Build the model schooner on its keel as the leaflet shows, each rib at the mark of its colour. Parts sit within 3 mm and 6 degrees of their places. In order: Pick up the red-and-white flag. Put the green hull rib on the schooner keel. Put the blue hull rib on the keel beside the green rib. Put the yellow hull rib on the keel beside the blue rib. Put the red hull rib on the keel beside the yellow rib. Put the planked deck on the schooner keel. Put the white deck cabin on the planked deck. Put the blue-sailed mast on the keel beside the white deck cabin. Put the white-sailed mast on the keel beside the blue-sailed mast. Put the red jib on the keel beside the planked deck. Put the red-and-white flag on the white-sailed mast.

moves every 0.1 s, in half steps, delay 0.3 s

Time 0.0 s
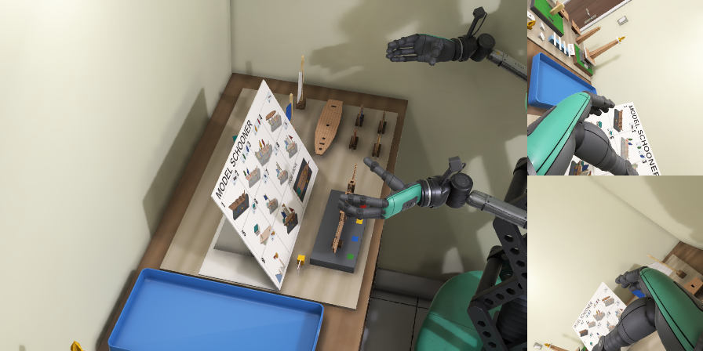C543 R595791672439487422421504561096t515488623i521606624m504606625r487607622l472604602e717821660 L552795560413486547549485586096t515512623i521394624m504394625r487393622l472396602e681804525

hold
Rm500498500
Ri498500500m500481499r500489501l500498501
Ri496500500m500456485r500458494l502476507
Ri495500500m502445462r502437467l506446496
Rm502460457r503450448l507439468
Ri498500500m502483470r502478457l505462455
Rm501496487l501489465
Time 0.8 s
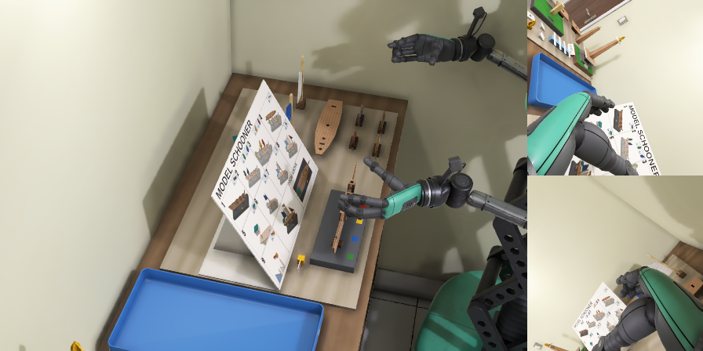C543 R595791672439487422421504561080t515488623i517606624m504560609r488561613l474576609e717821660 L552795560413486547549485586096t515512623i521394624m504394625r487393622l472396602e681804525

Rm500499494l500500486
Rm500500495r500500498l501500496
Rr500500498l501500498 Lm500502500
Rr500500498 Li498500500m500519499r500511501l500502501
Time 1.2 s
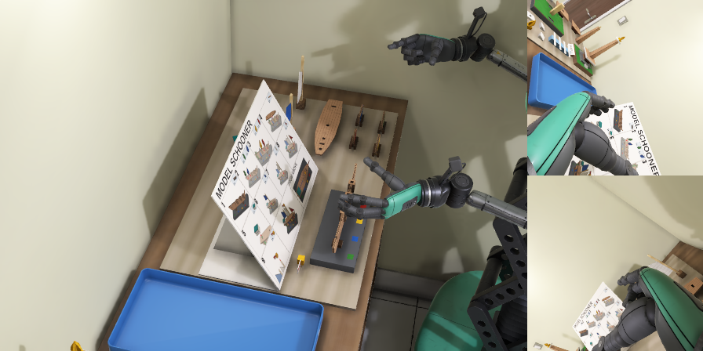C543 R595791672439487422421504561072t515488623i515605624m506543578r490539570l478538563e717821660 L552795560413486547549485586096t515512623i521394624m504394625r487393622l472396602e681804525

Rr500500498 Li496500500m500544485r500542494l502524507
Rl500501499 Li495500500m502555462r502563467l506554496
Lm502540457r503550448l507561468
Rr500501499l500501499 Li498500500m502517470l505538455
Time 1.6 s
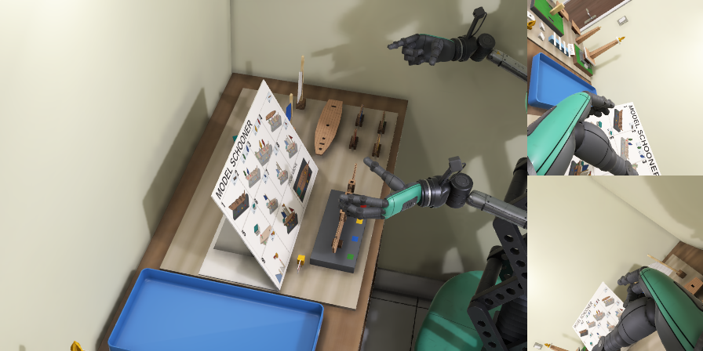C543 R595791672439487422421504561072t515488623i515606624m506544574r490539568l479538561e717821660 L552795560413486547549485586091t515512623i519395624m504417622r487411622l472403606e681804525

Lm501504487l501511465
Lm500501494l500500486
Lm500500495r500500498l501500496
R498494495e503500508 Lr500499496l501499497
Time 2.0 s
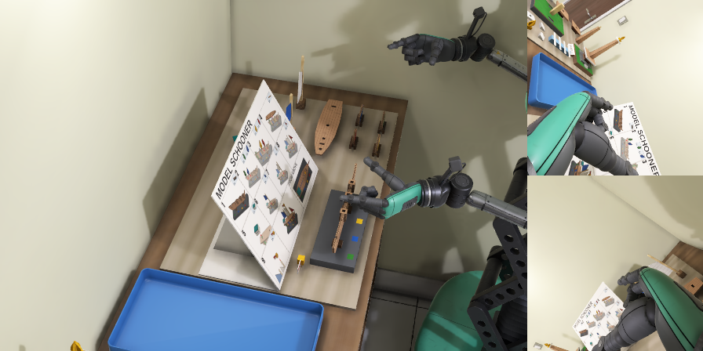C543 R595791672439487422421504561072t515488623i515606624m506544574r490540567l479539560e717821660 L552795560413486547549485586071t515512623i516395624m506457579r490460571l479463566e681804525

R493486486e503500521 Lr500500498l501500498
R488476474e502500534 Lr500500498l500499499
R483466466e496502538 Lr500500498l500499499
R479460459e488502534
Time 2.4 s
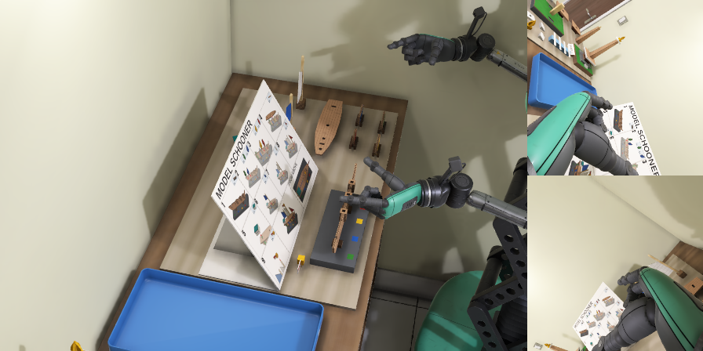C543 R594790670439487422421504561072t515488623i515606624m506544574r490540567l479539560e718821662 L552795560413486547549485586072t515512623i515394624m506456574r490460568l479462561e681804525

R478460457e481502526
R481462460e478500518
R486472469e482502516
R491482481e489502510
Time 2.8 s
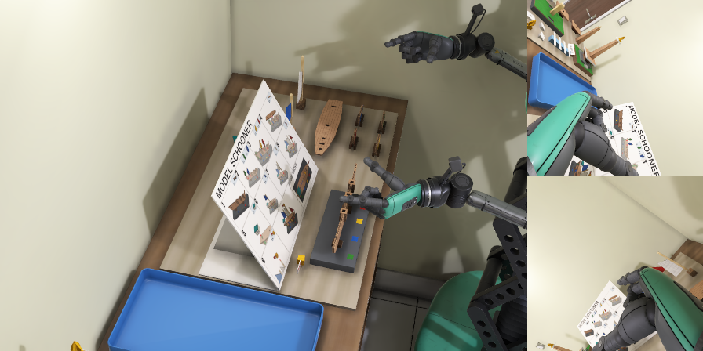C543 R590782663439487422421503561072t515488623i515606624m506544574r490540567l479539560e715821669 L552795560413486547549485586072t515512623i515394624m506456574r490460566l479461560e681804525

hold
hold
hold
B500501500
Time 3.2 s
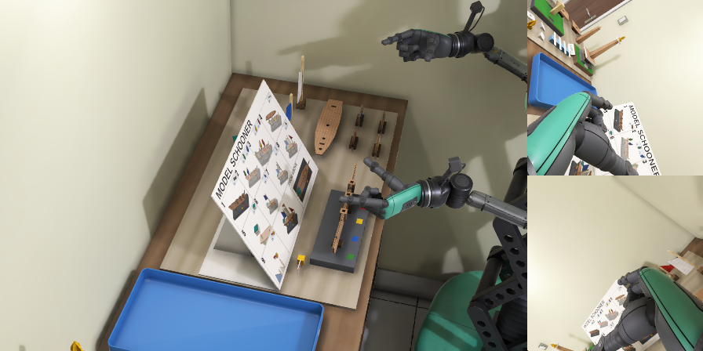C543 R588778658439487422421503561072t515488623i515606624m506544574r490540567l479539560e713822671 L552795560413486547549485586072t515512623i515394624m506456574r490460566l479461560e681805525

B501506502
B504515506
B507526511
R493500492 B509537515
B510546519
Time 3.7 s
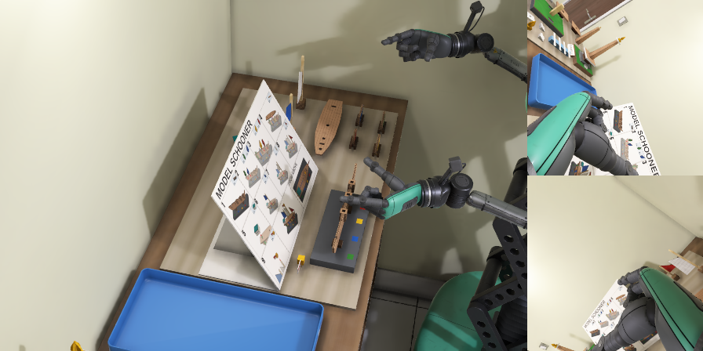C543 R587778657439486422421503561072t515488623i515606624m506544574r490540567l479539560e711821669 L552795558413486547549485586072t515512623i515395624m506456574r490460566l479461560e680804523

B512553522
B513558524
B514562525
B514563526
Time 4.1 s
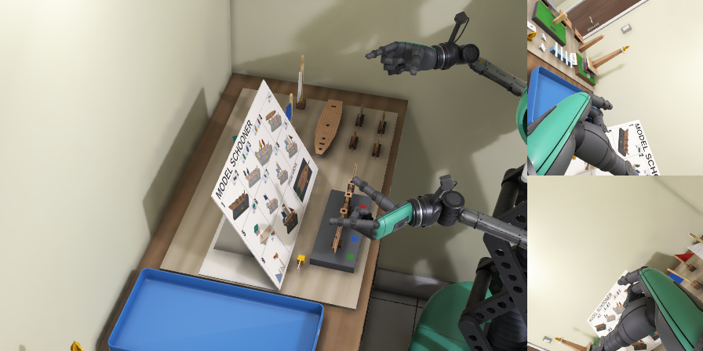C543 R573778637443487419418503557072t515488623i515606624m506544574r490540567l479539560e697821656 L543795537410486542544485588072t515512623i515394624m506456574r490460566l479461560e674805509

B514563526
B513561525
B513557523
B511550521
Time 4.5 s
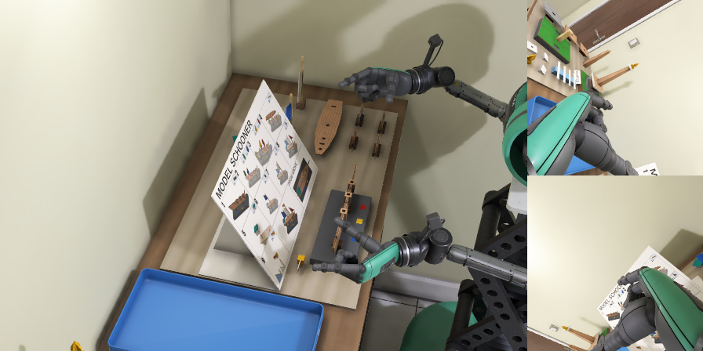C543 R555778608450487415414503550072t515488623i515606624m506544574r490540567l479539560e677821637 L532796506408486536538485591072t515512623i515394624m506456574r490460566l479461560e665804488

B510542517
B508533513
B506523509
B503512506
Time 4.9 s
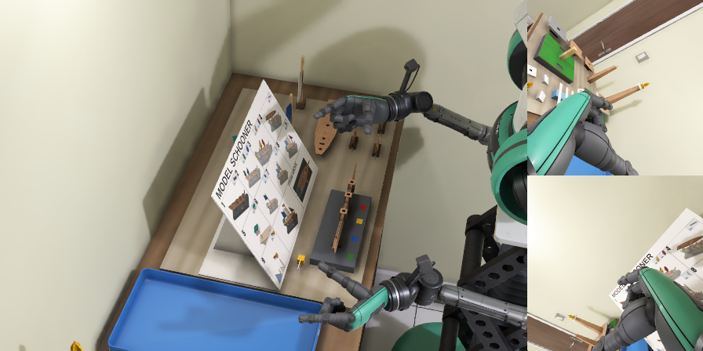C543 R542778583455487412411503545072t515488623i515606624m506544574r490540567l479539560e662821619 L525796479406486530532485593072t515512623i515394624m506456574r490460566l479461560e659804471

hold
hold
hold
hold
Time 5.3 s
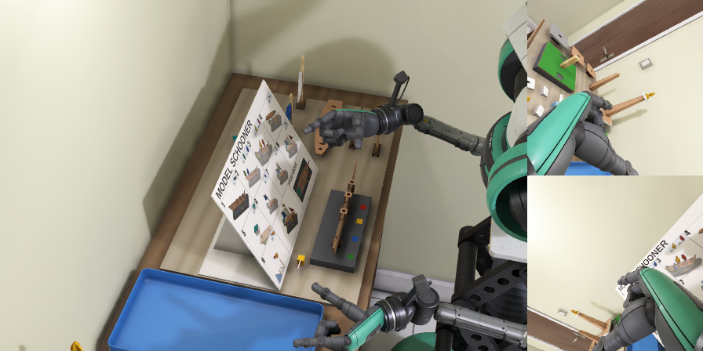C543 R538778575456487411410503544072t515488623i515606624m506544574r490540567l479539560e658821614 L523796471405486528530485594072t515512623i515394624m506456574r490460566l479461560e657804465

hold
hold
hold
hold
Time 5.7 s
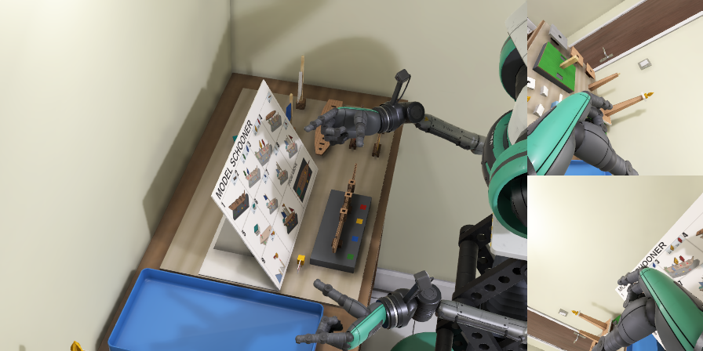C543 R539778577456487411410503544072t515488623i515606624m506544574r490540567l479539560e658821614 L524795473405486528530485594072t515512623i515394624m506456574r490460566l479461560e657804465

hold
R500504500e499504513 L500504500
R498518499e498514532 L498518499e499516502
R498536499e497528543 L498536499e501532503
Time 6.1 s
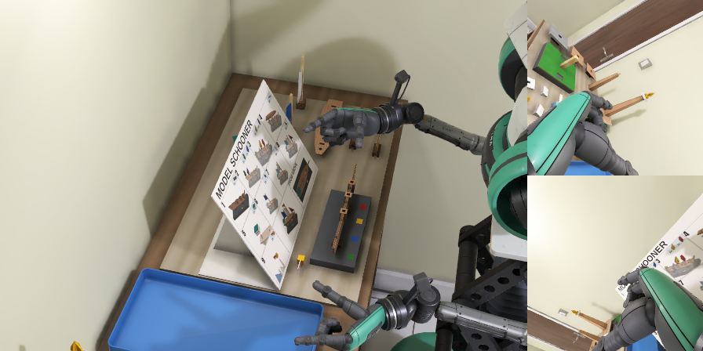C543 R539778576456487411410503544072t515488623i515606624m506544574r490540567l479539560e658821614 L524795472405486528530485594072t515512623i515394624m506456574r490460566l479461560e657804465

R499550502e497538543 L499550502e502544505
R499556502e498542537 L499556502e503548508
R500550500e498542528 L500552500e502546505
R500546500e497542521 L501546498e501542503
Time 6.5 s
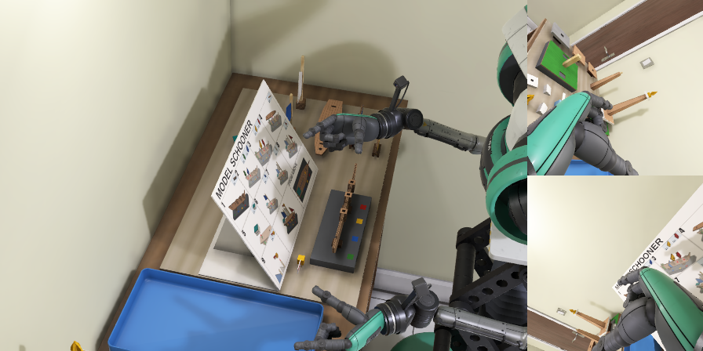C543 R539785576456487411410504544072t515488623i515606624m506544574r490540567l479539560e658826622 L524802472405486528530485594072t515512623i515394624m506456574r490460566l479461560e657810466

R501542498e498544514 L501542498e501540503
R500542500e496542514 L500542500e501540503
R500540500e496542514 L500540500e501540503
R500534500e495544511 L502534501e500538500
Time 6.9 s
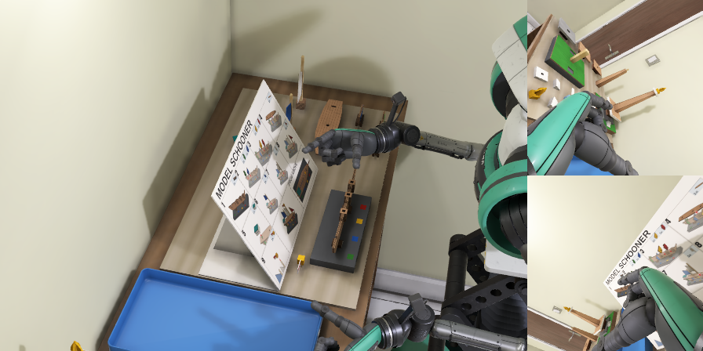C543 R539795576456487411410503544072t515488623i515606624m506544574r490540567l479539560e658834626 L524813472405486528530485594072t515512623i515394624m506456574r490460566l479461560e658819467

R502520501e492540507 L502520501e500530496
Re493520506 Le499516497
hold
hold
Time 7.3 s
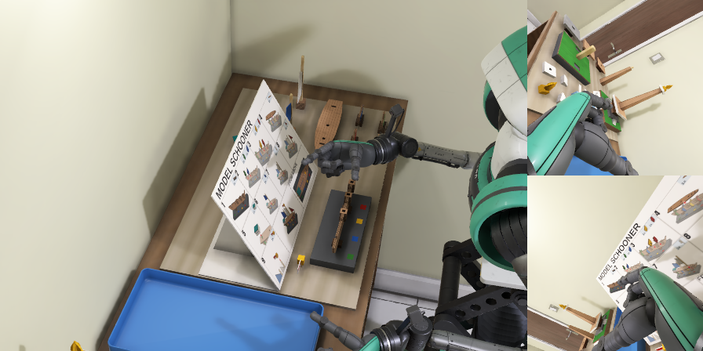C543 R539802576456487411410503544072t515488623i515606624m506544574r490540567l479539560e656843628 L524820472405486528530485594072t515512623i515394624m506456574r490460566l479461560e658826467

hold
hold
R498502514t500504501i500496501 L497484501496500500500t500496501i500504501
R495502533t500510501i500491501 L497464501491500500500t500490501i500509501
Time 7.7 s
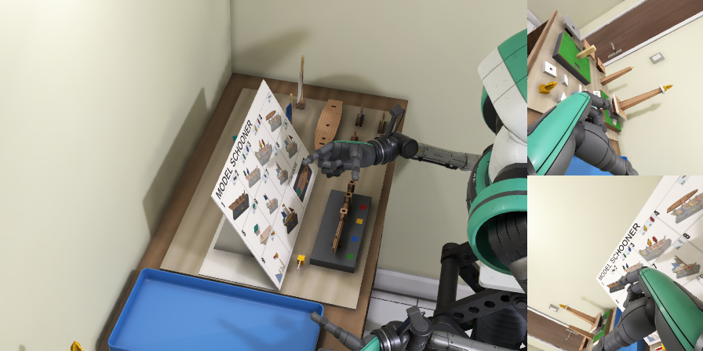C543 R539802576456487411410503544072t515488623i515606624m506544574r490540567l479539560e656844629 L524819472405486528530485594072t515512623i515394624m506456574r490460566l479461560e658827467

R493502557t500511501i500489501 L497448505481500502500t500489501i500511501
R495504573t500513500i500487500 L496444509471500504500t500487500i500513500
R500508590t500512500i500487500 L493446510463498507500t500488500i500513500
R502510598500498500500t500512500i500487500 L491456509461498508500t500488500i500513500
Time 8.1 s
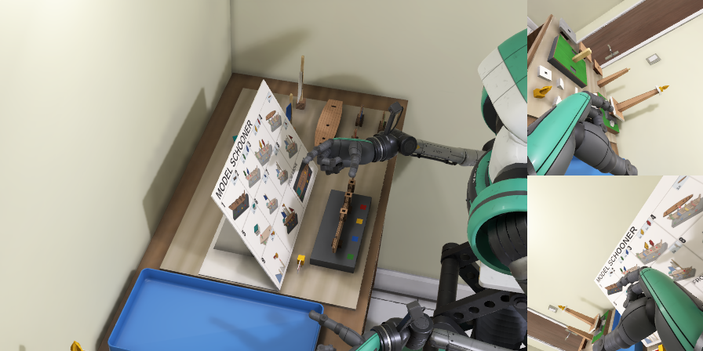C543 R538802582456487411410503544058t515497624i515596625m506544574r490540567l479539560e656841636 L524813473405487529531491595058t515503624i515404625m506456574r490460566l479461560e657825464

R505508588t500513500i500487500 L492470507468498507500t500487500i500513500
R505510573t500512500i500488500 L494480508475498506500t500488500i500512500
R509512562499502497500t500510500i500488500 L496486505480498506500t500490500i500505500
R513514570t500509500i500496500 L496486505477496507500t500498500i500504500
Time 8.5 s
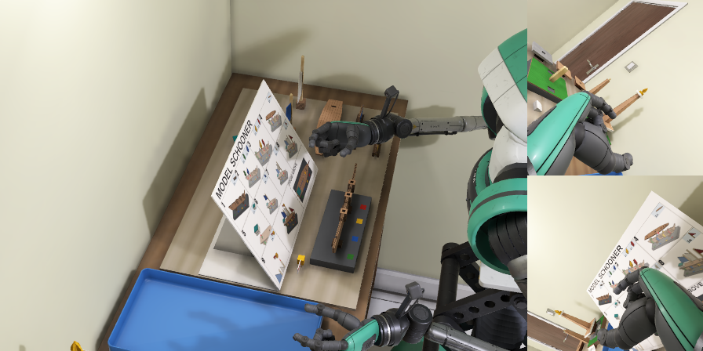C543 R539803601457487411410503543035t515512624i515580625m506544574r490540567l479539560e659822663 L522804475406490531530516594035t515488624i515420625m506456574r490460566l479461560e653824460

R522516585t500508500i500496500 L494482508470496508500t500498500
R529518598504500500500t500501500i500496500r500500499 L492478512464496510500
R535520596513498495500t501512497i502483496m500500498r500500498l500500498 L491478514464494512500t501489498i501510498m500500498r500500499l500500499
R534518582522498491500t500502500i500498500m500500501r500500499l501500500 L491482514464492512500t500498500i500501500m500500501r500499500l500501500
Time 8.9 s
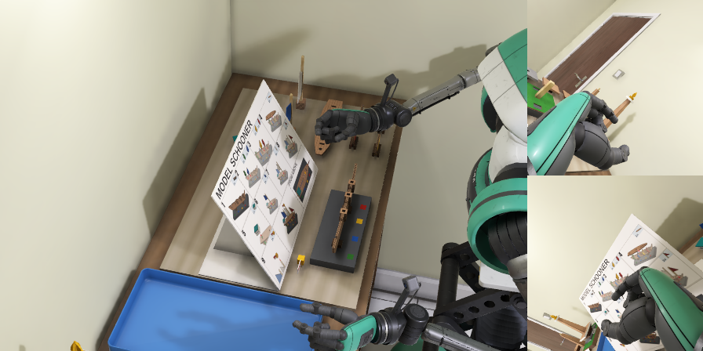C543 R541806616456487411410503544018t515524624i516570625m506544574r490540567l479539560e659793678 L521801476405491531526534590023t515481624i516428625m506457574r490460566l479461560e651825459

R528514562530498488500t500510498i500493498m500500499r500500499l500500499 L491482514463492513500t500492499i500507499m500500499r500500499l500500499
R523508544535498488500t499496501i498507502m500500501r500500501l500500501 L490484513463492513500t499504501i499496501m500500501r500500501l500500501e474496479
R521506536537498487500 L490484513465492514500
R520506534539498487500 L489484515465492514500
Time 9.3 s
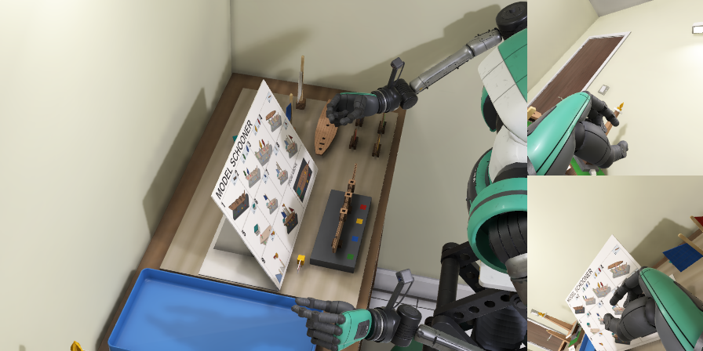C543 R548810633456502410410502544007t516530624i516562624m506543574r490540565l479539559e662769680 L519797479405491529519558579015t516475624i516432625m506457574r490460565l479461559e647826457

R520508532537498487500 L490484517465490514500
R520508532537500487500 L489486519465490514500
R520508532537500487500 L489488519466490517500
R520506532537498487500 L489488519466490517500
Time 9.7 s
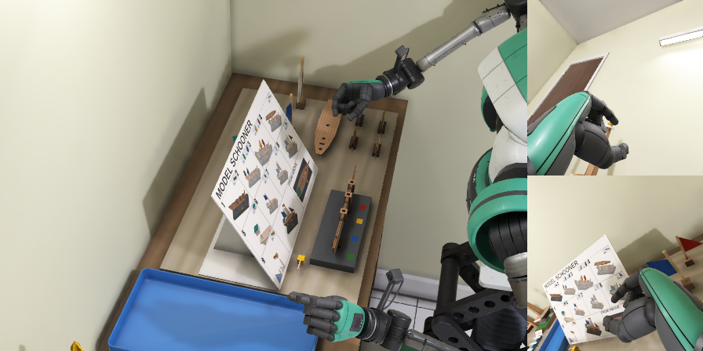C543 R552812640459529414410499543013t515527624i515566625m506544574r490540566l478539560e662752677 L517794482404489526507578562020t515478625i515429625m506457574r490460566l479461560e641826454

R521508530537498487500 L489490519467488518500e466496484
R522508528537498487500 L488492521467488518500
R522510528537498487500 L489494524466488520500
R522510528537498487500 L489494524466488520500
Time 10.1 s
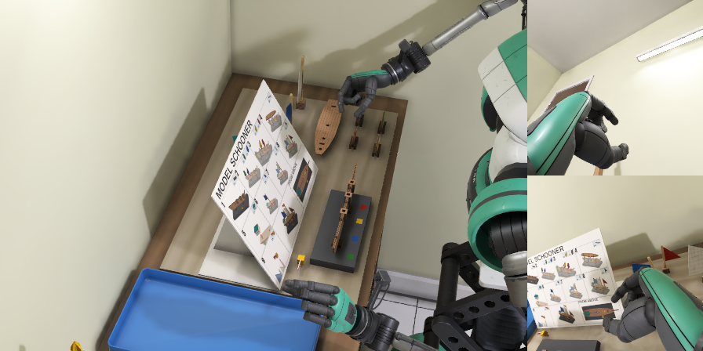C543 R557815647463554424409497542013t515527624i515566625m506544574r490540566l478539560e662739672 L515791486404483522493591542020t515478625i515429625m506457574r490460566l479461560e634825451

R523510526537498487500 L490494522468486520500
R523510526537500487500 L490496522470486521500
R524510524537500487500 L490496522470486521500
R524512524537498487500 L490498522470486521500
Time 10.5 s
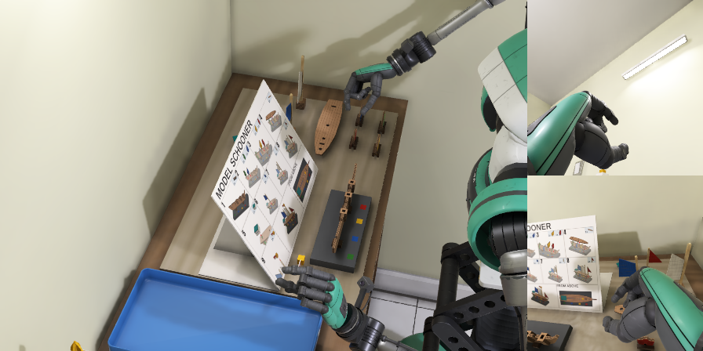C543 R562817653470575441408495540013t515527624i515566625m506544574r490540566l478539560e662729665 L513790490405474518477596518020t515478625i515429625m506457574r490460566l479461560e627825450

R524512524535498486500 L489500524472486522500
R524514524535498486500 L489502524471488524500
R525514523537500487500 L489502524471486524500e459494498
R526516521537500487500 L490502522473486525500
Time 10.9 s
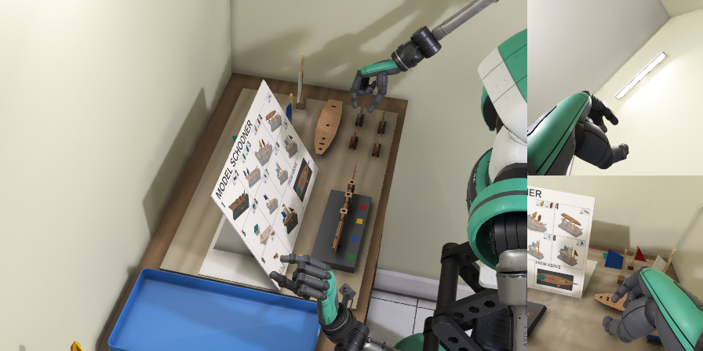C543 R567820659478590463408494538013t515527624i515566625m506544574r490540566l478539560e662723660 L511789495409463515462592496020t515478625i515429625m506457574r490460566l479461560e620826450

R527516522537498487500 L492502523475486526500
R526516521537498487500e509504500 L492504523475486526500
R526516521538498485500e515516509 L492506523475486526500
R526520519538500485500e517526519 L493506523474486527500
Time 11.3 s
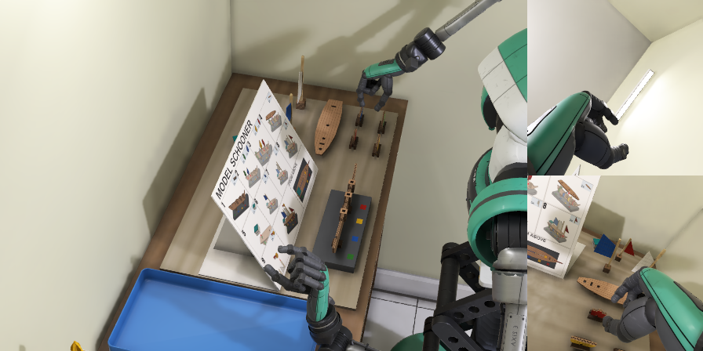C543 R572824665488598487407493536013t515527624i515566625m506544574r490540566l478539560e663721658 L509789499415449515447581474020t515478625i515429625m506457574r490460566l479461560e612826451

R527520522537500487500e515530525 L493506523474486527500
R529524523535498488500e517538530 L493508523476486528500
R534532527532498488500e515542529 L494508522477486529500
R533540529525500490500e508538526 L494510522477486529500
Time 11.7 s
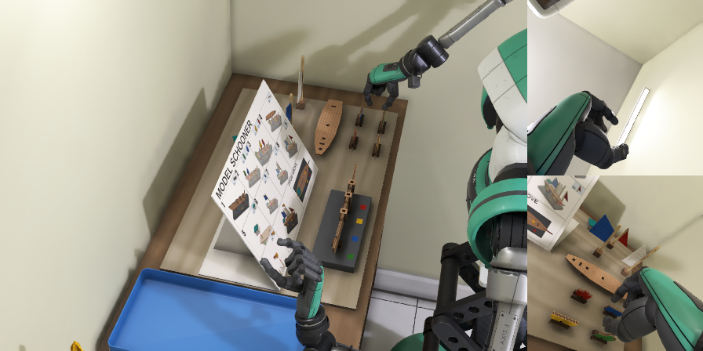C543 R578828670498599513406493534013t515527624i515566625m506544574r490540566l478539560e666725661 L508790504425437517437563455020t515478625i515429625m506457574r490460566l479461560e605826452

R522540524513500495500e501532522 L494508522477486529500
R508532515 L494508522477488529500
R502518505 L494510522479488530500
L496512522478488532500
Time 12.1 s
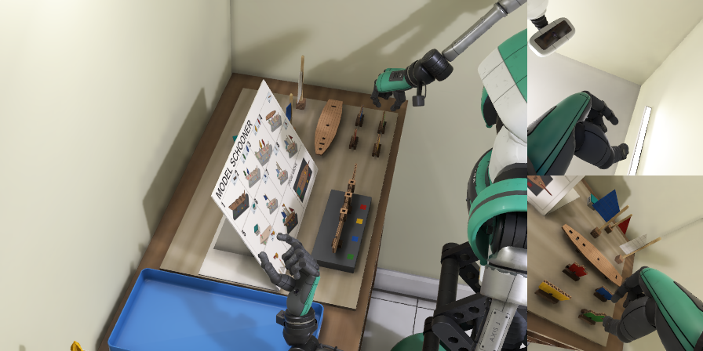C543 R584835676504595530405494532013t515527624i515566625m506544574r490540566l478539560e668733666 L507791509437425521431541440020t515478625i515429625m506457574r490460566l479461560e598826455

L497512521480488533500
L498512519480488533500
L496512518480488533500
L498510519480488533500
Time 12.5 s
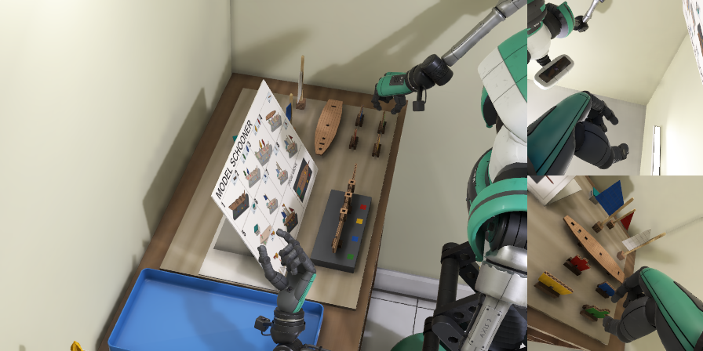C543 R585837677504595530405494532013t515527624i515566625m506544574r490540566l478539560e668735668 L507793514454416528430515430020t515478625i515429625m506457574r490460566l479461560e592825458

L499510517482490534500
L499510515482490534500
L498512514482490534500
L499512515482490534500
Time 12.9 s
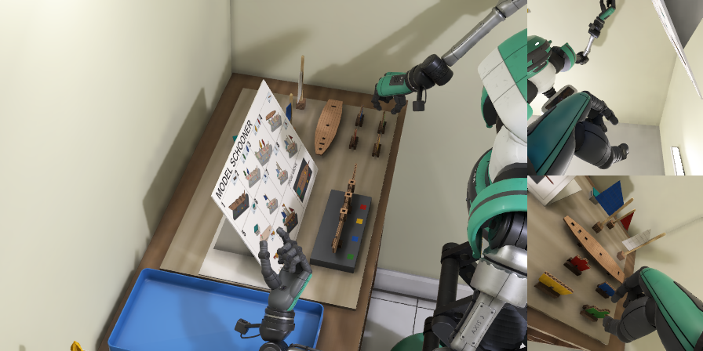C543 R585837677504595530405494532013t515527624i515566625m506544574r490540566l478539560e668735668 L508796518472411536435490425020t515478625i515429625m506457574r490460566l479461560e586824461

L501512516484490534500
L501512516484492534500
L500512518483492536500
L501512516483492536500
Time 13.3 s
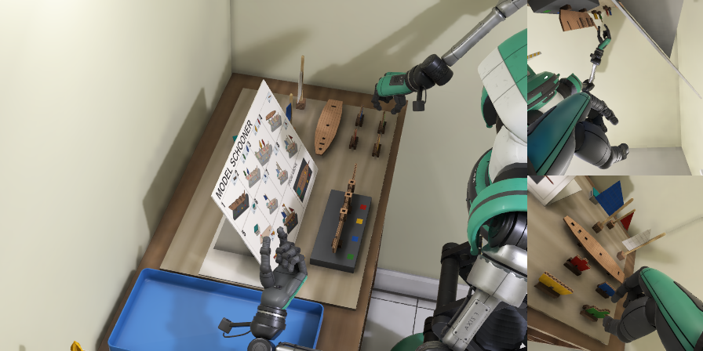C543 R585837677504595530405494532013t515527624i515566625m506544574r490540566l478539560e668735668 L508798521491412546446466423020t515478625i515429625m506457574r490460566l479461560e582822463

L502512514483494536500
L500512513484494534500
L500510513486494535500
L502510514485494537500
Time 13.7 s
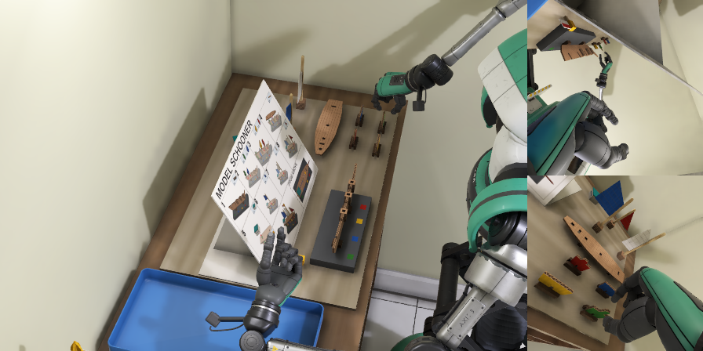C543 R585837677504595530405494532013t515527624i515566625m506544574r490540566l478539560e668735668 L509801525510418556461445426020t515478625i515429625m506457574r490460566l479461560e578820464

L503512512483494536500
L503510512483496536500
L505512513485496537500
L505510513485496537500
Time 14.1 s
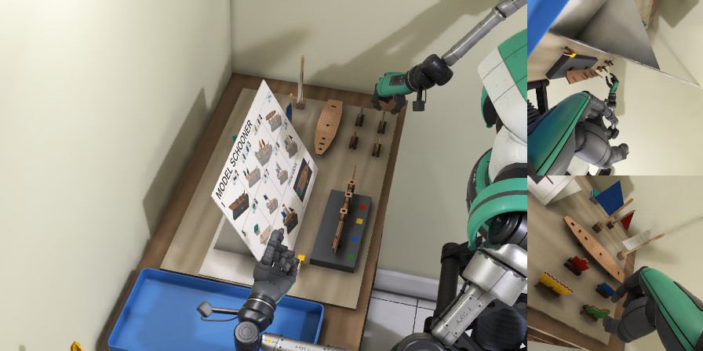C543 R585837677504595530405494532013t515527624i515566625m506544574r490540566l478539560e668735668 L510804528528429565480430431020t515478625i515429625m506457574r490460566l479461560e576818464

L505512513485496537500
L505510513485498537500
L505512513483498536500
L505512513483498536500
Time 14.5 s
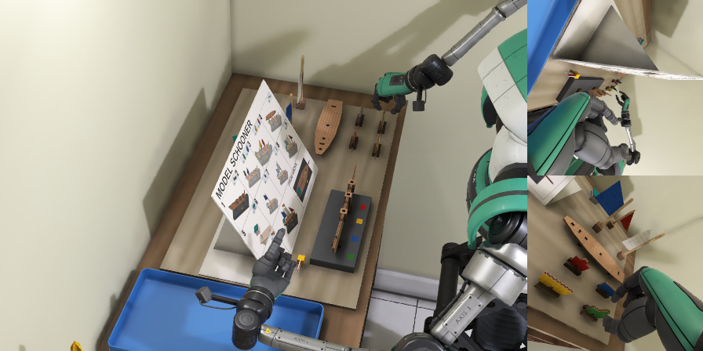C543 R585837677504595530405494532013t515527624i515566625m506544574r490540566l478539560e668735668 L512807531543445572501421439020t515478625i515429625m506457574r490460566l479461560e575816462

L506514511483500536500
L506512511483500536500
L506510511483500536500
L506510511487500532500
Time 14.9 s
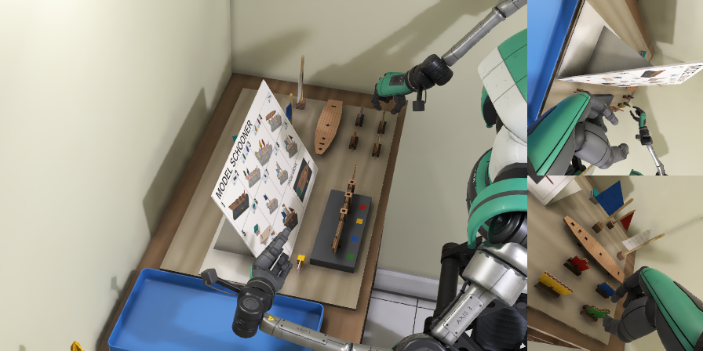C543 R585837677504595530405494532013t515527624i515566625m506544574r490540566l478539560e668735668 L513811533554467577523417448020t515478625i515429625m506457574r490460566l479461560e575814461

hold
L502502501497500505500
hold
hold
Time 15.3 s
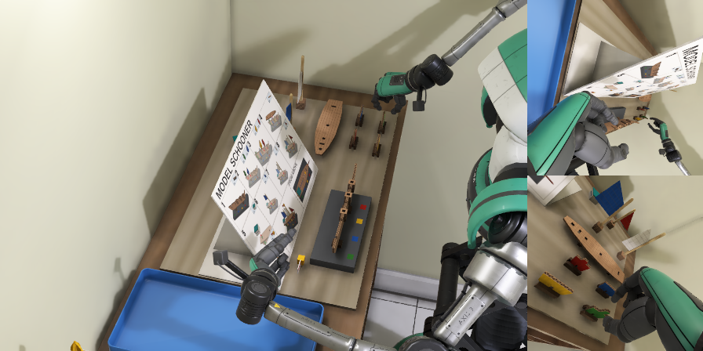C543 R585837677504595530405494532013t515527624i515566625m506544574r490540566l478539560e668735668 L514814536559485579540420455020t515478625i515429625m506457574r490460566l479461560e576813459

L502502505494500513500
L505508509487500527500
L507510512483502536500
L507512512483502536500
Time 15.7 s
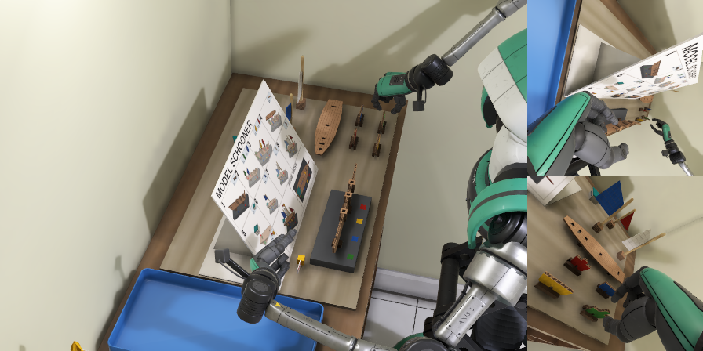C543 R585837677504595530405494532013t515527624i515566625m506544574r490540566l478539560e668735668 L514814536560488579542420457020t515478625i515429625m506457574r490460566l479461560e576812458

L507512512483502536500
L509514513481502535500
L509514513481502535500
L509514513481502535500
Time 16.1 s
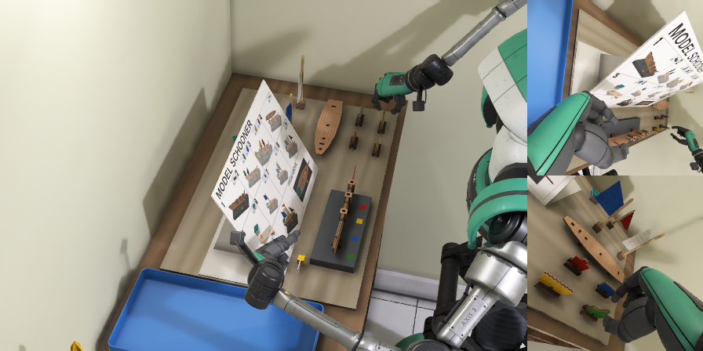C543 R585837677504595530405494532013t515527624i515566625m506544574r490540566l478539560e668735668 L516818538561513578561429465020t515478625i515429625m506457574r490460566l479461560e577811455

L508514511481504535500
L508512511479504535500
L508512511479504535500
L507510512479502535500
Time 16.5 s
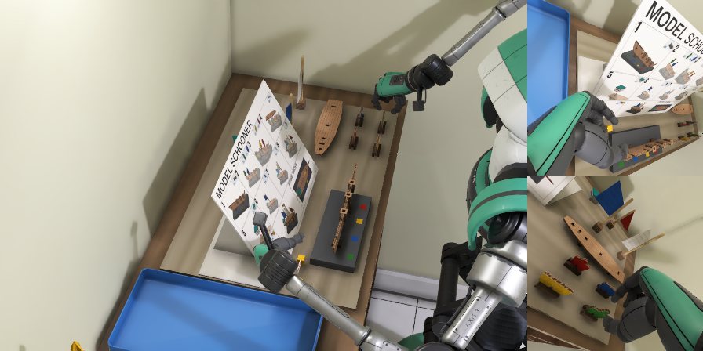C543 R585837677504595530405494532013t515527624i515566625m506544574r490540566l478539560e668735668 L517822540556538574576442472020t515478625i515429625m506457574r490460566l479461560e579809452

L509514513479502535500
L509514513479504535500
L511516514478504532500
L509518513478504532500
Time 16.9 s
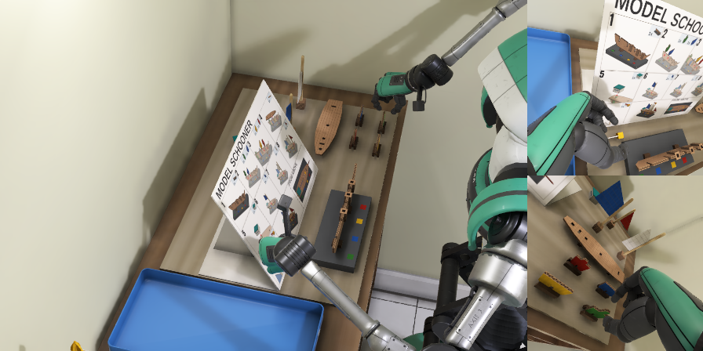C543 R585837677504595530405494532013t515527624i515566625m506544574r490540566l478539560e668735668 L519825543545561565588459477020t515478625i515429625m506457574r490460566l479461560e580806450

L511520514478504534500
L510524516478504534500
L511530519478502534500
L512536521477502531500
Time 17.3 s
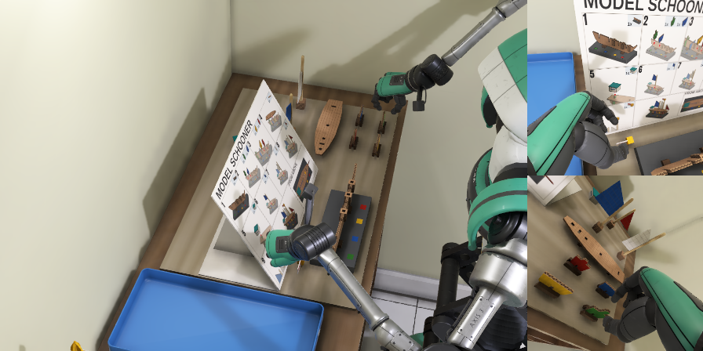C543 R585837677504595530405494532013t515527624i515566625m506544574r490540566l478539560e668735668 L520830545531579553595477479020t515478625i515429625m506457574r490460566l479461560e581805449

L513546524478502527500
L510552525482502525500
L508554521488502516500
L506546516494500508500
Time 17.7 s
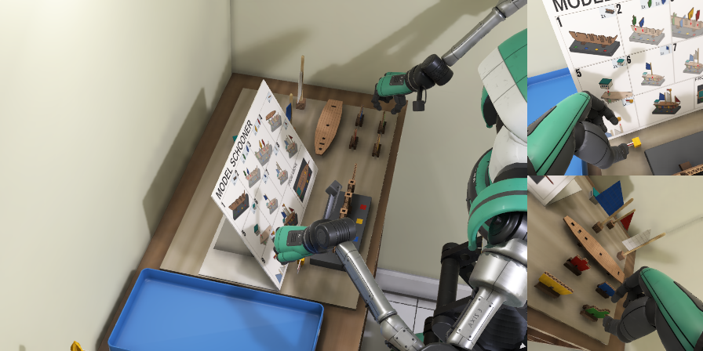C543 R585837677504595530405494532013t515527624i515566625m506544574r490540566l478539560e668735668 L522837548513591539598495479020t515478625i515429625m506457574r490460566l479461560e580808451

L502528510
hold
L500500500
hold
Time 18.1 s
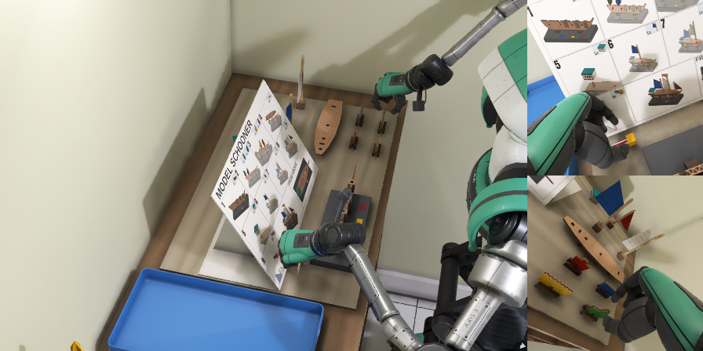C543 R585837677504595530405494532013t515527624i515566625m506544574r490540566l478539560e668735668 L523847552506594534598501479020t515478625i515429625m506457574r490460566l479461560e581813453

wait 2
L508512506498500499500
L514524513
L515532516
L507530512
L503518508
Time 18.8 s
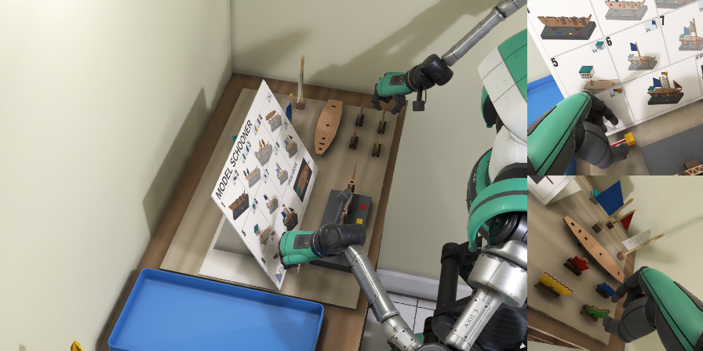C543 R585837677504595530405494532013t515527624i515566625m506544574r490540566l478539560e668735668 L524848552507594533598501479020t515478625i515429625m506457574r490460566l479461560e581814454

L499506502
hold
hold
hold
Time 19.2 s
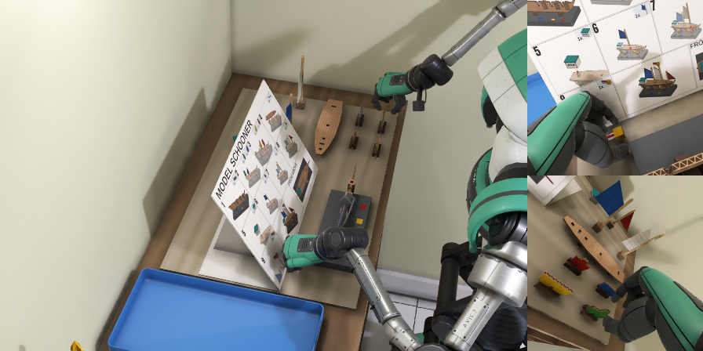C543 R585837677504595530405494532013t515527624i515566625m506544574r490540566l478539560e668735668 L525853555507594533598501479020t515478625i515429625m506457574r490460566l479461560e582816456

hold
R499508506
R499516513502500501500
R499526517
R499528517502500501500
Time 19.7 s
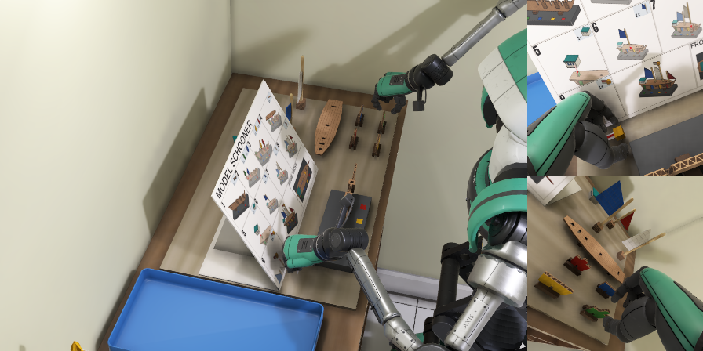C543 R585838677504595530405494532013t515527624i515566625m506544574r490540566l478539560e668735668 L525853554507594533598501479020t515478625i515429625m506457574r490460566l479461560e582816456

R499526515
R500520509
R501512503
hold
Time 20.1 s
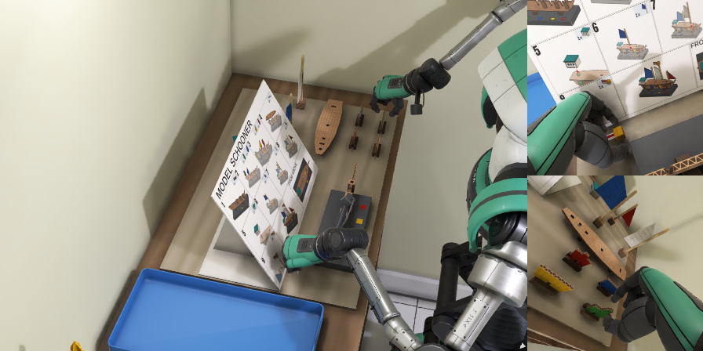C543 R584843680503595531405493532013t515527624i515566625m506544574r490540566l478539560e667740671 L525853555507594533598501479020t515478625i515429625m506457574r490460566l479461560e582816456

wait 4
R500498500
hold
R500498500
hold
hold
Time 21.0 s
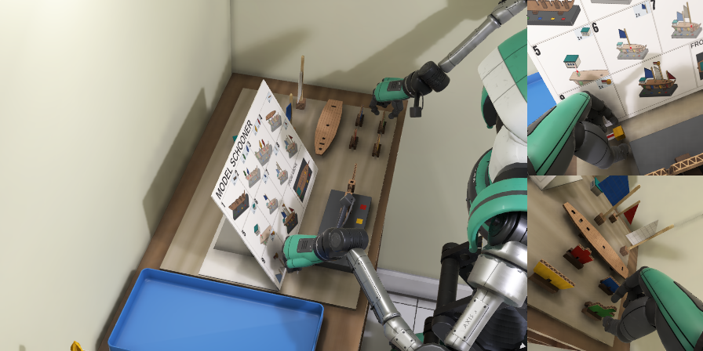C543 R584844681503595531405493532013t515527624i515566625m506544574r490540566l478539560e667742672 L525853554507594533598501479020t515478625i515429625m506457574r490460566l479461560e582816456

Rt500505500i500495500 Lt500493500i500505500
hold
Rt500505500i500494500 Lt500494500i500505500
Rt500504500i501494500 Lt500495500i500505500
Rt500504500i501494500 Lt500496500i500505500
Rt500504500i501494500 Lt500496500i500505500
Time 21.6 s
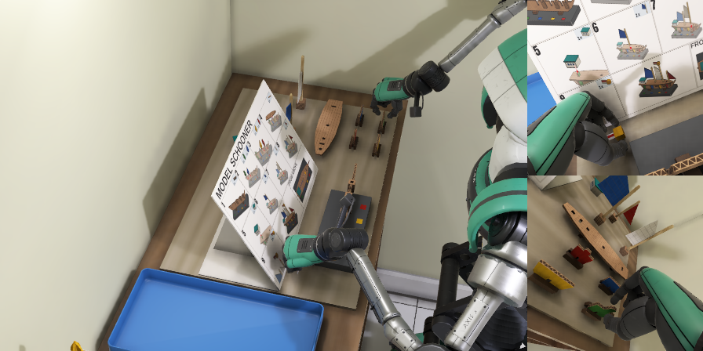C543 R584844681503595531405493532006t515531624i515561626m506543574r490540566l478539560e667742672 L525853554507594533598501479011t515472625i515434625m506457574r490460566l479461560e582816456

Rt500504500i500494500 Lt500495500i500505500
Rt500504500i500495499 Lt500495500i500505500
Rt500504500 Lt500498499i500502499
Rt501503499i501495498 Lt501494498i501506498m500500499r500500499l500500499
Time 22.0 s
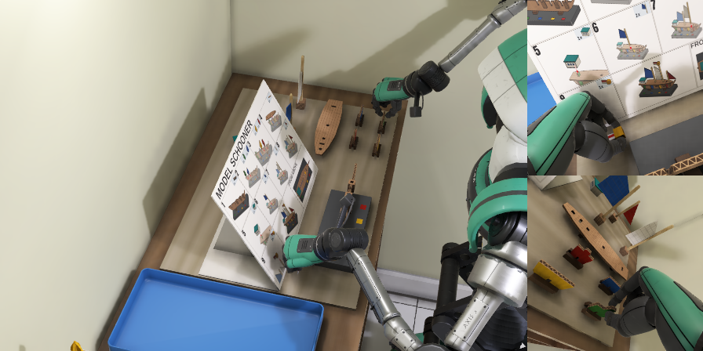C543 R584844681503595531405493532000t515536624i516555626m506543574r490540566l478539560e667742672 L525853554507594533598501479004t515467625i515439626m506457574r490460566l479461560e582816456

Rt501508497i502491497m500500498r500500498l501500498 Lt501490496i502510496m500500497r500500497l501500497
Rt501511496i502487496m500500497r500500497 Lt501489496i502512496
Rm500500497r500500497l501500497 L500490500498498499500t501489496m500500497r500500497l501500497
Rm500500497r500500497 L500476500496498498500t501489497m500500497r500500497l501500497
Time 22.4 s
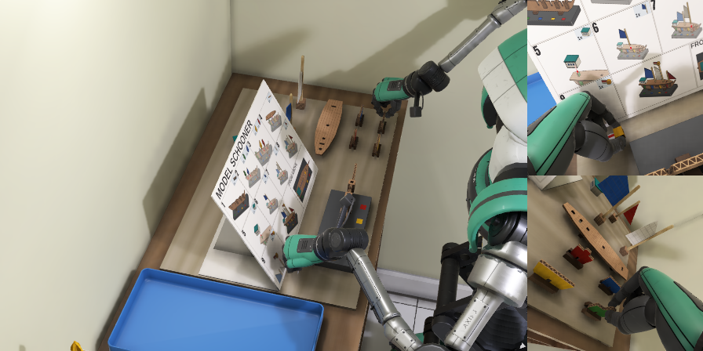C543 R584844681503595531405493532000t515537624i517553626m506544574r490540566l479539559e667742672 L525853554507594533598501479002t515466624i516440625m506456573r490460565l479461559e582816456

Rt501511496m500500497r500500497l501500497 L500462500500494491500m500500497r500500497
Rm500500497r500500497 L501460498506486483500m500500497r500500497l500500498
L499466497511480476500m500500497r500500497l500500498
Rm500500497r500501497l500500498 L497478496511478472500
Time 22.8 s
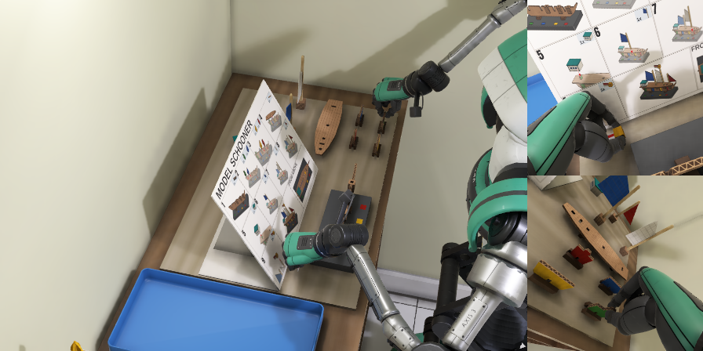C543 R584844681503595531405493532000t515537624i517552626m506544569r490540562l479539556e667742672 L525849554508594532598498481002t515466624i516441625m506456569r491460561l480461555e580815456

L495484496512476470500m500500497r499499498l500499498
Rm500500497r500501497l500501498 L497486496510474469500
L497490496509474471500
Rm500501498r499501498l500501499 L499490497509474471500m500499498r500499499l500499499
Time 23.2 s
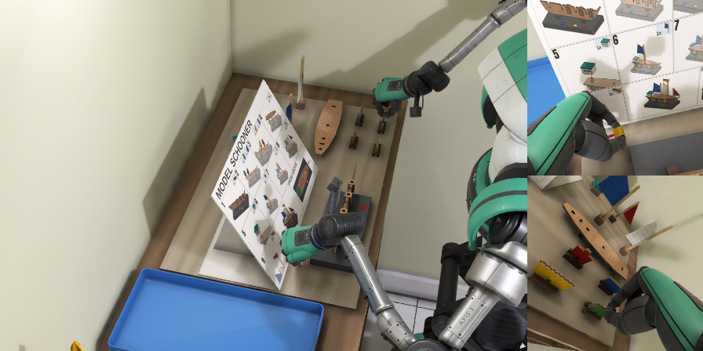C543 R584844681503595531405493532000t515537624i517552626m506544566r490540559l479539553e667742672 L525844554519589541598481495002t515466624i516441625m506456566r491460558l479461553e578815458

L499490497506474472500
L499490497506474472500
Rt502512496m500501499r500502499l500501499 L497490496506472472500r500499499l500499499
L499492497504472473500e493510519
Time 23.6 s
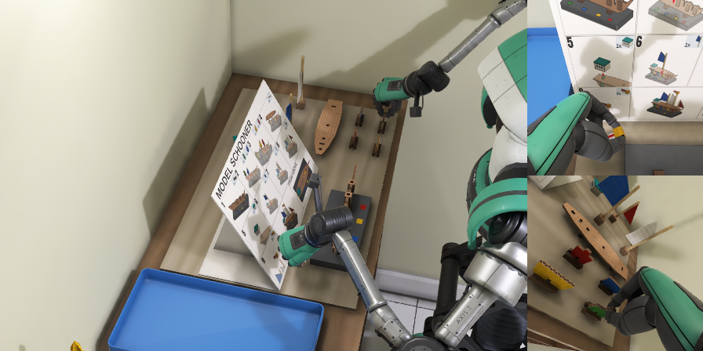C543 R584844681503595531405493532000t515537624i517552626m506544564r490541557l479540552e667742672 L525841554528581551591461512003t515466624i516441625m506455563r490459557l479459552e576816461

L499492497502472472500e492510521
L501492498502472472500r500499499e491508520
L500490496501472474500
L500490496501472474500
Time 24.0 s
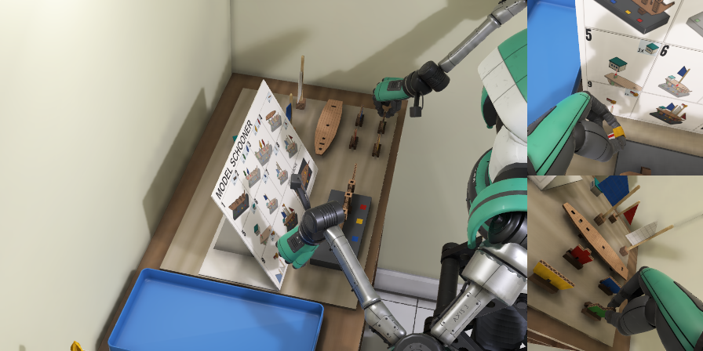C543 R584844681503595531405493532000t515537624i517552626m506545563r490543556l478541551e667742672 L525839554532574560578444527003t515466624i516441625m506455563r490458556l478458551e575817465

L499490497499470473500
L499492497498470475500
L499490497498470477500
L502490496496470476500e484480501
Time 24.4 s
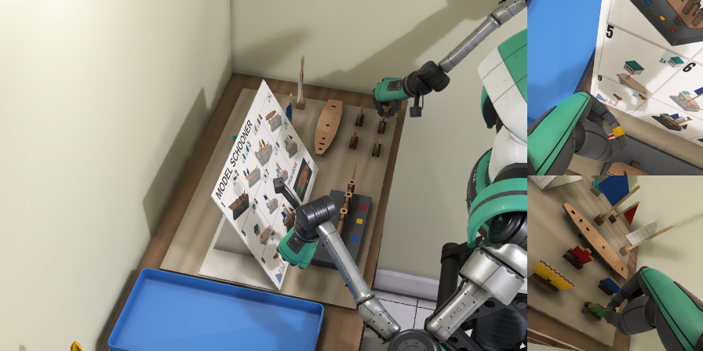C543 R584844681503595531405493532000t515537624i517552626m506545563r490543556l478541551e667742672 L525837553532567567559431541003t515466624i516441625m506455563r490457556l478458551e573818468

L502490496496470476500e477464492
L500490496496470476500e476458486
R500500500 L502492496494468475500e476462489
L502490496493468477500e478464494
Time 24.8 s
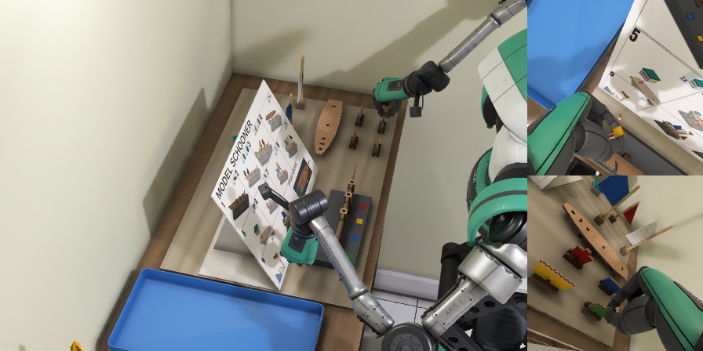C543 R584844681503595531405493532000t515537624i517552626m506545563r490543556l478541551e667742672 L525835553528564572537424553003t515466624i516441625m506455563r490457556l478458551e569814469

L500488496492468479500e481468498
L501488498492470479500e480466500
L501488498491470478500e480464500
L500488496491468478500e482468500
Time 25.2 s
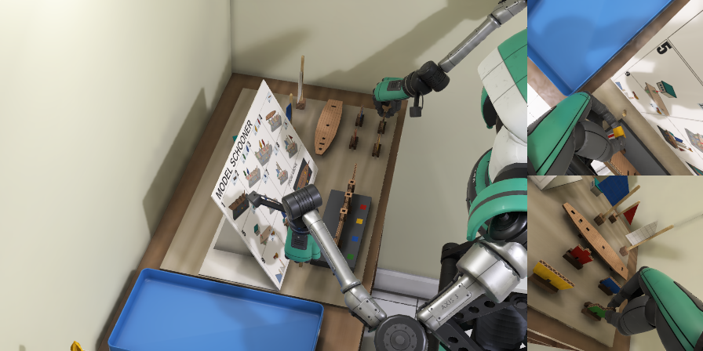C543 R584844681503595531405493532000t515537624i517552626m506545563r490543556l478541551e667742672 L524833552522563574511423563003t515466624i516441625m506455563r490457556l478458551e565807467

L502490496490468480500e484470501
L502490496488468479500e485474504
L501488498488470479500e484468506
L501488498487468481500e486472507
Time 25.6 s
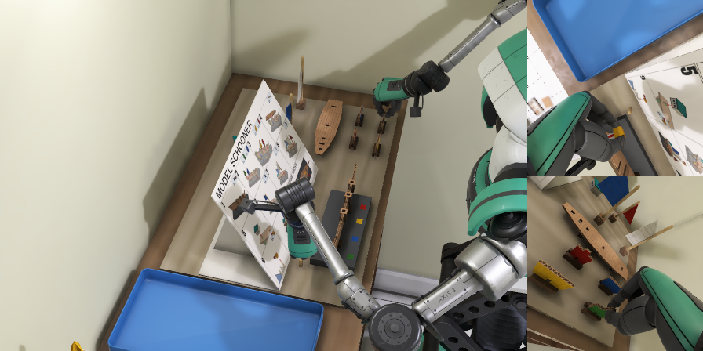C543 R584844681503595531405493532000t515537624i517552626m506545563r490543556l478541551e667742672 L524831552514566574485428567003t515466624i516441625m506455563r490457556l478458551e561801467

L501488498486468482500e487470505
L501488498486468482500e488476507
L499488497486468482500e489476510
L499490497486468482500e489476508
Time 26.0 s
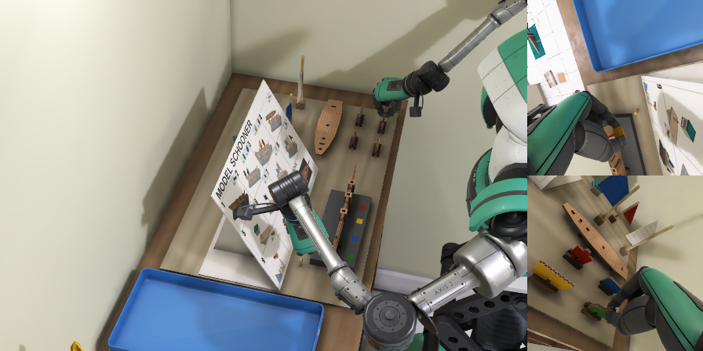C543 R584844681503595531405493532000t515537624i517552626m506545563r490543556l478541551e667742672 L524829551507571570460438567003t515466624i516441625m506455563r490457556l478458551e558795469

L500490496486470482500e489478510
L502490496484470482500e489476510
R500490500 L499488497483468483500e490474511
R500478500 L499488497483468485500e490476511
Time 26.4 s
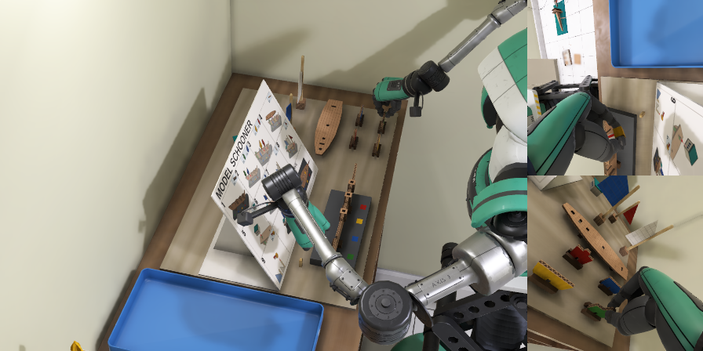C543 R584844681503595531405493532000t515537624i517552626m506545563r490543556l478541551e667742672 L524828550501577563439451562003t515466624i516441625m506455563r490457556l478458551e556790471

R493462492 L499490497483468485500e490474511
R481454475500498500500 L499492497483468485500e490476513
R461448455500490500500 L499490497483468485500
R446452437500480500500 L497490496483468485500
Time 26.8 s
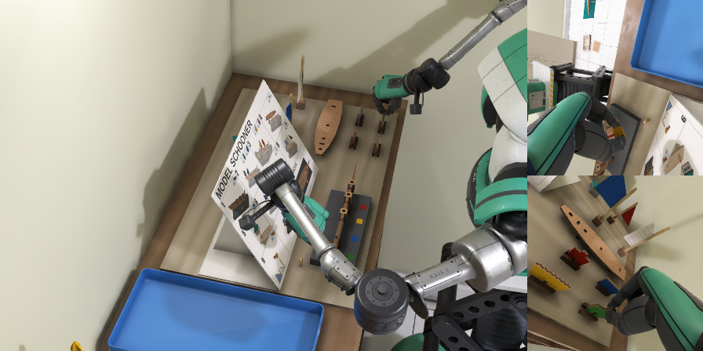C543 R584841681503595531405493532000t515537624i517552626m506545563r490543556l478541551e667738670 L524826549497585553421466551003t515466624i516441625m506455563r490457556l478458551e554785473

R437456426500472500500 L497490496483468485500
R438462420498466499500 L499490497480468486500e495480511
R443466418498460499500 L499492497480468486500e495478511
R446468417500458500500e460484497 L497490496482470487500e494482513
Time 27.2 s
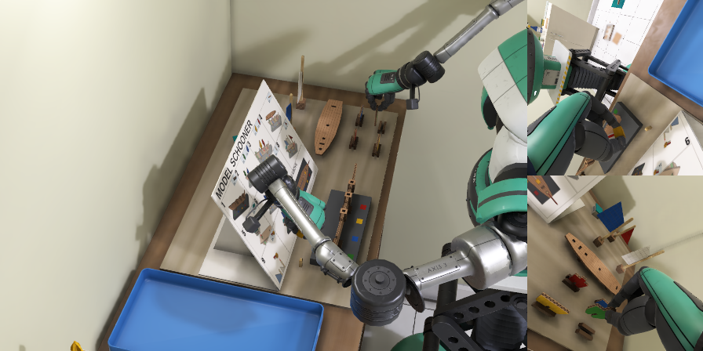C543 R574831669499595532402493520000t515537624i517552626m506545563r490543556l478541551e663735669 L523824548496591541408480535003t515466624i516441625m506455563r490457556l478458551e552782476

R449470416500458500500 L497492496482470487500
R450472413500460500500 L497492496480468486500
R452474409497460501500 L497492496480468486500
R457478409497460501500 L497492496480468486500
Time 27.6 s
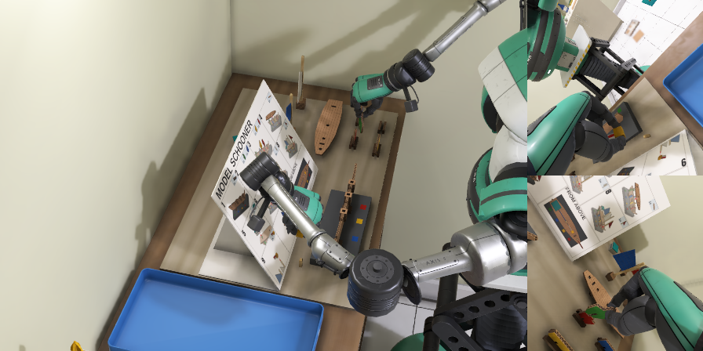C543 R562824652492595531400494492000t515537624i517552626m506545563r490543556l478541551e655732668 L523822547497596527402492516003t515466624i516441625m506455563r490457556l478458551e551779478

R460480406497458501500e445480481 L495492496479470488500
R464482403498458499500e448498493 L495492496479468488500
R468484403498458499500e448506498 L495492496481468489500
R470486404497460501500e449508496 L497494496481468489500
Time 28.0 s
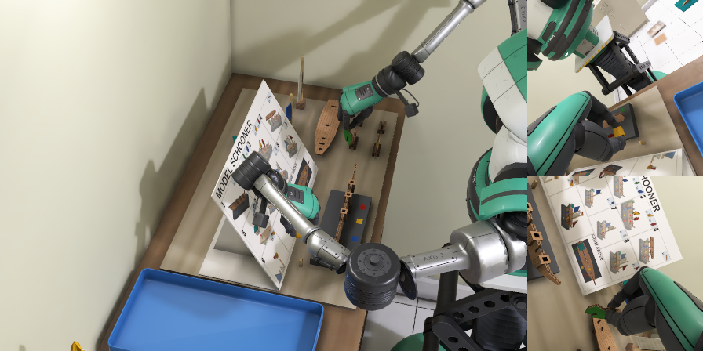C543 R553819633484595527406494465000t515537624i517552626m506545563r490543556l478541551e644727665 L522821546502599512400503494003t515466624i516441625m506455563r490457556l478458551e550778481

R475486402499460502500e444506492 L495494496481470489500
R479490399499460502500e441516494 L496496494479470488500
R481490398497458501500e441514490 L496492494480468486500
R486496398498458499500e437522488 L496496494480468486500
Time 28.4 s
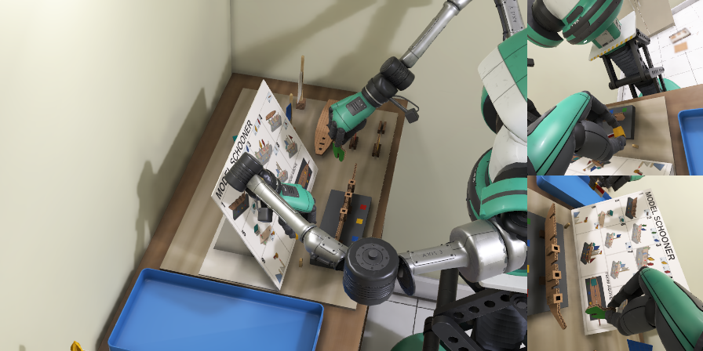C543 R546816613477595521420494440000t515537624i517552626m506545563r490543556l478541551e633728663 L522820544509600499405508471003t515466624i516441625m506455563r490457556l478458551e550777483

R490498398498458499500e435532492 L494494495481468489500
R496502396497460501500e433540493 L494494495481468489500
R498504395497460501500e430540485 L494494493479468488500
R504510393497464501500e428534470 L496494494480468486500
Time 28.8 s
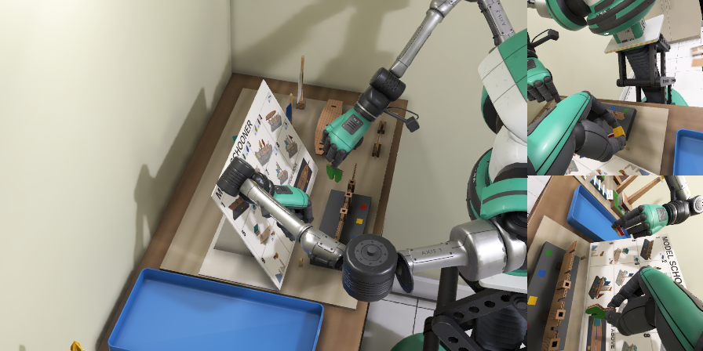C543 R543815592473595513440494420000t515537624i517552626m506545563r490543556l478541551e620732661 L521819543519597488414510449003t515466624i516441625m506455563r490457556l478458551e549777484

R508518398498470499500e428544470 L495494491482468487500
R511526406500480500500e428582488 L493494492481468489500
R509530434499490502500e441608503 L493496492481468489500
R506534469e466584506 L494496493482468487500
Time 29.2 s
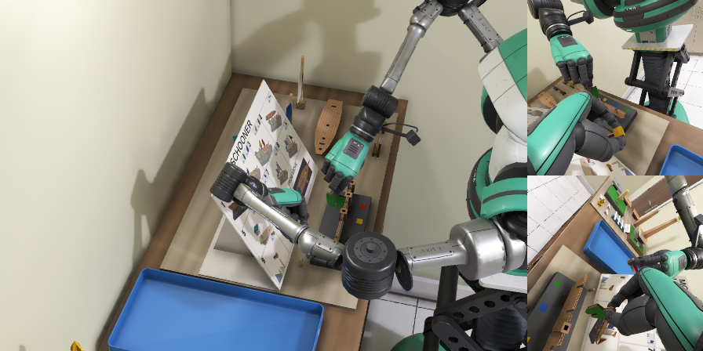C543 R543817570471595506462494408000t515537624i517552626m506545563r490543556l478541551e605739656 L520817541532593480429509430003t515466624i516441625m506455563r490457556l478458551e549776485

R502528496 L498496495485476489500
L501498498492488494500
hold
hold
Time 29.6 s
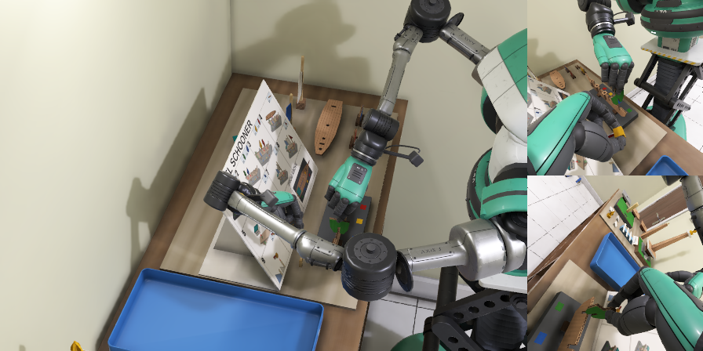C543 R544823561470595504466494406000t515537624i517552626m506545563r490543556l478541551e597755657 L519817539544587476446504416003t515466624i516441625m506455563r490457556l478458551e549776484

hold
hold
L496498494494488495500
L494496489485474489500
L492494485482466487500
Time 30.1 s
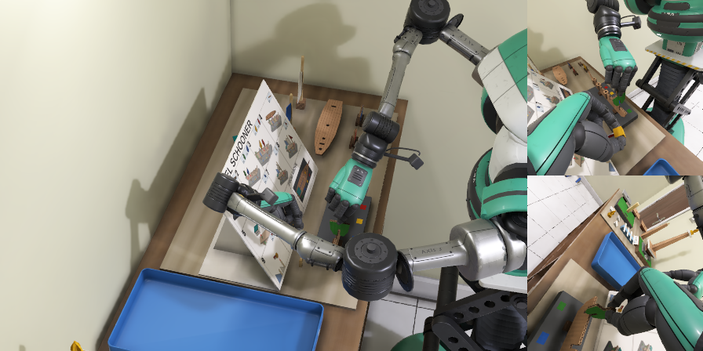C543 R544824561470595504466493406000t515537624i517552626m506545563r490543556l478541551e597755657 L520816539545586476447504415003t515466624i516441625m506455563r490457556l478458551e549776484

Rt503513495i502490496 L493492486484468488500
L491490481485472489500
Rt502512496 L491490478489478490500
L494492484494488493500
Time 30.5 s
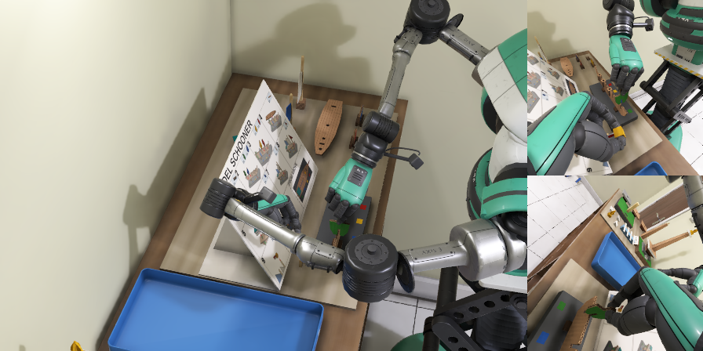C543 R544824561470595504466493406000t515537624i517552626m506545563r490543556l478541551e597755657 L519815537554580476463498407003t515466624i516441625m506455563r490457556l478458551e550776482

hold
hold
hold
hold
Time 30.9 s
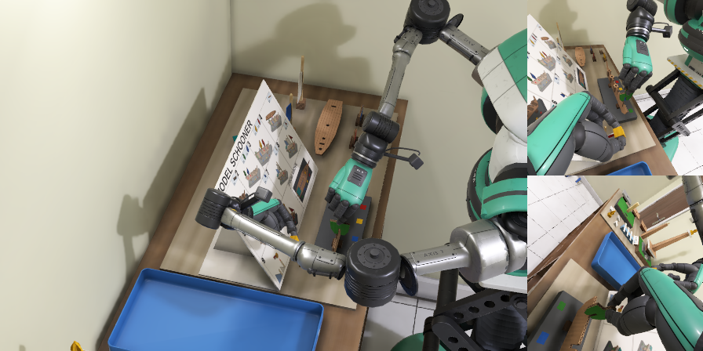C543 R544824561470595504466493406000t516538624i517553626m506545563r490543556l478541551e597755657 L518814534562576479475494403003t515466624i516441625m506455563r490457556l478458551e550775481

R498500499495498502500
R495502496489496504500e506502507
R495502497487496505500
R495500497489498506500e507498508
R498500499491498505500
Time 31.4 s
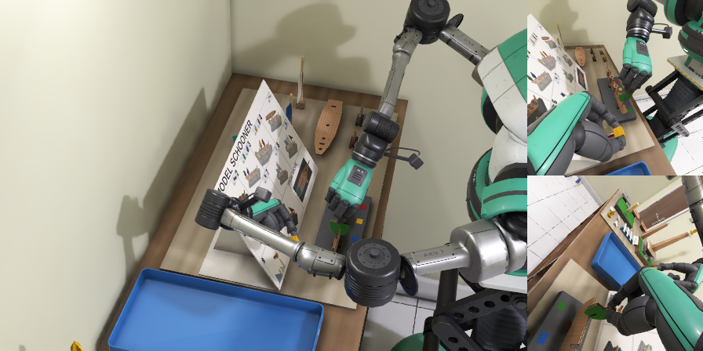C543 R544824561469595502467491406000t516538624i517553626m506545563r490543556l478541551e598755658 L518814534562575479474494404003t515466624i516441625m506455563r490457556l478458551e550776481

R500500500e503492499
Re503488499
hold
hold
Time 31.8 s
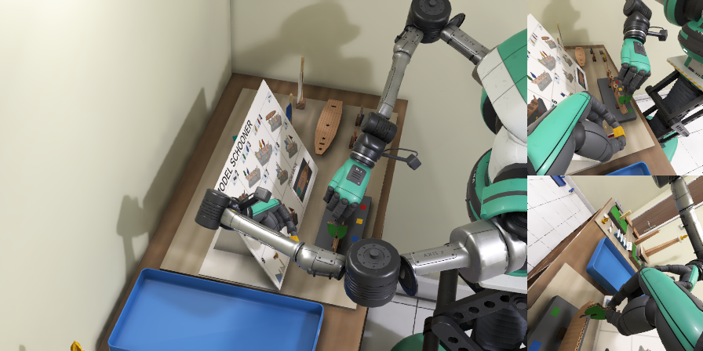C543 R543824560466594494469483406000t516538624i517553626m506545563r490543556l478541551e599755659 L518814534562575479474494404003t515466624i516441625m506455563r490457556l478458551e550776480

hold
R500496500
R500494500e502484496
R500492500e501476489
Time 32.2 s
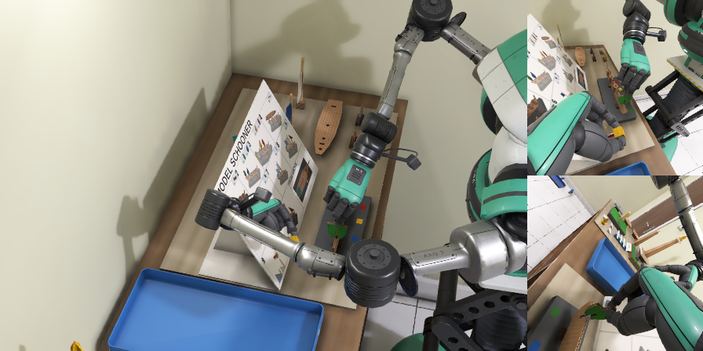C543 R543824560466594494469483406000t516538624i517553626m506545563r490543556l478541551e599754658 L518814534562575479474494404003t515466624i516441625m506455563r490457556l478458551e550776480

R500492500e503474493
R502496501e502488496
hold
hold
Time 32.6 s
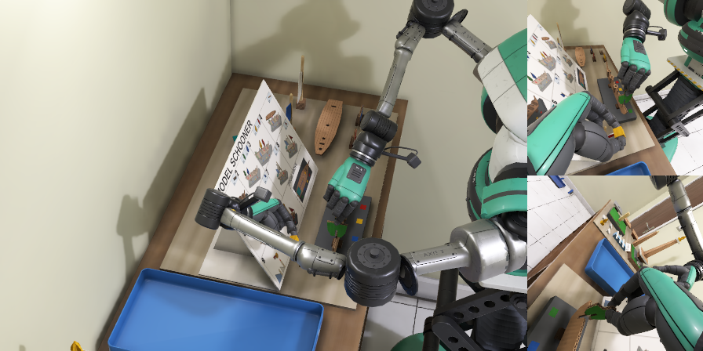C543 R543823561466594494469483406000t516538624i517553626m506545563r490543556l478541551e599750657 L518814534562576479474494404003t515466624i516441625m506455563r490457556l478458551e550775481

hold
hold
hold
R500502500
R502504501
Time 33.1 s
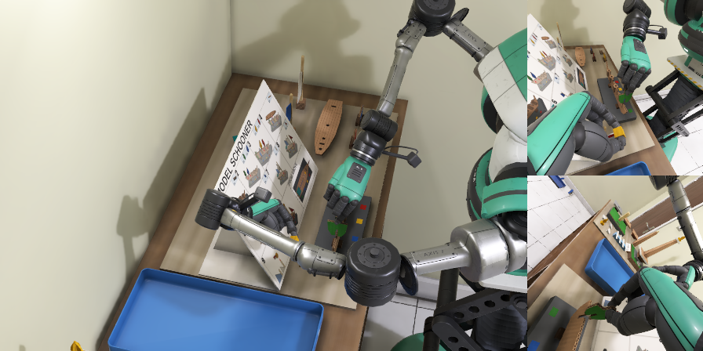C543 R543823561466594494469483406000t516538624i517553626m506545563r490543556l478541551e599750657 L518814534562575479474494404003t515466624i516441625m506455563r490457556l478458551e550775481

R502506501
R502506501
R500508500
R500512500
R500518500
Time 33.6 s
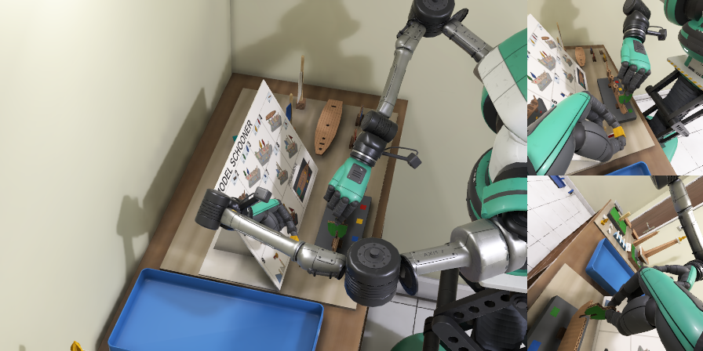C543 R543824561466594494469483406000t516538624i517553626m506545563r490543556l478541551e599751657 L518814534562576479474494404003t515466624i516441625m506455563r490457556l478458551e550775481

R500522500
R500522500
R500518500
R502516501
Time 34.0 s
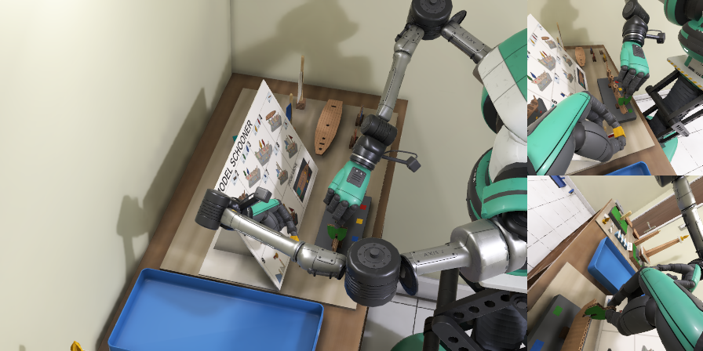C543 R543827561466594494469483406000t516538624i517553626m506545563r490543556l478541551e598753657 L518814534562576479474494404003t515466624i516441625m506455563r490457556l478458551e550775481

R503514504e499508502
R503510504e500500500
Re500500500
hold
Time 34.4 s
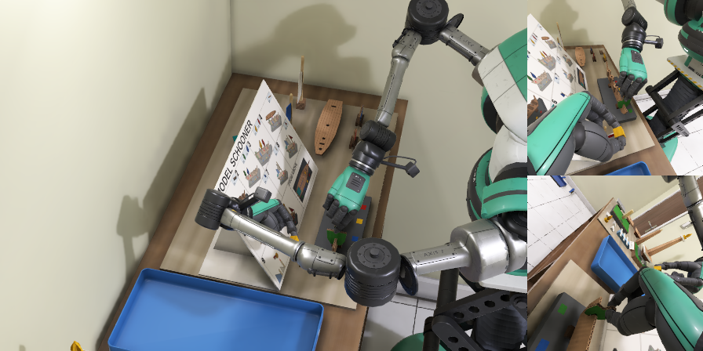C543 R543831561466594494469483406000t516538624i517553626m506545563r490543556l478541551e597756658 L518814534562576479474494404003t515466624i516441625m506455563r490457556l478458551e550775481

hold
hold
R500490500
R500480500500502500500
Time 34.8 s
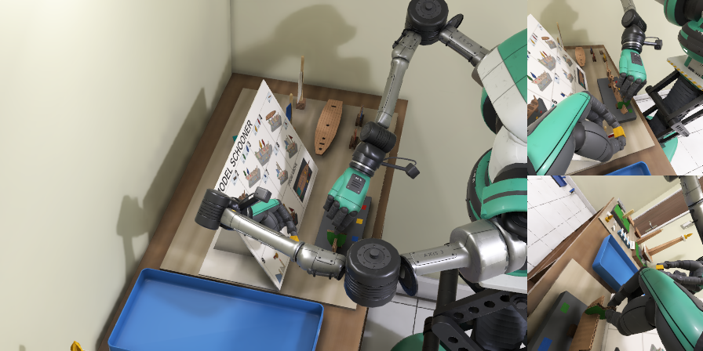C543 R544831561466594494469483406000t516538624i517553626m506545563r490543556l478541551e597756658 L518814534562576479474494404003t515466624i516441625m506455563r490457556l478458551e550775481

R500474500
R502474501
R503474499
R501476498
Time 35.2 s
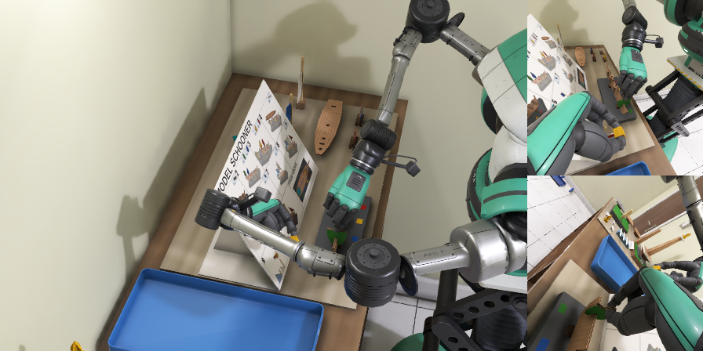C543 R543828561466594495468483407000t516538624i517553626m506545563r490543556l478541551e598753657 L518814534562575479474494404003t515466624i516441625m506455563r490457556l478458551e550775481

R501484498
R500494500
hold
hold
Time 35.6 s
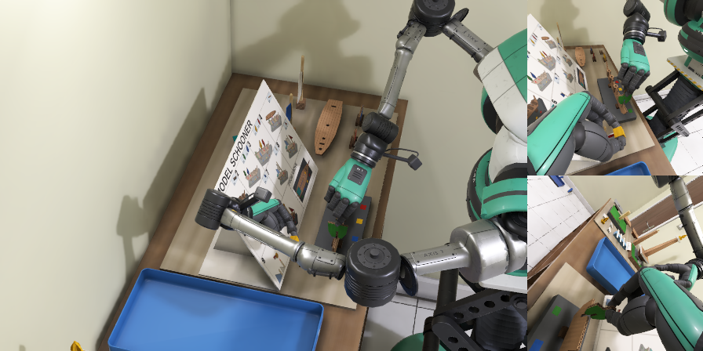C543 R544824561466594495468483407000t516538624i517553626m506545563r490543556l478541551e599749657 L518814534562576479474494404003t515466624i516441625m506455563r490457556l478458551e550775481

R500498500e499506502
R498498499e499506502
Re498504499
R500504500501498498500
R500506500
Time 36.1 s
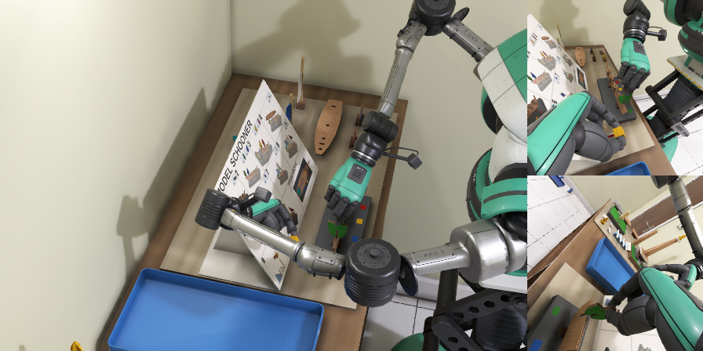C543 R543824561466594495468483407000t516538624i517553626m506545563r490543556l478541551e599750657 L518814534562576479474494404003t515466624i516441625m506455563r490457556l478458551e550775481

R500512500 Lt502489497
R500518500e495524506
R500522500
R500522500
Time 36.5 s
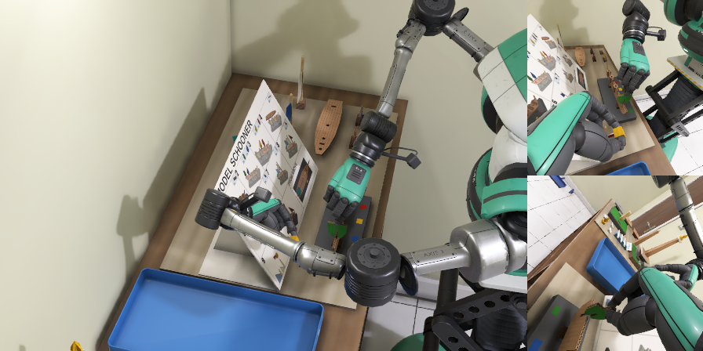C543 R543825561467594495469484406000t516538624i517553626m506545563r490543556l478541551e599750656 L518814534562576479474494404003t515466624i516441625m506455563r490457556l478458551e550775481

R500518500
R502516501
R503516504499500502500
Re501504503
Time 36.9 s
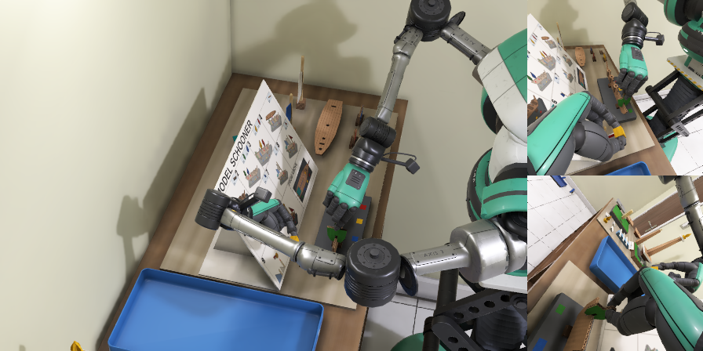C543 R543829561467594495469484406000t516538624i517553626m506545563r490543556l478541551e598754657 L518814534562575479474494404003t516466624i516441625m506455563r490457556l478458551e550775481

hold
R500500500
hold
hold
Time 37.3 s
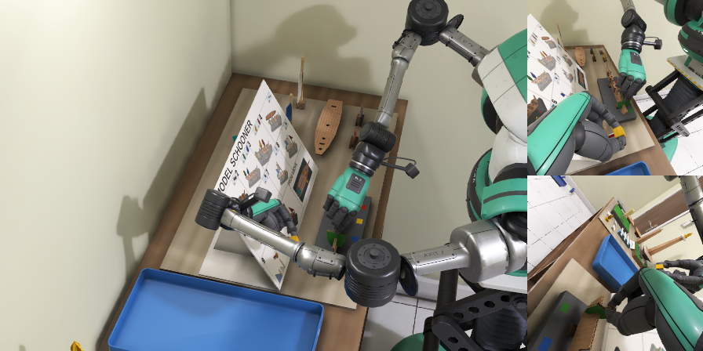C543 R543831561466594494469483406000t516538624i517553626m506545563r490543556l478541551e597756658 L518814534562576479474494404003t516466624i516441625m506455563r490457556l478458551e550776480

hold
R500490500
R500480500
R500472500
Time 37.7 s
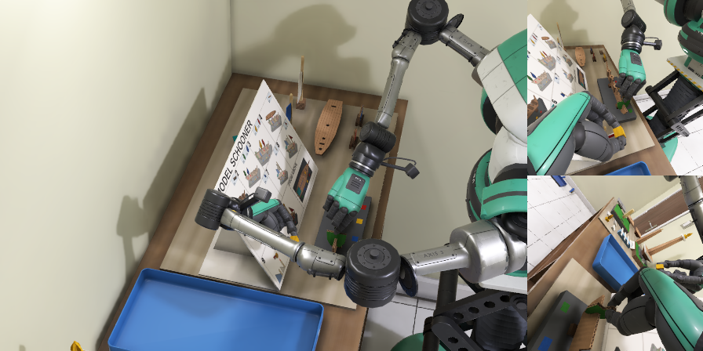C543 R543832561466594494469483406000t516538624i517553626m506545563r490543556l478541551e597756658 L518814534562576479474494404003t516466624i516441625m506455563r490457556l478458551e550776480

R503472499e507480499
R503474499501500498500e507480499
R500476500
R500486500
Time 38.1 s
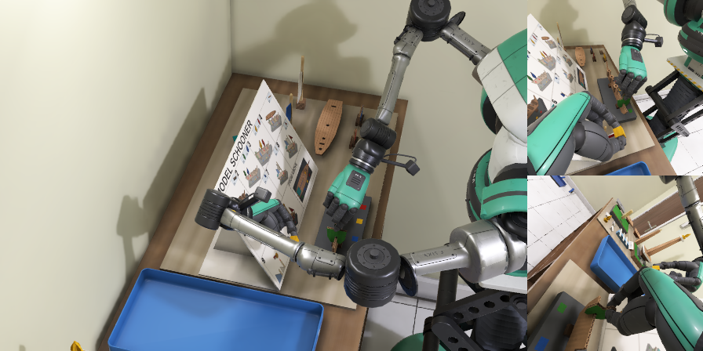C543 R543828561466594494469483406000t516538624i517553626m506545563r490543556l478541551e599752657 L518814534562575479474494404003t516466624i516441625m506455563r490457556l478458551e550776481

hold
hold
hold
R501498498502500501500e497508501
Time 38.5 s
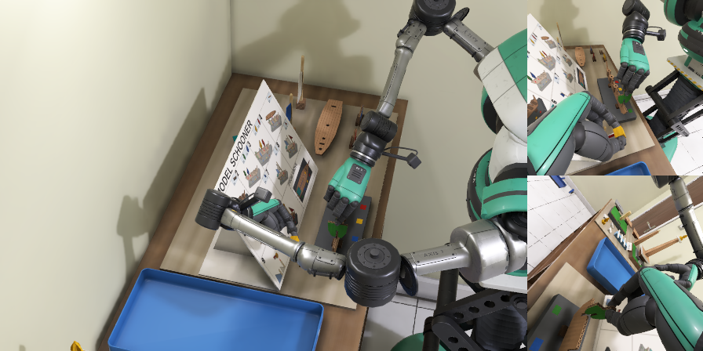C543 R543824561467594495469484406000t516538624i517553626m506545563r490543556l478541551e600749657 L518814534562575479474494404003t516466624i516441625m506455563r490457556l478458551e550776481

R499496497504500502500e496512503
R499496497
R499502497502502501500
R501508498
R500512500
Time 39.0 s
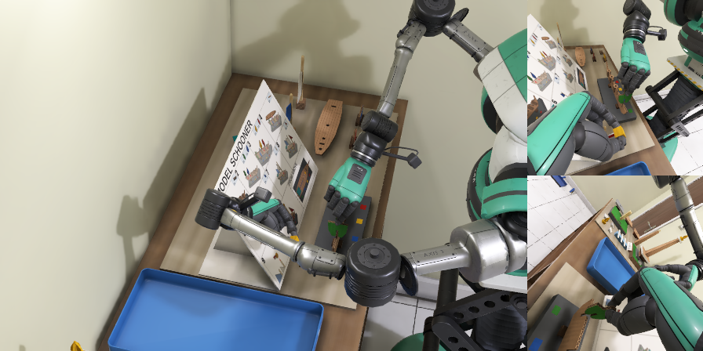C543 R543823561466594496469485406000t516538624i517553626m506545563r490543556l478541551e599750657 L518814534562576479474494404003t516466624i516441625m506455563r490457556l478458551e550775481

R502518501
R500522500
R502522501
R500518500 Lt501489496
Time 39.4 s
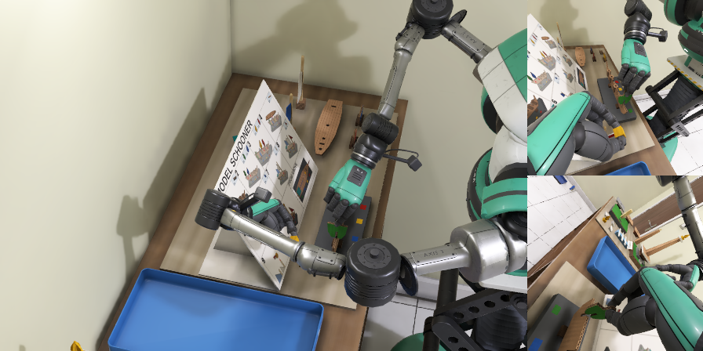C543 R543825561466594497468485406000t516538624i517553626m506545563r490543556l478541551e598752657 L518814534562576479474494404003t516466624i516441625m506455563r490457556l478458551e550775481

R502512501
hold
R501502503
hold
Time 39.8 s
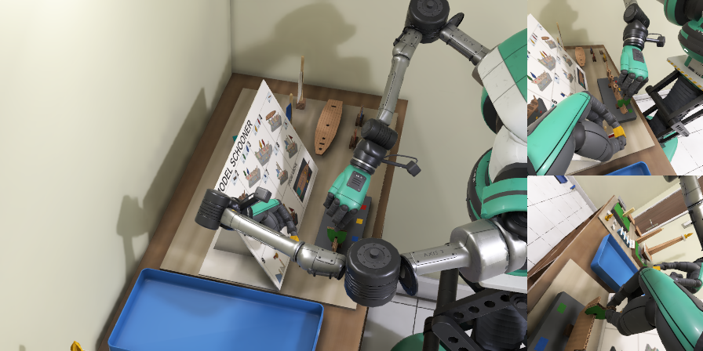C543 R543830561466594497468485406000t516538624i517553626m506545563r490543556l478541551e597755657 L518814534562576479474494404003t516466624i516441625m506455563r490457556l478458551e550775481

R500500500
Rt503510497i502488496
R500498500
R500490500
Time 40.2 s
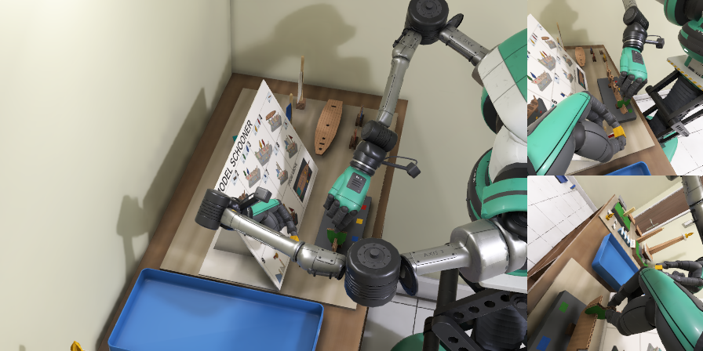C543 R543830561466594497468485406000t516538624i517553626m506545563r490543556l478541551e597755657 L518814534562576479474494404003t516466624i516441625m506455563r490457556l478458551e550775481

R500484500
R500478500
R502478501
R502478501
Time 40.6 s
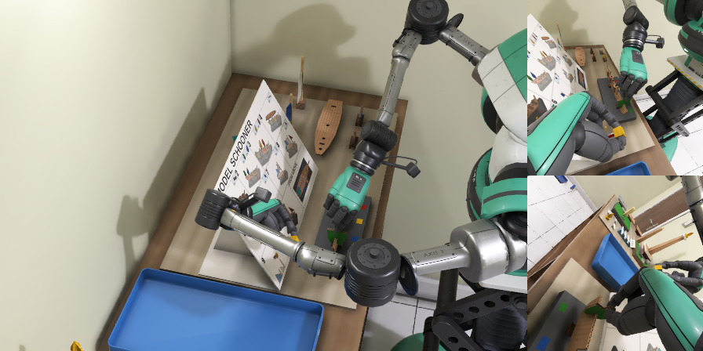C543 R543829561466594497468485406000t517537624i518552626m506545563r490543556l478541551e598754657 L518814534562575479474494404003t516466624i516441625m506455563r490457556l478458551e550775481

R500480500
hold
Lt500489497
hold
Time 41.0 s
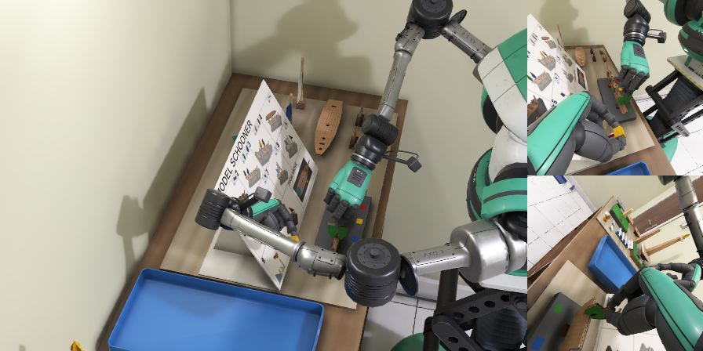C543 R543825561466594497468485406000t517537624i518552626m506545563r490543556l478541551e599750657 L518814534562576479474494404003t516466624i516441625m506455563r490457556l478458551e550775481

hold
hold
R502490501
R502484501
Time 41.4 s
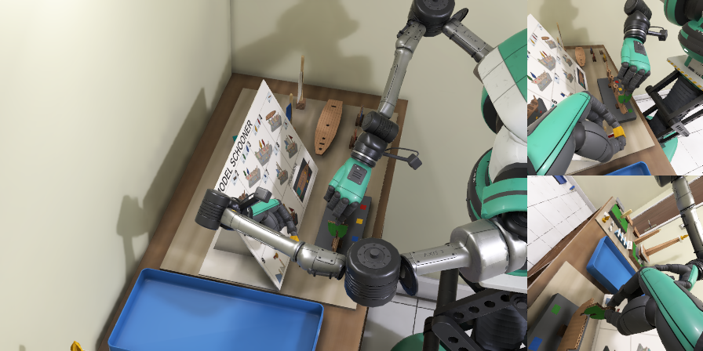C543 R543824561466594497468485406000t517537624i518552626m506545563r490543556l478541551e599750657 L518814534562576479474494404003t515466624i516441625m506455563r490457556l478458551e550775481

R500486500
hold
hold
hold
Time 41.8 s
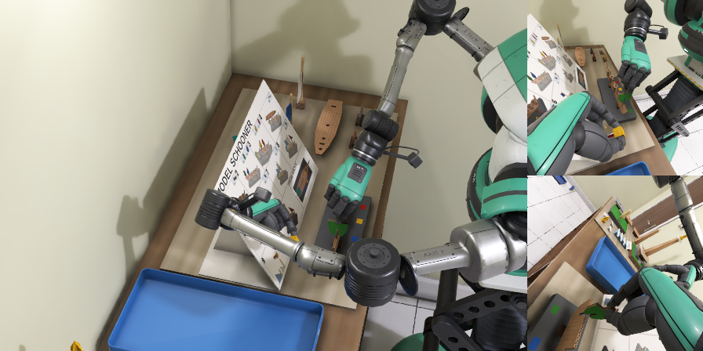C543 R543822561466594497468485406000t517537624i518552626m506545563r490543556l478541551e600748656 L518814534562576479474494404003t515466624i516441625m506455563r490457556l478458551e550775481

R500498500 L500496500
Re502510505 Le498504495
hold
Re504516506 Le496520489
Re506512505 L500494500e496522489
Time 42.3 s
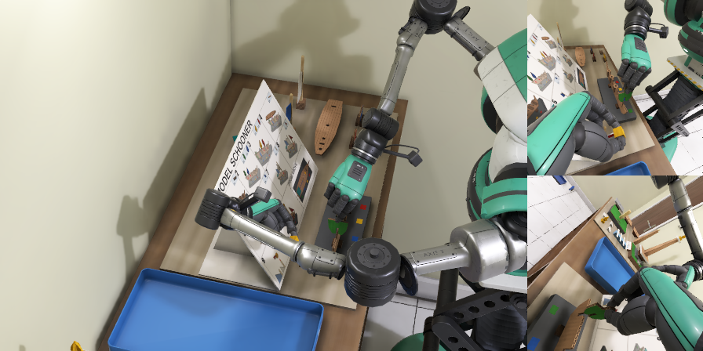C543 R543821561465594497468485406000t517537624i518552626m506545563r490543556l478541551e600748656 L518813534562576479474494404003t515466624i516441625m506455563r490457556l478458551e550775480

Re504522506 Le494532489
R500496500e506516505 L500496500e495522491
R502500501e503514504 Le496518494
Re501510503
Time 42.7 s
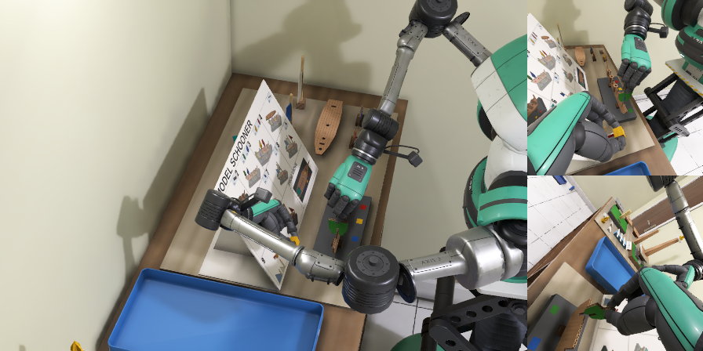C543 R543822561466594497468485406000t517537624i518552626m506545563r490543556l478541551e601752658 L518814534562576479474494404003t515466624i516441625m506455563r490457556l478458551e549780479

hold
hold
hold
hold
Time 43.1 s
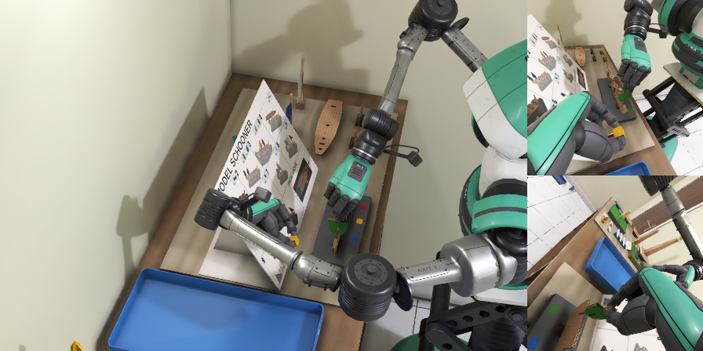C543 R543821561466594497468485406000t517537624i518552626m506545563r490543556l478541551e601754658 L517813534562576479474494404003t515466624i516441625m506455563r490457556l478458551e549782478

hold
R499502497
R498506495499498502500
R500510496
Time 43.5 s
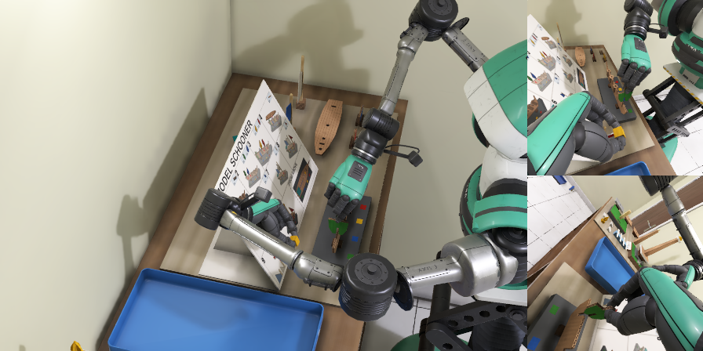C543 R543822561466594497468485406000t517537624i518552626m506545563r490543556l478541551e601754658 L517813534562576479474494404003t515466624i516441625m506455563r490457556l478458551e549782478

R500512500
R500512500
R500514500
R500518500
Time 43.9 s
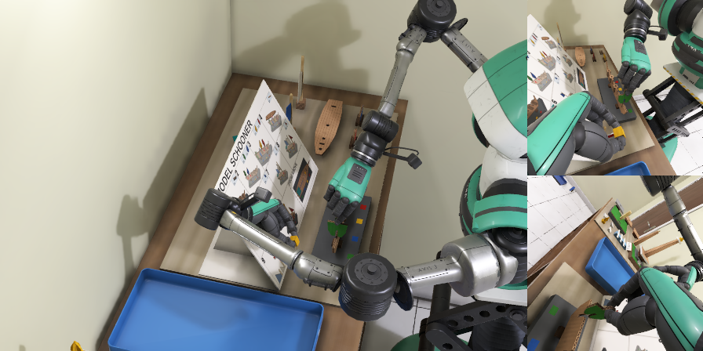C543 R543823561465594496469485406000t517537624i518552626m506545563r490543556l478541551e600755658 L517813534562576479474494404003t515466624i516441625m506455563r490457556l478458551e549782478

R502522501
R501522498
R501520498
R500518500
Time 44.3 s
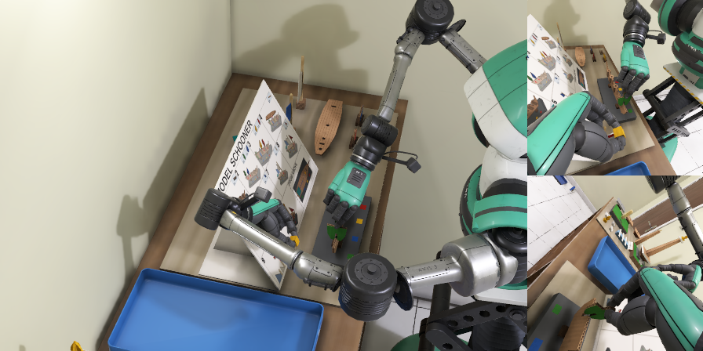C543 R543827561465594496469485406000t517537624i518552626m506545563r490543556l478541551e599757658 L517813534562576479474494404003t515466624i516441625m506455563r490457556l478458551e549782478

R502518501
R502518501
R500518500
R500518500
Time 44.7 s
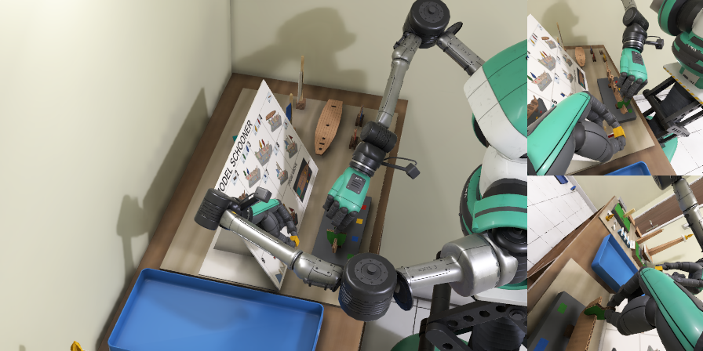C543 R543831560465594496469485406000t517537624i518552626m506545563r490543556l478541551e597759658 L517814534562576479474494404003t515466624i516441625m506455563r490457556l478458551e549782478

R500514500
hold
R500502500
hold
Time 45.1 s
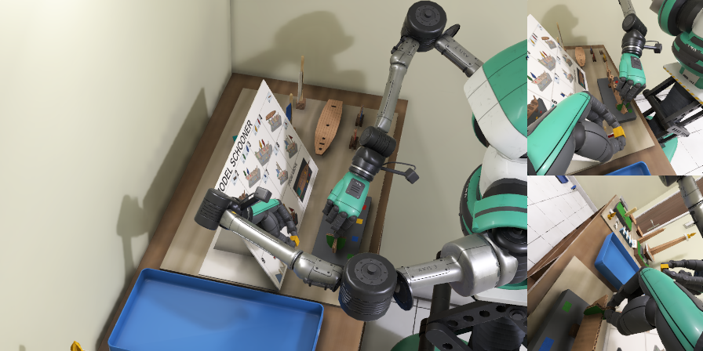C543 R543835561465594496469485406000t517537624i518552626m506545563r490543556l478541551e596762658 L517814534562576479474494404003t515466624i516441625m506455563r490457556l478458551e549782478

hold
R500500500501500503500t501506498i500494498
Rt500501500i500499500
R501500498501500503500t500499500i500501500e499496497
R501500498501500503500t500498500i500501500e499496497
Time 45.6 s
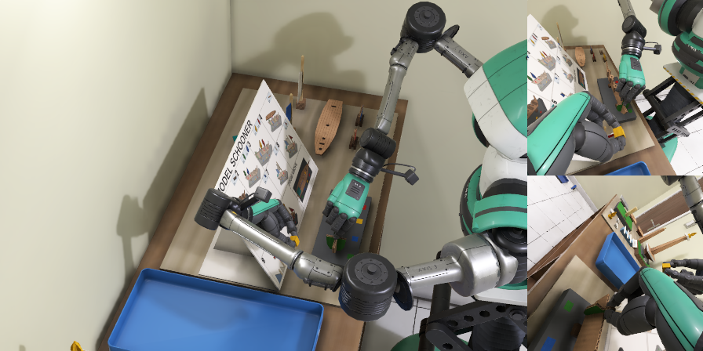C543 R543835561464593496469485406000t517537624i518552626m506545563r490543556l478541551e596762658 L517814534562576479474494404003t515466624i516441625m506455563r490457556l478458551e549782478

R501500498501500503500t500498500i500502500e500498500 Lt502489497
R500500500501502503500t501497500i500503500e499506502
R500500500500502504500t500491500i499511500m500499504r500498504l500500502e499506502
R502498501t499486500i498512500m500498507r500499504l500499503e501504503
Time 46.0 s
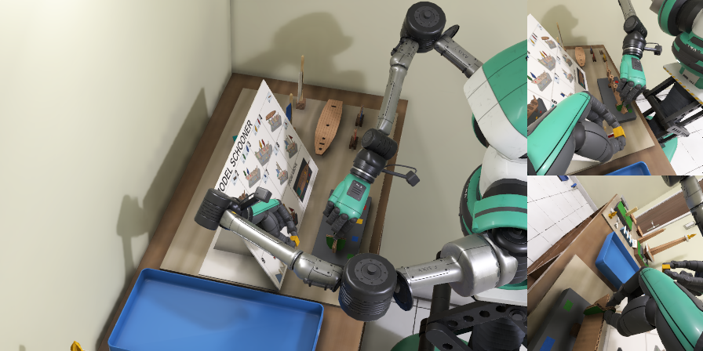C543 R543835560463593497470485406000t516535624i518554626m506545563r490543556l478541551e596762658 L517814534562576479474494404003t515466624i516441625m506455563r490457556l478458551e549782478

R504486502502500501500t499485500m500497505r500498507l501498506e505492503
R507472503t499492500i498504499m500500502e513476501
R507452510500502500500t499500500m500500502r500500503l500500503
R508440521499508497500t500505500r500500502l500500502
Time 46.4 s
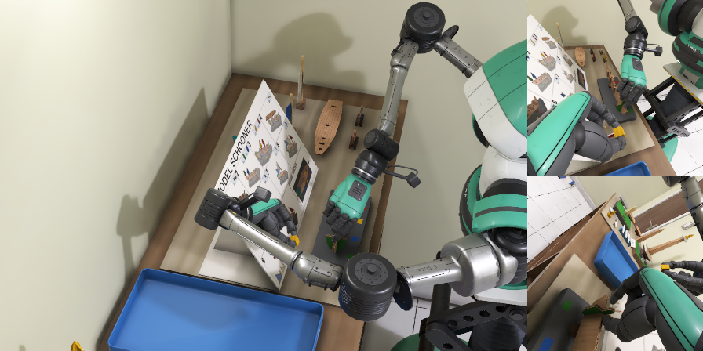C543 R543834561461592498469485406017t515523624i516565626m506543569r490541560l478540554e596762658 L518814534562576479474494404003t516466624i516441625m506455563r490457556l478458551e549782478

R505440537501520498500t500506500m500500502r500500502l500500502
R502446547504530497500m500500502
R499452550504536497500m500500502r500500502
R499456550502536496500m500500502e537484515
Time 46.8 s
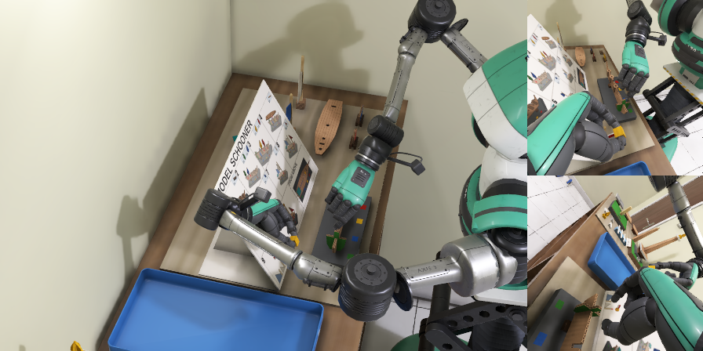C543 R545823565462592500463485408016t515524624i515567625m506543570r490541564l478540558e603754660 L517814534562576479474494404003t516466624i516441625m506455563r490457556l478458551e549782478

R497460549501536498500m500500502e532496517
R497460549503538499500e527498517
R496462551504538497500m500501502e526492510
R496460551504538497500e527486508
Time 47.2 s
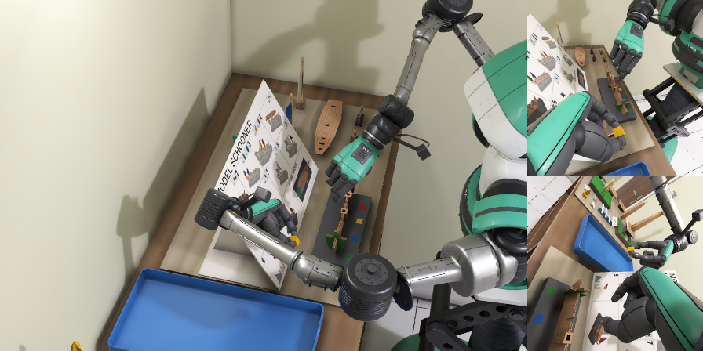C543 R545814575465593510441487420014t515526624i515567625m506543573r490541566l478540559e611750664 L517814534562575479474494404003t516466624i516441625m506455563r490457556l478458551e549782478

R496462551504536497500
R496462551503538499500
R498464552503538499500
R495464553503538499500
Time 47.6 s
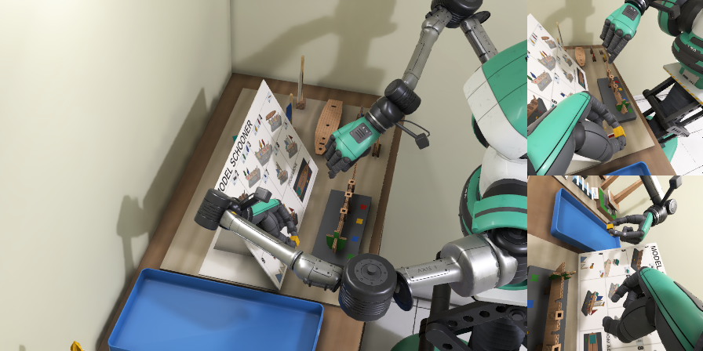C543 R544806586471593520422489438014t515526624i515567625m506544574r490541566l478540559e617749666 L517813534562575479474494404003t516466624i516441625m506455563r490457556l478458551e549782478

R495464553504536500500
R495464553504538500500e512486497
R495464553504538500500e509488495
R495462553504536500500
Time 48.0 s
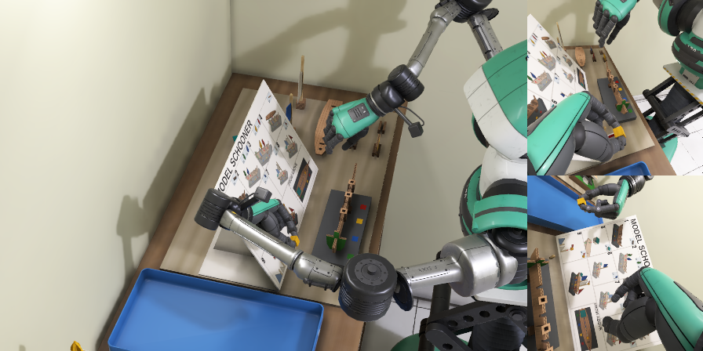C543 R544799598478593528409490460014t515526624i515567625m506544574r490541566l478540559e622745666 L518814534562576479474494404003t516466624i516441625m506455563r490457556l478458551e549782478

R496462556505534498500
R496462556503532499500
R497466549503522499500
R497472540503512499500
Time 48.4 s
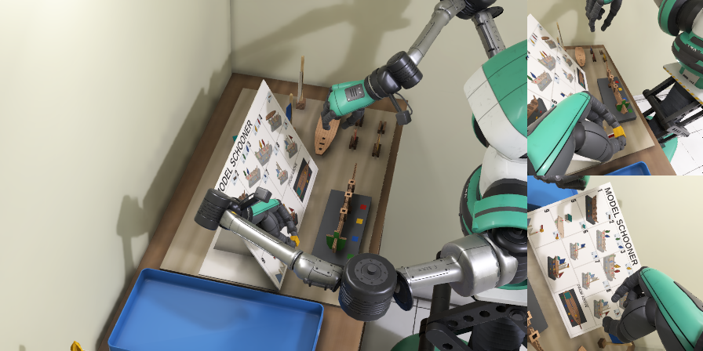C543 R543792609486593535402491485014t515526624i515567625m506544574r490541566l478540559e624743665 L517814534562575479474494404003t516466624i516441625m506455563r490457556l478458551e549782478

R498484523
R500494509
hold
hold
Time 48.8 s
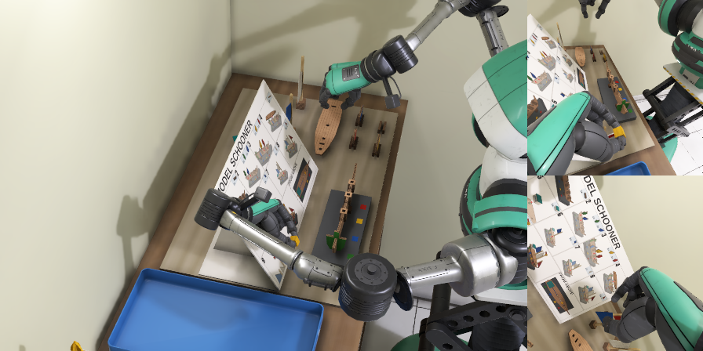C543 R543786617491592537400492495014t515526624i515567625m506544575r490541566l478540559e627742666 L518814534562576479474494404003t516466624i516441625m506455563r490457556l478458551e549782478

hold
R500500500
R500500500497500501500
R501504494491500500500
R502510486481502498500
R505518476469506496500
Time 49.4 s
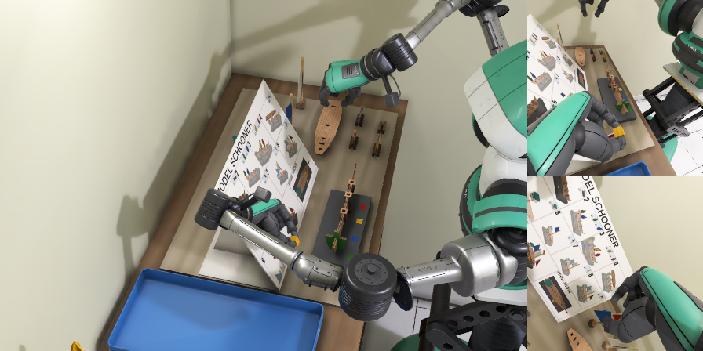C543 R543786617491592537400492495014t515526624i515567625m506544575r490541566l478540559e627742666 L517814534562576479474494404003t516466624i516441625m506455563r490457556l478458551e549782478

R508522464453510496500
R511524452439514493500e514520518
R515520441425518489500e518520517
R514508432411526487500e522524519
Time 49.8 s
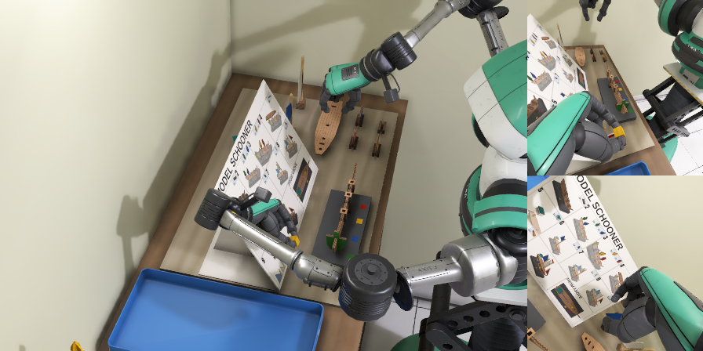C543 R544790612494598517400493501014t515526624i515567625m506544575r490541566l478540559e628745668 L517814534562576479474494404003t516466624i516441625m506455563r490457556l478458551e549782478

R513492426398532481500e522532524
R508472426386540475500e526536525
R502448435375546470500e529540527
R493424453365552463500e534546527
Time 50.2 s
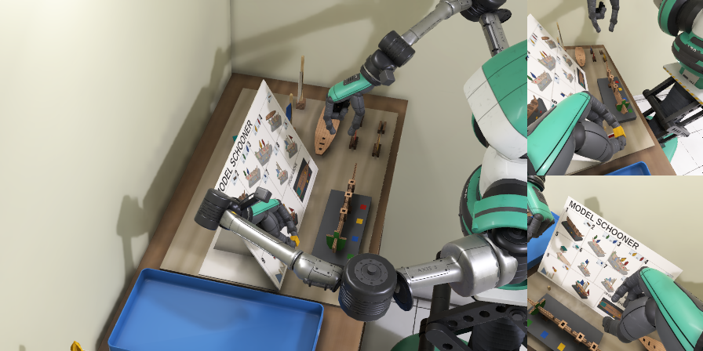C543 R546792596500591460402507517014t515526624i515567625m506544575r490541566l478540559e632750672 L517814534562576479474494404003t516466624i516441625m506455563r490457556l478458551e549782478

R480402482355556456500e536550526
R465392519348558448500
R451390561341560443500
R444404606336560441500
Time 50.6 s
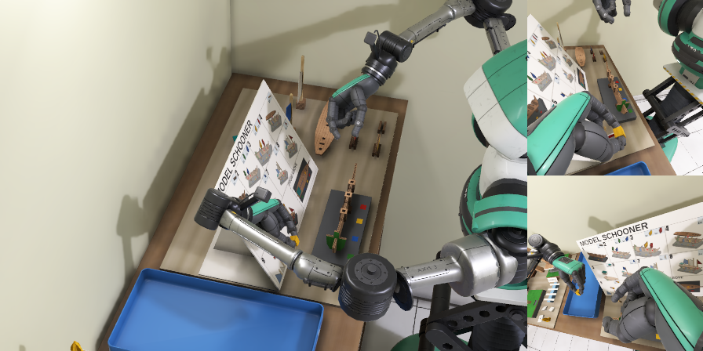C543 R545775584488524404417551523014t515526624i515567625m506544575r490541566l478540559e638758677 L518814534562575479474494404003t516466624i516441625m506455563r490457556l478458551e549783478

R444430648331558441500
R447468683329558442500
R459514704327558445500
R477558710331558451500 Lt500489496
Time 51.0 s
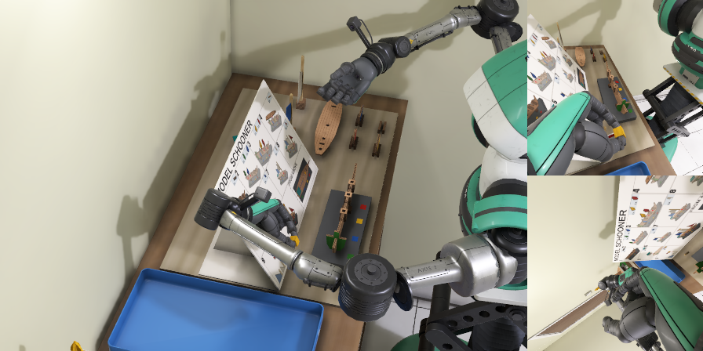C543 R532752605444439444445578470014t515526624i515567625m506544575r490541566l478540559e646769681 L517814534562576479474494404003t516466624i516441625m506455563r490457556l478458551e549782478

R498600702334560458500
R522634683343564464500
R546658652352566468500
R564668618364568474500
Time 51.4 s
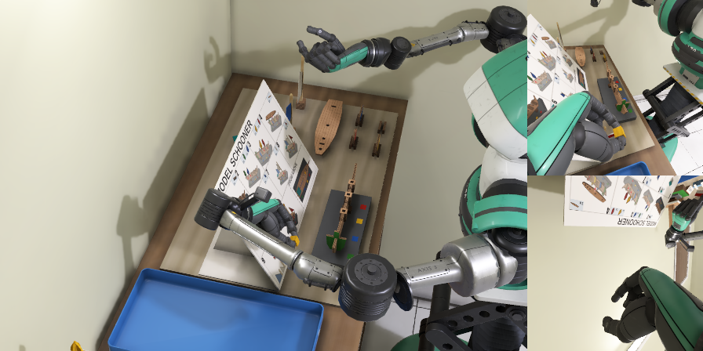C543 R527763651422458546441526423014t515526624i515567625m506544575r490541566l478540559e655781682 L517814534562576479474494404003t515466624i516441625m506455563r490457556l478458551e549782478

R578666588379568476500
R585656560394568477500
R588640535411564478500
R585622516426558479500
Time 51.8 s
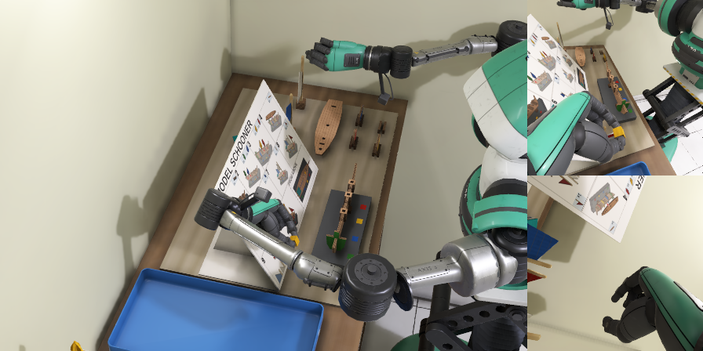C543 R540799678453538580412477459014t515526624i515567625m506544575r490541566l478540559e663790680 L517814534562576479474494404003t515466624i516441625m506455563r490457556l478458551e549782478

R579602502439552480500
R567580494451544482500
R553558492465534486500
R539540492476524489500
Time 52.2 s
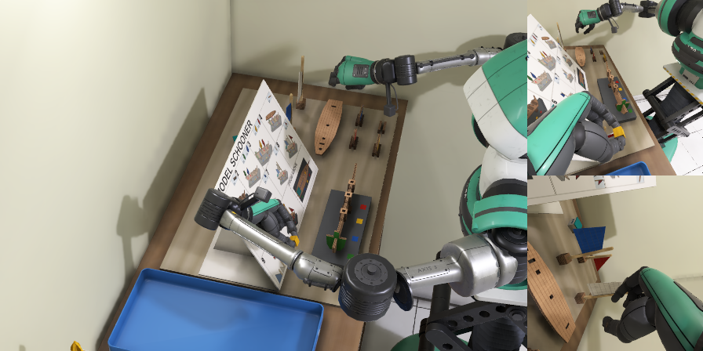C543 R558826681490581557403480511014t515526624i515567625m506544575r490541566l478540559e668796678 L518814534562576479474494404003t515466624i516441625m506455563r490457556l478458551e549782478

R522522495487514494500
R510508498495506497500
hold
hold
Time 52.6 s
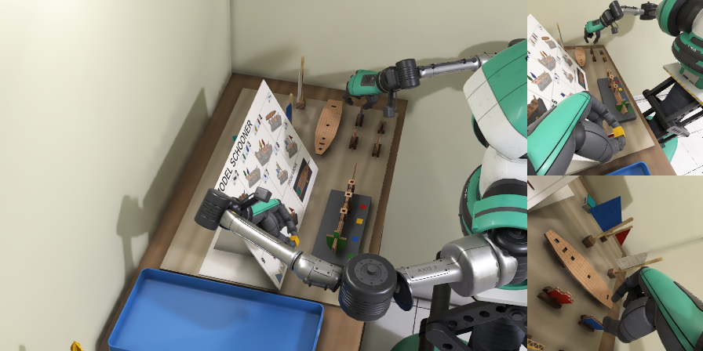C543 R567836679505591541405491531014t515526624i515567625m506544575r490541566l478540559e669799677 L517814534562576479474494404003t515466624i516441625m506455563r490457556l478458551e549782478

hold
R502510505
R503522512
R504532515
R505534518501502498500
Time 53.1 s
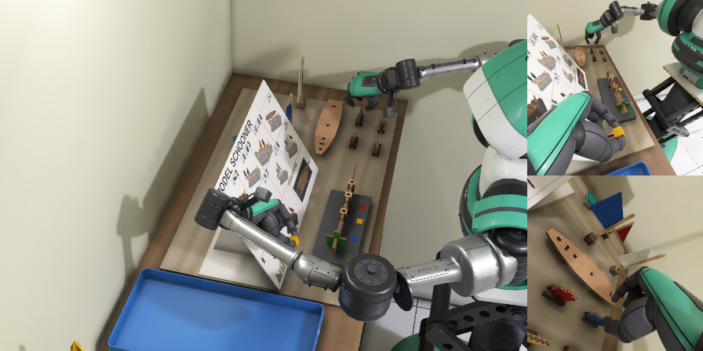C543 R568837679506591541406492532014t515526624i515567625m506544575r490541566l478540559e670799677 L517814534562576479474494404003t515466624i516441625m506455563r490457556l478458551e549782478

R503536517
R503534517 Lt502489497
R502530514
R501524512
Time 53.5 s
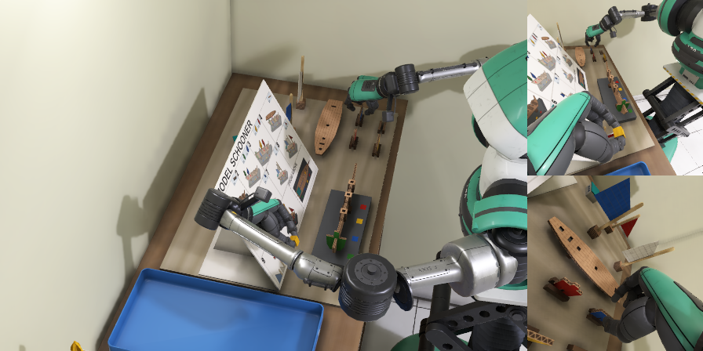C543 R569844683507591541406493533014t515526624i515567625m506544575r490541566l478540559e671800676 L518814534562576479474494404003t515466624i516441625m506455563r490457556l478458551e549782478

hold
R501504503
hold
hold
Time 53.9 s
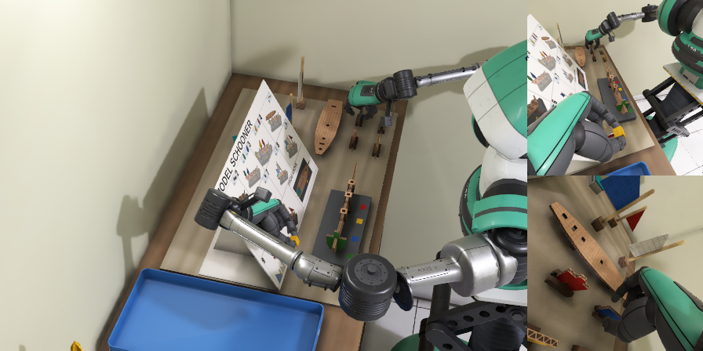C543 R569849685507591541406493533014t515526624i515567625m506544575r490541566l478540559e672801676 L518814534562576479474494404003t515466624i516441625m506455563r490457556l478458551e549782478

Rt500502500i500498500
Rt500504500i500496500
Ri500496500
Rt500504500i500496500
Rt500503500i501496500
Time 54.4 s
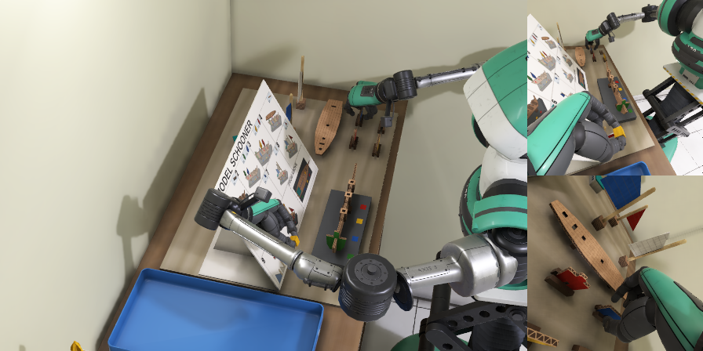C543 R569849685507591541406492533012t515528624i515565625m506544575r490541566l478540559e672801676 L517814534562576479474494404003t515466624i516441625m506455563r490457556l478458551e549782478

Rt500503500i501496500
Rt500503500i501496500
Rt500504500i500496500
Ri500496500
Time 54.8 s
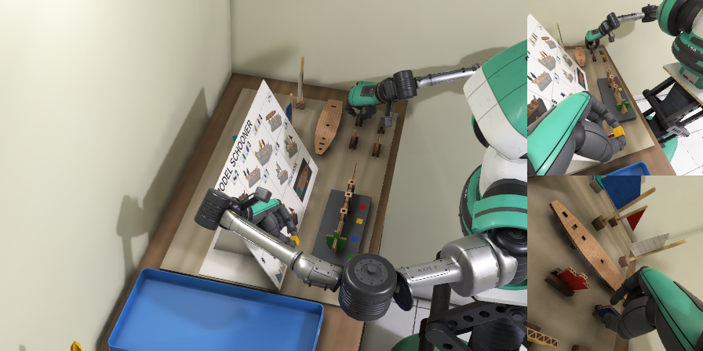C543 R569849685507591541406492533005t515532624i516560625m506544575r490541566l478540559e672801676 L517814534562576479474494404003t515466624i516441625m506455563r490457556l478458551e549782478

Rt500504500i500496500
Rt500504500i501495500
Rt500504500i501495500
Rt500501499i500498499
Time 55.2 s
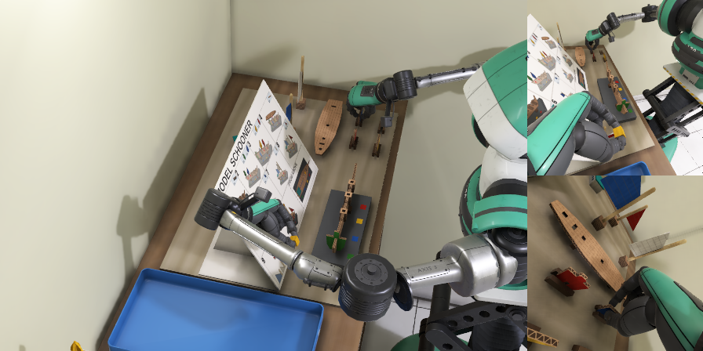C543 R569849685507591541406492532000t515536624i516556626m506544575r490541566l478540559e672801676 L517814534562576479474494404003t515466624i516441625m506455563r490457556l478458551e549782478

Rt501505498i501494497m500500498r500500498
Rt501510496i502490495m500500497r500500497l501500497
Rt501513496m500500497
R501498498t501515496i501490496m500500497r500500497
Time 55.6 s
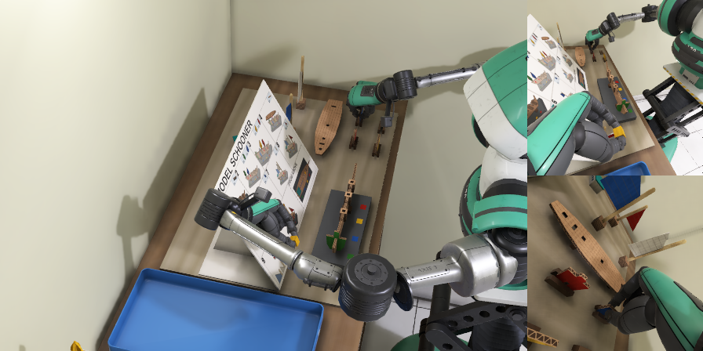C543 R569849685507591541406492532000t515536624i517552626m506544574r490541566l478540559e672801676 L517814534562576479474494404003t515466624i516441625m506455563r490457556l478458551e549782478

R501484498t501513496i501489496m500500497r500500497l501500498
R497470496t501511497i502487496m500500497l500500498
R487456485500498500500t502510497i503486495m500500497r500500497l500500498
R475448468500494500500
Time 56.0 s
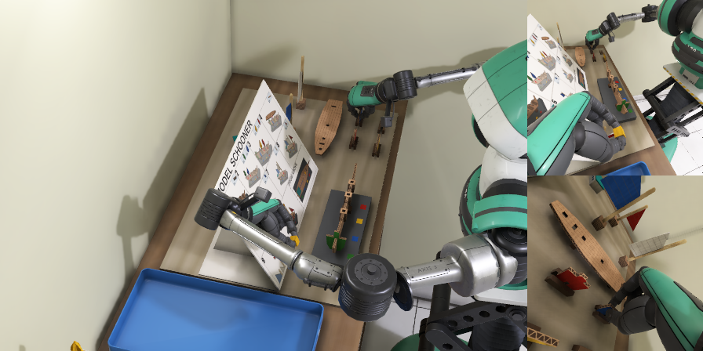C543 R569848685507591541406492533000t515539624i516554626m506544570r490541562l479540556e672801676 L517814534562576479474494404003t515466624i516441625m506455563r490457556l478458551e549782478

R463444447500484500500t502511496m500500497r500501497l500501498
R454448430500474500500
R452456422500466500500t502512496m500500497r500501498l500501498
R457462422500462500500
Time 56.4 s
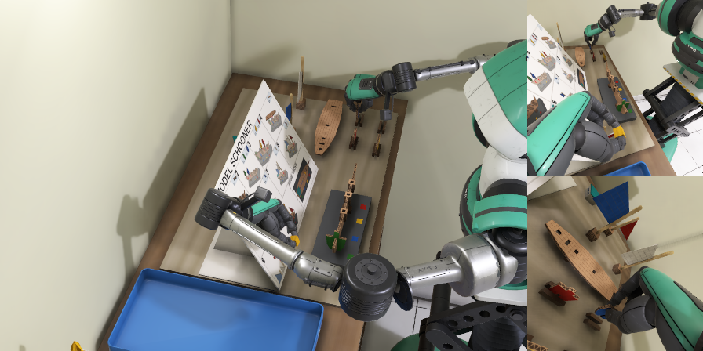C543 R564838679504591541404492528000t515538624i518553626m506544567r490541559l479540553e667797678 L518813534562576479474494404003t515466624i516441625m506455563r490457556l478458551e549782478

R464466421500460500500i500487495m500501498r499501498l500501499
R467468420498460499500
R470470418498460499500
R471472416500460500500
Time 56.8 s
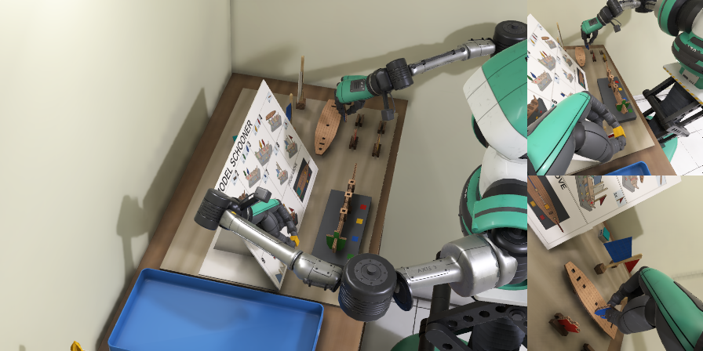C543 R555830663494591542400492503000t515539624i518553626m507544564r490542557l478541551e658785681 L517814534562576479474494404003t515466624i516441625m506455563r490457556l478458551e549782478

R476476414499460502500e463460498
R479478413497460501500
R484482413498460499500
R486482412500460500500
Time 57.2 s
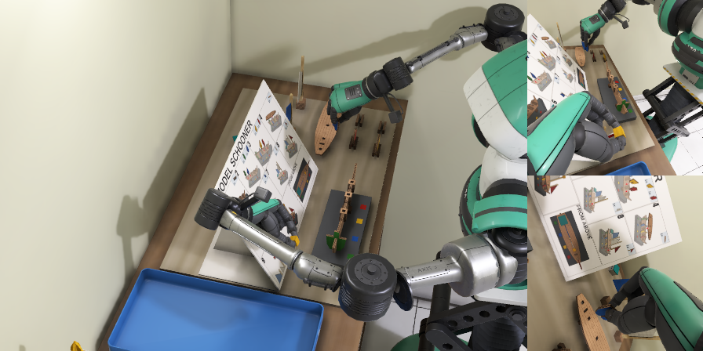C543 R548824646483591539403493475000t515538624i516553626m506545563r490542556l478542551e649775682 L517814534562576479474494404003t515466624i516441625m506455563r490457556l478458551e549782478

R492484410500460500500
R494486409497460501500
R499488409497460501500
R502492410498460499500
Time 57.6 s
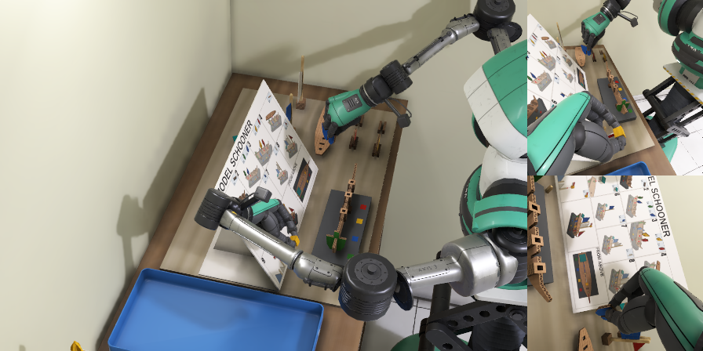C543 R544821628474591533414493449000t515538624i516553626m506545563r490542556l478542551e641765680 L517814534562575479474494404003t515466624i516441625m506455563r490457556l478458551e549782478

R507494410498460499500e459474483
R509496409498460499500
R514500409498458499500
R516502410499460502500
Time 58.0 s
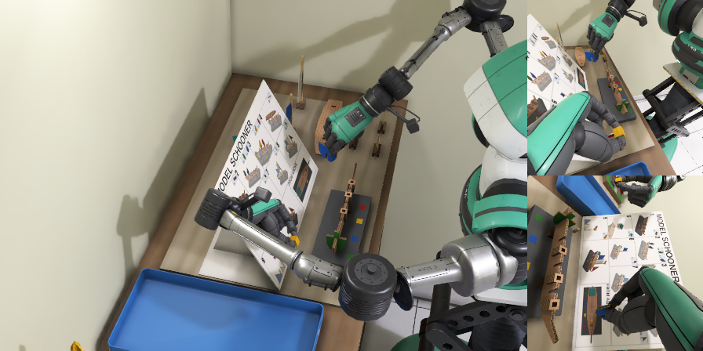C543 R544819609466591524432493427000t515538624i516553626m506545563r490542556l478542551e632758676 L518814534562576479474494404003t515466624i516441625m506455563r490457556l478458551e549782478

R521506408497462501500
R525512405498464499500
R527520413498474499500e442488468
R526528426498484499500e443500471
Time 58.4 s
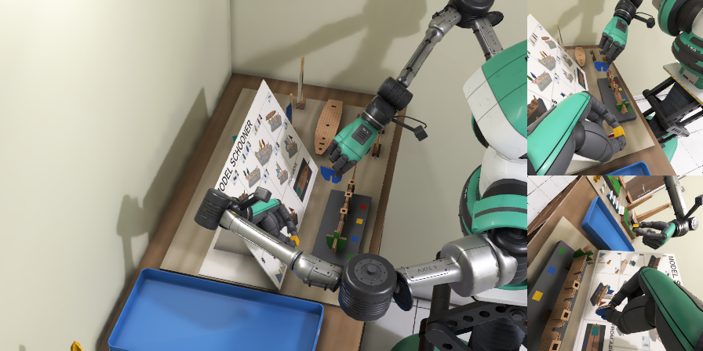C543 R547819589460591513454493411000t515538624i516553626m506545563r490542556l478542551e623752671 L517813534562576479474494404003t515466624i516441625m506455563r490457556l478458551e549782478

R517532455
R507534481
R502522496
hold
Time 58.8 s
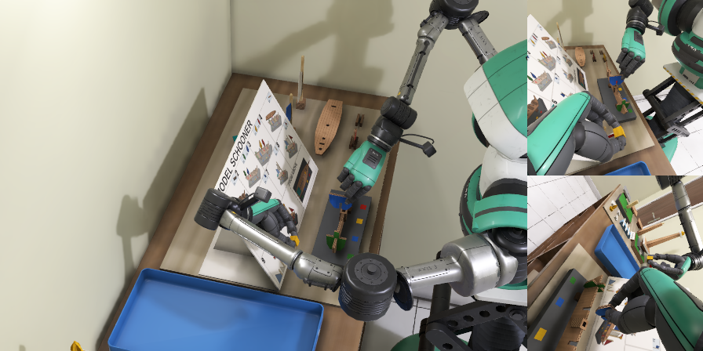C543 R551824574460591508467493406000t515538624i516553626m506545563r490542556l478542551e612751665 L517814534562576479474494404003t515466624i516441625m506455563r490457556l478458551e549782478

hold
hold
R501502503498496504500
R503506504495494506500
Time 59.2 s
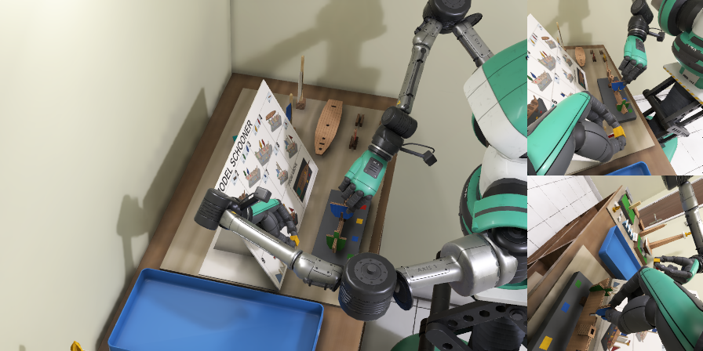C543 R551827574459591507466492406000t515538624i516553626m506545563r490542556l478542551e610753665 L517814534562576479474494404003t515466624i516441625m506455563r490457556l478458551e549782478

R503510504495494506500
R502514501
R500520500
R501524498
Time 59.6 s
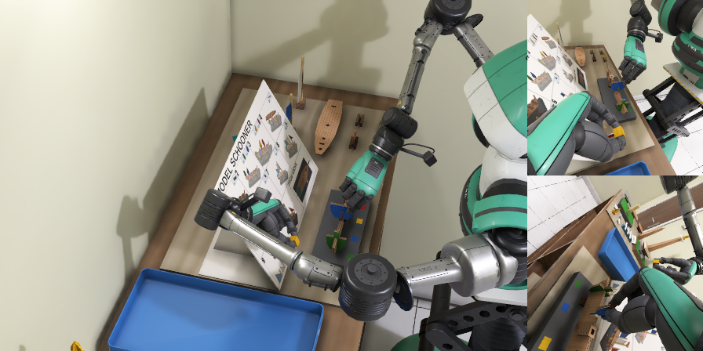C543 R552828574456590504470489405000t515538624i516553626m506545563r490542556l478542551e611756667 L517814534562576479474494404003t515466624i516441625m506455563r490457556l478458551e549782478

R500522500
R500518500t503511496r500501500
R500516500
R500518500
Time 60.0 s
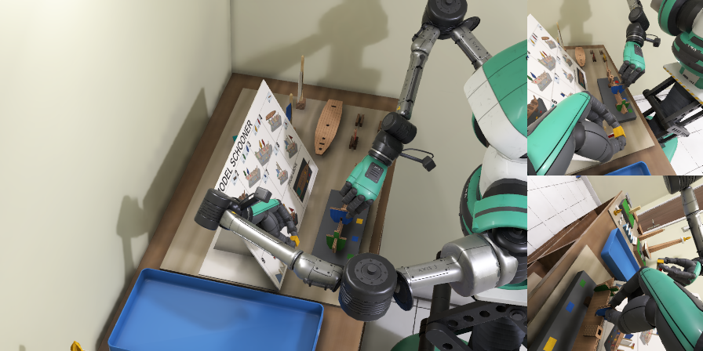C543 R552833574456590503470489405000t515538624i516553626m506545563r490542556l478542551e609759667 L517814534562576479474494404003t515466624i516441625m506455563r490457556l478458551e549782478

R500518500
R500518500
R502516501
R502514501
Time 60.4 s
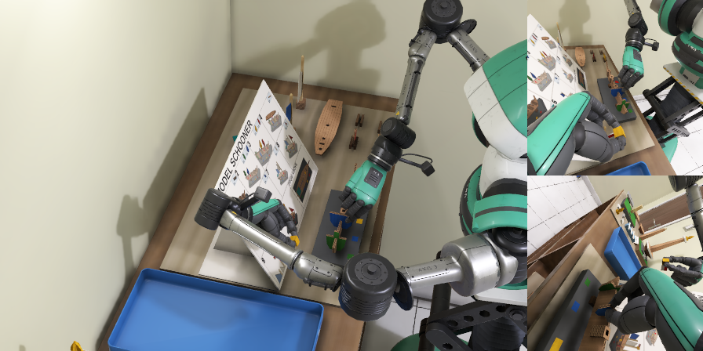C543 R551836574456590504470489405000t516538624i516553626m506545563r490543556l478542551e608762668 L517814534562576479474494404003t515466624i516441625m506455563r490457556l478458551e549782478

Re498498499
hold
hold
hold
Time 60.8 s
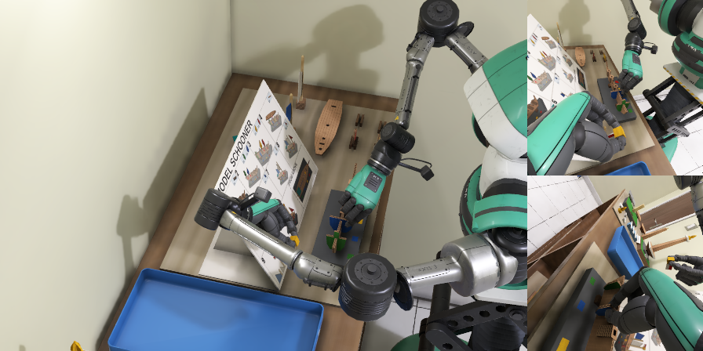C543 R552839574456590503470489405000t516538624i516553626m506545563r490543556l478542551e607764668 L517814534562576479474494404003t515466624i516441625m506455563r490457556l478458551e549782478

Rt502509498i502491497
R500500500499500497500t501503499i501497499
Rt500499500i500501500
R498498499500500496500t500499500i499501500
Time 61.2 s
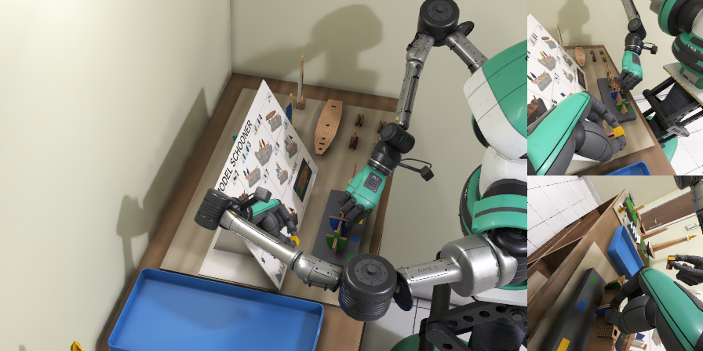C543 R552839574456590504470489405000t516538624i516553626m506545563r490543556l478542551e607764668 L517813534562576479474494404003t515466624i516441625m506455563r490457556l478458551e549782478

Rt500498500i499501500
R500498500499500497500t500498500i499502500
R502500501497500496500t500494499i499507499m500500502r500499501l500499501
R502498501t500490500i499512499m500501504r500498504l500500503
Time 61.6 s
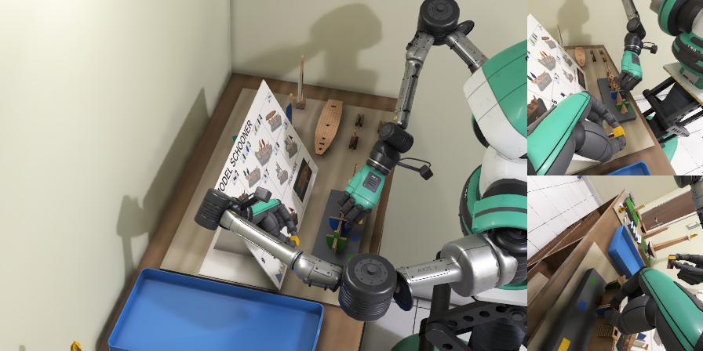C543 R551839574458591503470489405000t515536625i516555626m507545563r490543556l478542551e607762667 L517814534562576479474494404003t515466624i516441625m506455563r490457556l478458551e549782478

R504484500t500492500m500499506l500499504
R507470503t500496500m500499503r500498504
R514456518504496497500i500502500m500498505r500499505l501498504
R520454534506490496500e556432498
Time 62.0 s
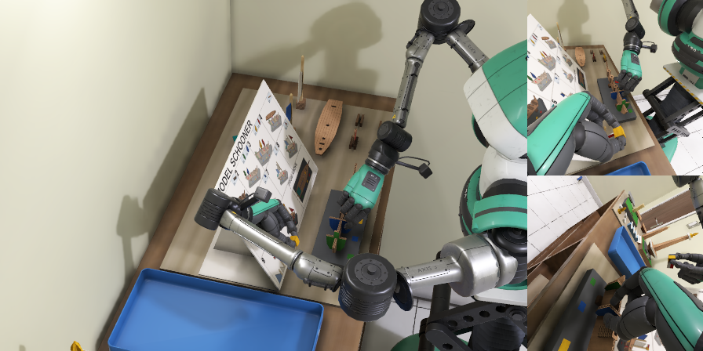C543 R552838574460591502470489405013t515528624i515565625m507545567r490541560l478541554e607761667 L517814534562575479474494404003t515466624i516441625m506455563r490457556l478458551e549782478

R518462542508486493500m500499504r500501503l501499503e556448502
R514478542507482490500r500500502e544486514
R509488542508480488500m500500502l500500502e532522526
R509492542509476485500r500500501
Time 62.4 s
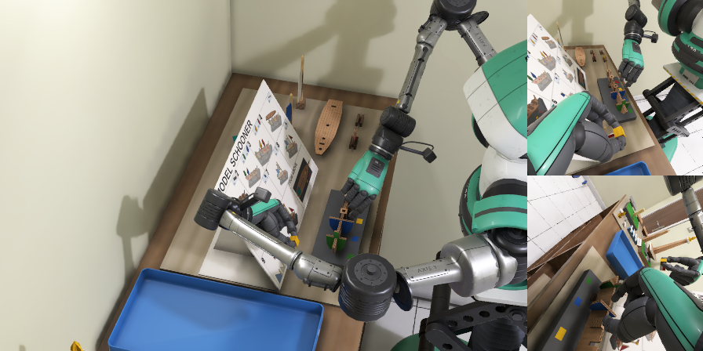C543 R555830579462592503475493403013t515527624i515567625m507543572r490540564l478539558e617750667 L518813534562576479474494404003t515466624i516441625m506455563r490457556l478458551e549782478

R512492545513470482500
R513492548513468482500
R513494548513468482500
R513494548513468482500
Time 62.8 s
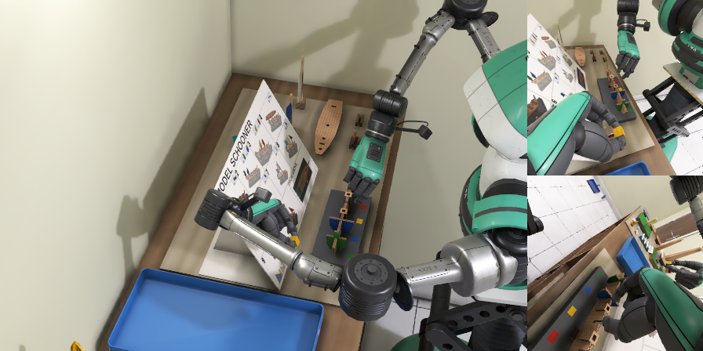C543 R558828588471596503491501400013t515527624i515567625m507543574r490540566l478539560e622757673 L517814534562575479474494404003t515466624i516441625m506455563r490457556l478458551e549782478

R510496549513468482500
R510496549513468482500
R510498549513468482500
R512498550514468480500
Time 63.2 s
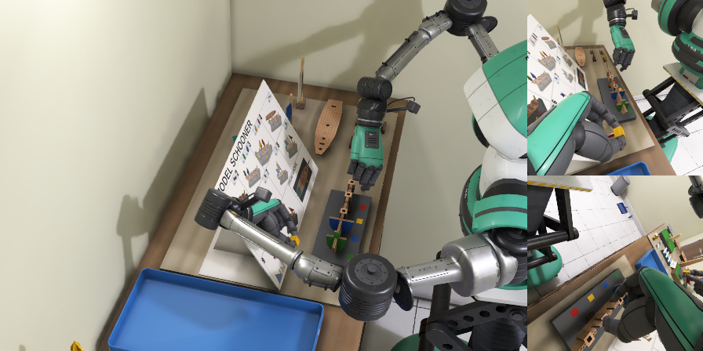C543 R561827598482598506514508401013t515527624i515567625m507543574r490540566l478539560e623761674 L518813534562576479474494404003t515466624i516441625m506455563r490457556l478458551e549782478

R512500550514468480500
R510500549514468480500
R510500549514468480500
R510500549514468480500
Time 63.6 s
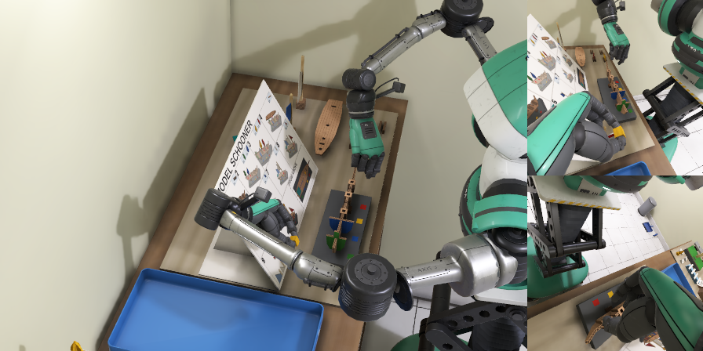C543 R564827609493599511537513408013t515527624i515567625m507543574r490540566l478539560e620761673 L517814534562576479474494404003t515466624i516441625m506455563r490457556l478458551e549782478

R510502549514470480500 Lt500489497i502512496
R511504547514470480500
R511506547514470480500
R511506547516468481500
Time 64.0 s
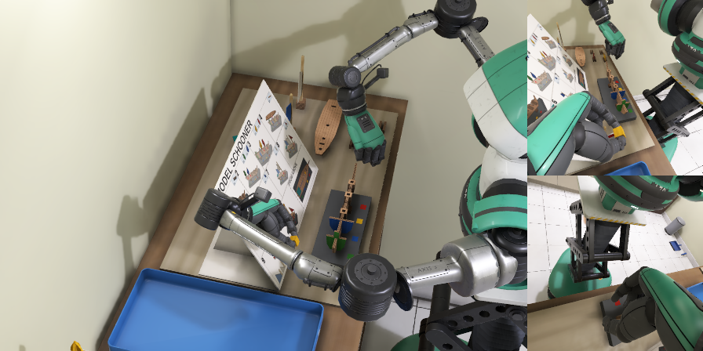C543 R566827619503598519558514420013t515527624i515567625m507543574r490540566l478539560e615760671 L517814534562576479474494404003t515466624i516441625m506455563r490457556l478458551e549782478

R511506547516468481500
R513508548514468480500
R513512548514468480500
R514516546514468480500e479494484
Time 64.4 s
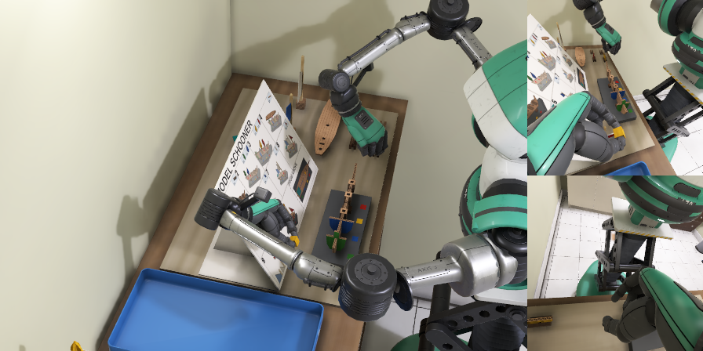C543 R569828629511595530576511436013t515527624i515567625m507543574r490540566l478539560e611760668 L517814534562576479474494404003t515466624i516441625m506455563r490457556l478458551e549782478

R514520546514470480500e480490482
R514528551512474484500e485498489
R516540552509478486500
R515542543506486492500
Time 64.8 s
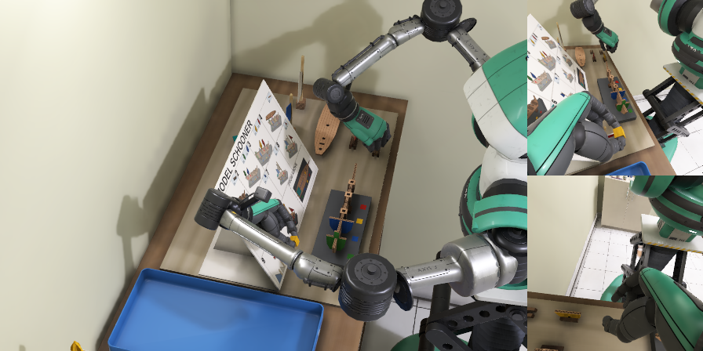C543 R572831639516590541589504455013t515527624i515567625m507543574r490540566l478539560e606759665 L517814534562576479474494404003t515466624i516441625m506455563r490457556l478458551e549782478

R511538529
R505522513
hold
Lt502489497
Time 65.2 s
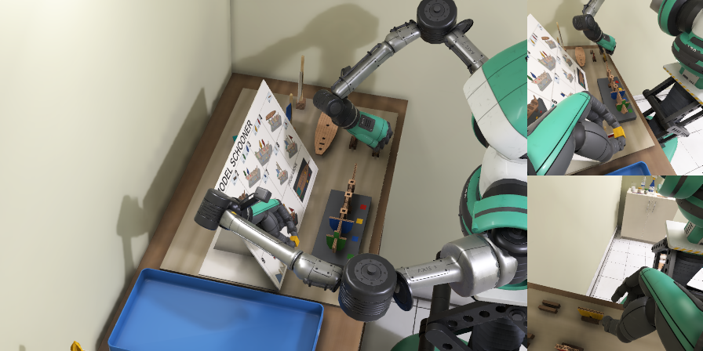C543 R575839648517587547594500465013t515527624i515567625m507543574r490540566l478539560e606762666 L517814534562576479474494404003t515466624i516441625m506455563r490457556l478458551e549782478

hold
R502500501
R505510504
R505522509
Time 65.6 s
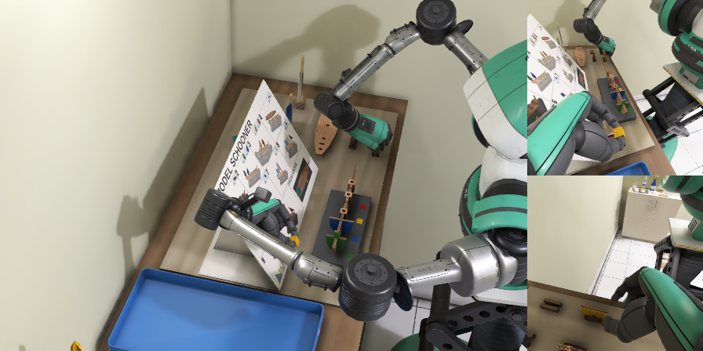C543 R575840648517587547594500465013t515527624i515567625m507543574r490540566l478539560e606762666 L517814534562576479474494404003t515466624i516441625m506455563r490457556l478458551e549782478

R507532512
R508534515
R507530514
R504522511
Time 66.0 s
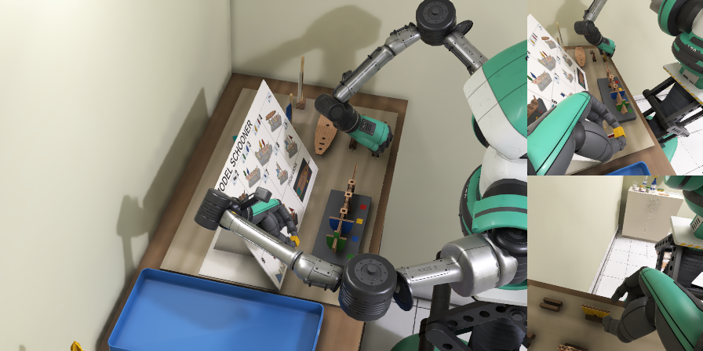C543 R576844650517587547594500465013t515527624i515567625m507543574r490540566l478539560e606764667 L517814534562576479474494404003t515466624i516441625m506455563r490457556l478458551e549782478

R504510506
hold
hold
hold
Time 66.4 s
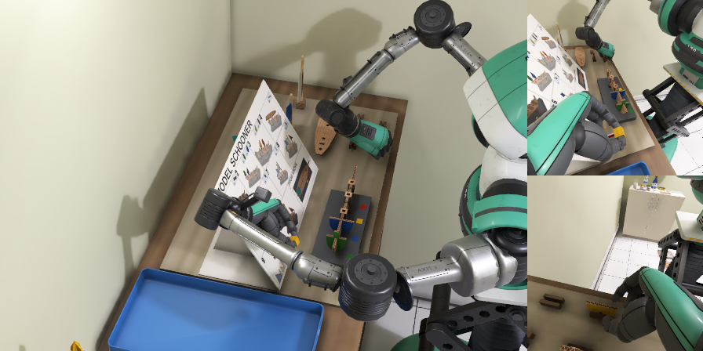C543 R577849652518587547594500465013t515527624i515567625m507543574r490540566l478539560e606766667 L517814534562576479474494404003t515466624i516441625m506455563r490457556l478458551e549782478

R500500500t500501500i500498500
Rt500504500i500496500
hold
Rt499503500i500496500
Rt499503500i500496500
Ri500496500
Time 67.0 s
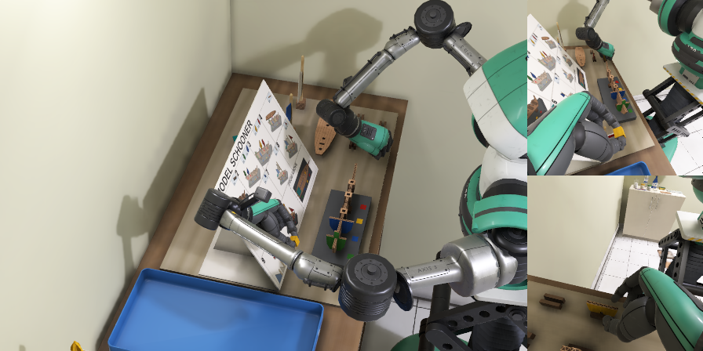C543 R577849652517587547594500465010t516529624i515565625m507543574r490540566l478539560e606766667 L517814534562576479474494404003t515466624i516441625m506455563r490457556l478458551e549782478

Rt500503500i500495500
Rt500503500i500495500
Rt500503500i500495500
Rt500503500i501495500
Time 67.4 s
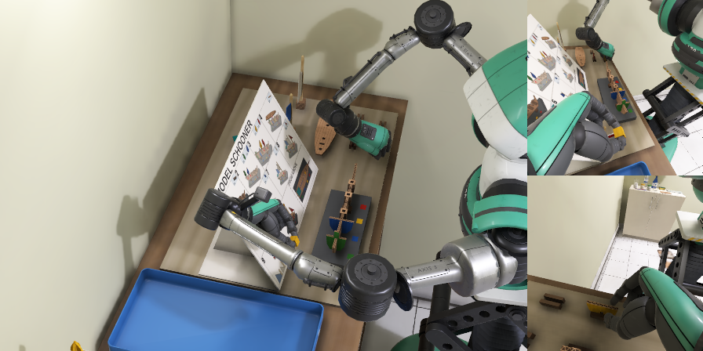C543 R577849652517587547594500465004t515532624i516560625m507543574r490540566l478539560e606766667 L517814534562576479474494404003t515466624i516441625m506455563r490457556l478458551e549782478

Rt500503500i501495500
Rt500504501i501496500
Rt500501500i500498499
Rt501505498i501494497m500501499r500500499l501500499
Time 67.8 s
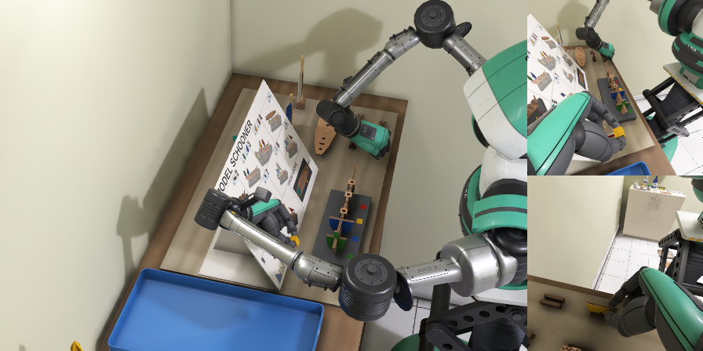C543 R577849652517587547594500465000t515536624i516555626m507543574r490540566l478539560e606766667 L517814534562576479474494404003t515466624i516441625m506455563r490457556l478458551e549782478

Rt501509496i501490496m500500497r500500497l501500497
R500500500t502512496i502490496m500500497
R500498500i501492496m500500497r500500497l501500497
R498484499m500500497r500500497l501501497 L500500500
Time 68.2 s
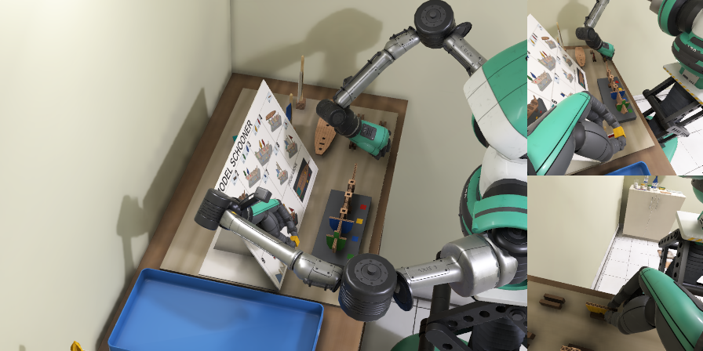C543 R577849652517587547594500465000t515536625i517551626m507543573r490540566l479539559e606766667 L518814534562576479474494404003t515466624i516441625m506455563r490457556l478458551e549782478

R499468497500502500500t501512496m500500497e508476497
R500452480500508500500i501493497m500500497r500500497l500500498e505462489
R502446463500514500500m500500497l500500498e501462485
R500452449500524500500t502512496i501494497m500500497r500501497l500500498
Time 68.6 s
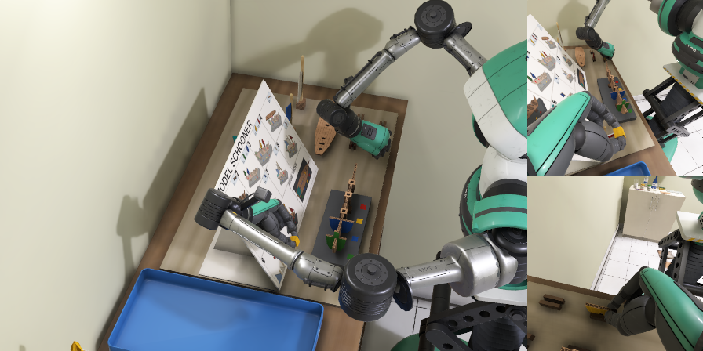C543 R577847652517587547594500465000t515535624i517550625m507543569r490540561l479540555e606764667 L517814534562575479474494404003t515466624i516441625m506455563r490457556l478458551e549782478

R498464444500534500500
R493472444500540500500i501494497m500501498r500501498l500501498 Lt502488496i501511496
R492476447498542499500e494508499
R489478448498542499500
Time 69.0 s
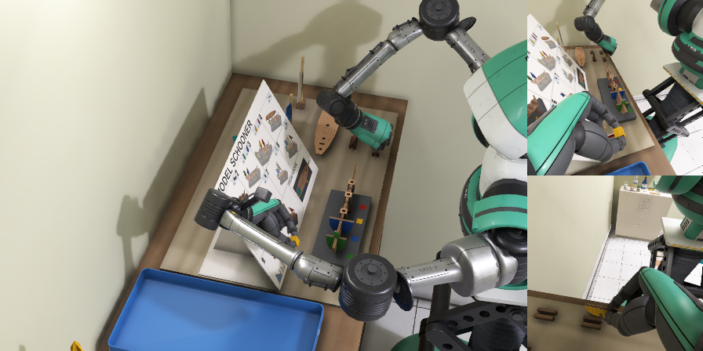C543 R577837644523587544589501454000t515535624i517550625m507543565r490540558l479540553e606758665 L518814534562576479474494404003t515466624i516441625m506455563r490457556l478458551e549782478

R489480448500542500500i501494497m500501499r500501499l500501499
R484480448500540500500
R482480449500540500500
R479482450500540500500i501494497r499502499
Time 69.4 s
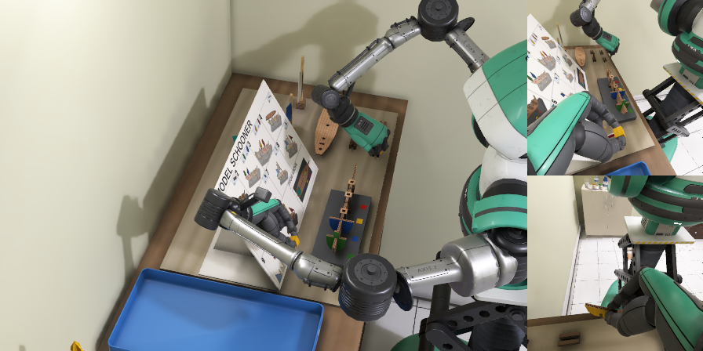C543 R576832633535587535571500430000t515535624i517550625m507544564r490541557l478541551e605758664 L518814534562576479474494404003t516466624i516441625m506455563r490457556l478458551e549782478

R477482450500542500500e497506501
R475484451500542500500e501514507
R474484452500540500500e505522513
R473484454500540500500
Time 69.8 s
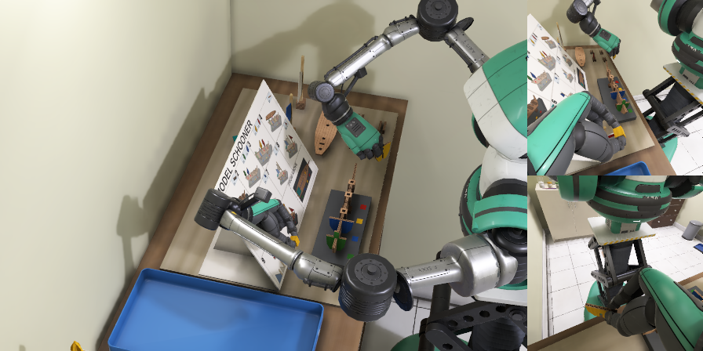C543 R572828622544587525549500413000t515535624i517550625m507545563r490543556l478542551e604758663 L518814534562575479474494404003t516466624i516441625m506455563r490457556l478458551e549782478

R470484455499540502500
R468486454499542502500
R466486455500540500500e503504504
R465488457500540500500e503514508
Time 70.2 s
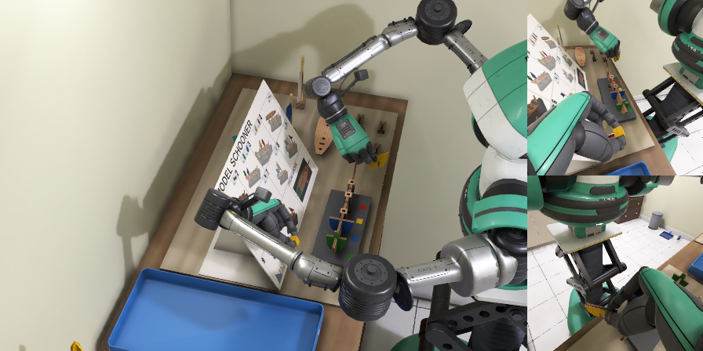C543 R566825612549586512522500402000t515535624i517550625m507545563r490543556l478542551e605761665 L517814534562576479474494404003t516466624i516441625m506455563r490457556l478458551e549782478

R463490461499540502500
R461492462499542502500
R457494460500540500500
R452500456500534500500e487510494
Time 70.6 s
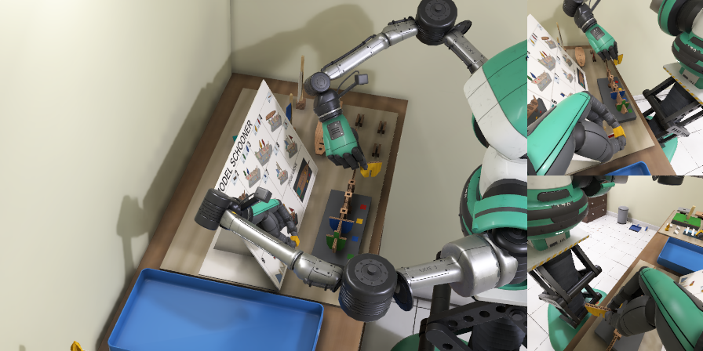C543 R559822602550586497494501400000t515535624i517550625m507545563r490543556l478542551e605762665 L518814534562576479474494404003t516466624i516441625m506455563r490457556l478458551e549782478

R450510457499528502500e478518490
R463524470499516502500
R484532486
R497524496
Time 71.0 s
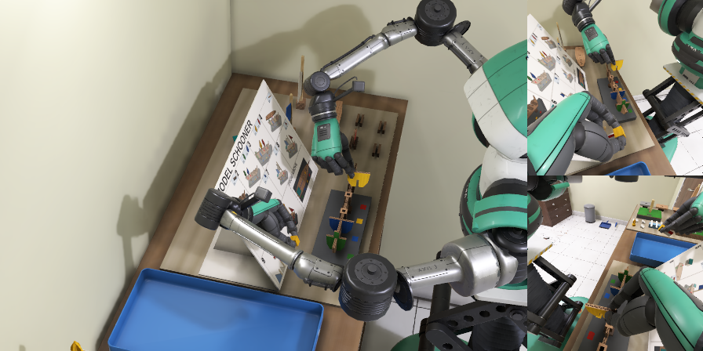C543 R550822593548586484468500405000t515535624i517550625m507545563r490543556l478542551e602763664 L518814534562576479474494404003t516466624i516441625m506455563r490457556l478458551e549782478

Rt503513496i501495498
R502500501500502500500
hold
hold
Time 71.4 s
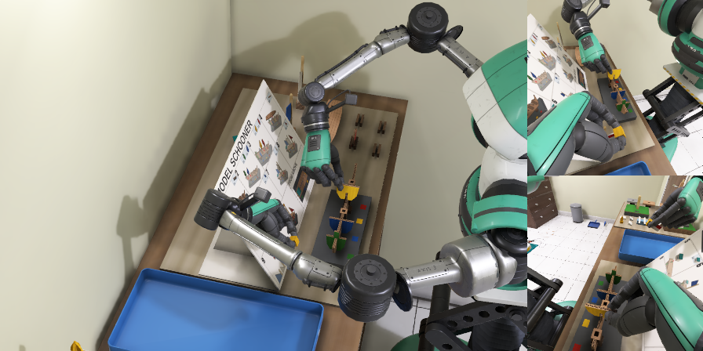C543 R546827591547586482464500407000t515535624i517550625m507545563r490543556l478542551e600765662 L517814534562576479474494404003t516466624i516441625m506455563r490457556l478458551e549783478

R500502500504500500500
R499502497509500500500
R500502496511500501500
R500502496509500500500
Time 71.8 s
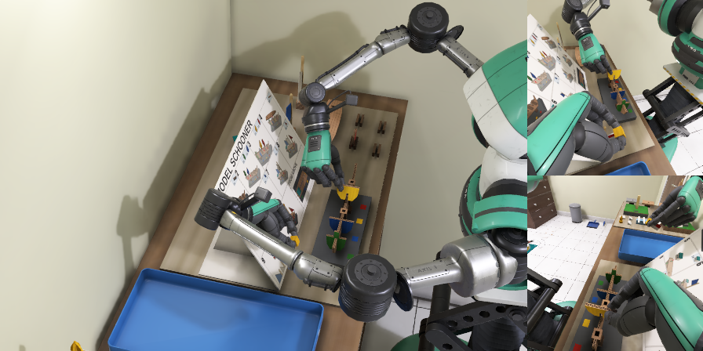C543 R546827591547586482463500407000t515535624i517550625m507545563r490543556l478542551e600765662 L517814534562576479474494404003t516466624i516441625m506455563r490457556l478458551e549783478

R501504498
R500508500503500499500
R500510500
R501512498
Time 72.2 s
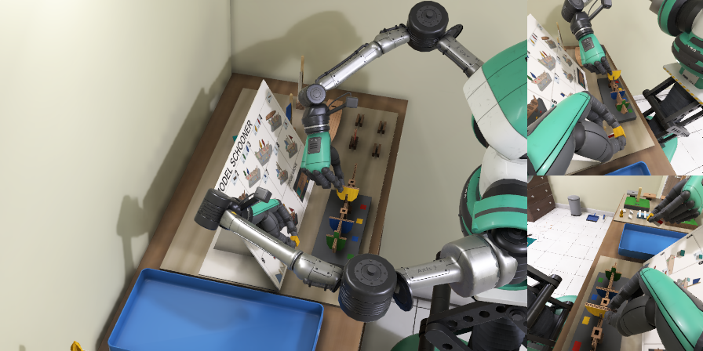C543 R546827590547587487463507407000t515535624i517550625m507545563r490543556l478542551e599763661 L518814534562576479474494404003t516466624i516441625m506455563r490457556l478458551e549783478

R503518499
R502522501
R502522501
R500518500
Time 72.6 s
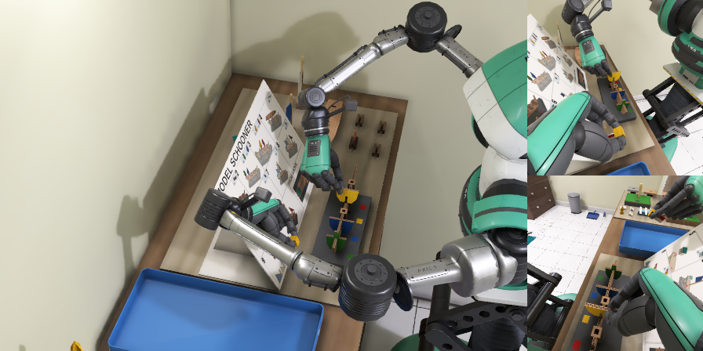C543 R546830590547587488463507407000t515535624i517550625m507545563r490543556l478542551e598764660 L518814534562576479474494404003t516466624i516441625m506455563r490457556l478458551e549783478

R500518500
R500518500
R500520500 Lt501489497
R500520500
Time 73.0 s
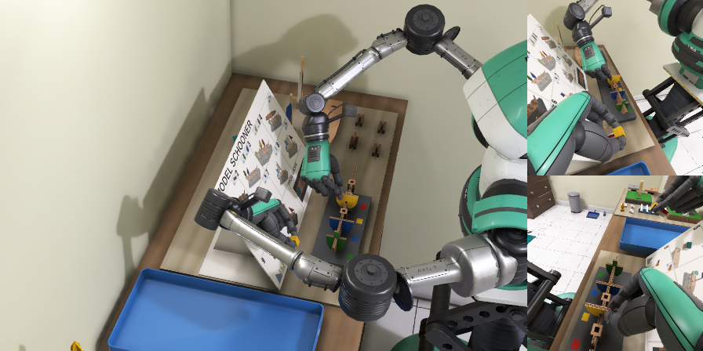C543 R546834590547587488463507407000t515535624i517550625m507545563r490543556l478542551e597766661 L518814534562576479474494404003t516466624i516441625m506455563r490457556l478458551e549783478

R500516500
R500512500
R500506500
hold
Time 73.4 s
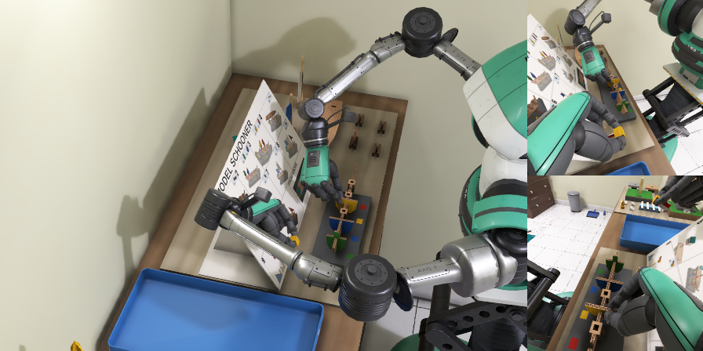C543 R546838590548587488463507407000t515535624i517550625m507545563r490543556l478542551e596768660 L518814534562576479474494404003t515466624i516441625m506455563r490457556l478458551e549783478

R503500499
hold
hold
Rt502510497i501497499
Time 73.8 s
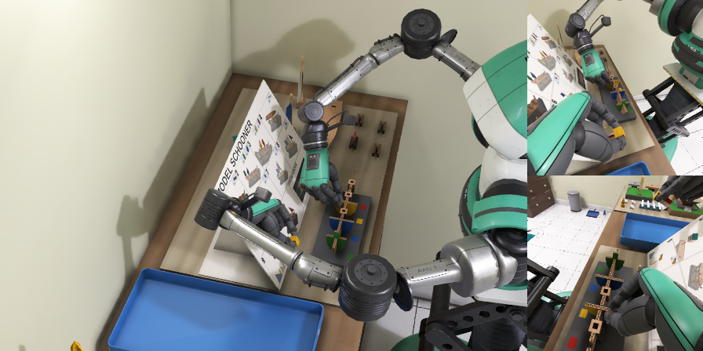C543 R546839590547587488463507407000t515535624i517550625m507545563r490543556l478542551e596768660 L518814534562576479474494404003t515466624i516441625m506455563r490457556l478458551e549783478

R500498500501500503500t500504499i500499500
Rt500499500i500501500
R500498500503500504500t500498500i499501500
Rt500498500i499502500
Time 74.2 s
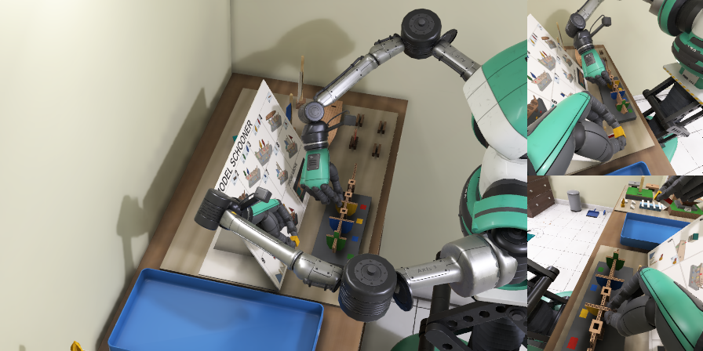C543 R546840590547587488463507407000t515535624i517551625m507545563r490543556l478542551e596768660 L517814534562575479474494404003t515466624i516441625m506455563r490457556l478458551e549783478

R501500498500498504500t500498500
R503500499500498504500t500496499i499509501m500499502r500499501l500499501
R502496501t500490499i497522501m500499505r500499502
R496484503t500490500i498521500m500498507r500498506l501498505
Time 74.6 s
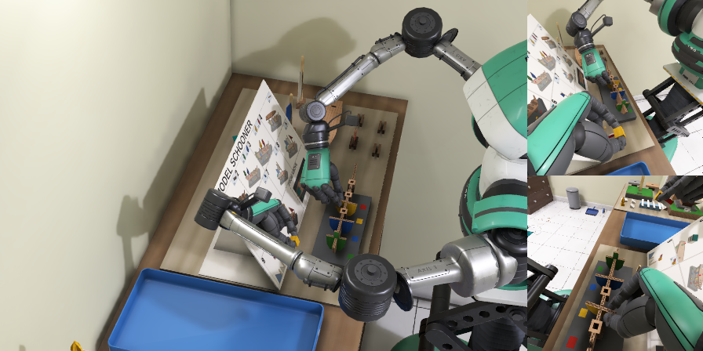C543 R546839590545589489463508407001t515531625i517550625m507545563r490543556l478542551e597767661 L518814534562576479474494404003t515466624i516441625m506455563r490457556l478458551e549783478

R493470506500502500500t500494500i499511498m500499507r500499504l501499504
R495456520502506501500i500501499m499500505r500499506l501498504
R499452539505512503500t500502500r500499505l501499504
R508464553511520505500t500504500m500500502l500500504
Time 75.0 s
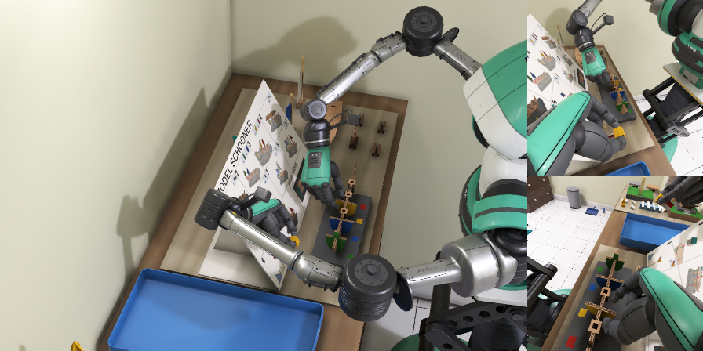C543 R545837590544589490463507407019t515522624i515569625m507543570r490541560l478540555e597766661 L517814534562575479474494404003t515466624i516441625m506455563r490457556l478458551e549783478

R513478557514528509500t500504500
R516488556517532510500t500503500r500500501
R515492553517534510500
R516494550517534510500
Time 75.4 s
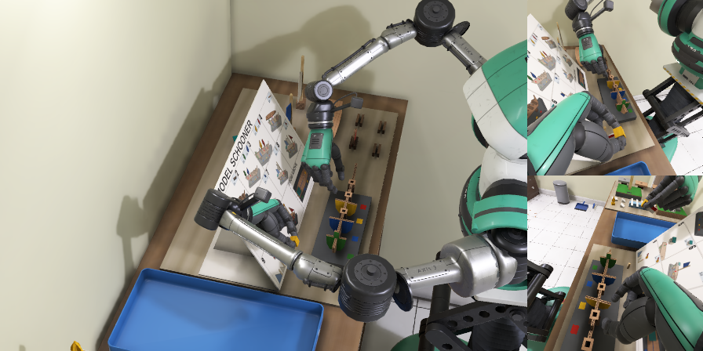C543 R546830600539591490451511414015t515525624i515567626m506543573r490540565l478539559e607760666 L517814534562575479474494404003t515466624i516441625m506455563r490457556l478458551e549783478

R515494549517532510500
R515494549517532510500e559470510
R516496550517532510500
R517496548516532512500
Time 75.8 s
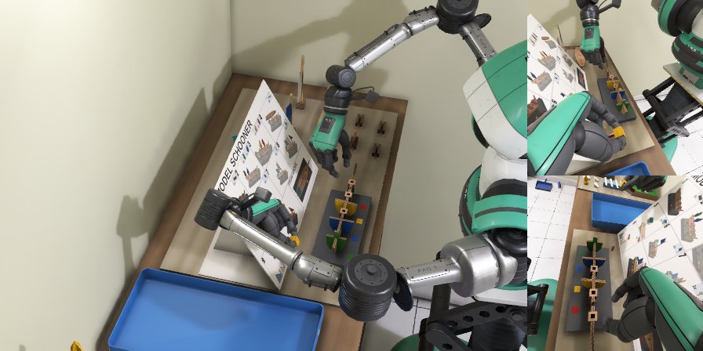C543 R549828610530595492431516429014t515527624i515567626m507543574r490540566l478539559e620755671 L518814534562575479474494404003t515466624i516441625m506455563r490457556l478458551e549783478

R517498548516532512500
R517498548517534510500
R516500550517534510500
R515498549518532513500
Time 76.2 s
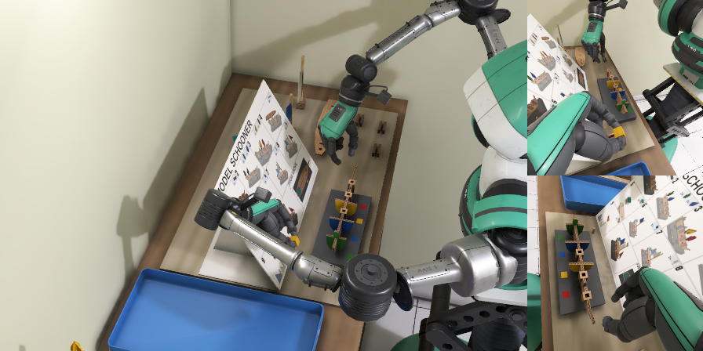C543 R552828621521598497416517449014t515527624i515567626m507543574r490540566l478539559e632750672 L518814534562575479474494404003t515466624i516441625m506455563r490457556l478458551e549783478

R515500547519532511500
R515500547519534511500
R517502548519534511500 Lt500488496i502511497
R517502548519532511500
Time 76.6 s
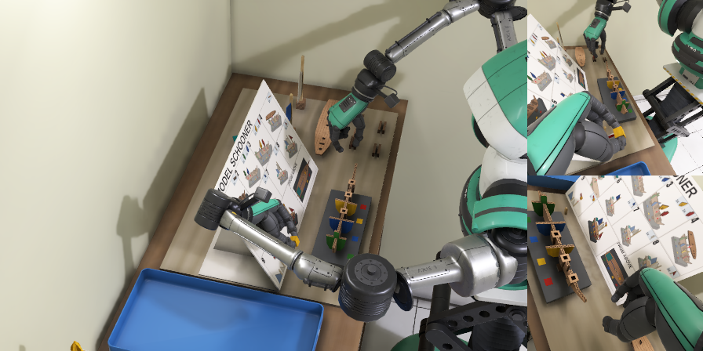C543 R555828631513599505405514472014t515527624i515567626m507543574r490540566l478539559e642745671 L518814534562575479474494404003t515466624i516441625m506455563r490457556l478458551e549783478

R517502548519532511500e517464473
R515502549518534513500
R515504549518534513500e512498497
R515506549519534511500e510520516
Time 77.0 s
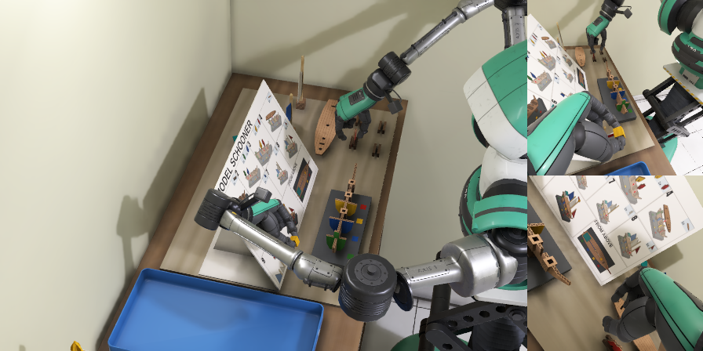C543 R558828641508599515400508496013t515527624i515567626m507543574r490540566l478539559e647738666 L518814534562575479474494404002t514465624i516440626m506455563r490457556l478458551e549782478

R515508549517532510500
R514516555516528512500
R515524558514524509500
R512532545509516504500
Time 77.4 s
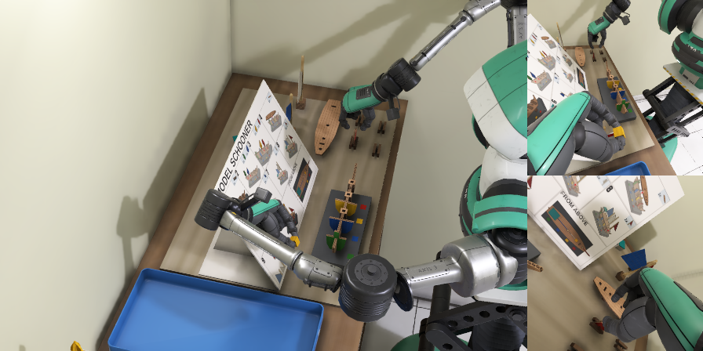C543 R561829651504597526402499520013t515527624i515567626m507543574r490540566l478539559e650740667 L518814534562575479474494404002t514465624i516440626m506455563r490457556l478458551e549782478

R507534528
R503526512 Lt502489497
hold
hold
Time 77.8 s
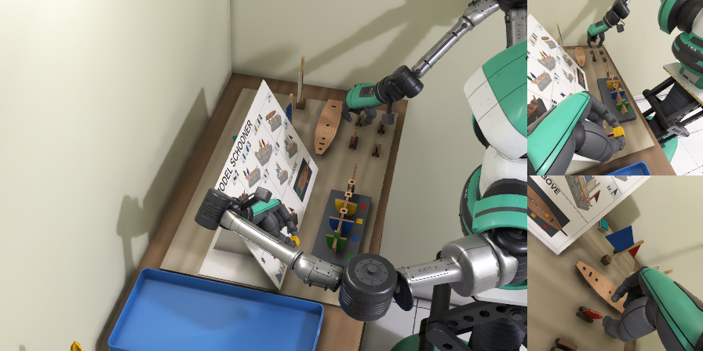C543 R564836661504595531405493532013t515527624i515567626m507543574r490540566l478539559e650744670 L518814534562576479474494404002t514465624i516440626m506455563r490457556l478458551e549782478

hold
hold
R500510504
R498522508499500502500
R499532511
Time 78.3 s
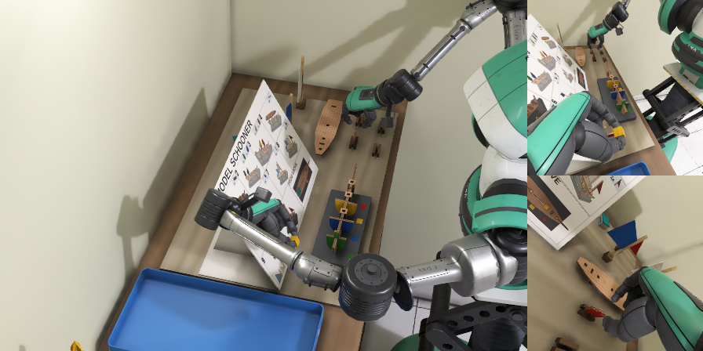C543 R564837661504595532405493531013t515527624i515567626m507543574r490540566l478539559e649745671 L518814534562576479474494404003t515465624i516440626m506455563r490457556l478458551e549782478

R499534511e490522513
R500530509e489516510
R499522506
R501512503
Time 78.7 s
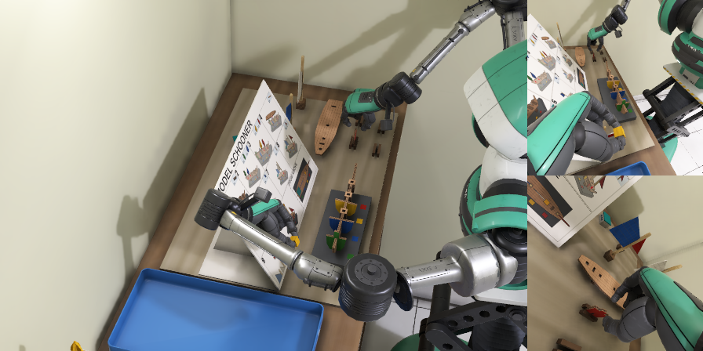C543 R563842663503595531405493531013t515527624i515567626m507543574r490540566l478539559e648749673 L518814534562576479474494404003t515465624i516440626m506455563r490457556l478458551e549782478

hold
hold
hold
Rt500502500i500497500
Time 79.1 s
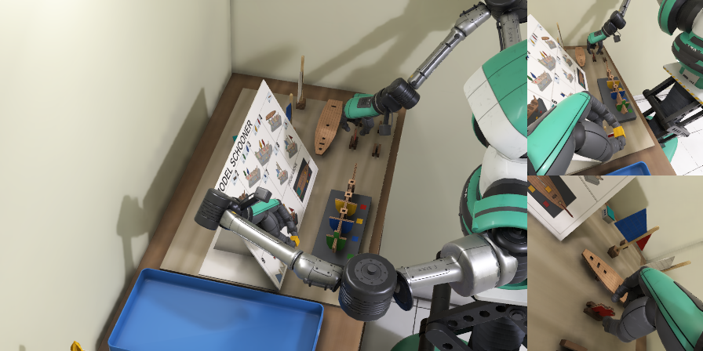C543 R563846664503595531405493532013t515527624i515567626m507543574r490540566l478539559e647751674 L518814534562576479474494404003t515465624i516440626m506455563r490457556l478458551e549782478

Rt500504500i500495500
Ri501494500
Rt500504500i501494500
Rt500504500i501494500 Lt503489497
Ri500494500
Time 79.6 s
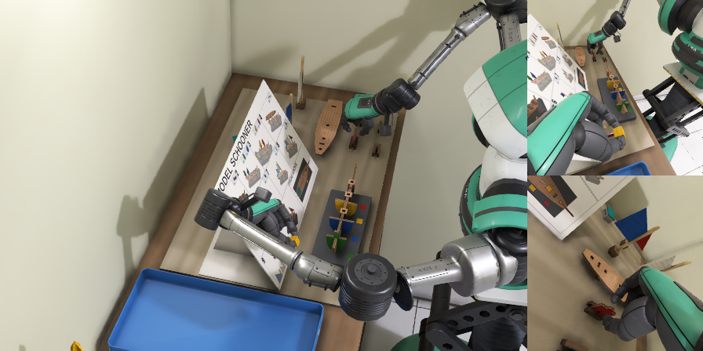C543 R563846664503595531405493531008t515530624i515563626m507543574r490540566l478539559e647751674 L518814534562576479474494404003t515465624i516440626m506455563r490457556l478458551e549782478

Rt499504500i500494500
Rt500504500i501494500
Rt500504500i501495499
Rt500504500
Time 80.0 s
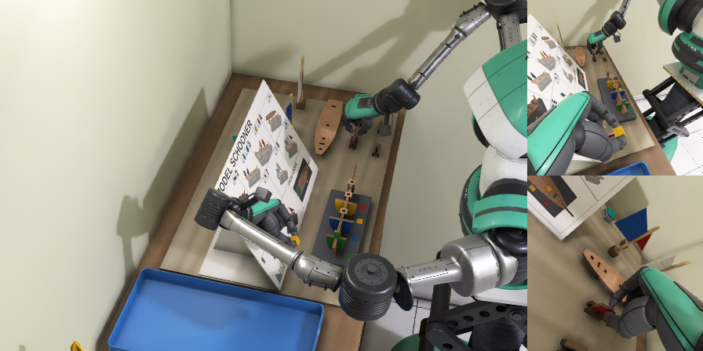C543 R563846664503595531405493531001t515534624i516556626m507543574r490540566l478539559e647751674 L518814534562576479474494404003t516465624i516440626m506455563r490457556l478458551e549782478

Rt500503499i500495498
Rt501507497i501491497m500500498r500500498l501500498
Rt501511496i502487496m500500497r500500497
Rm500500497l501501497
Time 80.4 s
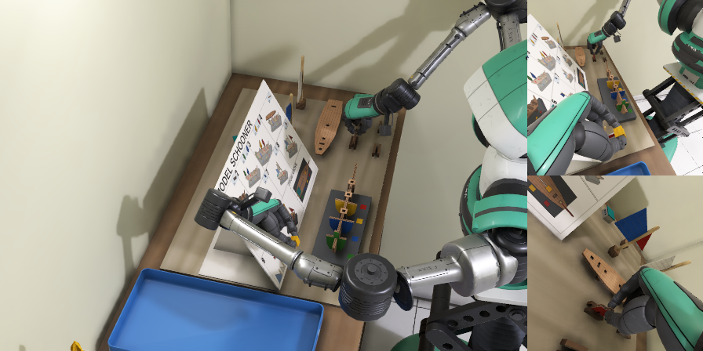C543 R563846664503595531405493532000t515536625i516553626m507543574r490540566l478539559e647751674 L518814534562576479474494404003t516465624i516440626m506455563r490457556l478458551e549782478

R500496500m500500497r500500497
R500486500m500500497r500500497l501500498
R499470497500498500500t501512496m500500497l500500498
R491454487500494500500m500500497r500500497l500500498 Lt500489497
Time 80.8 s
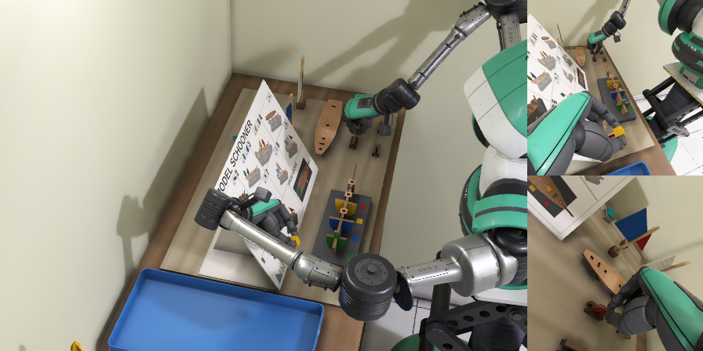C543 R563846664503595531405493532000t515536624i517551625m507543570r490540563l479540556e647751674 L517814534562575479474494404003t516465624i516440626m506455563r490457556l478458551e549782478

R484444473500486500500
R478448461500476500500t502511496i502490496m500500497r500501497l500501498e505462476
R477458456500466500500
R476466453500462500500
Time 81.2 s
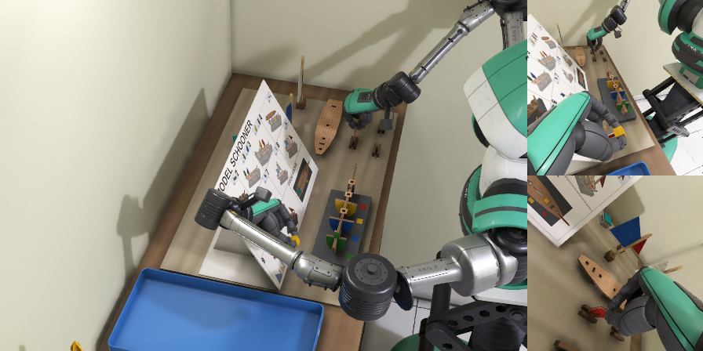C543 R562837662501595531404493527000t515536624i517551625m507543566r490540559l479540554e649746671 L518814534562576479474494404003t516466625i516440626m506455563r490457556l478458551e549782478

R480470453500460500500i501493497m500501498r500501498l500501498
R482472454500460500500
R485474453500460500500
R485476451500460500500t502513496m500501499r499502499e502484486
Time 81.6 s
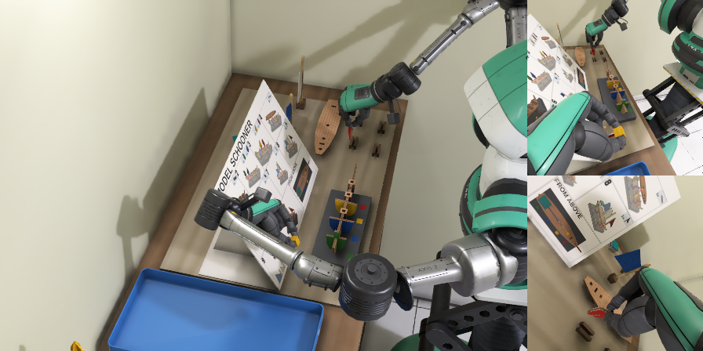C543 R557830652494595531400493502000t515534624i517549625m507544564r490541557l478541552e650740667 L518814534562575479474494404003t516465625i516440626m506455563r490457556l478458551e549782478

R488474450500460500500e506492492
R491476449498462499500e505498498
R493476450498462499500e502496496
R493478448498460499500e499498497
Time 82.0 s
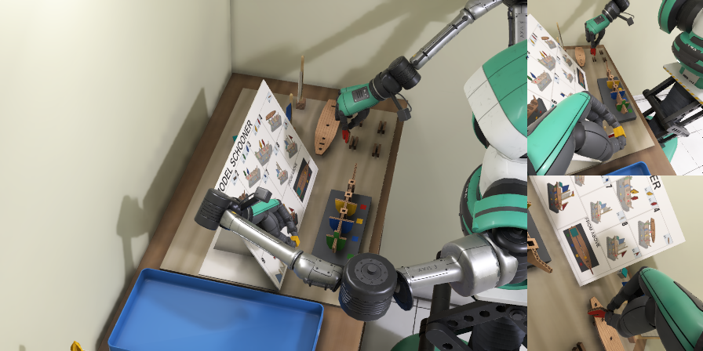C543 R553825642485595529404493474000t515534624i517549625m507545562r490543556l478542551e650737664 L518814534562575479474494404003t516465625i516440626m506455563r490457556l478458551e549782478

R496480447500460500500e498504504
R497482446500460500500e496514514
R499482446500460500500t503514496i501494498e495528524
R500482447498460499500e493542534
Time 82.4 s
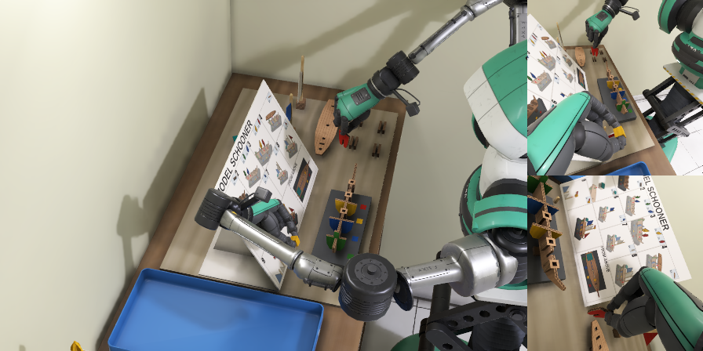C543 R551820631479595524414493449000t515534624i517549625m507545562r489543555l478542551e650736664 L518814534562575479474494404003t516465625i516440626m506455563r490457556l478458551e549783478

R505484447500460500500
R508486446500458500500
R508490444500458500500
R511494443498460499500
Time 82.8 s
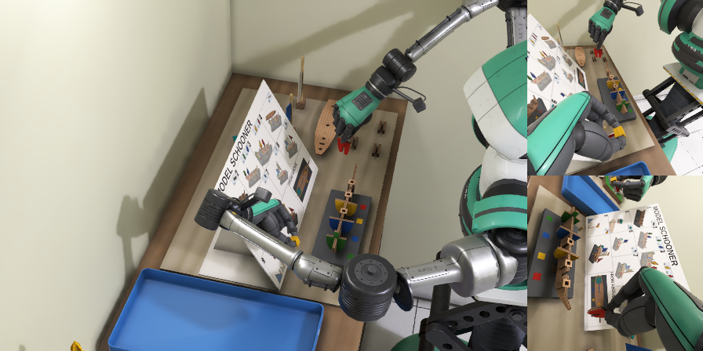C543 R551816620473595517431494428000t515536624i517551625m507545562r489543555l478542551e648743669 L518813534562576479474494404003t516465625i516440626m506455563r490457556l478458551e549782478

R513502444498462499500
R515520445498466499500
R516538452498474499500
R513544468500484500500
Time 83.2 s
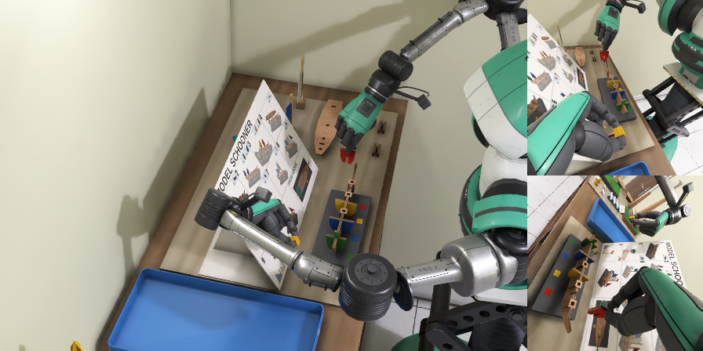C543 R553815609470595509454494411000t515536624i517551625m507545562r489543555l478542551e643750674 L518814534562576479474494404003t516465625i516440626m506455563r490457556l478458551e549782478

R506540487499494502500
R501524498
hold
hold
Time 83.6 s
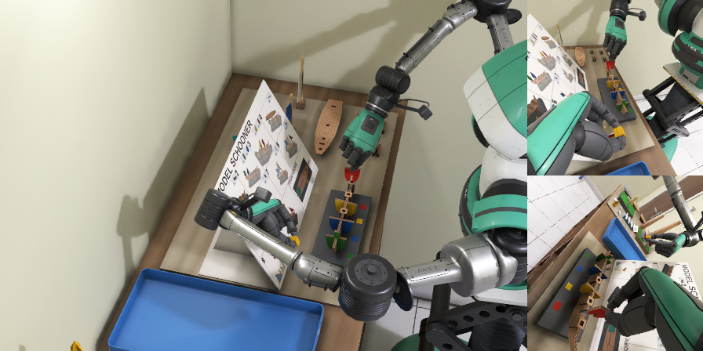C543 R555823601469595505466494406000t515536624i517551625m507545562r489543555l478542551e637751673 L517814534562576479474494404003t516465625i516440626m506455563r490457556l478458551e549782478

hold
R501500498498504499500
R499500497496506500500
R499502497496508500500
R501500498495508502500
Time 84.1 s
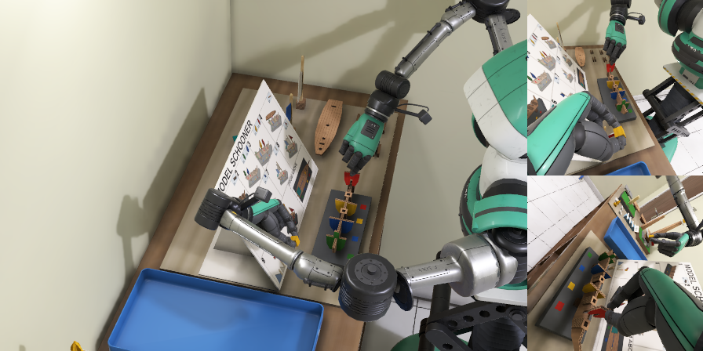C543 R555824602469595505465493406000t515536624i517551625m507545562r489543555l478542551e636751673 L518814534562576479474494404003t516465625i516440626m506455563r490457556l478458551e549782478

R501502498497506501500
R501502498
R500508500e493484490
R500512500e493488492
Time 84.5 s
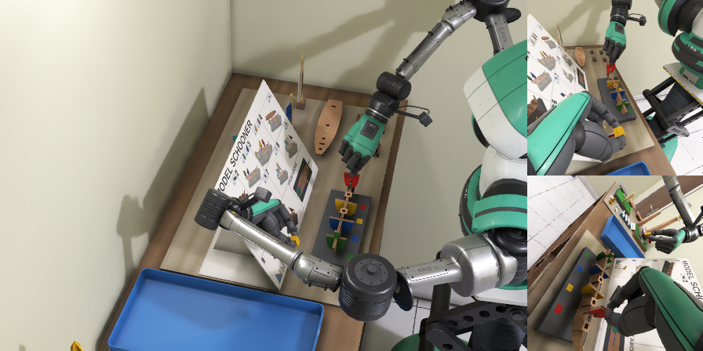C543 R555825601468595503461490409000t515536624i517551625m507545562r489543555l478542551e637749673 L517814534562575479474494404003t516465625i516440626m506455563r490457556l478458551e549782478

R500518500t504513496e488490492
R500524500e486496496
R502522501e487494494
R500518500e487494494
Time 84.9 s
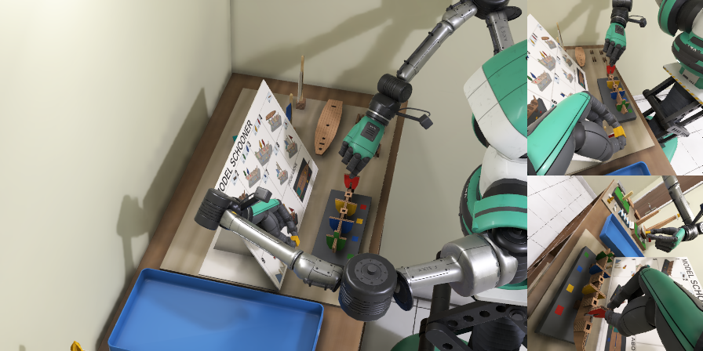C543 R555827601468595503460490409000t515536624i517551625m507545562r489543555l478542551e635747671 L518814534562576479474494404003t516465625i516440626m506455563r490457556l478458551e549782478

R500516500e488492492
R500518500e486492491
R500516500e488494492
R500514500e490494493
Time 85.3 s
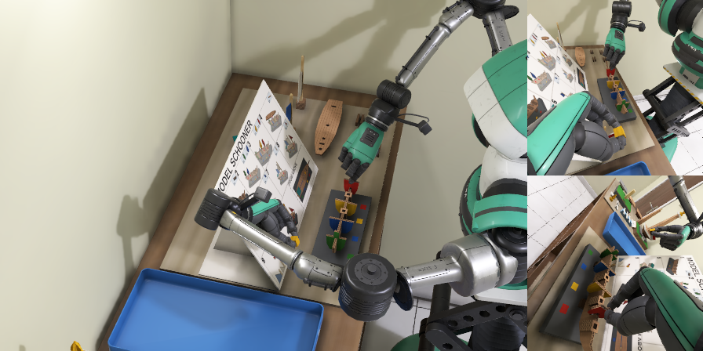C543 R555831601468595503460490409000t516536624i517551626m507545562r489543555l478542551e633746670 L518814534562576479474494404003t516465625i516440626m506455563r490457556l478458551e549782478

R500510500e492494494
R503506499e495496496
Re498496499
hold
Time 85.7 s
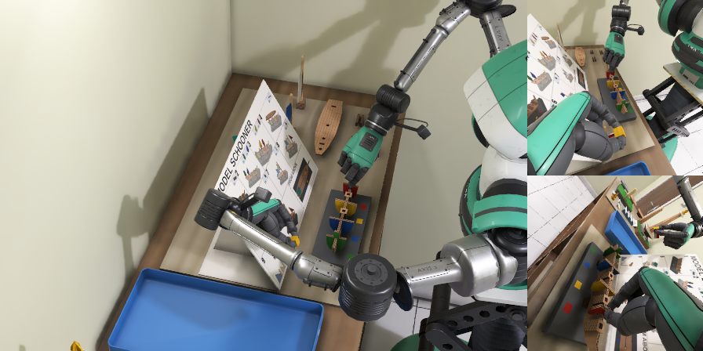C543 R555834601468595504460490409000t516536624i517551626m507545562r489543555l478542551e630745668 L518814534562576479474494404003t516465625i516440626m506455563r490457556l478458551e549783478

R500500500
hold
Rt502509497i501493498
Rt501503499i500498499
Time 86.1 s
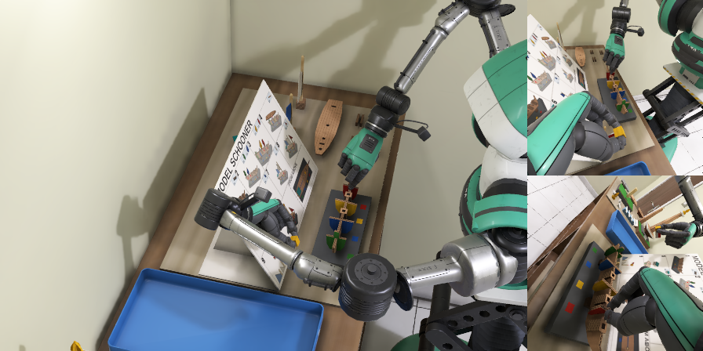C543 R555835601468595504460490409000t516536624i517551626m507545562r489543555l478542551e630744668 L518813534562576479474494404003t516465625i516440626m506455563r490457556l478458551e549782478

R500500500501502503500t500499500i500501500
Rt500499500i500501500
R502498501503500504500t500498500i500501500
R503500499503500504500t501498500i500502500
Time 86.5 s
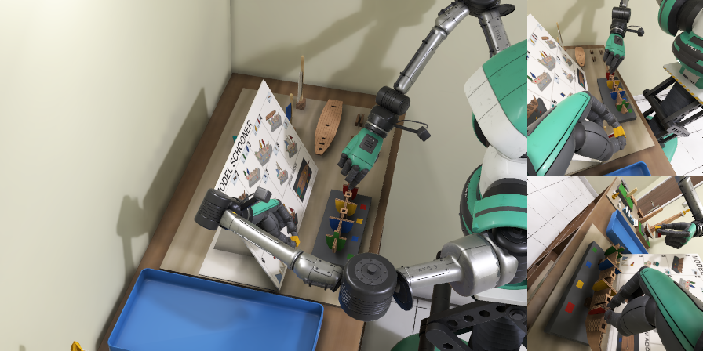C543 R555835601468595504460490409000t516536624i517552626m507545562r489543555l478542551e629743667 L518814534562575479474494404003t516465625i516440626m506455563r490457556l478458551e549782478

R502500501t500494500i499506500m500499502r500499501l500499501
R501500498501500503500t499489500i498514500m500499505r500499502
R500498500t499485500i498517500m500499504r500498506l501498505
R503486499t500483500i499518500m500499507r500499504l501499503
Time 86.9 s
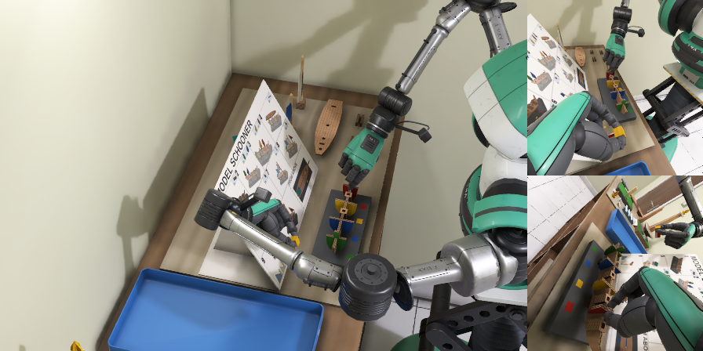C543 R555835601466594505460491409001t516533624i517554626m507545562r489543556l478542551e628737662 L518814534562575479474494404003t516465625i516440626m506455563r490457556l478458551e549782478

R504472500t500482500i500517500m500500504r500499506l501499506
R505456503501504498500t500482500i500517500m500500506r500499505
R506446507501510498500t500483500i500516500l501499504
R497442516502520496500t500491500
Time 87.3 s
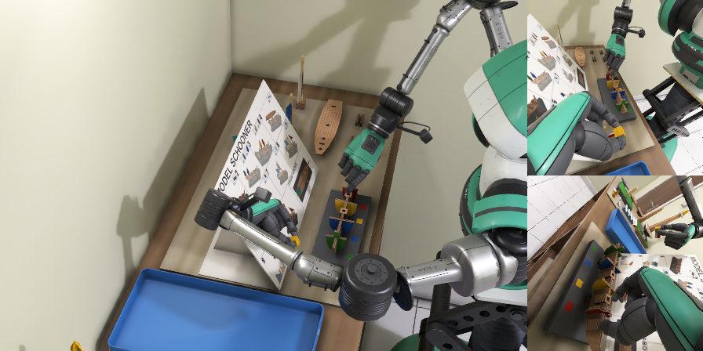C543 R555833601465593505460490409028t515516624i515574626m507543569r490541561l478540555e631738664 L517814534562575479474494404003t516465625i516440626m506455563r490457556l478458551e549782478

R486446529504526497500t500498500r500500501
R479458536504526497500t500502500
R481472535502520496500t500502500
R487484523
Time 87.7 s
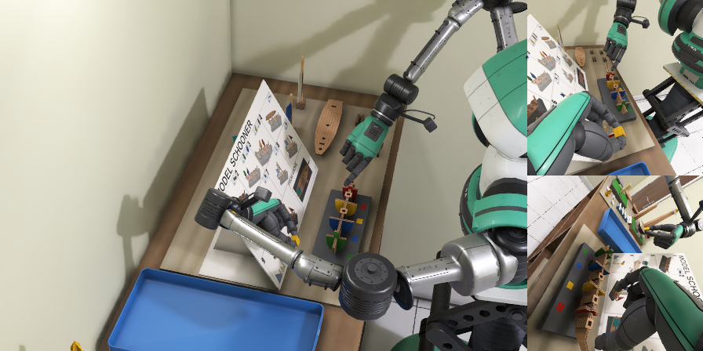C543 R555823603467594509451492413055t515498624i515592626m507544574r490540565l479539559e640737665 L518814534562575479474494404003t516465625i516440626m506455563r490457556l478458551e549782478

hold
hold
hold
hold
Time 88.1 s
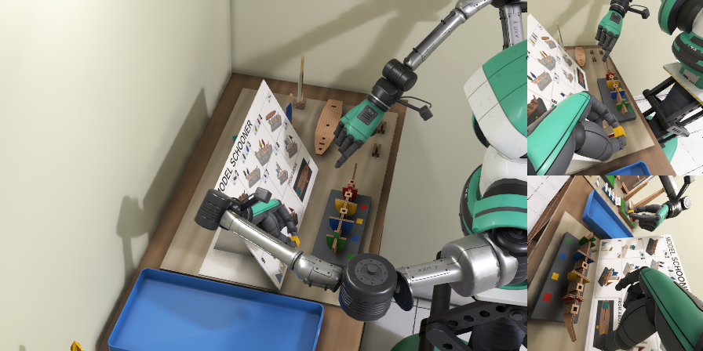C543 R552817609470594514442493419053t515500624i515593626m507544574r490540566l479539560e643737665 L518814534562575479474494404003t516465625i516440626m506455563r490457556l478458551e549782478

hold
R501500503
R499498515502504501500
R496496536504510502500e517508506
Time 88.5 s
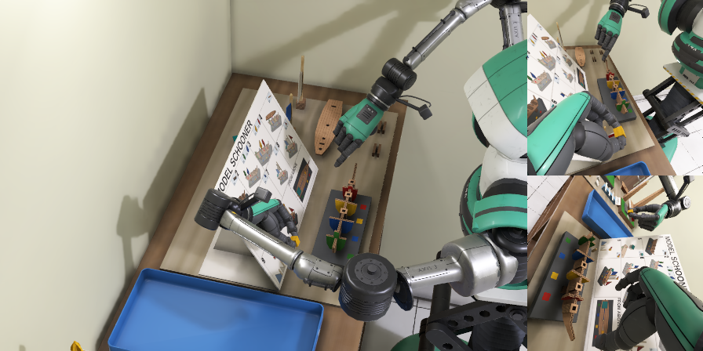C543 R552817609470594514442493419053t515500624i515593626m507544574r490540566l479539560e643737665 L518814534562576479474494404003t516465625i516440626m506455563r490457556l478458551e549782478

R491494562506518501500e529522518
R490494588506524501500e540538528
R492496611507532499500e548552534
R497504629509540500500e551566537
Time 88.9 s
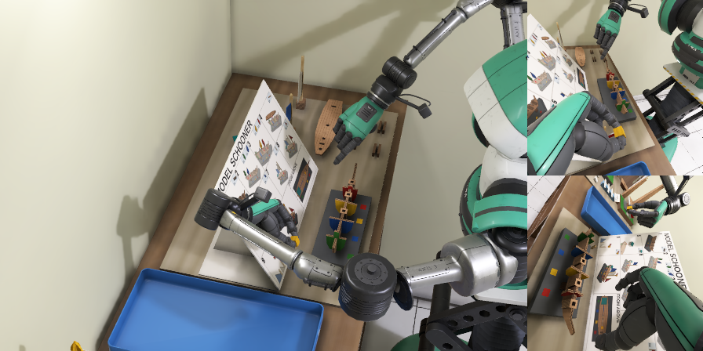C543 R552817614470594517438494422053t515500624i515593626m507544574r490540566l479539560e646739666 L517814534562576479474494404003t516465625i516440626m506455563r490457556l478458551e549782478

R501514640510546498500e548580540
R504526641510550498500e541592539
R507538636508554497500e528606535
R508550623507556494500e519614531
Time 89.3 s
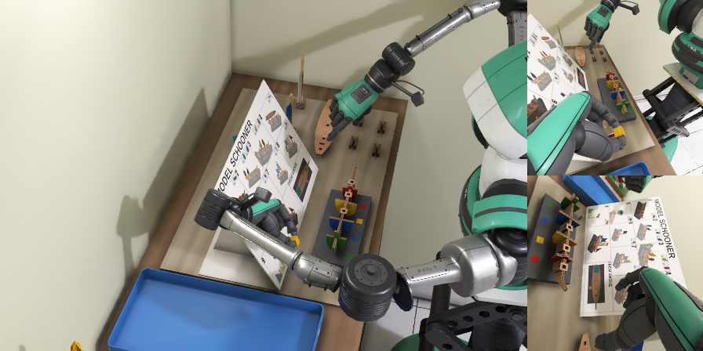C543 R551818638476593527421498438053t515500624i515593626m507544574r490540566l479539560e656752674 L517814534562576479474494404003t516465625i516440626m506455563r490457556l478458551e549782478

R504560604507556494500e500618524
R497562582509554495500e481620517 Le500502500
R490562559510552498500e464616510
R483554536512548499500e456608504
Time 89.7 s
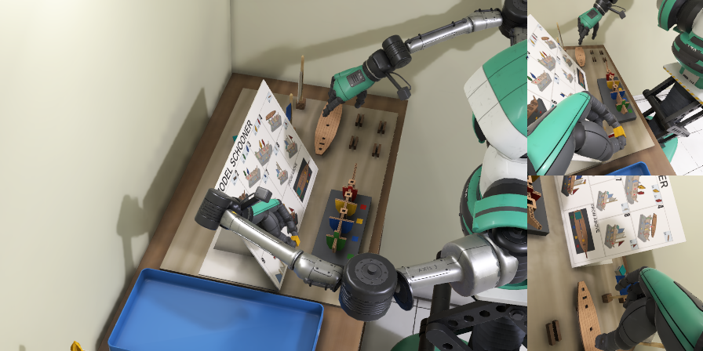C543 R553826664491593537404502471053t515500624i515593626m507544574r490540566l479539560e660774680 L518814534562576479474494404003t516465625i516440626m506455563r490457556l478458551e549783478

R479546517513540501500e444594496
R471534504512534503500e442576492
R471524495512528503500e443560489
R474512490511522505500e450544488
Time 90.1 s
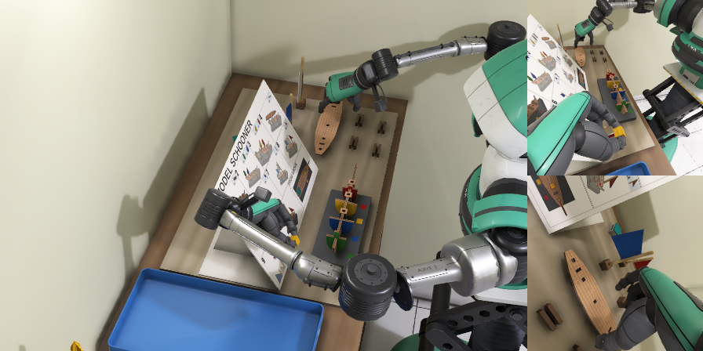C543 R551838675507590542400505505053t515500624i515593626m507544574r490540566l479539560e652796681 L518813534562576479474494404003t516465625i516440626m506455563r490457556l478458551e549783478

R481506489509516504500e463532489
R489502490506510505500e477518493
R495500496
R498500499502502501500
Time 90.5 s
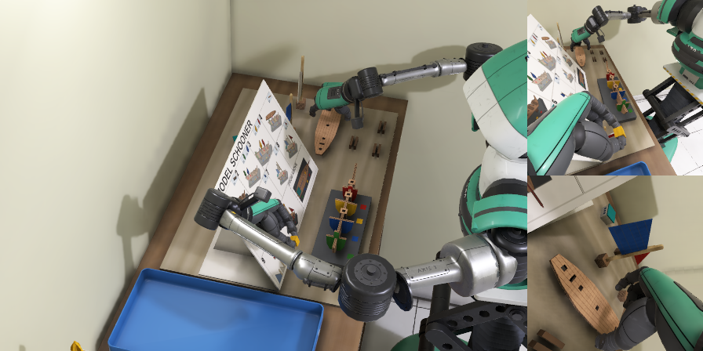C543 R546843675513588547403501524053t515500624i515593626m507544574r490540566l479539560e642805679 L517814534562576479474494404003t516465625i516440626m506455563r490457556l478458551e549783478

hold
hold
R504512506
R505526513
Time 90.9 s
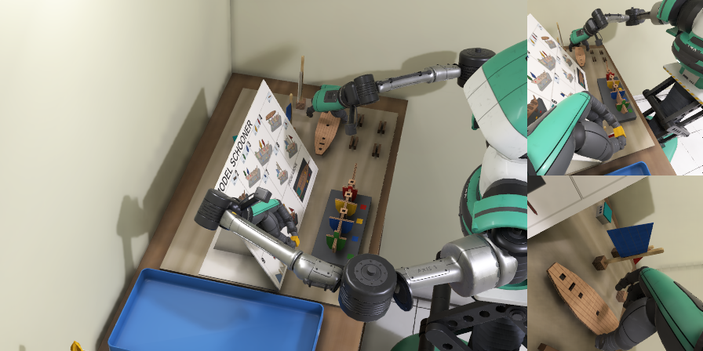C543 R545843674513587548404499527053t515500624i515593626m507544574r490540566l479539560e640807679 L518814534562576479474494404003t516465625i516440626m506455563r490457556l478458551e549783478

R507538519498498499500
R508540521
R506536520
R504526515
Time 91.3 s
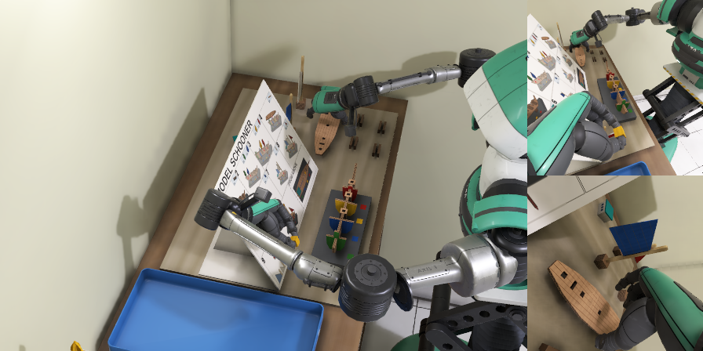C543 R546846675513587548404500527053t515500624i515593626m507544574r490540566l479539560e642806679 L518814534562576479474494404003t516465625i516440626m506455563r490457556l478458551e549783478

R503514508
hold
R502500501
hold
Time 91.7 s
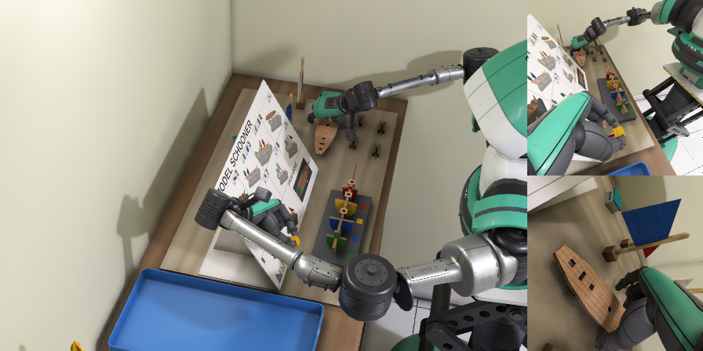C543 R547853679513587548404500526053t515500624i515593626m507544574r490540566l479539560e644806679 L518814534562576479474494404003t516465625i516440626m506455563r490457556l478458551e549783478

Rt500502500
Rt500505500i500497500
hold
Rt500504500
Rt500504500i500498500
Rt500504500i500498500
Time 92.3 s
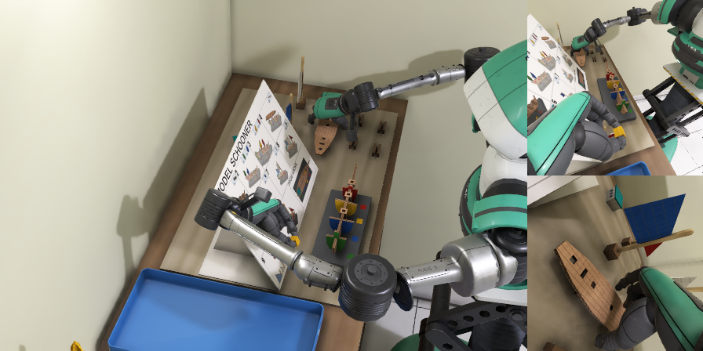C543 R547853679513587548404500526049t515503624i515591626m507544574r490540566l479539560e644806679 L518814534562576479474494404003t516465625i516440626m506455563r490457556l478458551e549783478

Rt500504500i500497500
Rt500504500
Rt500504500i500498500
Rt500504500i500497500
Rt500503500
Rt500503500i500497500
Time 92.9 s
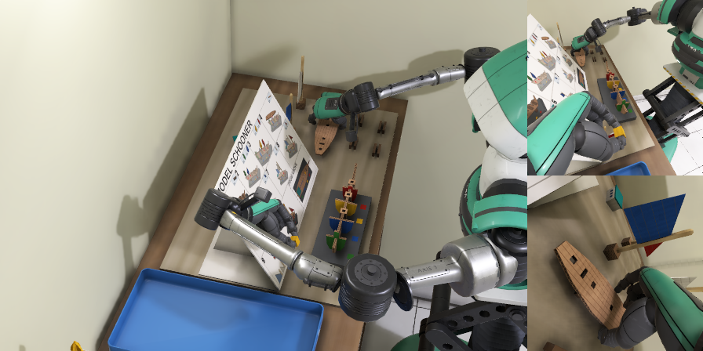C543 R547853679513587548404500526039t515511624i515587626m507544574r490540566l479539560e644806679 L518814534562576479474494404003t516465625i516440626m506455563r490457556l478458551e549783478

Rt500503500i500497500
Rt500503500
Rt500505500i500496500l500500499
Rt501512499i501489499m500500497r500500497l500500498
R500498500t501518497i501482498l501500497
R500490500m500500497r500500497
R500480500t501519496i501480497m500500497r500500497l501501497
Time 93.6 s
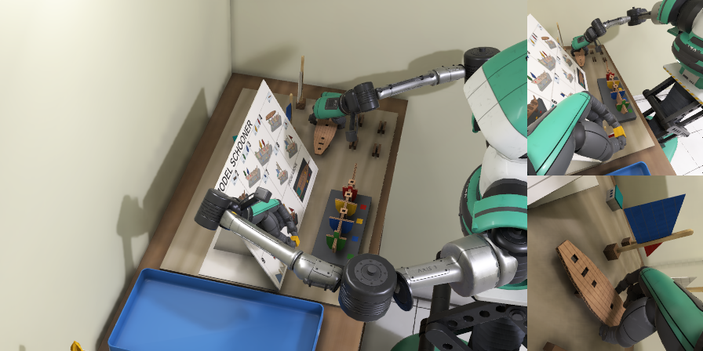C543 R547853679513587548404500526034t515515625i515583626m507544573r490540565l479539559e644806679 L518814534562576479474494404003t516465625i516440626m506455563r490457556l478458551e549783478

R501470498m500500497
R501468498t501519497m500500497r500500497l500500498
R500478500m500500497r500501497l500500498
hold
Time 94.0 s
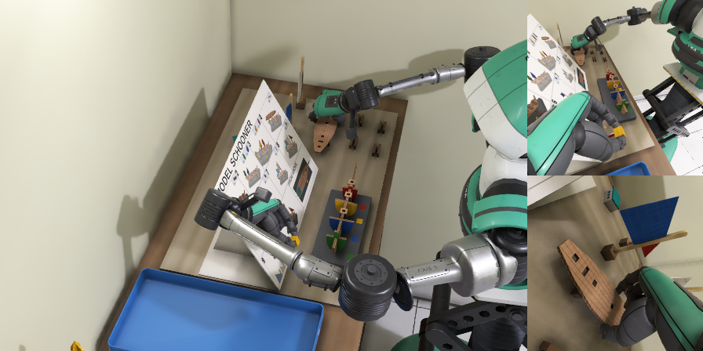C543 R547850679513587548404500526032t515515624i514582625m507544569r490540561l479540555e644805680 L518814534562576479474494404003t516465625i516440626m506455563r490457556l478458551e549783478

Ri502481498m500500497r500501497l500501498
hold
R502498496
R507494486500498500500m500501498r500501499l500501499
R511488472500494500500
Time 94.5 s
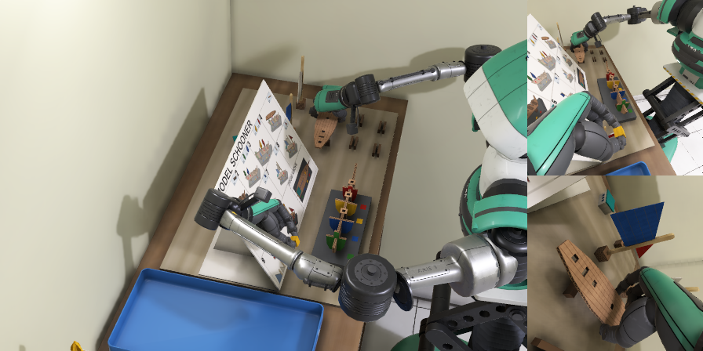C543 R547848679513587548404500526032t515515624i515582625m507544564r490541557l478540552e644804680 L518814534562575479474494404003t516465625i516440626m506455563r490457556l478458551e549783478

R517484455500484500500
R522480444501474498500
R522480444501466498500
R518480451498462499500
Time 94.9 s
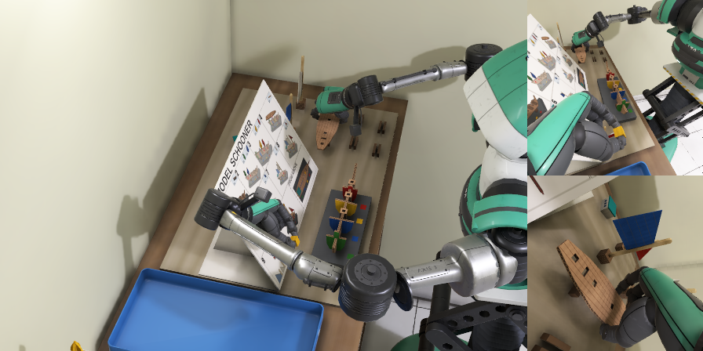C543 R548846674510587548402500521033t515516624i515582626m507545562r490542556l478541551e646803680 L517814534562575479474494404003t516465625i516440626m506455563r490457556l478458551e549783478

R516484457498460499500r499501499
R513484462498460499500
R513486464498460499500
R513484464498460499500
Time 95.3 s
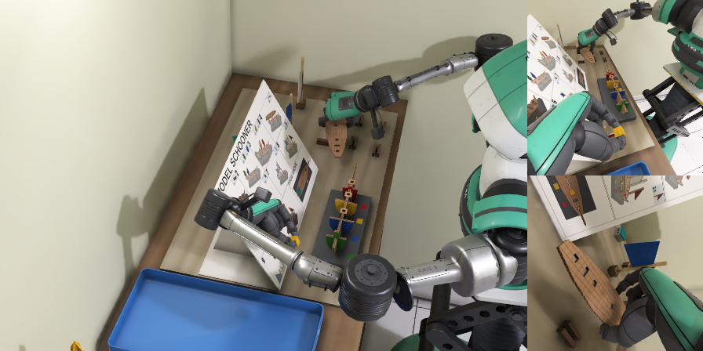C543 R552842664498587550400500496033t515516624i515582626m507545562r490542556l478541551e652795681 L518814534562575479474494404003t516465625i516440626m506455563r490457556l478458551e549783478

R513486464500460500500
R511486463500460500500
R511486463498460499500
R510484465498460499500
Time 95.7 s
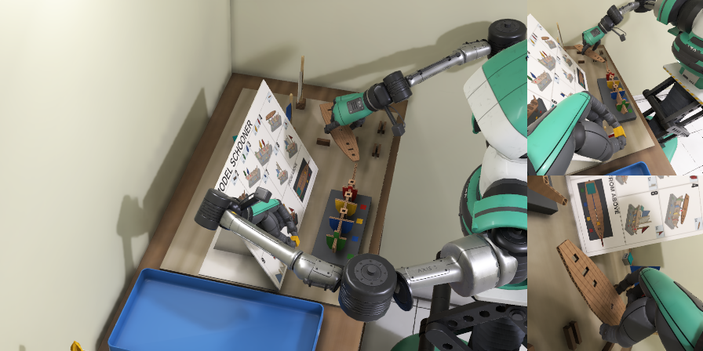C543 R554839656485587548405501468033t515516624i515582626m507545562r489543556l478541551e658785681 L518814534562575479474494404003t516465625i516440626m506455563r490457556l478458551e549783478

R510484465499460502500
R508484464499460502500
R508484464498458499500
R507486466498458499500
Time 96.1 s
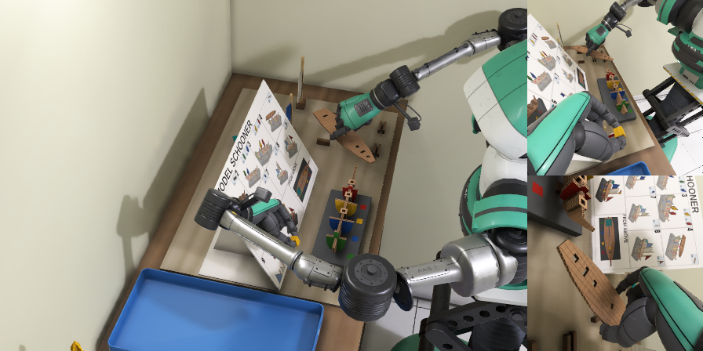C543 R555836649472587541418501443033t515516624i515582626m507545562r489543556l478541551e662777680 L518814534562575479474494404003t516465625i516440626m506455563r490457556l478458551e549783478

R507486466500460500500
R505486465500460500500
R504484462500460500500
R504486464500458500500
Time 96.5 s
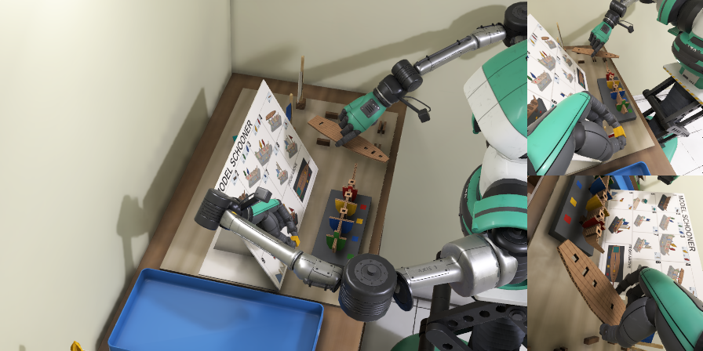C543 R556833641461587531438501422033t515516624i515582626m507545562r489543556l478541551e664774679 L518814534562575479474494404003t516465625i516440626m506455563r490457556l478458551e549783478

R503484466500458500500
R503484466500458500500
R504484464500460500500t500519496l500501500
R503486466501460498500
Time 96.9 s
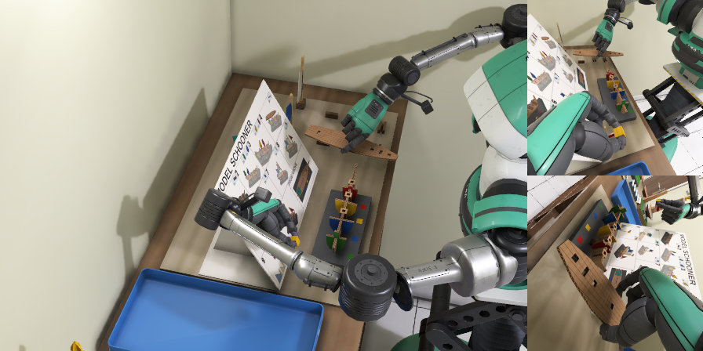C543 R557830633454587519462501407033t515516624i515582626m507545562r489543556l478541551e662777680 L518814534562576479474494404003t516465625i516440626m506455563r490457556l478458551e549783478

R501486465500460500500
R499486464500460500500
R499486464500460500500e447556500 Lt501490497i501512496
R498484466501460498500
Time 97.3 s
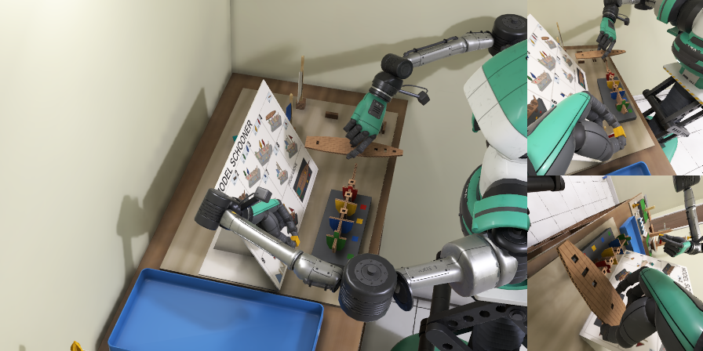C543 R557827625451587506490501401033t514516624i515582626m507545562r489543556l478542551e656787682 L518814534562576479474494404003t516465625i516440626m506455563r490457556l478458551e549783478

R496484465501460498500
R496486465500460500500
R496486465500460500500
R496486465500460500500
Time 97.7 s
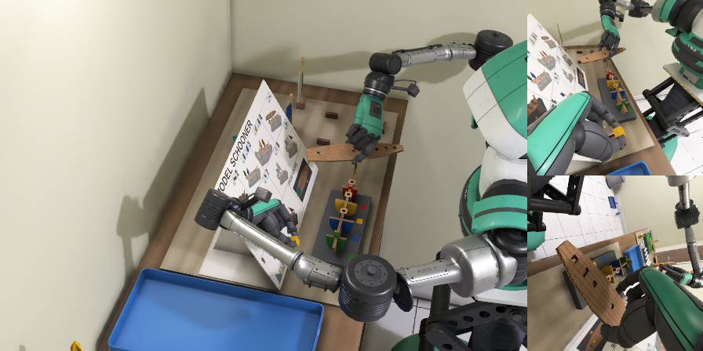C543 R556824618451587492518501402033t514516624i515582626m507545562r489543556l478542551e645798681 L518814534562576479474494404003t516466625i516441626m506455563r490457556l478458551e549783478

R495486464501460498500
R493488463501460498500
R491486463500460500500
R491488463500460500500
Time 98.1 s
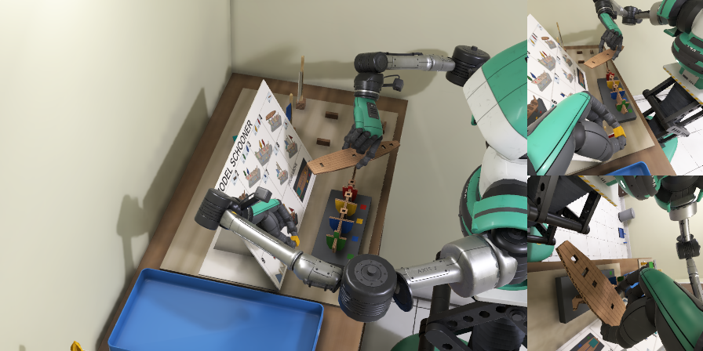C543 R556821610456587478546501411033t514516624i515582626m507545562r489543556l478542551e631806678 L518814534562576479474494404003t516466625i516441626m506455563r490457556l478458551e549783478

R490488464500460500500
R490488464500460500500
R490488464500460500500
R489490462500460500500e437492459
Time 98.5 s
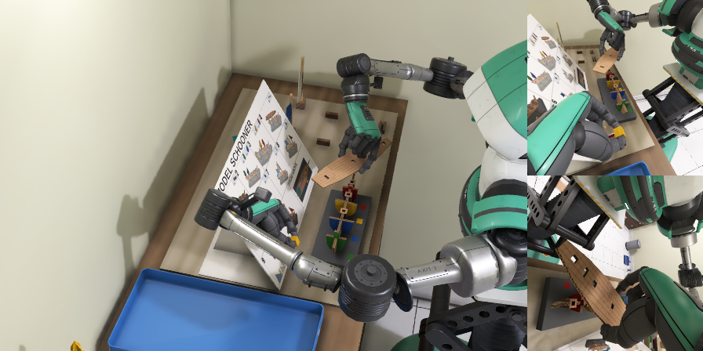C543 R554819602464587467569501428033t514516624i515582626m507545562r489543556l478542551e616810671 L518814534562576479474494404003t516466625i516441626m506455563r490457556l478458551e549783478

R486492460500460500500
R485494456502460501500e438480458
R480506444503462499500e436470457
R475518440500464500500e443466458
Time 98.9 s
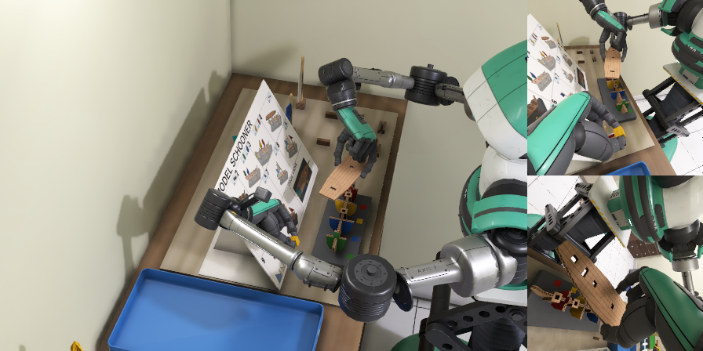C543 R552817594475587457587501450033t514516624i515582626m507545562r489543556l478542551e603809663 L517813534562576479474494404003t516466625i516441626m506455563r490457556l478458551e549782478

R479544455500476500500t502519497e466488469
R491566478e493514486
R498566495500498500500
R502548501
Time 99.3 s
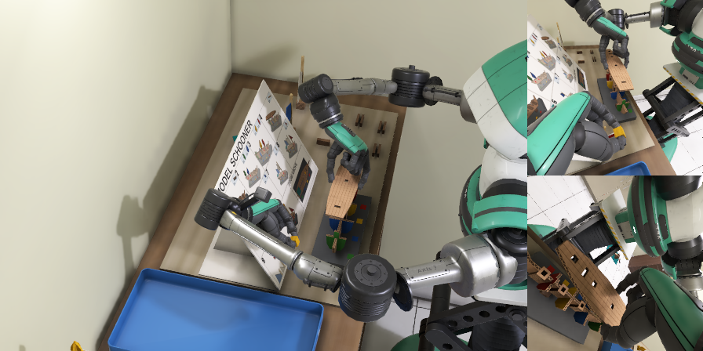C543 R548821583486587453596501472033t514516624i515582626m507545562r489543556l478542551e592804655 L517814534562576479474494404003t516466625i516441626m506455563r490457556l478458551e549783478

R502526501
hold
R500500500
hold
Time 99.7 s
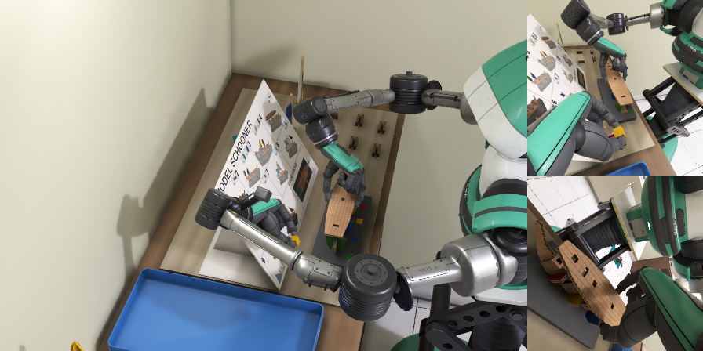C543 R548831582487587453596500474033t514516624i515582626m507545562r489543556l478542551e593809654 L518814534562576479474494404003t516466625i516441626m506455563r490457556l478458551e549783478

hold
R505500498498502499500
R508502497
R506504496
R503504499498500499500
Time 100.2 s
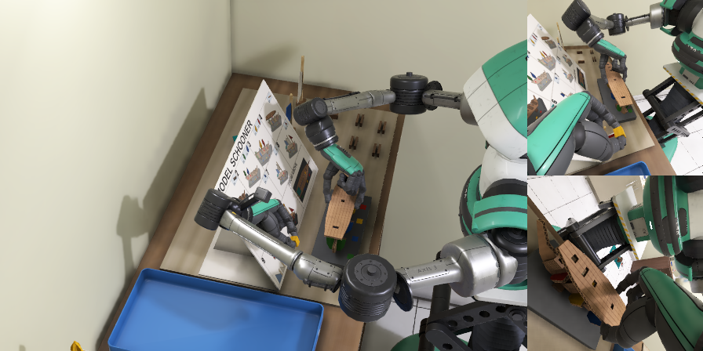C543 R548831582487587453596500473033t514516624i515582626m507545562r489543556l478542551e594809655 L518814534562576479474494404003t516466625i516441626m506455563r490457556l478458551e549783478

hold
hold
hold
R499498497501500498500
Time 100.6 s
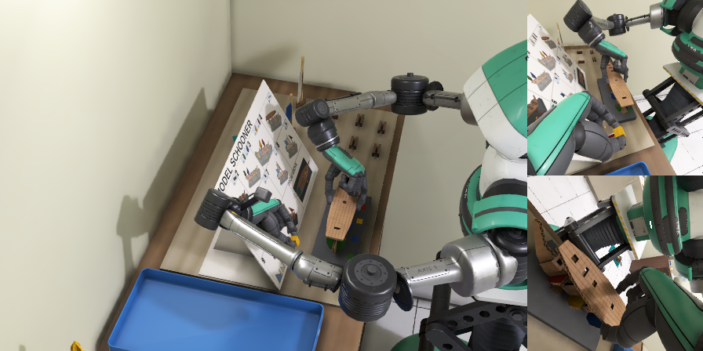C543 R549832582487587452596499472033t514516624i515582626m507545562r489543556l478542551e595810655 L518814534562576479474494404003t516466625i516441626m506455563r490457556l478458551e549783478

R500500496
hold
R501504498
R500504500
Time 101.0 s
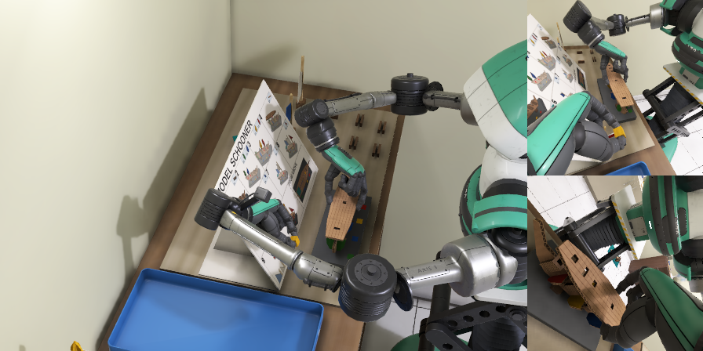C543 R549832581488587452596499472033t514516624i515582626m507545562r489543556l478542551e594810655 L518814534562576479474494404003t516466625i516441626m506455563r490457556l478458551e549783478

hold
R501502503
R503502504
R503502504 Lt500490497
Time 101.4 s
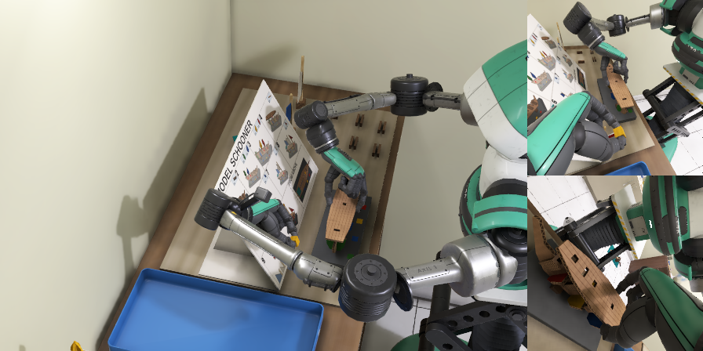C543 R549833581488587452596499472033t514516624i515582626m507545562r489543556l478542551e594810654 L518814534562576479474494404003t516466625i516441626m506455563r490457556l478458551e549783478

R503500504
R501502503
hold
R499502497
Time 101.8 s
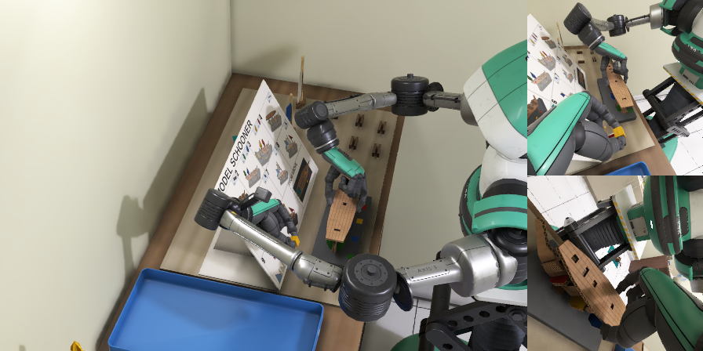C543 R549834582487587452596499472033t514516624i515582626m507545562r489543556l478542551e595810655 L518814534562576479474494404003t515466625i516441626m506455563r490457556l478458551e549783478

R499502497
hold
hold
hold
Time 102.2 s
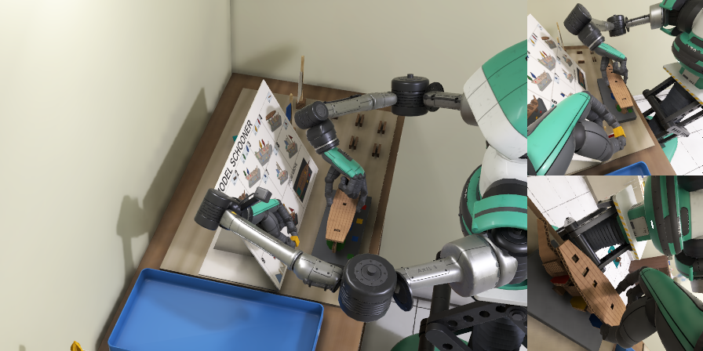C543 R549834582488587452596499472033t514516624i515582626m507545562r489543556l478542551e595810655 L518814534562576479474494404003t515466625i516441626m506455563r490457556l478458551e549783478

hold
R502502501
R502506501
R501506503
R502506501
R500504500
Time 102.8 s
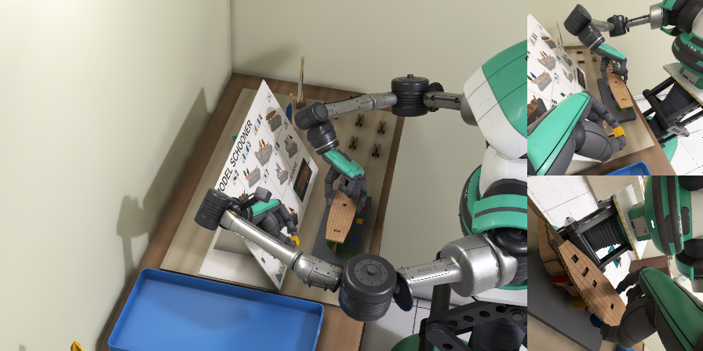C543 R549835582487587452596499472033t514516624i515582626m507545562r489543556l478542551e595811655 L518814534562576479474494404003t515466625i516441626m506455563r490457556l478458551e549783478

R499502497498500499500
R500500496
R500500496497500501500
R500502496497500501500
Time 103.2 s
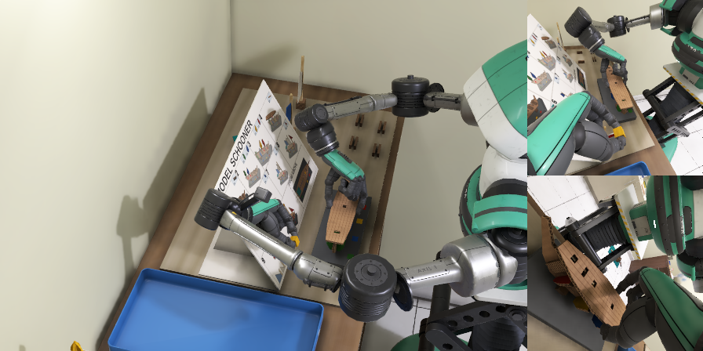C543 R549836582488587452596498472033t514516624i515582626m507545562r489543556l478542551e595811655 L518814534562576479474494404003t515466625i516441626m506455563r490457556l478458551e549783478

R501502498497500501500
R501502498497500501500
hold
R500502500
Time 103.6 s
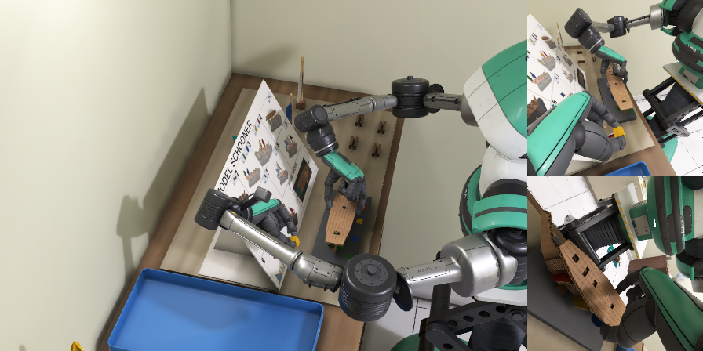C543 R549836581487586450596498472033t515516624i515582626m507545562r489543556l478542551e595812655 L518814534562576479474494404003t515466625i516441626m506455563r490457556l478458551e549783478

R501502503
R501502503503500499500
hold
R500500500
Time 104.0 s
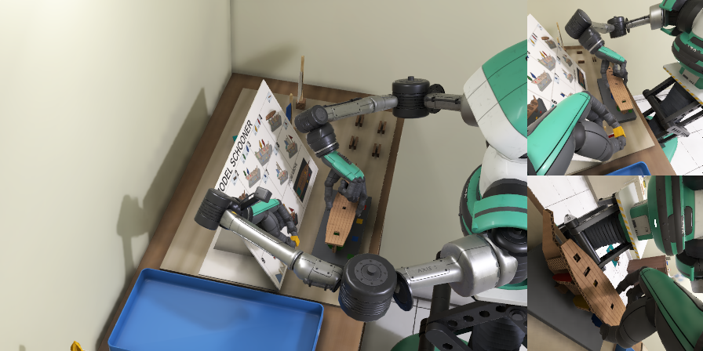C543 R549837581487586450596498472033t515516624i515582626m507545562r489543556l478542551e596812655 L518814534562576479474494404003t515466625i516441626m506455563r490457556l478458551e549783478

hold
hold
R500504500
R500506500503500499500
hold
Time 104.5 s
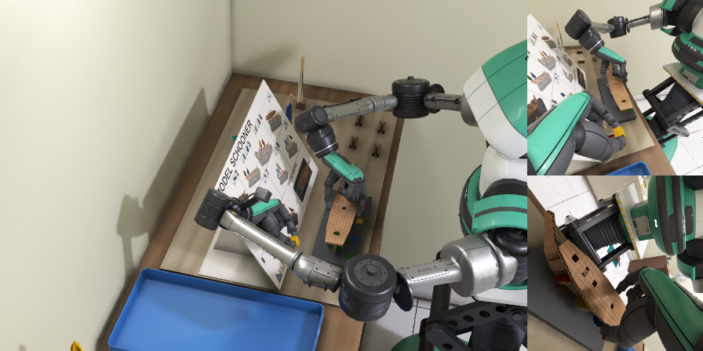C543 R549837581488586451596498472033t515516624i515582626m507545562r489543556l478542551e595812655 L518814534562576479474494404003t515466625i516441626m506455563r490457556l478458551e549783478

hold
R502500501
hold
Rt501514498i501485498
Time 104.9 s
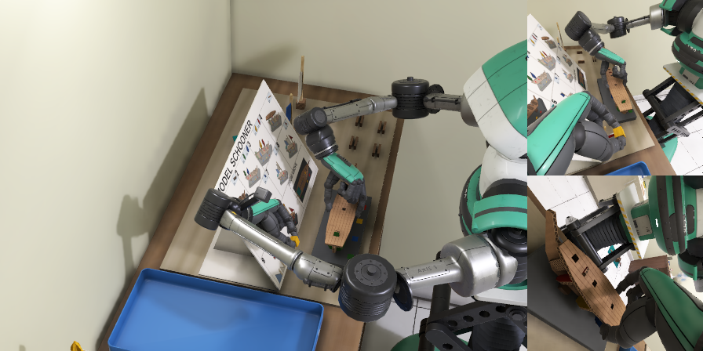C543 R549838581488587452596498472033t515516624i515582626m507545562r489543556l478542551e595812655 L517814534562576479474494404003t515466625i516441626m506455563r490457556l478458551e549783478

Rt500505500i500495500
R501498498503500499500t500499500i500501500
Rt500499500
R500500500504500500500t500499500i500502500
R500500500t500498500i500502500
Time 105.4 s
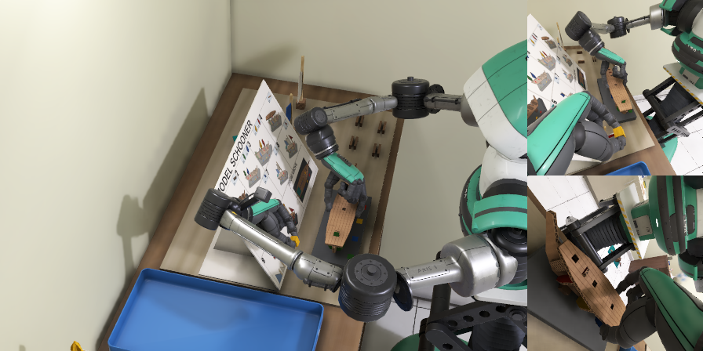C543 R549838582488587452596498472035t514514624i514583626m507545562r489543556l478542551e595812655 L518814534562576479474494404003t515466625i516441626m506455563r490457556l478458551e549783478

R500498500504500500500t500493500i500506500m500500502r500499501l500499501
Rt500493500m500499506r500499502l501498504
R500498500503500499500i500502500m500498507r500498506l501499503
R503484504t501498500i501498500m500499507r500499504l501498505
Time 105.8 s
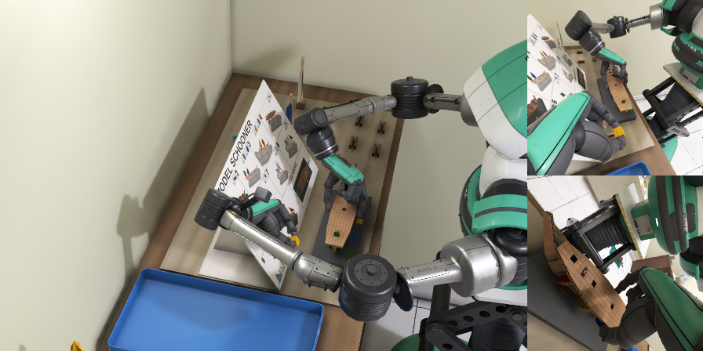C543 R549838581488588454596499472040t514511624i515587626m507545563r489543556l477542551e595812654 L518814534562576479474494404003t515466625i516441626m506455563r490457556l478458551e549783478

R502466510m500500506l500500503
R492448523498502499500i500499500r501498503l500500503e498472510
R479436536497508496500r501498503
R467428546498518495500r500499503
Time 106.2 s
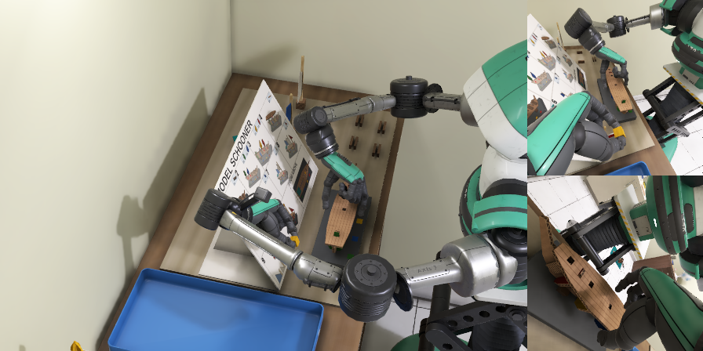C543 R549835582489589456596498472044t515506624i515588626m507543572r490541561l478540556e594810654 L517814534562575479474494404003t515466625i516441626m506455563r490457556l478458551e549783478

R463426551498528490500r500501503l501499502
R462428548499534488500
R467438542500538487500
R470444537500538487500
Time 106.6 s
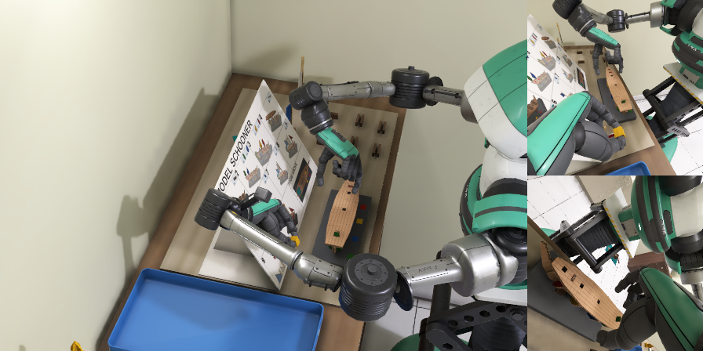C543 R543821591487589455592494462045t515506624i515588626m507543574r490539565l478540558e593803657 L518814534562576479474494404003t515466625i516441626m506455563r490457556l478458551e549782478

R470446535499538488500
R470446535499538488500e506470516
R471448537499538488500 Li502513496
R469448538499540488500
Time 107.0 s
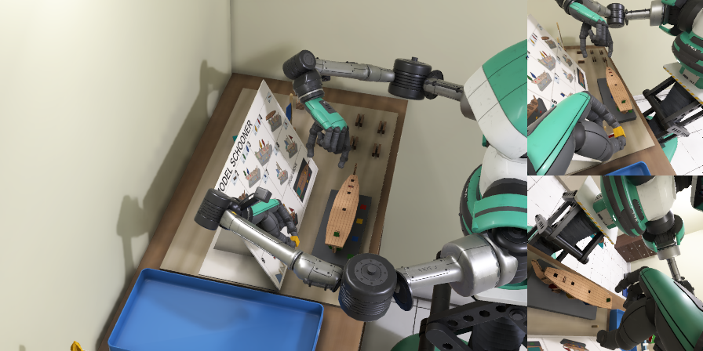C543 R537809599484590459578486439045t515506624i515588626m507543574r490540566l479539560e594798659 L518814534562576479474494404003t515466625i516441626m506455563r490457556l478458551e549782478

R470448537499538488500
R470450537500538487500
R469452538500538487500
R468454540500538487500
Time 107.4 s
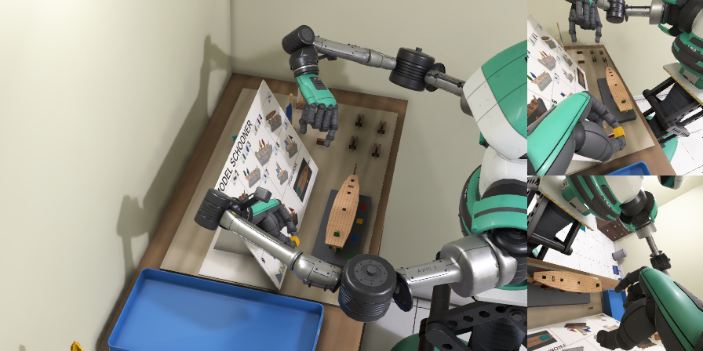C543 R530798607481591463557479421045t515506624i515588626m507543574r490540566l479539560e595793661 L517814534562576479474494404003t515466625i516441626m507455563r490457556l478458551e549783478

R465454541500538487500
R464458543501538487500
R464460545501538487500
R462466548500538487500e497460496
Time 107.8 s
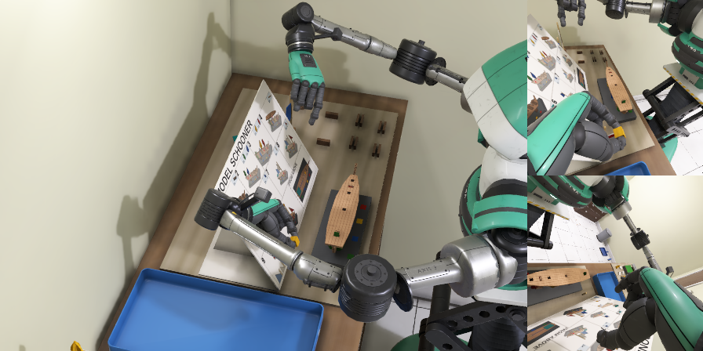C543 R524789615482593467532474409045t515506624i515588626m507543574r490540566l479539560e594787661 L518814534562576479474494404003t515466625i516441626m507455563r490457556l478458551e549783478

R461470550500538487500e496462494
R460478552501538487500
R459488554501538487500
R458498556501538487500
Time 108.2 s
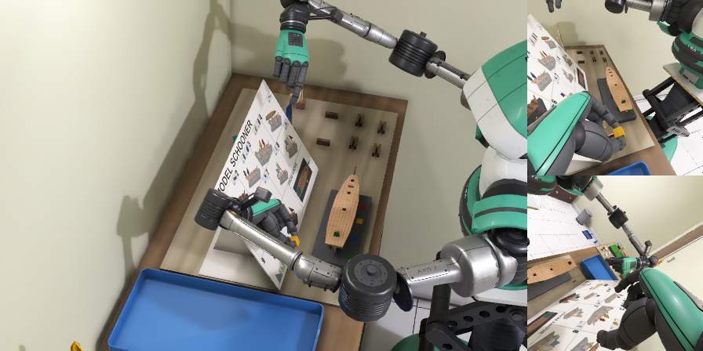C543 R516782625483594472504472404045t515506624i515588626m507543574r490540566l479539560e593779660 L518814534562576479474494404003t515466625i516441626m507455563r490457556l478458551e549783478

R460506556501538487500
R464518554501538487500
R465526552501538487500
R465536550501538485500
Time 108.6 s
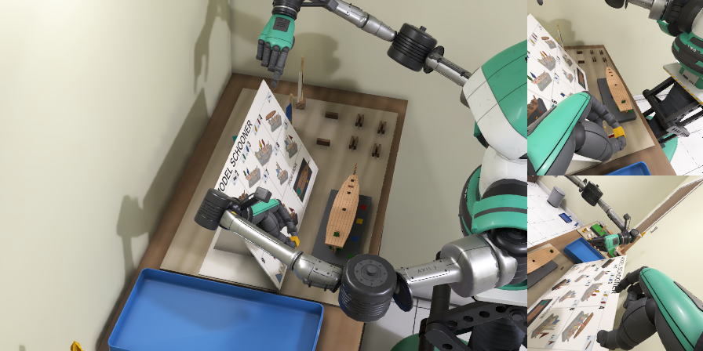C543 R508781637486596477476474407045t515506624i515588626m507543574r490540566l479539560e591775657 L517814534562576479474494404003t515466625i516441626m506455563r490457556l478458551e549783478

R467540546500538487500
R472546542501538487500
R474550541501538487500
R478554538501538487500
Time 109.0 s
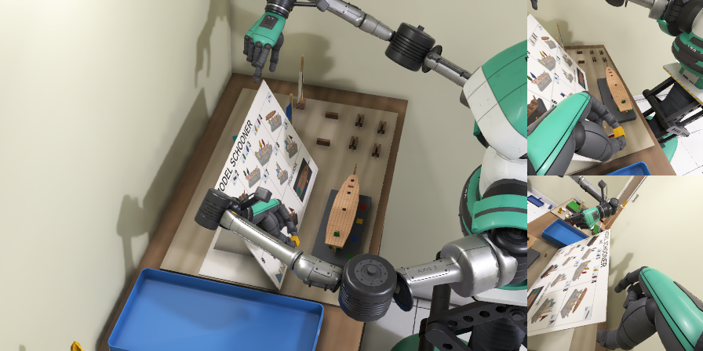C543 R501788647490597480449477417045t515506624i515588626m507543574r490540566l479539560e589774655 L518814534562576479474494404003t515466625i516441626m507455563r490457556l478458551e549783478

R479556535500538487500
R481560531500538487500
R482560529501538487500e510518516
R483564527501538487500
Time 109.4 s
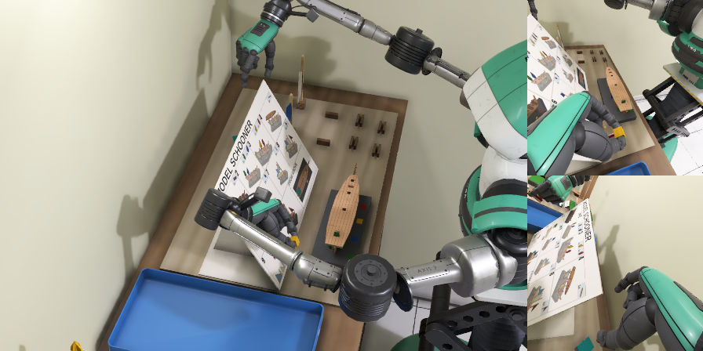C543 R497799655495598482427484433045t515506624i515588626m507543574r490540566l479539560e590778657 L518814534562576479474494404003t515466625i516441626m507455563r490457556l478458551e549783478

R486566524500538487500
R487578523500538487500
R487586523501536487500
R488592516501528489500
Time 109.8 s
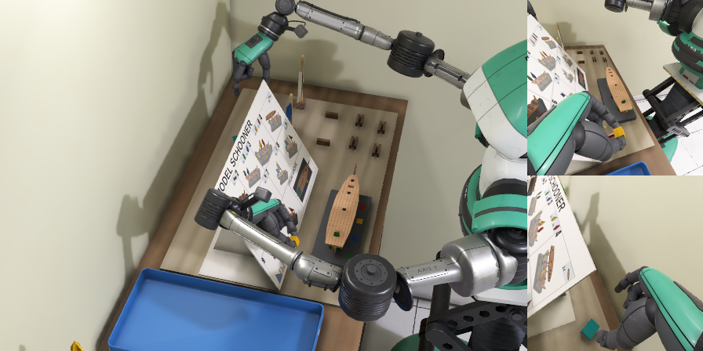C543 R493812661500599483411492455045t515506624i515588626m507543574r490540566l479539560e592782659 L518814534562576479474494404003t515466625i516441626m507455563r490457556l478458551e549783478

R492588512501518494500
R497572507501508498500
R499552502500504500500
R500528500
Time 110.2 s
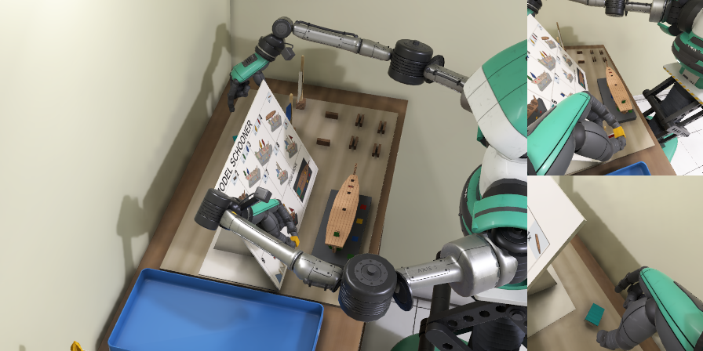C543 R491830664504598483403499474045t515506624i515588626m507543574r490540566l479539560e592789659 L517814534562576479474494404003t515466625i516441626m507455563r490457556l478458551e549783478

hold
hold
hold
L500498500
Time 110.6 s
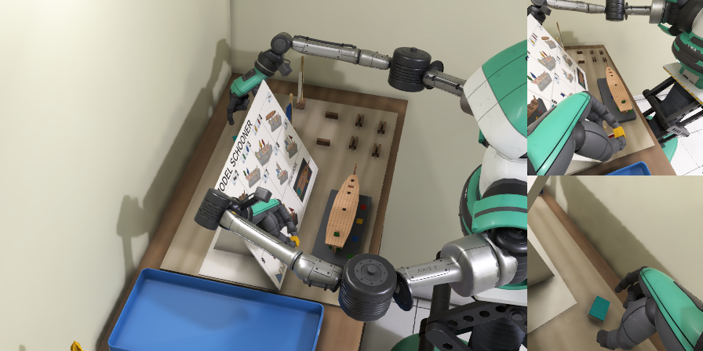C543 R491838665504598483403499476045t515506624i515588626m507543574r490540566l479539560e593793659 L518814534562576479474494404003t515466625i516441626m506455563r490457556l478458551e549783478

R500496500e503500508 L502496501e500504496
Re504508515 Le496510494
R502498501e504520520 Le495520491
R500496500e504524520 Le494526493
Re502526519 Le493528492
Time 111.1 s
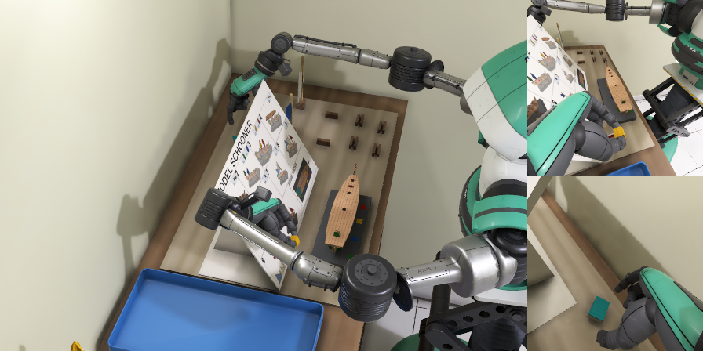C543 R491837665504598483403500476045t515506624i515588626m507543574r490540566l479539560e593793660 L518813534562576479474494404003t515466625i516441626m507455563r490457556l478458551e548783477

R500498500e501528516 L501498498e493528492
Re500524513 L501498498e494524495
R500498500e499518511 L500500500e495518496
Re499510506 Le496512498
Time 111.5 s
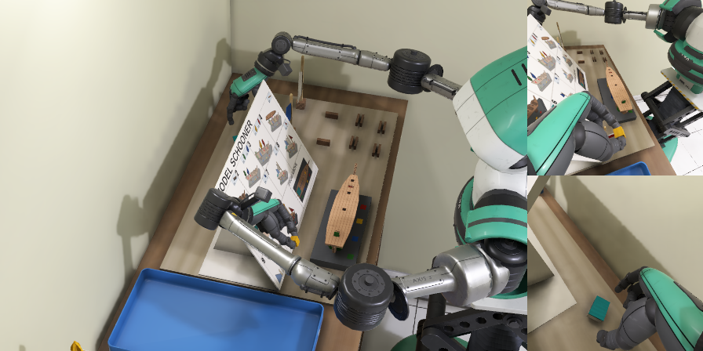C543 R491838665504598483403500476045t515506624i515588626m507543574r490540566l479539560e594799664 L518814534562576479474494404003t515466625i516441626m507455563r490457556l478458551e547789476

R503500499 L503500499
hold
hold
hold
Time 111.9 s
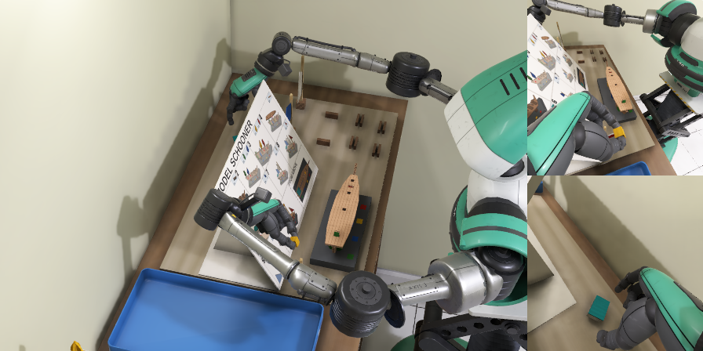C543 R491837665504598483403499476045t515506624i515588626m507543574r490540566l479539560e594801666 L517813534562576479474494404003t515466625i516441626m507455563r490457556l478458551e546792476

hold
R494514499t499504500i500496500
R489526499
R482534500503500499500t499500500i500501500
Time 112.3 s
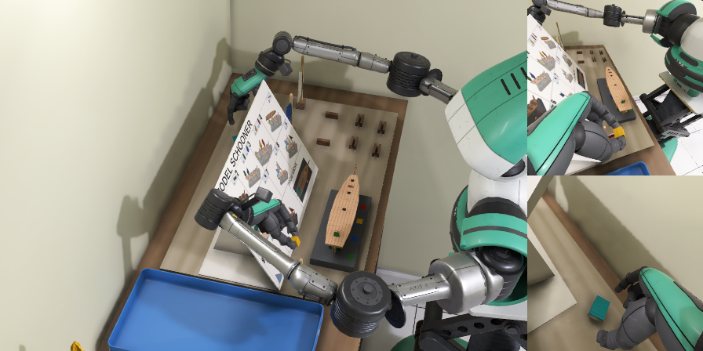C543 R491837665504598483403499476045t515506624i515588626m507543574r490540566l479539560e594801666 L518814534562576479474494404003t515466625i516441626m507455563r490457556l478458551e546792475

R479534503t501505500i501496500r500500499l500500499
R480538500t500501500i500498500r499500500l501500500
R488542497t501505500i501494500l500500499
R496544494t500499500i500501500r500500501l500500501
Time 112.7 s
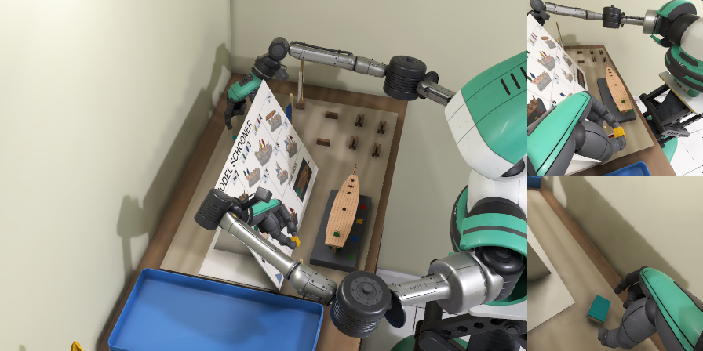C543 R488843665504599484403500476040t515509624i515585626m507543574r490540566l479539559e590803662 L518814534562576479474494404003t515466625i516441626m506455563r490457556l478458551e546792475

R501542494t500499500i500501500
R503536495
R502528496
hold
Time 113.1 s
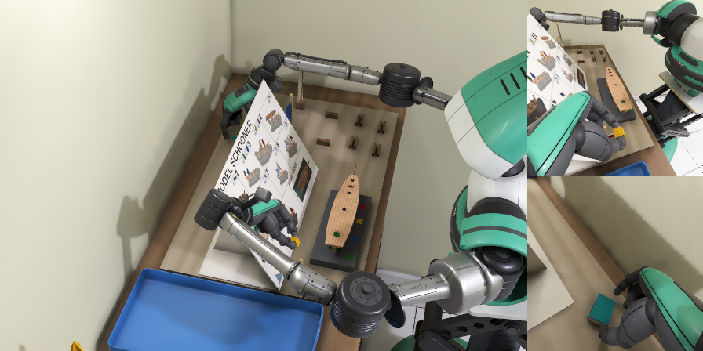C543 R487852664504599484403500476037t515511624i515583626m507543574r490540566l479539560e588807660 L518814534562576479474494404003t515466625i516441626m507455563r490457556l478458551e546792475

hold
R500500500
hold
Rt500503500i500498500
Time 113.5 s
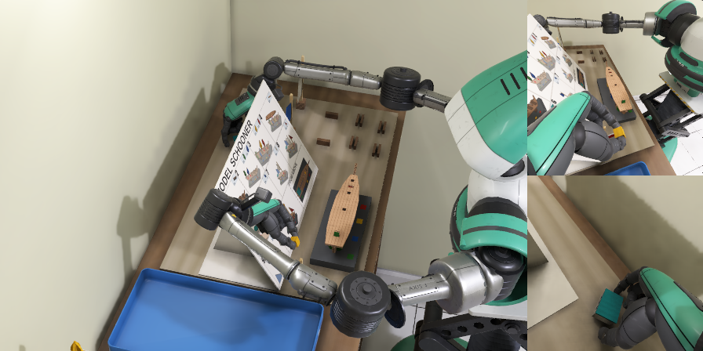C543 R487856664504599484403500476038t515510624i515583626m507543574r490540567l479539560e589808660 L518814534562576479474494404003t515466625i516441626m506455563r490457556l478458551e546792475

Rt500505500i500495500
hold
Rt500504500i500495500
Rt500504500i500495500
Rt500504500i500495500
Rt500504500i500494500
Rt500504500i500494500
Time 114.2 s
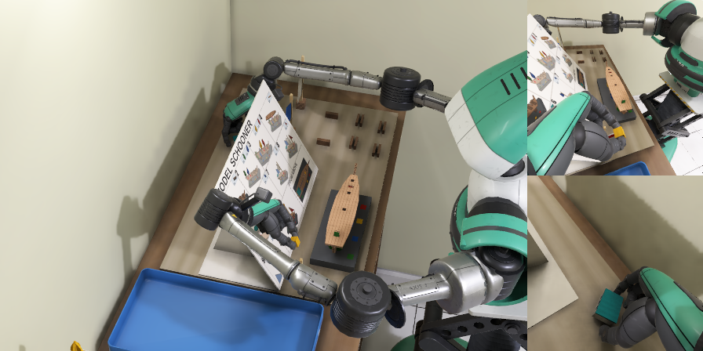C543 R487856664504599484403500476032t515514624i515577626m507543574r490540567l479539560e589808660 L518814534562576479474494404003t515466625i516441626m507455563r490457556l478458551e546792475

Rt500505500i500494500
Rt500505500i500494500
Rt500505500i500494500
Rt500503499i500496499r500500499l500500499
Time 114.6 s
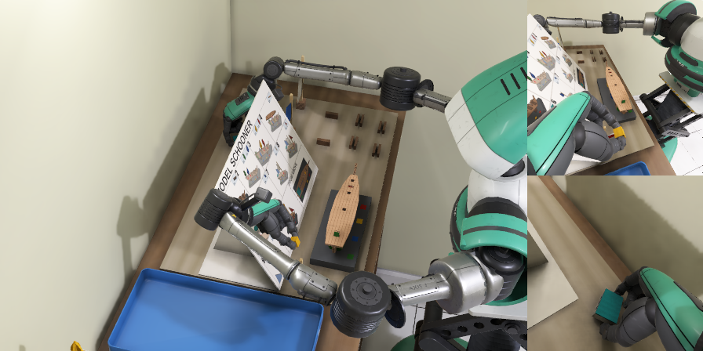C543 R487856663504599484403500476025t515517625i515570626m507543574r490540567l479539560e589808660 L518814534562576479474494404003t515466625i516441626m507455563r490457556l478458551e546792475

Rt501507499i501492498m500500499r500501498l500500498
Rt501512498i502488496m500500497r500500497l501500497
R502498501r500500497
R502486501t500514498i501488497m500500497r500500497l501501497
R502468501m500500497r500500497
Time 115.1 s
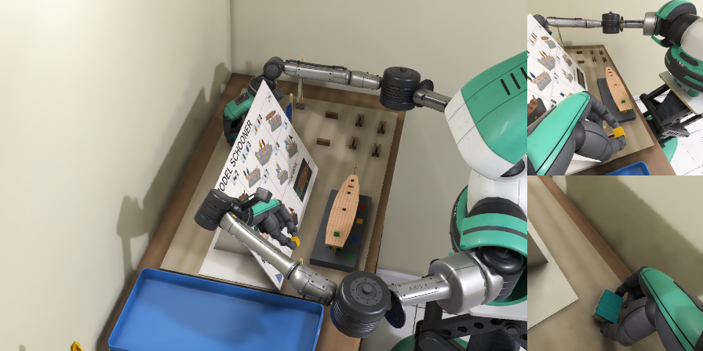C543 R487856663504599484403500476022t515519624i515567626m507543573r490540565l478539559e589808660 L518814534562576479474494404003t515466625i516441626m507455563r490457556l478458551e546792475

R505442503500496500500m500500497r500500497l500500498
R513426506500490500500t502513498m500500497r500500497l500500498
R524410514500480500500
R536404521500472500500t501512498m500500497r500501497l500501498
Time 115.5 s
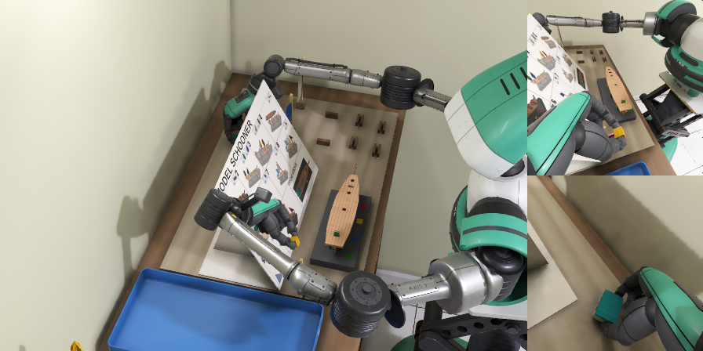C543 R487852664504599484403500476021t514520625i515567625m507544569r490540561l479540555e589806661 L518814534562575479474494404003t515466625i516441626m507455563r490457556l478458551e546792475

R550402526498466499500
R564408523498462499500m500500497l500501498e509450509
R577416519501458498500m500501498r499501499
R587422508501458498500
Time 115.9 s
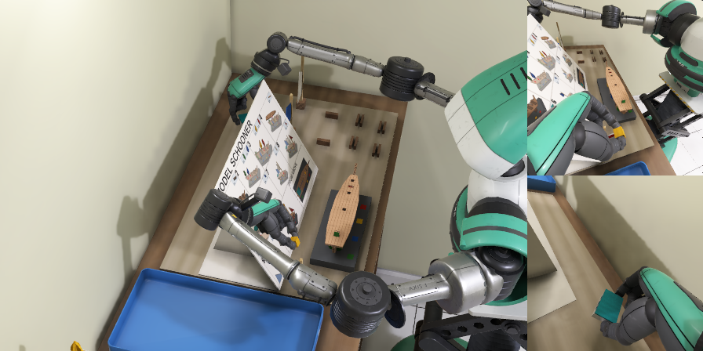C543 R492834667506599485408500461021t515520625i515567625m507544566r490541558l479541553e589798661 L518814534562575479474494404003t515466625i516441626m507455563r490457556l478458551e546792475

R592436488499458497500
R594448469498460499500r500501499
R589464442498460499500
R581478421499460497500 L500498500
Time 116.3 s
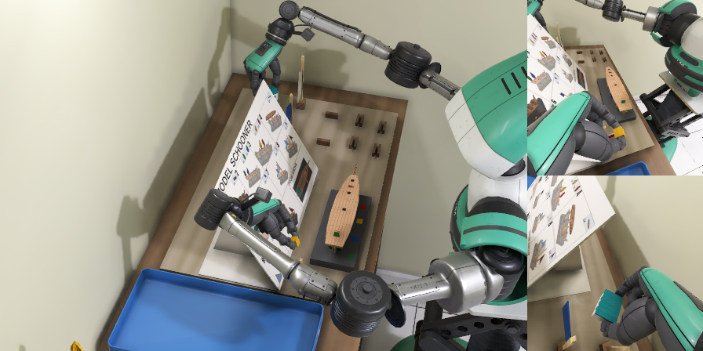C543 R508817670510599487422500437021t515520625i515567625m507544563r490542557l478541551e596793667 L518814534562575479474494404003t515466625i516441626m507455563r490457556l478458551e546791476

R567492404499458497500e528512520
R554500395499458497500e517510510
R541508389499460497500e502510501
R534512386499464497500
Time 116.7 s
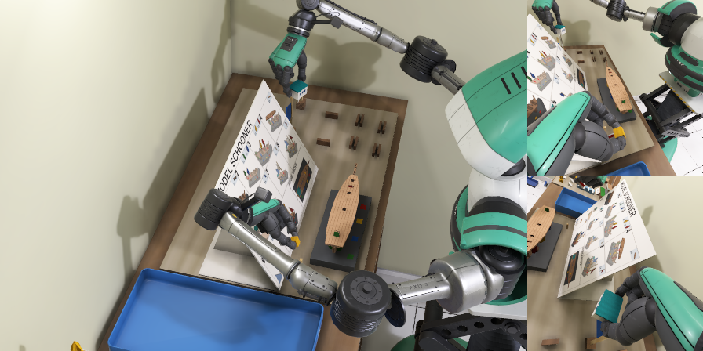C543 R525810658513599491442500418021t515520625i515567625m507545563r490542556l478541551e606796674 L518814534562575479474494404003t515466625i516441626m506455563r490457556l478458551e546791476

R527514382496472498500
R522516382496484498500
R517518384498492499500
R514520385e481506489
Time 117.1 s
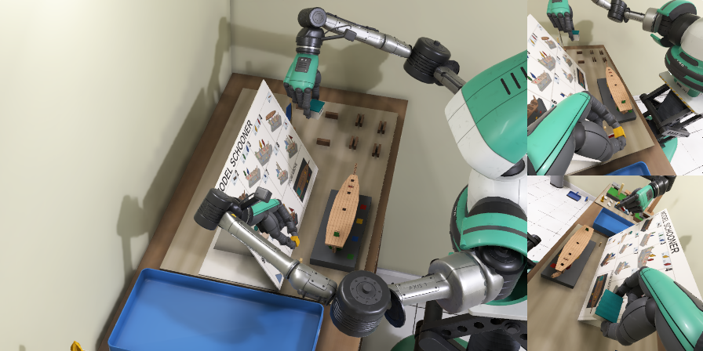C543 R533812636516599495466501406021t515520625i515567625m507545563r490542556l478541551e605798674 L517813534562576479474494404003t515466625i516441626m507455563r490457556l478458551e546791476

R510520385e476504484
R508518384e468504478
R506520384e463506471 Lt502489496
R505520385e458506467
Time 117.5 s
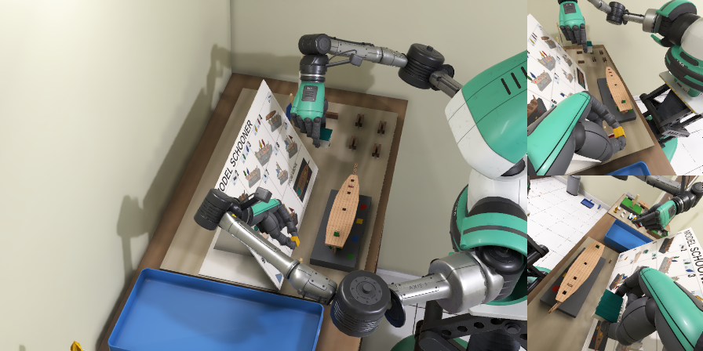C543 R536815613516599496472501404021t515520625i515567625m507545563r490542556l478541551e601800671 L517814534562575479474494404003t515466625i516441626m507455563r490457556l478458551e546792476

R503520386e456504462
R503520386e454502456
R503518386e454500452
R504518392t499512498r500501499e457500451
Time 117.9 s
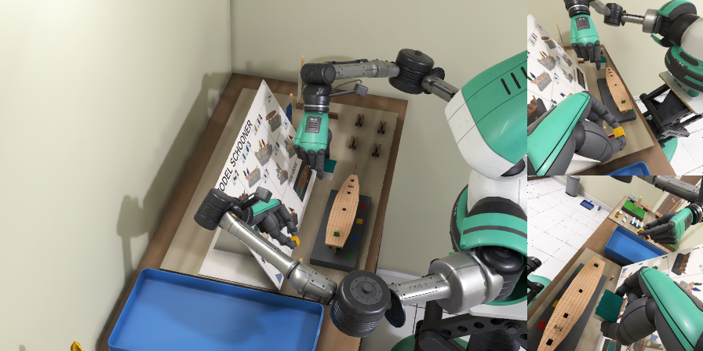C543 R537819589517599496471501404021t515520625i515567625m507545563r490542556l478541551e592801664 L518814534562576479474494404003t516466624i516441626m507455563r490457556l478458551e546792476

R514518414
R524516440
R522524473
R511530494
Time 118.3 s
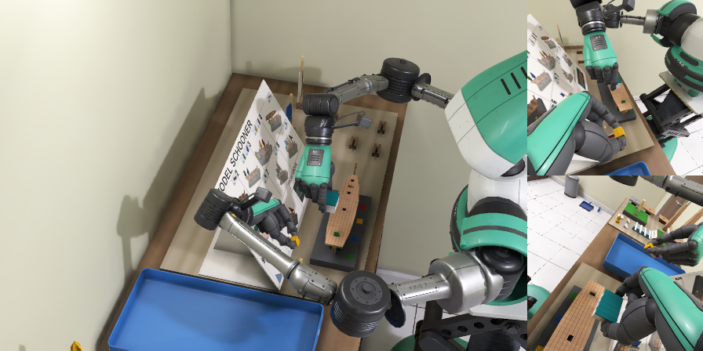C543 R537823566517598496471501404021t514520625i515567625m507545563r490543556l478541551e583800655 L518814534562575479474494404003t516466624i516441626m507455563r490457556l478458551e546792476

R503522504
hold
hold
hold
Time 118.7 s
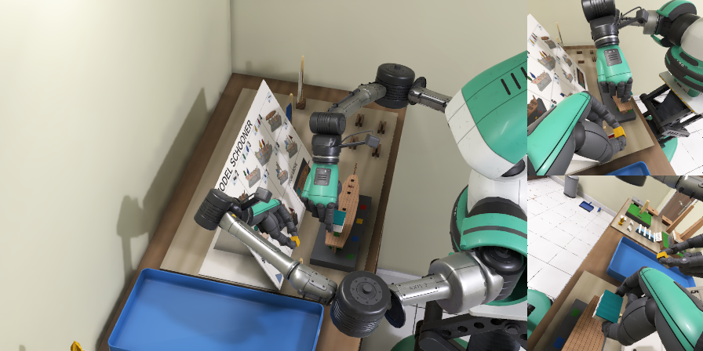C543 R541828561516599495471500404021t513520624i515567625m507545563r490543556l478541551e583803654 L518814534562576479474494404003t516466624i516441626m507455563r490457556l478458551e546792476

R504502495t502512498
R506504492498502499500 Lt500489497i502512495
R503508493
R502506496
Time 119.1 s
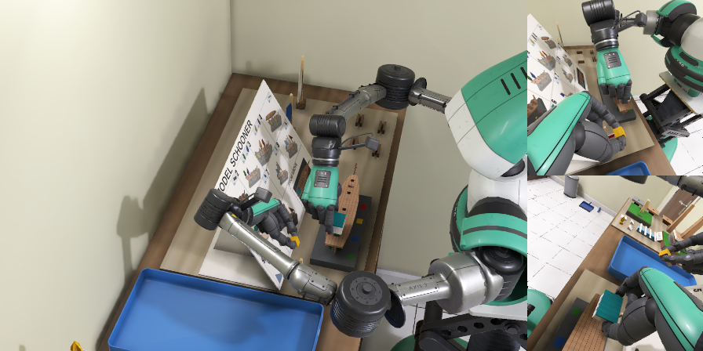C543 R541829561516599495471500404021t514520625i515567625m507545563r490543556l478541551e583803654 L518814534562576479474494404003t516466624i516441626m507455563r490457556l478458551e546791476

R501506498
R502504501
hold
R502502501
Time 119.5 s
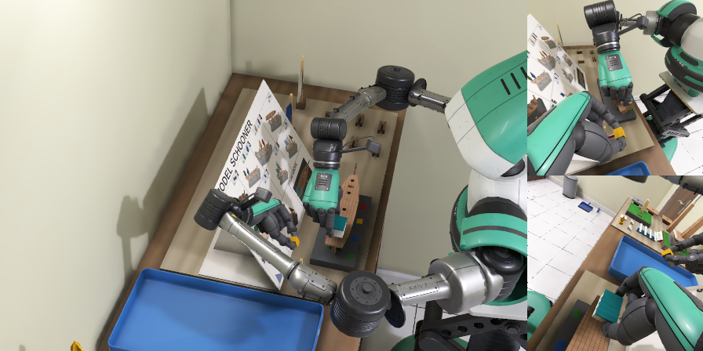C543 R541830560517598494470499405021t514520625i515567625m507545563r490543556l478541551e583804654 L517814534562576479474494404003t515467624i516442625m507455563r490457556l478458551e546792476

R502502501
R501502503
R500500504
R501500503
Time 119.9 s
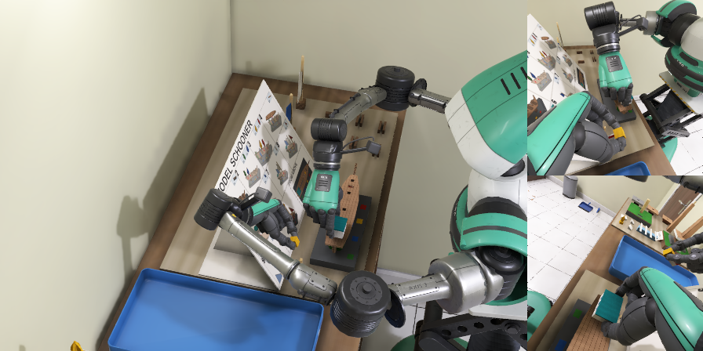C543 R542831560517598494470499405021t514520625i515567625m507545563r490543556l478541551e584804655 L518814534562576479474494404003t515467624i516442625m507455563r490457556l478458551e546792476

R502502501
hold
hold
R501502498
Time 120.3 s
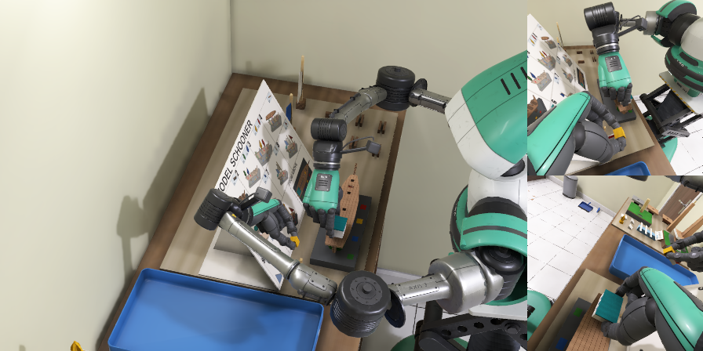C543 R542831561517598494470499405021t514520625i515567625m507545563r490543556l478541551e584804655 L518814534562576479474494404003t515467624i516442625m506455563r490457556l478458551e546791476

Lt502488497i502510497
hold
R500502500
hold
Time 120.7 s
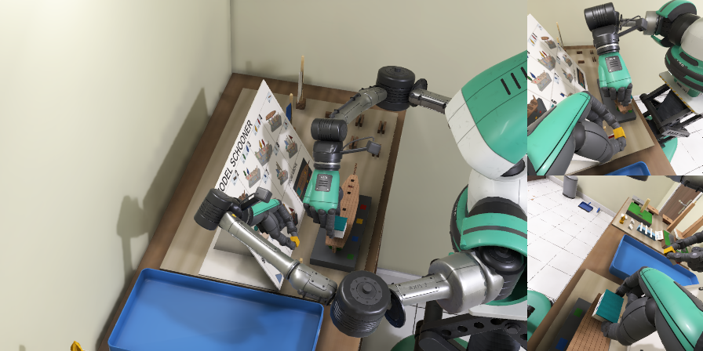C543 R542831561517598494470499405021t514520625i515567625m507545563r490543556l478541551e584804655 L518814534562576479474494404003t515467625i516442625m507455563r490457556l478458551e546791476

R500504500
R503506499502496505500
R503510499504494511500
R503514499
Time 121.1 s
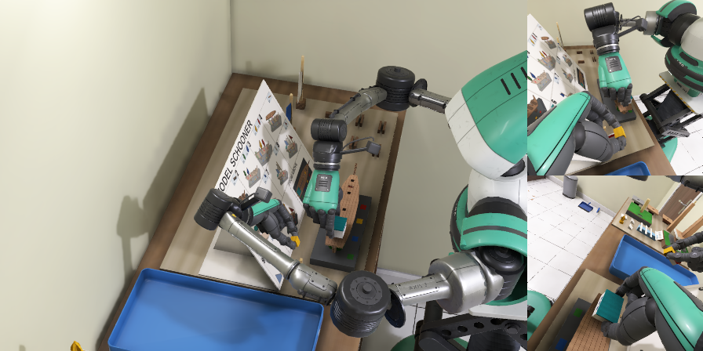C543 R541831561517598494470499405021t514520625i515567625m507545563r490543556l478541551e584805655 L518814534562576479474494404003t515466625i516441625m506455563r490457556l478458551e546792476

R502514501
R502510501
R500508500
R501506498501500503500
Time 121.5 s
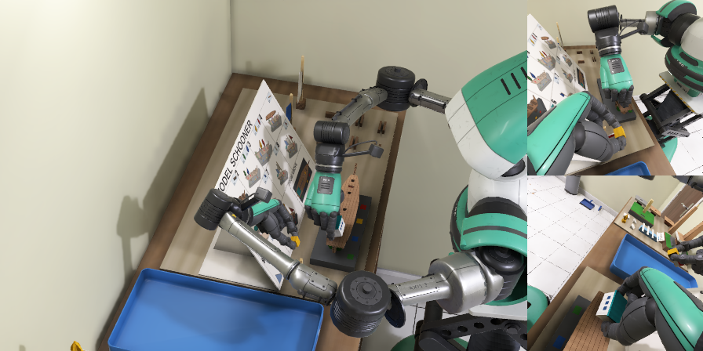C543 R542834561512599496473500404021t514520625i515567625m507545563r490543556l478541551e584805655 L517814534562575479474494404003t515466625i516441625m506455563r490457556l478458551e546792476

hold
R503502499500500500500
hold
hold
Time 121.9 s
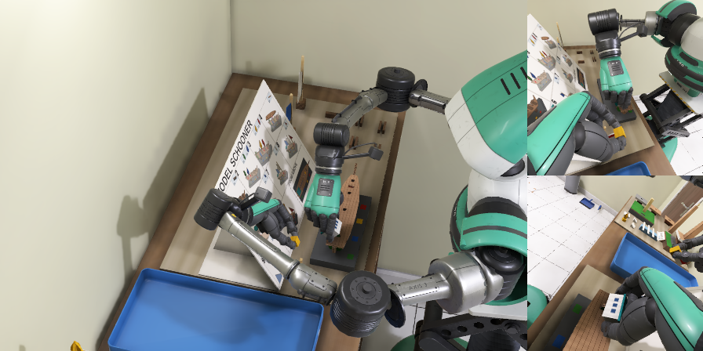C543 R541835561511599497473500404021t514520624i515567625m507545563r490543556l478541551e584805655 L518814534562576479474494404003t515466625i516441625m506455563r490457556l478458551e546791476

R503498499
R503494499
R503488499
R502484501501500503500
R503486499504500515500e504482506
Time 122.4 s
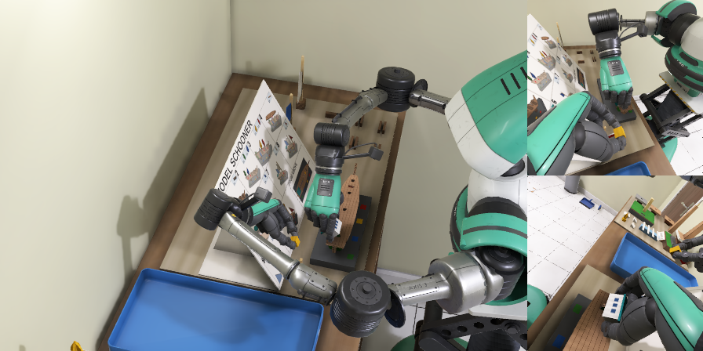C543 R541834561512599497473500404021t514520624i515567625m507545563r490543556l478541551e584805655 L517814534562575479474494404003t515466625i516441625m506455563r490457556l478458551e546792476

R505490498508502526500e509478513
R507494499509502533500e512478517
R507496499509502533500
R507498499509502533500
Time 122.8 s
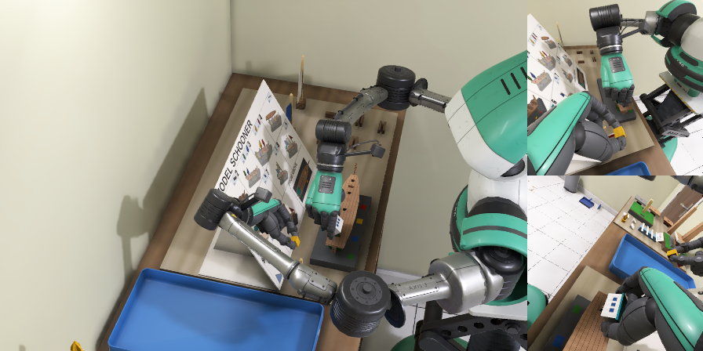C543 R542832560505600498473500404021t514520625i515567625m507545563r490543556l478541551e585802656 L517814534562575479474494404003t515466625i516441625m506455563r490457556l478458551e546791476

R507498499509502533500
R507500499510502536500
R508500497510500536500
R508502497511500534500 Lt503489497
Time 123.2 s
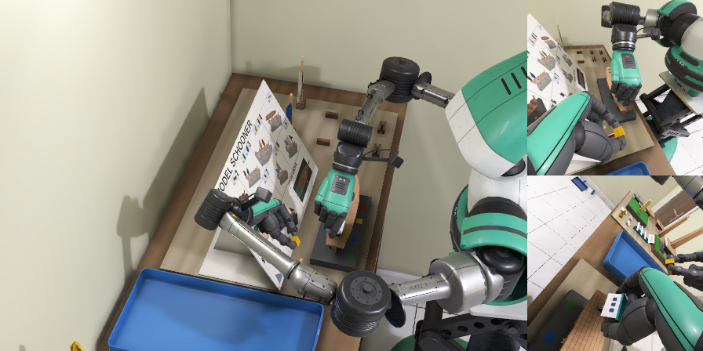C543 R542831561482598505471500404021t514520625i515567625m507545563r490543556l478541551e587799659 L518814534562575479474494404003t515466625i516441625m506455563r490457556l478458551e546791476

R507504499509502533500
R507506499509502533500e500492500
R507504499509502533500
R505506498511502534500
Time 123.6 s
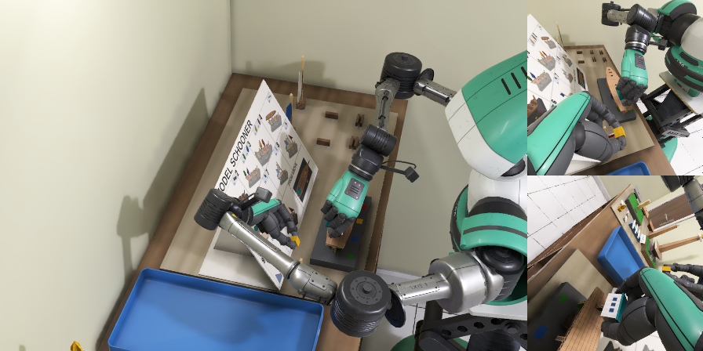C543 R542831560459591512470500404021t514520625i515567625m507545563r490543556l478541551e588798660 L518814534562576479474494404003t516466625i516441625m506455563r490457556l478458551e546791476

R505506498510502531500
R505504498506500520500
R503500499
Lt500489496
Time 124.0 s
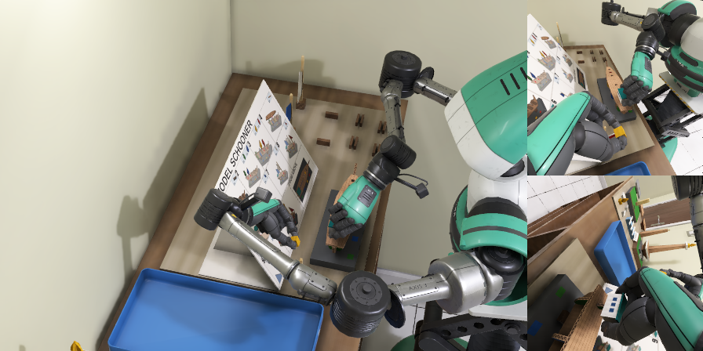C543 R543832560440578519469499405021t514520625i515567625m507545563r490543556l478541551e587797659 L517814534562576479474494404003t517466625i516441625m506455563r490457556l478458551e546792476

hold
hold
R500500500498500495500
R500500500496498489500
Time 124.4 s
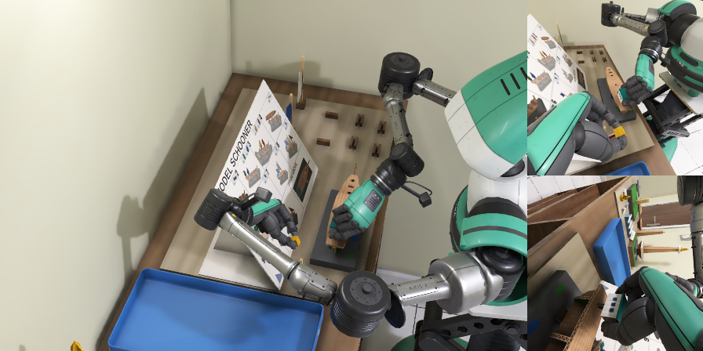C543 R543832560435573520469499405021t514520625i515567625m507545563r490543556l478541551e587798659 L518814534562576479474494404003t517466624i516441625m506455563r490457556l478458551e546792476

R498498499495496487500
R499498497496496489500
R500500500496498494500
hold
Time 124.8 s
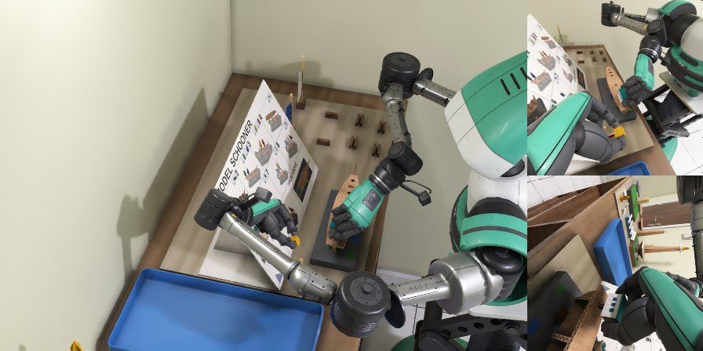C543 R543832560439577518470499405021t514520625i515567625m507545563r490543556l478541551e587798659 L518814534562576479474494404003t516466624i516441625m506455563r490457556l478458551e546792476

hold
hold
R501500498
R500502496503500499500
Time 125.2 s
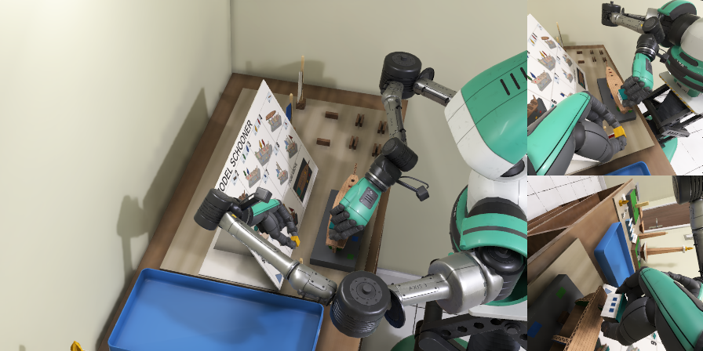C543 R543832560441579516471498404021t514520625i515567625m507545563r490543556l478541551e588798660 L518814534562576479474494404003t516466624i516441625m506455563r490457556l478458551e546792476

hold
R501502498
hold
R502502501
hold
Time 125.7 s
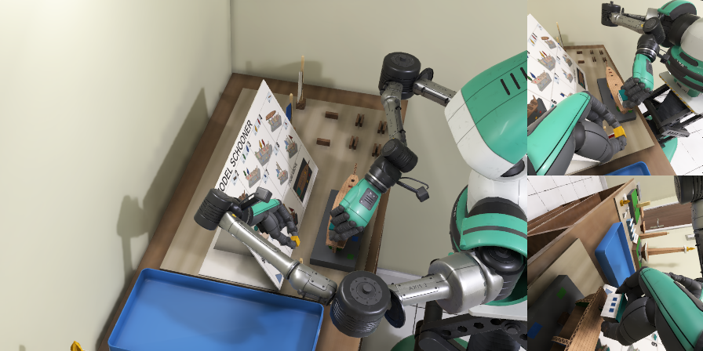C543 R543833560442580517471499404021t514520625i515567625m507545563r490543556l478541551e587798659 L517814534562576479474494404003t516466624i516441625m506455563r490457556l478458551e546792476

hold
R501502503
hold
hold
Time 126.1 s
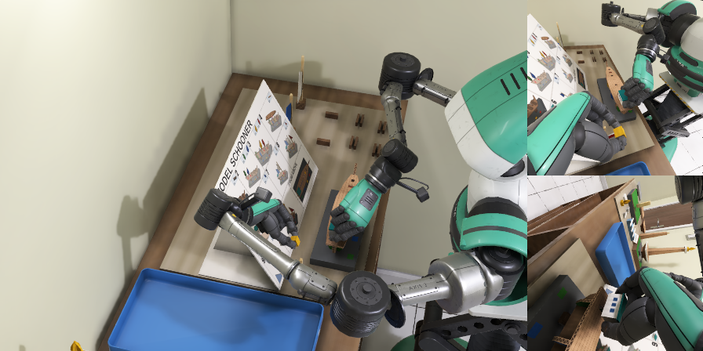C543 R543833560442579517471499404021t514520624i515567625m507545563r490543556l478541551e587798659 L518814534562576479474494404003t516466624i516441625m506455563r490457556l478458551e546792476

hold
R500502500
hold
hold
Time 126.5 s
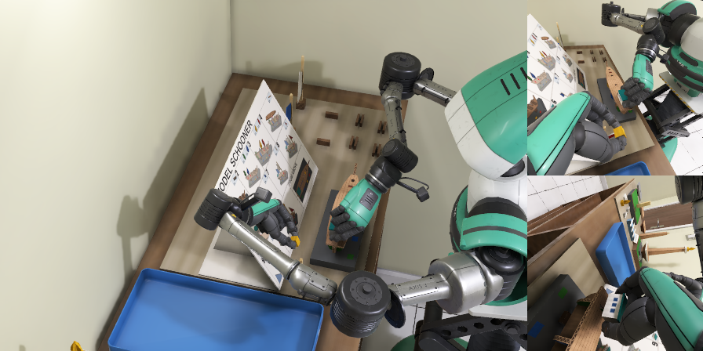C543 R543833560442579517471499404021t513520624i515567625m507545563r490543556l478541551e587798659 L518814534562576479474494404003t516466624i516441625m506455563r490457556l478458551e546792476

hold
R502500501
hold
R501500503
hold
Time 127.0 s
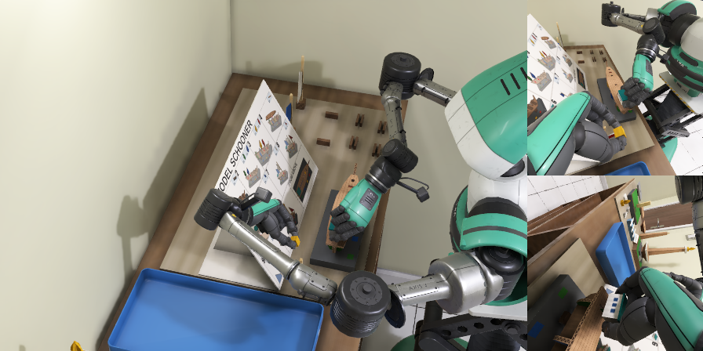C543 R543833560442579517471499404021t513520624i515567625m507545563r490543556l478541551e587798659 L518814534562576479474494404003t516466624i516441625m506455563r490457556l478458551e546792476

hold
hold
hold
R500502500t503513497
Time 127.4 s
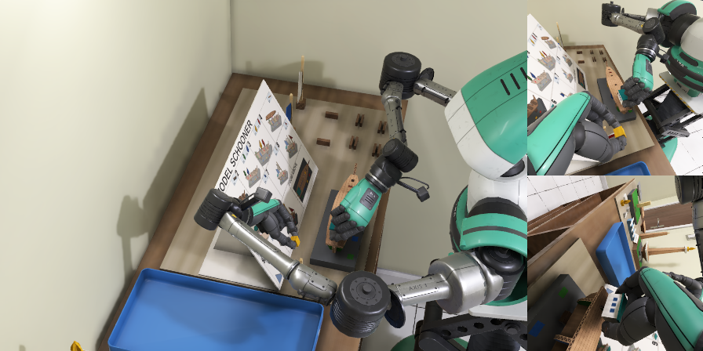C543 R543833560442580517471499404021t513520624i515567625m507545563r490543556l478541551e587798660 L518814534562576479474494404003t516466624i516441625m506455563r490457556l478458551e546792476

hold
hold
hold
hold
R502500501
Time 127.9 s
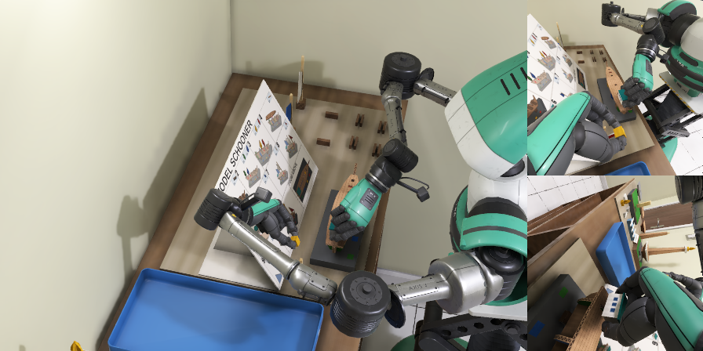C543 R543833560442579517471499404021t514520624i515567625m507545563r490543556l478541551e587798660 L518814534562576479474494404003t516466624i516441625m506455563r490457556l478458551e546792476

R501500503
hold
hold
hold
R502498501
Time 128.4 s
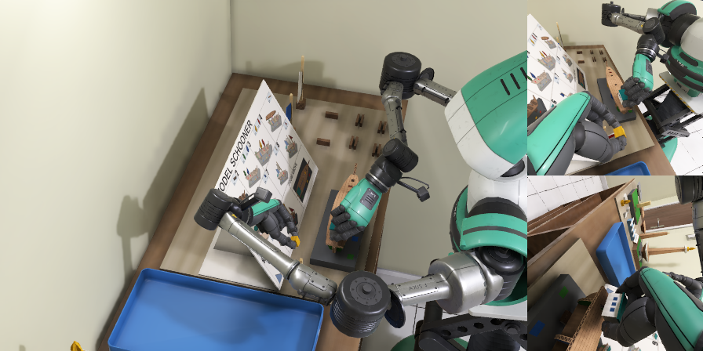C543 R543833560442580517471499404021t515520624i515567625m507545563r490543556l478541551e588798660 L518814534562576479474494404003t516466624i516441625m506455563r490457556l478458551e546792476

hold
R500500500
hold
hold
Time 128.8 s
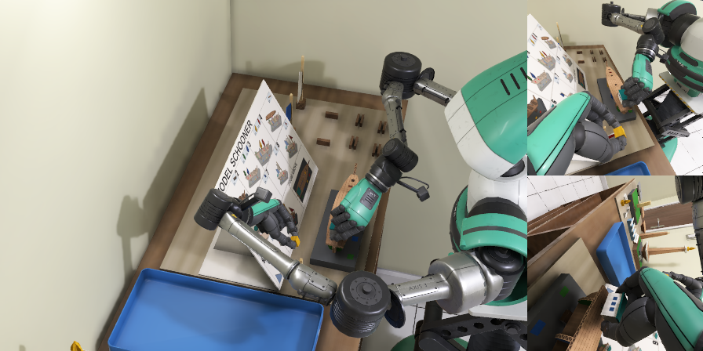C543 R543833560442580517471499404021t515520624i515568626m507545563r490543556l478541551e588798660 L517814534562576479474494404003t516466624i516441625m506455563r490457556l478458551e546792476

Rt500512498
Lt499489497i501512496
hold
hold
R500500500
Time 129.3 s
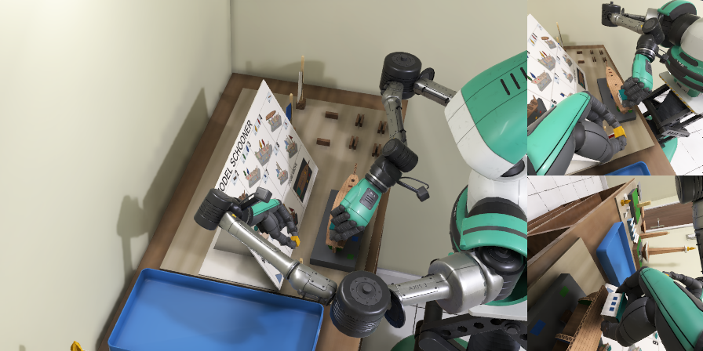C543 R543833560442580517471499404021t515520624i515567626m507545563r490543556l478541551e588798660 L518814534562576479474494404003t516466624i516441625m506455563r490457556l478458551e546792476

R499502497
Lt502489497
R499504497
R499504497
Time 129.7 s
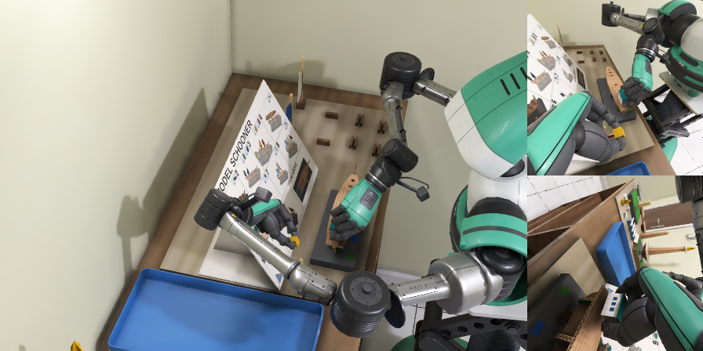C543 R543833560442580517471499404021t515520624i515567626m507545563r490543556l478541551e588798660 L518814534562576479474494404003t514466624i516441625m506455563r490457556l478458551e546792476

R501504498
R500504500
hold
R500502500
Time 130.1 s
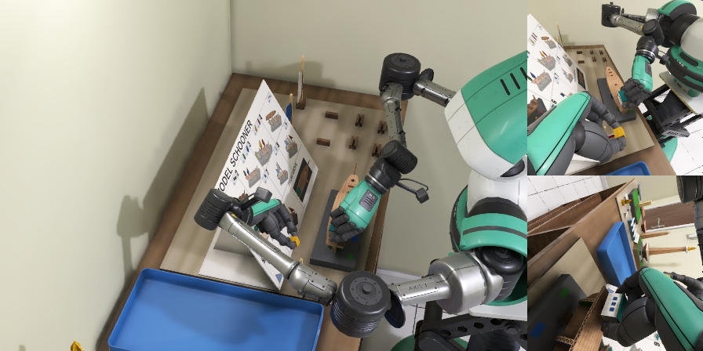C543 R543834560442580517471499404021t515520624i515567626m507545563r490543556l478541551e587799659 L518814534562576479474494404003t515467624i516442625m506455563r490457556l478458551e546792476

Rt500508499i501491498
Rt500505500i501494499m500500501r500500501
Rm500500502r500499502l500500501
Rr500499503l500499502
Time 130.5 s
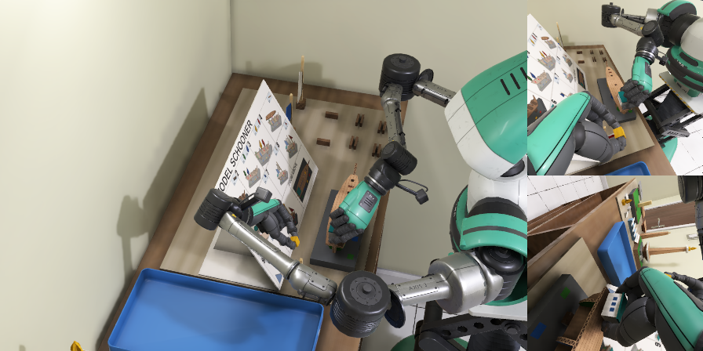C543 R543835560442579517471499404021t514520624i515567626m507545563r490543556l478541551e587799659 L518814534562576479474494404003t515467624i516442625m506455563r490457556l478458551e546792476

Rm500500502
Rt501503499i501497499m500500501r499500500
R500500500499500497500t500500499i500499500m500500499r500501498l500501499
Rt500499500i500501500
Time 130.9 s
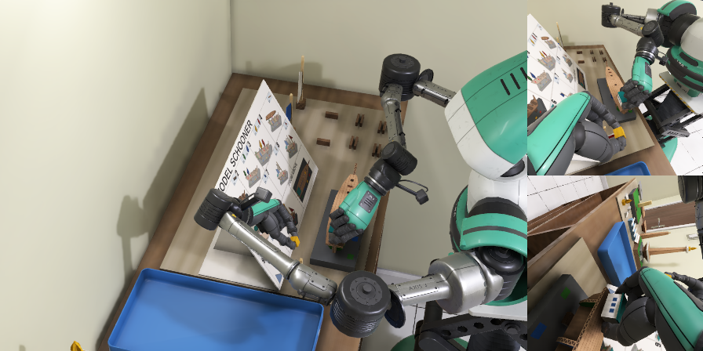C543 R543835560442579517471499404022t514519625i515568626m507544565r490542558l478540553e587799659 L518814534562576479474494404003t515467624i516442625m506455563r490457556l478458551e546792476

R500500500499500497500t500499500i500502500
R500500500499500497500t500498500i500503500
R500500500499500497500t500497500i500503500
R500500500500500496500t501492500i500512500m500499504r500498503l500500501
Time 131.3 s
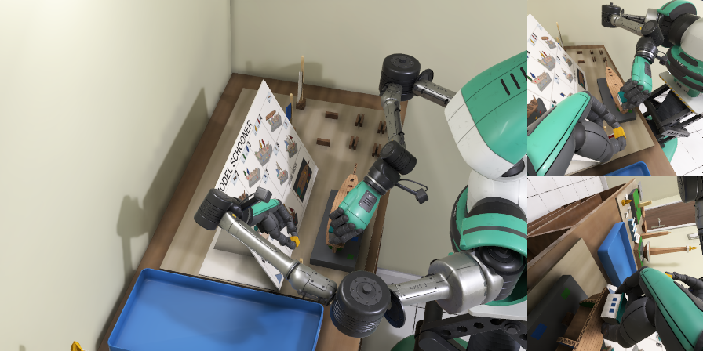C543 R543835560443580516471499404025t513517624i515569626m507544564r490543557l478541552e587799659 L518814534562576479474494404003t515467624i516442625m506455563r490457556l478458551e546792476

R500500500500500496500i500514499m499500506r500499504l501498505
R502492501499500497500t502494500i501508499m499499507r500499504
R507478499t502497500i500501500m500500506l500499502
R512460508499502502500t501500500m500500504r500500502l500500502e507474508
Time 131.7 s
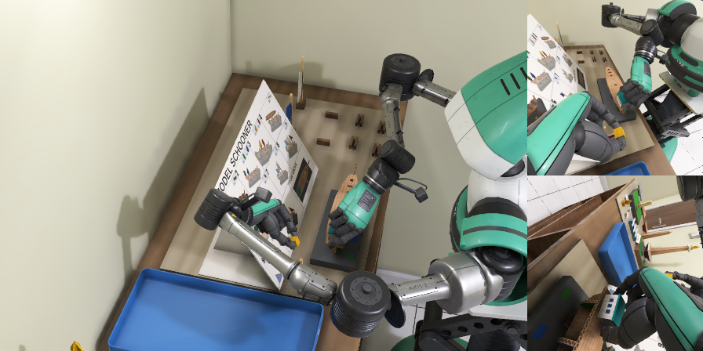C543 R543835560445582516471499404036t513511624i515580625m507544568r490541559l478541554e587799659 L518814534562576479474494404003t515467624i516442625m506455563r490457556l478458551e546792476

R518448524501504503500t500503500r500500502e518466517
R517446548499512502500t500505500i500499500e537470535
R513452572497522501500r500500502l501500502e551480546
R506460587496530500500r500500502e559484548
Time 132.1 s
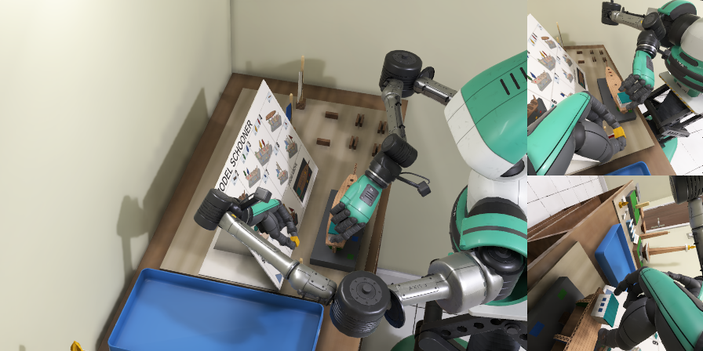C543 R545828562445582516470499405038t515510624i515581625m506544574r490541562l478540557e589795661 L517814534562576479474494404003t515467624i516442625m506455563r490457556l478458551e546792476

R499468586496536500500
R495472582496540500500r500499501
R489474579496540503500r500499501
R488476578497540501500
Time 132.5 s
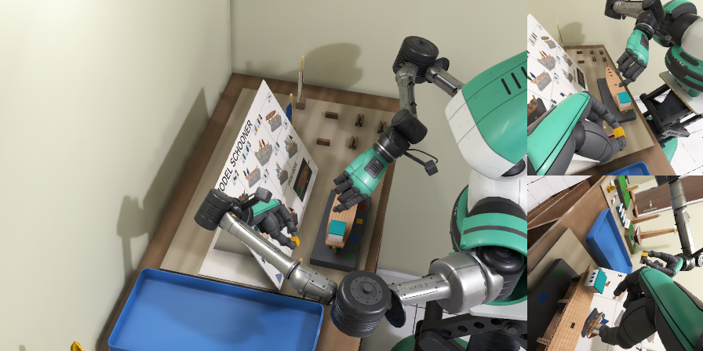C543 R547820578448582524453496412034t515513624i515580625m506544574r490541565l479539559e600792670 L518814534562575479474494404003t515467624i516442625m506455563r490457556l478458551e546792476

R485478579497540501500
R482478580497540501500
R480480581497538501500
R478480580496538500500e532492513
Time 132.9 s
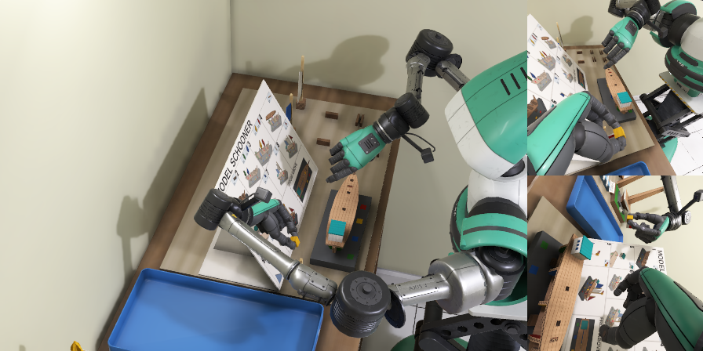C543 R545815594456583535430493429034t515514624i515580625m506544574r490540566l479540559e608791675 L518814534562576479474494404003t515467624i516442625m506455563r490457556l478458551e546792476

R476482579496540500500
R474482578496540500500
R470484579496540500500
R467484580496538500500
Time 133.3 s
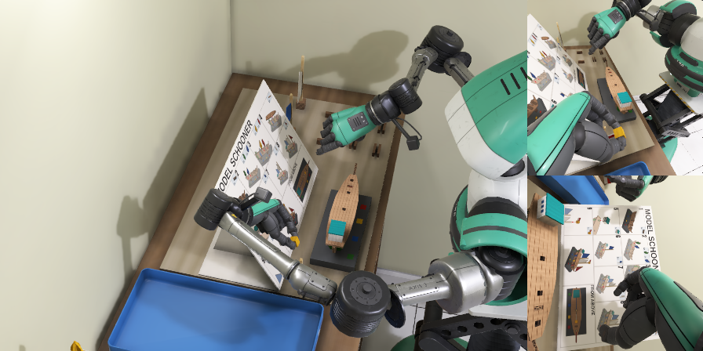C543 R541811611466584543414490450033t515514624i515580625m506544574r490540566l479540559e615790678 L518813534562576479474494404003t515467624i516442625m506455563r490457556l478458551e546791476

R467486580496538500500
R467488580494538499500
R465490579494540499500
R465492579496540500500e493494497
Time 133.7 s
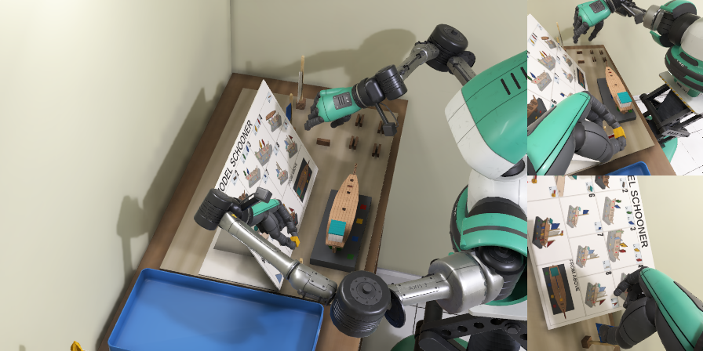C543 R535808628479586547403489476033t515514624i515580625m506544574r490540566l479540559e617790679 L517814534562575479474494404003t515467624i516442625m506455563r490457556l478458551e546792476

R463494578496538500500e491492496
R460496581496538500500
R458502584496538498500
R461512583498532499500
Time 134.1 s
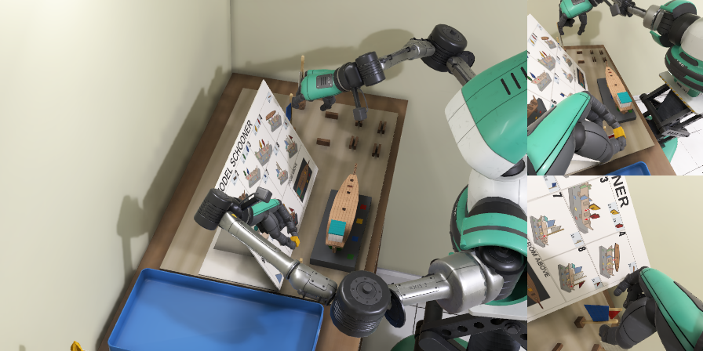C543 R529807644493588547401490504033t515514624i515580625m506544574r490540566l479540559e616789678 L517814534562576479474494404003t515467624i516442625m506455563r490457556l478458551e546791476

R467524580497522501500
R477534562499512502500
R489536541
R499530522
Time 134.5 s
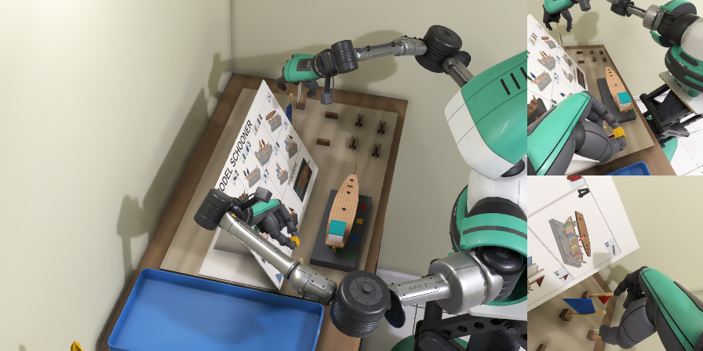C543 R521809661504589545404491526033t515514624i515580625m506544574r490540566l479540559e613790677 L517814534562576479474494404003t515467624i516442625m506455563r490457556l478458551e546792476

R503514508500500500500
R502504501
hold
hold
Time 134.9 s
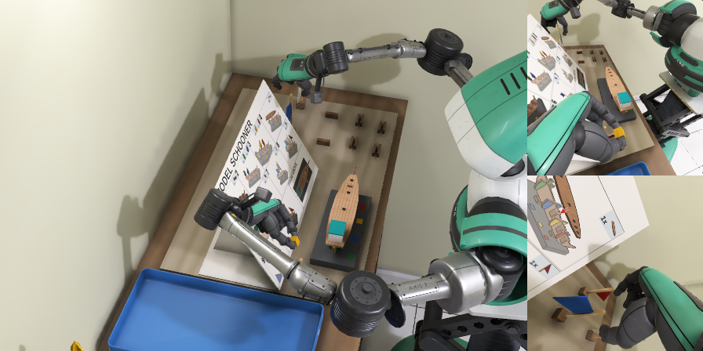C543 R520815667505589545405491528033t515514624i515580625m506544574r490540566l479540559e615793678 L518814534562576479474494404003t515467624i516442625m506455563r490457556l478458551e546792476

R500510504t500505500i500494500
R499520511t500511500i500489500
R499530515500502500500t500511500i500489500
R499532517t500504500i501496500
R499530515t500499500i500498500
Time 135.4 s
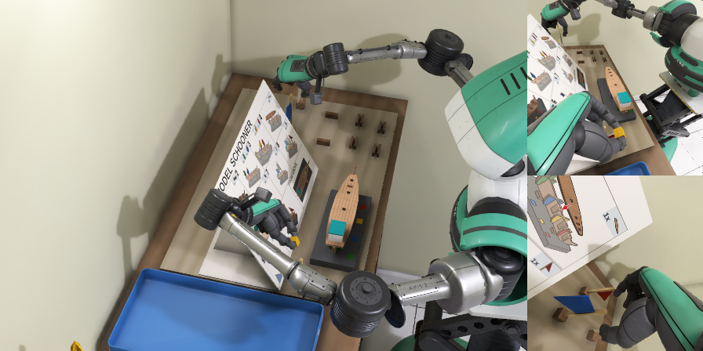C543 R520817668505589544405491528026t515518624i515575625m506544574r490540566l479540559e615794678 L518814534562576479474494404003t515467624i516442625m506455563r490457556l478458551e546792476

R501520512t500499500
R502510505t500503499i500495499
Rt500501500i500498500
Rt500501500i500498500
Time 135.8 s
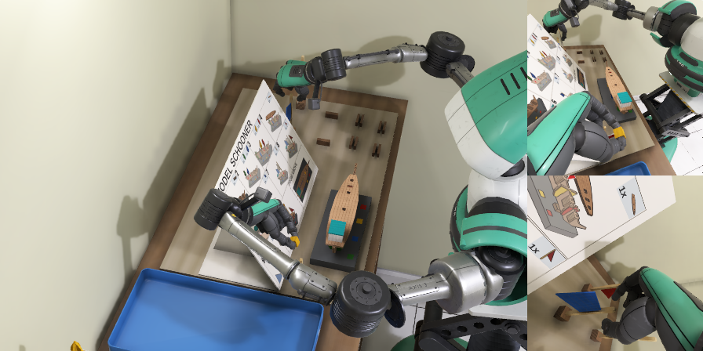C543 R520823671505589544405491529020t515522624i515570625m506544574r490540566l479540559e617796679 L517814534562575479474494404003t515467624i516442625m506455563r490457556l478458551e546792476

Rt500505499i500495499m500500499r500500499l500500499
Rt500503500i500497500m500500501r500500501l500499500
Rt500503500i500496500m500500501
Rt500502501l500500501
Ri500496500
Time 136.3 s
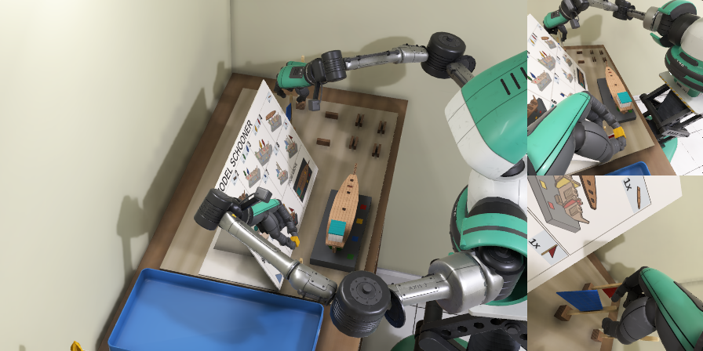C543 R520824671505589544405491529013t515526624i515565625m506544573r490540565l479539559e617796679 L517814534562576479474494404003t515467624i516442625m506455563r490457556l478458551e546792476

R500500500t500503500i500496500
Rt499505500i500496500
Rt500505500i501496500
Rt500504500i501496500
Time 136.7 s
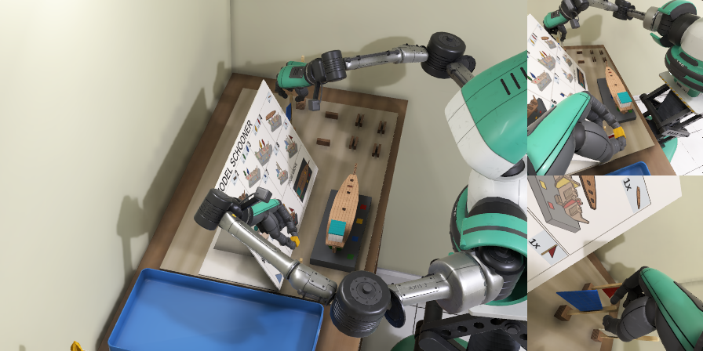C543 R520823671505589544405491529009t515529624i515562625m506544574r490540566l479539560e617796679 L518814534562576479474494404003t515467624i516442625m506455563r490457556l478458551e546792476

Rt500504500i500496500
Rt500504500i500496500
Rt500504500i500496500
Rt500501500i500498500
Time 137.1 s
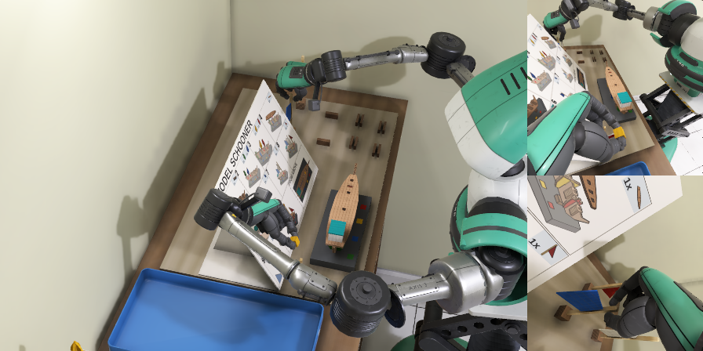C543 R520824671505589544405491529001t515534624i516557625m506544574r490540566l479539560e617796679 L518814534562576479474494404003t515467624i516442625m506455563r490457556l478458551e546792476

Rt501505498i501495498m500500499r500500499l500500499
Rt501509497i502491496m500500497r500500497l501500497
R500496500t501512496i502489496e500494500
R500484500t501511496m500500497r500500497l501501497e500490500
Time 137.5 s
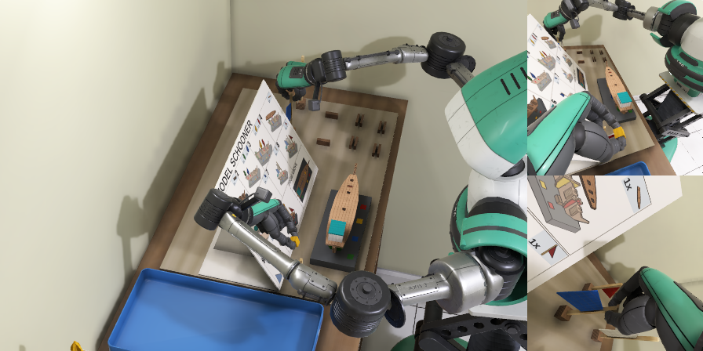C543 R520824671505589544405491529000t515536625i516555626m506544574r490540566l478539560e617796679 L518814534562576479474494404003t515467624i516442625m506455563r490457556l478458551e546792476

R501468498m500500497r500500497l501500497e496488498
R503448493i502489496m500500497l500500498e493484497
R509434482m500500497r500500497l500500498e492476494
R525430461
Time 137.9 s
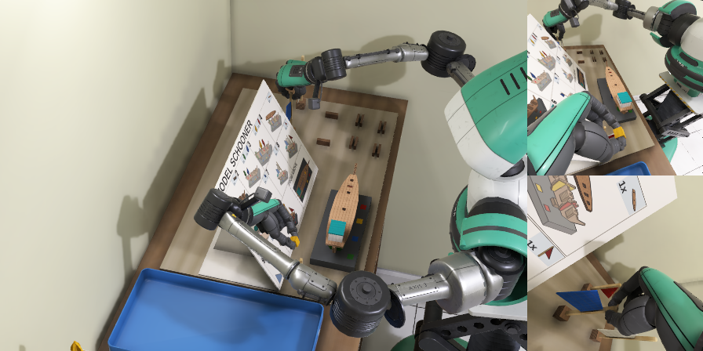C543 R520821671505589544405491529000t515537624i517554626m506544570r491540562l479540556e617794679 L517814534562575479474494404003t515467624i516442625m506455563r490457556l478458551e546792476

R541432437m500500497r499500497l500501498
R552448418
R551454409498500499500m500500497r500501498l500501498
R551462405497502501500
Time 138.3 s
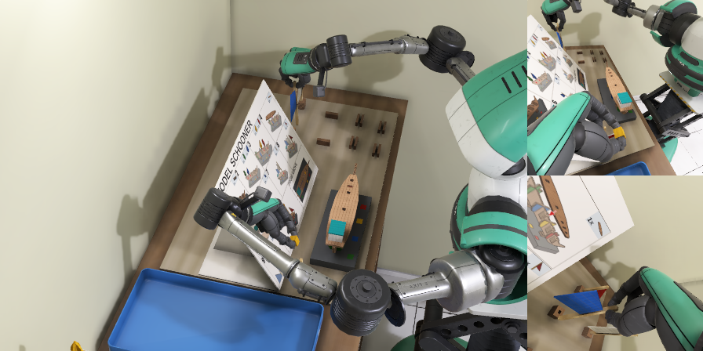C543 R524807664505590544405491529000t515537624i517554626m506544567r490540559l479540553e616790678 L518814534562575479474494404003t515467624i516442625m506455563r490457556l478458551e546791476

R550466402e471468482
R549468399t502510497m500501498r500501499l500501499e472450476 Le497504501
R547472396e475430468
R543472394498502499500e477418460
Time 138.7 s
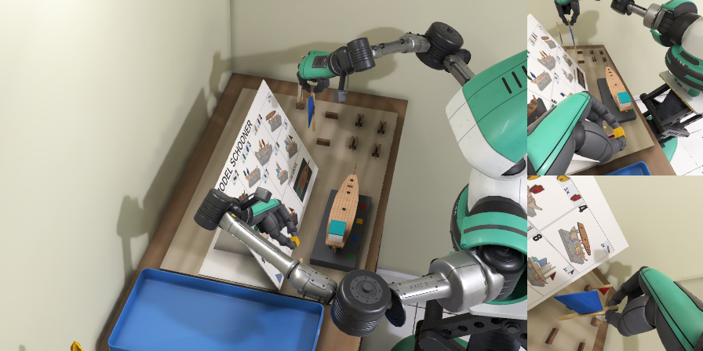C543 R534799645504590543405490530000t515537624i517554626m506544564r490541557l479541552e611785676 L517814534562575479474494404003t515467624i516442625m506455563r490457556l478458551e546791476

R541476393r499501499e478414452
R537476394e480410440 Lt502488496i502510496
R531480391498500499500e484408431
R525482390e489408420
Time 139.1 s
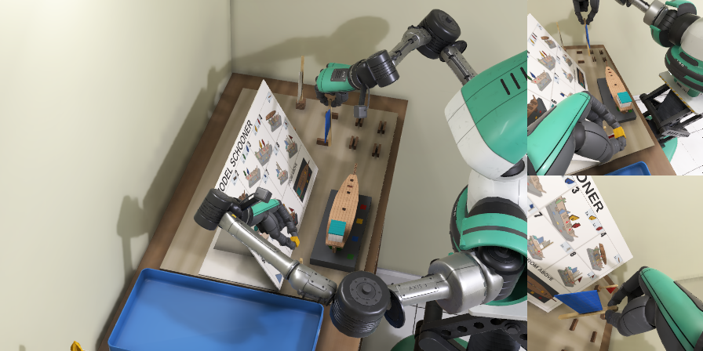C543 R543794623504590543405490530000t515537624i517554626m506545563r490542556l478542551e606770668 L517813534562576479474494404003t515467624i516442625m506455563r490457556l478458551e546792476

R520486388e494408409
R515496388498502499500e496418401
R508504393497502501500e486442403
R501524412e474476424
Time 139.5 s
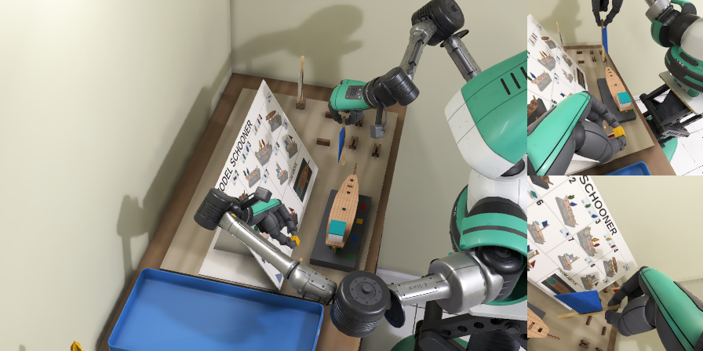C543 R549790601504590543405490530000t515537624i517554626m506545563r490542556l478542551e604751652 L517814534562575479474494404003t516466624i516441625m506455563r490457556l478458551e546792476

R497542437e467498447
R497548468e473508472
R499540488e485508491
R503526499
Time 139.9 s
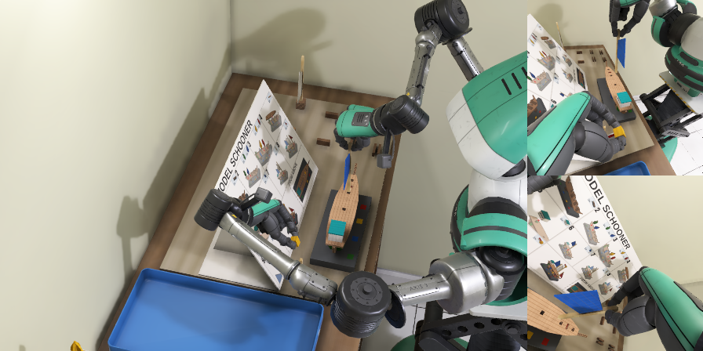C543 R549795582504590542406490531000t515537624i517554626m506545563r490542556l478542551e599744635 L518814534562575479474494404003t516466624i516441625m506455563r490457556l478458551e546792476

hold
R500500500498500499500
R500498500
R500498500500500500500
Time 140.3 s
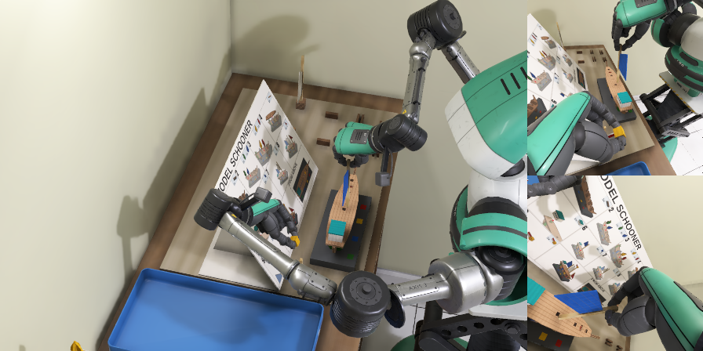C543 R549801581504591542406490531000t515537624i517554626m506545563r490542556l478542551e597745634 L518814534562576479474494404003t516466624i516441625m506455563r490457556l478458551e546792476

R502500501500500504500
R502502501501502507500
R504504500500502509500
R504504500500502509500
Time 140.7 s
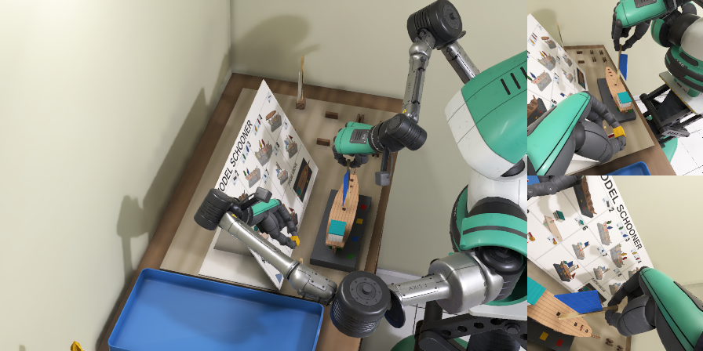C543 R549801581504591541406489531000t515537624i517554626m506545563r490542556l478542551e597745634 L517814534562576479474494404003t516466624i516441625m506455563r490457556l478458551e546792476

Rt503510497r500501500
R500502500501500503500
hold
hold
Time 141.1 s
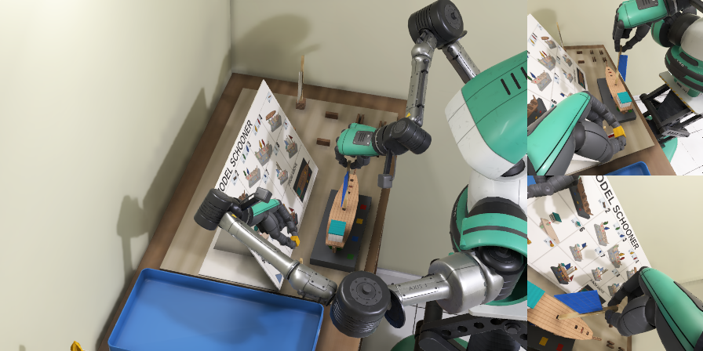C543 R550801581499591542407484533000t516537624i517554626m506545563r490542556l478542551e597745634 L518814534562576479474494404003t516466624i516441625m506455563r490457556l478458551e546792476

hold
hold
hold
R502500501
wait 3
R501500498501496498500
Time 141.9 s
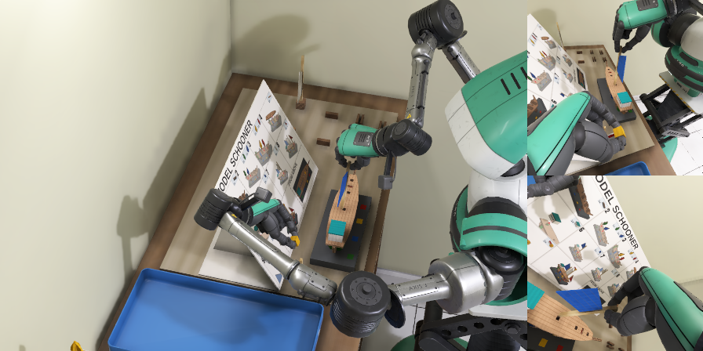C543 R550802581499591542407484532000t517537624i517554626m506545563r490543556l478542551e597745634 L518814534562576479474494404003t516466624i516441625m506455563r490457556l478458551e546792476

R501500498500492496500
R500500500501492494500
R500500500500492496500
hold
R502500501501498498500
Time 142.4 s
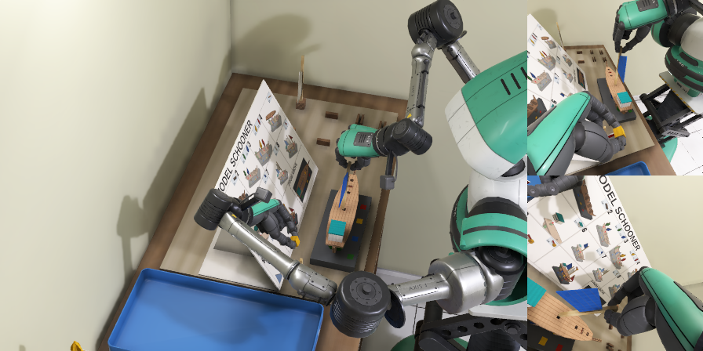C543 R550802581499591542405486528000t517537624i517554626m506545563r490543556l478542551e597745634 L518814534562576479474494404003t516466624i516441625m506455563r490457556l478458551e546792476

hold
hold
hold
R500500500
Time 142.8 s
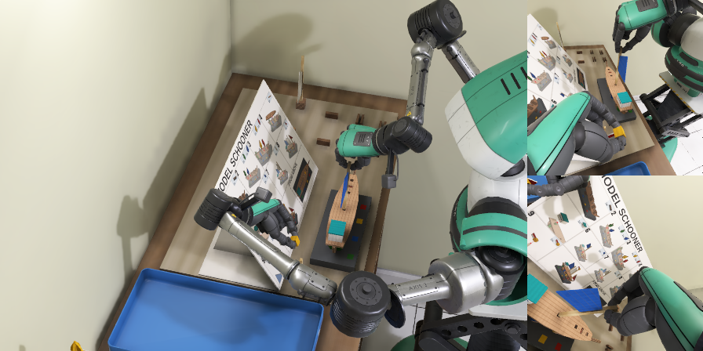C543 R550802581500590543404488526000t517537624i517554626m506545563r490543556l478542551e597745635 L518814534562576479474494404003t516466624i516441625m506455563r490457556l478458551e546792476

R498500499499498502500
hold
R500502500
R502504501
R502504501
R500504500
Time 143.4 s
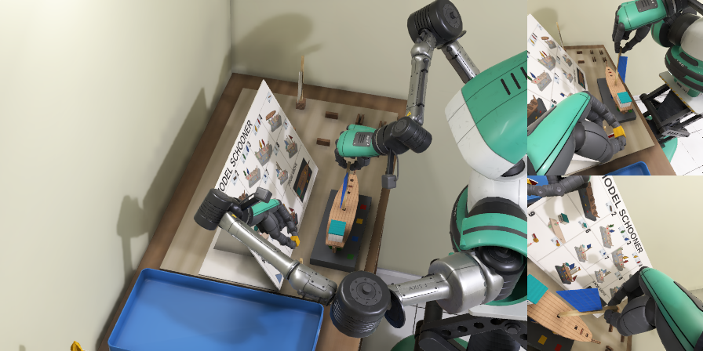C543 R549802581499591542404487526000t517537624i517554626m506545563r490543556l478542551e597746635 L518814534562576479474494404003t516466624i516441625m506455563r490457556l478458551e546792476

R500506500
R500506500
R500504500
R500502500
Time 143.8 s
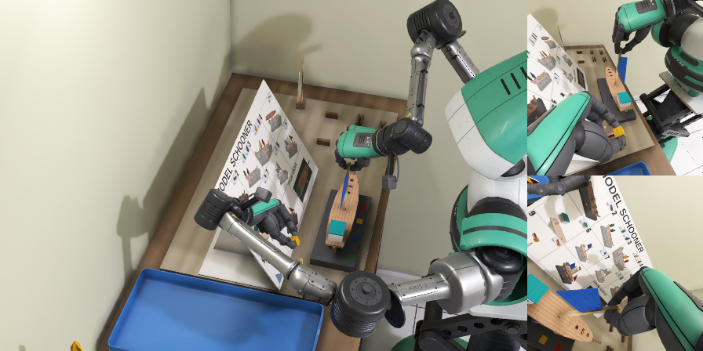C543 R549803581499591542404487526000t517537624i517554626m506545563r490543556l478542551e597746635 L518814534562576479474494404003t516466624i516441625m506455563r490457556l478458551e546792476

hold
hold
hold
R503504499
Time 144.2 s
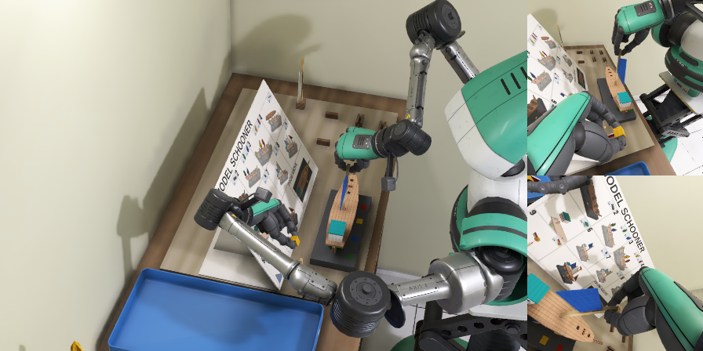C543 R549804581499591542404487526000t517537624i517554626m506545563r490543556l478542551e597746635 L518814534562576479474494404003t516466624i516441625m506455563r490457556l478458551e546792476

R503510499t500510497i501489495
R502516501
R502518501
R502520501
R500520500
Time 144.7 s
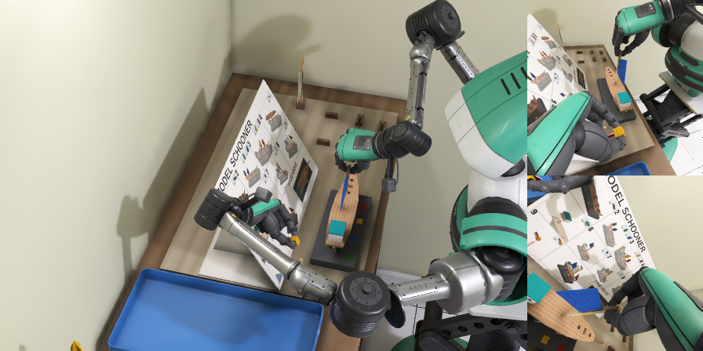C543 R550805581499591542404487526000t516536624i517553625m506545563r490543556l478542551e596747635 L518814534562576479474494404003t516466624i516441625m506455563r490457556l478458551e546792476

R500518500e496500494
R500514500
hold
hold
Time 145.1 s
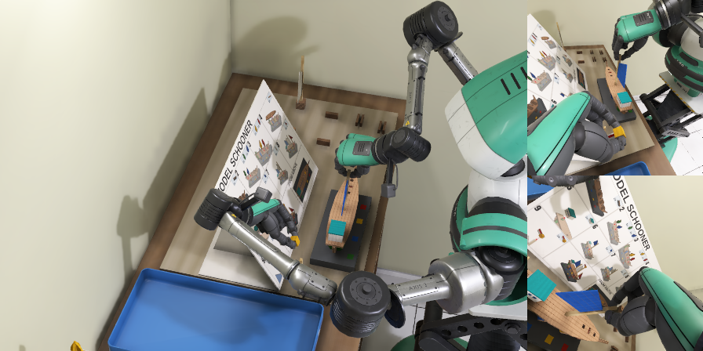C543 R550810581499591542404487526000t515536624i516553625m506545563r490543556l478542551e595747635 L518814534562576479474494404003t516466624i516441625m506455563r490457556l478458551e546792476

R500500500
hold
Rt502508498i501492497
R502500501501502498500t501503499i501497499
R500500500503502499500t500499500i500501500
Rt500499500i500501500
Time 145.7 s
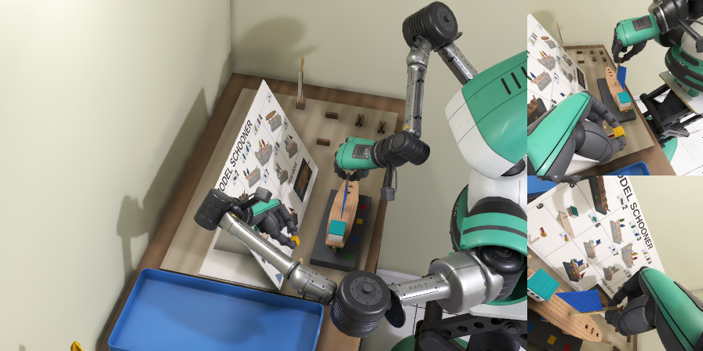C543 R550811581499591542404487526000t515536624i516553625m506545563r490543556l478542551e595747635 L518814534562575479474494404003t516466624i516441625m506455563r490457556l478458551e546792476

R500500500504500500500t500498500i499502500
Rt500498500i499502500
R501500498504500500500t500494500i499507500m500500502r500499501l500499501
R501500498503500499500t500492500i499511500r500500503l500500503
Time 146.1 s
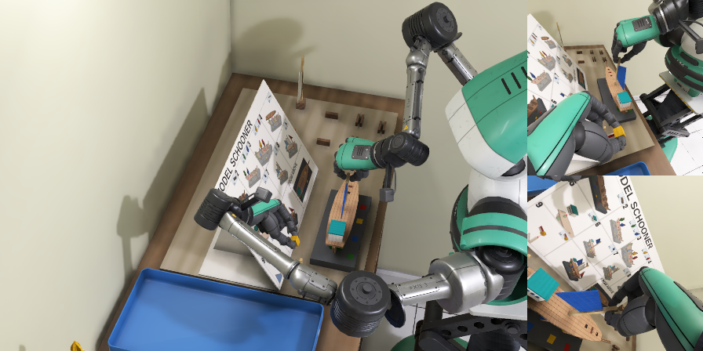C543 R549811581500590543404487526000t515535624i516555625m506545563r490543556l478542551e594747633 L518814534562576479474494404003t516466624i516441625m506455563r490457556l478458551e546792476

R501496498503500499500m500499507r500498506l500499504
R501484498m500499504r500499503l501497504
R500468496i500502500m500499507r500497504l501498505
R498452510i500501500m500500505r500498503
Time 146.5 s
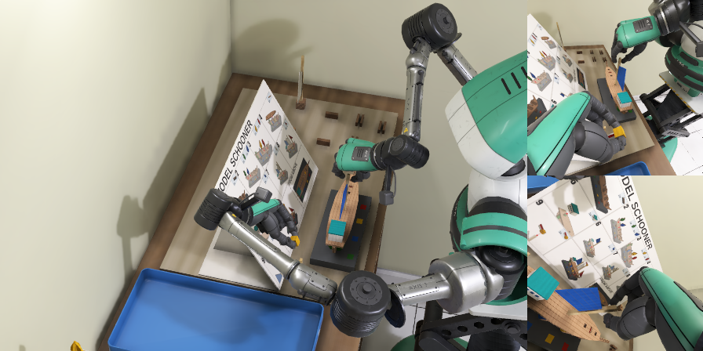C543 R550811581500589546404487526011t515528624i515564625m506545565r490542558l478542553e594747632 L518814534562576479474494404003t516466624i516441625m506455563r490457556l478458551e546792476

R494448531498500499500m500500505r500499503
R487458565r500500502l500500502e537500562
R483474593497500501500e544512580
R479486611r500501501e549522589
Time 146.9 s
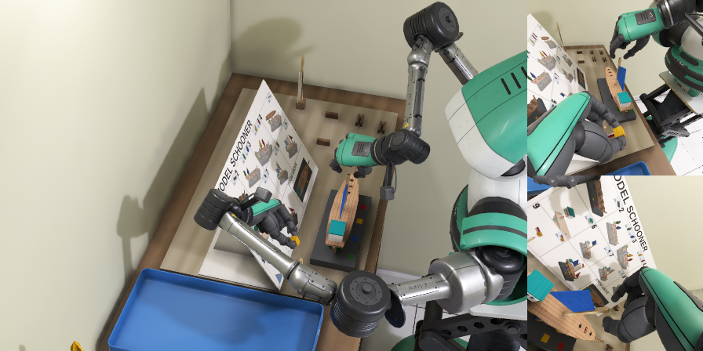C543 R549804582500589546404487526015t515526624i515568625m507543572r490539564l479539558e597746635 L517814534562576479474494404003t516466624i516441625m506455563r490457556l478458551e546792476

R478490613r500501501
R478494613500502500500
R480496612
R479496611e553540567
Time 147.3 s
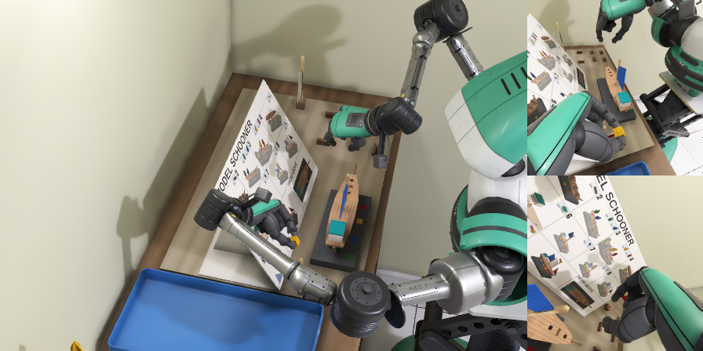C543 R545799601500590545404487526015t515526624i515568625m507543574r490540565l478539560e607750652 L518814534562576479474494404003t516466624i516441625m506455563r490457556l478458551e546792476

R478498613501500498500e554540559
R478498613498502499500e551542551
R480500614e547546546
R479500611e544542538
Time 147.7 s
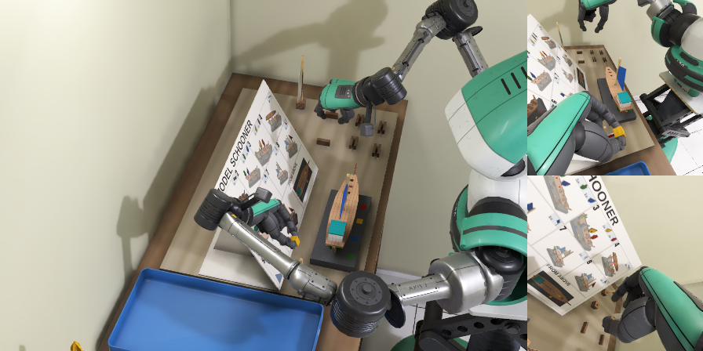C543 R541798624501590544405488527015t515526624i515568625m507543574r490540566l478539560e617758666 L517814534562576479474494404003t516466624i516441625m506455563r490457556l478458551e546792476

R479500611503500499500
R479502611
R478504613503502499500
R480506614
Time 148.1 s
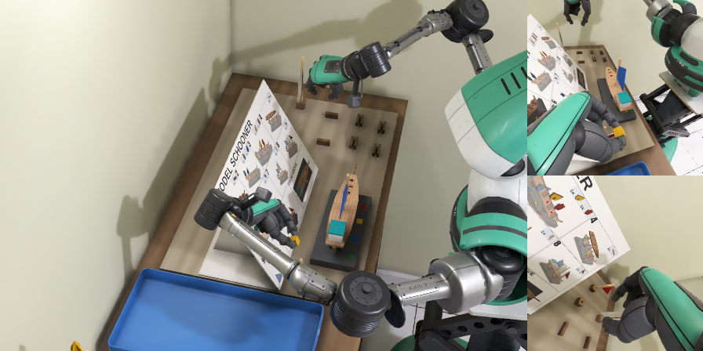C543 R537798647502590543405489528015t515526624i515568625m507543574r490540566l478539560e626767675 L518813534562576479474494404003t516466624i516441625m506455563r490457556l478458551e546792476

R480506612e523524513
R480506612
R479510610502502501500
R484518601
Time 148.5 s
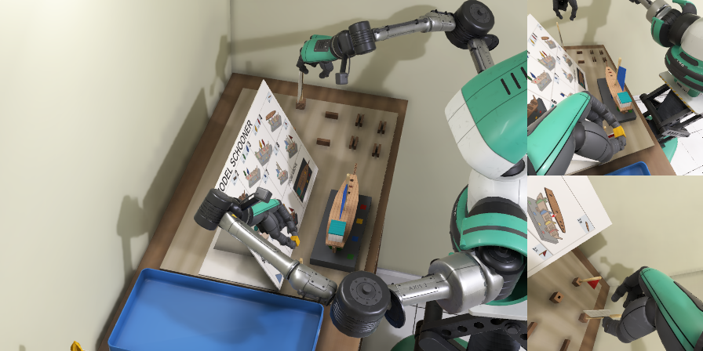C543 R533799671504590544405490529015t515526624i515568625m507543574r490540566l478539560e631774678 L517814534562576479474494404003t516466624i516441625m506455563r490457556l478458551e546792476

R487522584
R492528560
R496530536
R500520513
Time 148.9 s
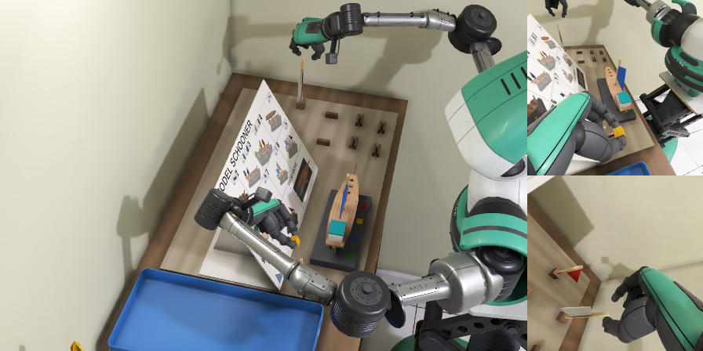C543 R529802692505589545405490530015t515526624i515568625m507543574r490540566l478539560e633778680 L518814534562576479474494404003t516466624i516441625m506455563r490457556l478458551e546792476

R501508503
hold
hold
R499508506
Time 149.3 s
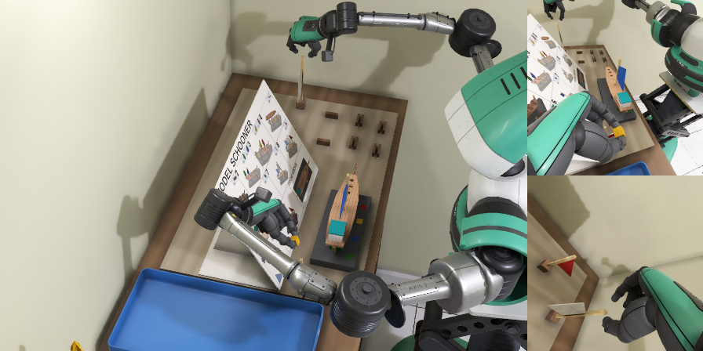C543 R528807699504589545405490530015t515526624i515568625m507543574r490540566l478539560e633780681 L518814534562576479474494404003t516466624i516441625m506455563r490457556l478458551e546792476

R500520513
R500530518501500498500
R500532518e508504502
R501528516
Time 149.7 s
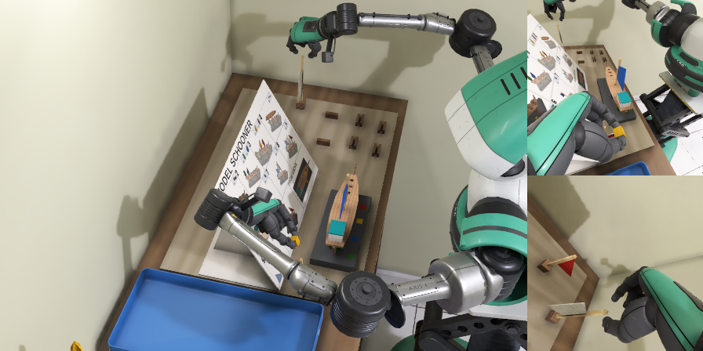C543 R528808700504589545405489530015t515526624i515568625m507543574r490540566l478539560e634781681 L518814534562576479474494404003t516466624i516441625m506455563r490457556l478458551e546792476

R501520512
hold
hold
R500500500
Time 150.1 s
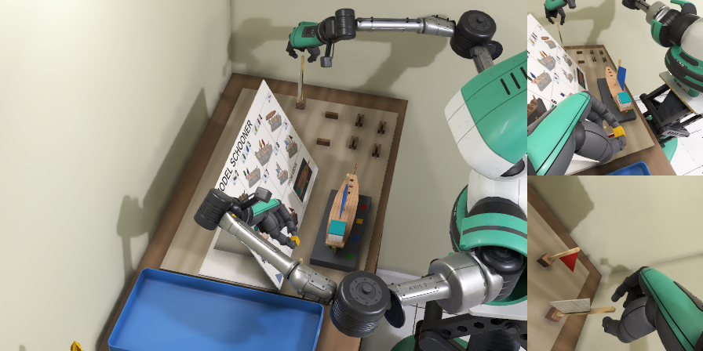C543 R529814703505589545405490530015t515526624i515568625m507543574r490540566l478539560e634782681 L517814534562575479474494404003t516466624i516441625m506455563r490457556l478458551e546792476

hold
Rt500502500i500498500
Rt500505500i500496500
Ri500496500
Rt500504500i500496500
Rt500504500i500496500
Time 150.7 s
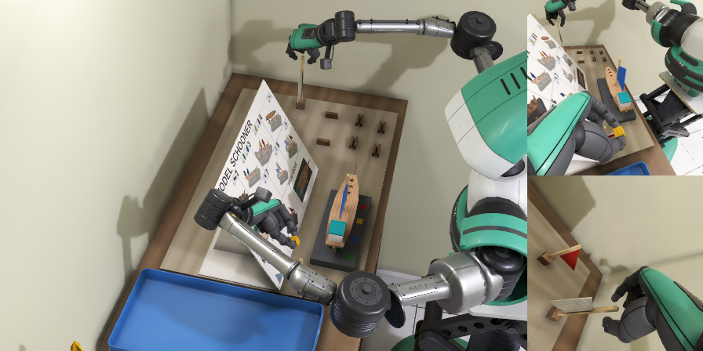C543 R528816704505589545405490530013t515527624i515567625m507543574r490540566l478539560e634782681 L518814534562576479474494404003t516466624i516441625m506455563r490457556l478458551e546792476

Ri500496500
Rt500504500i500495500
Rt500504500i501495500
Rt500504500i501495500
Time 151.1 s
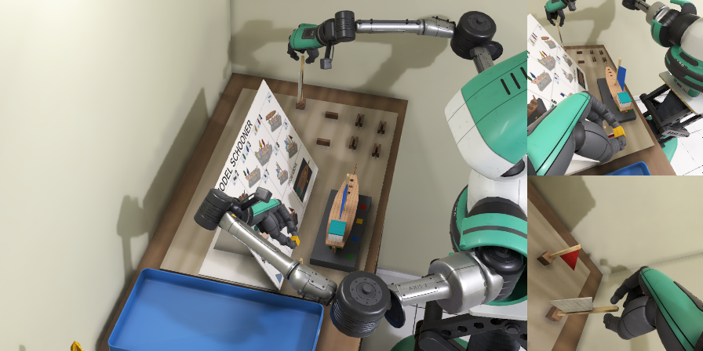C543 R529816704505589545405490530005t515532624i515562625m507543574r490540566l478539560e634782681 L518814534562576479474494404003t516466624i516441625m506455563r490457556l478458551e546792476

Rt500504500i501495500
Rt500504500i500495500
Rt500503499i500497499
Rt501507497i501493497m500500498r500500498l501500498
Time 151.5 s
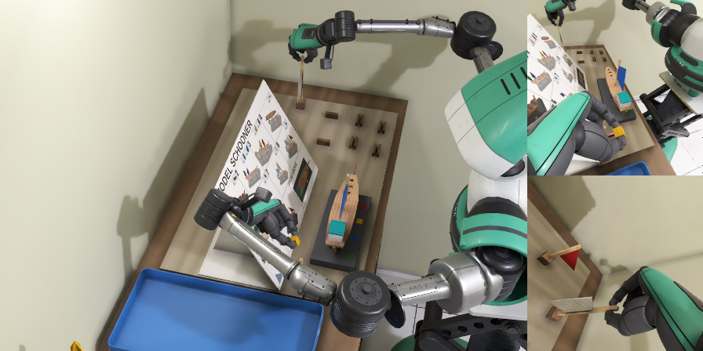C543 R529816704505589545405490530000t515536624i516557626m507543574r490540566l478539560e634782681 L518814534562576479474494404003t516466624i516441625m506455563r490457556l478458551e546792476

Rt501511496i502489495m500500497r500500497
R500496500m500500497r500500497l501500497
R501484498t501511496m500500497r500500497
R502470496m500500497r500500497l501500497
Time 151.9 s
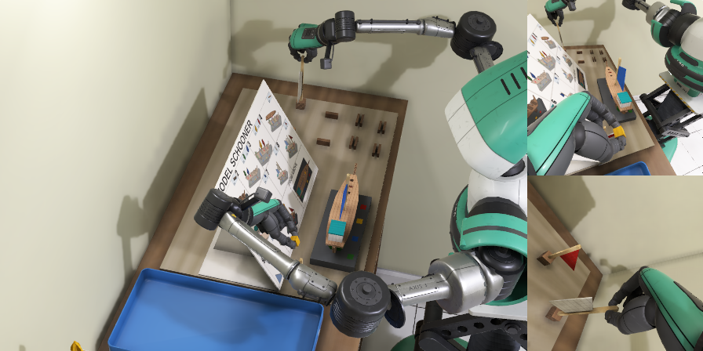C543 R529815704505589545405490530000t515537624i516555625m507543573r490540565l479539559e634782681 L518814534562576479474494404003t516466624i516441625m506455563r490457556l478458551e546792476

R503452488m500500497r500500497
R505442476
R512444446m500500497r500501497l500500498
R519454416
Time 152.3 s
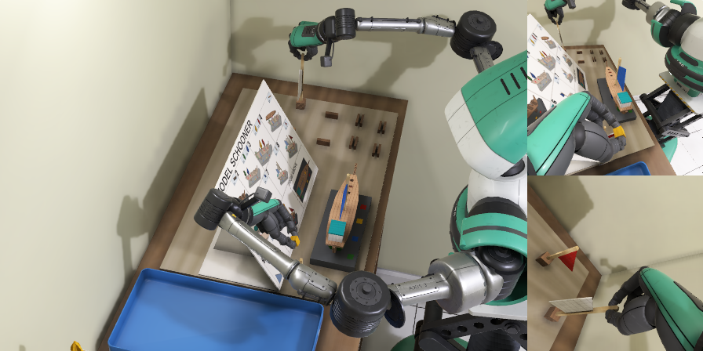C543 R529812703505589545405490530000t515538624i516555625m507544569r490540561l479539556e634781681 L518814534562576479474494404003t516466624i516441625m506455563r490457556l478458551e546792476

R525464399e501478494
R525468395498500499500m500500497r500501498l500501498e497474492
R526472393e493472490
R526476393e488470488
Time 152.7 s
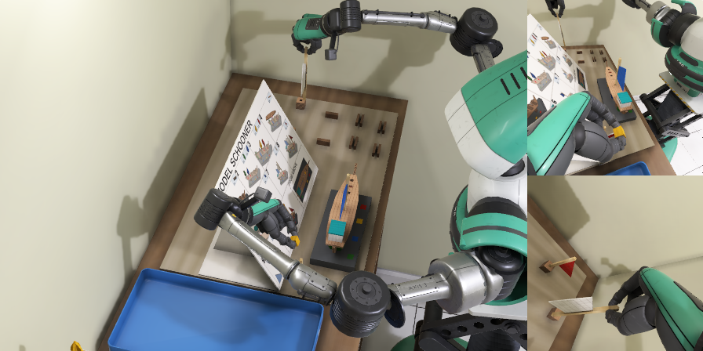C543 R531801691504589545405489529000t515538624i516555625m507544566r490541558l479539553e634778680 L518814534562575479474494404003t516466624i516441625m506455563r490457556l478458551e546792476

R527478391498502499500m500501499r499501499l500501499
R525478390497502501500
R525478390
R526480393496500498500e473456474
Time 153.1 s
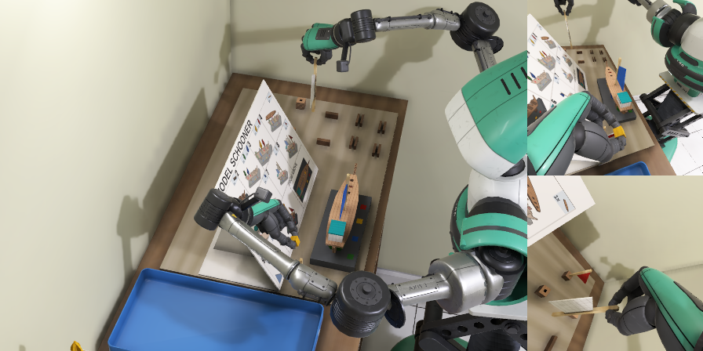C543 R536796669504589545405489529000t515538624i516555625m507544564r490542556l479540552e632772678 L518814534562575479474494404003t516466624i516441625m506455563r490457556l478458551e546792476

R526480393e471450469
R527482391e467450462
R527482391e464450459
R526484393498502499500e462452454
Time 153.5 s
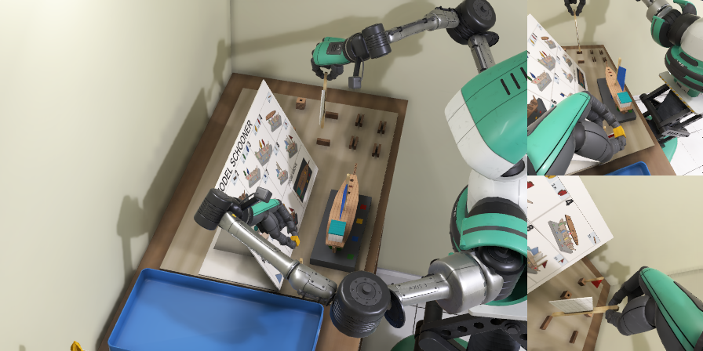C543 R541792647504590543405490530000t515538624i516555625m507545563r490542556l478541551e626763673 L518814534562576479474494404003t516466624i516441625m506455563r490457556l478458551e546792476

R524484392e463450447
R526488393e461454442
R526488393497500501500e464454436
R525492395e464458435
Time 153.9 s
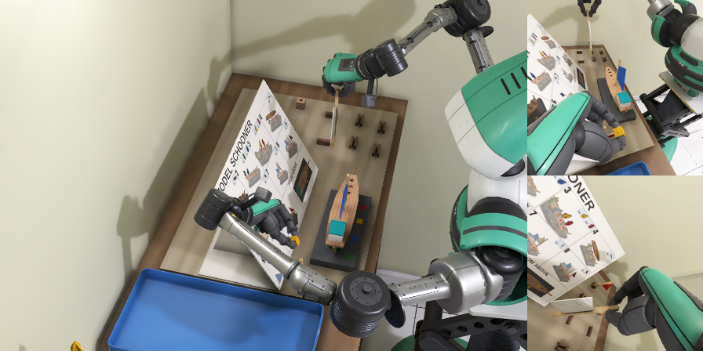C543 R547788625504590543405490531000t515538624i516555625m507545563r490542556l478541551e619753663 L518814534562576479474494404003t516466624i516441625m506455563r490457556l478458551e546792476

R522502406e467466438
R518514424e470478446
R511526454e480490468
R504532482
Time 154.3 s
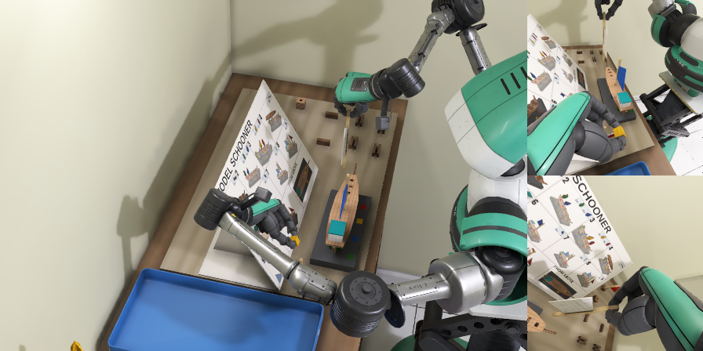C543 R552787603504591542405490531000t515538624i516555625m507545563r490542556l478541551e611745650 L518813534562576479474494404003t516466624i516441625m506455563r490457556l478458551e546792476

R501522498
hold
hold
hold
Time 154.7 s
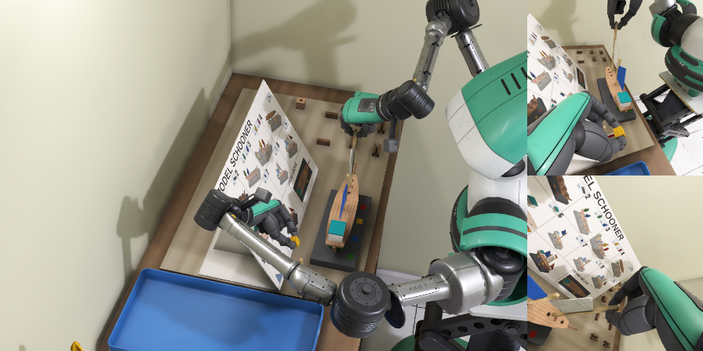C543 R553792595504591542405490531000t515538624i516555625m507545563r490542556l478541551e608744646 L517814534562575479474494404003t516466624i516441625m506455563r490457556l478458551e546792476

R500502500
R499504502497500501500
R499508502
R502508501
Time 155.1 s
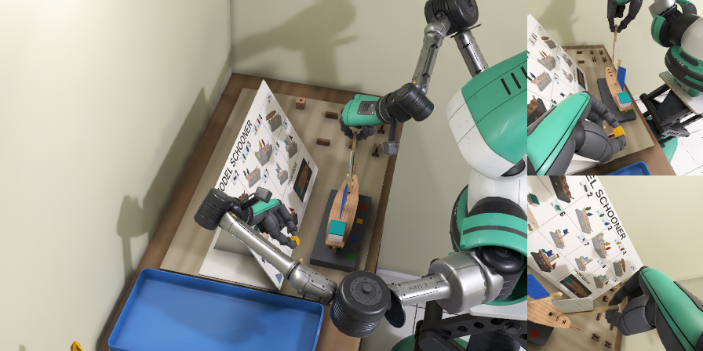C543 R553792595504591542405490531000t515538624i516555625m507545563r490542556l478541551e608744646 L518814534562576479474494404003t516466624i516441625m506455563r490457556l478458551e546792476

R503506499
R501504498
R500504500
R500504500
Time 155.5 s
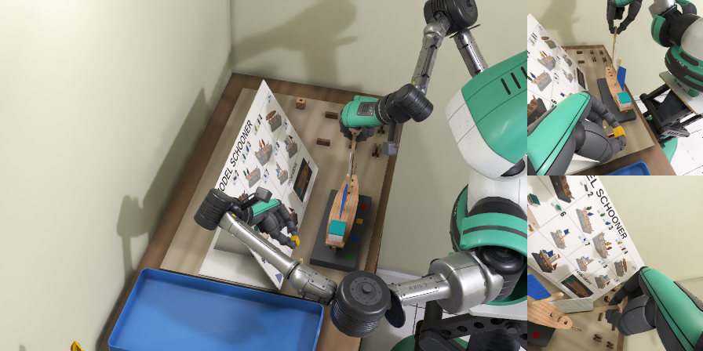C543 R553794595504591541405490531000t515538624i516555625m507545563r490542556l478541551e608744647 L518814534562576479474494404003t516466624i516441625m506455563r490457556l478458551e546792476

R500504500
R500504500
R500504500
R502504501
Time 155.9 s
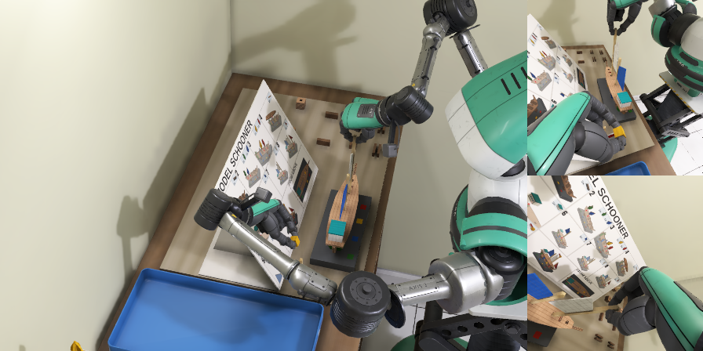C543 R553795595504591541405490531000t515538624i516555625m507545563r490542556l478541551e608745647 L518814534562576479474494404003t516466624i516441625m506455563r490457556l478458551e546792476

R502504501
hold
hold
hold
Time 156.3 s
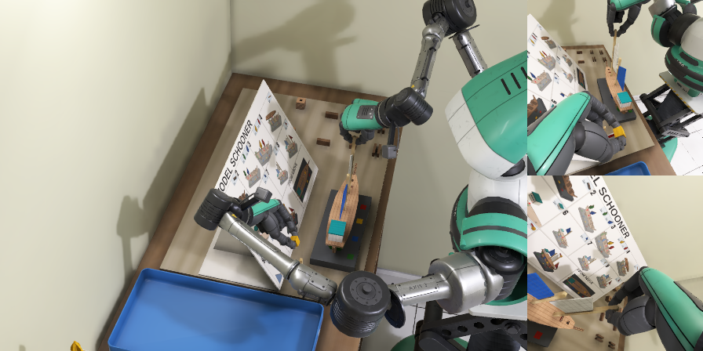C543 R553796595504591541405490531000t515538624i516555625m507545563r490542556l478541551e607745647 L518814534562576479474494404003t516466624i516441625m506455563r490457556l478458551e546792476

R500504500
R500508500
R500514500
R500518500
R500522500
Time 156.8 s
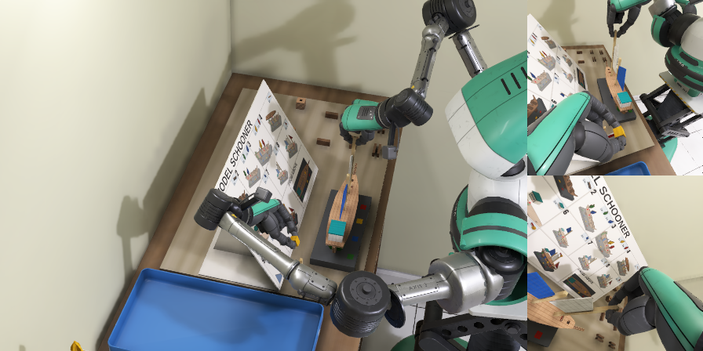C543 R553797595504591541406490531000t515538624i516555625m507545563r490542556l478541551e607745647 L518814534562576479474494404003t516466624i516441625m506455563r490457556l478458551e546792476

R500520500
R500518500500498500500
R500514500
hold
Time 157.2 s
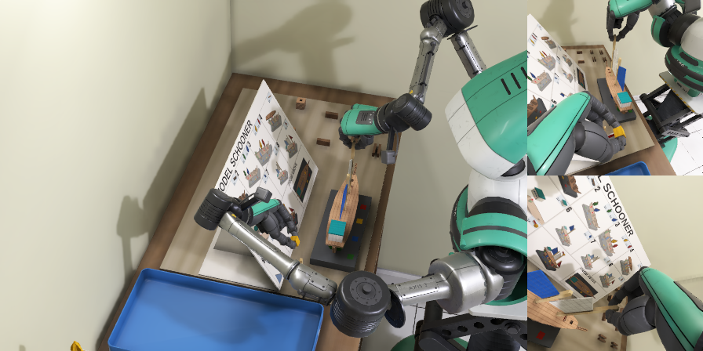C543 R553800595504591541406490531000t515538624i516555625m507545563r490542556l478541551e606746647 L518814534562576479474494404003t516466624i516441625m506455563r490457556l478458551e546792476

hold
hold
Rt501505498i501495498
R502500501497500501500t499500500i500499500
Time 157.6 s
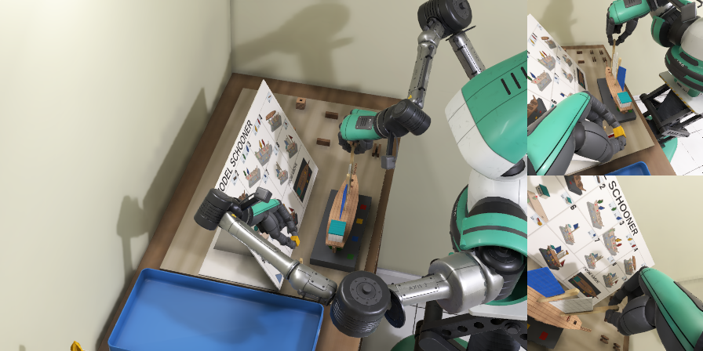C543 R553803595503591541405490530000t515538624i516555625m507545563r490542556l478541551e605747647 L518814534562576479474494404003t516466624i516441625m506455563r490457556l478458551e546792476

Rt500499500i500501500
R502500501497500501500t500499500i500502500
R500498500497500501500t501498500i500502500
R500498500496500500500t500497500i499503500
R500500500496500500500t500492500i499509500m500498503r500500503l500500502
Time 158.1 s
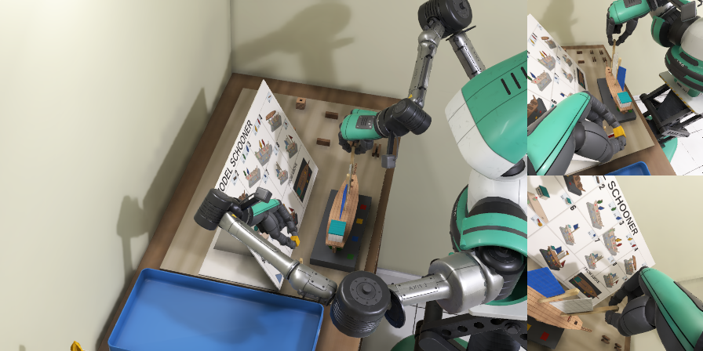C543 R553803595503592539405490530000t515536624i516556625m507545563r490542556l478541551e605747648 L518814534562576479474494404003t516466624i516441625m506455563r490457556l478458551e546792476

R502498501497500501500t500492500i499510500m500498505r500499504l500499503
R502484496m500499507r500498507l501498506
R498466495t500497500e512486493
R490456507r500500504l500500503
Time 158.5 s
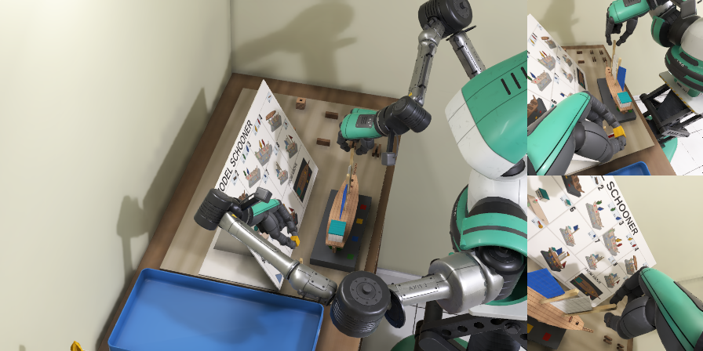C543 R553803595502593537405490531010t515529624i515564625m507543566r490542558l478541553e606748649 L518814534562576479474494404003t516466624i516441625m506455563r490457556l478458551e546792476

R479454526m499500502r500500502l500500502
R464472558m499500502r500500502
R451494585497500501500m500500502r500500502
R444510600495500502500m500500502l501500501
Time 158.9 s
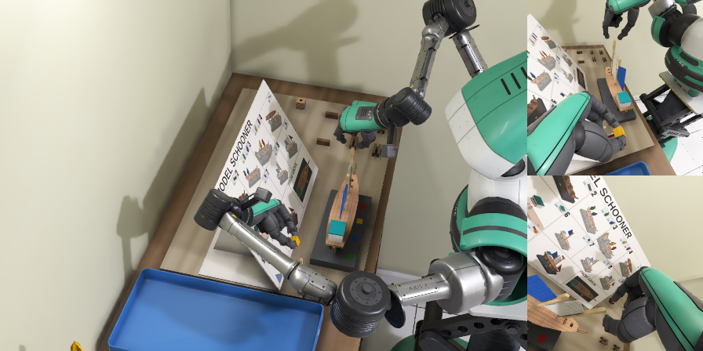C543 R551795596502593537405490531014t515526624i515568625m507543571r490541564l478539558e608746650 L518814534562576479474494404003t516466624i516441625m506455563r490457556l478458551e546792476

R443516602492498503500r500500501e529546560
R444518600492498503500m500501502
R446518601492498503500
R446520601494500504500
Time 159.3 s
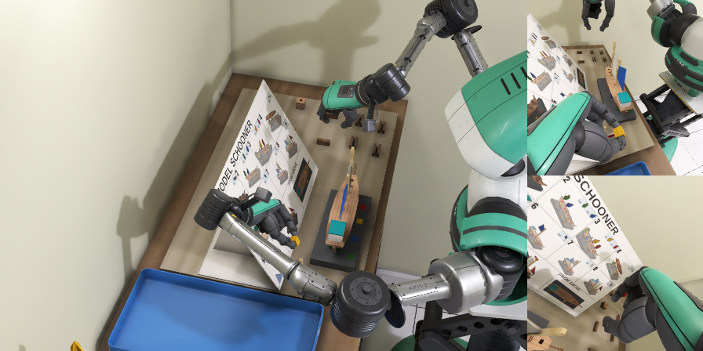C543 R540796615502594534405491531014t515526624i515568625m506543573r490540566l479539559e613754661 L517814534562575479474494404003t516466624i516441625m506455563r490457556l478458551e546792476

R446522601494500504500
R447522599492500503500e518536528
R445522598492498503500e514532522
R445524598492498503500e509528518
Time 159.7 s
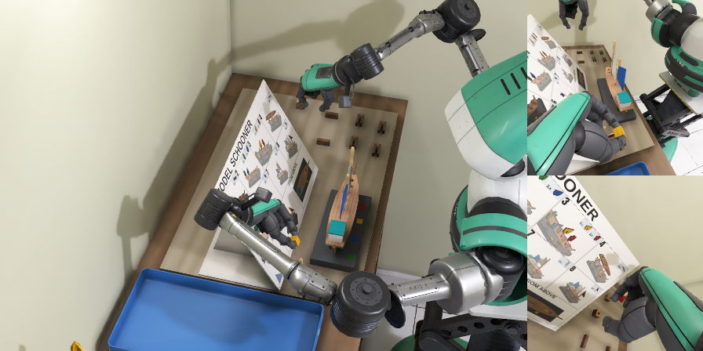C543 R529800636500596529405491531015t515526624i515568625m506544574r490540566l479539559e617764670 L518814534562576479474494404003t516466624i516441625m506455563r490457556l478458551e546792476

R446526601491500505500
R446526601491500505500
R447528599491498505500
R446530596491498505500
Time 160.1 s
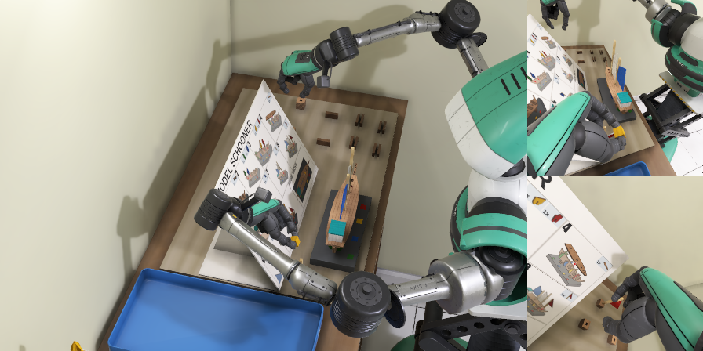C543 R518805656499597523405492531015t515526624i515568625m506544574r490540566l479539559e619770674 L518813534562576479474494404003t516466624i516441625m506455563r490457556l478458551e546792476

R447532594491500505500
R452536583494500504500
R461538570e474516494
R475540544e482510496
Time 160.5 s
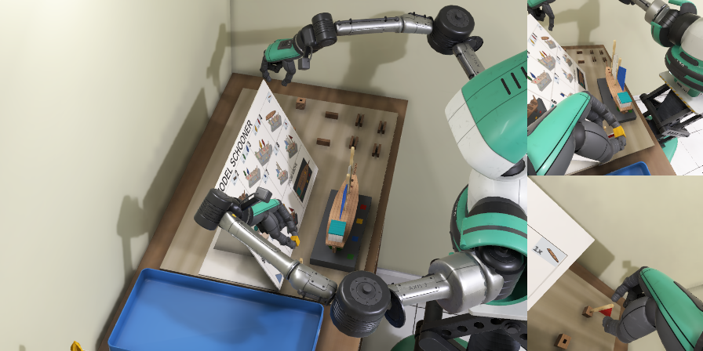C543 R508812676497599517405492531015t515526624i515568625m506544574r490540566l479539559e616776675 L518814534562576479474494404003t516466624i516441625m506455563r490457556l478458551e546792476

R488538521499500502500
R496522505
hold
hold
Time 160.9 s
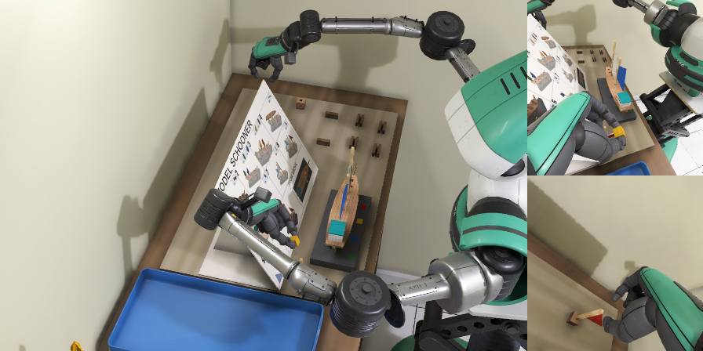C543 R502820686496599515405492531015t515526624i515568625m506544574r490540566l479539559e613779675 L517813534562576479474494404003t516466624i516441625m506455563r490457556l478458551e546792476

R499500497
hold
R500512500
R498522504
R497534505500502500500
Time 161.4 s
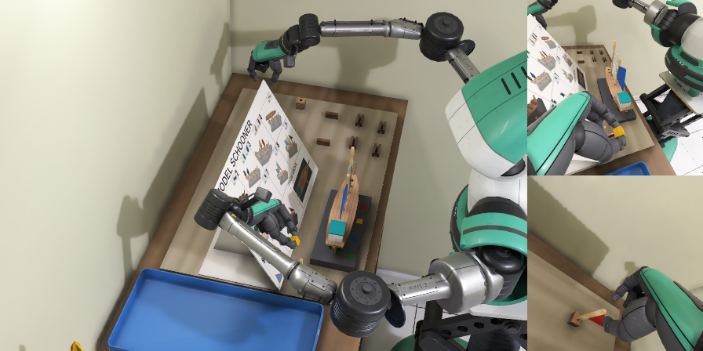C543 R502821686496599515405491531015t515526624i515568625m506544574r490540566l479539559e613779675 L517814534562575479474494404003t516466624i516441625m506455563r490457556l478458551e546792476

R497536505
R498532504
R499524502
R500512500
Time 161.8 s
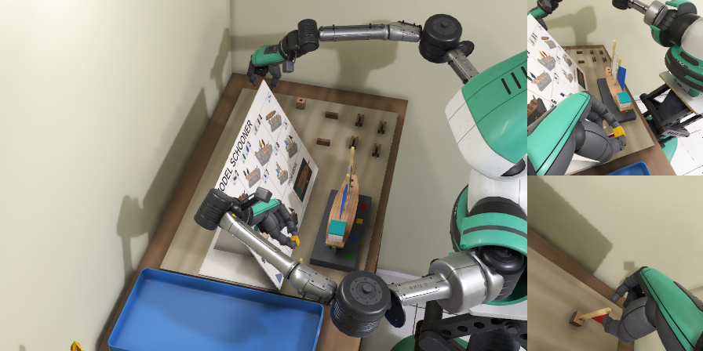C543 R501827687496599515405491531015t515526624i515568625m506544574r490540566l479539559e612781675 L518814534562576479474494404003t516466624i516441625m506455563r490457556l478458551e546792476

R500504500
hold
hold
R502498501t500502500i500497500
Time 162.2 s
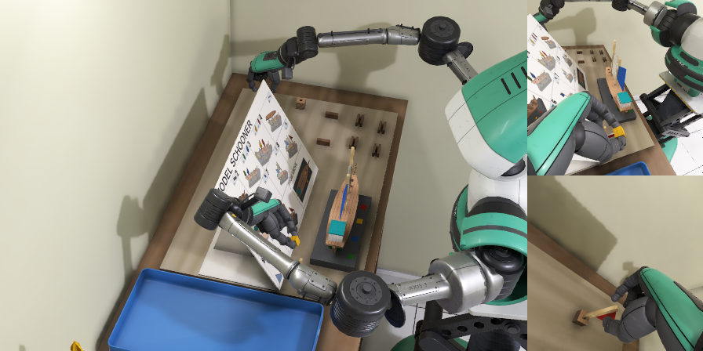C543 R501831688496599515406491532015t515526624i515568625m506544574r490540566l479539559e612783675 L518814534562576479474494404003t516466624i516441625m506455563r490457556l478458551e546792476

Rt500504500i500495500
R501498503i500495500
R500496500t500503500i500495500
R500486500t500503500i500495500
R503470499t500503500i501494500
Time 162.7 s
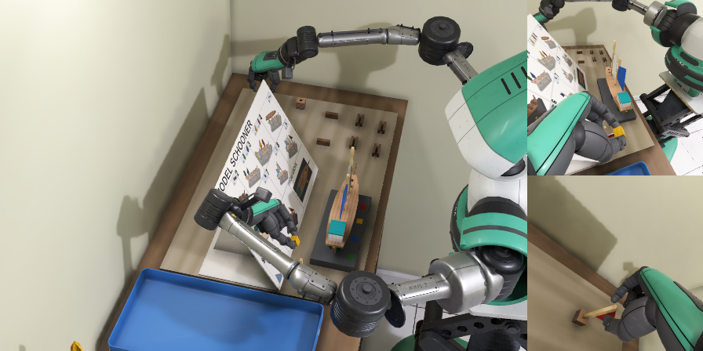C543 R501830688496599515406491531009t515529624i515564626m506544574r490540566l479539559e612783675 L518814534562576479474494404003t516466624i516441625m506455563r490457556l478458551e546792476

R507452494t500503500i501494500e508480497
R515440483t500503500i501494500
R531442457t500503501i501494500
R548450432t500503500i501495499
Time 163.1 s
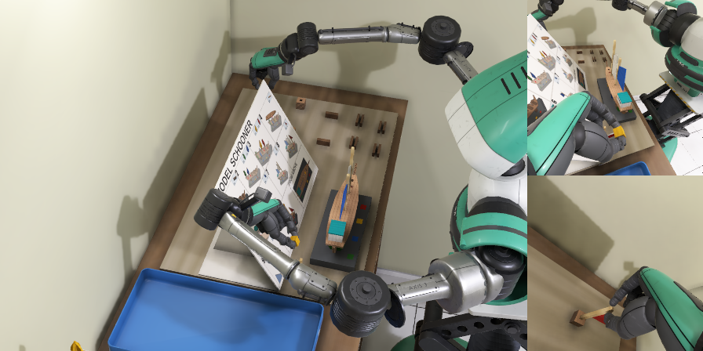C543 R502825688496599515406491532003t515533624i516557626m506544574r490540566l479539559e612781675 L517814534562575479474494404003t516466624i516441625m506455563r490457556l478458551e546792476

R557462416501500498500t500504500i500496499
R562466410t500505500e536486508
R563472408501502498500t500505500e531486506
R561474407501502498500t500505500e525486503
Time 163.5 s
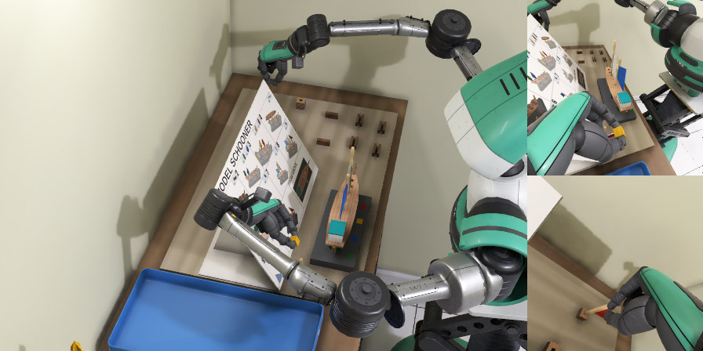C543 R510815676495599515406491531000t515536624i517551625m506544574r490540566l479539559e619777677 L518813534562576479474494404003t516466624i516441625m506455563r490457556l478458551e546792476

R561476407t500504499i501497499e518484500
R561478407501500498500t500505498i501494498m500500498r500500498l500500499e512484497
R563478408501500498500m500500497r500500497l500500498e509482495
R563480408502500496500m500500497r500500497l500500497e502478492
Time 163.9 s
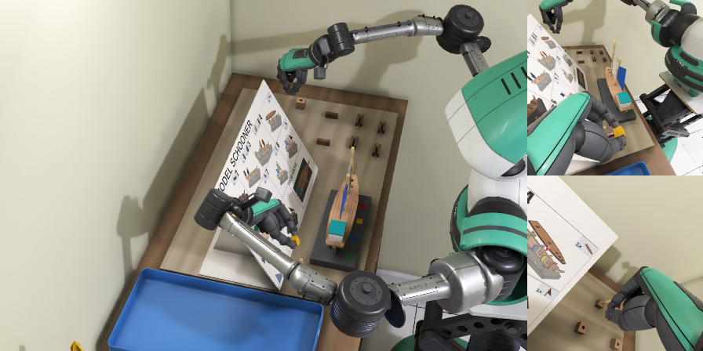C543 R522809657496599516406491532000t515540625i517552626m506544574r490540566l479539559e625775678 L518814534562575479474494404003t516466624i516441625m506455563r490457556l478458551e546792476

R562478405m500500497r500500497e497472488
R562482405501502498500m500500497l500501498e492470485
R562484405501502498500r500501498e487466481
R562484405i501496499e483458474
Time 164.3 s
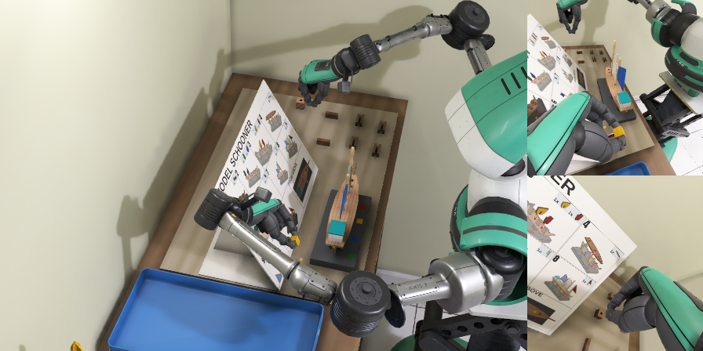C543 R534805639496598518406491532000t515540624i517551625m506544571r490540563l479539556e626770676 L518814534562576479474494404003t516466624i516441625m506455563r490457556l478458551e546792476

R564488406m500500499
R562492410501500498500
R555502420
R545514433
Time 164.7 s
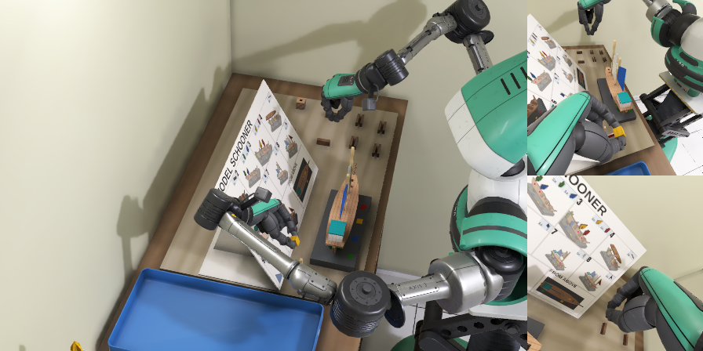C543 R547802620496598519406490533000t515540624i517551626m506544569r490541561l478540555e623763672 L518813534562576479474494404003t516466624i516441625m506455563r490457556l478458551e546792476

R527526457499500497500
R510532483t500504499e489494490
R502524496
hold
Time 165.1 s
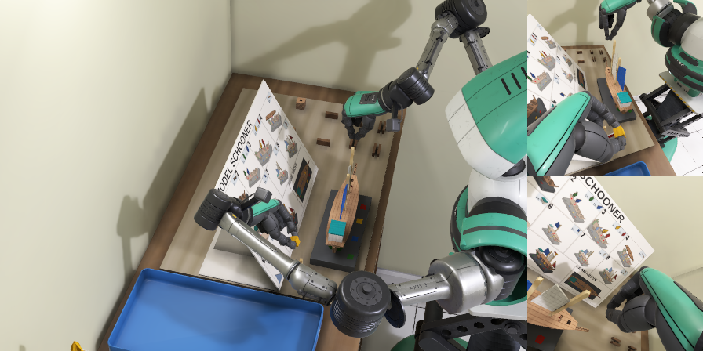C543 R556804606497598519406491533000t515540624i517551625m506544568r490541561l478540555e619757666 L518814534562575479474494404003t516466624i516441625m506455563r490457556l478458551e546792476

Rt500504498i500497499
hold
R499498502
R491500514t500500499i500503500m500500501r500500501l501500501
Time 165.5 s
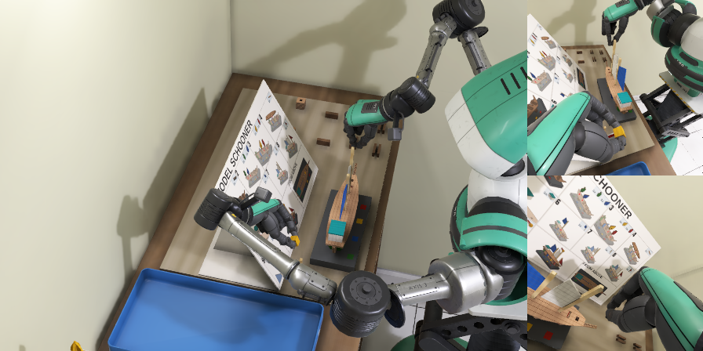C543 R556807606498598519406491533000t515539625i517550625m506544568r490541561l478540555e618757666 L518814534562576479474494404003t516466624i516441625m506455563r490457556l478458551e546792476

R483502527t500491500i499513501m500500504r500499503l500500502
R472502542t500486500i498521501m500500506r500499505l500500503
R460502556r500499503l500500502
R451502572i499509499r500500502
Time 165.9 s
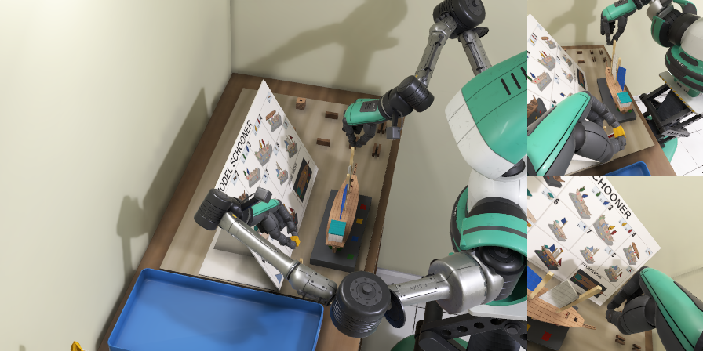C543 R554807608498598519406492533000t515537624i517553626m506544570r490541562l479540556e619759667 L518814534562576479474494404003t516466624i516441625m506455563r490457556l478458551e546792476

R444504582499500502500l500499501e525534527
R441504587
R439504588499500502500t500501500
R439504588497500501500l501500501
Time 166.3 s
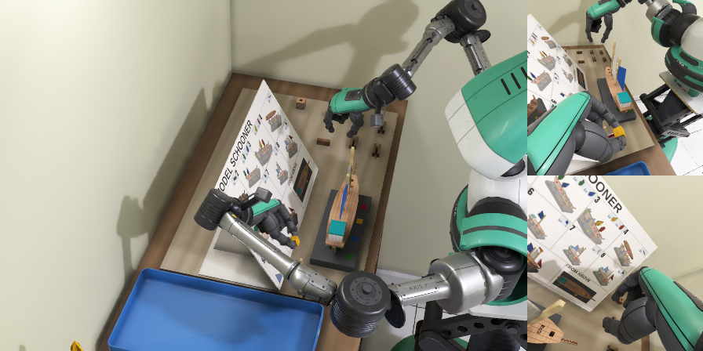C543 R545808622498598519406492533017t515525624i515569626m506544574r490540566l478540558e623765673 L517814534562576479474494404003t516466624i516441625m506455563r490457556l478458551e546792476

R439506588
R439506588499498502500
R439506588e499516506
R438506590498498504500e496510503
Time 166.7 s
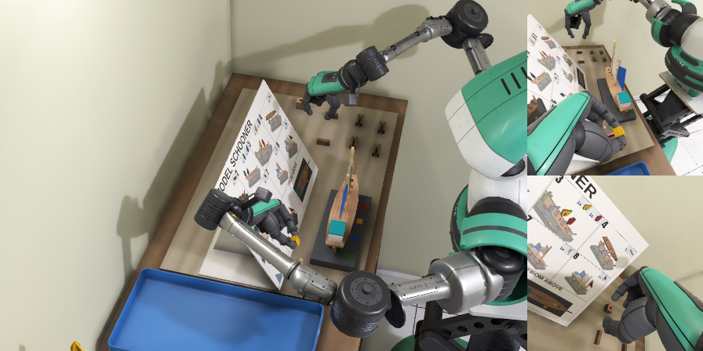C543 R533809640498599517406492533016t515526624i515569625m506544574r490540566l479539560e625772676 L518814534562576479474494404003t516466624i516441625m506455563r490457556l478458551e546792476

R439506588e487506499
R439508588
R437508587
R437512587499500502500
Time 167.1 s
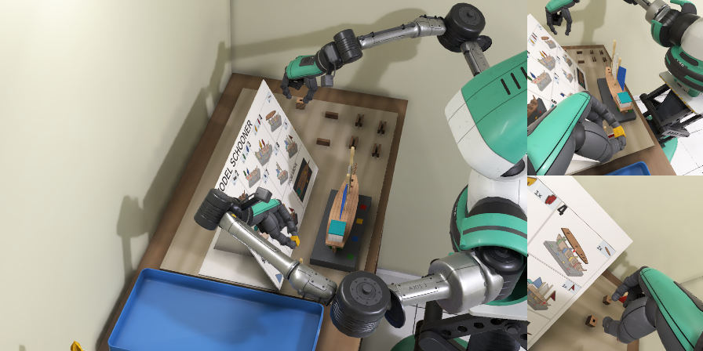C543 R520811659497599516406492532016t515526624i515569625m506544574r490540566l479539560e624774677 L518814534562576479474494404003t516466624i516441625m506455563r490457556l478458551e546792476

R440516585
R447522575
R456528561e472508489
R471532537
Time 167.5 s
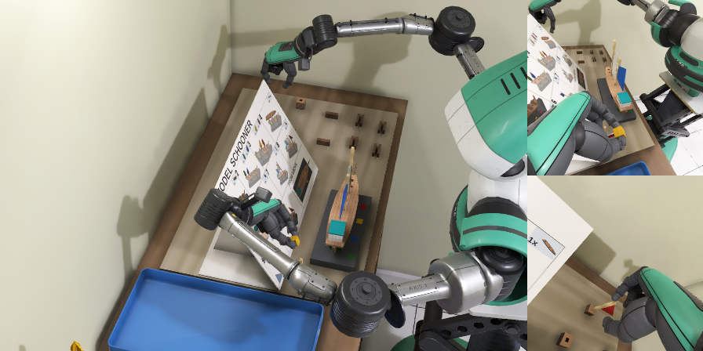C543 R508814677497599515406492532016t515526624i515569625m506544574r490540566l479539560e617776676 L518814534562576479474494404003t516466624i516441625m506455563r490457556l478458551e546792476

R487532518
R496522503499500502500
R500508500
hold
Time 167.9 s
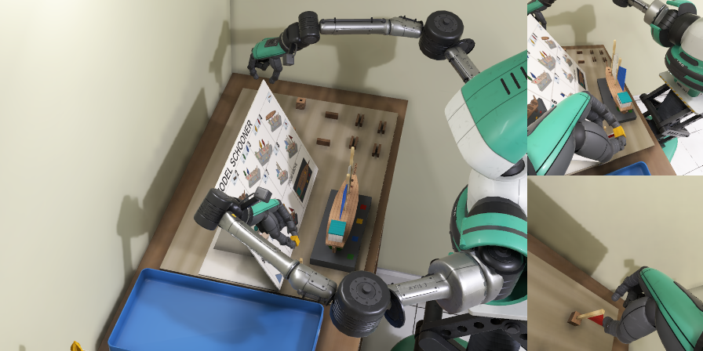C543 R502820686497599515406492532016t515526624i515569625m506544574r490540566l479539560e612778674 L517814534562576479474494404003t516466624i516441625m506455563r490457556l478458551e546792476

hold
hold
hold
hold
R498498499
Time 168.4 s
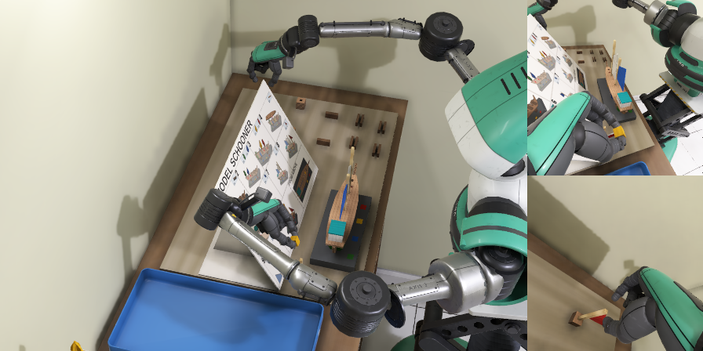C543 R502821686496599515406492532016t515526624i515569625m506544574r490540566l479539560e612779674 L518814534562575479474494404003t516466624i516441625m506455563r490457556l478458551e546792476

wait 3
R501512503
R502524505
R501536507
R499538506501500503500
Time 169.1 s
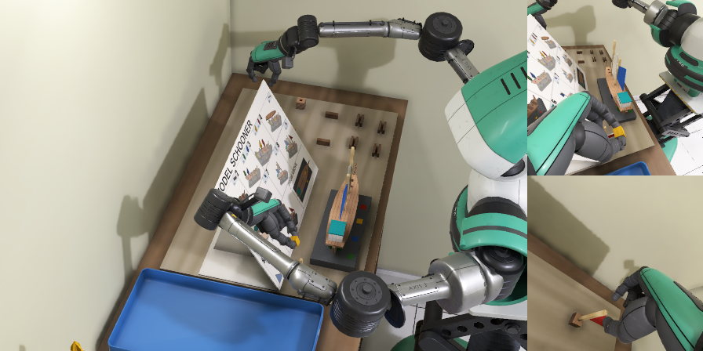C543 R502821686496599515406492532016t515526624i515569625m506544574r490540566l479539560e612779674 L518814534562576479474494404003t516466624i516441625m506455563r490457556l478458551e546792476

R500534504
R498524504500500500500
R499514502
R500504500
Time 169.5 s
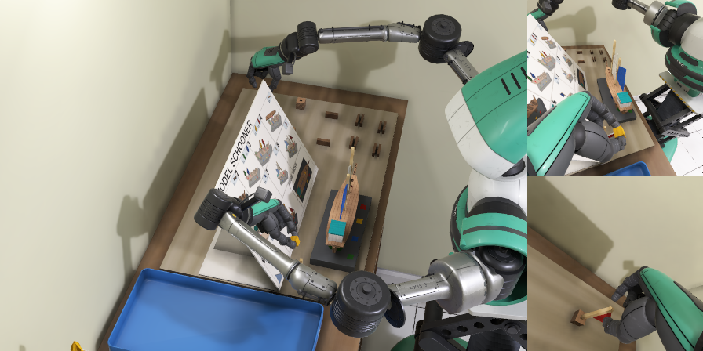C543 R501828687495599515406491532016t515526624i515569625m506544574r490540566l479539560e612782675 L517814534562575479474494404003t516466624i516441625m506455563r490457556l478458551e546792476

hold
hold
Rt500501500i500498500
Rt500504500i500496500
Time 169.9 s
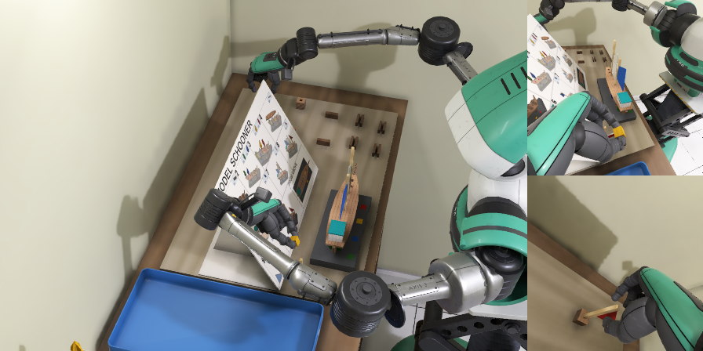C543 R501831688496599515406491532016t515526624i515569625m506544574r490540566l479539560e612783675 L518814534562576479474494404003t516466624i516441625m506455563r490457556l478458551e546792476

hold
R502498501i500496500
Rt500503500i500496500
Rt500503500i500496500
Ri500496500
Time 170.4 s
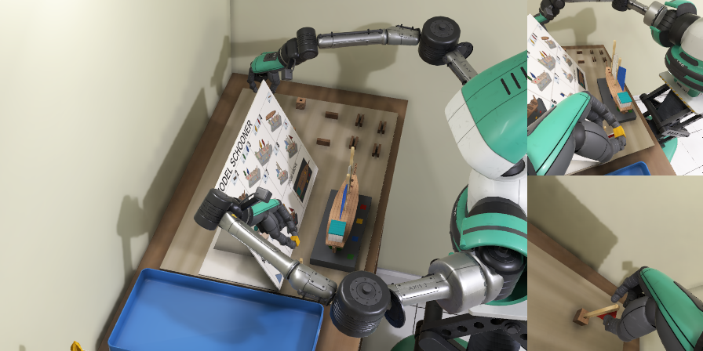C543 R501831688496599515406491532010t515529624i515566626m506544574r490540566l479539560e612783675 L517814534562575479474494404003t516466624i516441625m506455563r490457556l478458551e546792476

Rt500503500i500496500
Rt500503500i501496500
Rt500503500i501496500
Rt500503500i501496500
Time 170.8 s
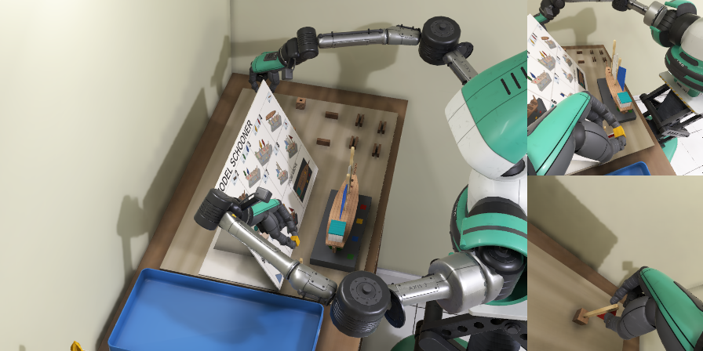C543 R502831688496599515406491532005t515532624i515561626m506544574r490540566l479539560e612783675 L518814534562576479474494404003t516466624i516441625m506455563r490457556l478458551e546792476

Rt500503500i500496500
Rt500503500i500495500
Rt500499500i500497500
R500500500t500504499i501495498m500500499r500500499l500500499
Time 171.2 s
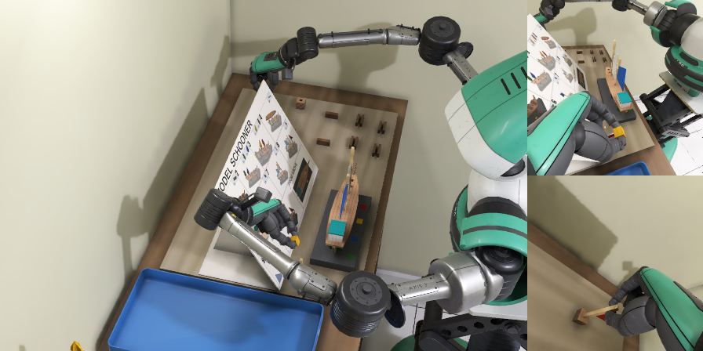C543 R502831688496599515406491532000t515536624i516556626m506544574r490540566l479539560e612783675 L518814534562576479474494404003t516466624i516441625m506455563r490457556l478458551e546792476

Rt501509497i502491496m500500497r500500497l500500497
Rt501512496i502490495
Rm500500497r500500497l501500497
R500496500i501489496m500500497r500500497l501501498
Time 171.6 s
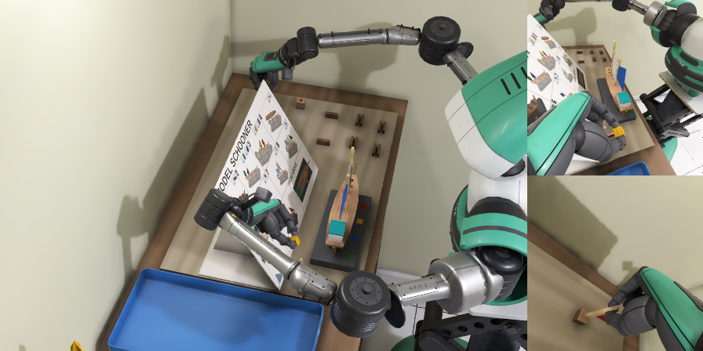C543 R502831688496599515406491532000t515536624i517554626m506544573r490540565l479539558e612783675 L518814534562576479474494404003t516466624i516441625m506455563r490457556l478458551e546792476

R500486500m500500497r500500497l501501498
R500476500m500500497r500500497l500500498e502488496
R501466498e498480495
R501466498501500498500m500500497r500501497l500500498e496482494
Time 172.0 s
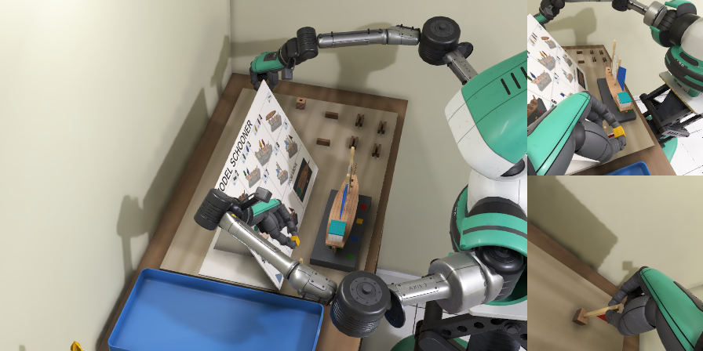C543 R501830688496599515406491532000t515537624i516554625m506544569r490540561l479540555e612782675 L517814534562575479474494404003t516466624i516441625m506455563r490457556l478458551e546792476

R501474498e497492496
Ri502489496m500500497l500501498
Rm500500497r499501498
hold
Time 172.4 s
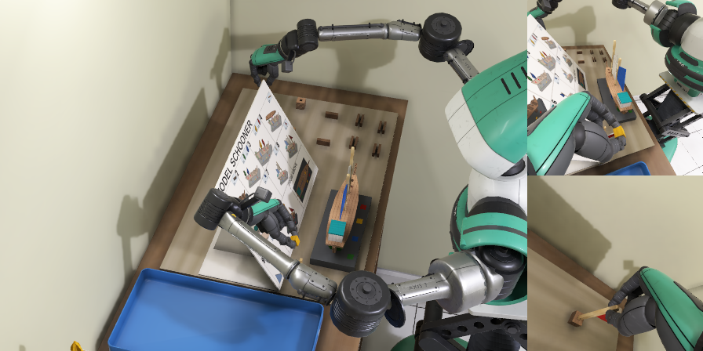C543 R501824688497599515406492532000t515537624i516554625m507544566r490541558l479540553e612779674 L518814534562576479474494404003t516466624i516441625m506455563r490457556l478458551e546792476

R503498499
R510496489m500501499r500502499l500501499
R518492475
R528486458
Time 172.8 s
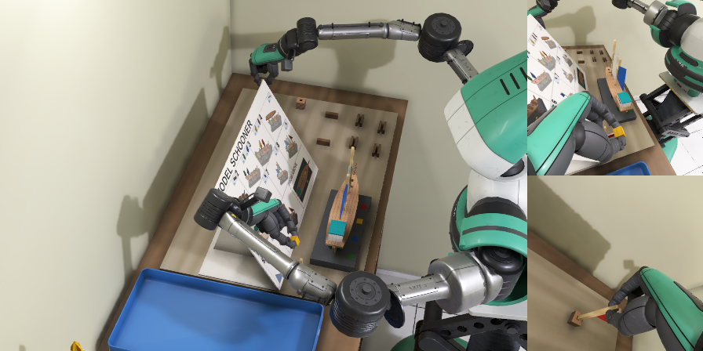C543 R502824688497599515406492532000t515537624i516554625m507544563r490542556l478541551e612780674 L517814534562576479474494404003t516466624i516441625m506455563r490457556l478458551e546792476

R537480445
R549476428
R557472416501502498500
R560470409e529484505
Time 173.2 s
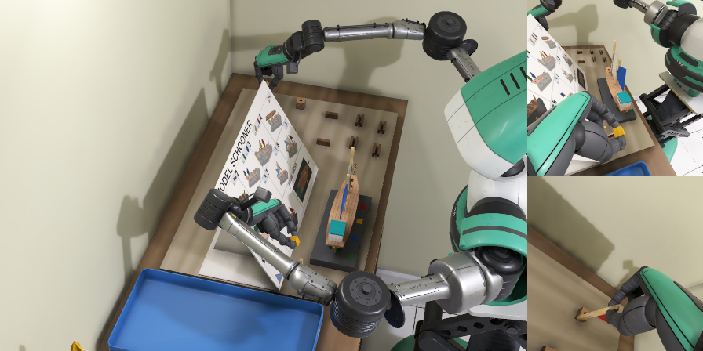C543 R507822680496599516406491532000t515537624i516554625m507545562r490543556l478542551e616779676 L517814534562575479474494404003t516466624i516441625m506455563r490457556l478458551e546792476

R561470407e524478500
R563470408501500498500
R563472408
R561472407502500496500
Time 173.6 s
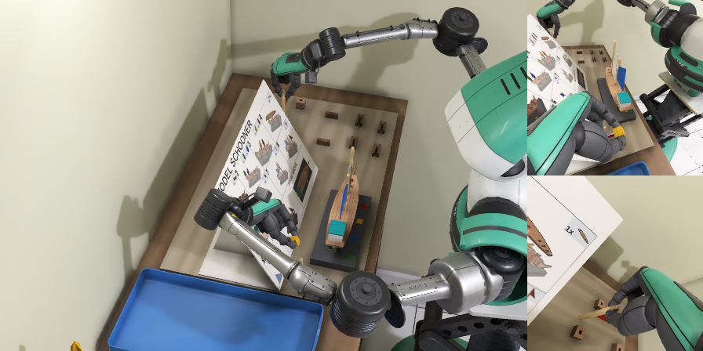C543 R518816662496599516406491533000t515537624i516554625m507545562r490543556l478542551e623776678 L517813534562575479474494404003t516466624i516441625m506455563r490457556l478458551e546792476

R562472405
R562472405
R562472405501502498500e494464484
R564474406e489458477
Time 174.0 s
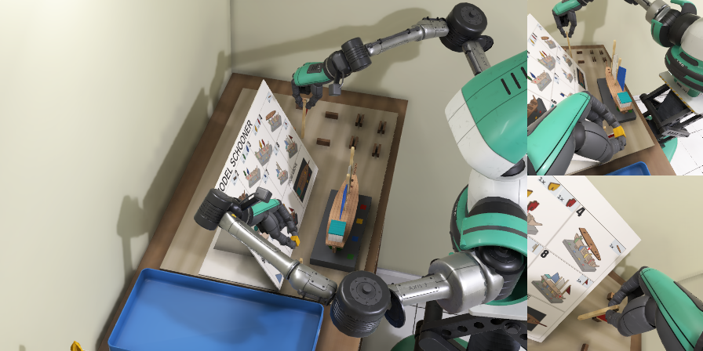C543 R531810644497598518406491533000t515537624i516554625m507545562r490543556l478542551e625773677 L518814534562575479474494404003t516466624i516441625m506455563r490457556l478458551e546792476

R564476406e484456473
R562478405502500496500e480452468
R561482407
R555494415
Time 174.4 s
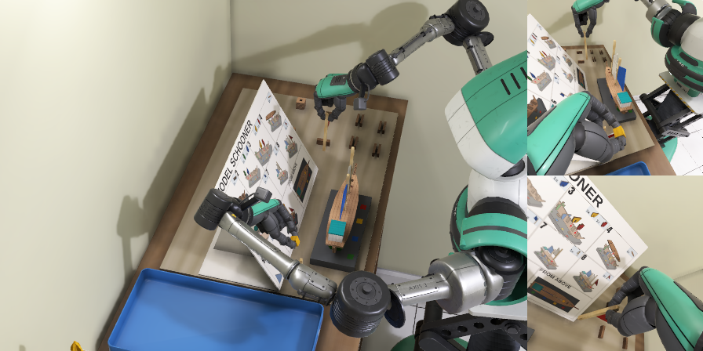C543 R543805625497598518406491534000t515537624i516554625m507545562r490543556l478542551e624766673 L518814534562575479474494404003t516466624i516441625m506455563r490457556l478458551e546792476

R546506431
R528520458
R513528482t502511497
R503522495
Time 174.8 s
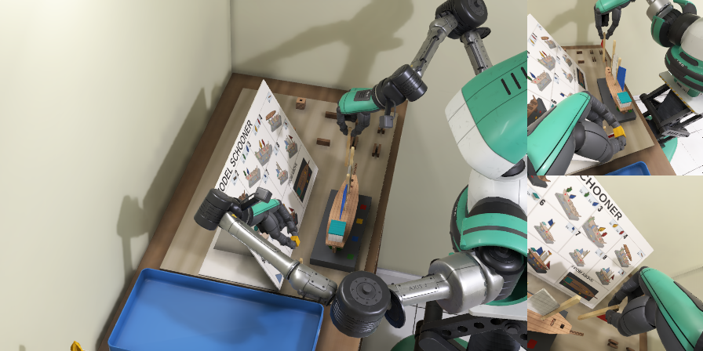C543 R554804608498598520406491534000t515537624i516554625m507545562r490543556l478542551e619757667 L518814534562575479474494404003t516466624i516441625m506455563r490457556l478458551e546792476

R500510500
hold
hold
R500502500501500498500
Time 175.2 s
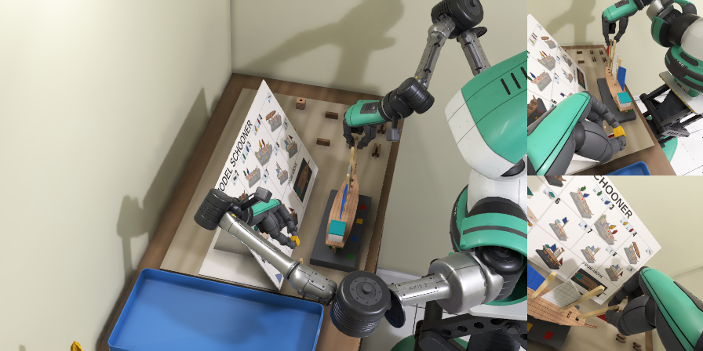C543 R556808606498598519406492534000t515537624i516554626m507545562r490543556l478542551e617757666 L517814534562575479474494404003t516466624i516441625m506455563r490457556l478458551e546792476

R500504500504502497500
R500508500
R500508500
R502506501
R502504501
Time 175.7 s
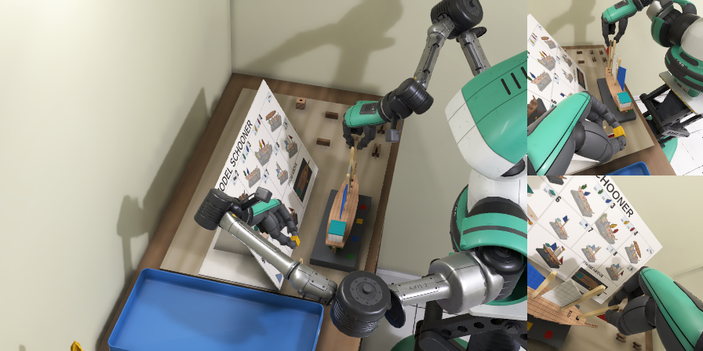C543 R556808606500598520406493534000t515537624i516554626m507545562r490543556l478542551e616757665 L518814534562576479474494404003t516466624i516441625m506455563r490457556l478458551e546792476

R500504500
R500504500
R500504500
R500504500e504496500
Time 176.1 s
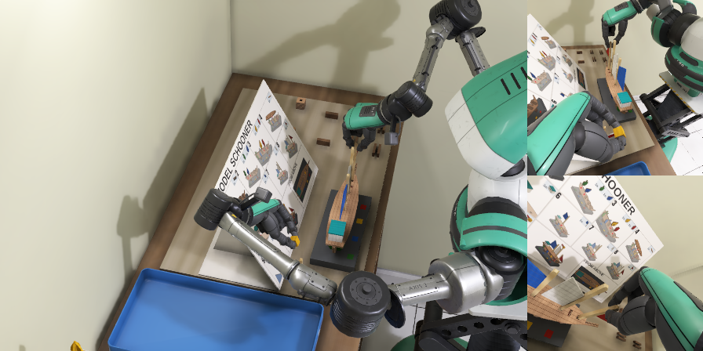C543 R556810606500598521406493534000t515537624i516554626m507545562r490543556l478542551e616757665 L518814534562576479474494404003t516466624i516441625m506455563r490457556l478458551e546792476

R501504498
R501504498
hold
hold
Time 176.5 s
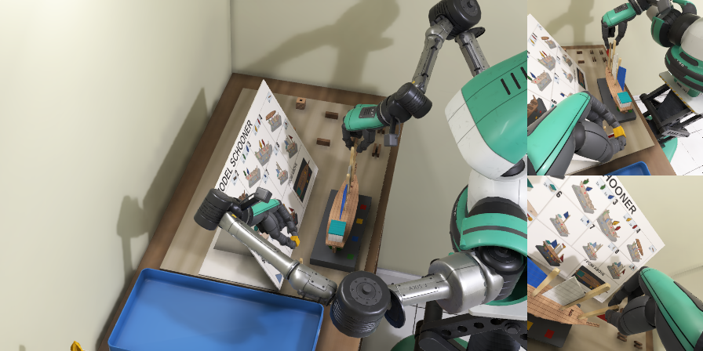C543 R556811606500598521406493534000t515537624i516554626m507545562r490543556l478542551e616757665 L517814534562575479474494404003t516466624i516441625m506455563r490457556l478458551e546792476

R502500501
hold
hold
R500504500
R500510500497498501500
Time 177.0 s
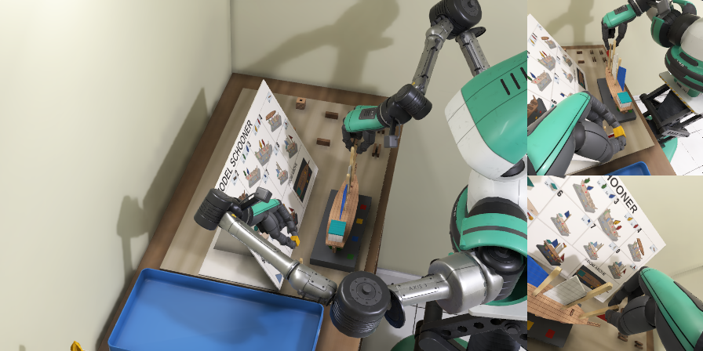C543 R556811606500598521406493534000t515537624i516554626m507545562r490543556l478542551e616757665 L518814534562576479474494404003t516466624i516441625m506455563r490457556l478458551e546792476

R502518501
R502520501
R500520500
R500520500
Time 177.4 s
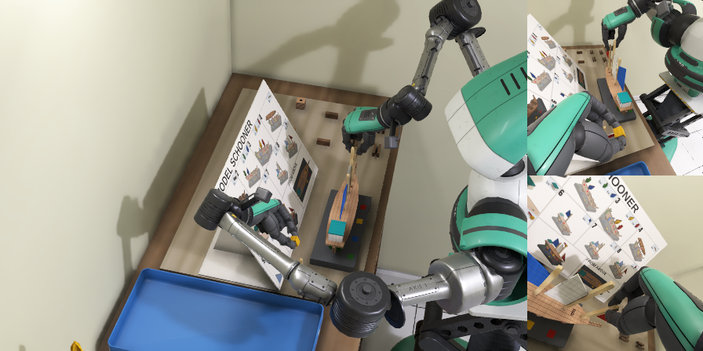C543 R556813606499598520406493533000t515537624i516554626m507545562r490543556l478542551e616758666 L517814534562576479474494404003t516466624i516441625m506455563r490457556l478458551e546792476

R500518500
R500514500
hold
R502502501
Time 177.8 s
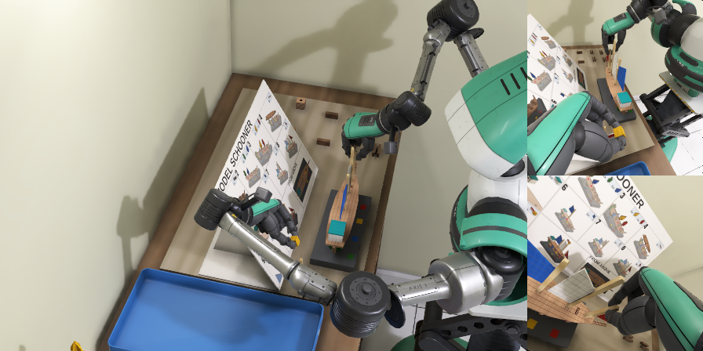C543 R556818606499598520406493534000t515537624i516554626m507545562r490543556l478542551e615760666 L517814534562576479474494404003t516466624i516441625m506455563r490457556l478458551e546792476

hold
hold
hold
hold
R500500500
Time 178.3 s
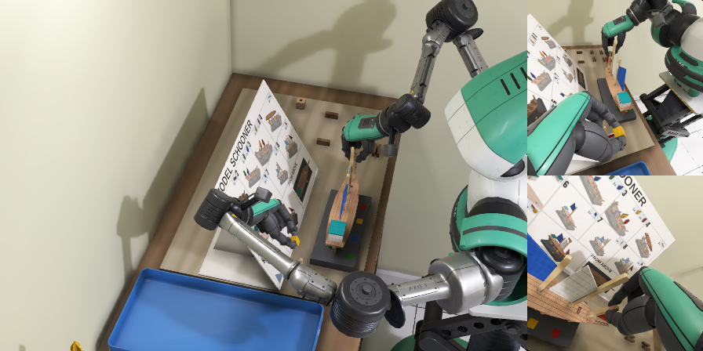C543 R556819606499598520406493534000t515537624i516554626m507545562r490543556l478542551e614760666 L518814534562576479474494404003t516466624i516441625m506455563r490457556l478458551e546792476

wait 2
Rt501506498i501495498 L507494510501502503500
R502500501497500501500t500499500i500499500 L513490519504504506500
Ri500501500 L520486529508512515500
R502500501497500501500t500498500i500501500 L523484531513520519500
R500500500497500501500t500498500i500502500 L522484528514524522500
R500500500495500502500t500497500i499503500 L518486522515526525500
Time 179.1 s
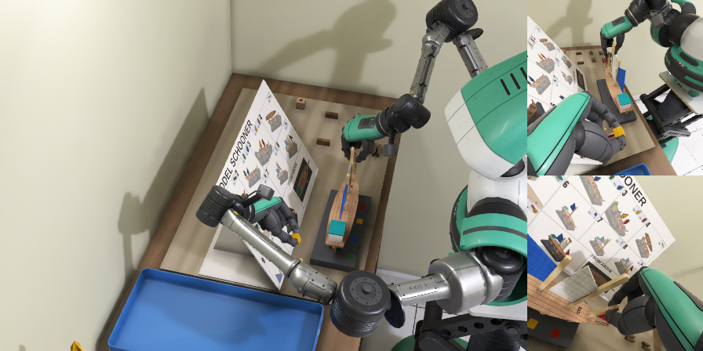C543 R556819606499598519406493534000t515536624i516555626m507545562r490543556l478542551e615760667 L519812536559578479473495404003t516466624i516441625m506455563r490457556l478458551e546791476

Rt500496500i499506500m500499504r500498504l500499503 L516488518515528525500
R502498501497500501500t500498500 L515490516515528525500
R501482498m500499508r500498507l501498506 L513492515516528523500
R503466499m500500505l500499503 L514492513516528523500
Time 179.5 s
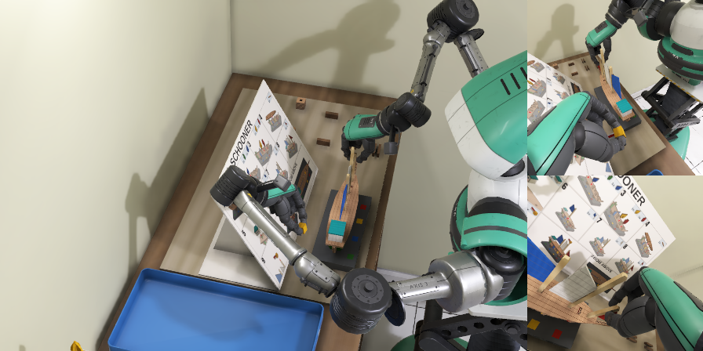C543 R556819606498599516406493534003t515533624i516558626m507545563r490543556l478542551e616761668 L522810542542588478457499410003t516466624i516441625m506455563r490457556l478458551e546789476

R514460507499494497500m500501504r500500504l500500503e531496510 L514492513514530522500
R528464515496486494500m500500502r500500502l500500502 L514492513513530524500
R534478522492478489500m499500502r500500502 L515492516513530524500
R533492524486470487500r500500502 L516490514514530522500
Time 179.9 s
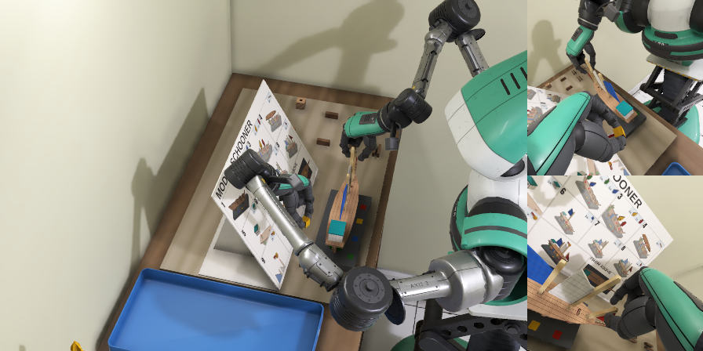C543 R556815606498599515406493534006t515532624i515562626m507544570r490541563l478540556e619761669 L524809545523596482440499420003t516466624i516441625m506455563r490457556l478458551e546788476

R531502523485466484500m500500502l501500501 L514492513512530521500
R527504522485466484500 L512494512512530521500
R527506522485466484500 L512494512512532521500
R527508522483466485500l500499501 L513494510510532520500
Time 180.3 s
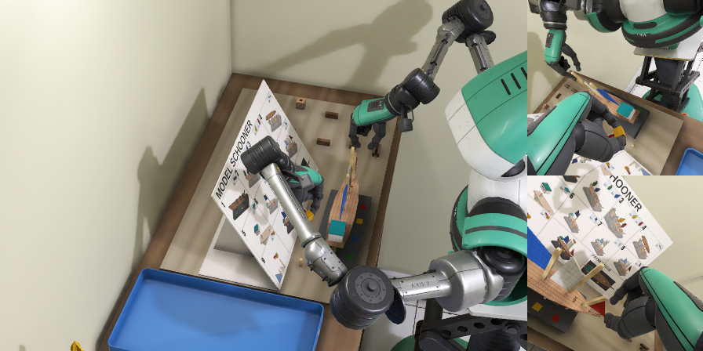C543 R563811610503600509402502517006t515532624i516562626m506544572r490541565l478540558e631770677 L526807548504599489424495435003t516466624i516441625m506455563r490457556l478458551e546787476

R527508524484466486500 L513492510509532522500
R524508524485466484500 L512494512509532522500
R522510524485466484500 L512494512510532520500
R518512524484466486500 L511494510510532520500
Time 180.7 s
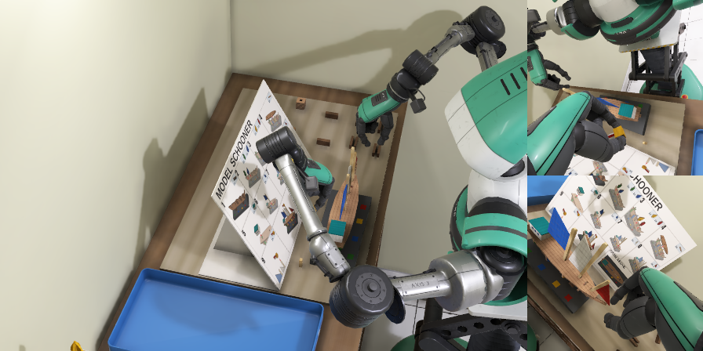C543 R569812614513599500401513492006t515532624i516562626m507544574r490541566l479539559e641782682 L528806551487599498413487452003t516466624i516441625m506455563r490457556l478458551e546787476

R500512524484466486500 L511494510509532519500
R482510520484466486500 L510494511509534519500
R468506516483466483500 L512494512509534519500
R465502514483466485500 L510496511507534519500e502490501
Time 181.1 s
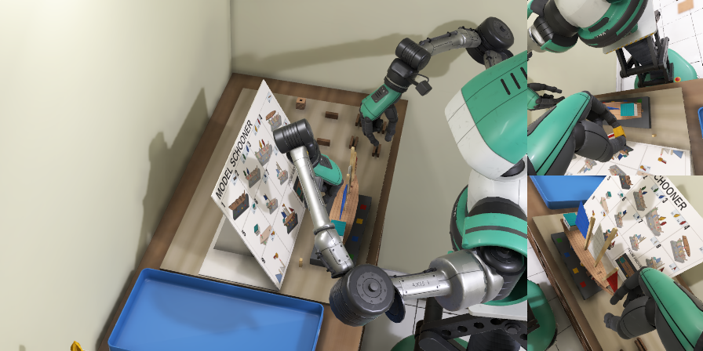C543 R573815619524597493408520468006t515532624i516562626m507544574r490541566l478539560e647789683 L530805553473596509407476472003t516466624i516441625m506455563r490457556l478458551e546787476

R463498513484466486500 L511496510506534520500e502490501
R465496514484466486500 L511494510506534520500
R468496516483466485500e445478490 L511496510507534519500
R468496520483466485500 L508496511507534519500
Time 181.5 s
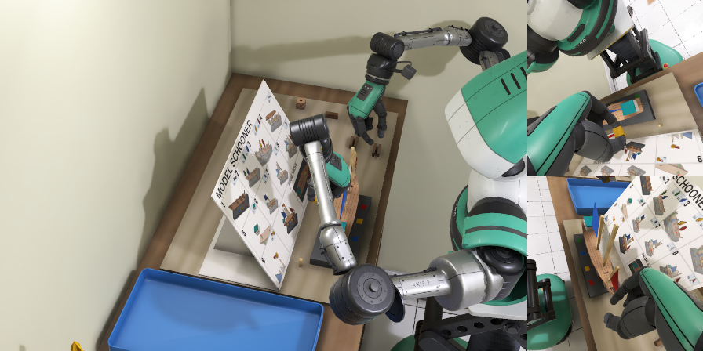C543 R568815622536593489421524444006t515532624i516562626m507544574r490541566l478539560e638786682 L532804556464591522407465493003t516466624i516441625m506455563r490457556l478458551e547785477

R470496526484466486500 L508496511505534518500
R472496531484468486500 L508494511504534520500
R481496535487476490500 L510494511504534520500
R487496536492484494500 L510494511504534520500
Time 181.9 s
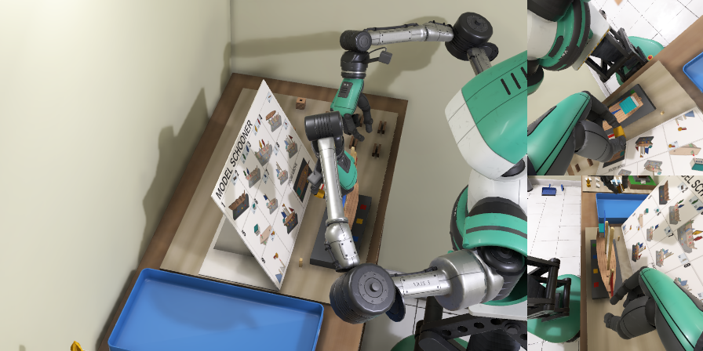C543 R561815626548587489439524424006t515532624i516562626m507544574r490541566l478539560e627782680 L533803559459584536413452513003t516466624i516441625m506455563r490457556l478458551e546786477

R495496524497492496500 L509494513502534519500e505480498
L510494511502536519500e508478493
L508494511502536519500e506486492
L508498511500536518500
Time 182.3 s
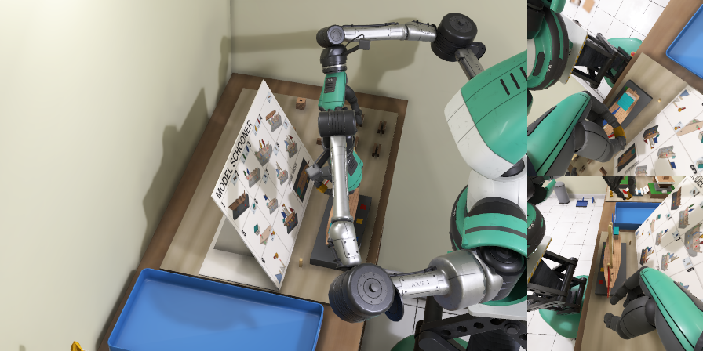C543 R558814633555583490453520414006t515532624i516562626m507544574r490541566l478539560e621782679 L535801562458577548426440531003t516466624i516441625m506455563r490457556l478458551e547785477

L506496511500534518500
L506494511500534518500
L507494510500536518500
L508494511500536520500
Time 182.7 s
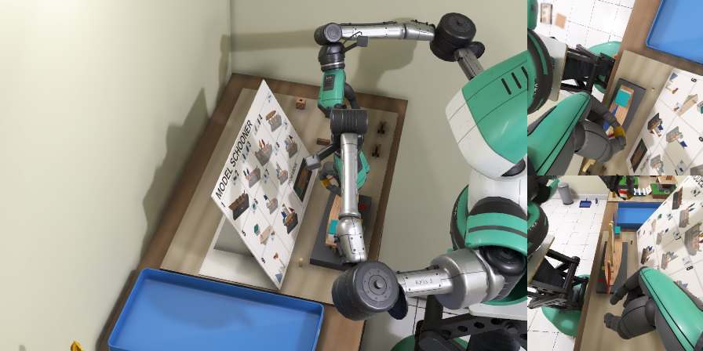C543 R558814633556582490454521414006t515532624i516562626m507544574r490541566l478539560e621782678 L537800565462571559444431547003t516466624i516441625m506455563r490457556l478458551e547783477

L507494512500536520500
L507494512498534519500
L506496511498534519500
L506496511498534519500
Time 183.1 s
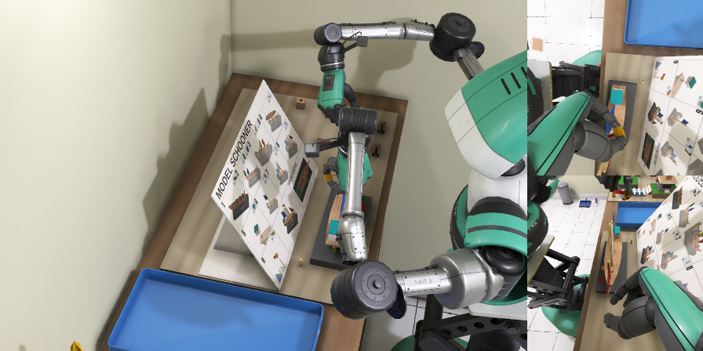C543 R558814633556582490454521414006t515532624i516562626m507544574r490541566l478539560e621782678 L538799567469566568467425558003t516466624i516441625m506455563r490457556l478458551e547783477

L506496511496536518500
L507494512496536518500
L507494514496534518500
L507494514496534518500
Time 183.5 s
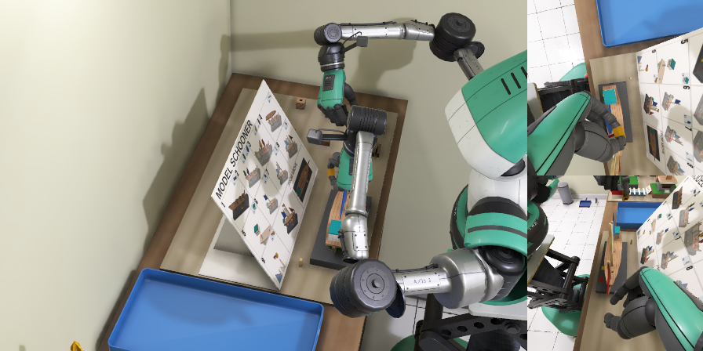C543 R558814634556582490454521414006t515532624i516562626m507544574r490541566l478539560e621782678 L540798570478564574492423564003t516466624i516441625m506455563r490457556l478458551e547783478

L507494514495534520500
L506492511495534520500
L507492512493534519500
L507494514493534519500
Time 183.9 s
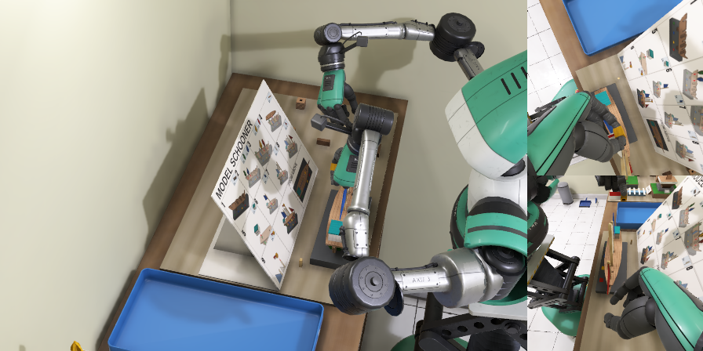C543 R558814634556582490454521414006t515532624i516562626m507544574r490541566l478539560e621782678 L542797573489564576518426565003t516466624i516441625m506455563r490457556l478458551e546783479

L507494514493534519500
L507494514493534519500
L507494514493534519500e501490507
L507494514493534519500
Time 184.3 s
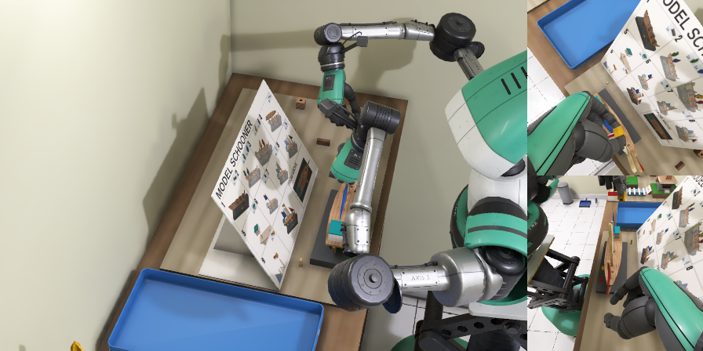C543 R558814633556582490454521414006t515532624i516562626m507544574r490541566l478539560e621782678 L543796576499566575543433560003t516466624i516441625m506455563r490457556l478458551e546782481

L507494514491534520500
L507492514491534520500
L507494514491534520500
L507494514491532520500
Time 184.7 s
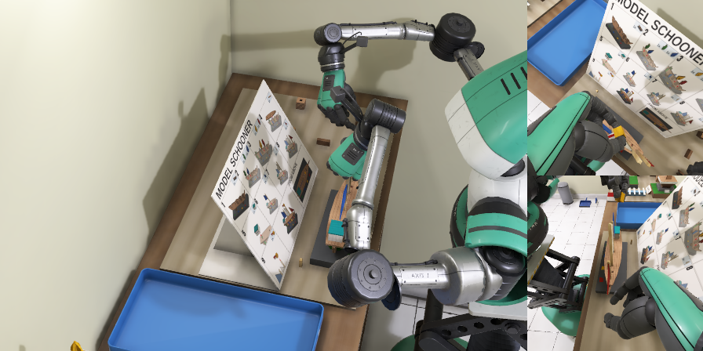C543 R558814633556582490454521414006t515532624i516562626m507544574r490541566l478539560e621782678 L545795578508570571565443550003t516466624i516441625m506455563r490457556l478458551e546781482

L508494515491532520500
L508492515491532520500
L510494516491534520500
L508494517491532520500
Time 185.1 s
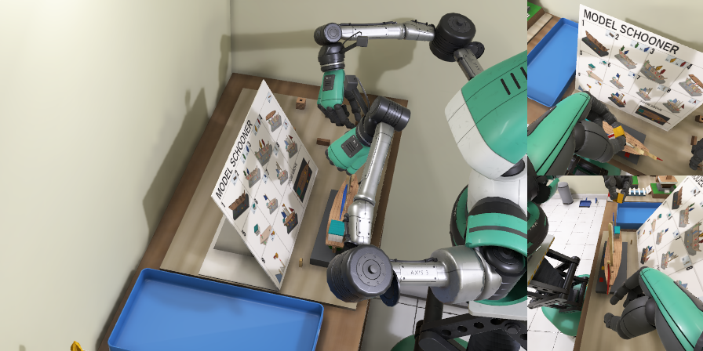C543 R558814633556582490454521414006t515532624i516562626m507544574r490541566l478539560e621782678 L546794581513577563582456536003t516466624i516441625m506455563r490457556l478458551e545779484

L509494518488532521500
L509494518488532521500
L509494518488532521500
L509494518488530521500
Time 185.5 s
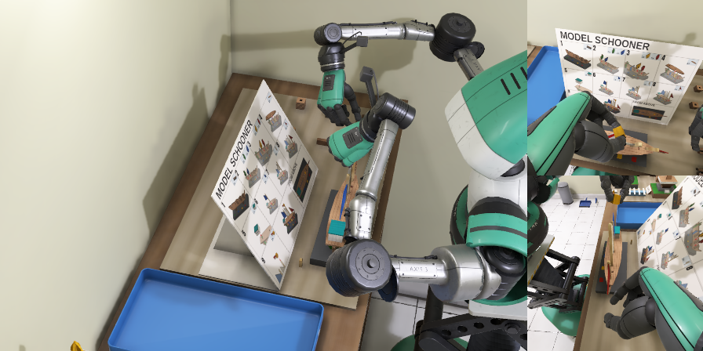C543 R558814633556582490454521414006t515532624i516562626m507544574r490541566l478539560e621782678 L548793584516583554594471518003t516466624i516441625m506455563r490457556l478458551e545778487

L511494519488530521500
L513496519489530519500
L509498513494520513500
hold
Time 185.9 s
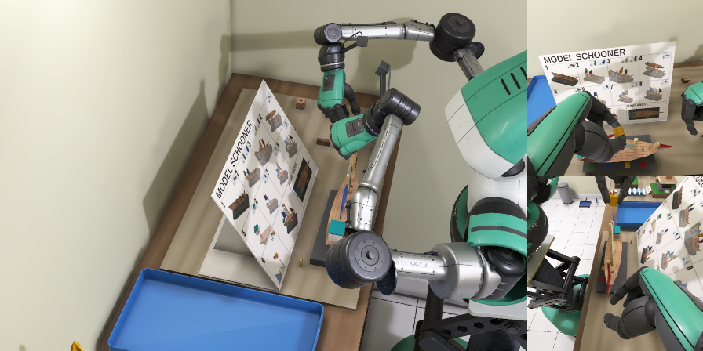C543 R558814633556582490454521414006t515532624i516562626m507544574r490541566l478539560e621782678 L550792587514589543599486498003t516466624i516441625m506455563r490457556l478458551e545776490

hold
hold
L500498500500500500500
L501500503499502502500
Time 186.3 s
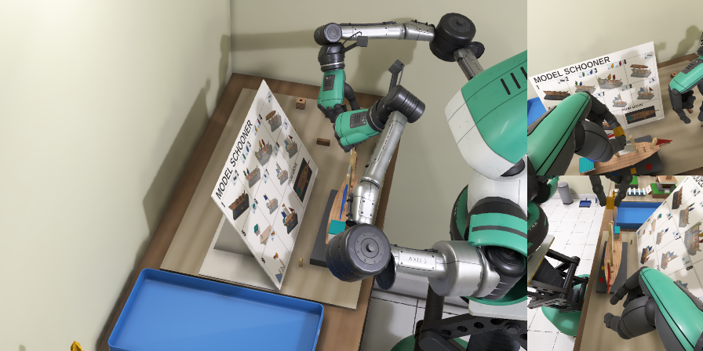C543 R558814634556582490454521414006t515532624i516562626m507544574r490541566l478539560e621782678 L551792589512592538599493487003t516466624i516441625m506455563r490457556l478458551e545776492

L508502515495510506500
L517508526492516512500
L516520523493514510500
L507530512
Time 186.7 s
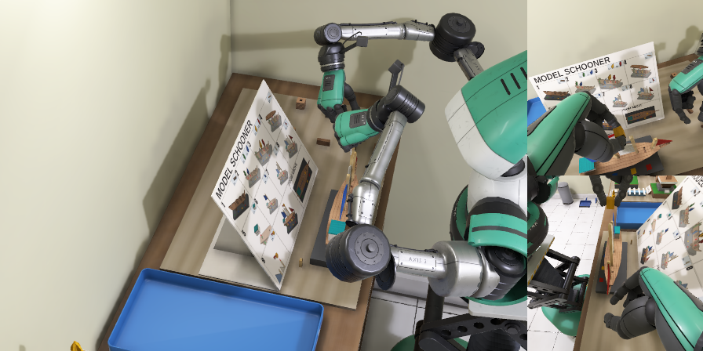C543 R558814633556582490454521414006t515532624i516562626m507544574r490541566l478539560e621782678 L551792590511592537599494486003t516466624i516441625m506455563r490457556l478458551e545775493

L501524503
hold
hold
hold
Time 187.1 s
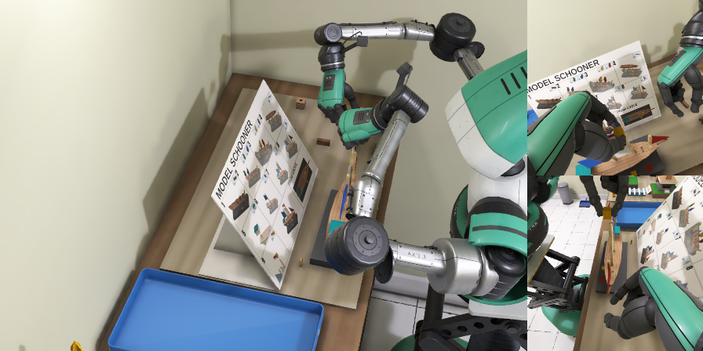C543 R558814634556582490454521414006t515532624i516562626m507544574r490541566l478539560e621782678 L553796593509594533598498478003t516466624i516441625m506455563r490457556l478458551e544776495

L499500502502500501500
L496500500
L496500500502500501500
L498500499
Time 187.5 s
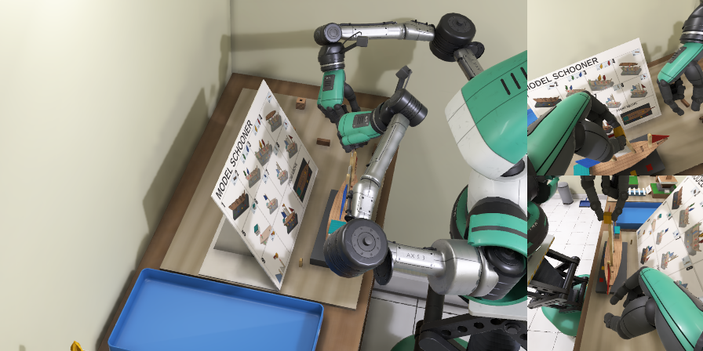C543 R558814634556582490454521414006t515532624i516562626m507544574r490541566l478539560e621782678 L553797593509594533598498478003t516466624i516441625m506455563r490457556l478458551e544776495

hold
hold
hold
L500500500
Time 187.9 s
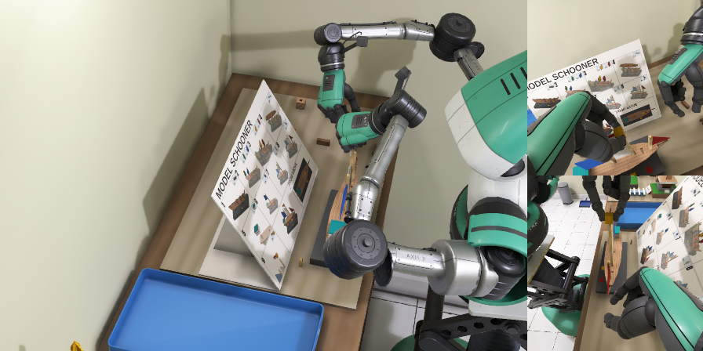C543 R558814634556582490454521414006t515532624i516562626m507544574r490541566l478539560e621782678 L553797594509594534598499478003t516466624i516441625m506455563r490457556l478458551e544776495

L500502500
L500502500502502501500
L500504500
L500504500500500500500
L500504500
L500504500
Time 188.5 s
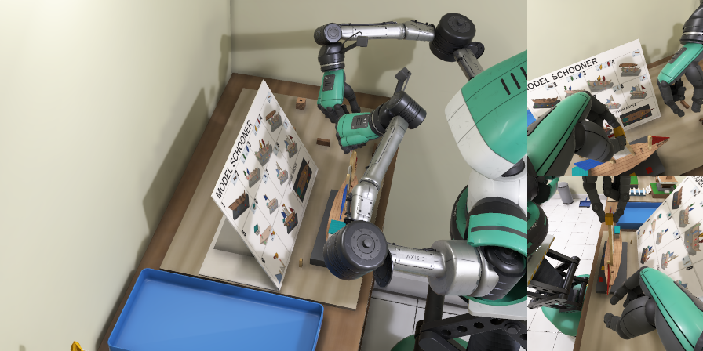C543 R558814634556582490454521414006t515532624i516562626m507544574r490541566l478539560e621782678 L553798594509593535597499477003t516466624i516441625m506455563r490457556l478458551e544777494

L501504498
L501504498
L500504500
hold
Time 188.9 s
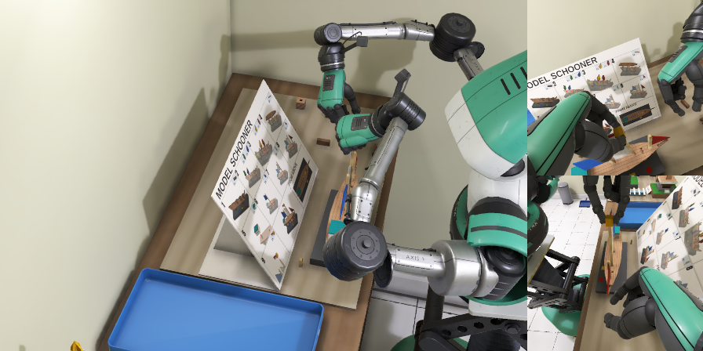C543 R558814634556582490454521414006t515532624i516562626m507544574r490541566l478539560e621782678 L553799594509594534597499478003t516466624i516441625m506455563r490457556l478458551e544777494

hold
hold
L501504498
L502508501
L503510504
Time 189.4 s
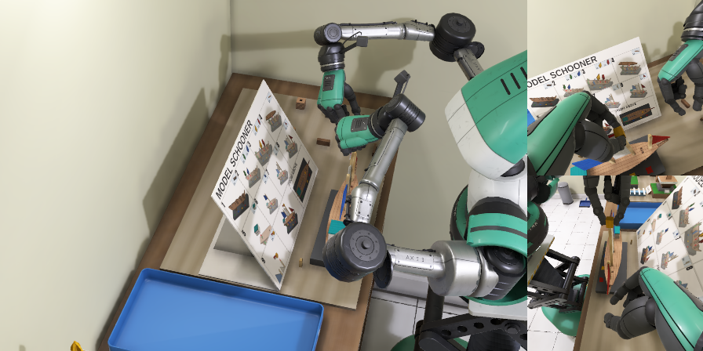C543 R558814634556582490454521414006t515532624i516562626m507544574r490541566l478539560e621782678 L553799594509593534597499478003t516466624i516441625m506455563r490457556l478458551e544778494

L505506509497500501500
L504504511496500500500
L503500512496500500500
L504500511
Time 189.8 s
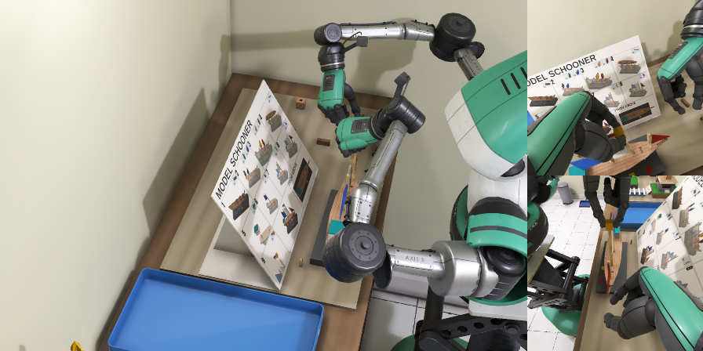C543 R558814633556582490454521414006t515532624i516562626m507544574r490541566l478539560e621782678 L553801594509594534597499478003t516466624i516441625m506455563r490457556l478458551e544778495

L503498508
hold
hold
L500500496
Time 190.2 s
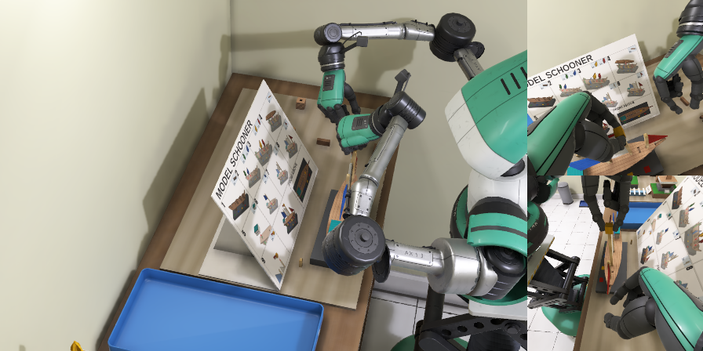C543 R558814634556582490454521414006t515532624i516562626m507544574r490541566l478539560e621782678 L554801596509594532597499478003t516466624i516441625m506455563r490457556l478458551e544777498

L499500493
L497500492
L499498493
hold
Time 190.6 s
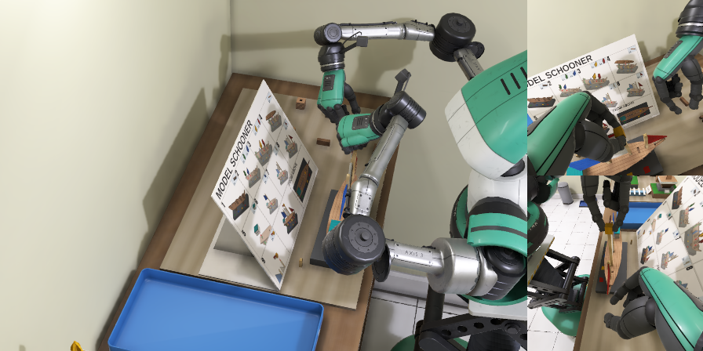C543 R558814634556582490454521414006t515532624i516562626m507544574r490541566l478539560e621782678 L553801596509594532597499478003t516466624i516441625m506455563r490457556l478458551e544777498

hold
L500500500
hold
Lt500492498i501509498
Lt500497499i500503499
Lt500501500i500499500
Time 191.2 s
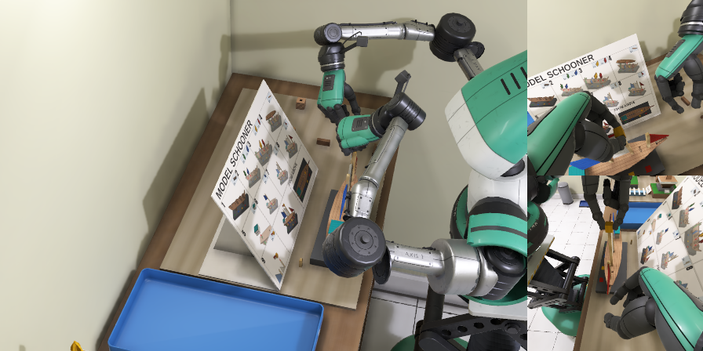C543 R558814634556582490454521414006t515532624i516562626m507544574r490541566l478539560e621782678 L553801595509594532597499478003t516466624i516441625m506455563r490457556l478458551e544777497

Lt500501500
Lt500502500i500498500
Lt500502500i500498500
Lt501504500i500496500
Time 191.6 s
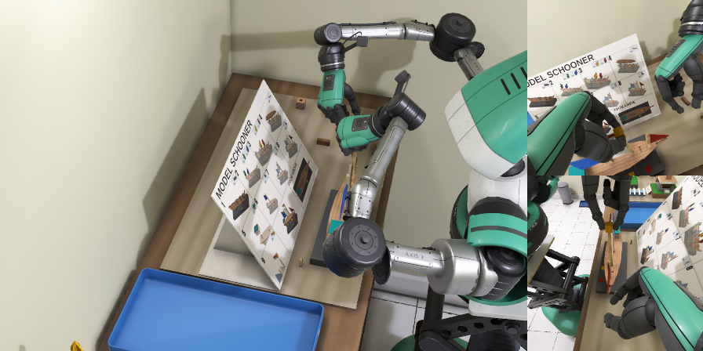C543 R558814633556582490454521414006t515532624i516562626m507544574r490541566l478539560e621782678 L553801595509594532597499478005t515467624i516439625m506455563r490457556l478458551e544777497

Lt500504500m500501503r500501502l500501502
Li499497500m500503504r500501504l500501503
Lm500502507r500502507l501502506
R501498503 L501496498m500500506r500501506l500501503
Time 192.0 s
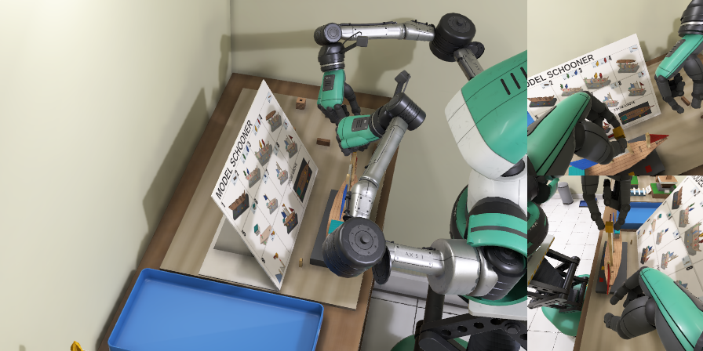C543 R558814633556582490454521414006t515532624i516562626m507544574r490541566l478539560e621782678 L553801595509594532597499478011t516471624i516435625m506455564r490458556l478458551e544777497

R498492514 L500484496m500500504
R493484530 L499468493m500500502r500500502l500500502
R487474547 L502450481m500500502r500500502
R484470557 L505440465
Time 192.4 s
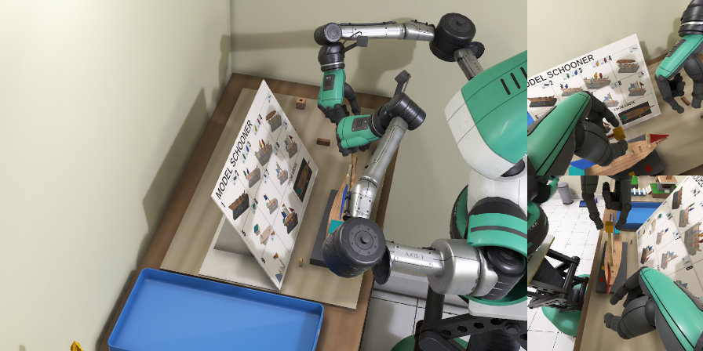C543 R558813635556582490454521414006t515532624i516562626m507544574r490541566l478539560e621782678 L553800595509594532597499478012t515472624i515434625m507457571r490459563l478460555e544777497

R484472552 L509442438m500499502r500500502l500500502
R488478539e486484491 L512450417
R495486520e494488495 L515464412
R499492506 L514472418m499499501l501501501
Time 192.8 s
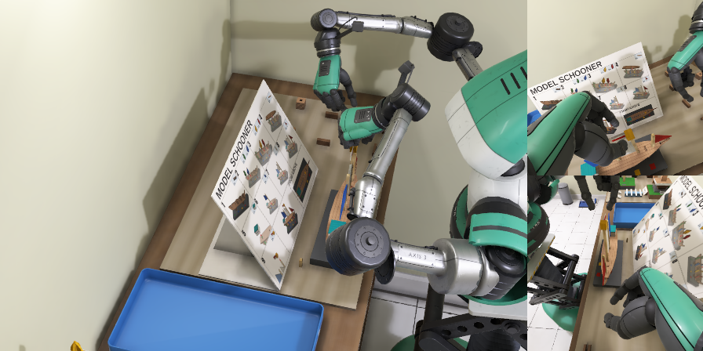C543 R555808645556583490454521414006t515532624i516562626m507544574r490541566l478539560e618781677 L554789588508594532598499478012t515472624i515434625m507457573r490460565l478460558e546773492

L512482437
L509488458m500500501
L506494478
hold
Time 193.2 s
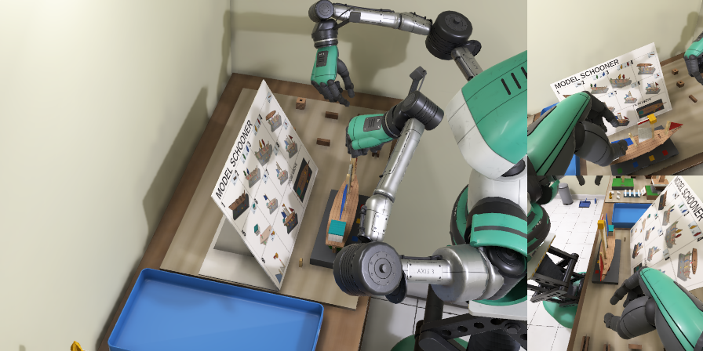C543 R554806647556582490454521414006t515532624i516562626m507544574r490541566l478539560e618779677 L556783572508594533598499478012t515472624i515434625m506456574r490460566l479461560e549774478

hold
hold
hold
hold
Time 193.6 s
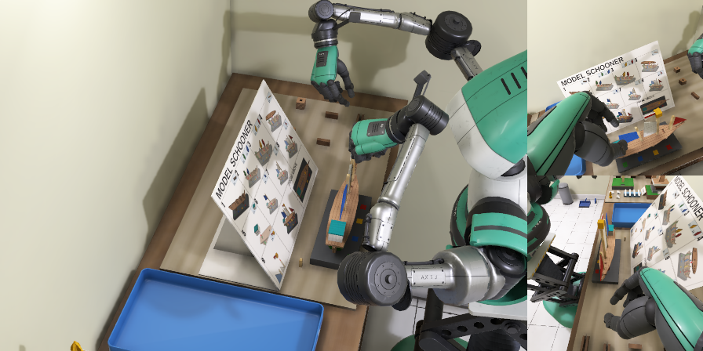C543 R554806648556582490454521414006t515532624i516562626m507544574r490541566l478539560e618779677 L557782569509594532597499478012t515472624i515434625m506457574r490460566l479461560e550774476

hold
hold
hold
hold
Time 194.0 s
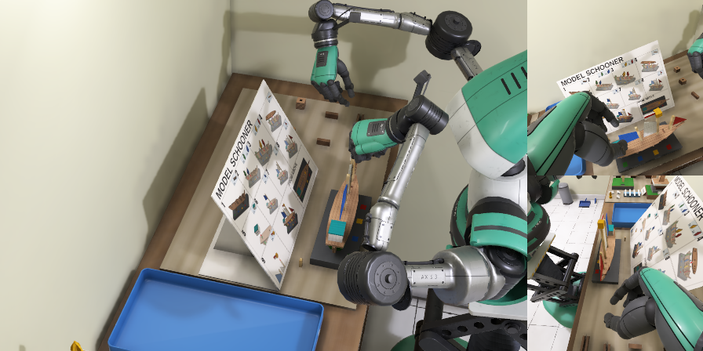C543 R554806648556582490454521414006t515532624i516562626m507544574r490541566l478539560e618779677 L557782569509594532597499478012t515472624i515434625m506457574r490460566l479461560e550774476

hold
hold
hold
hold
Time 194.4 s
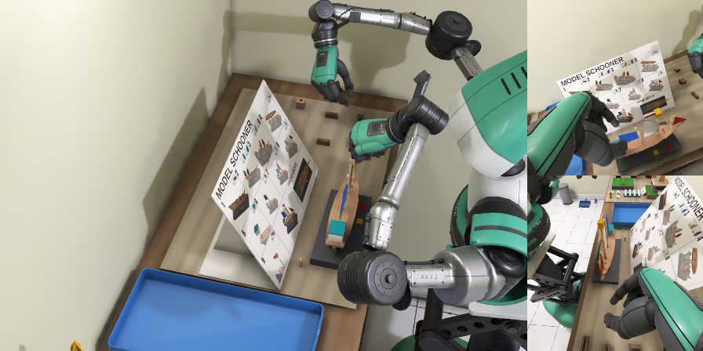C543 R554806648556582490454521414006t515532624i516562626m507544574r490541566l478539560e618779677 L557782569509594532597499478012t515472624i515434625m506457574r490460566l479461560e550774476

done
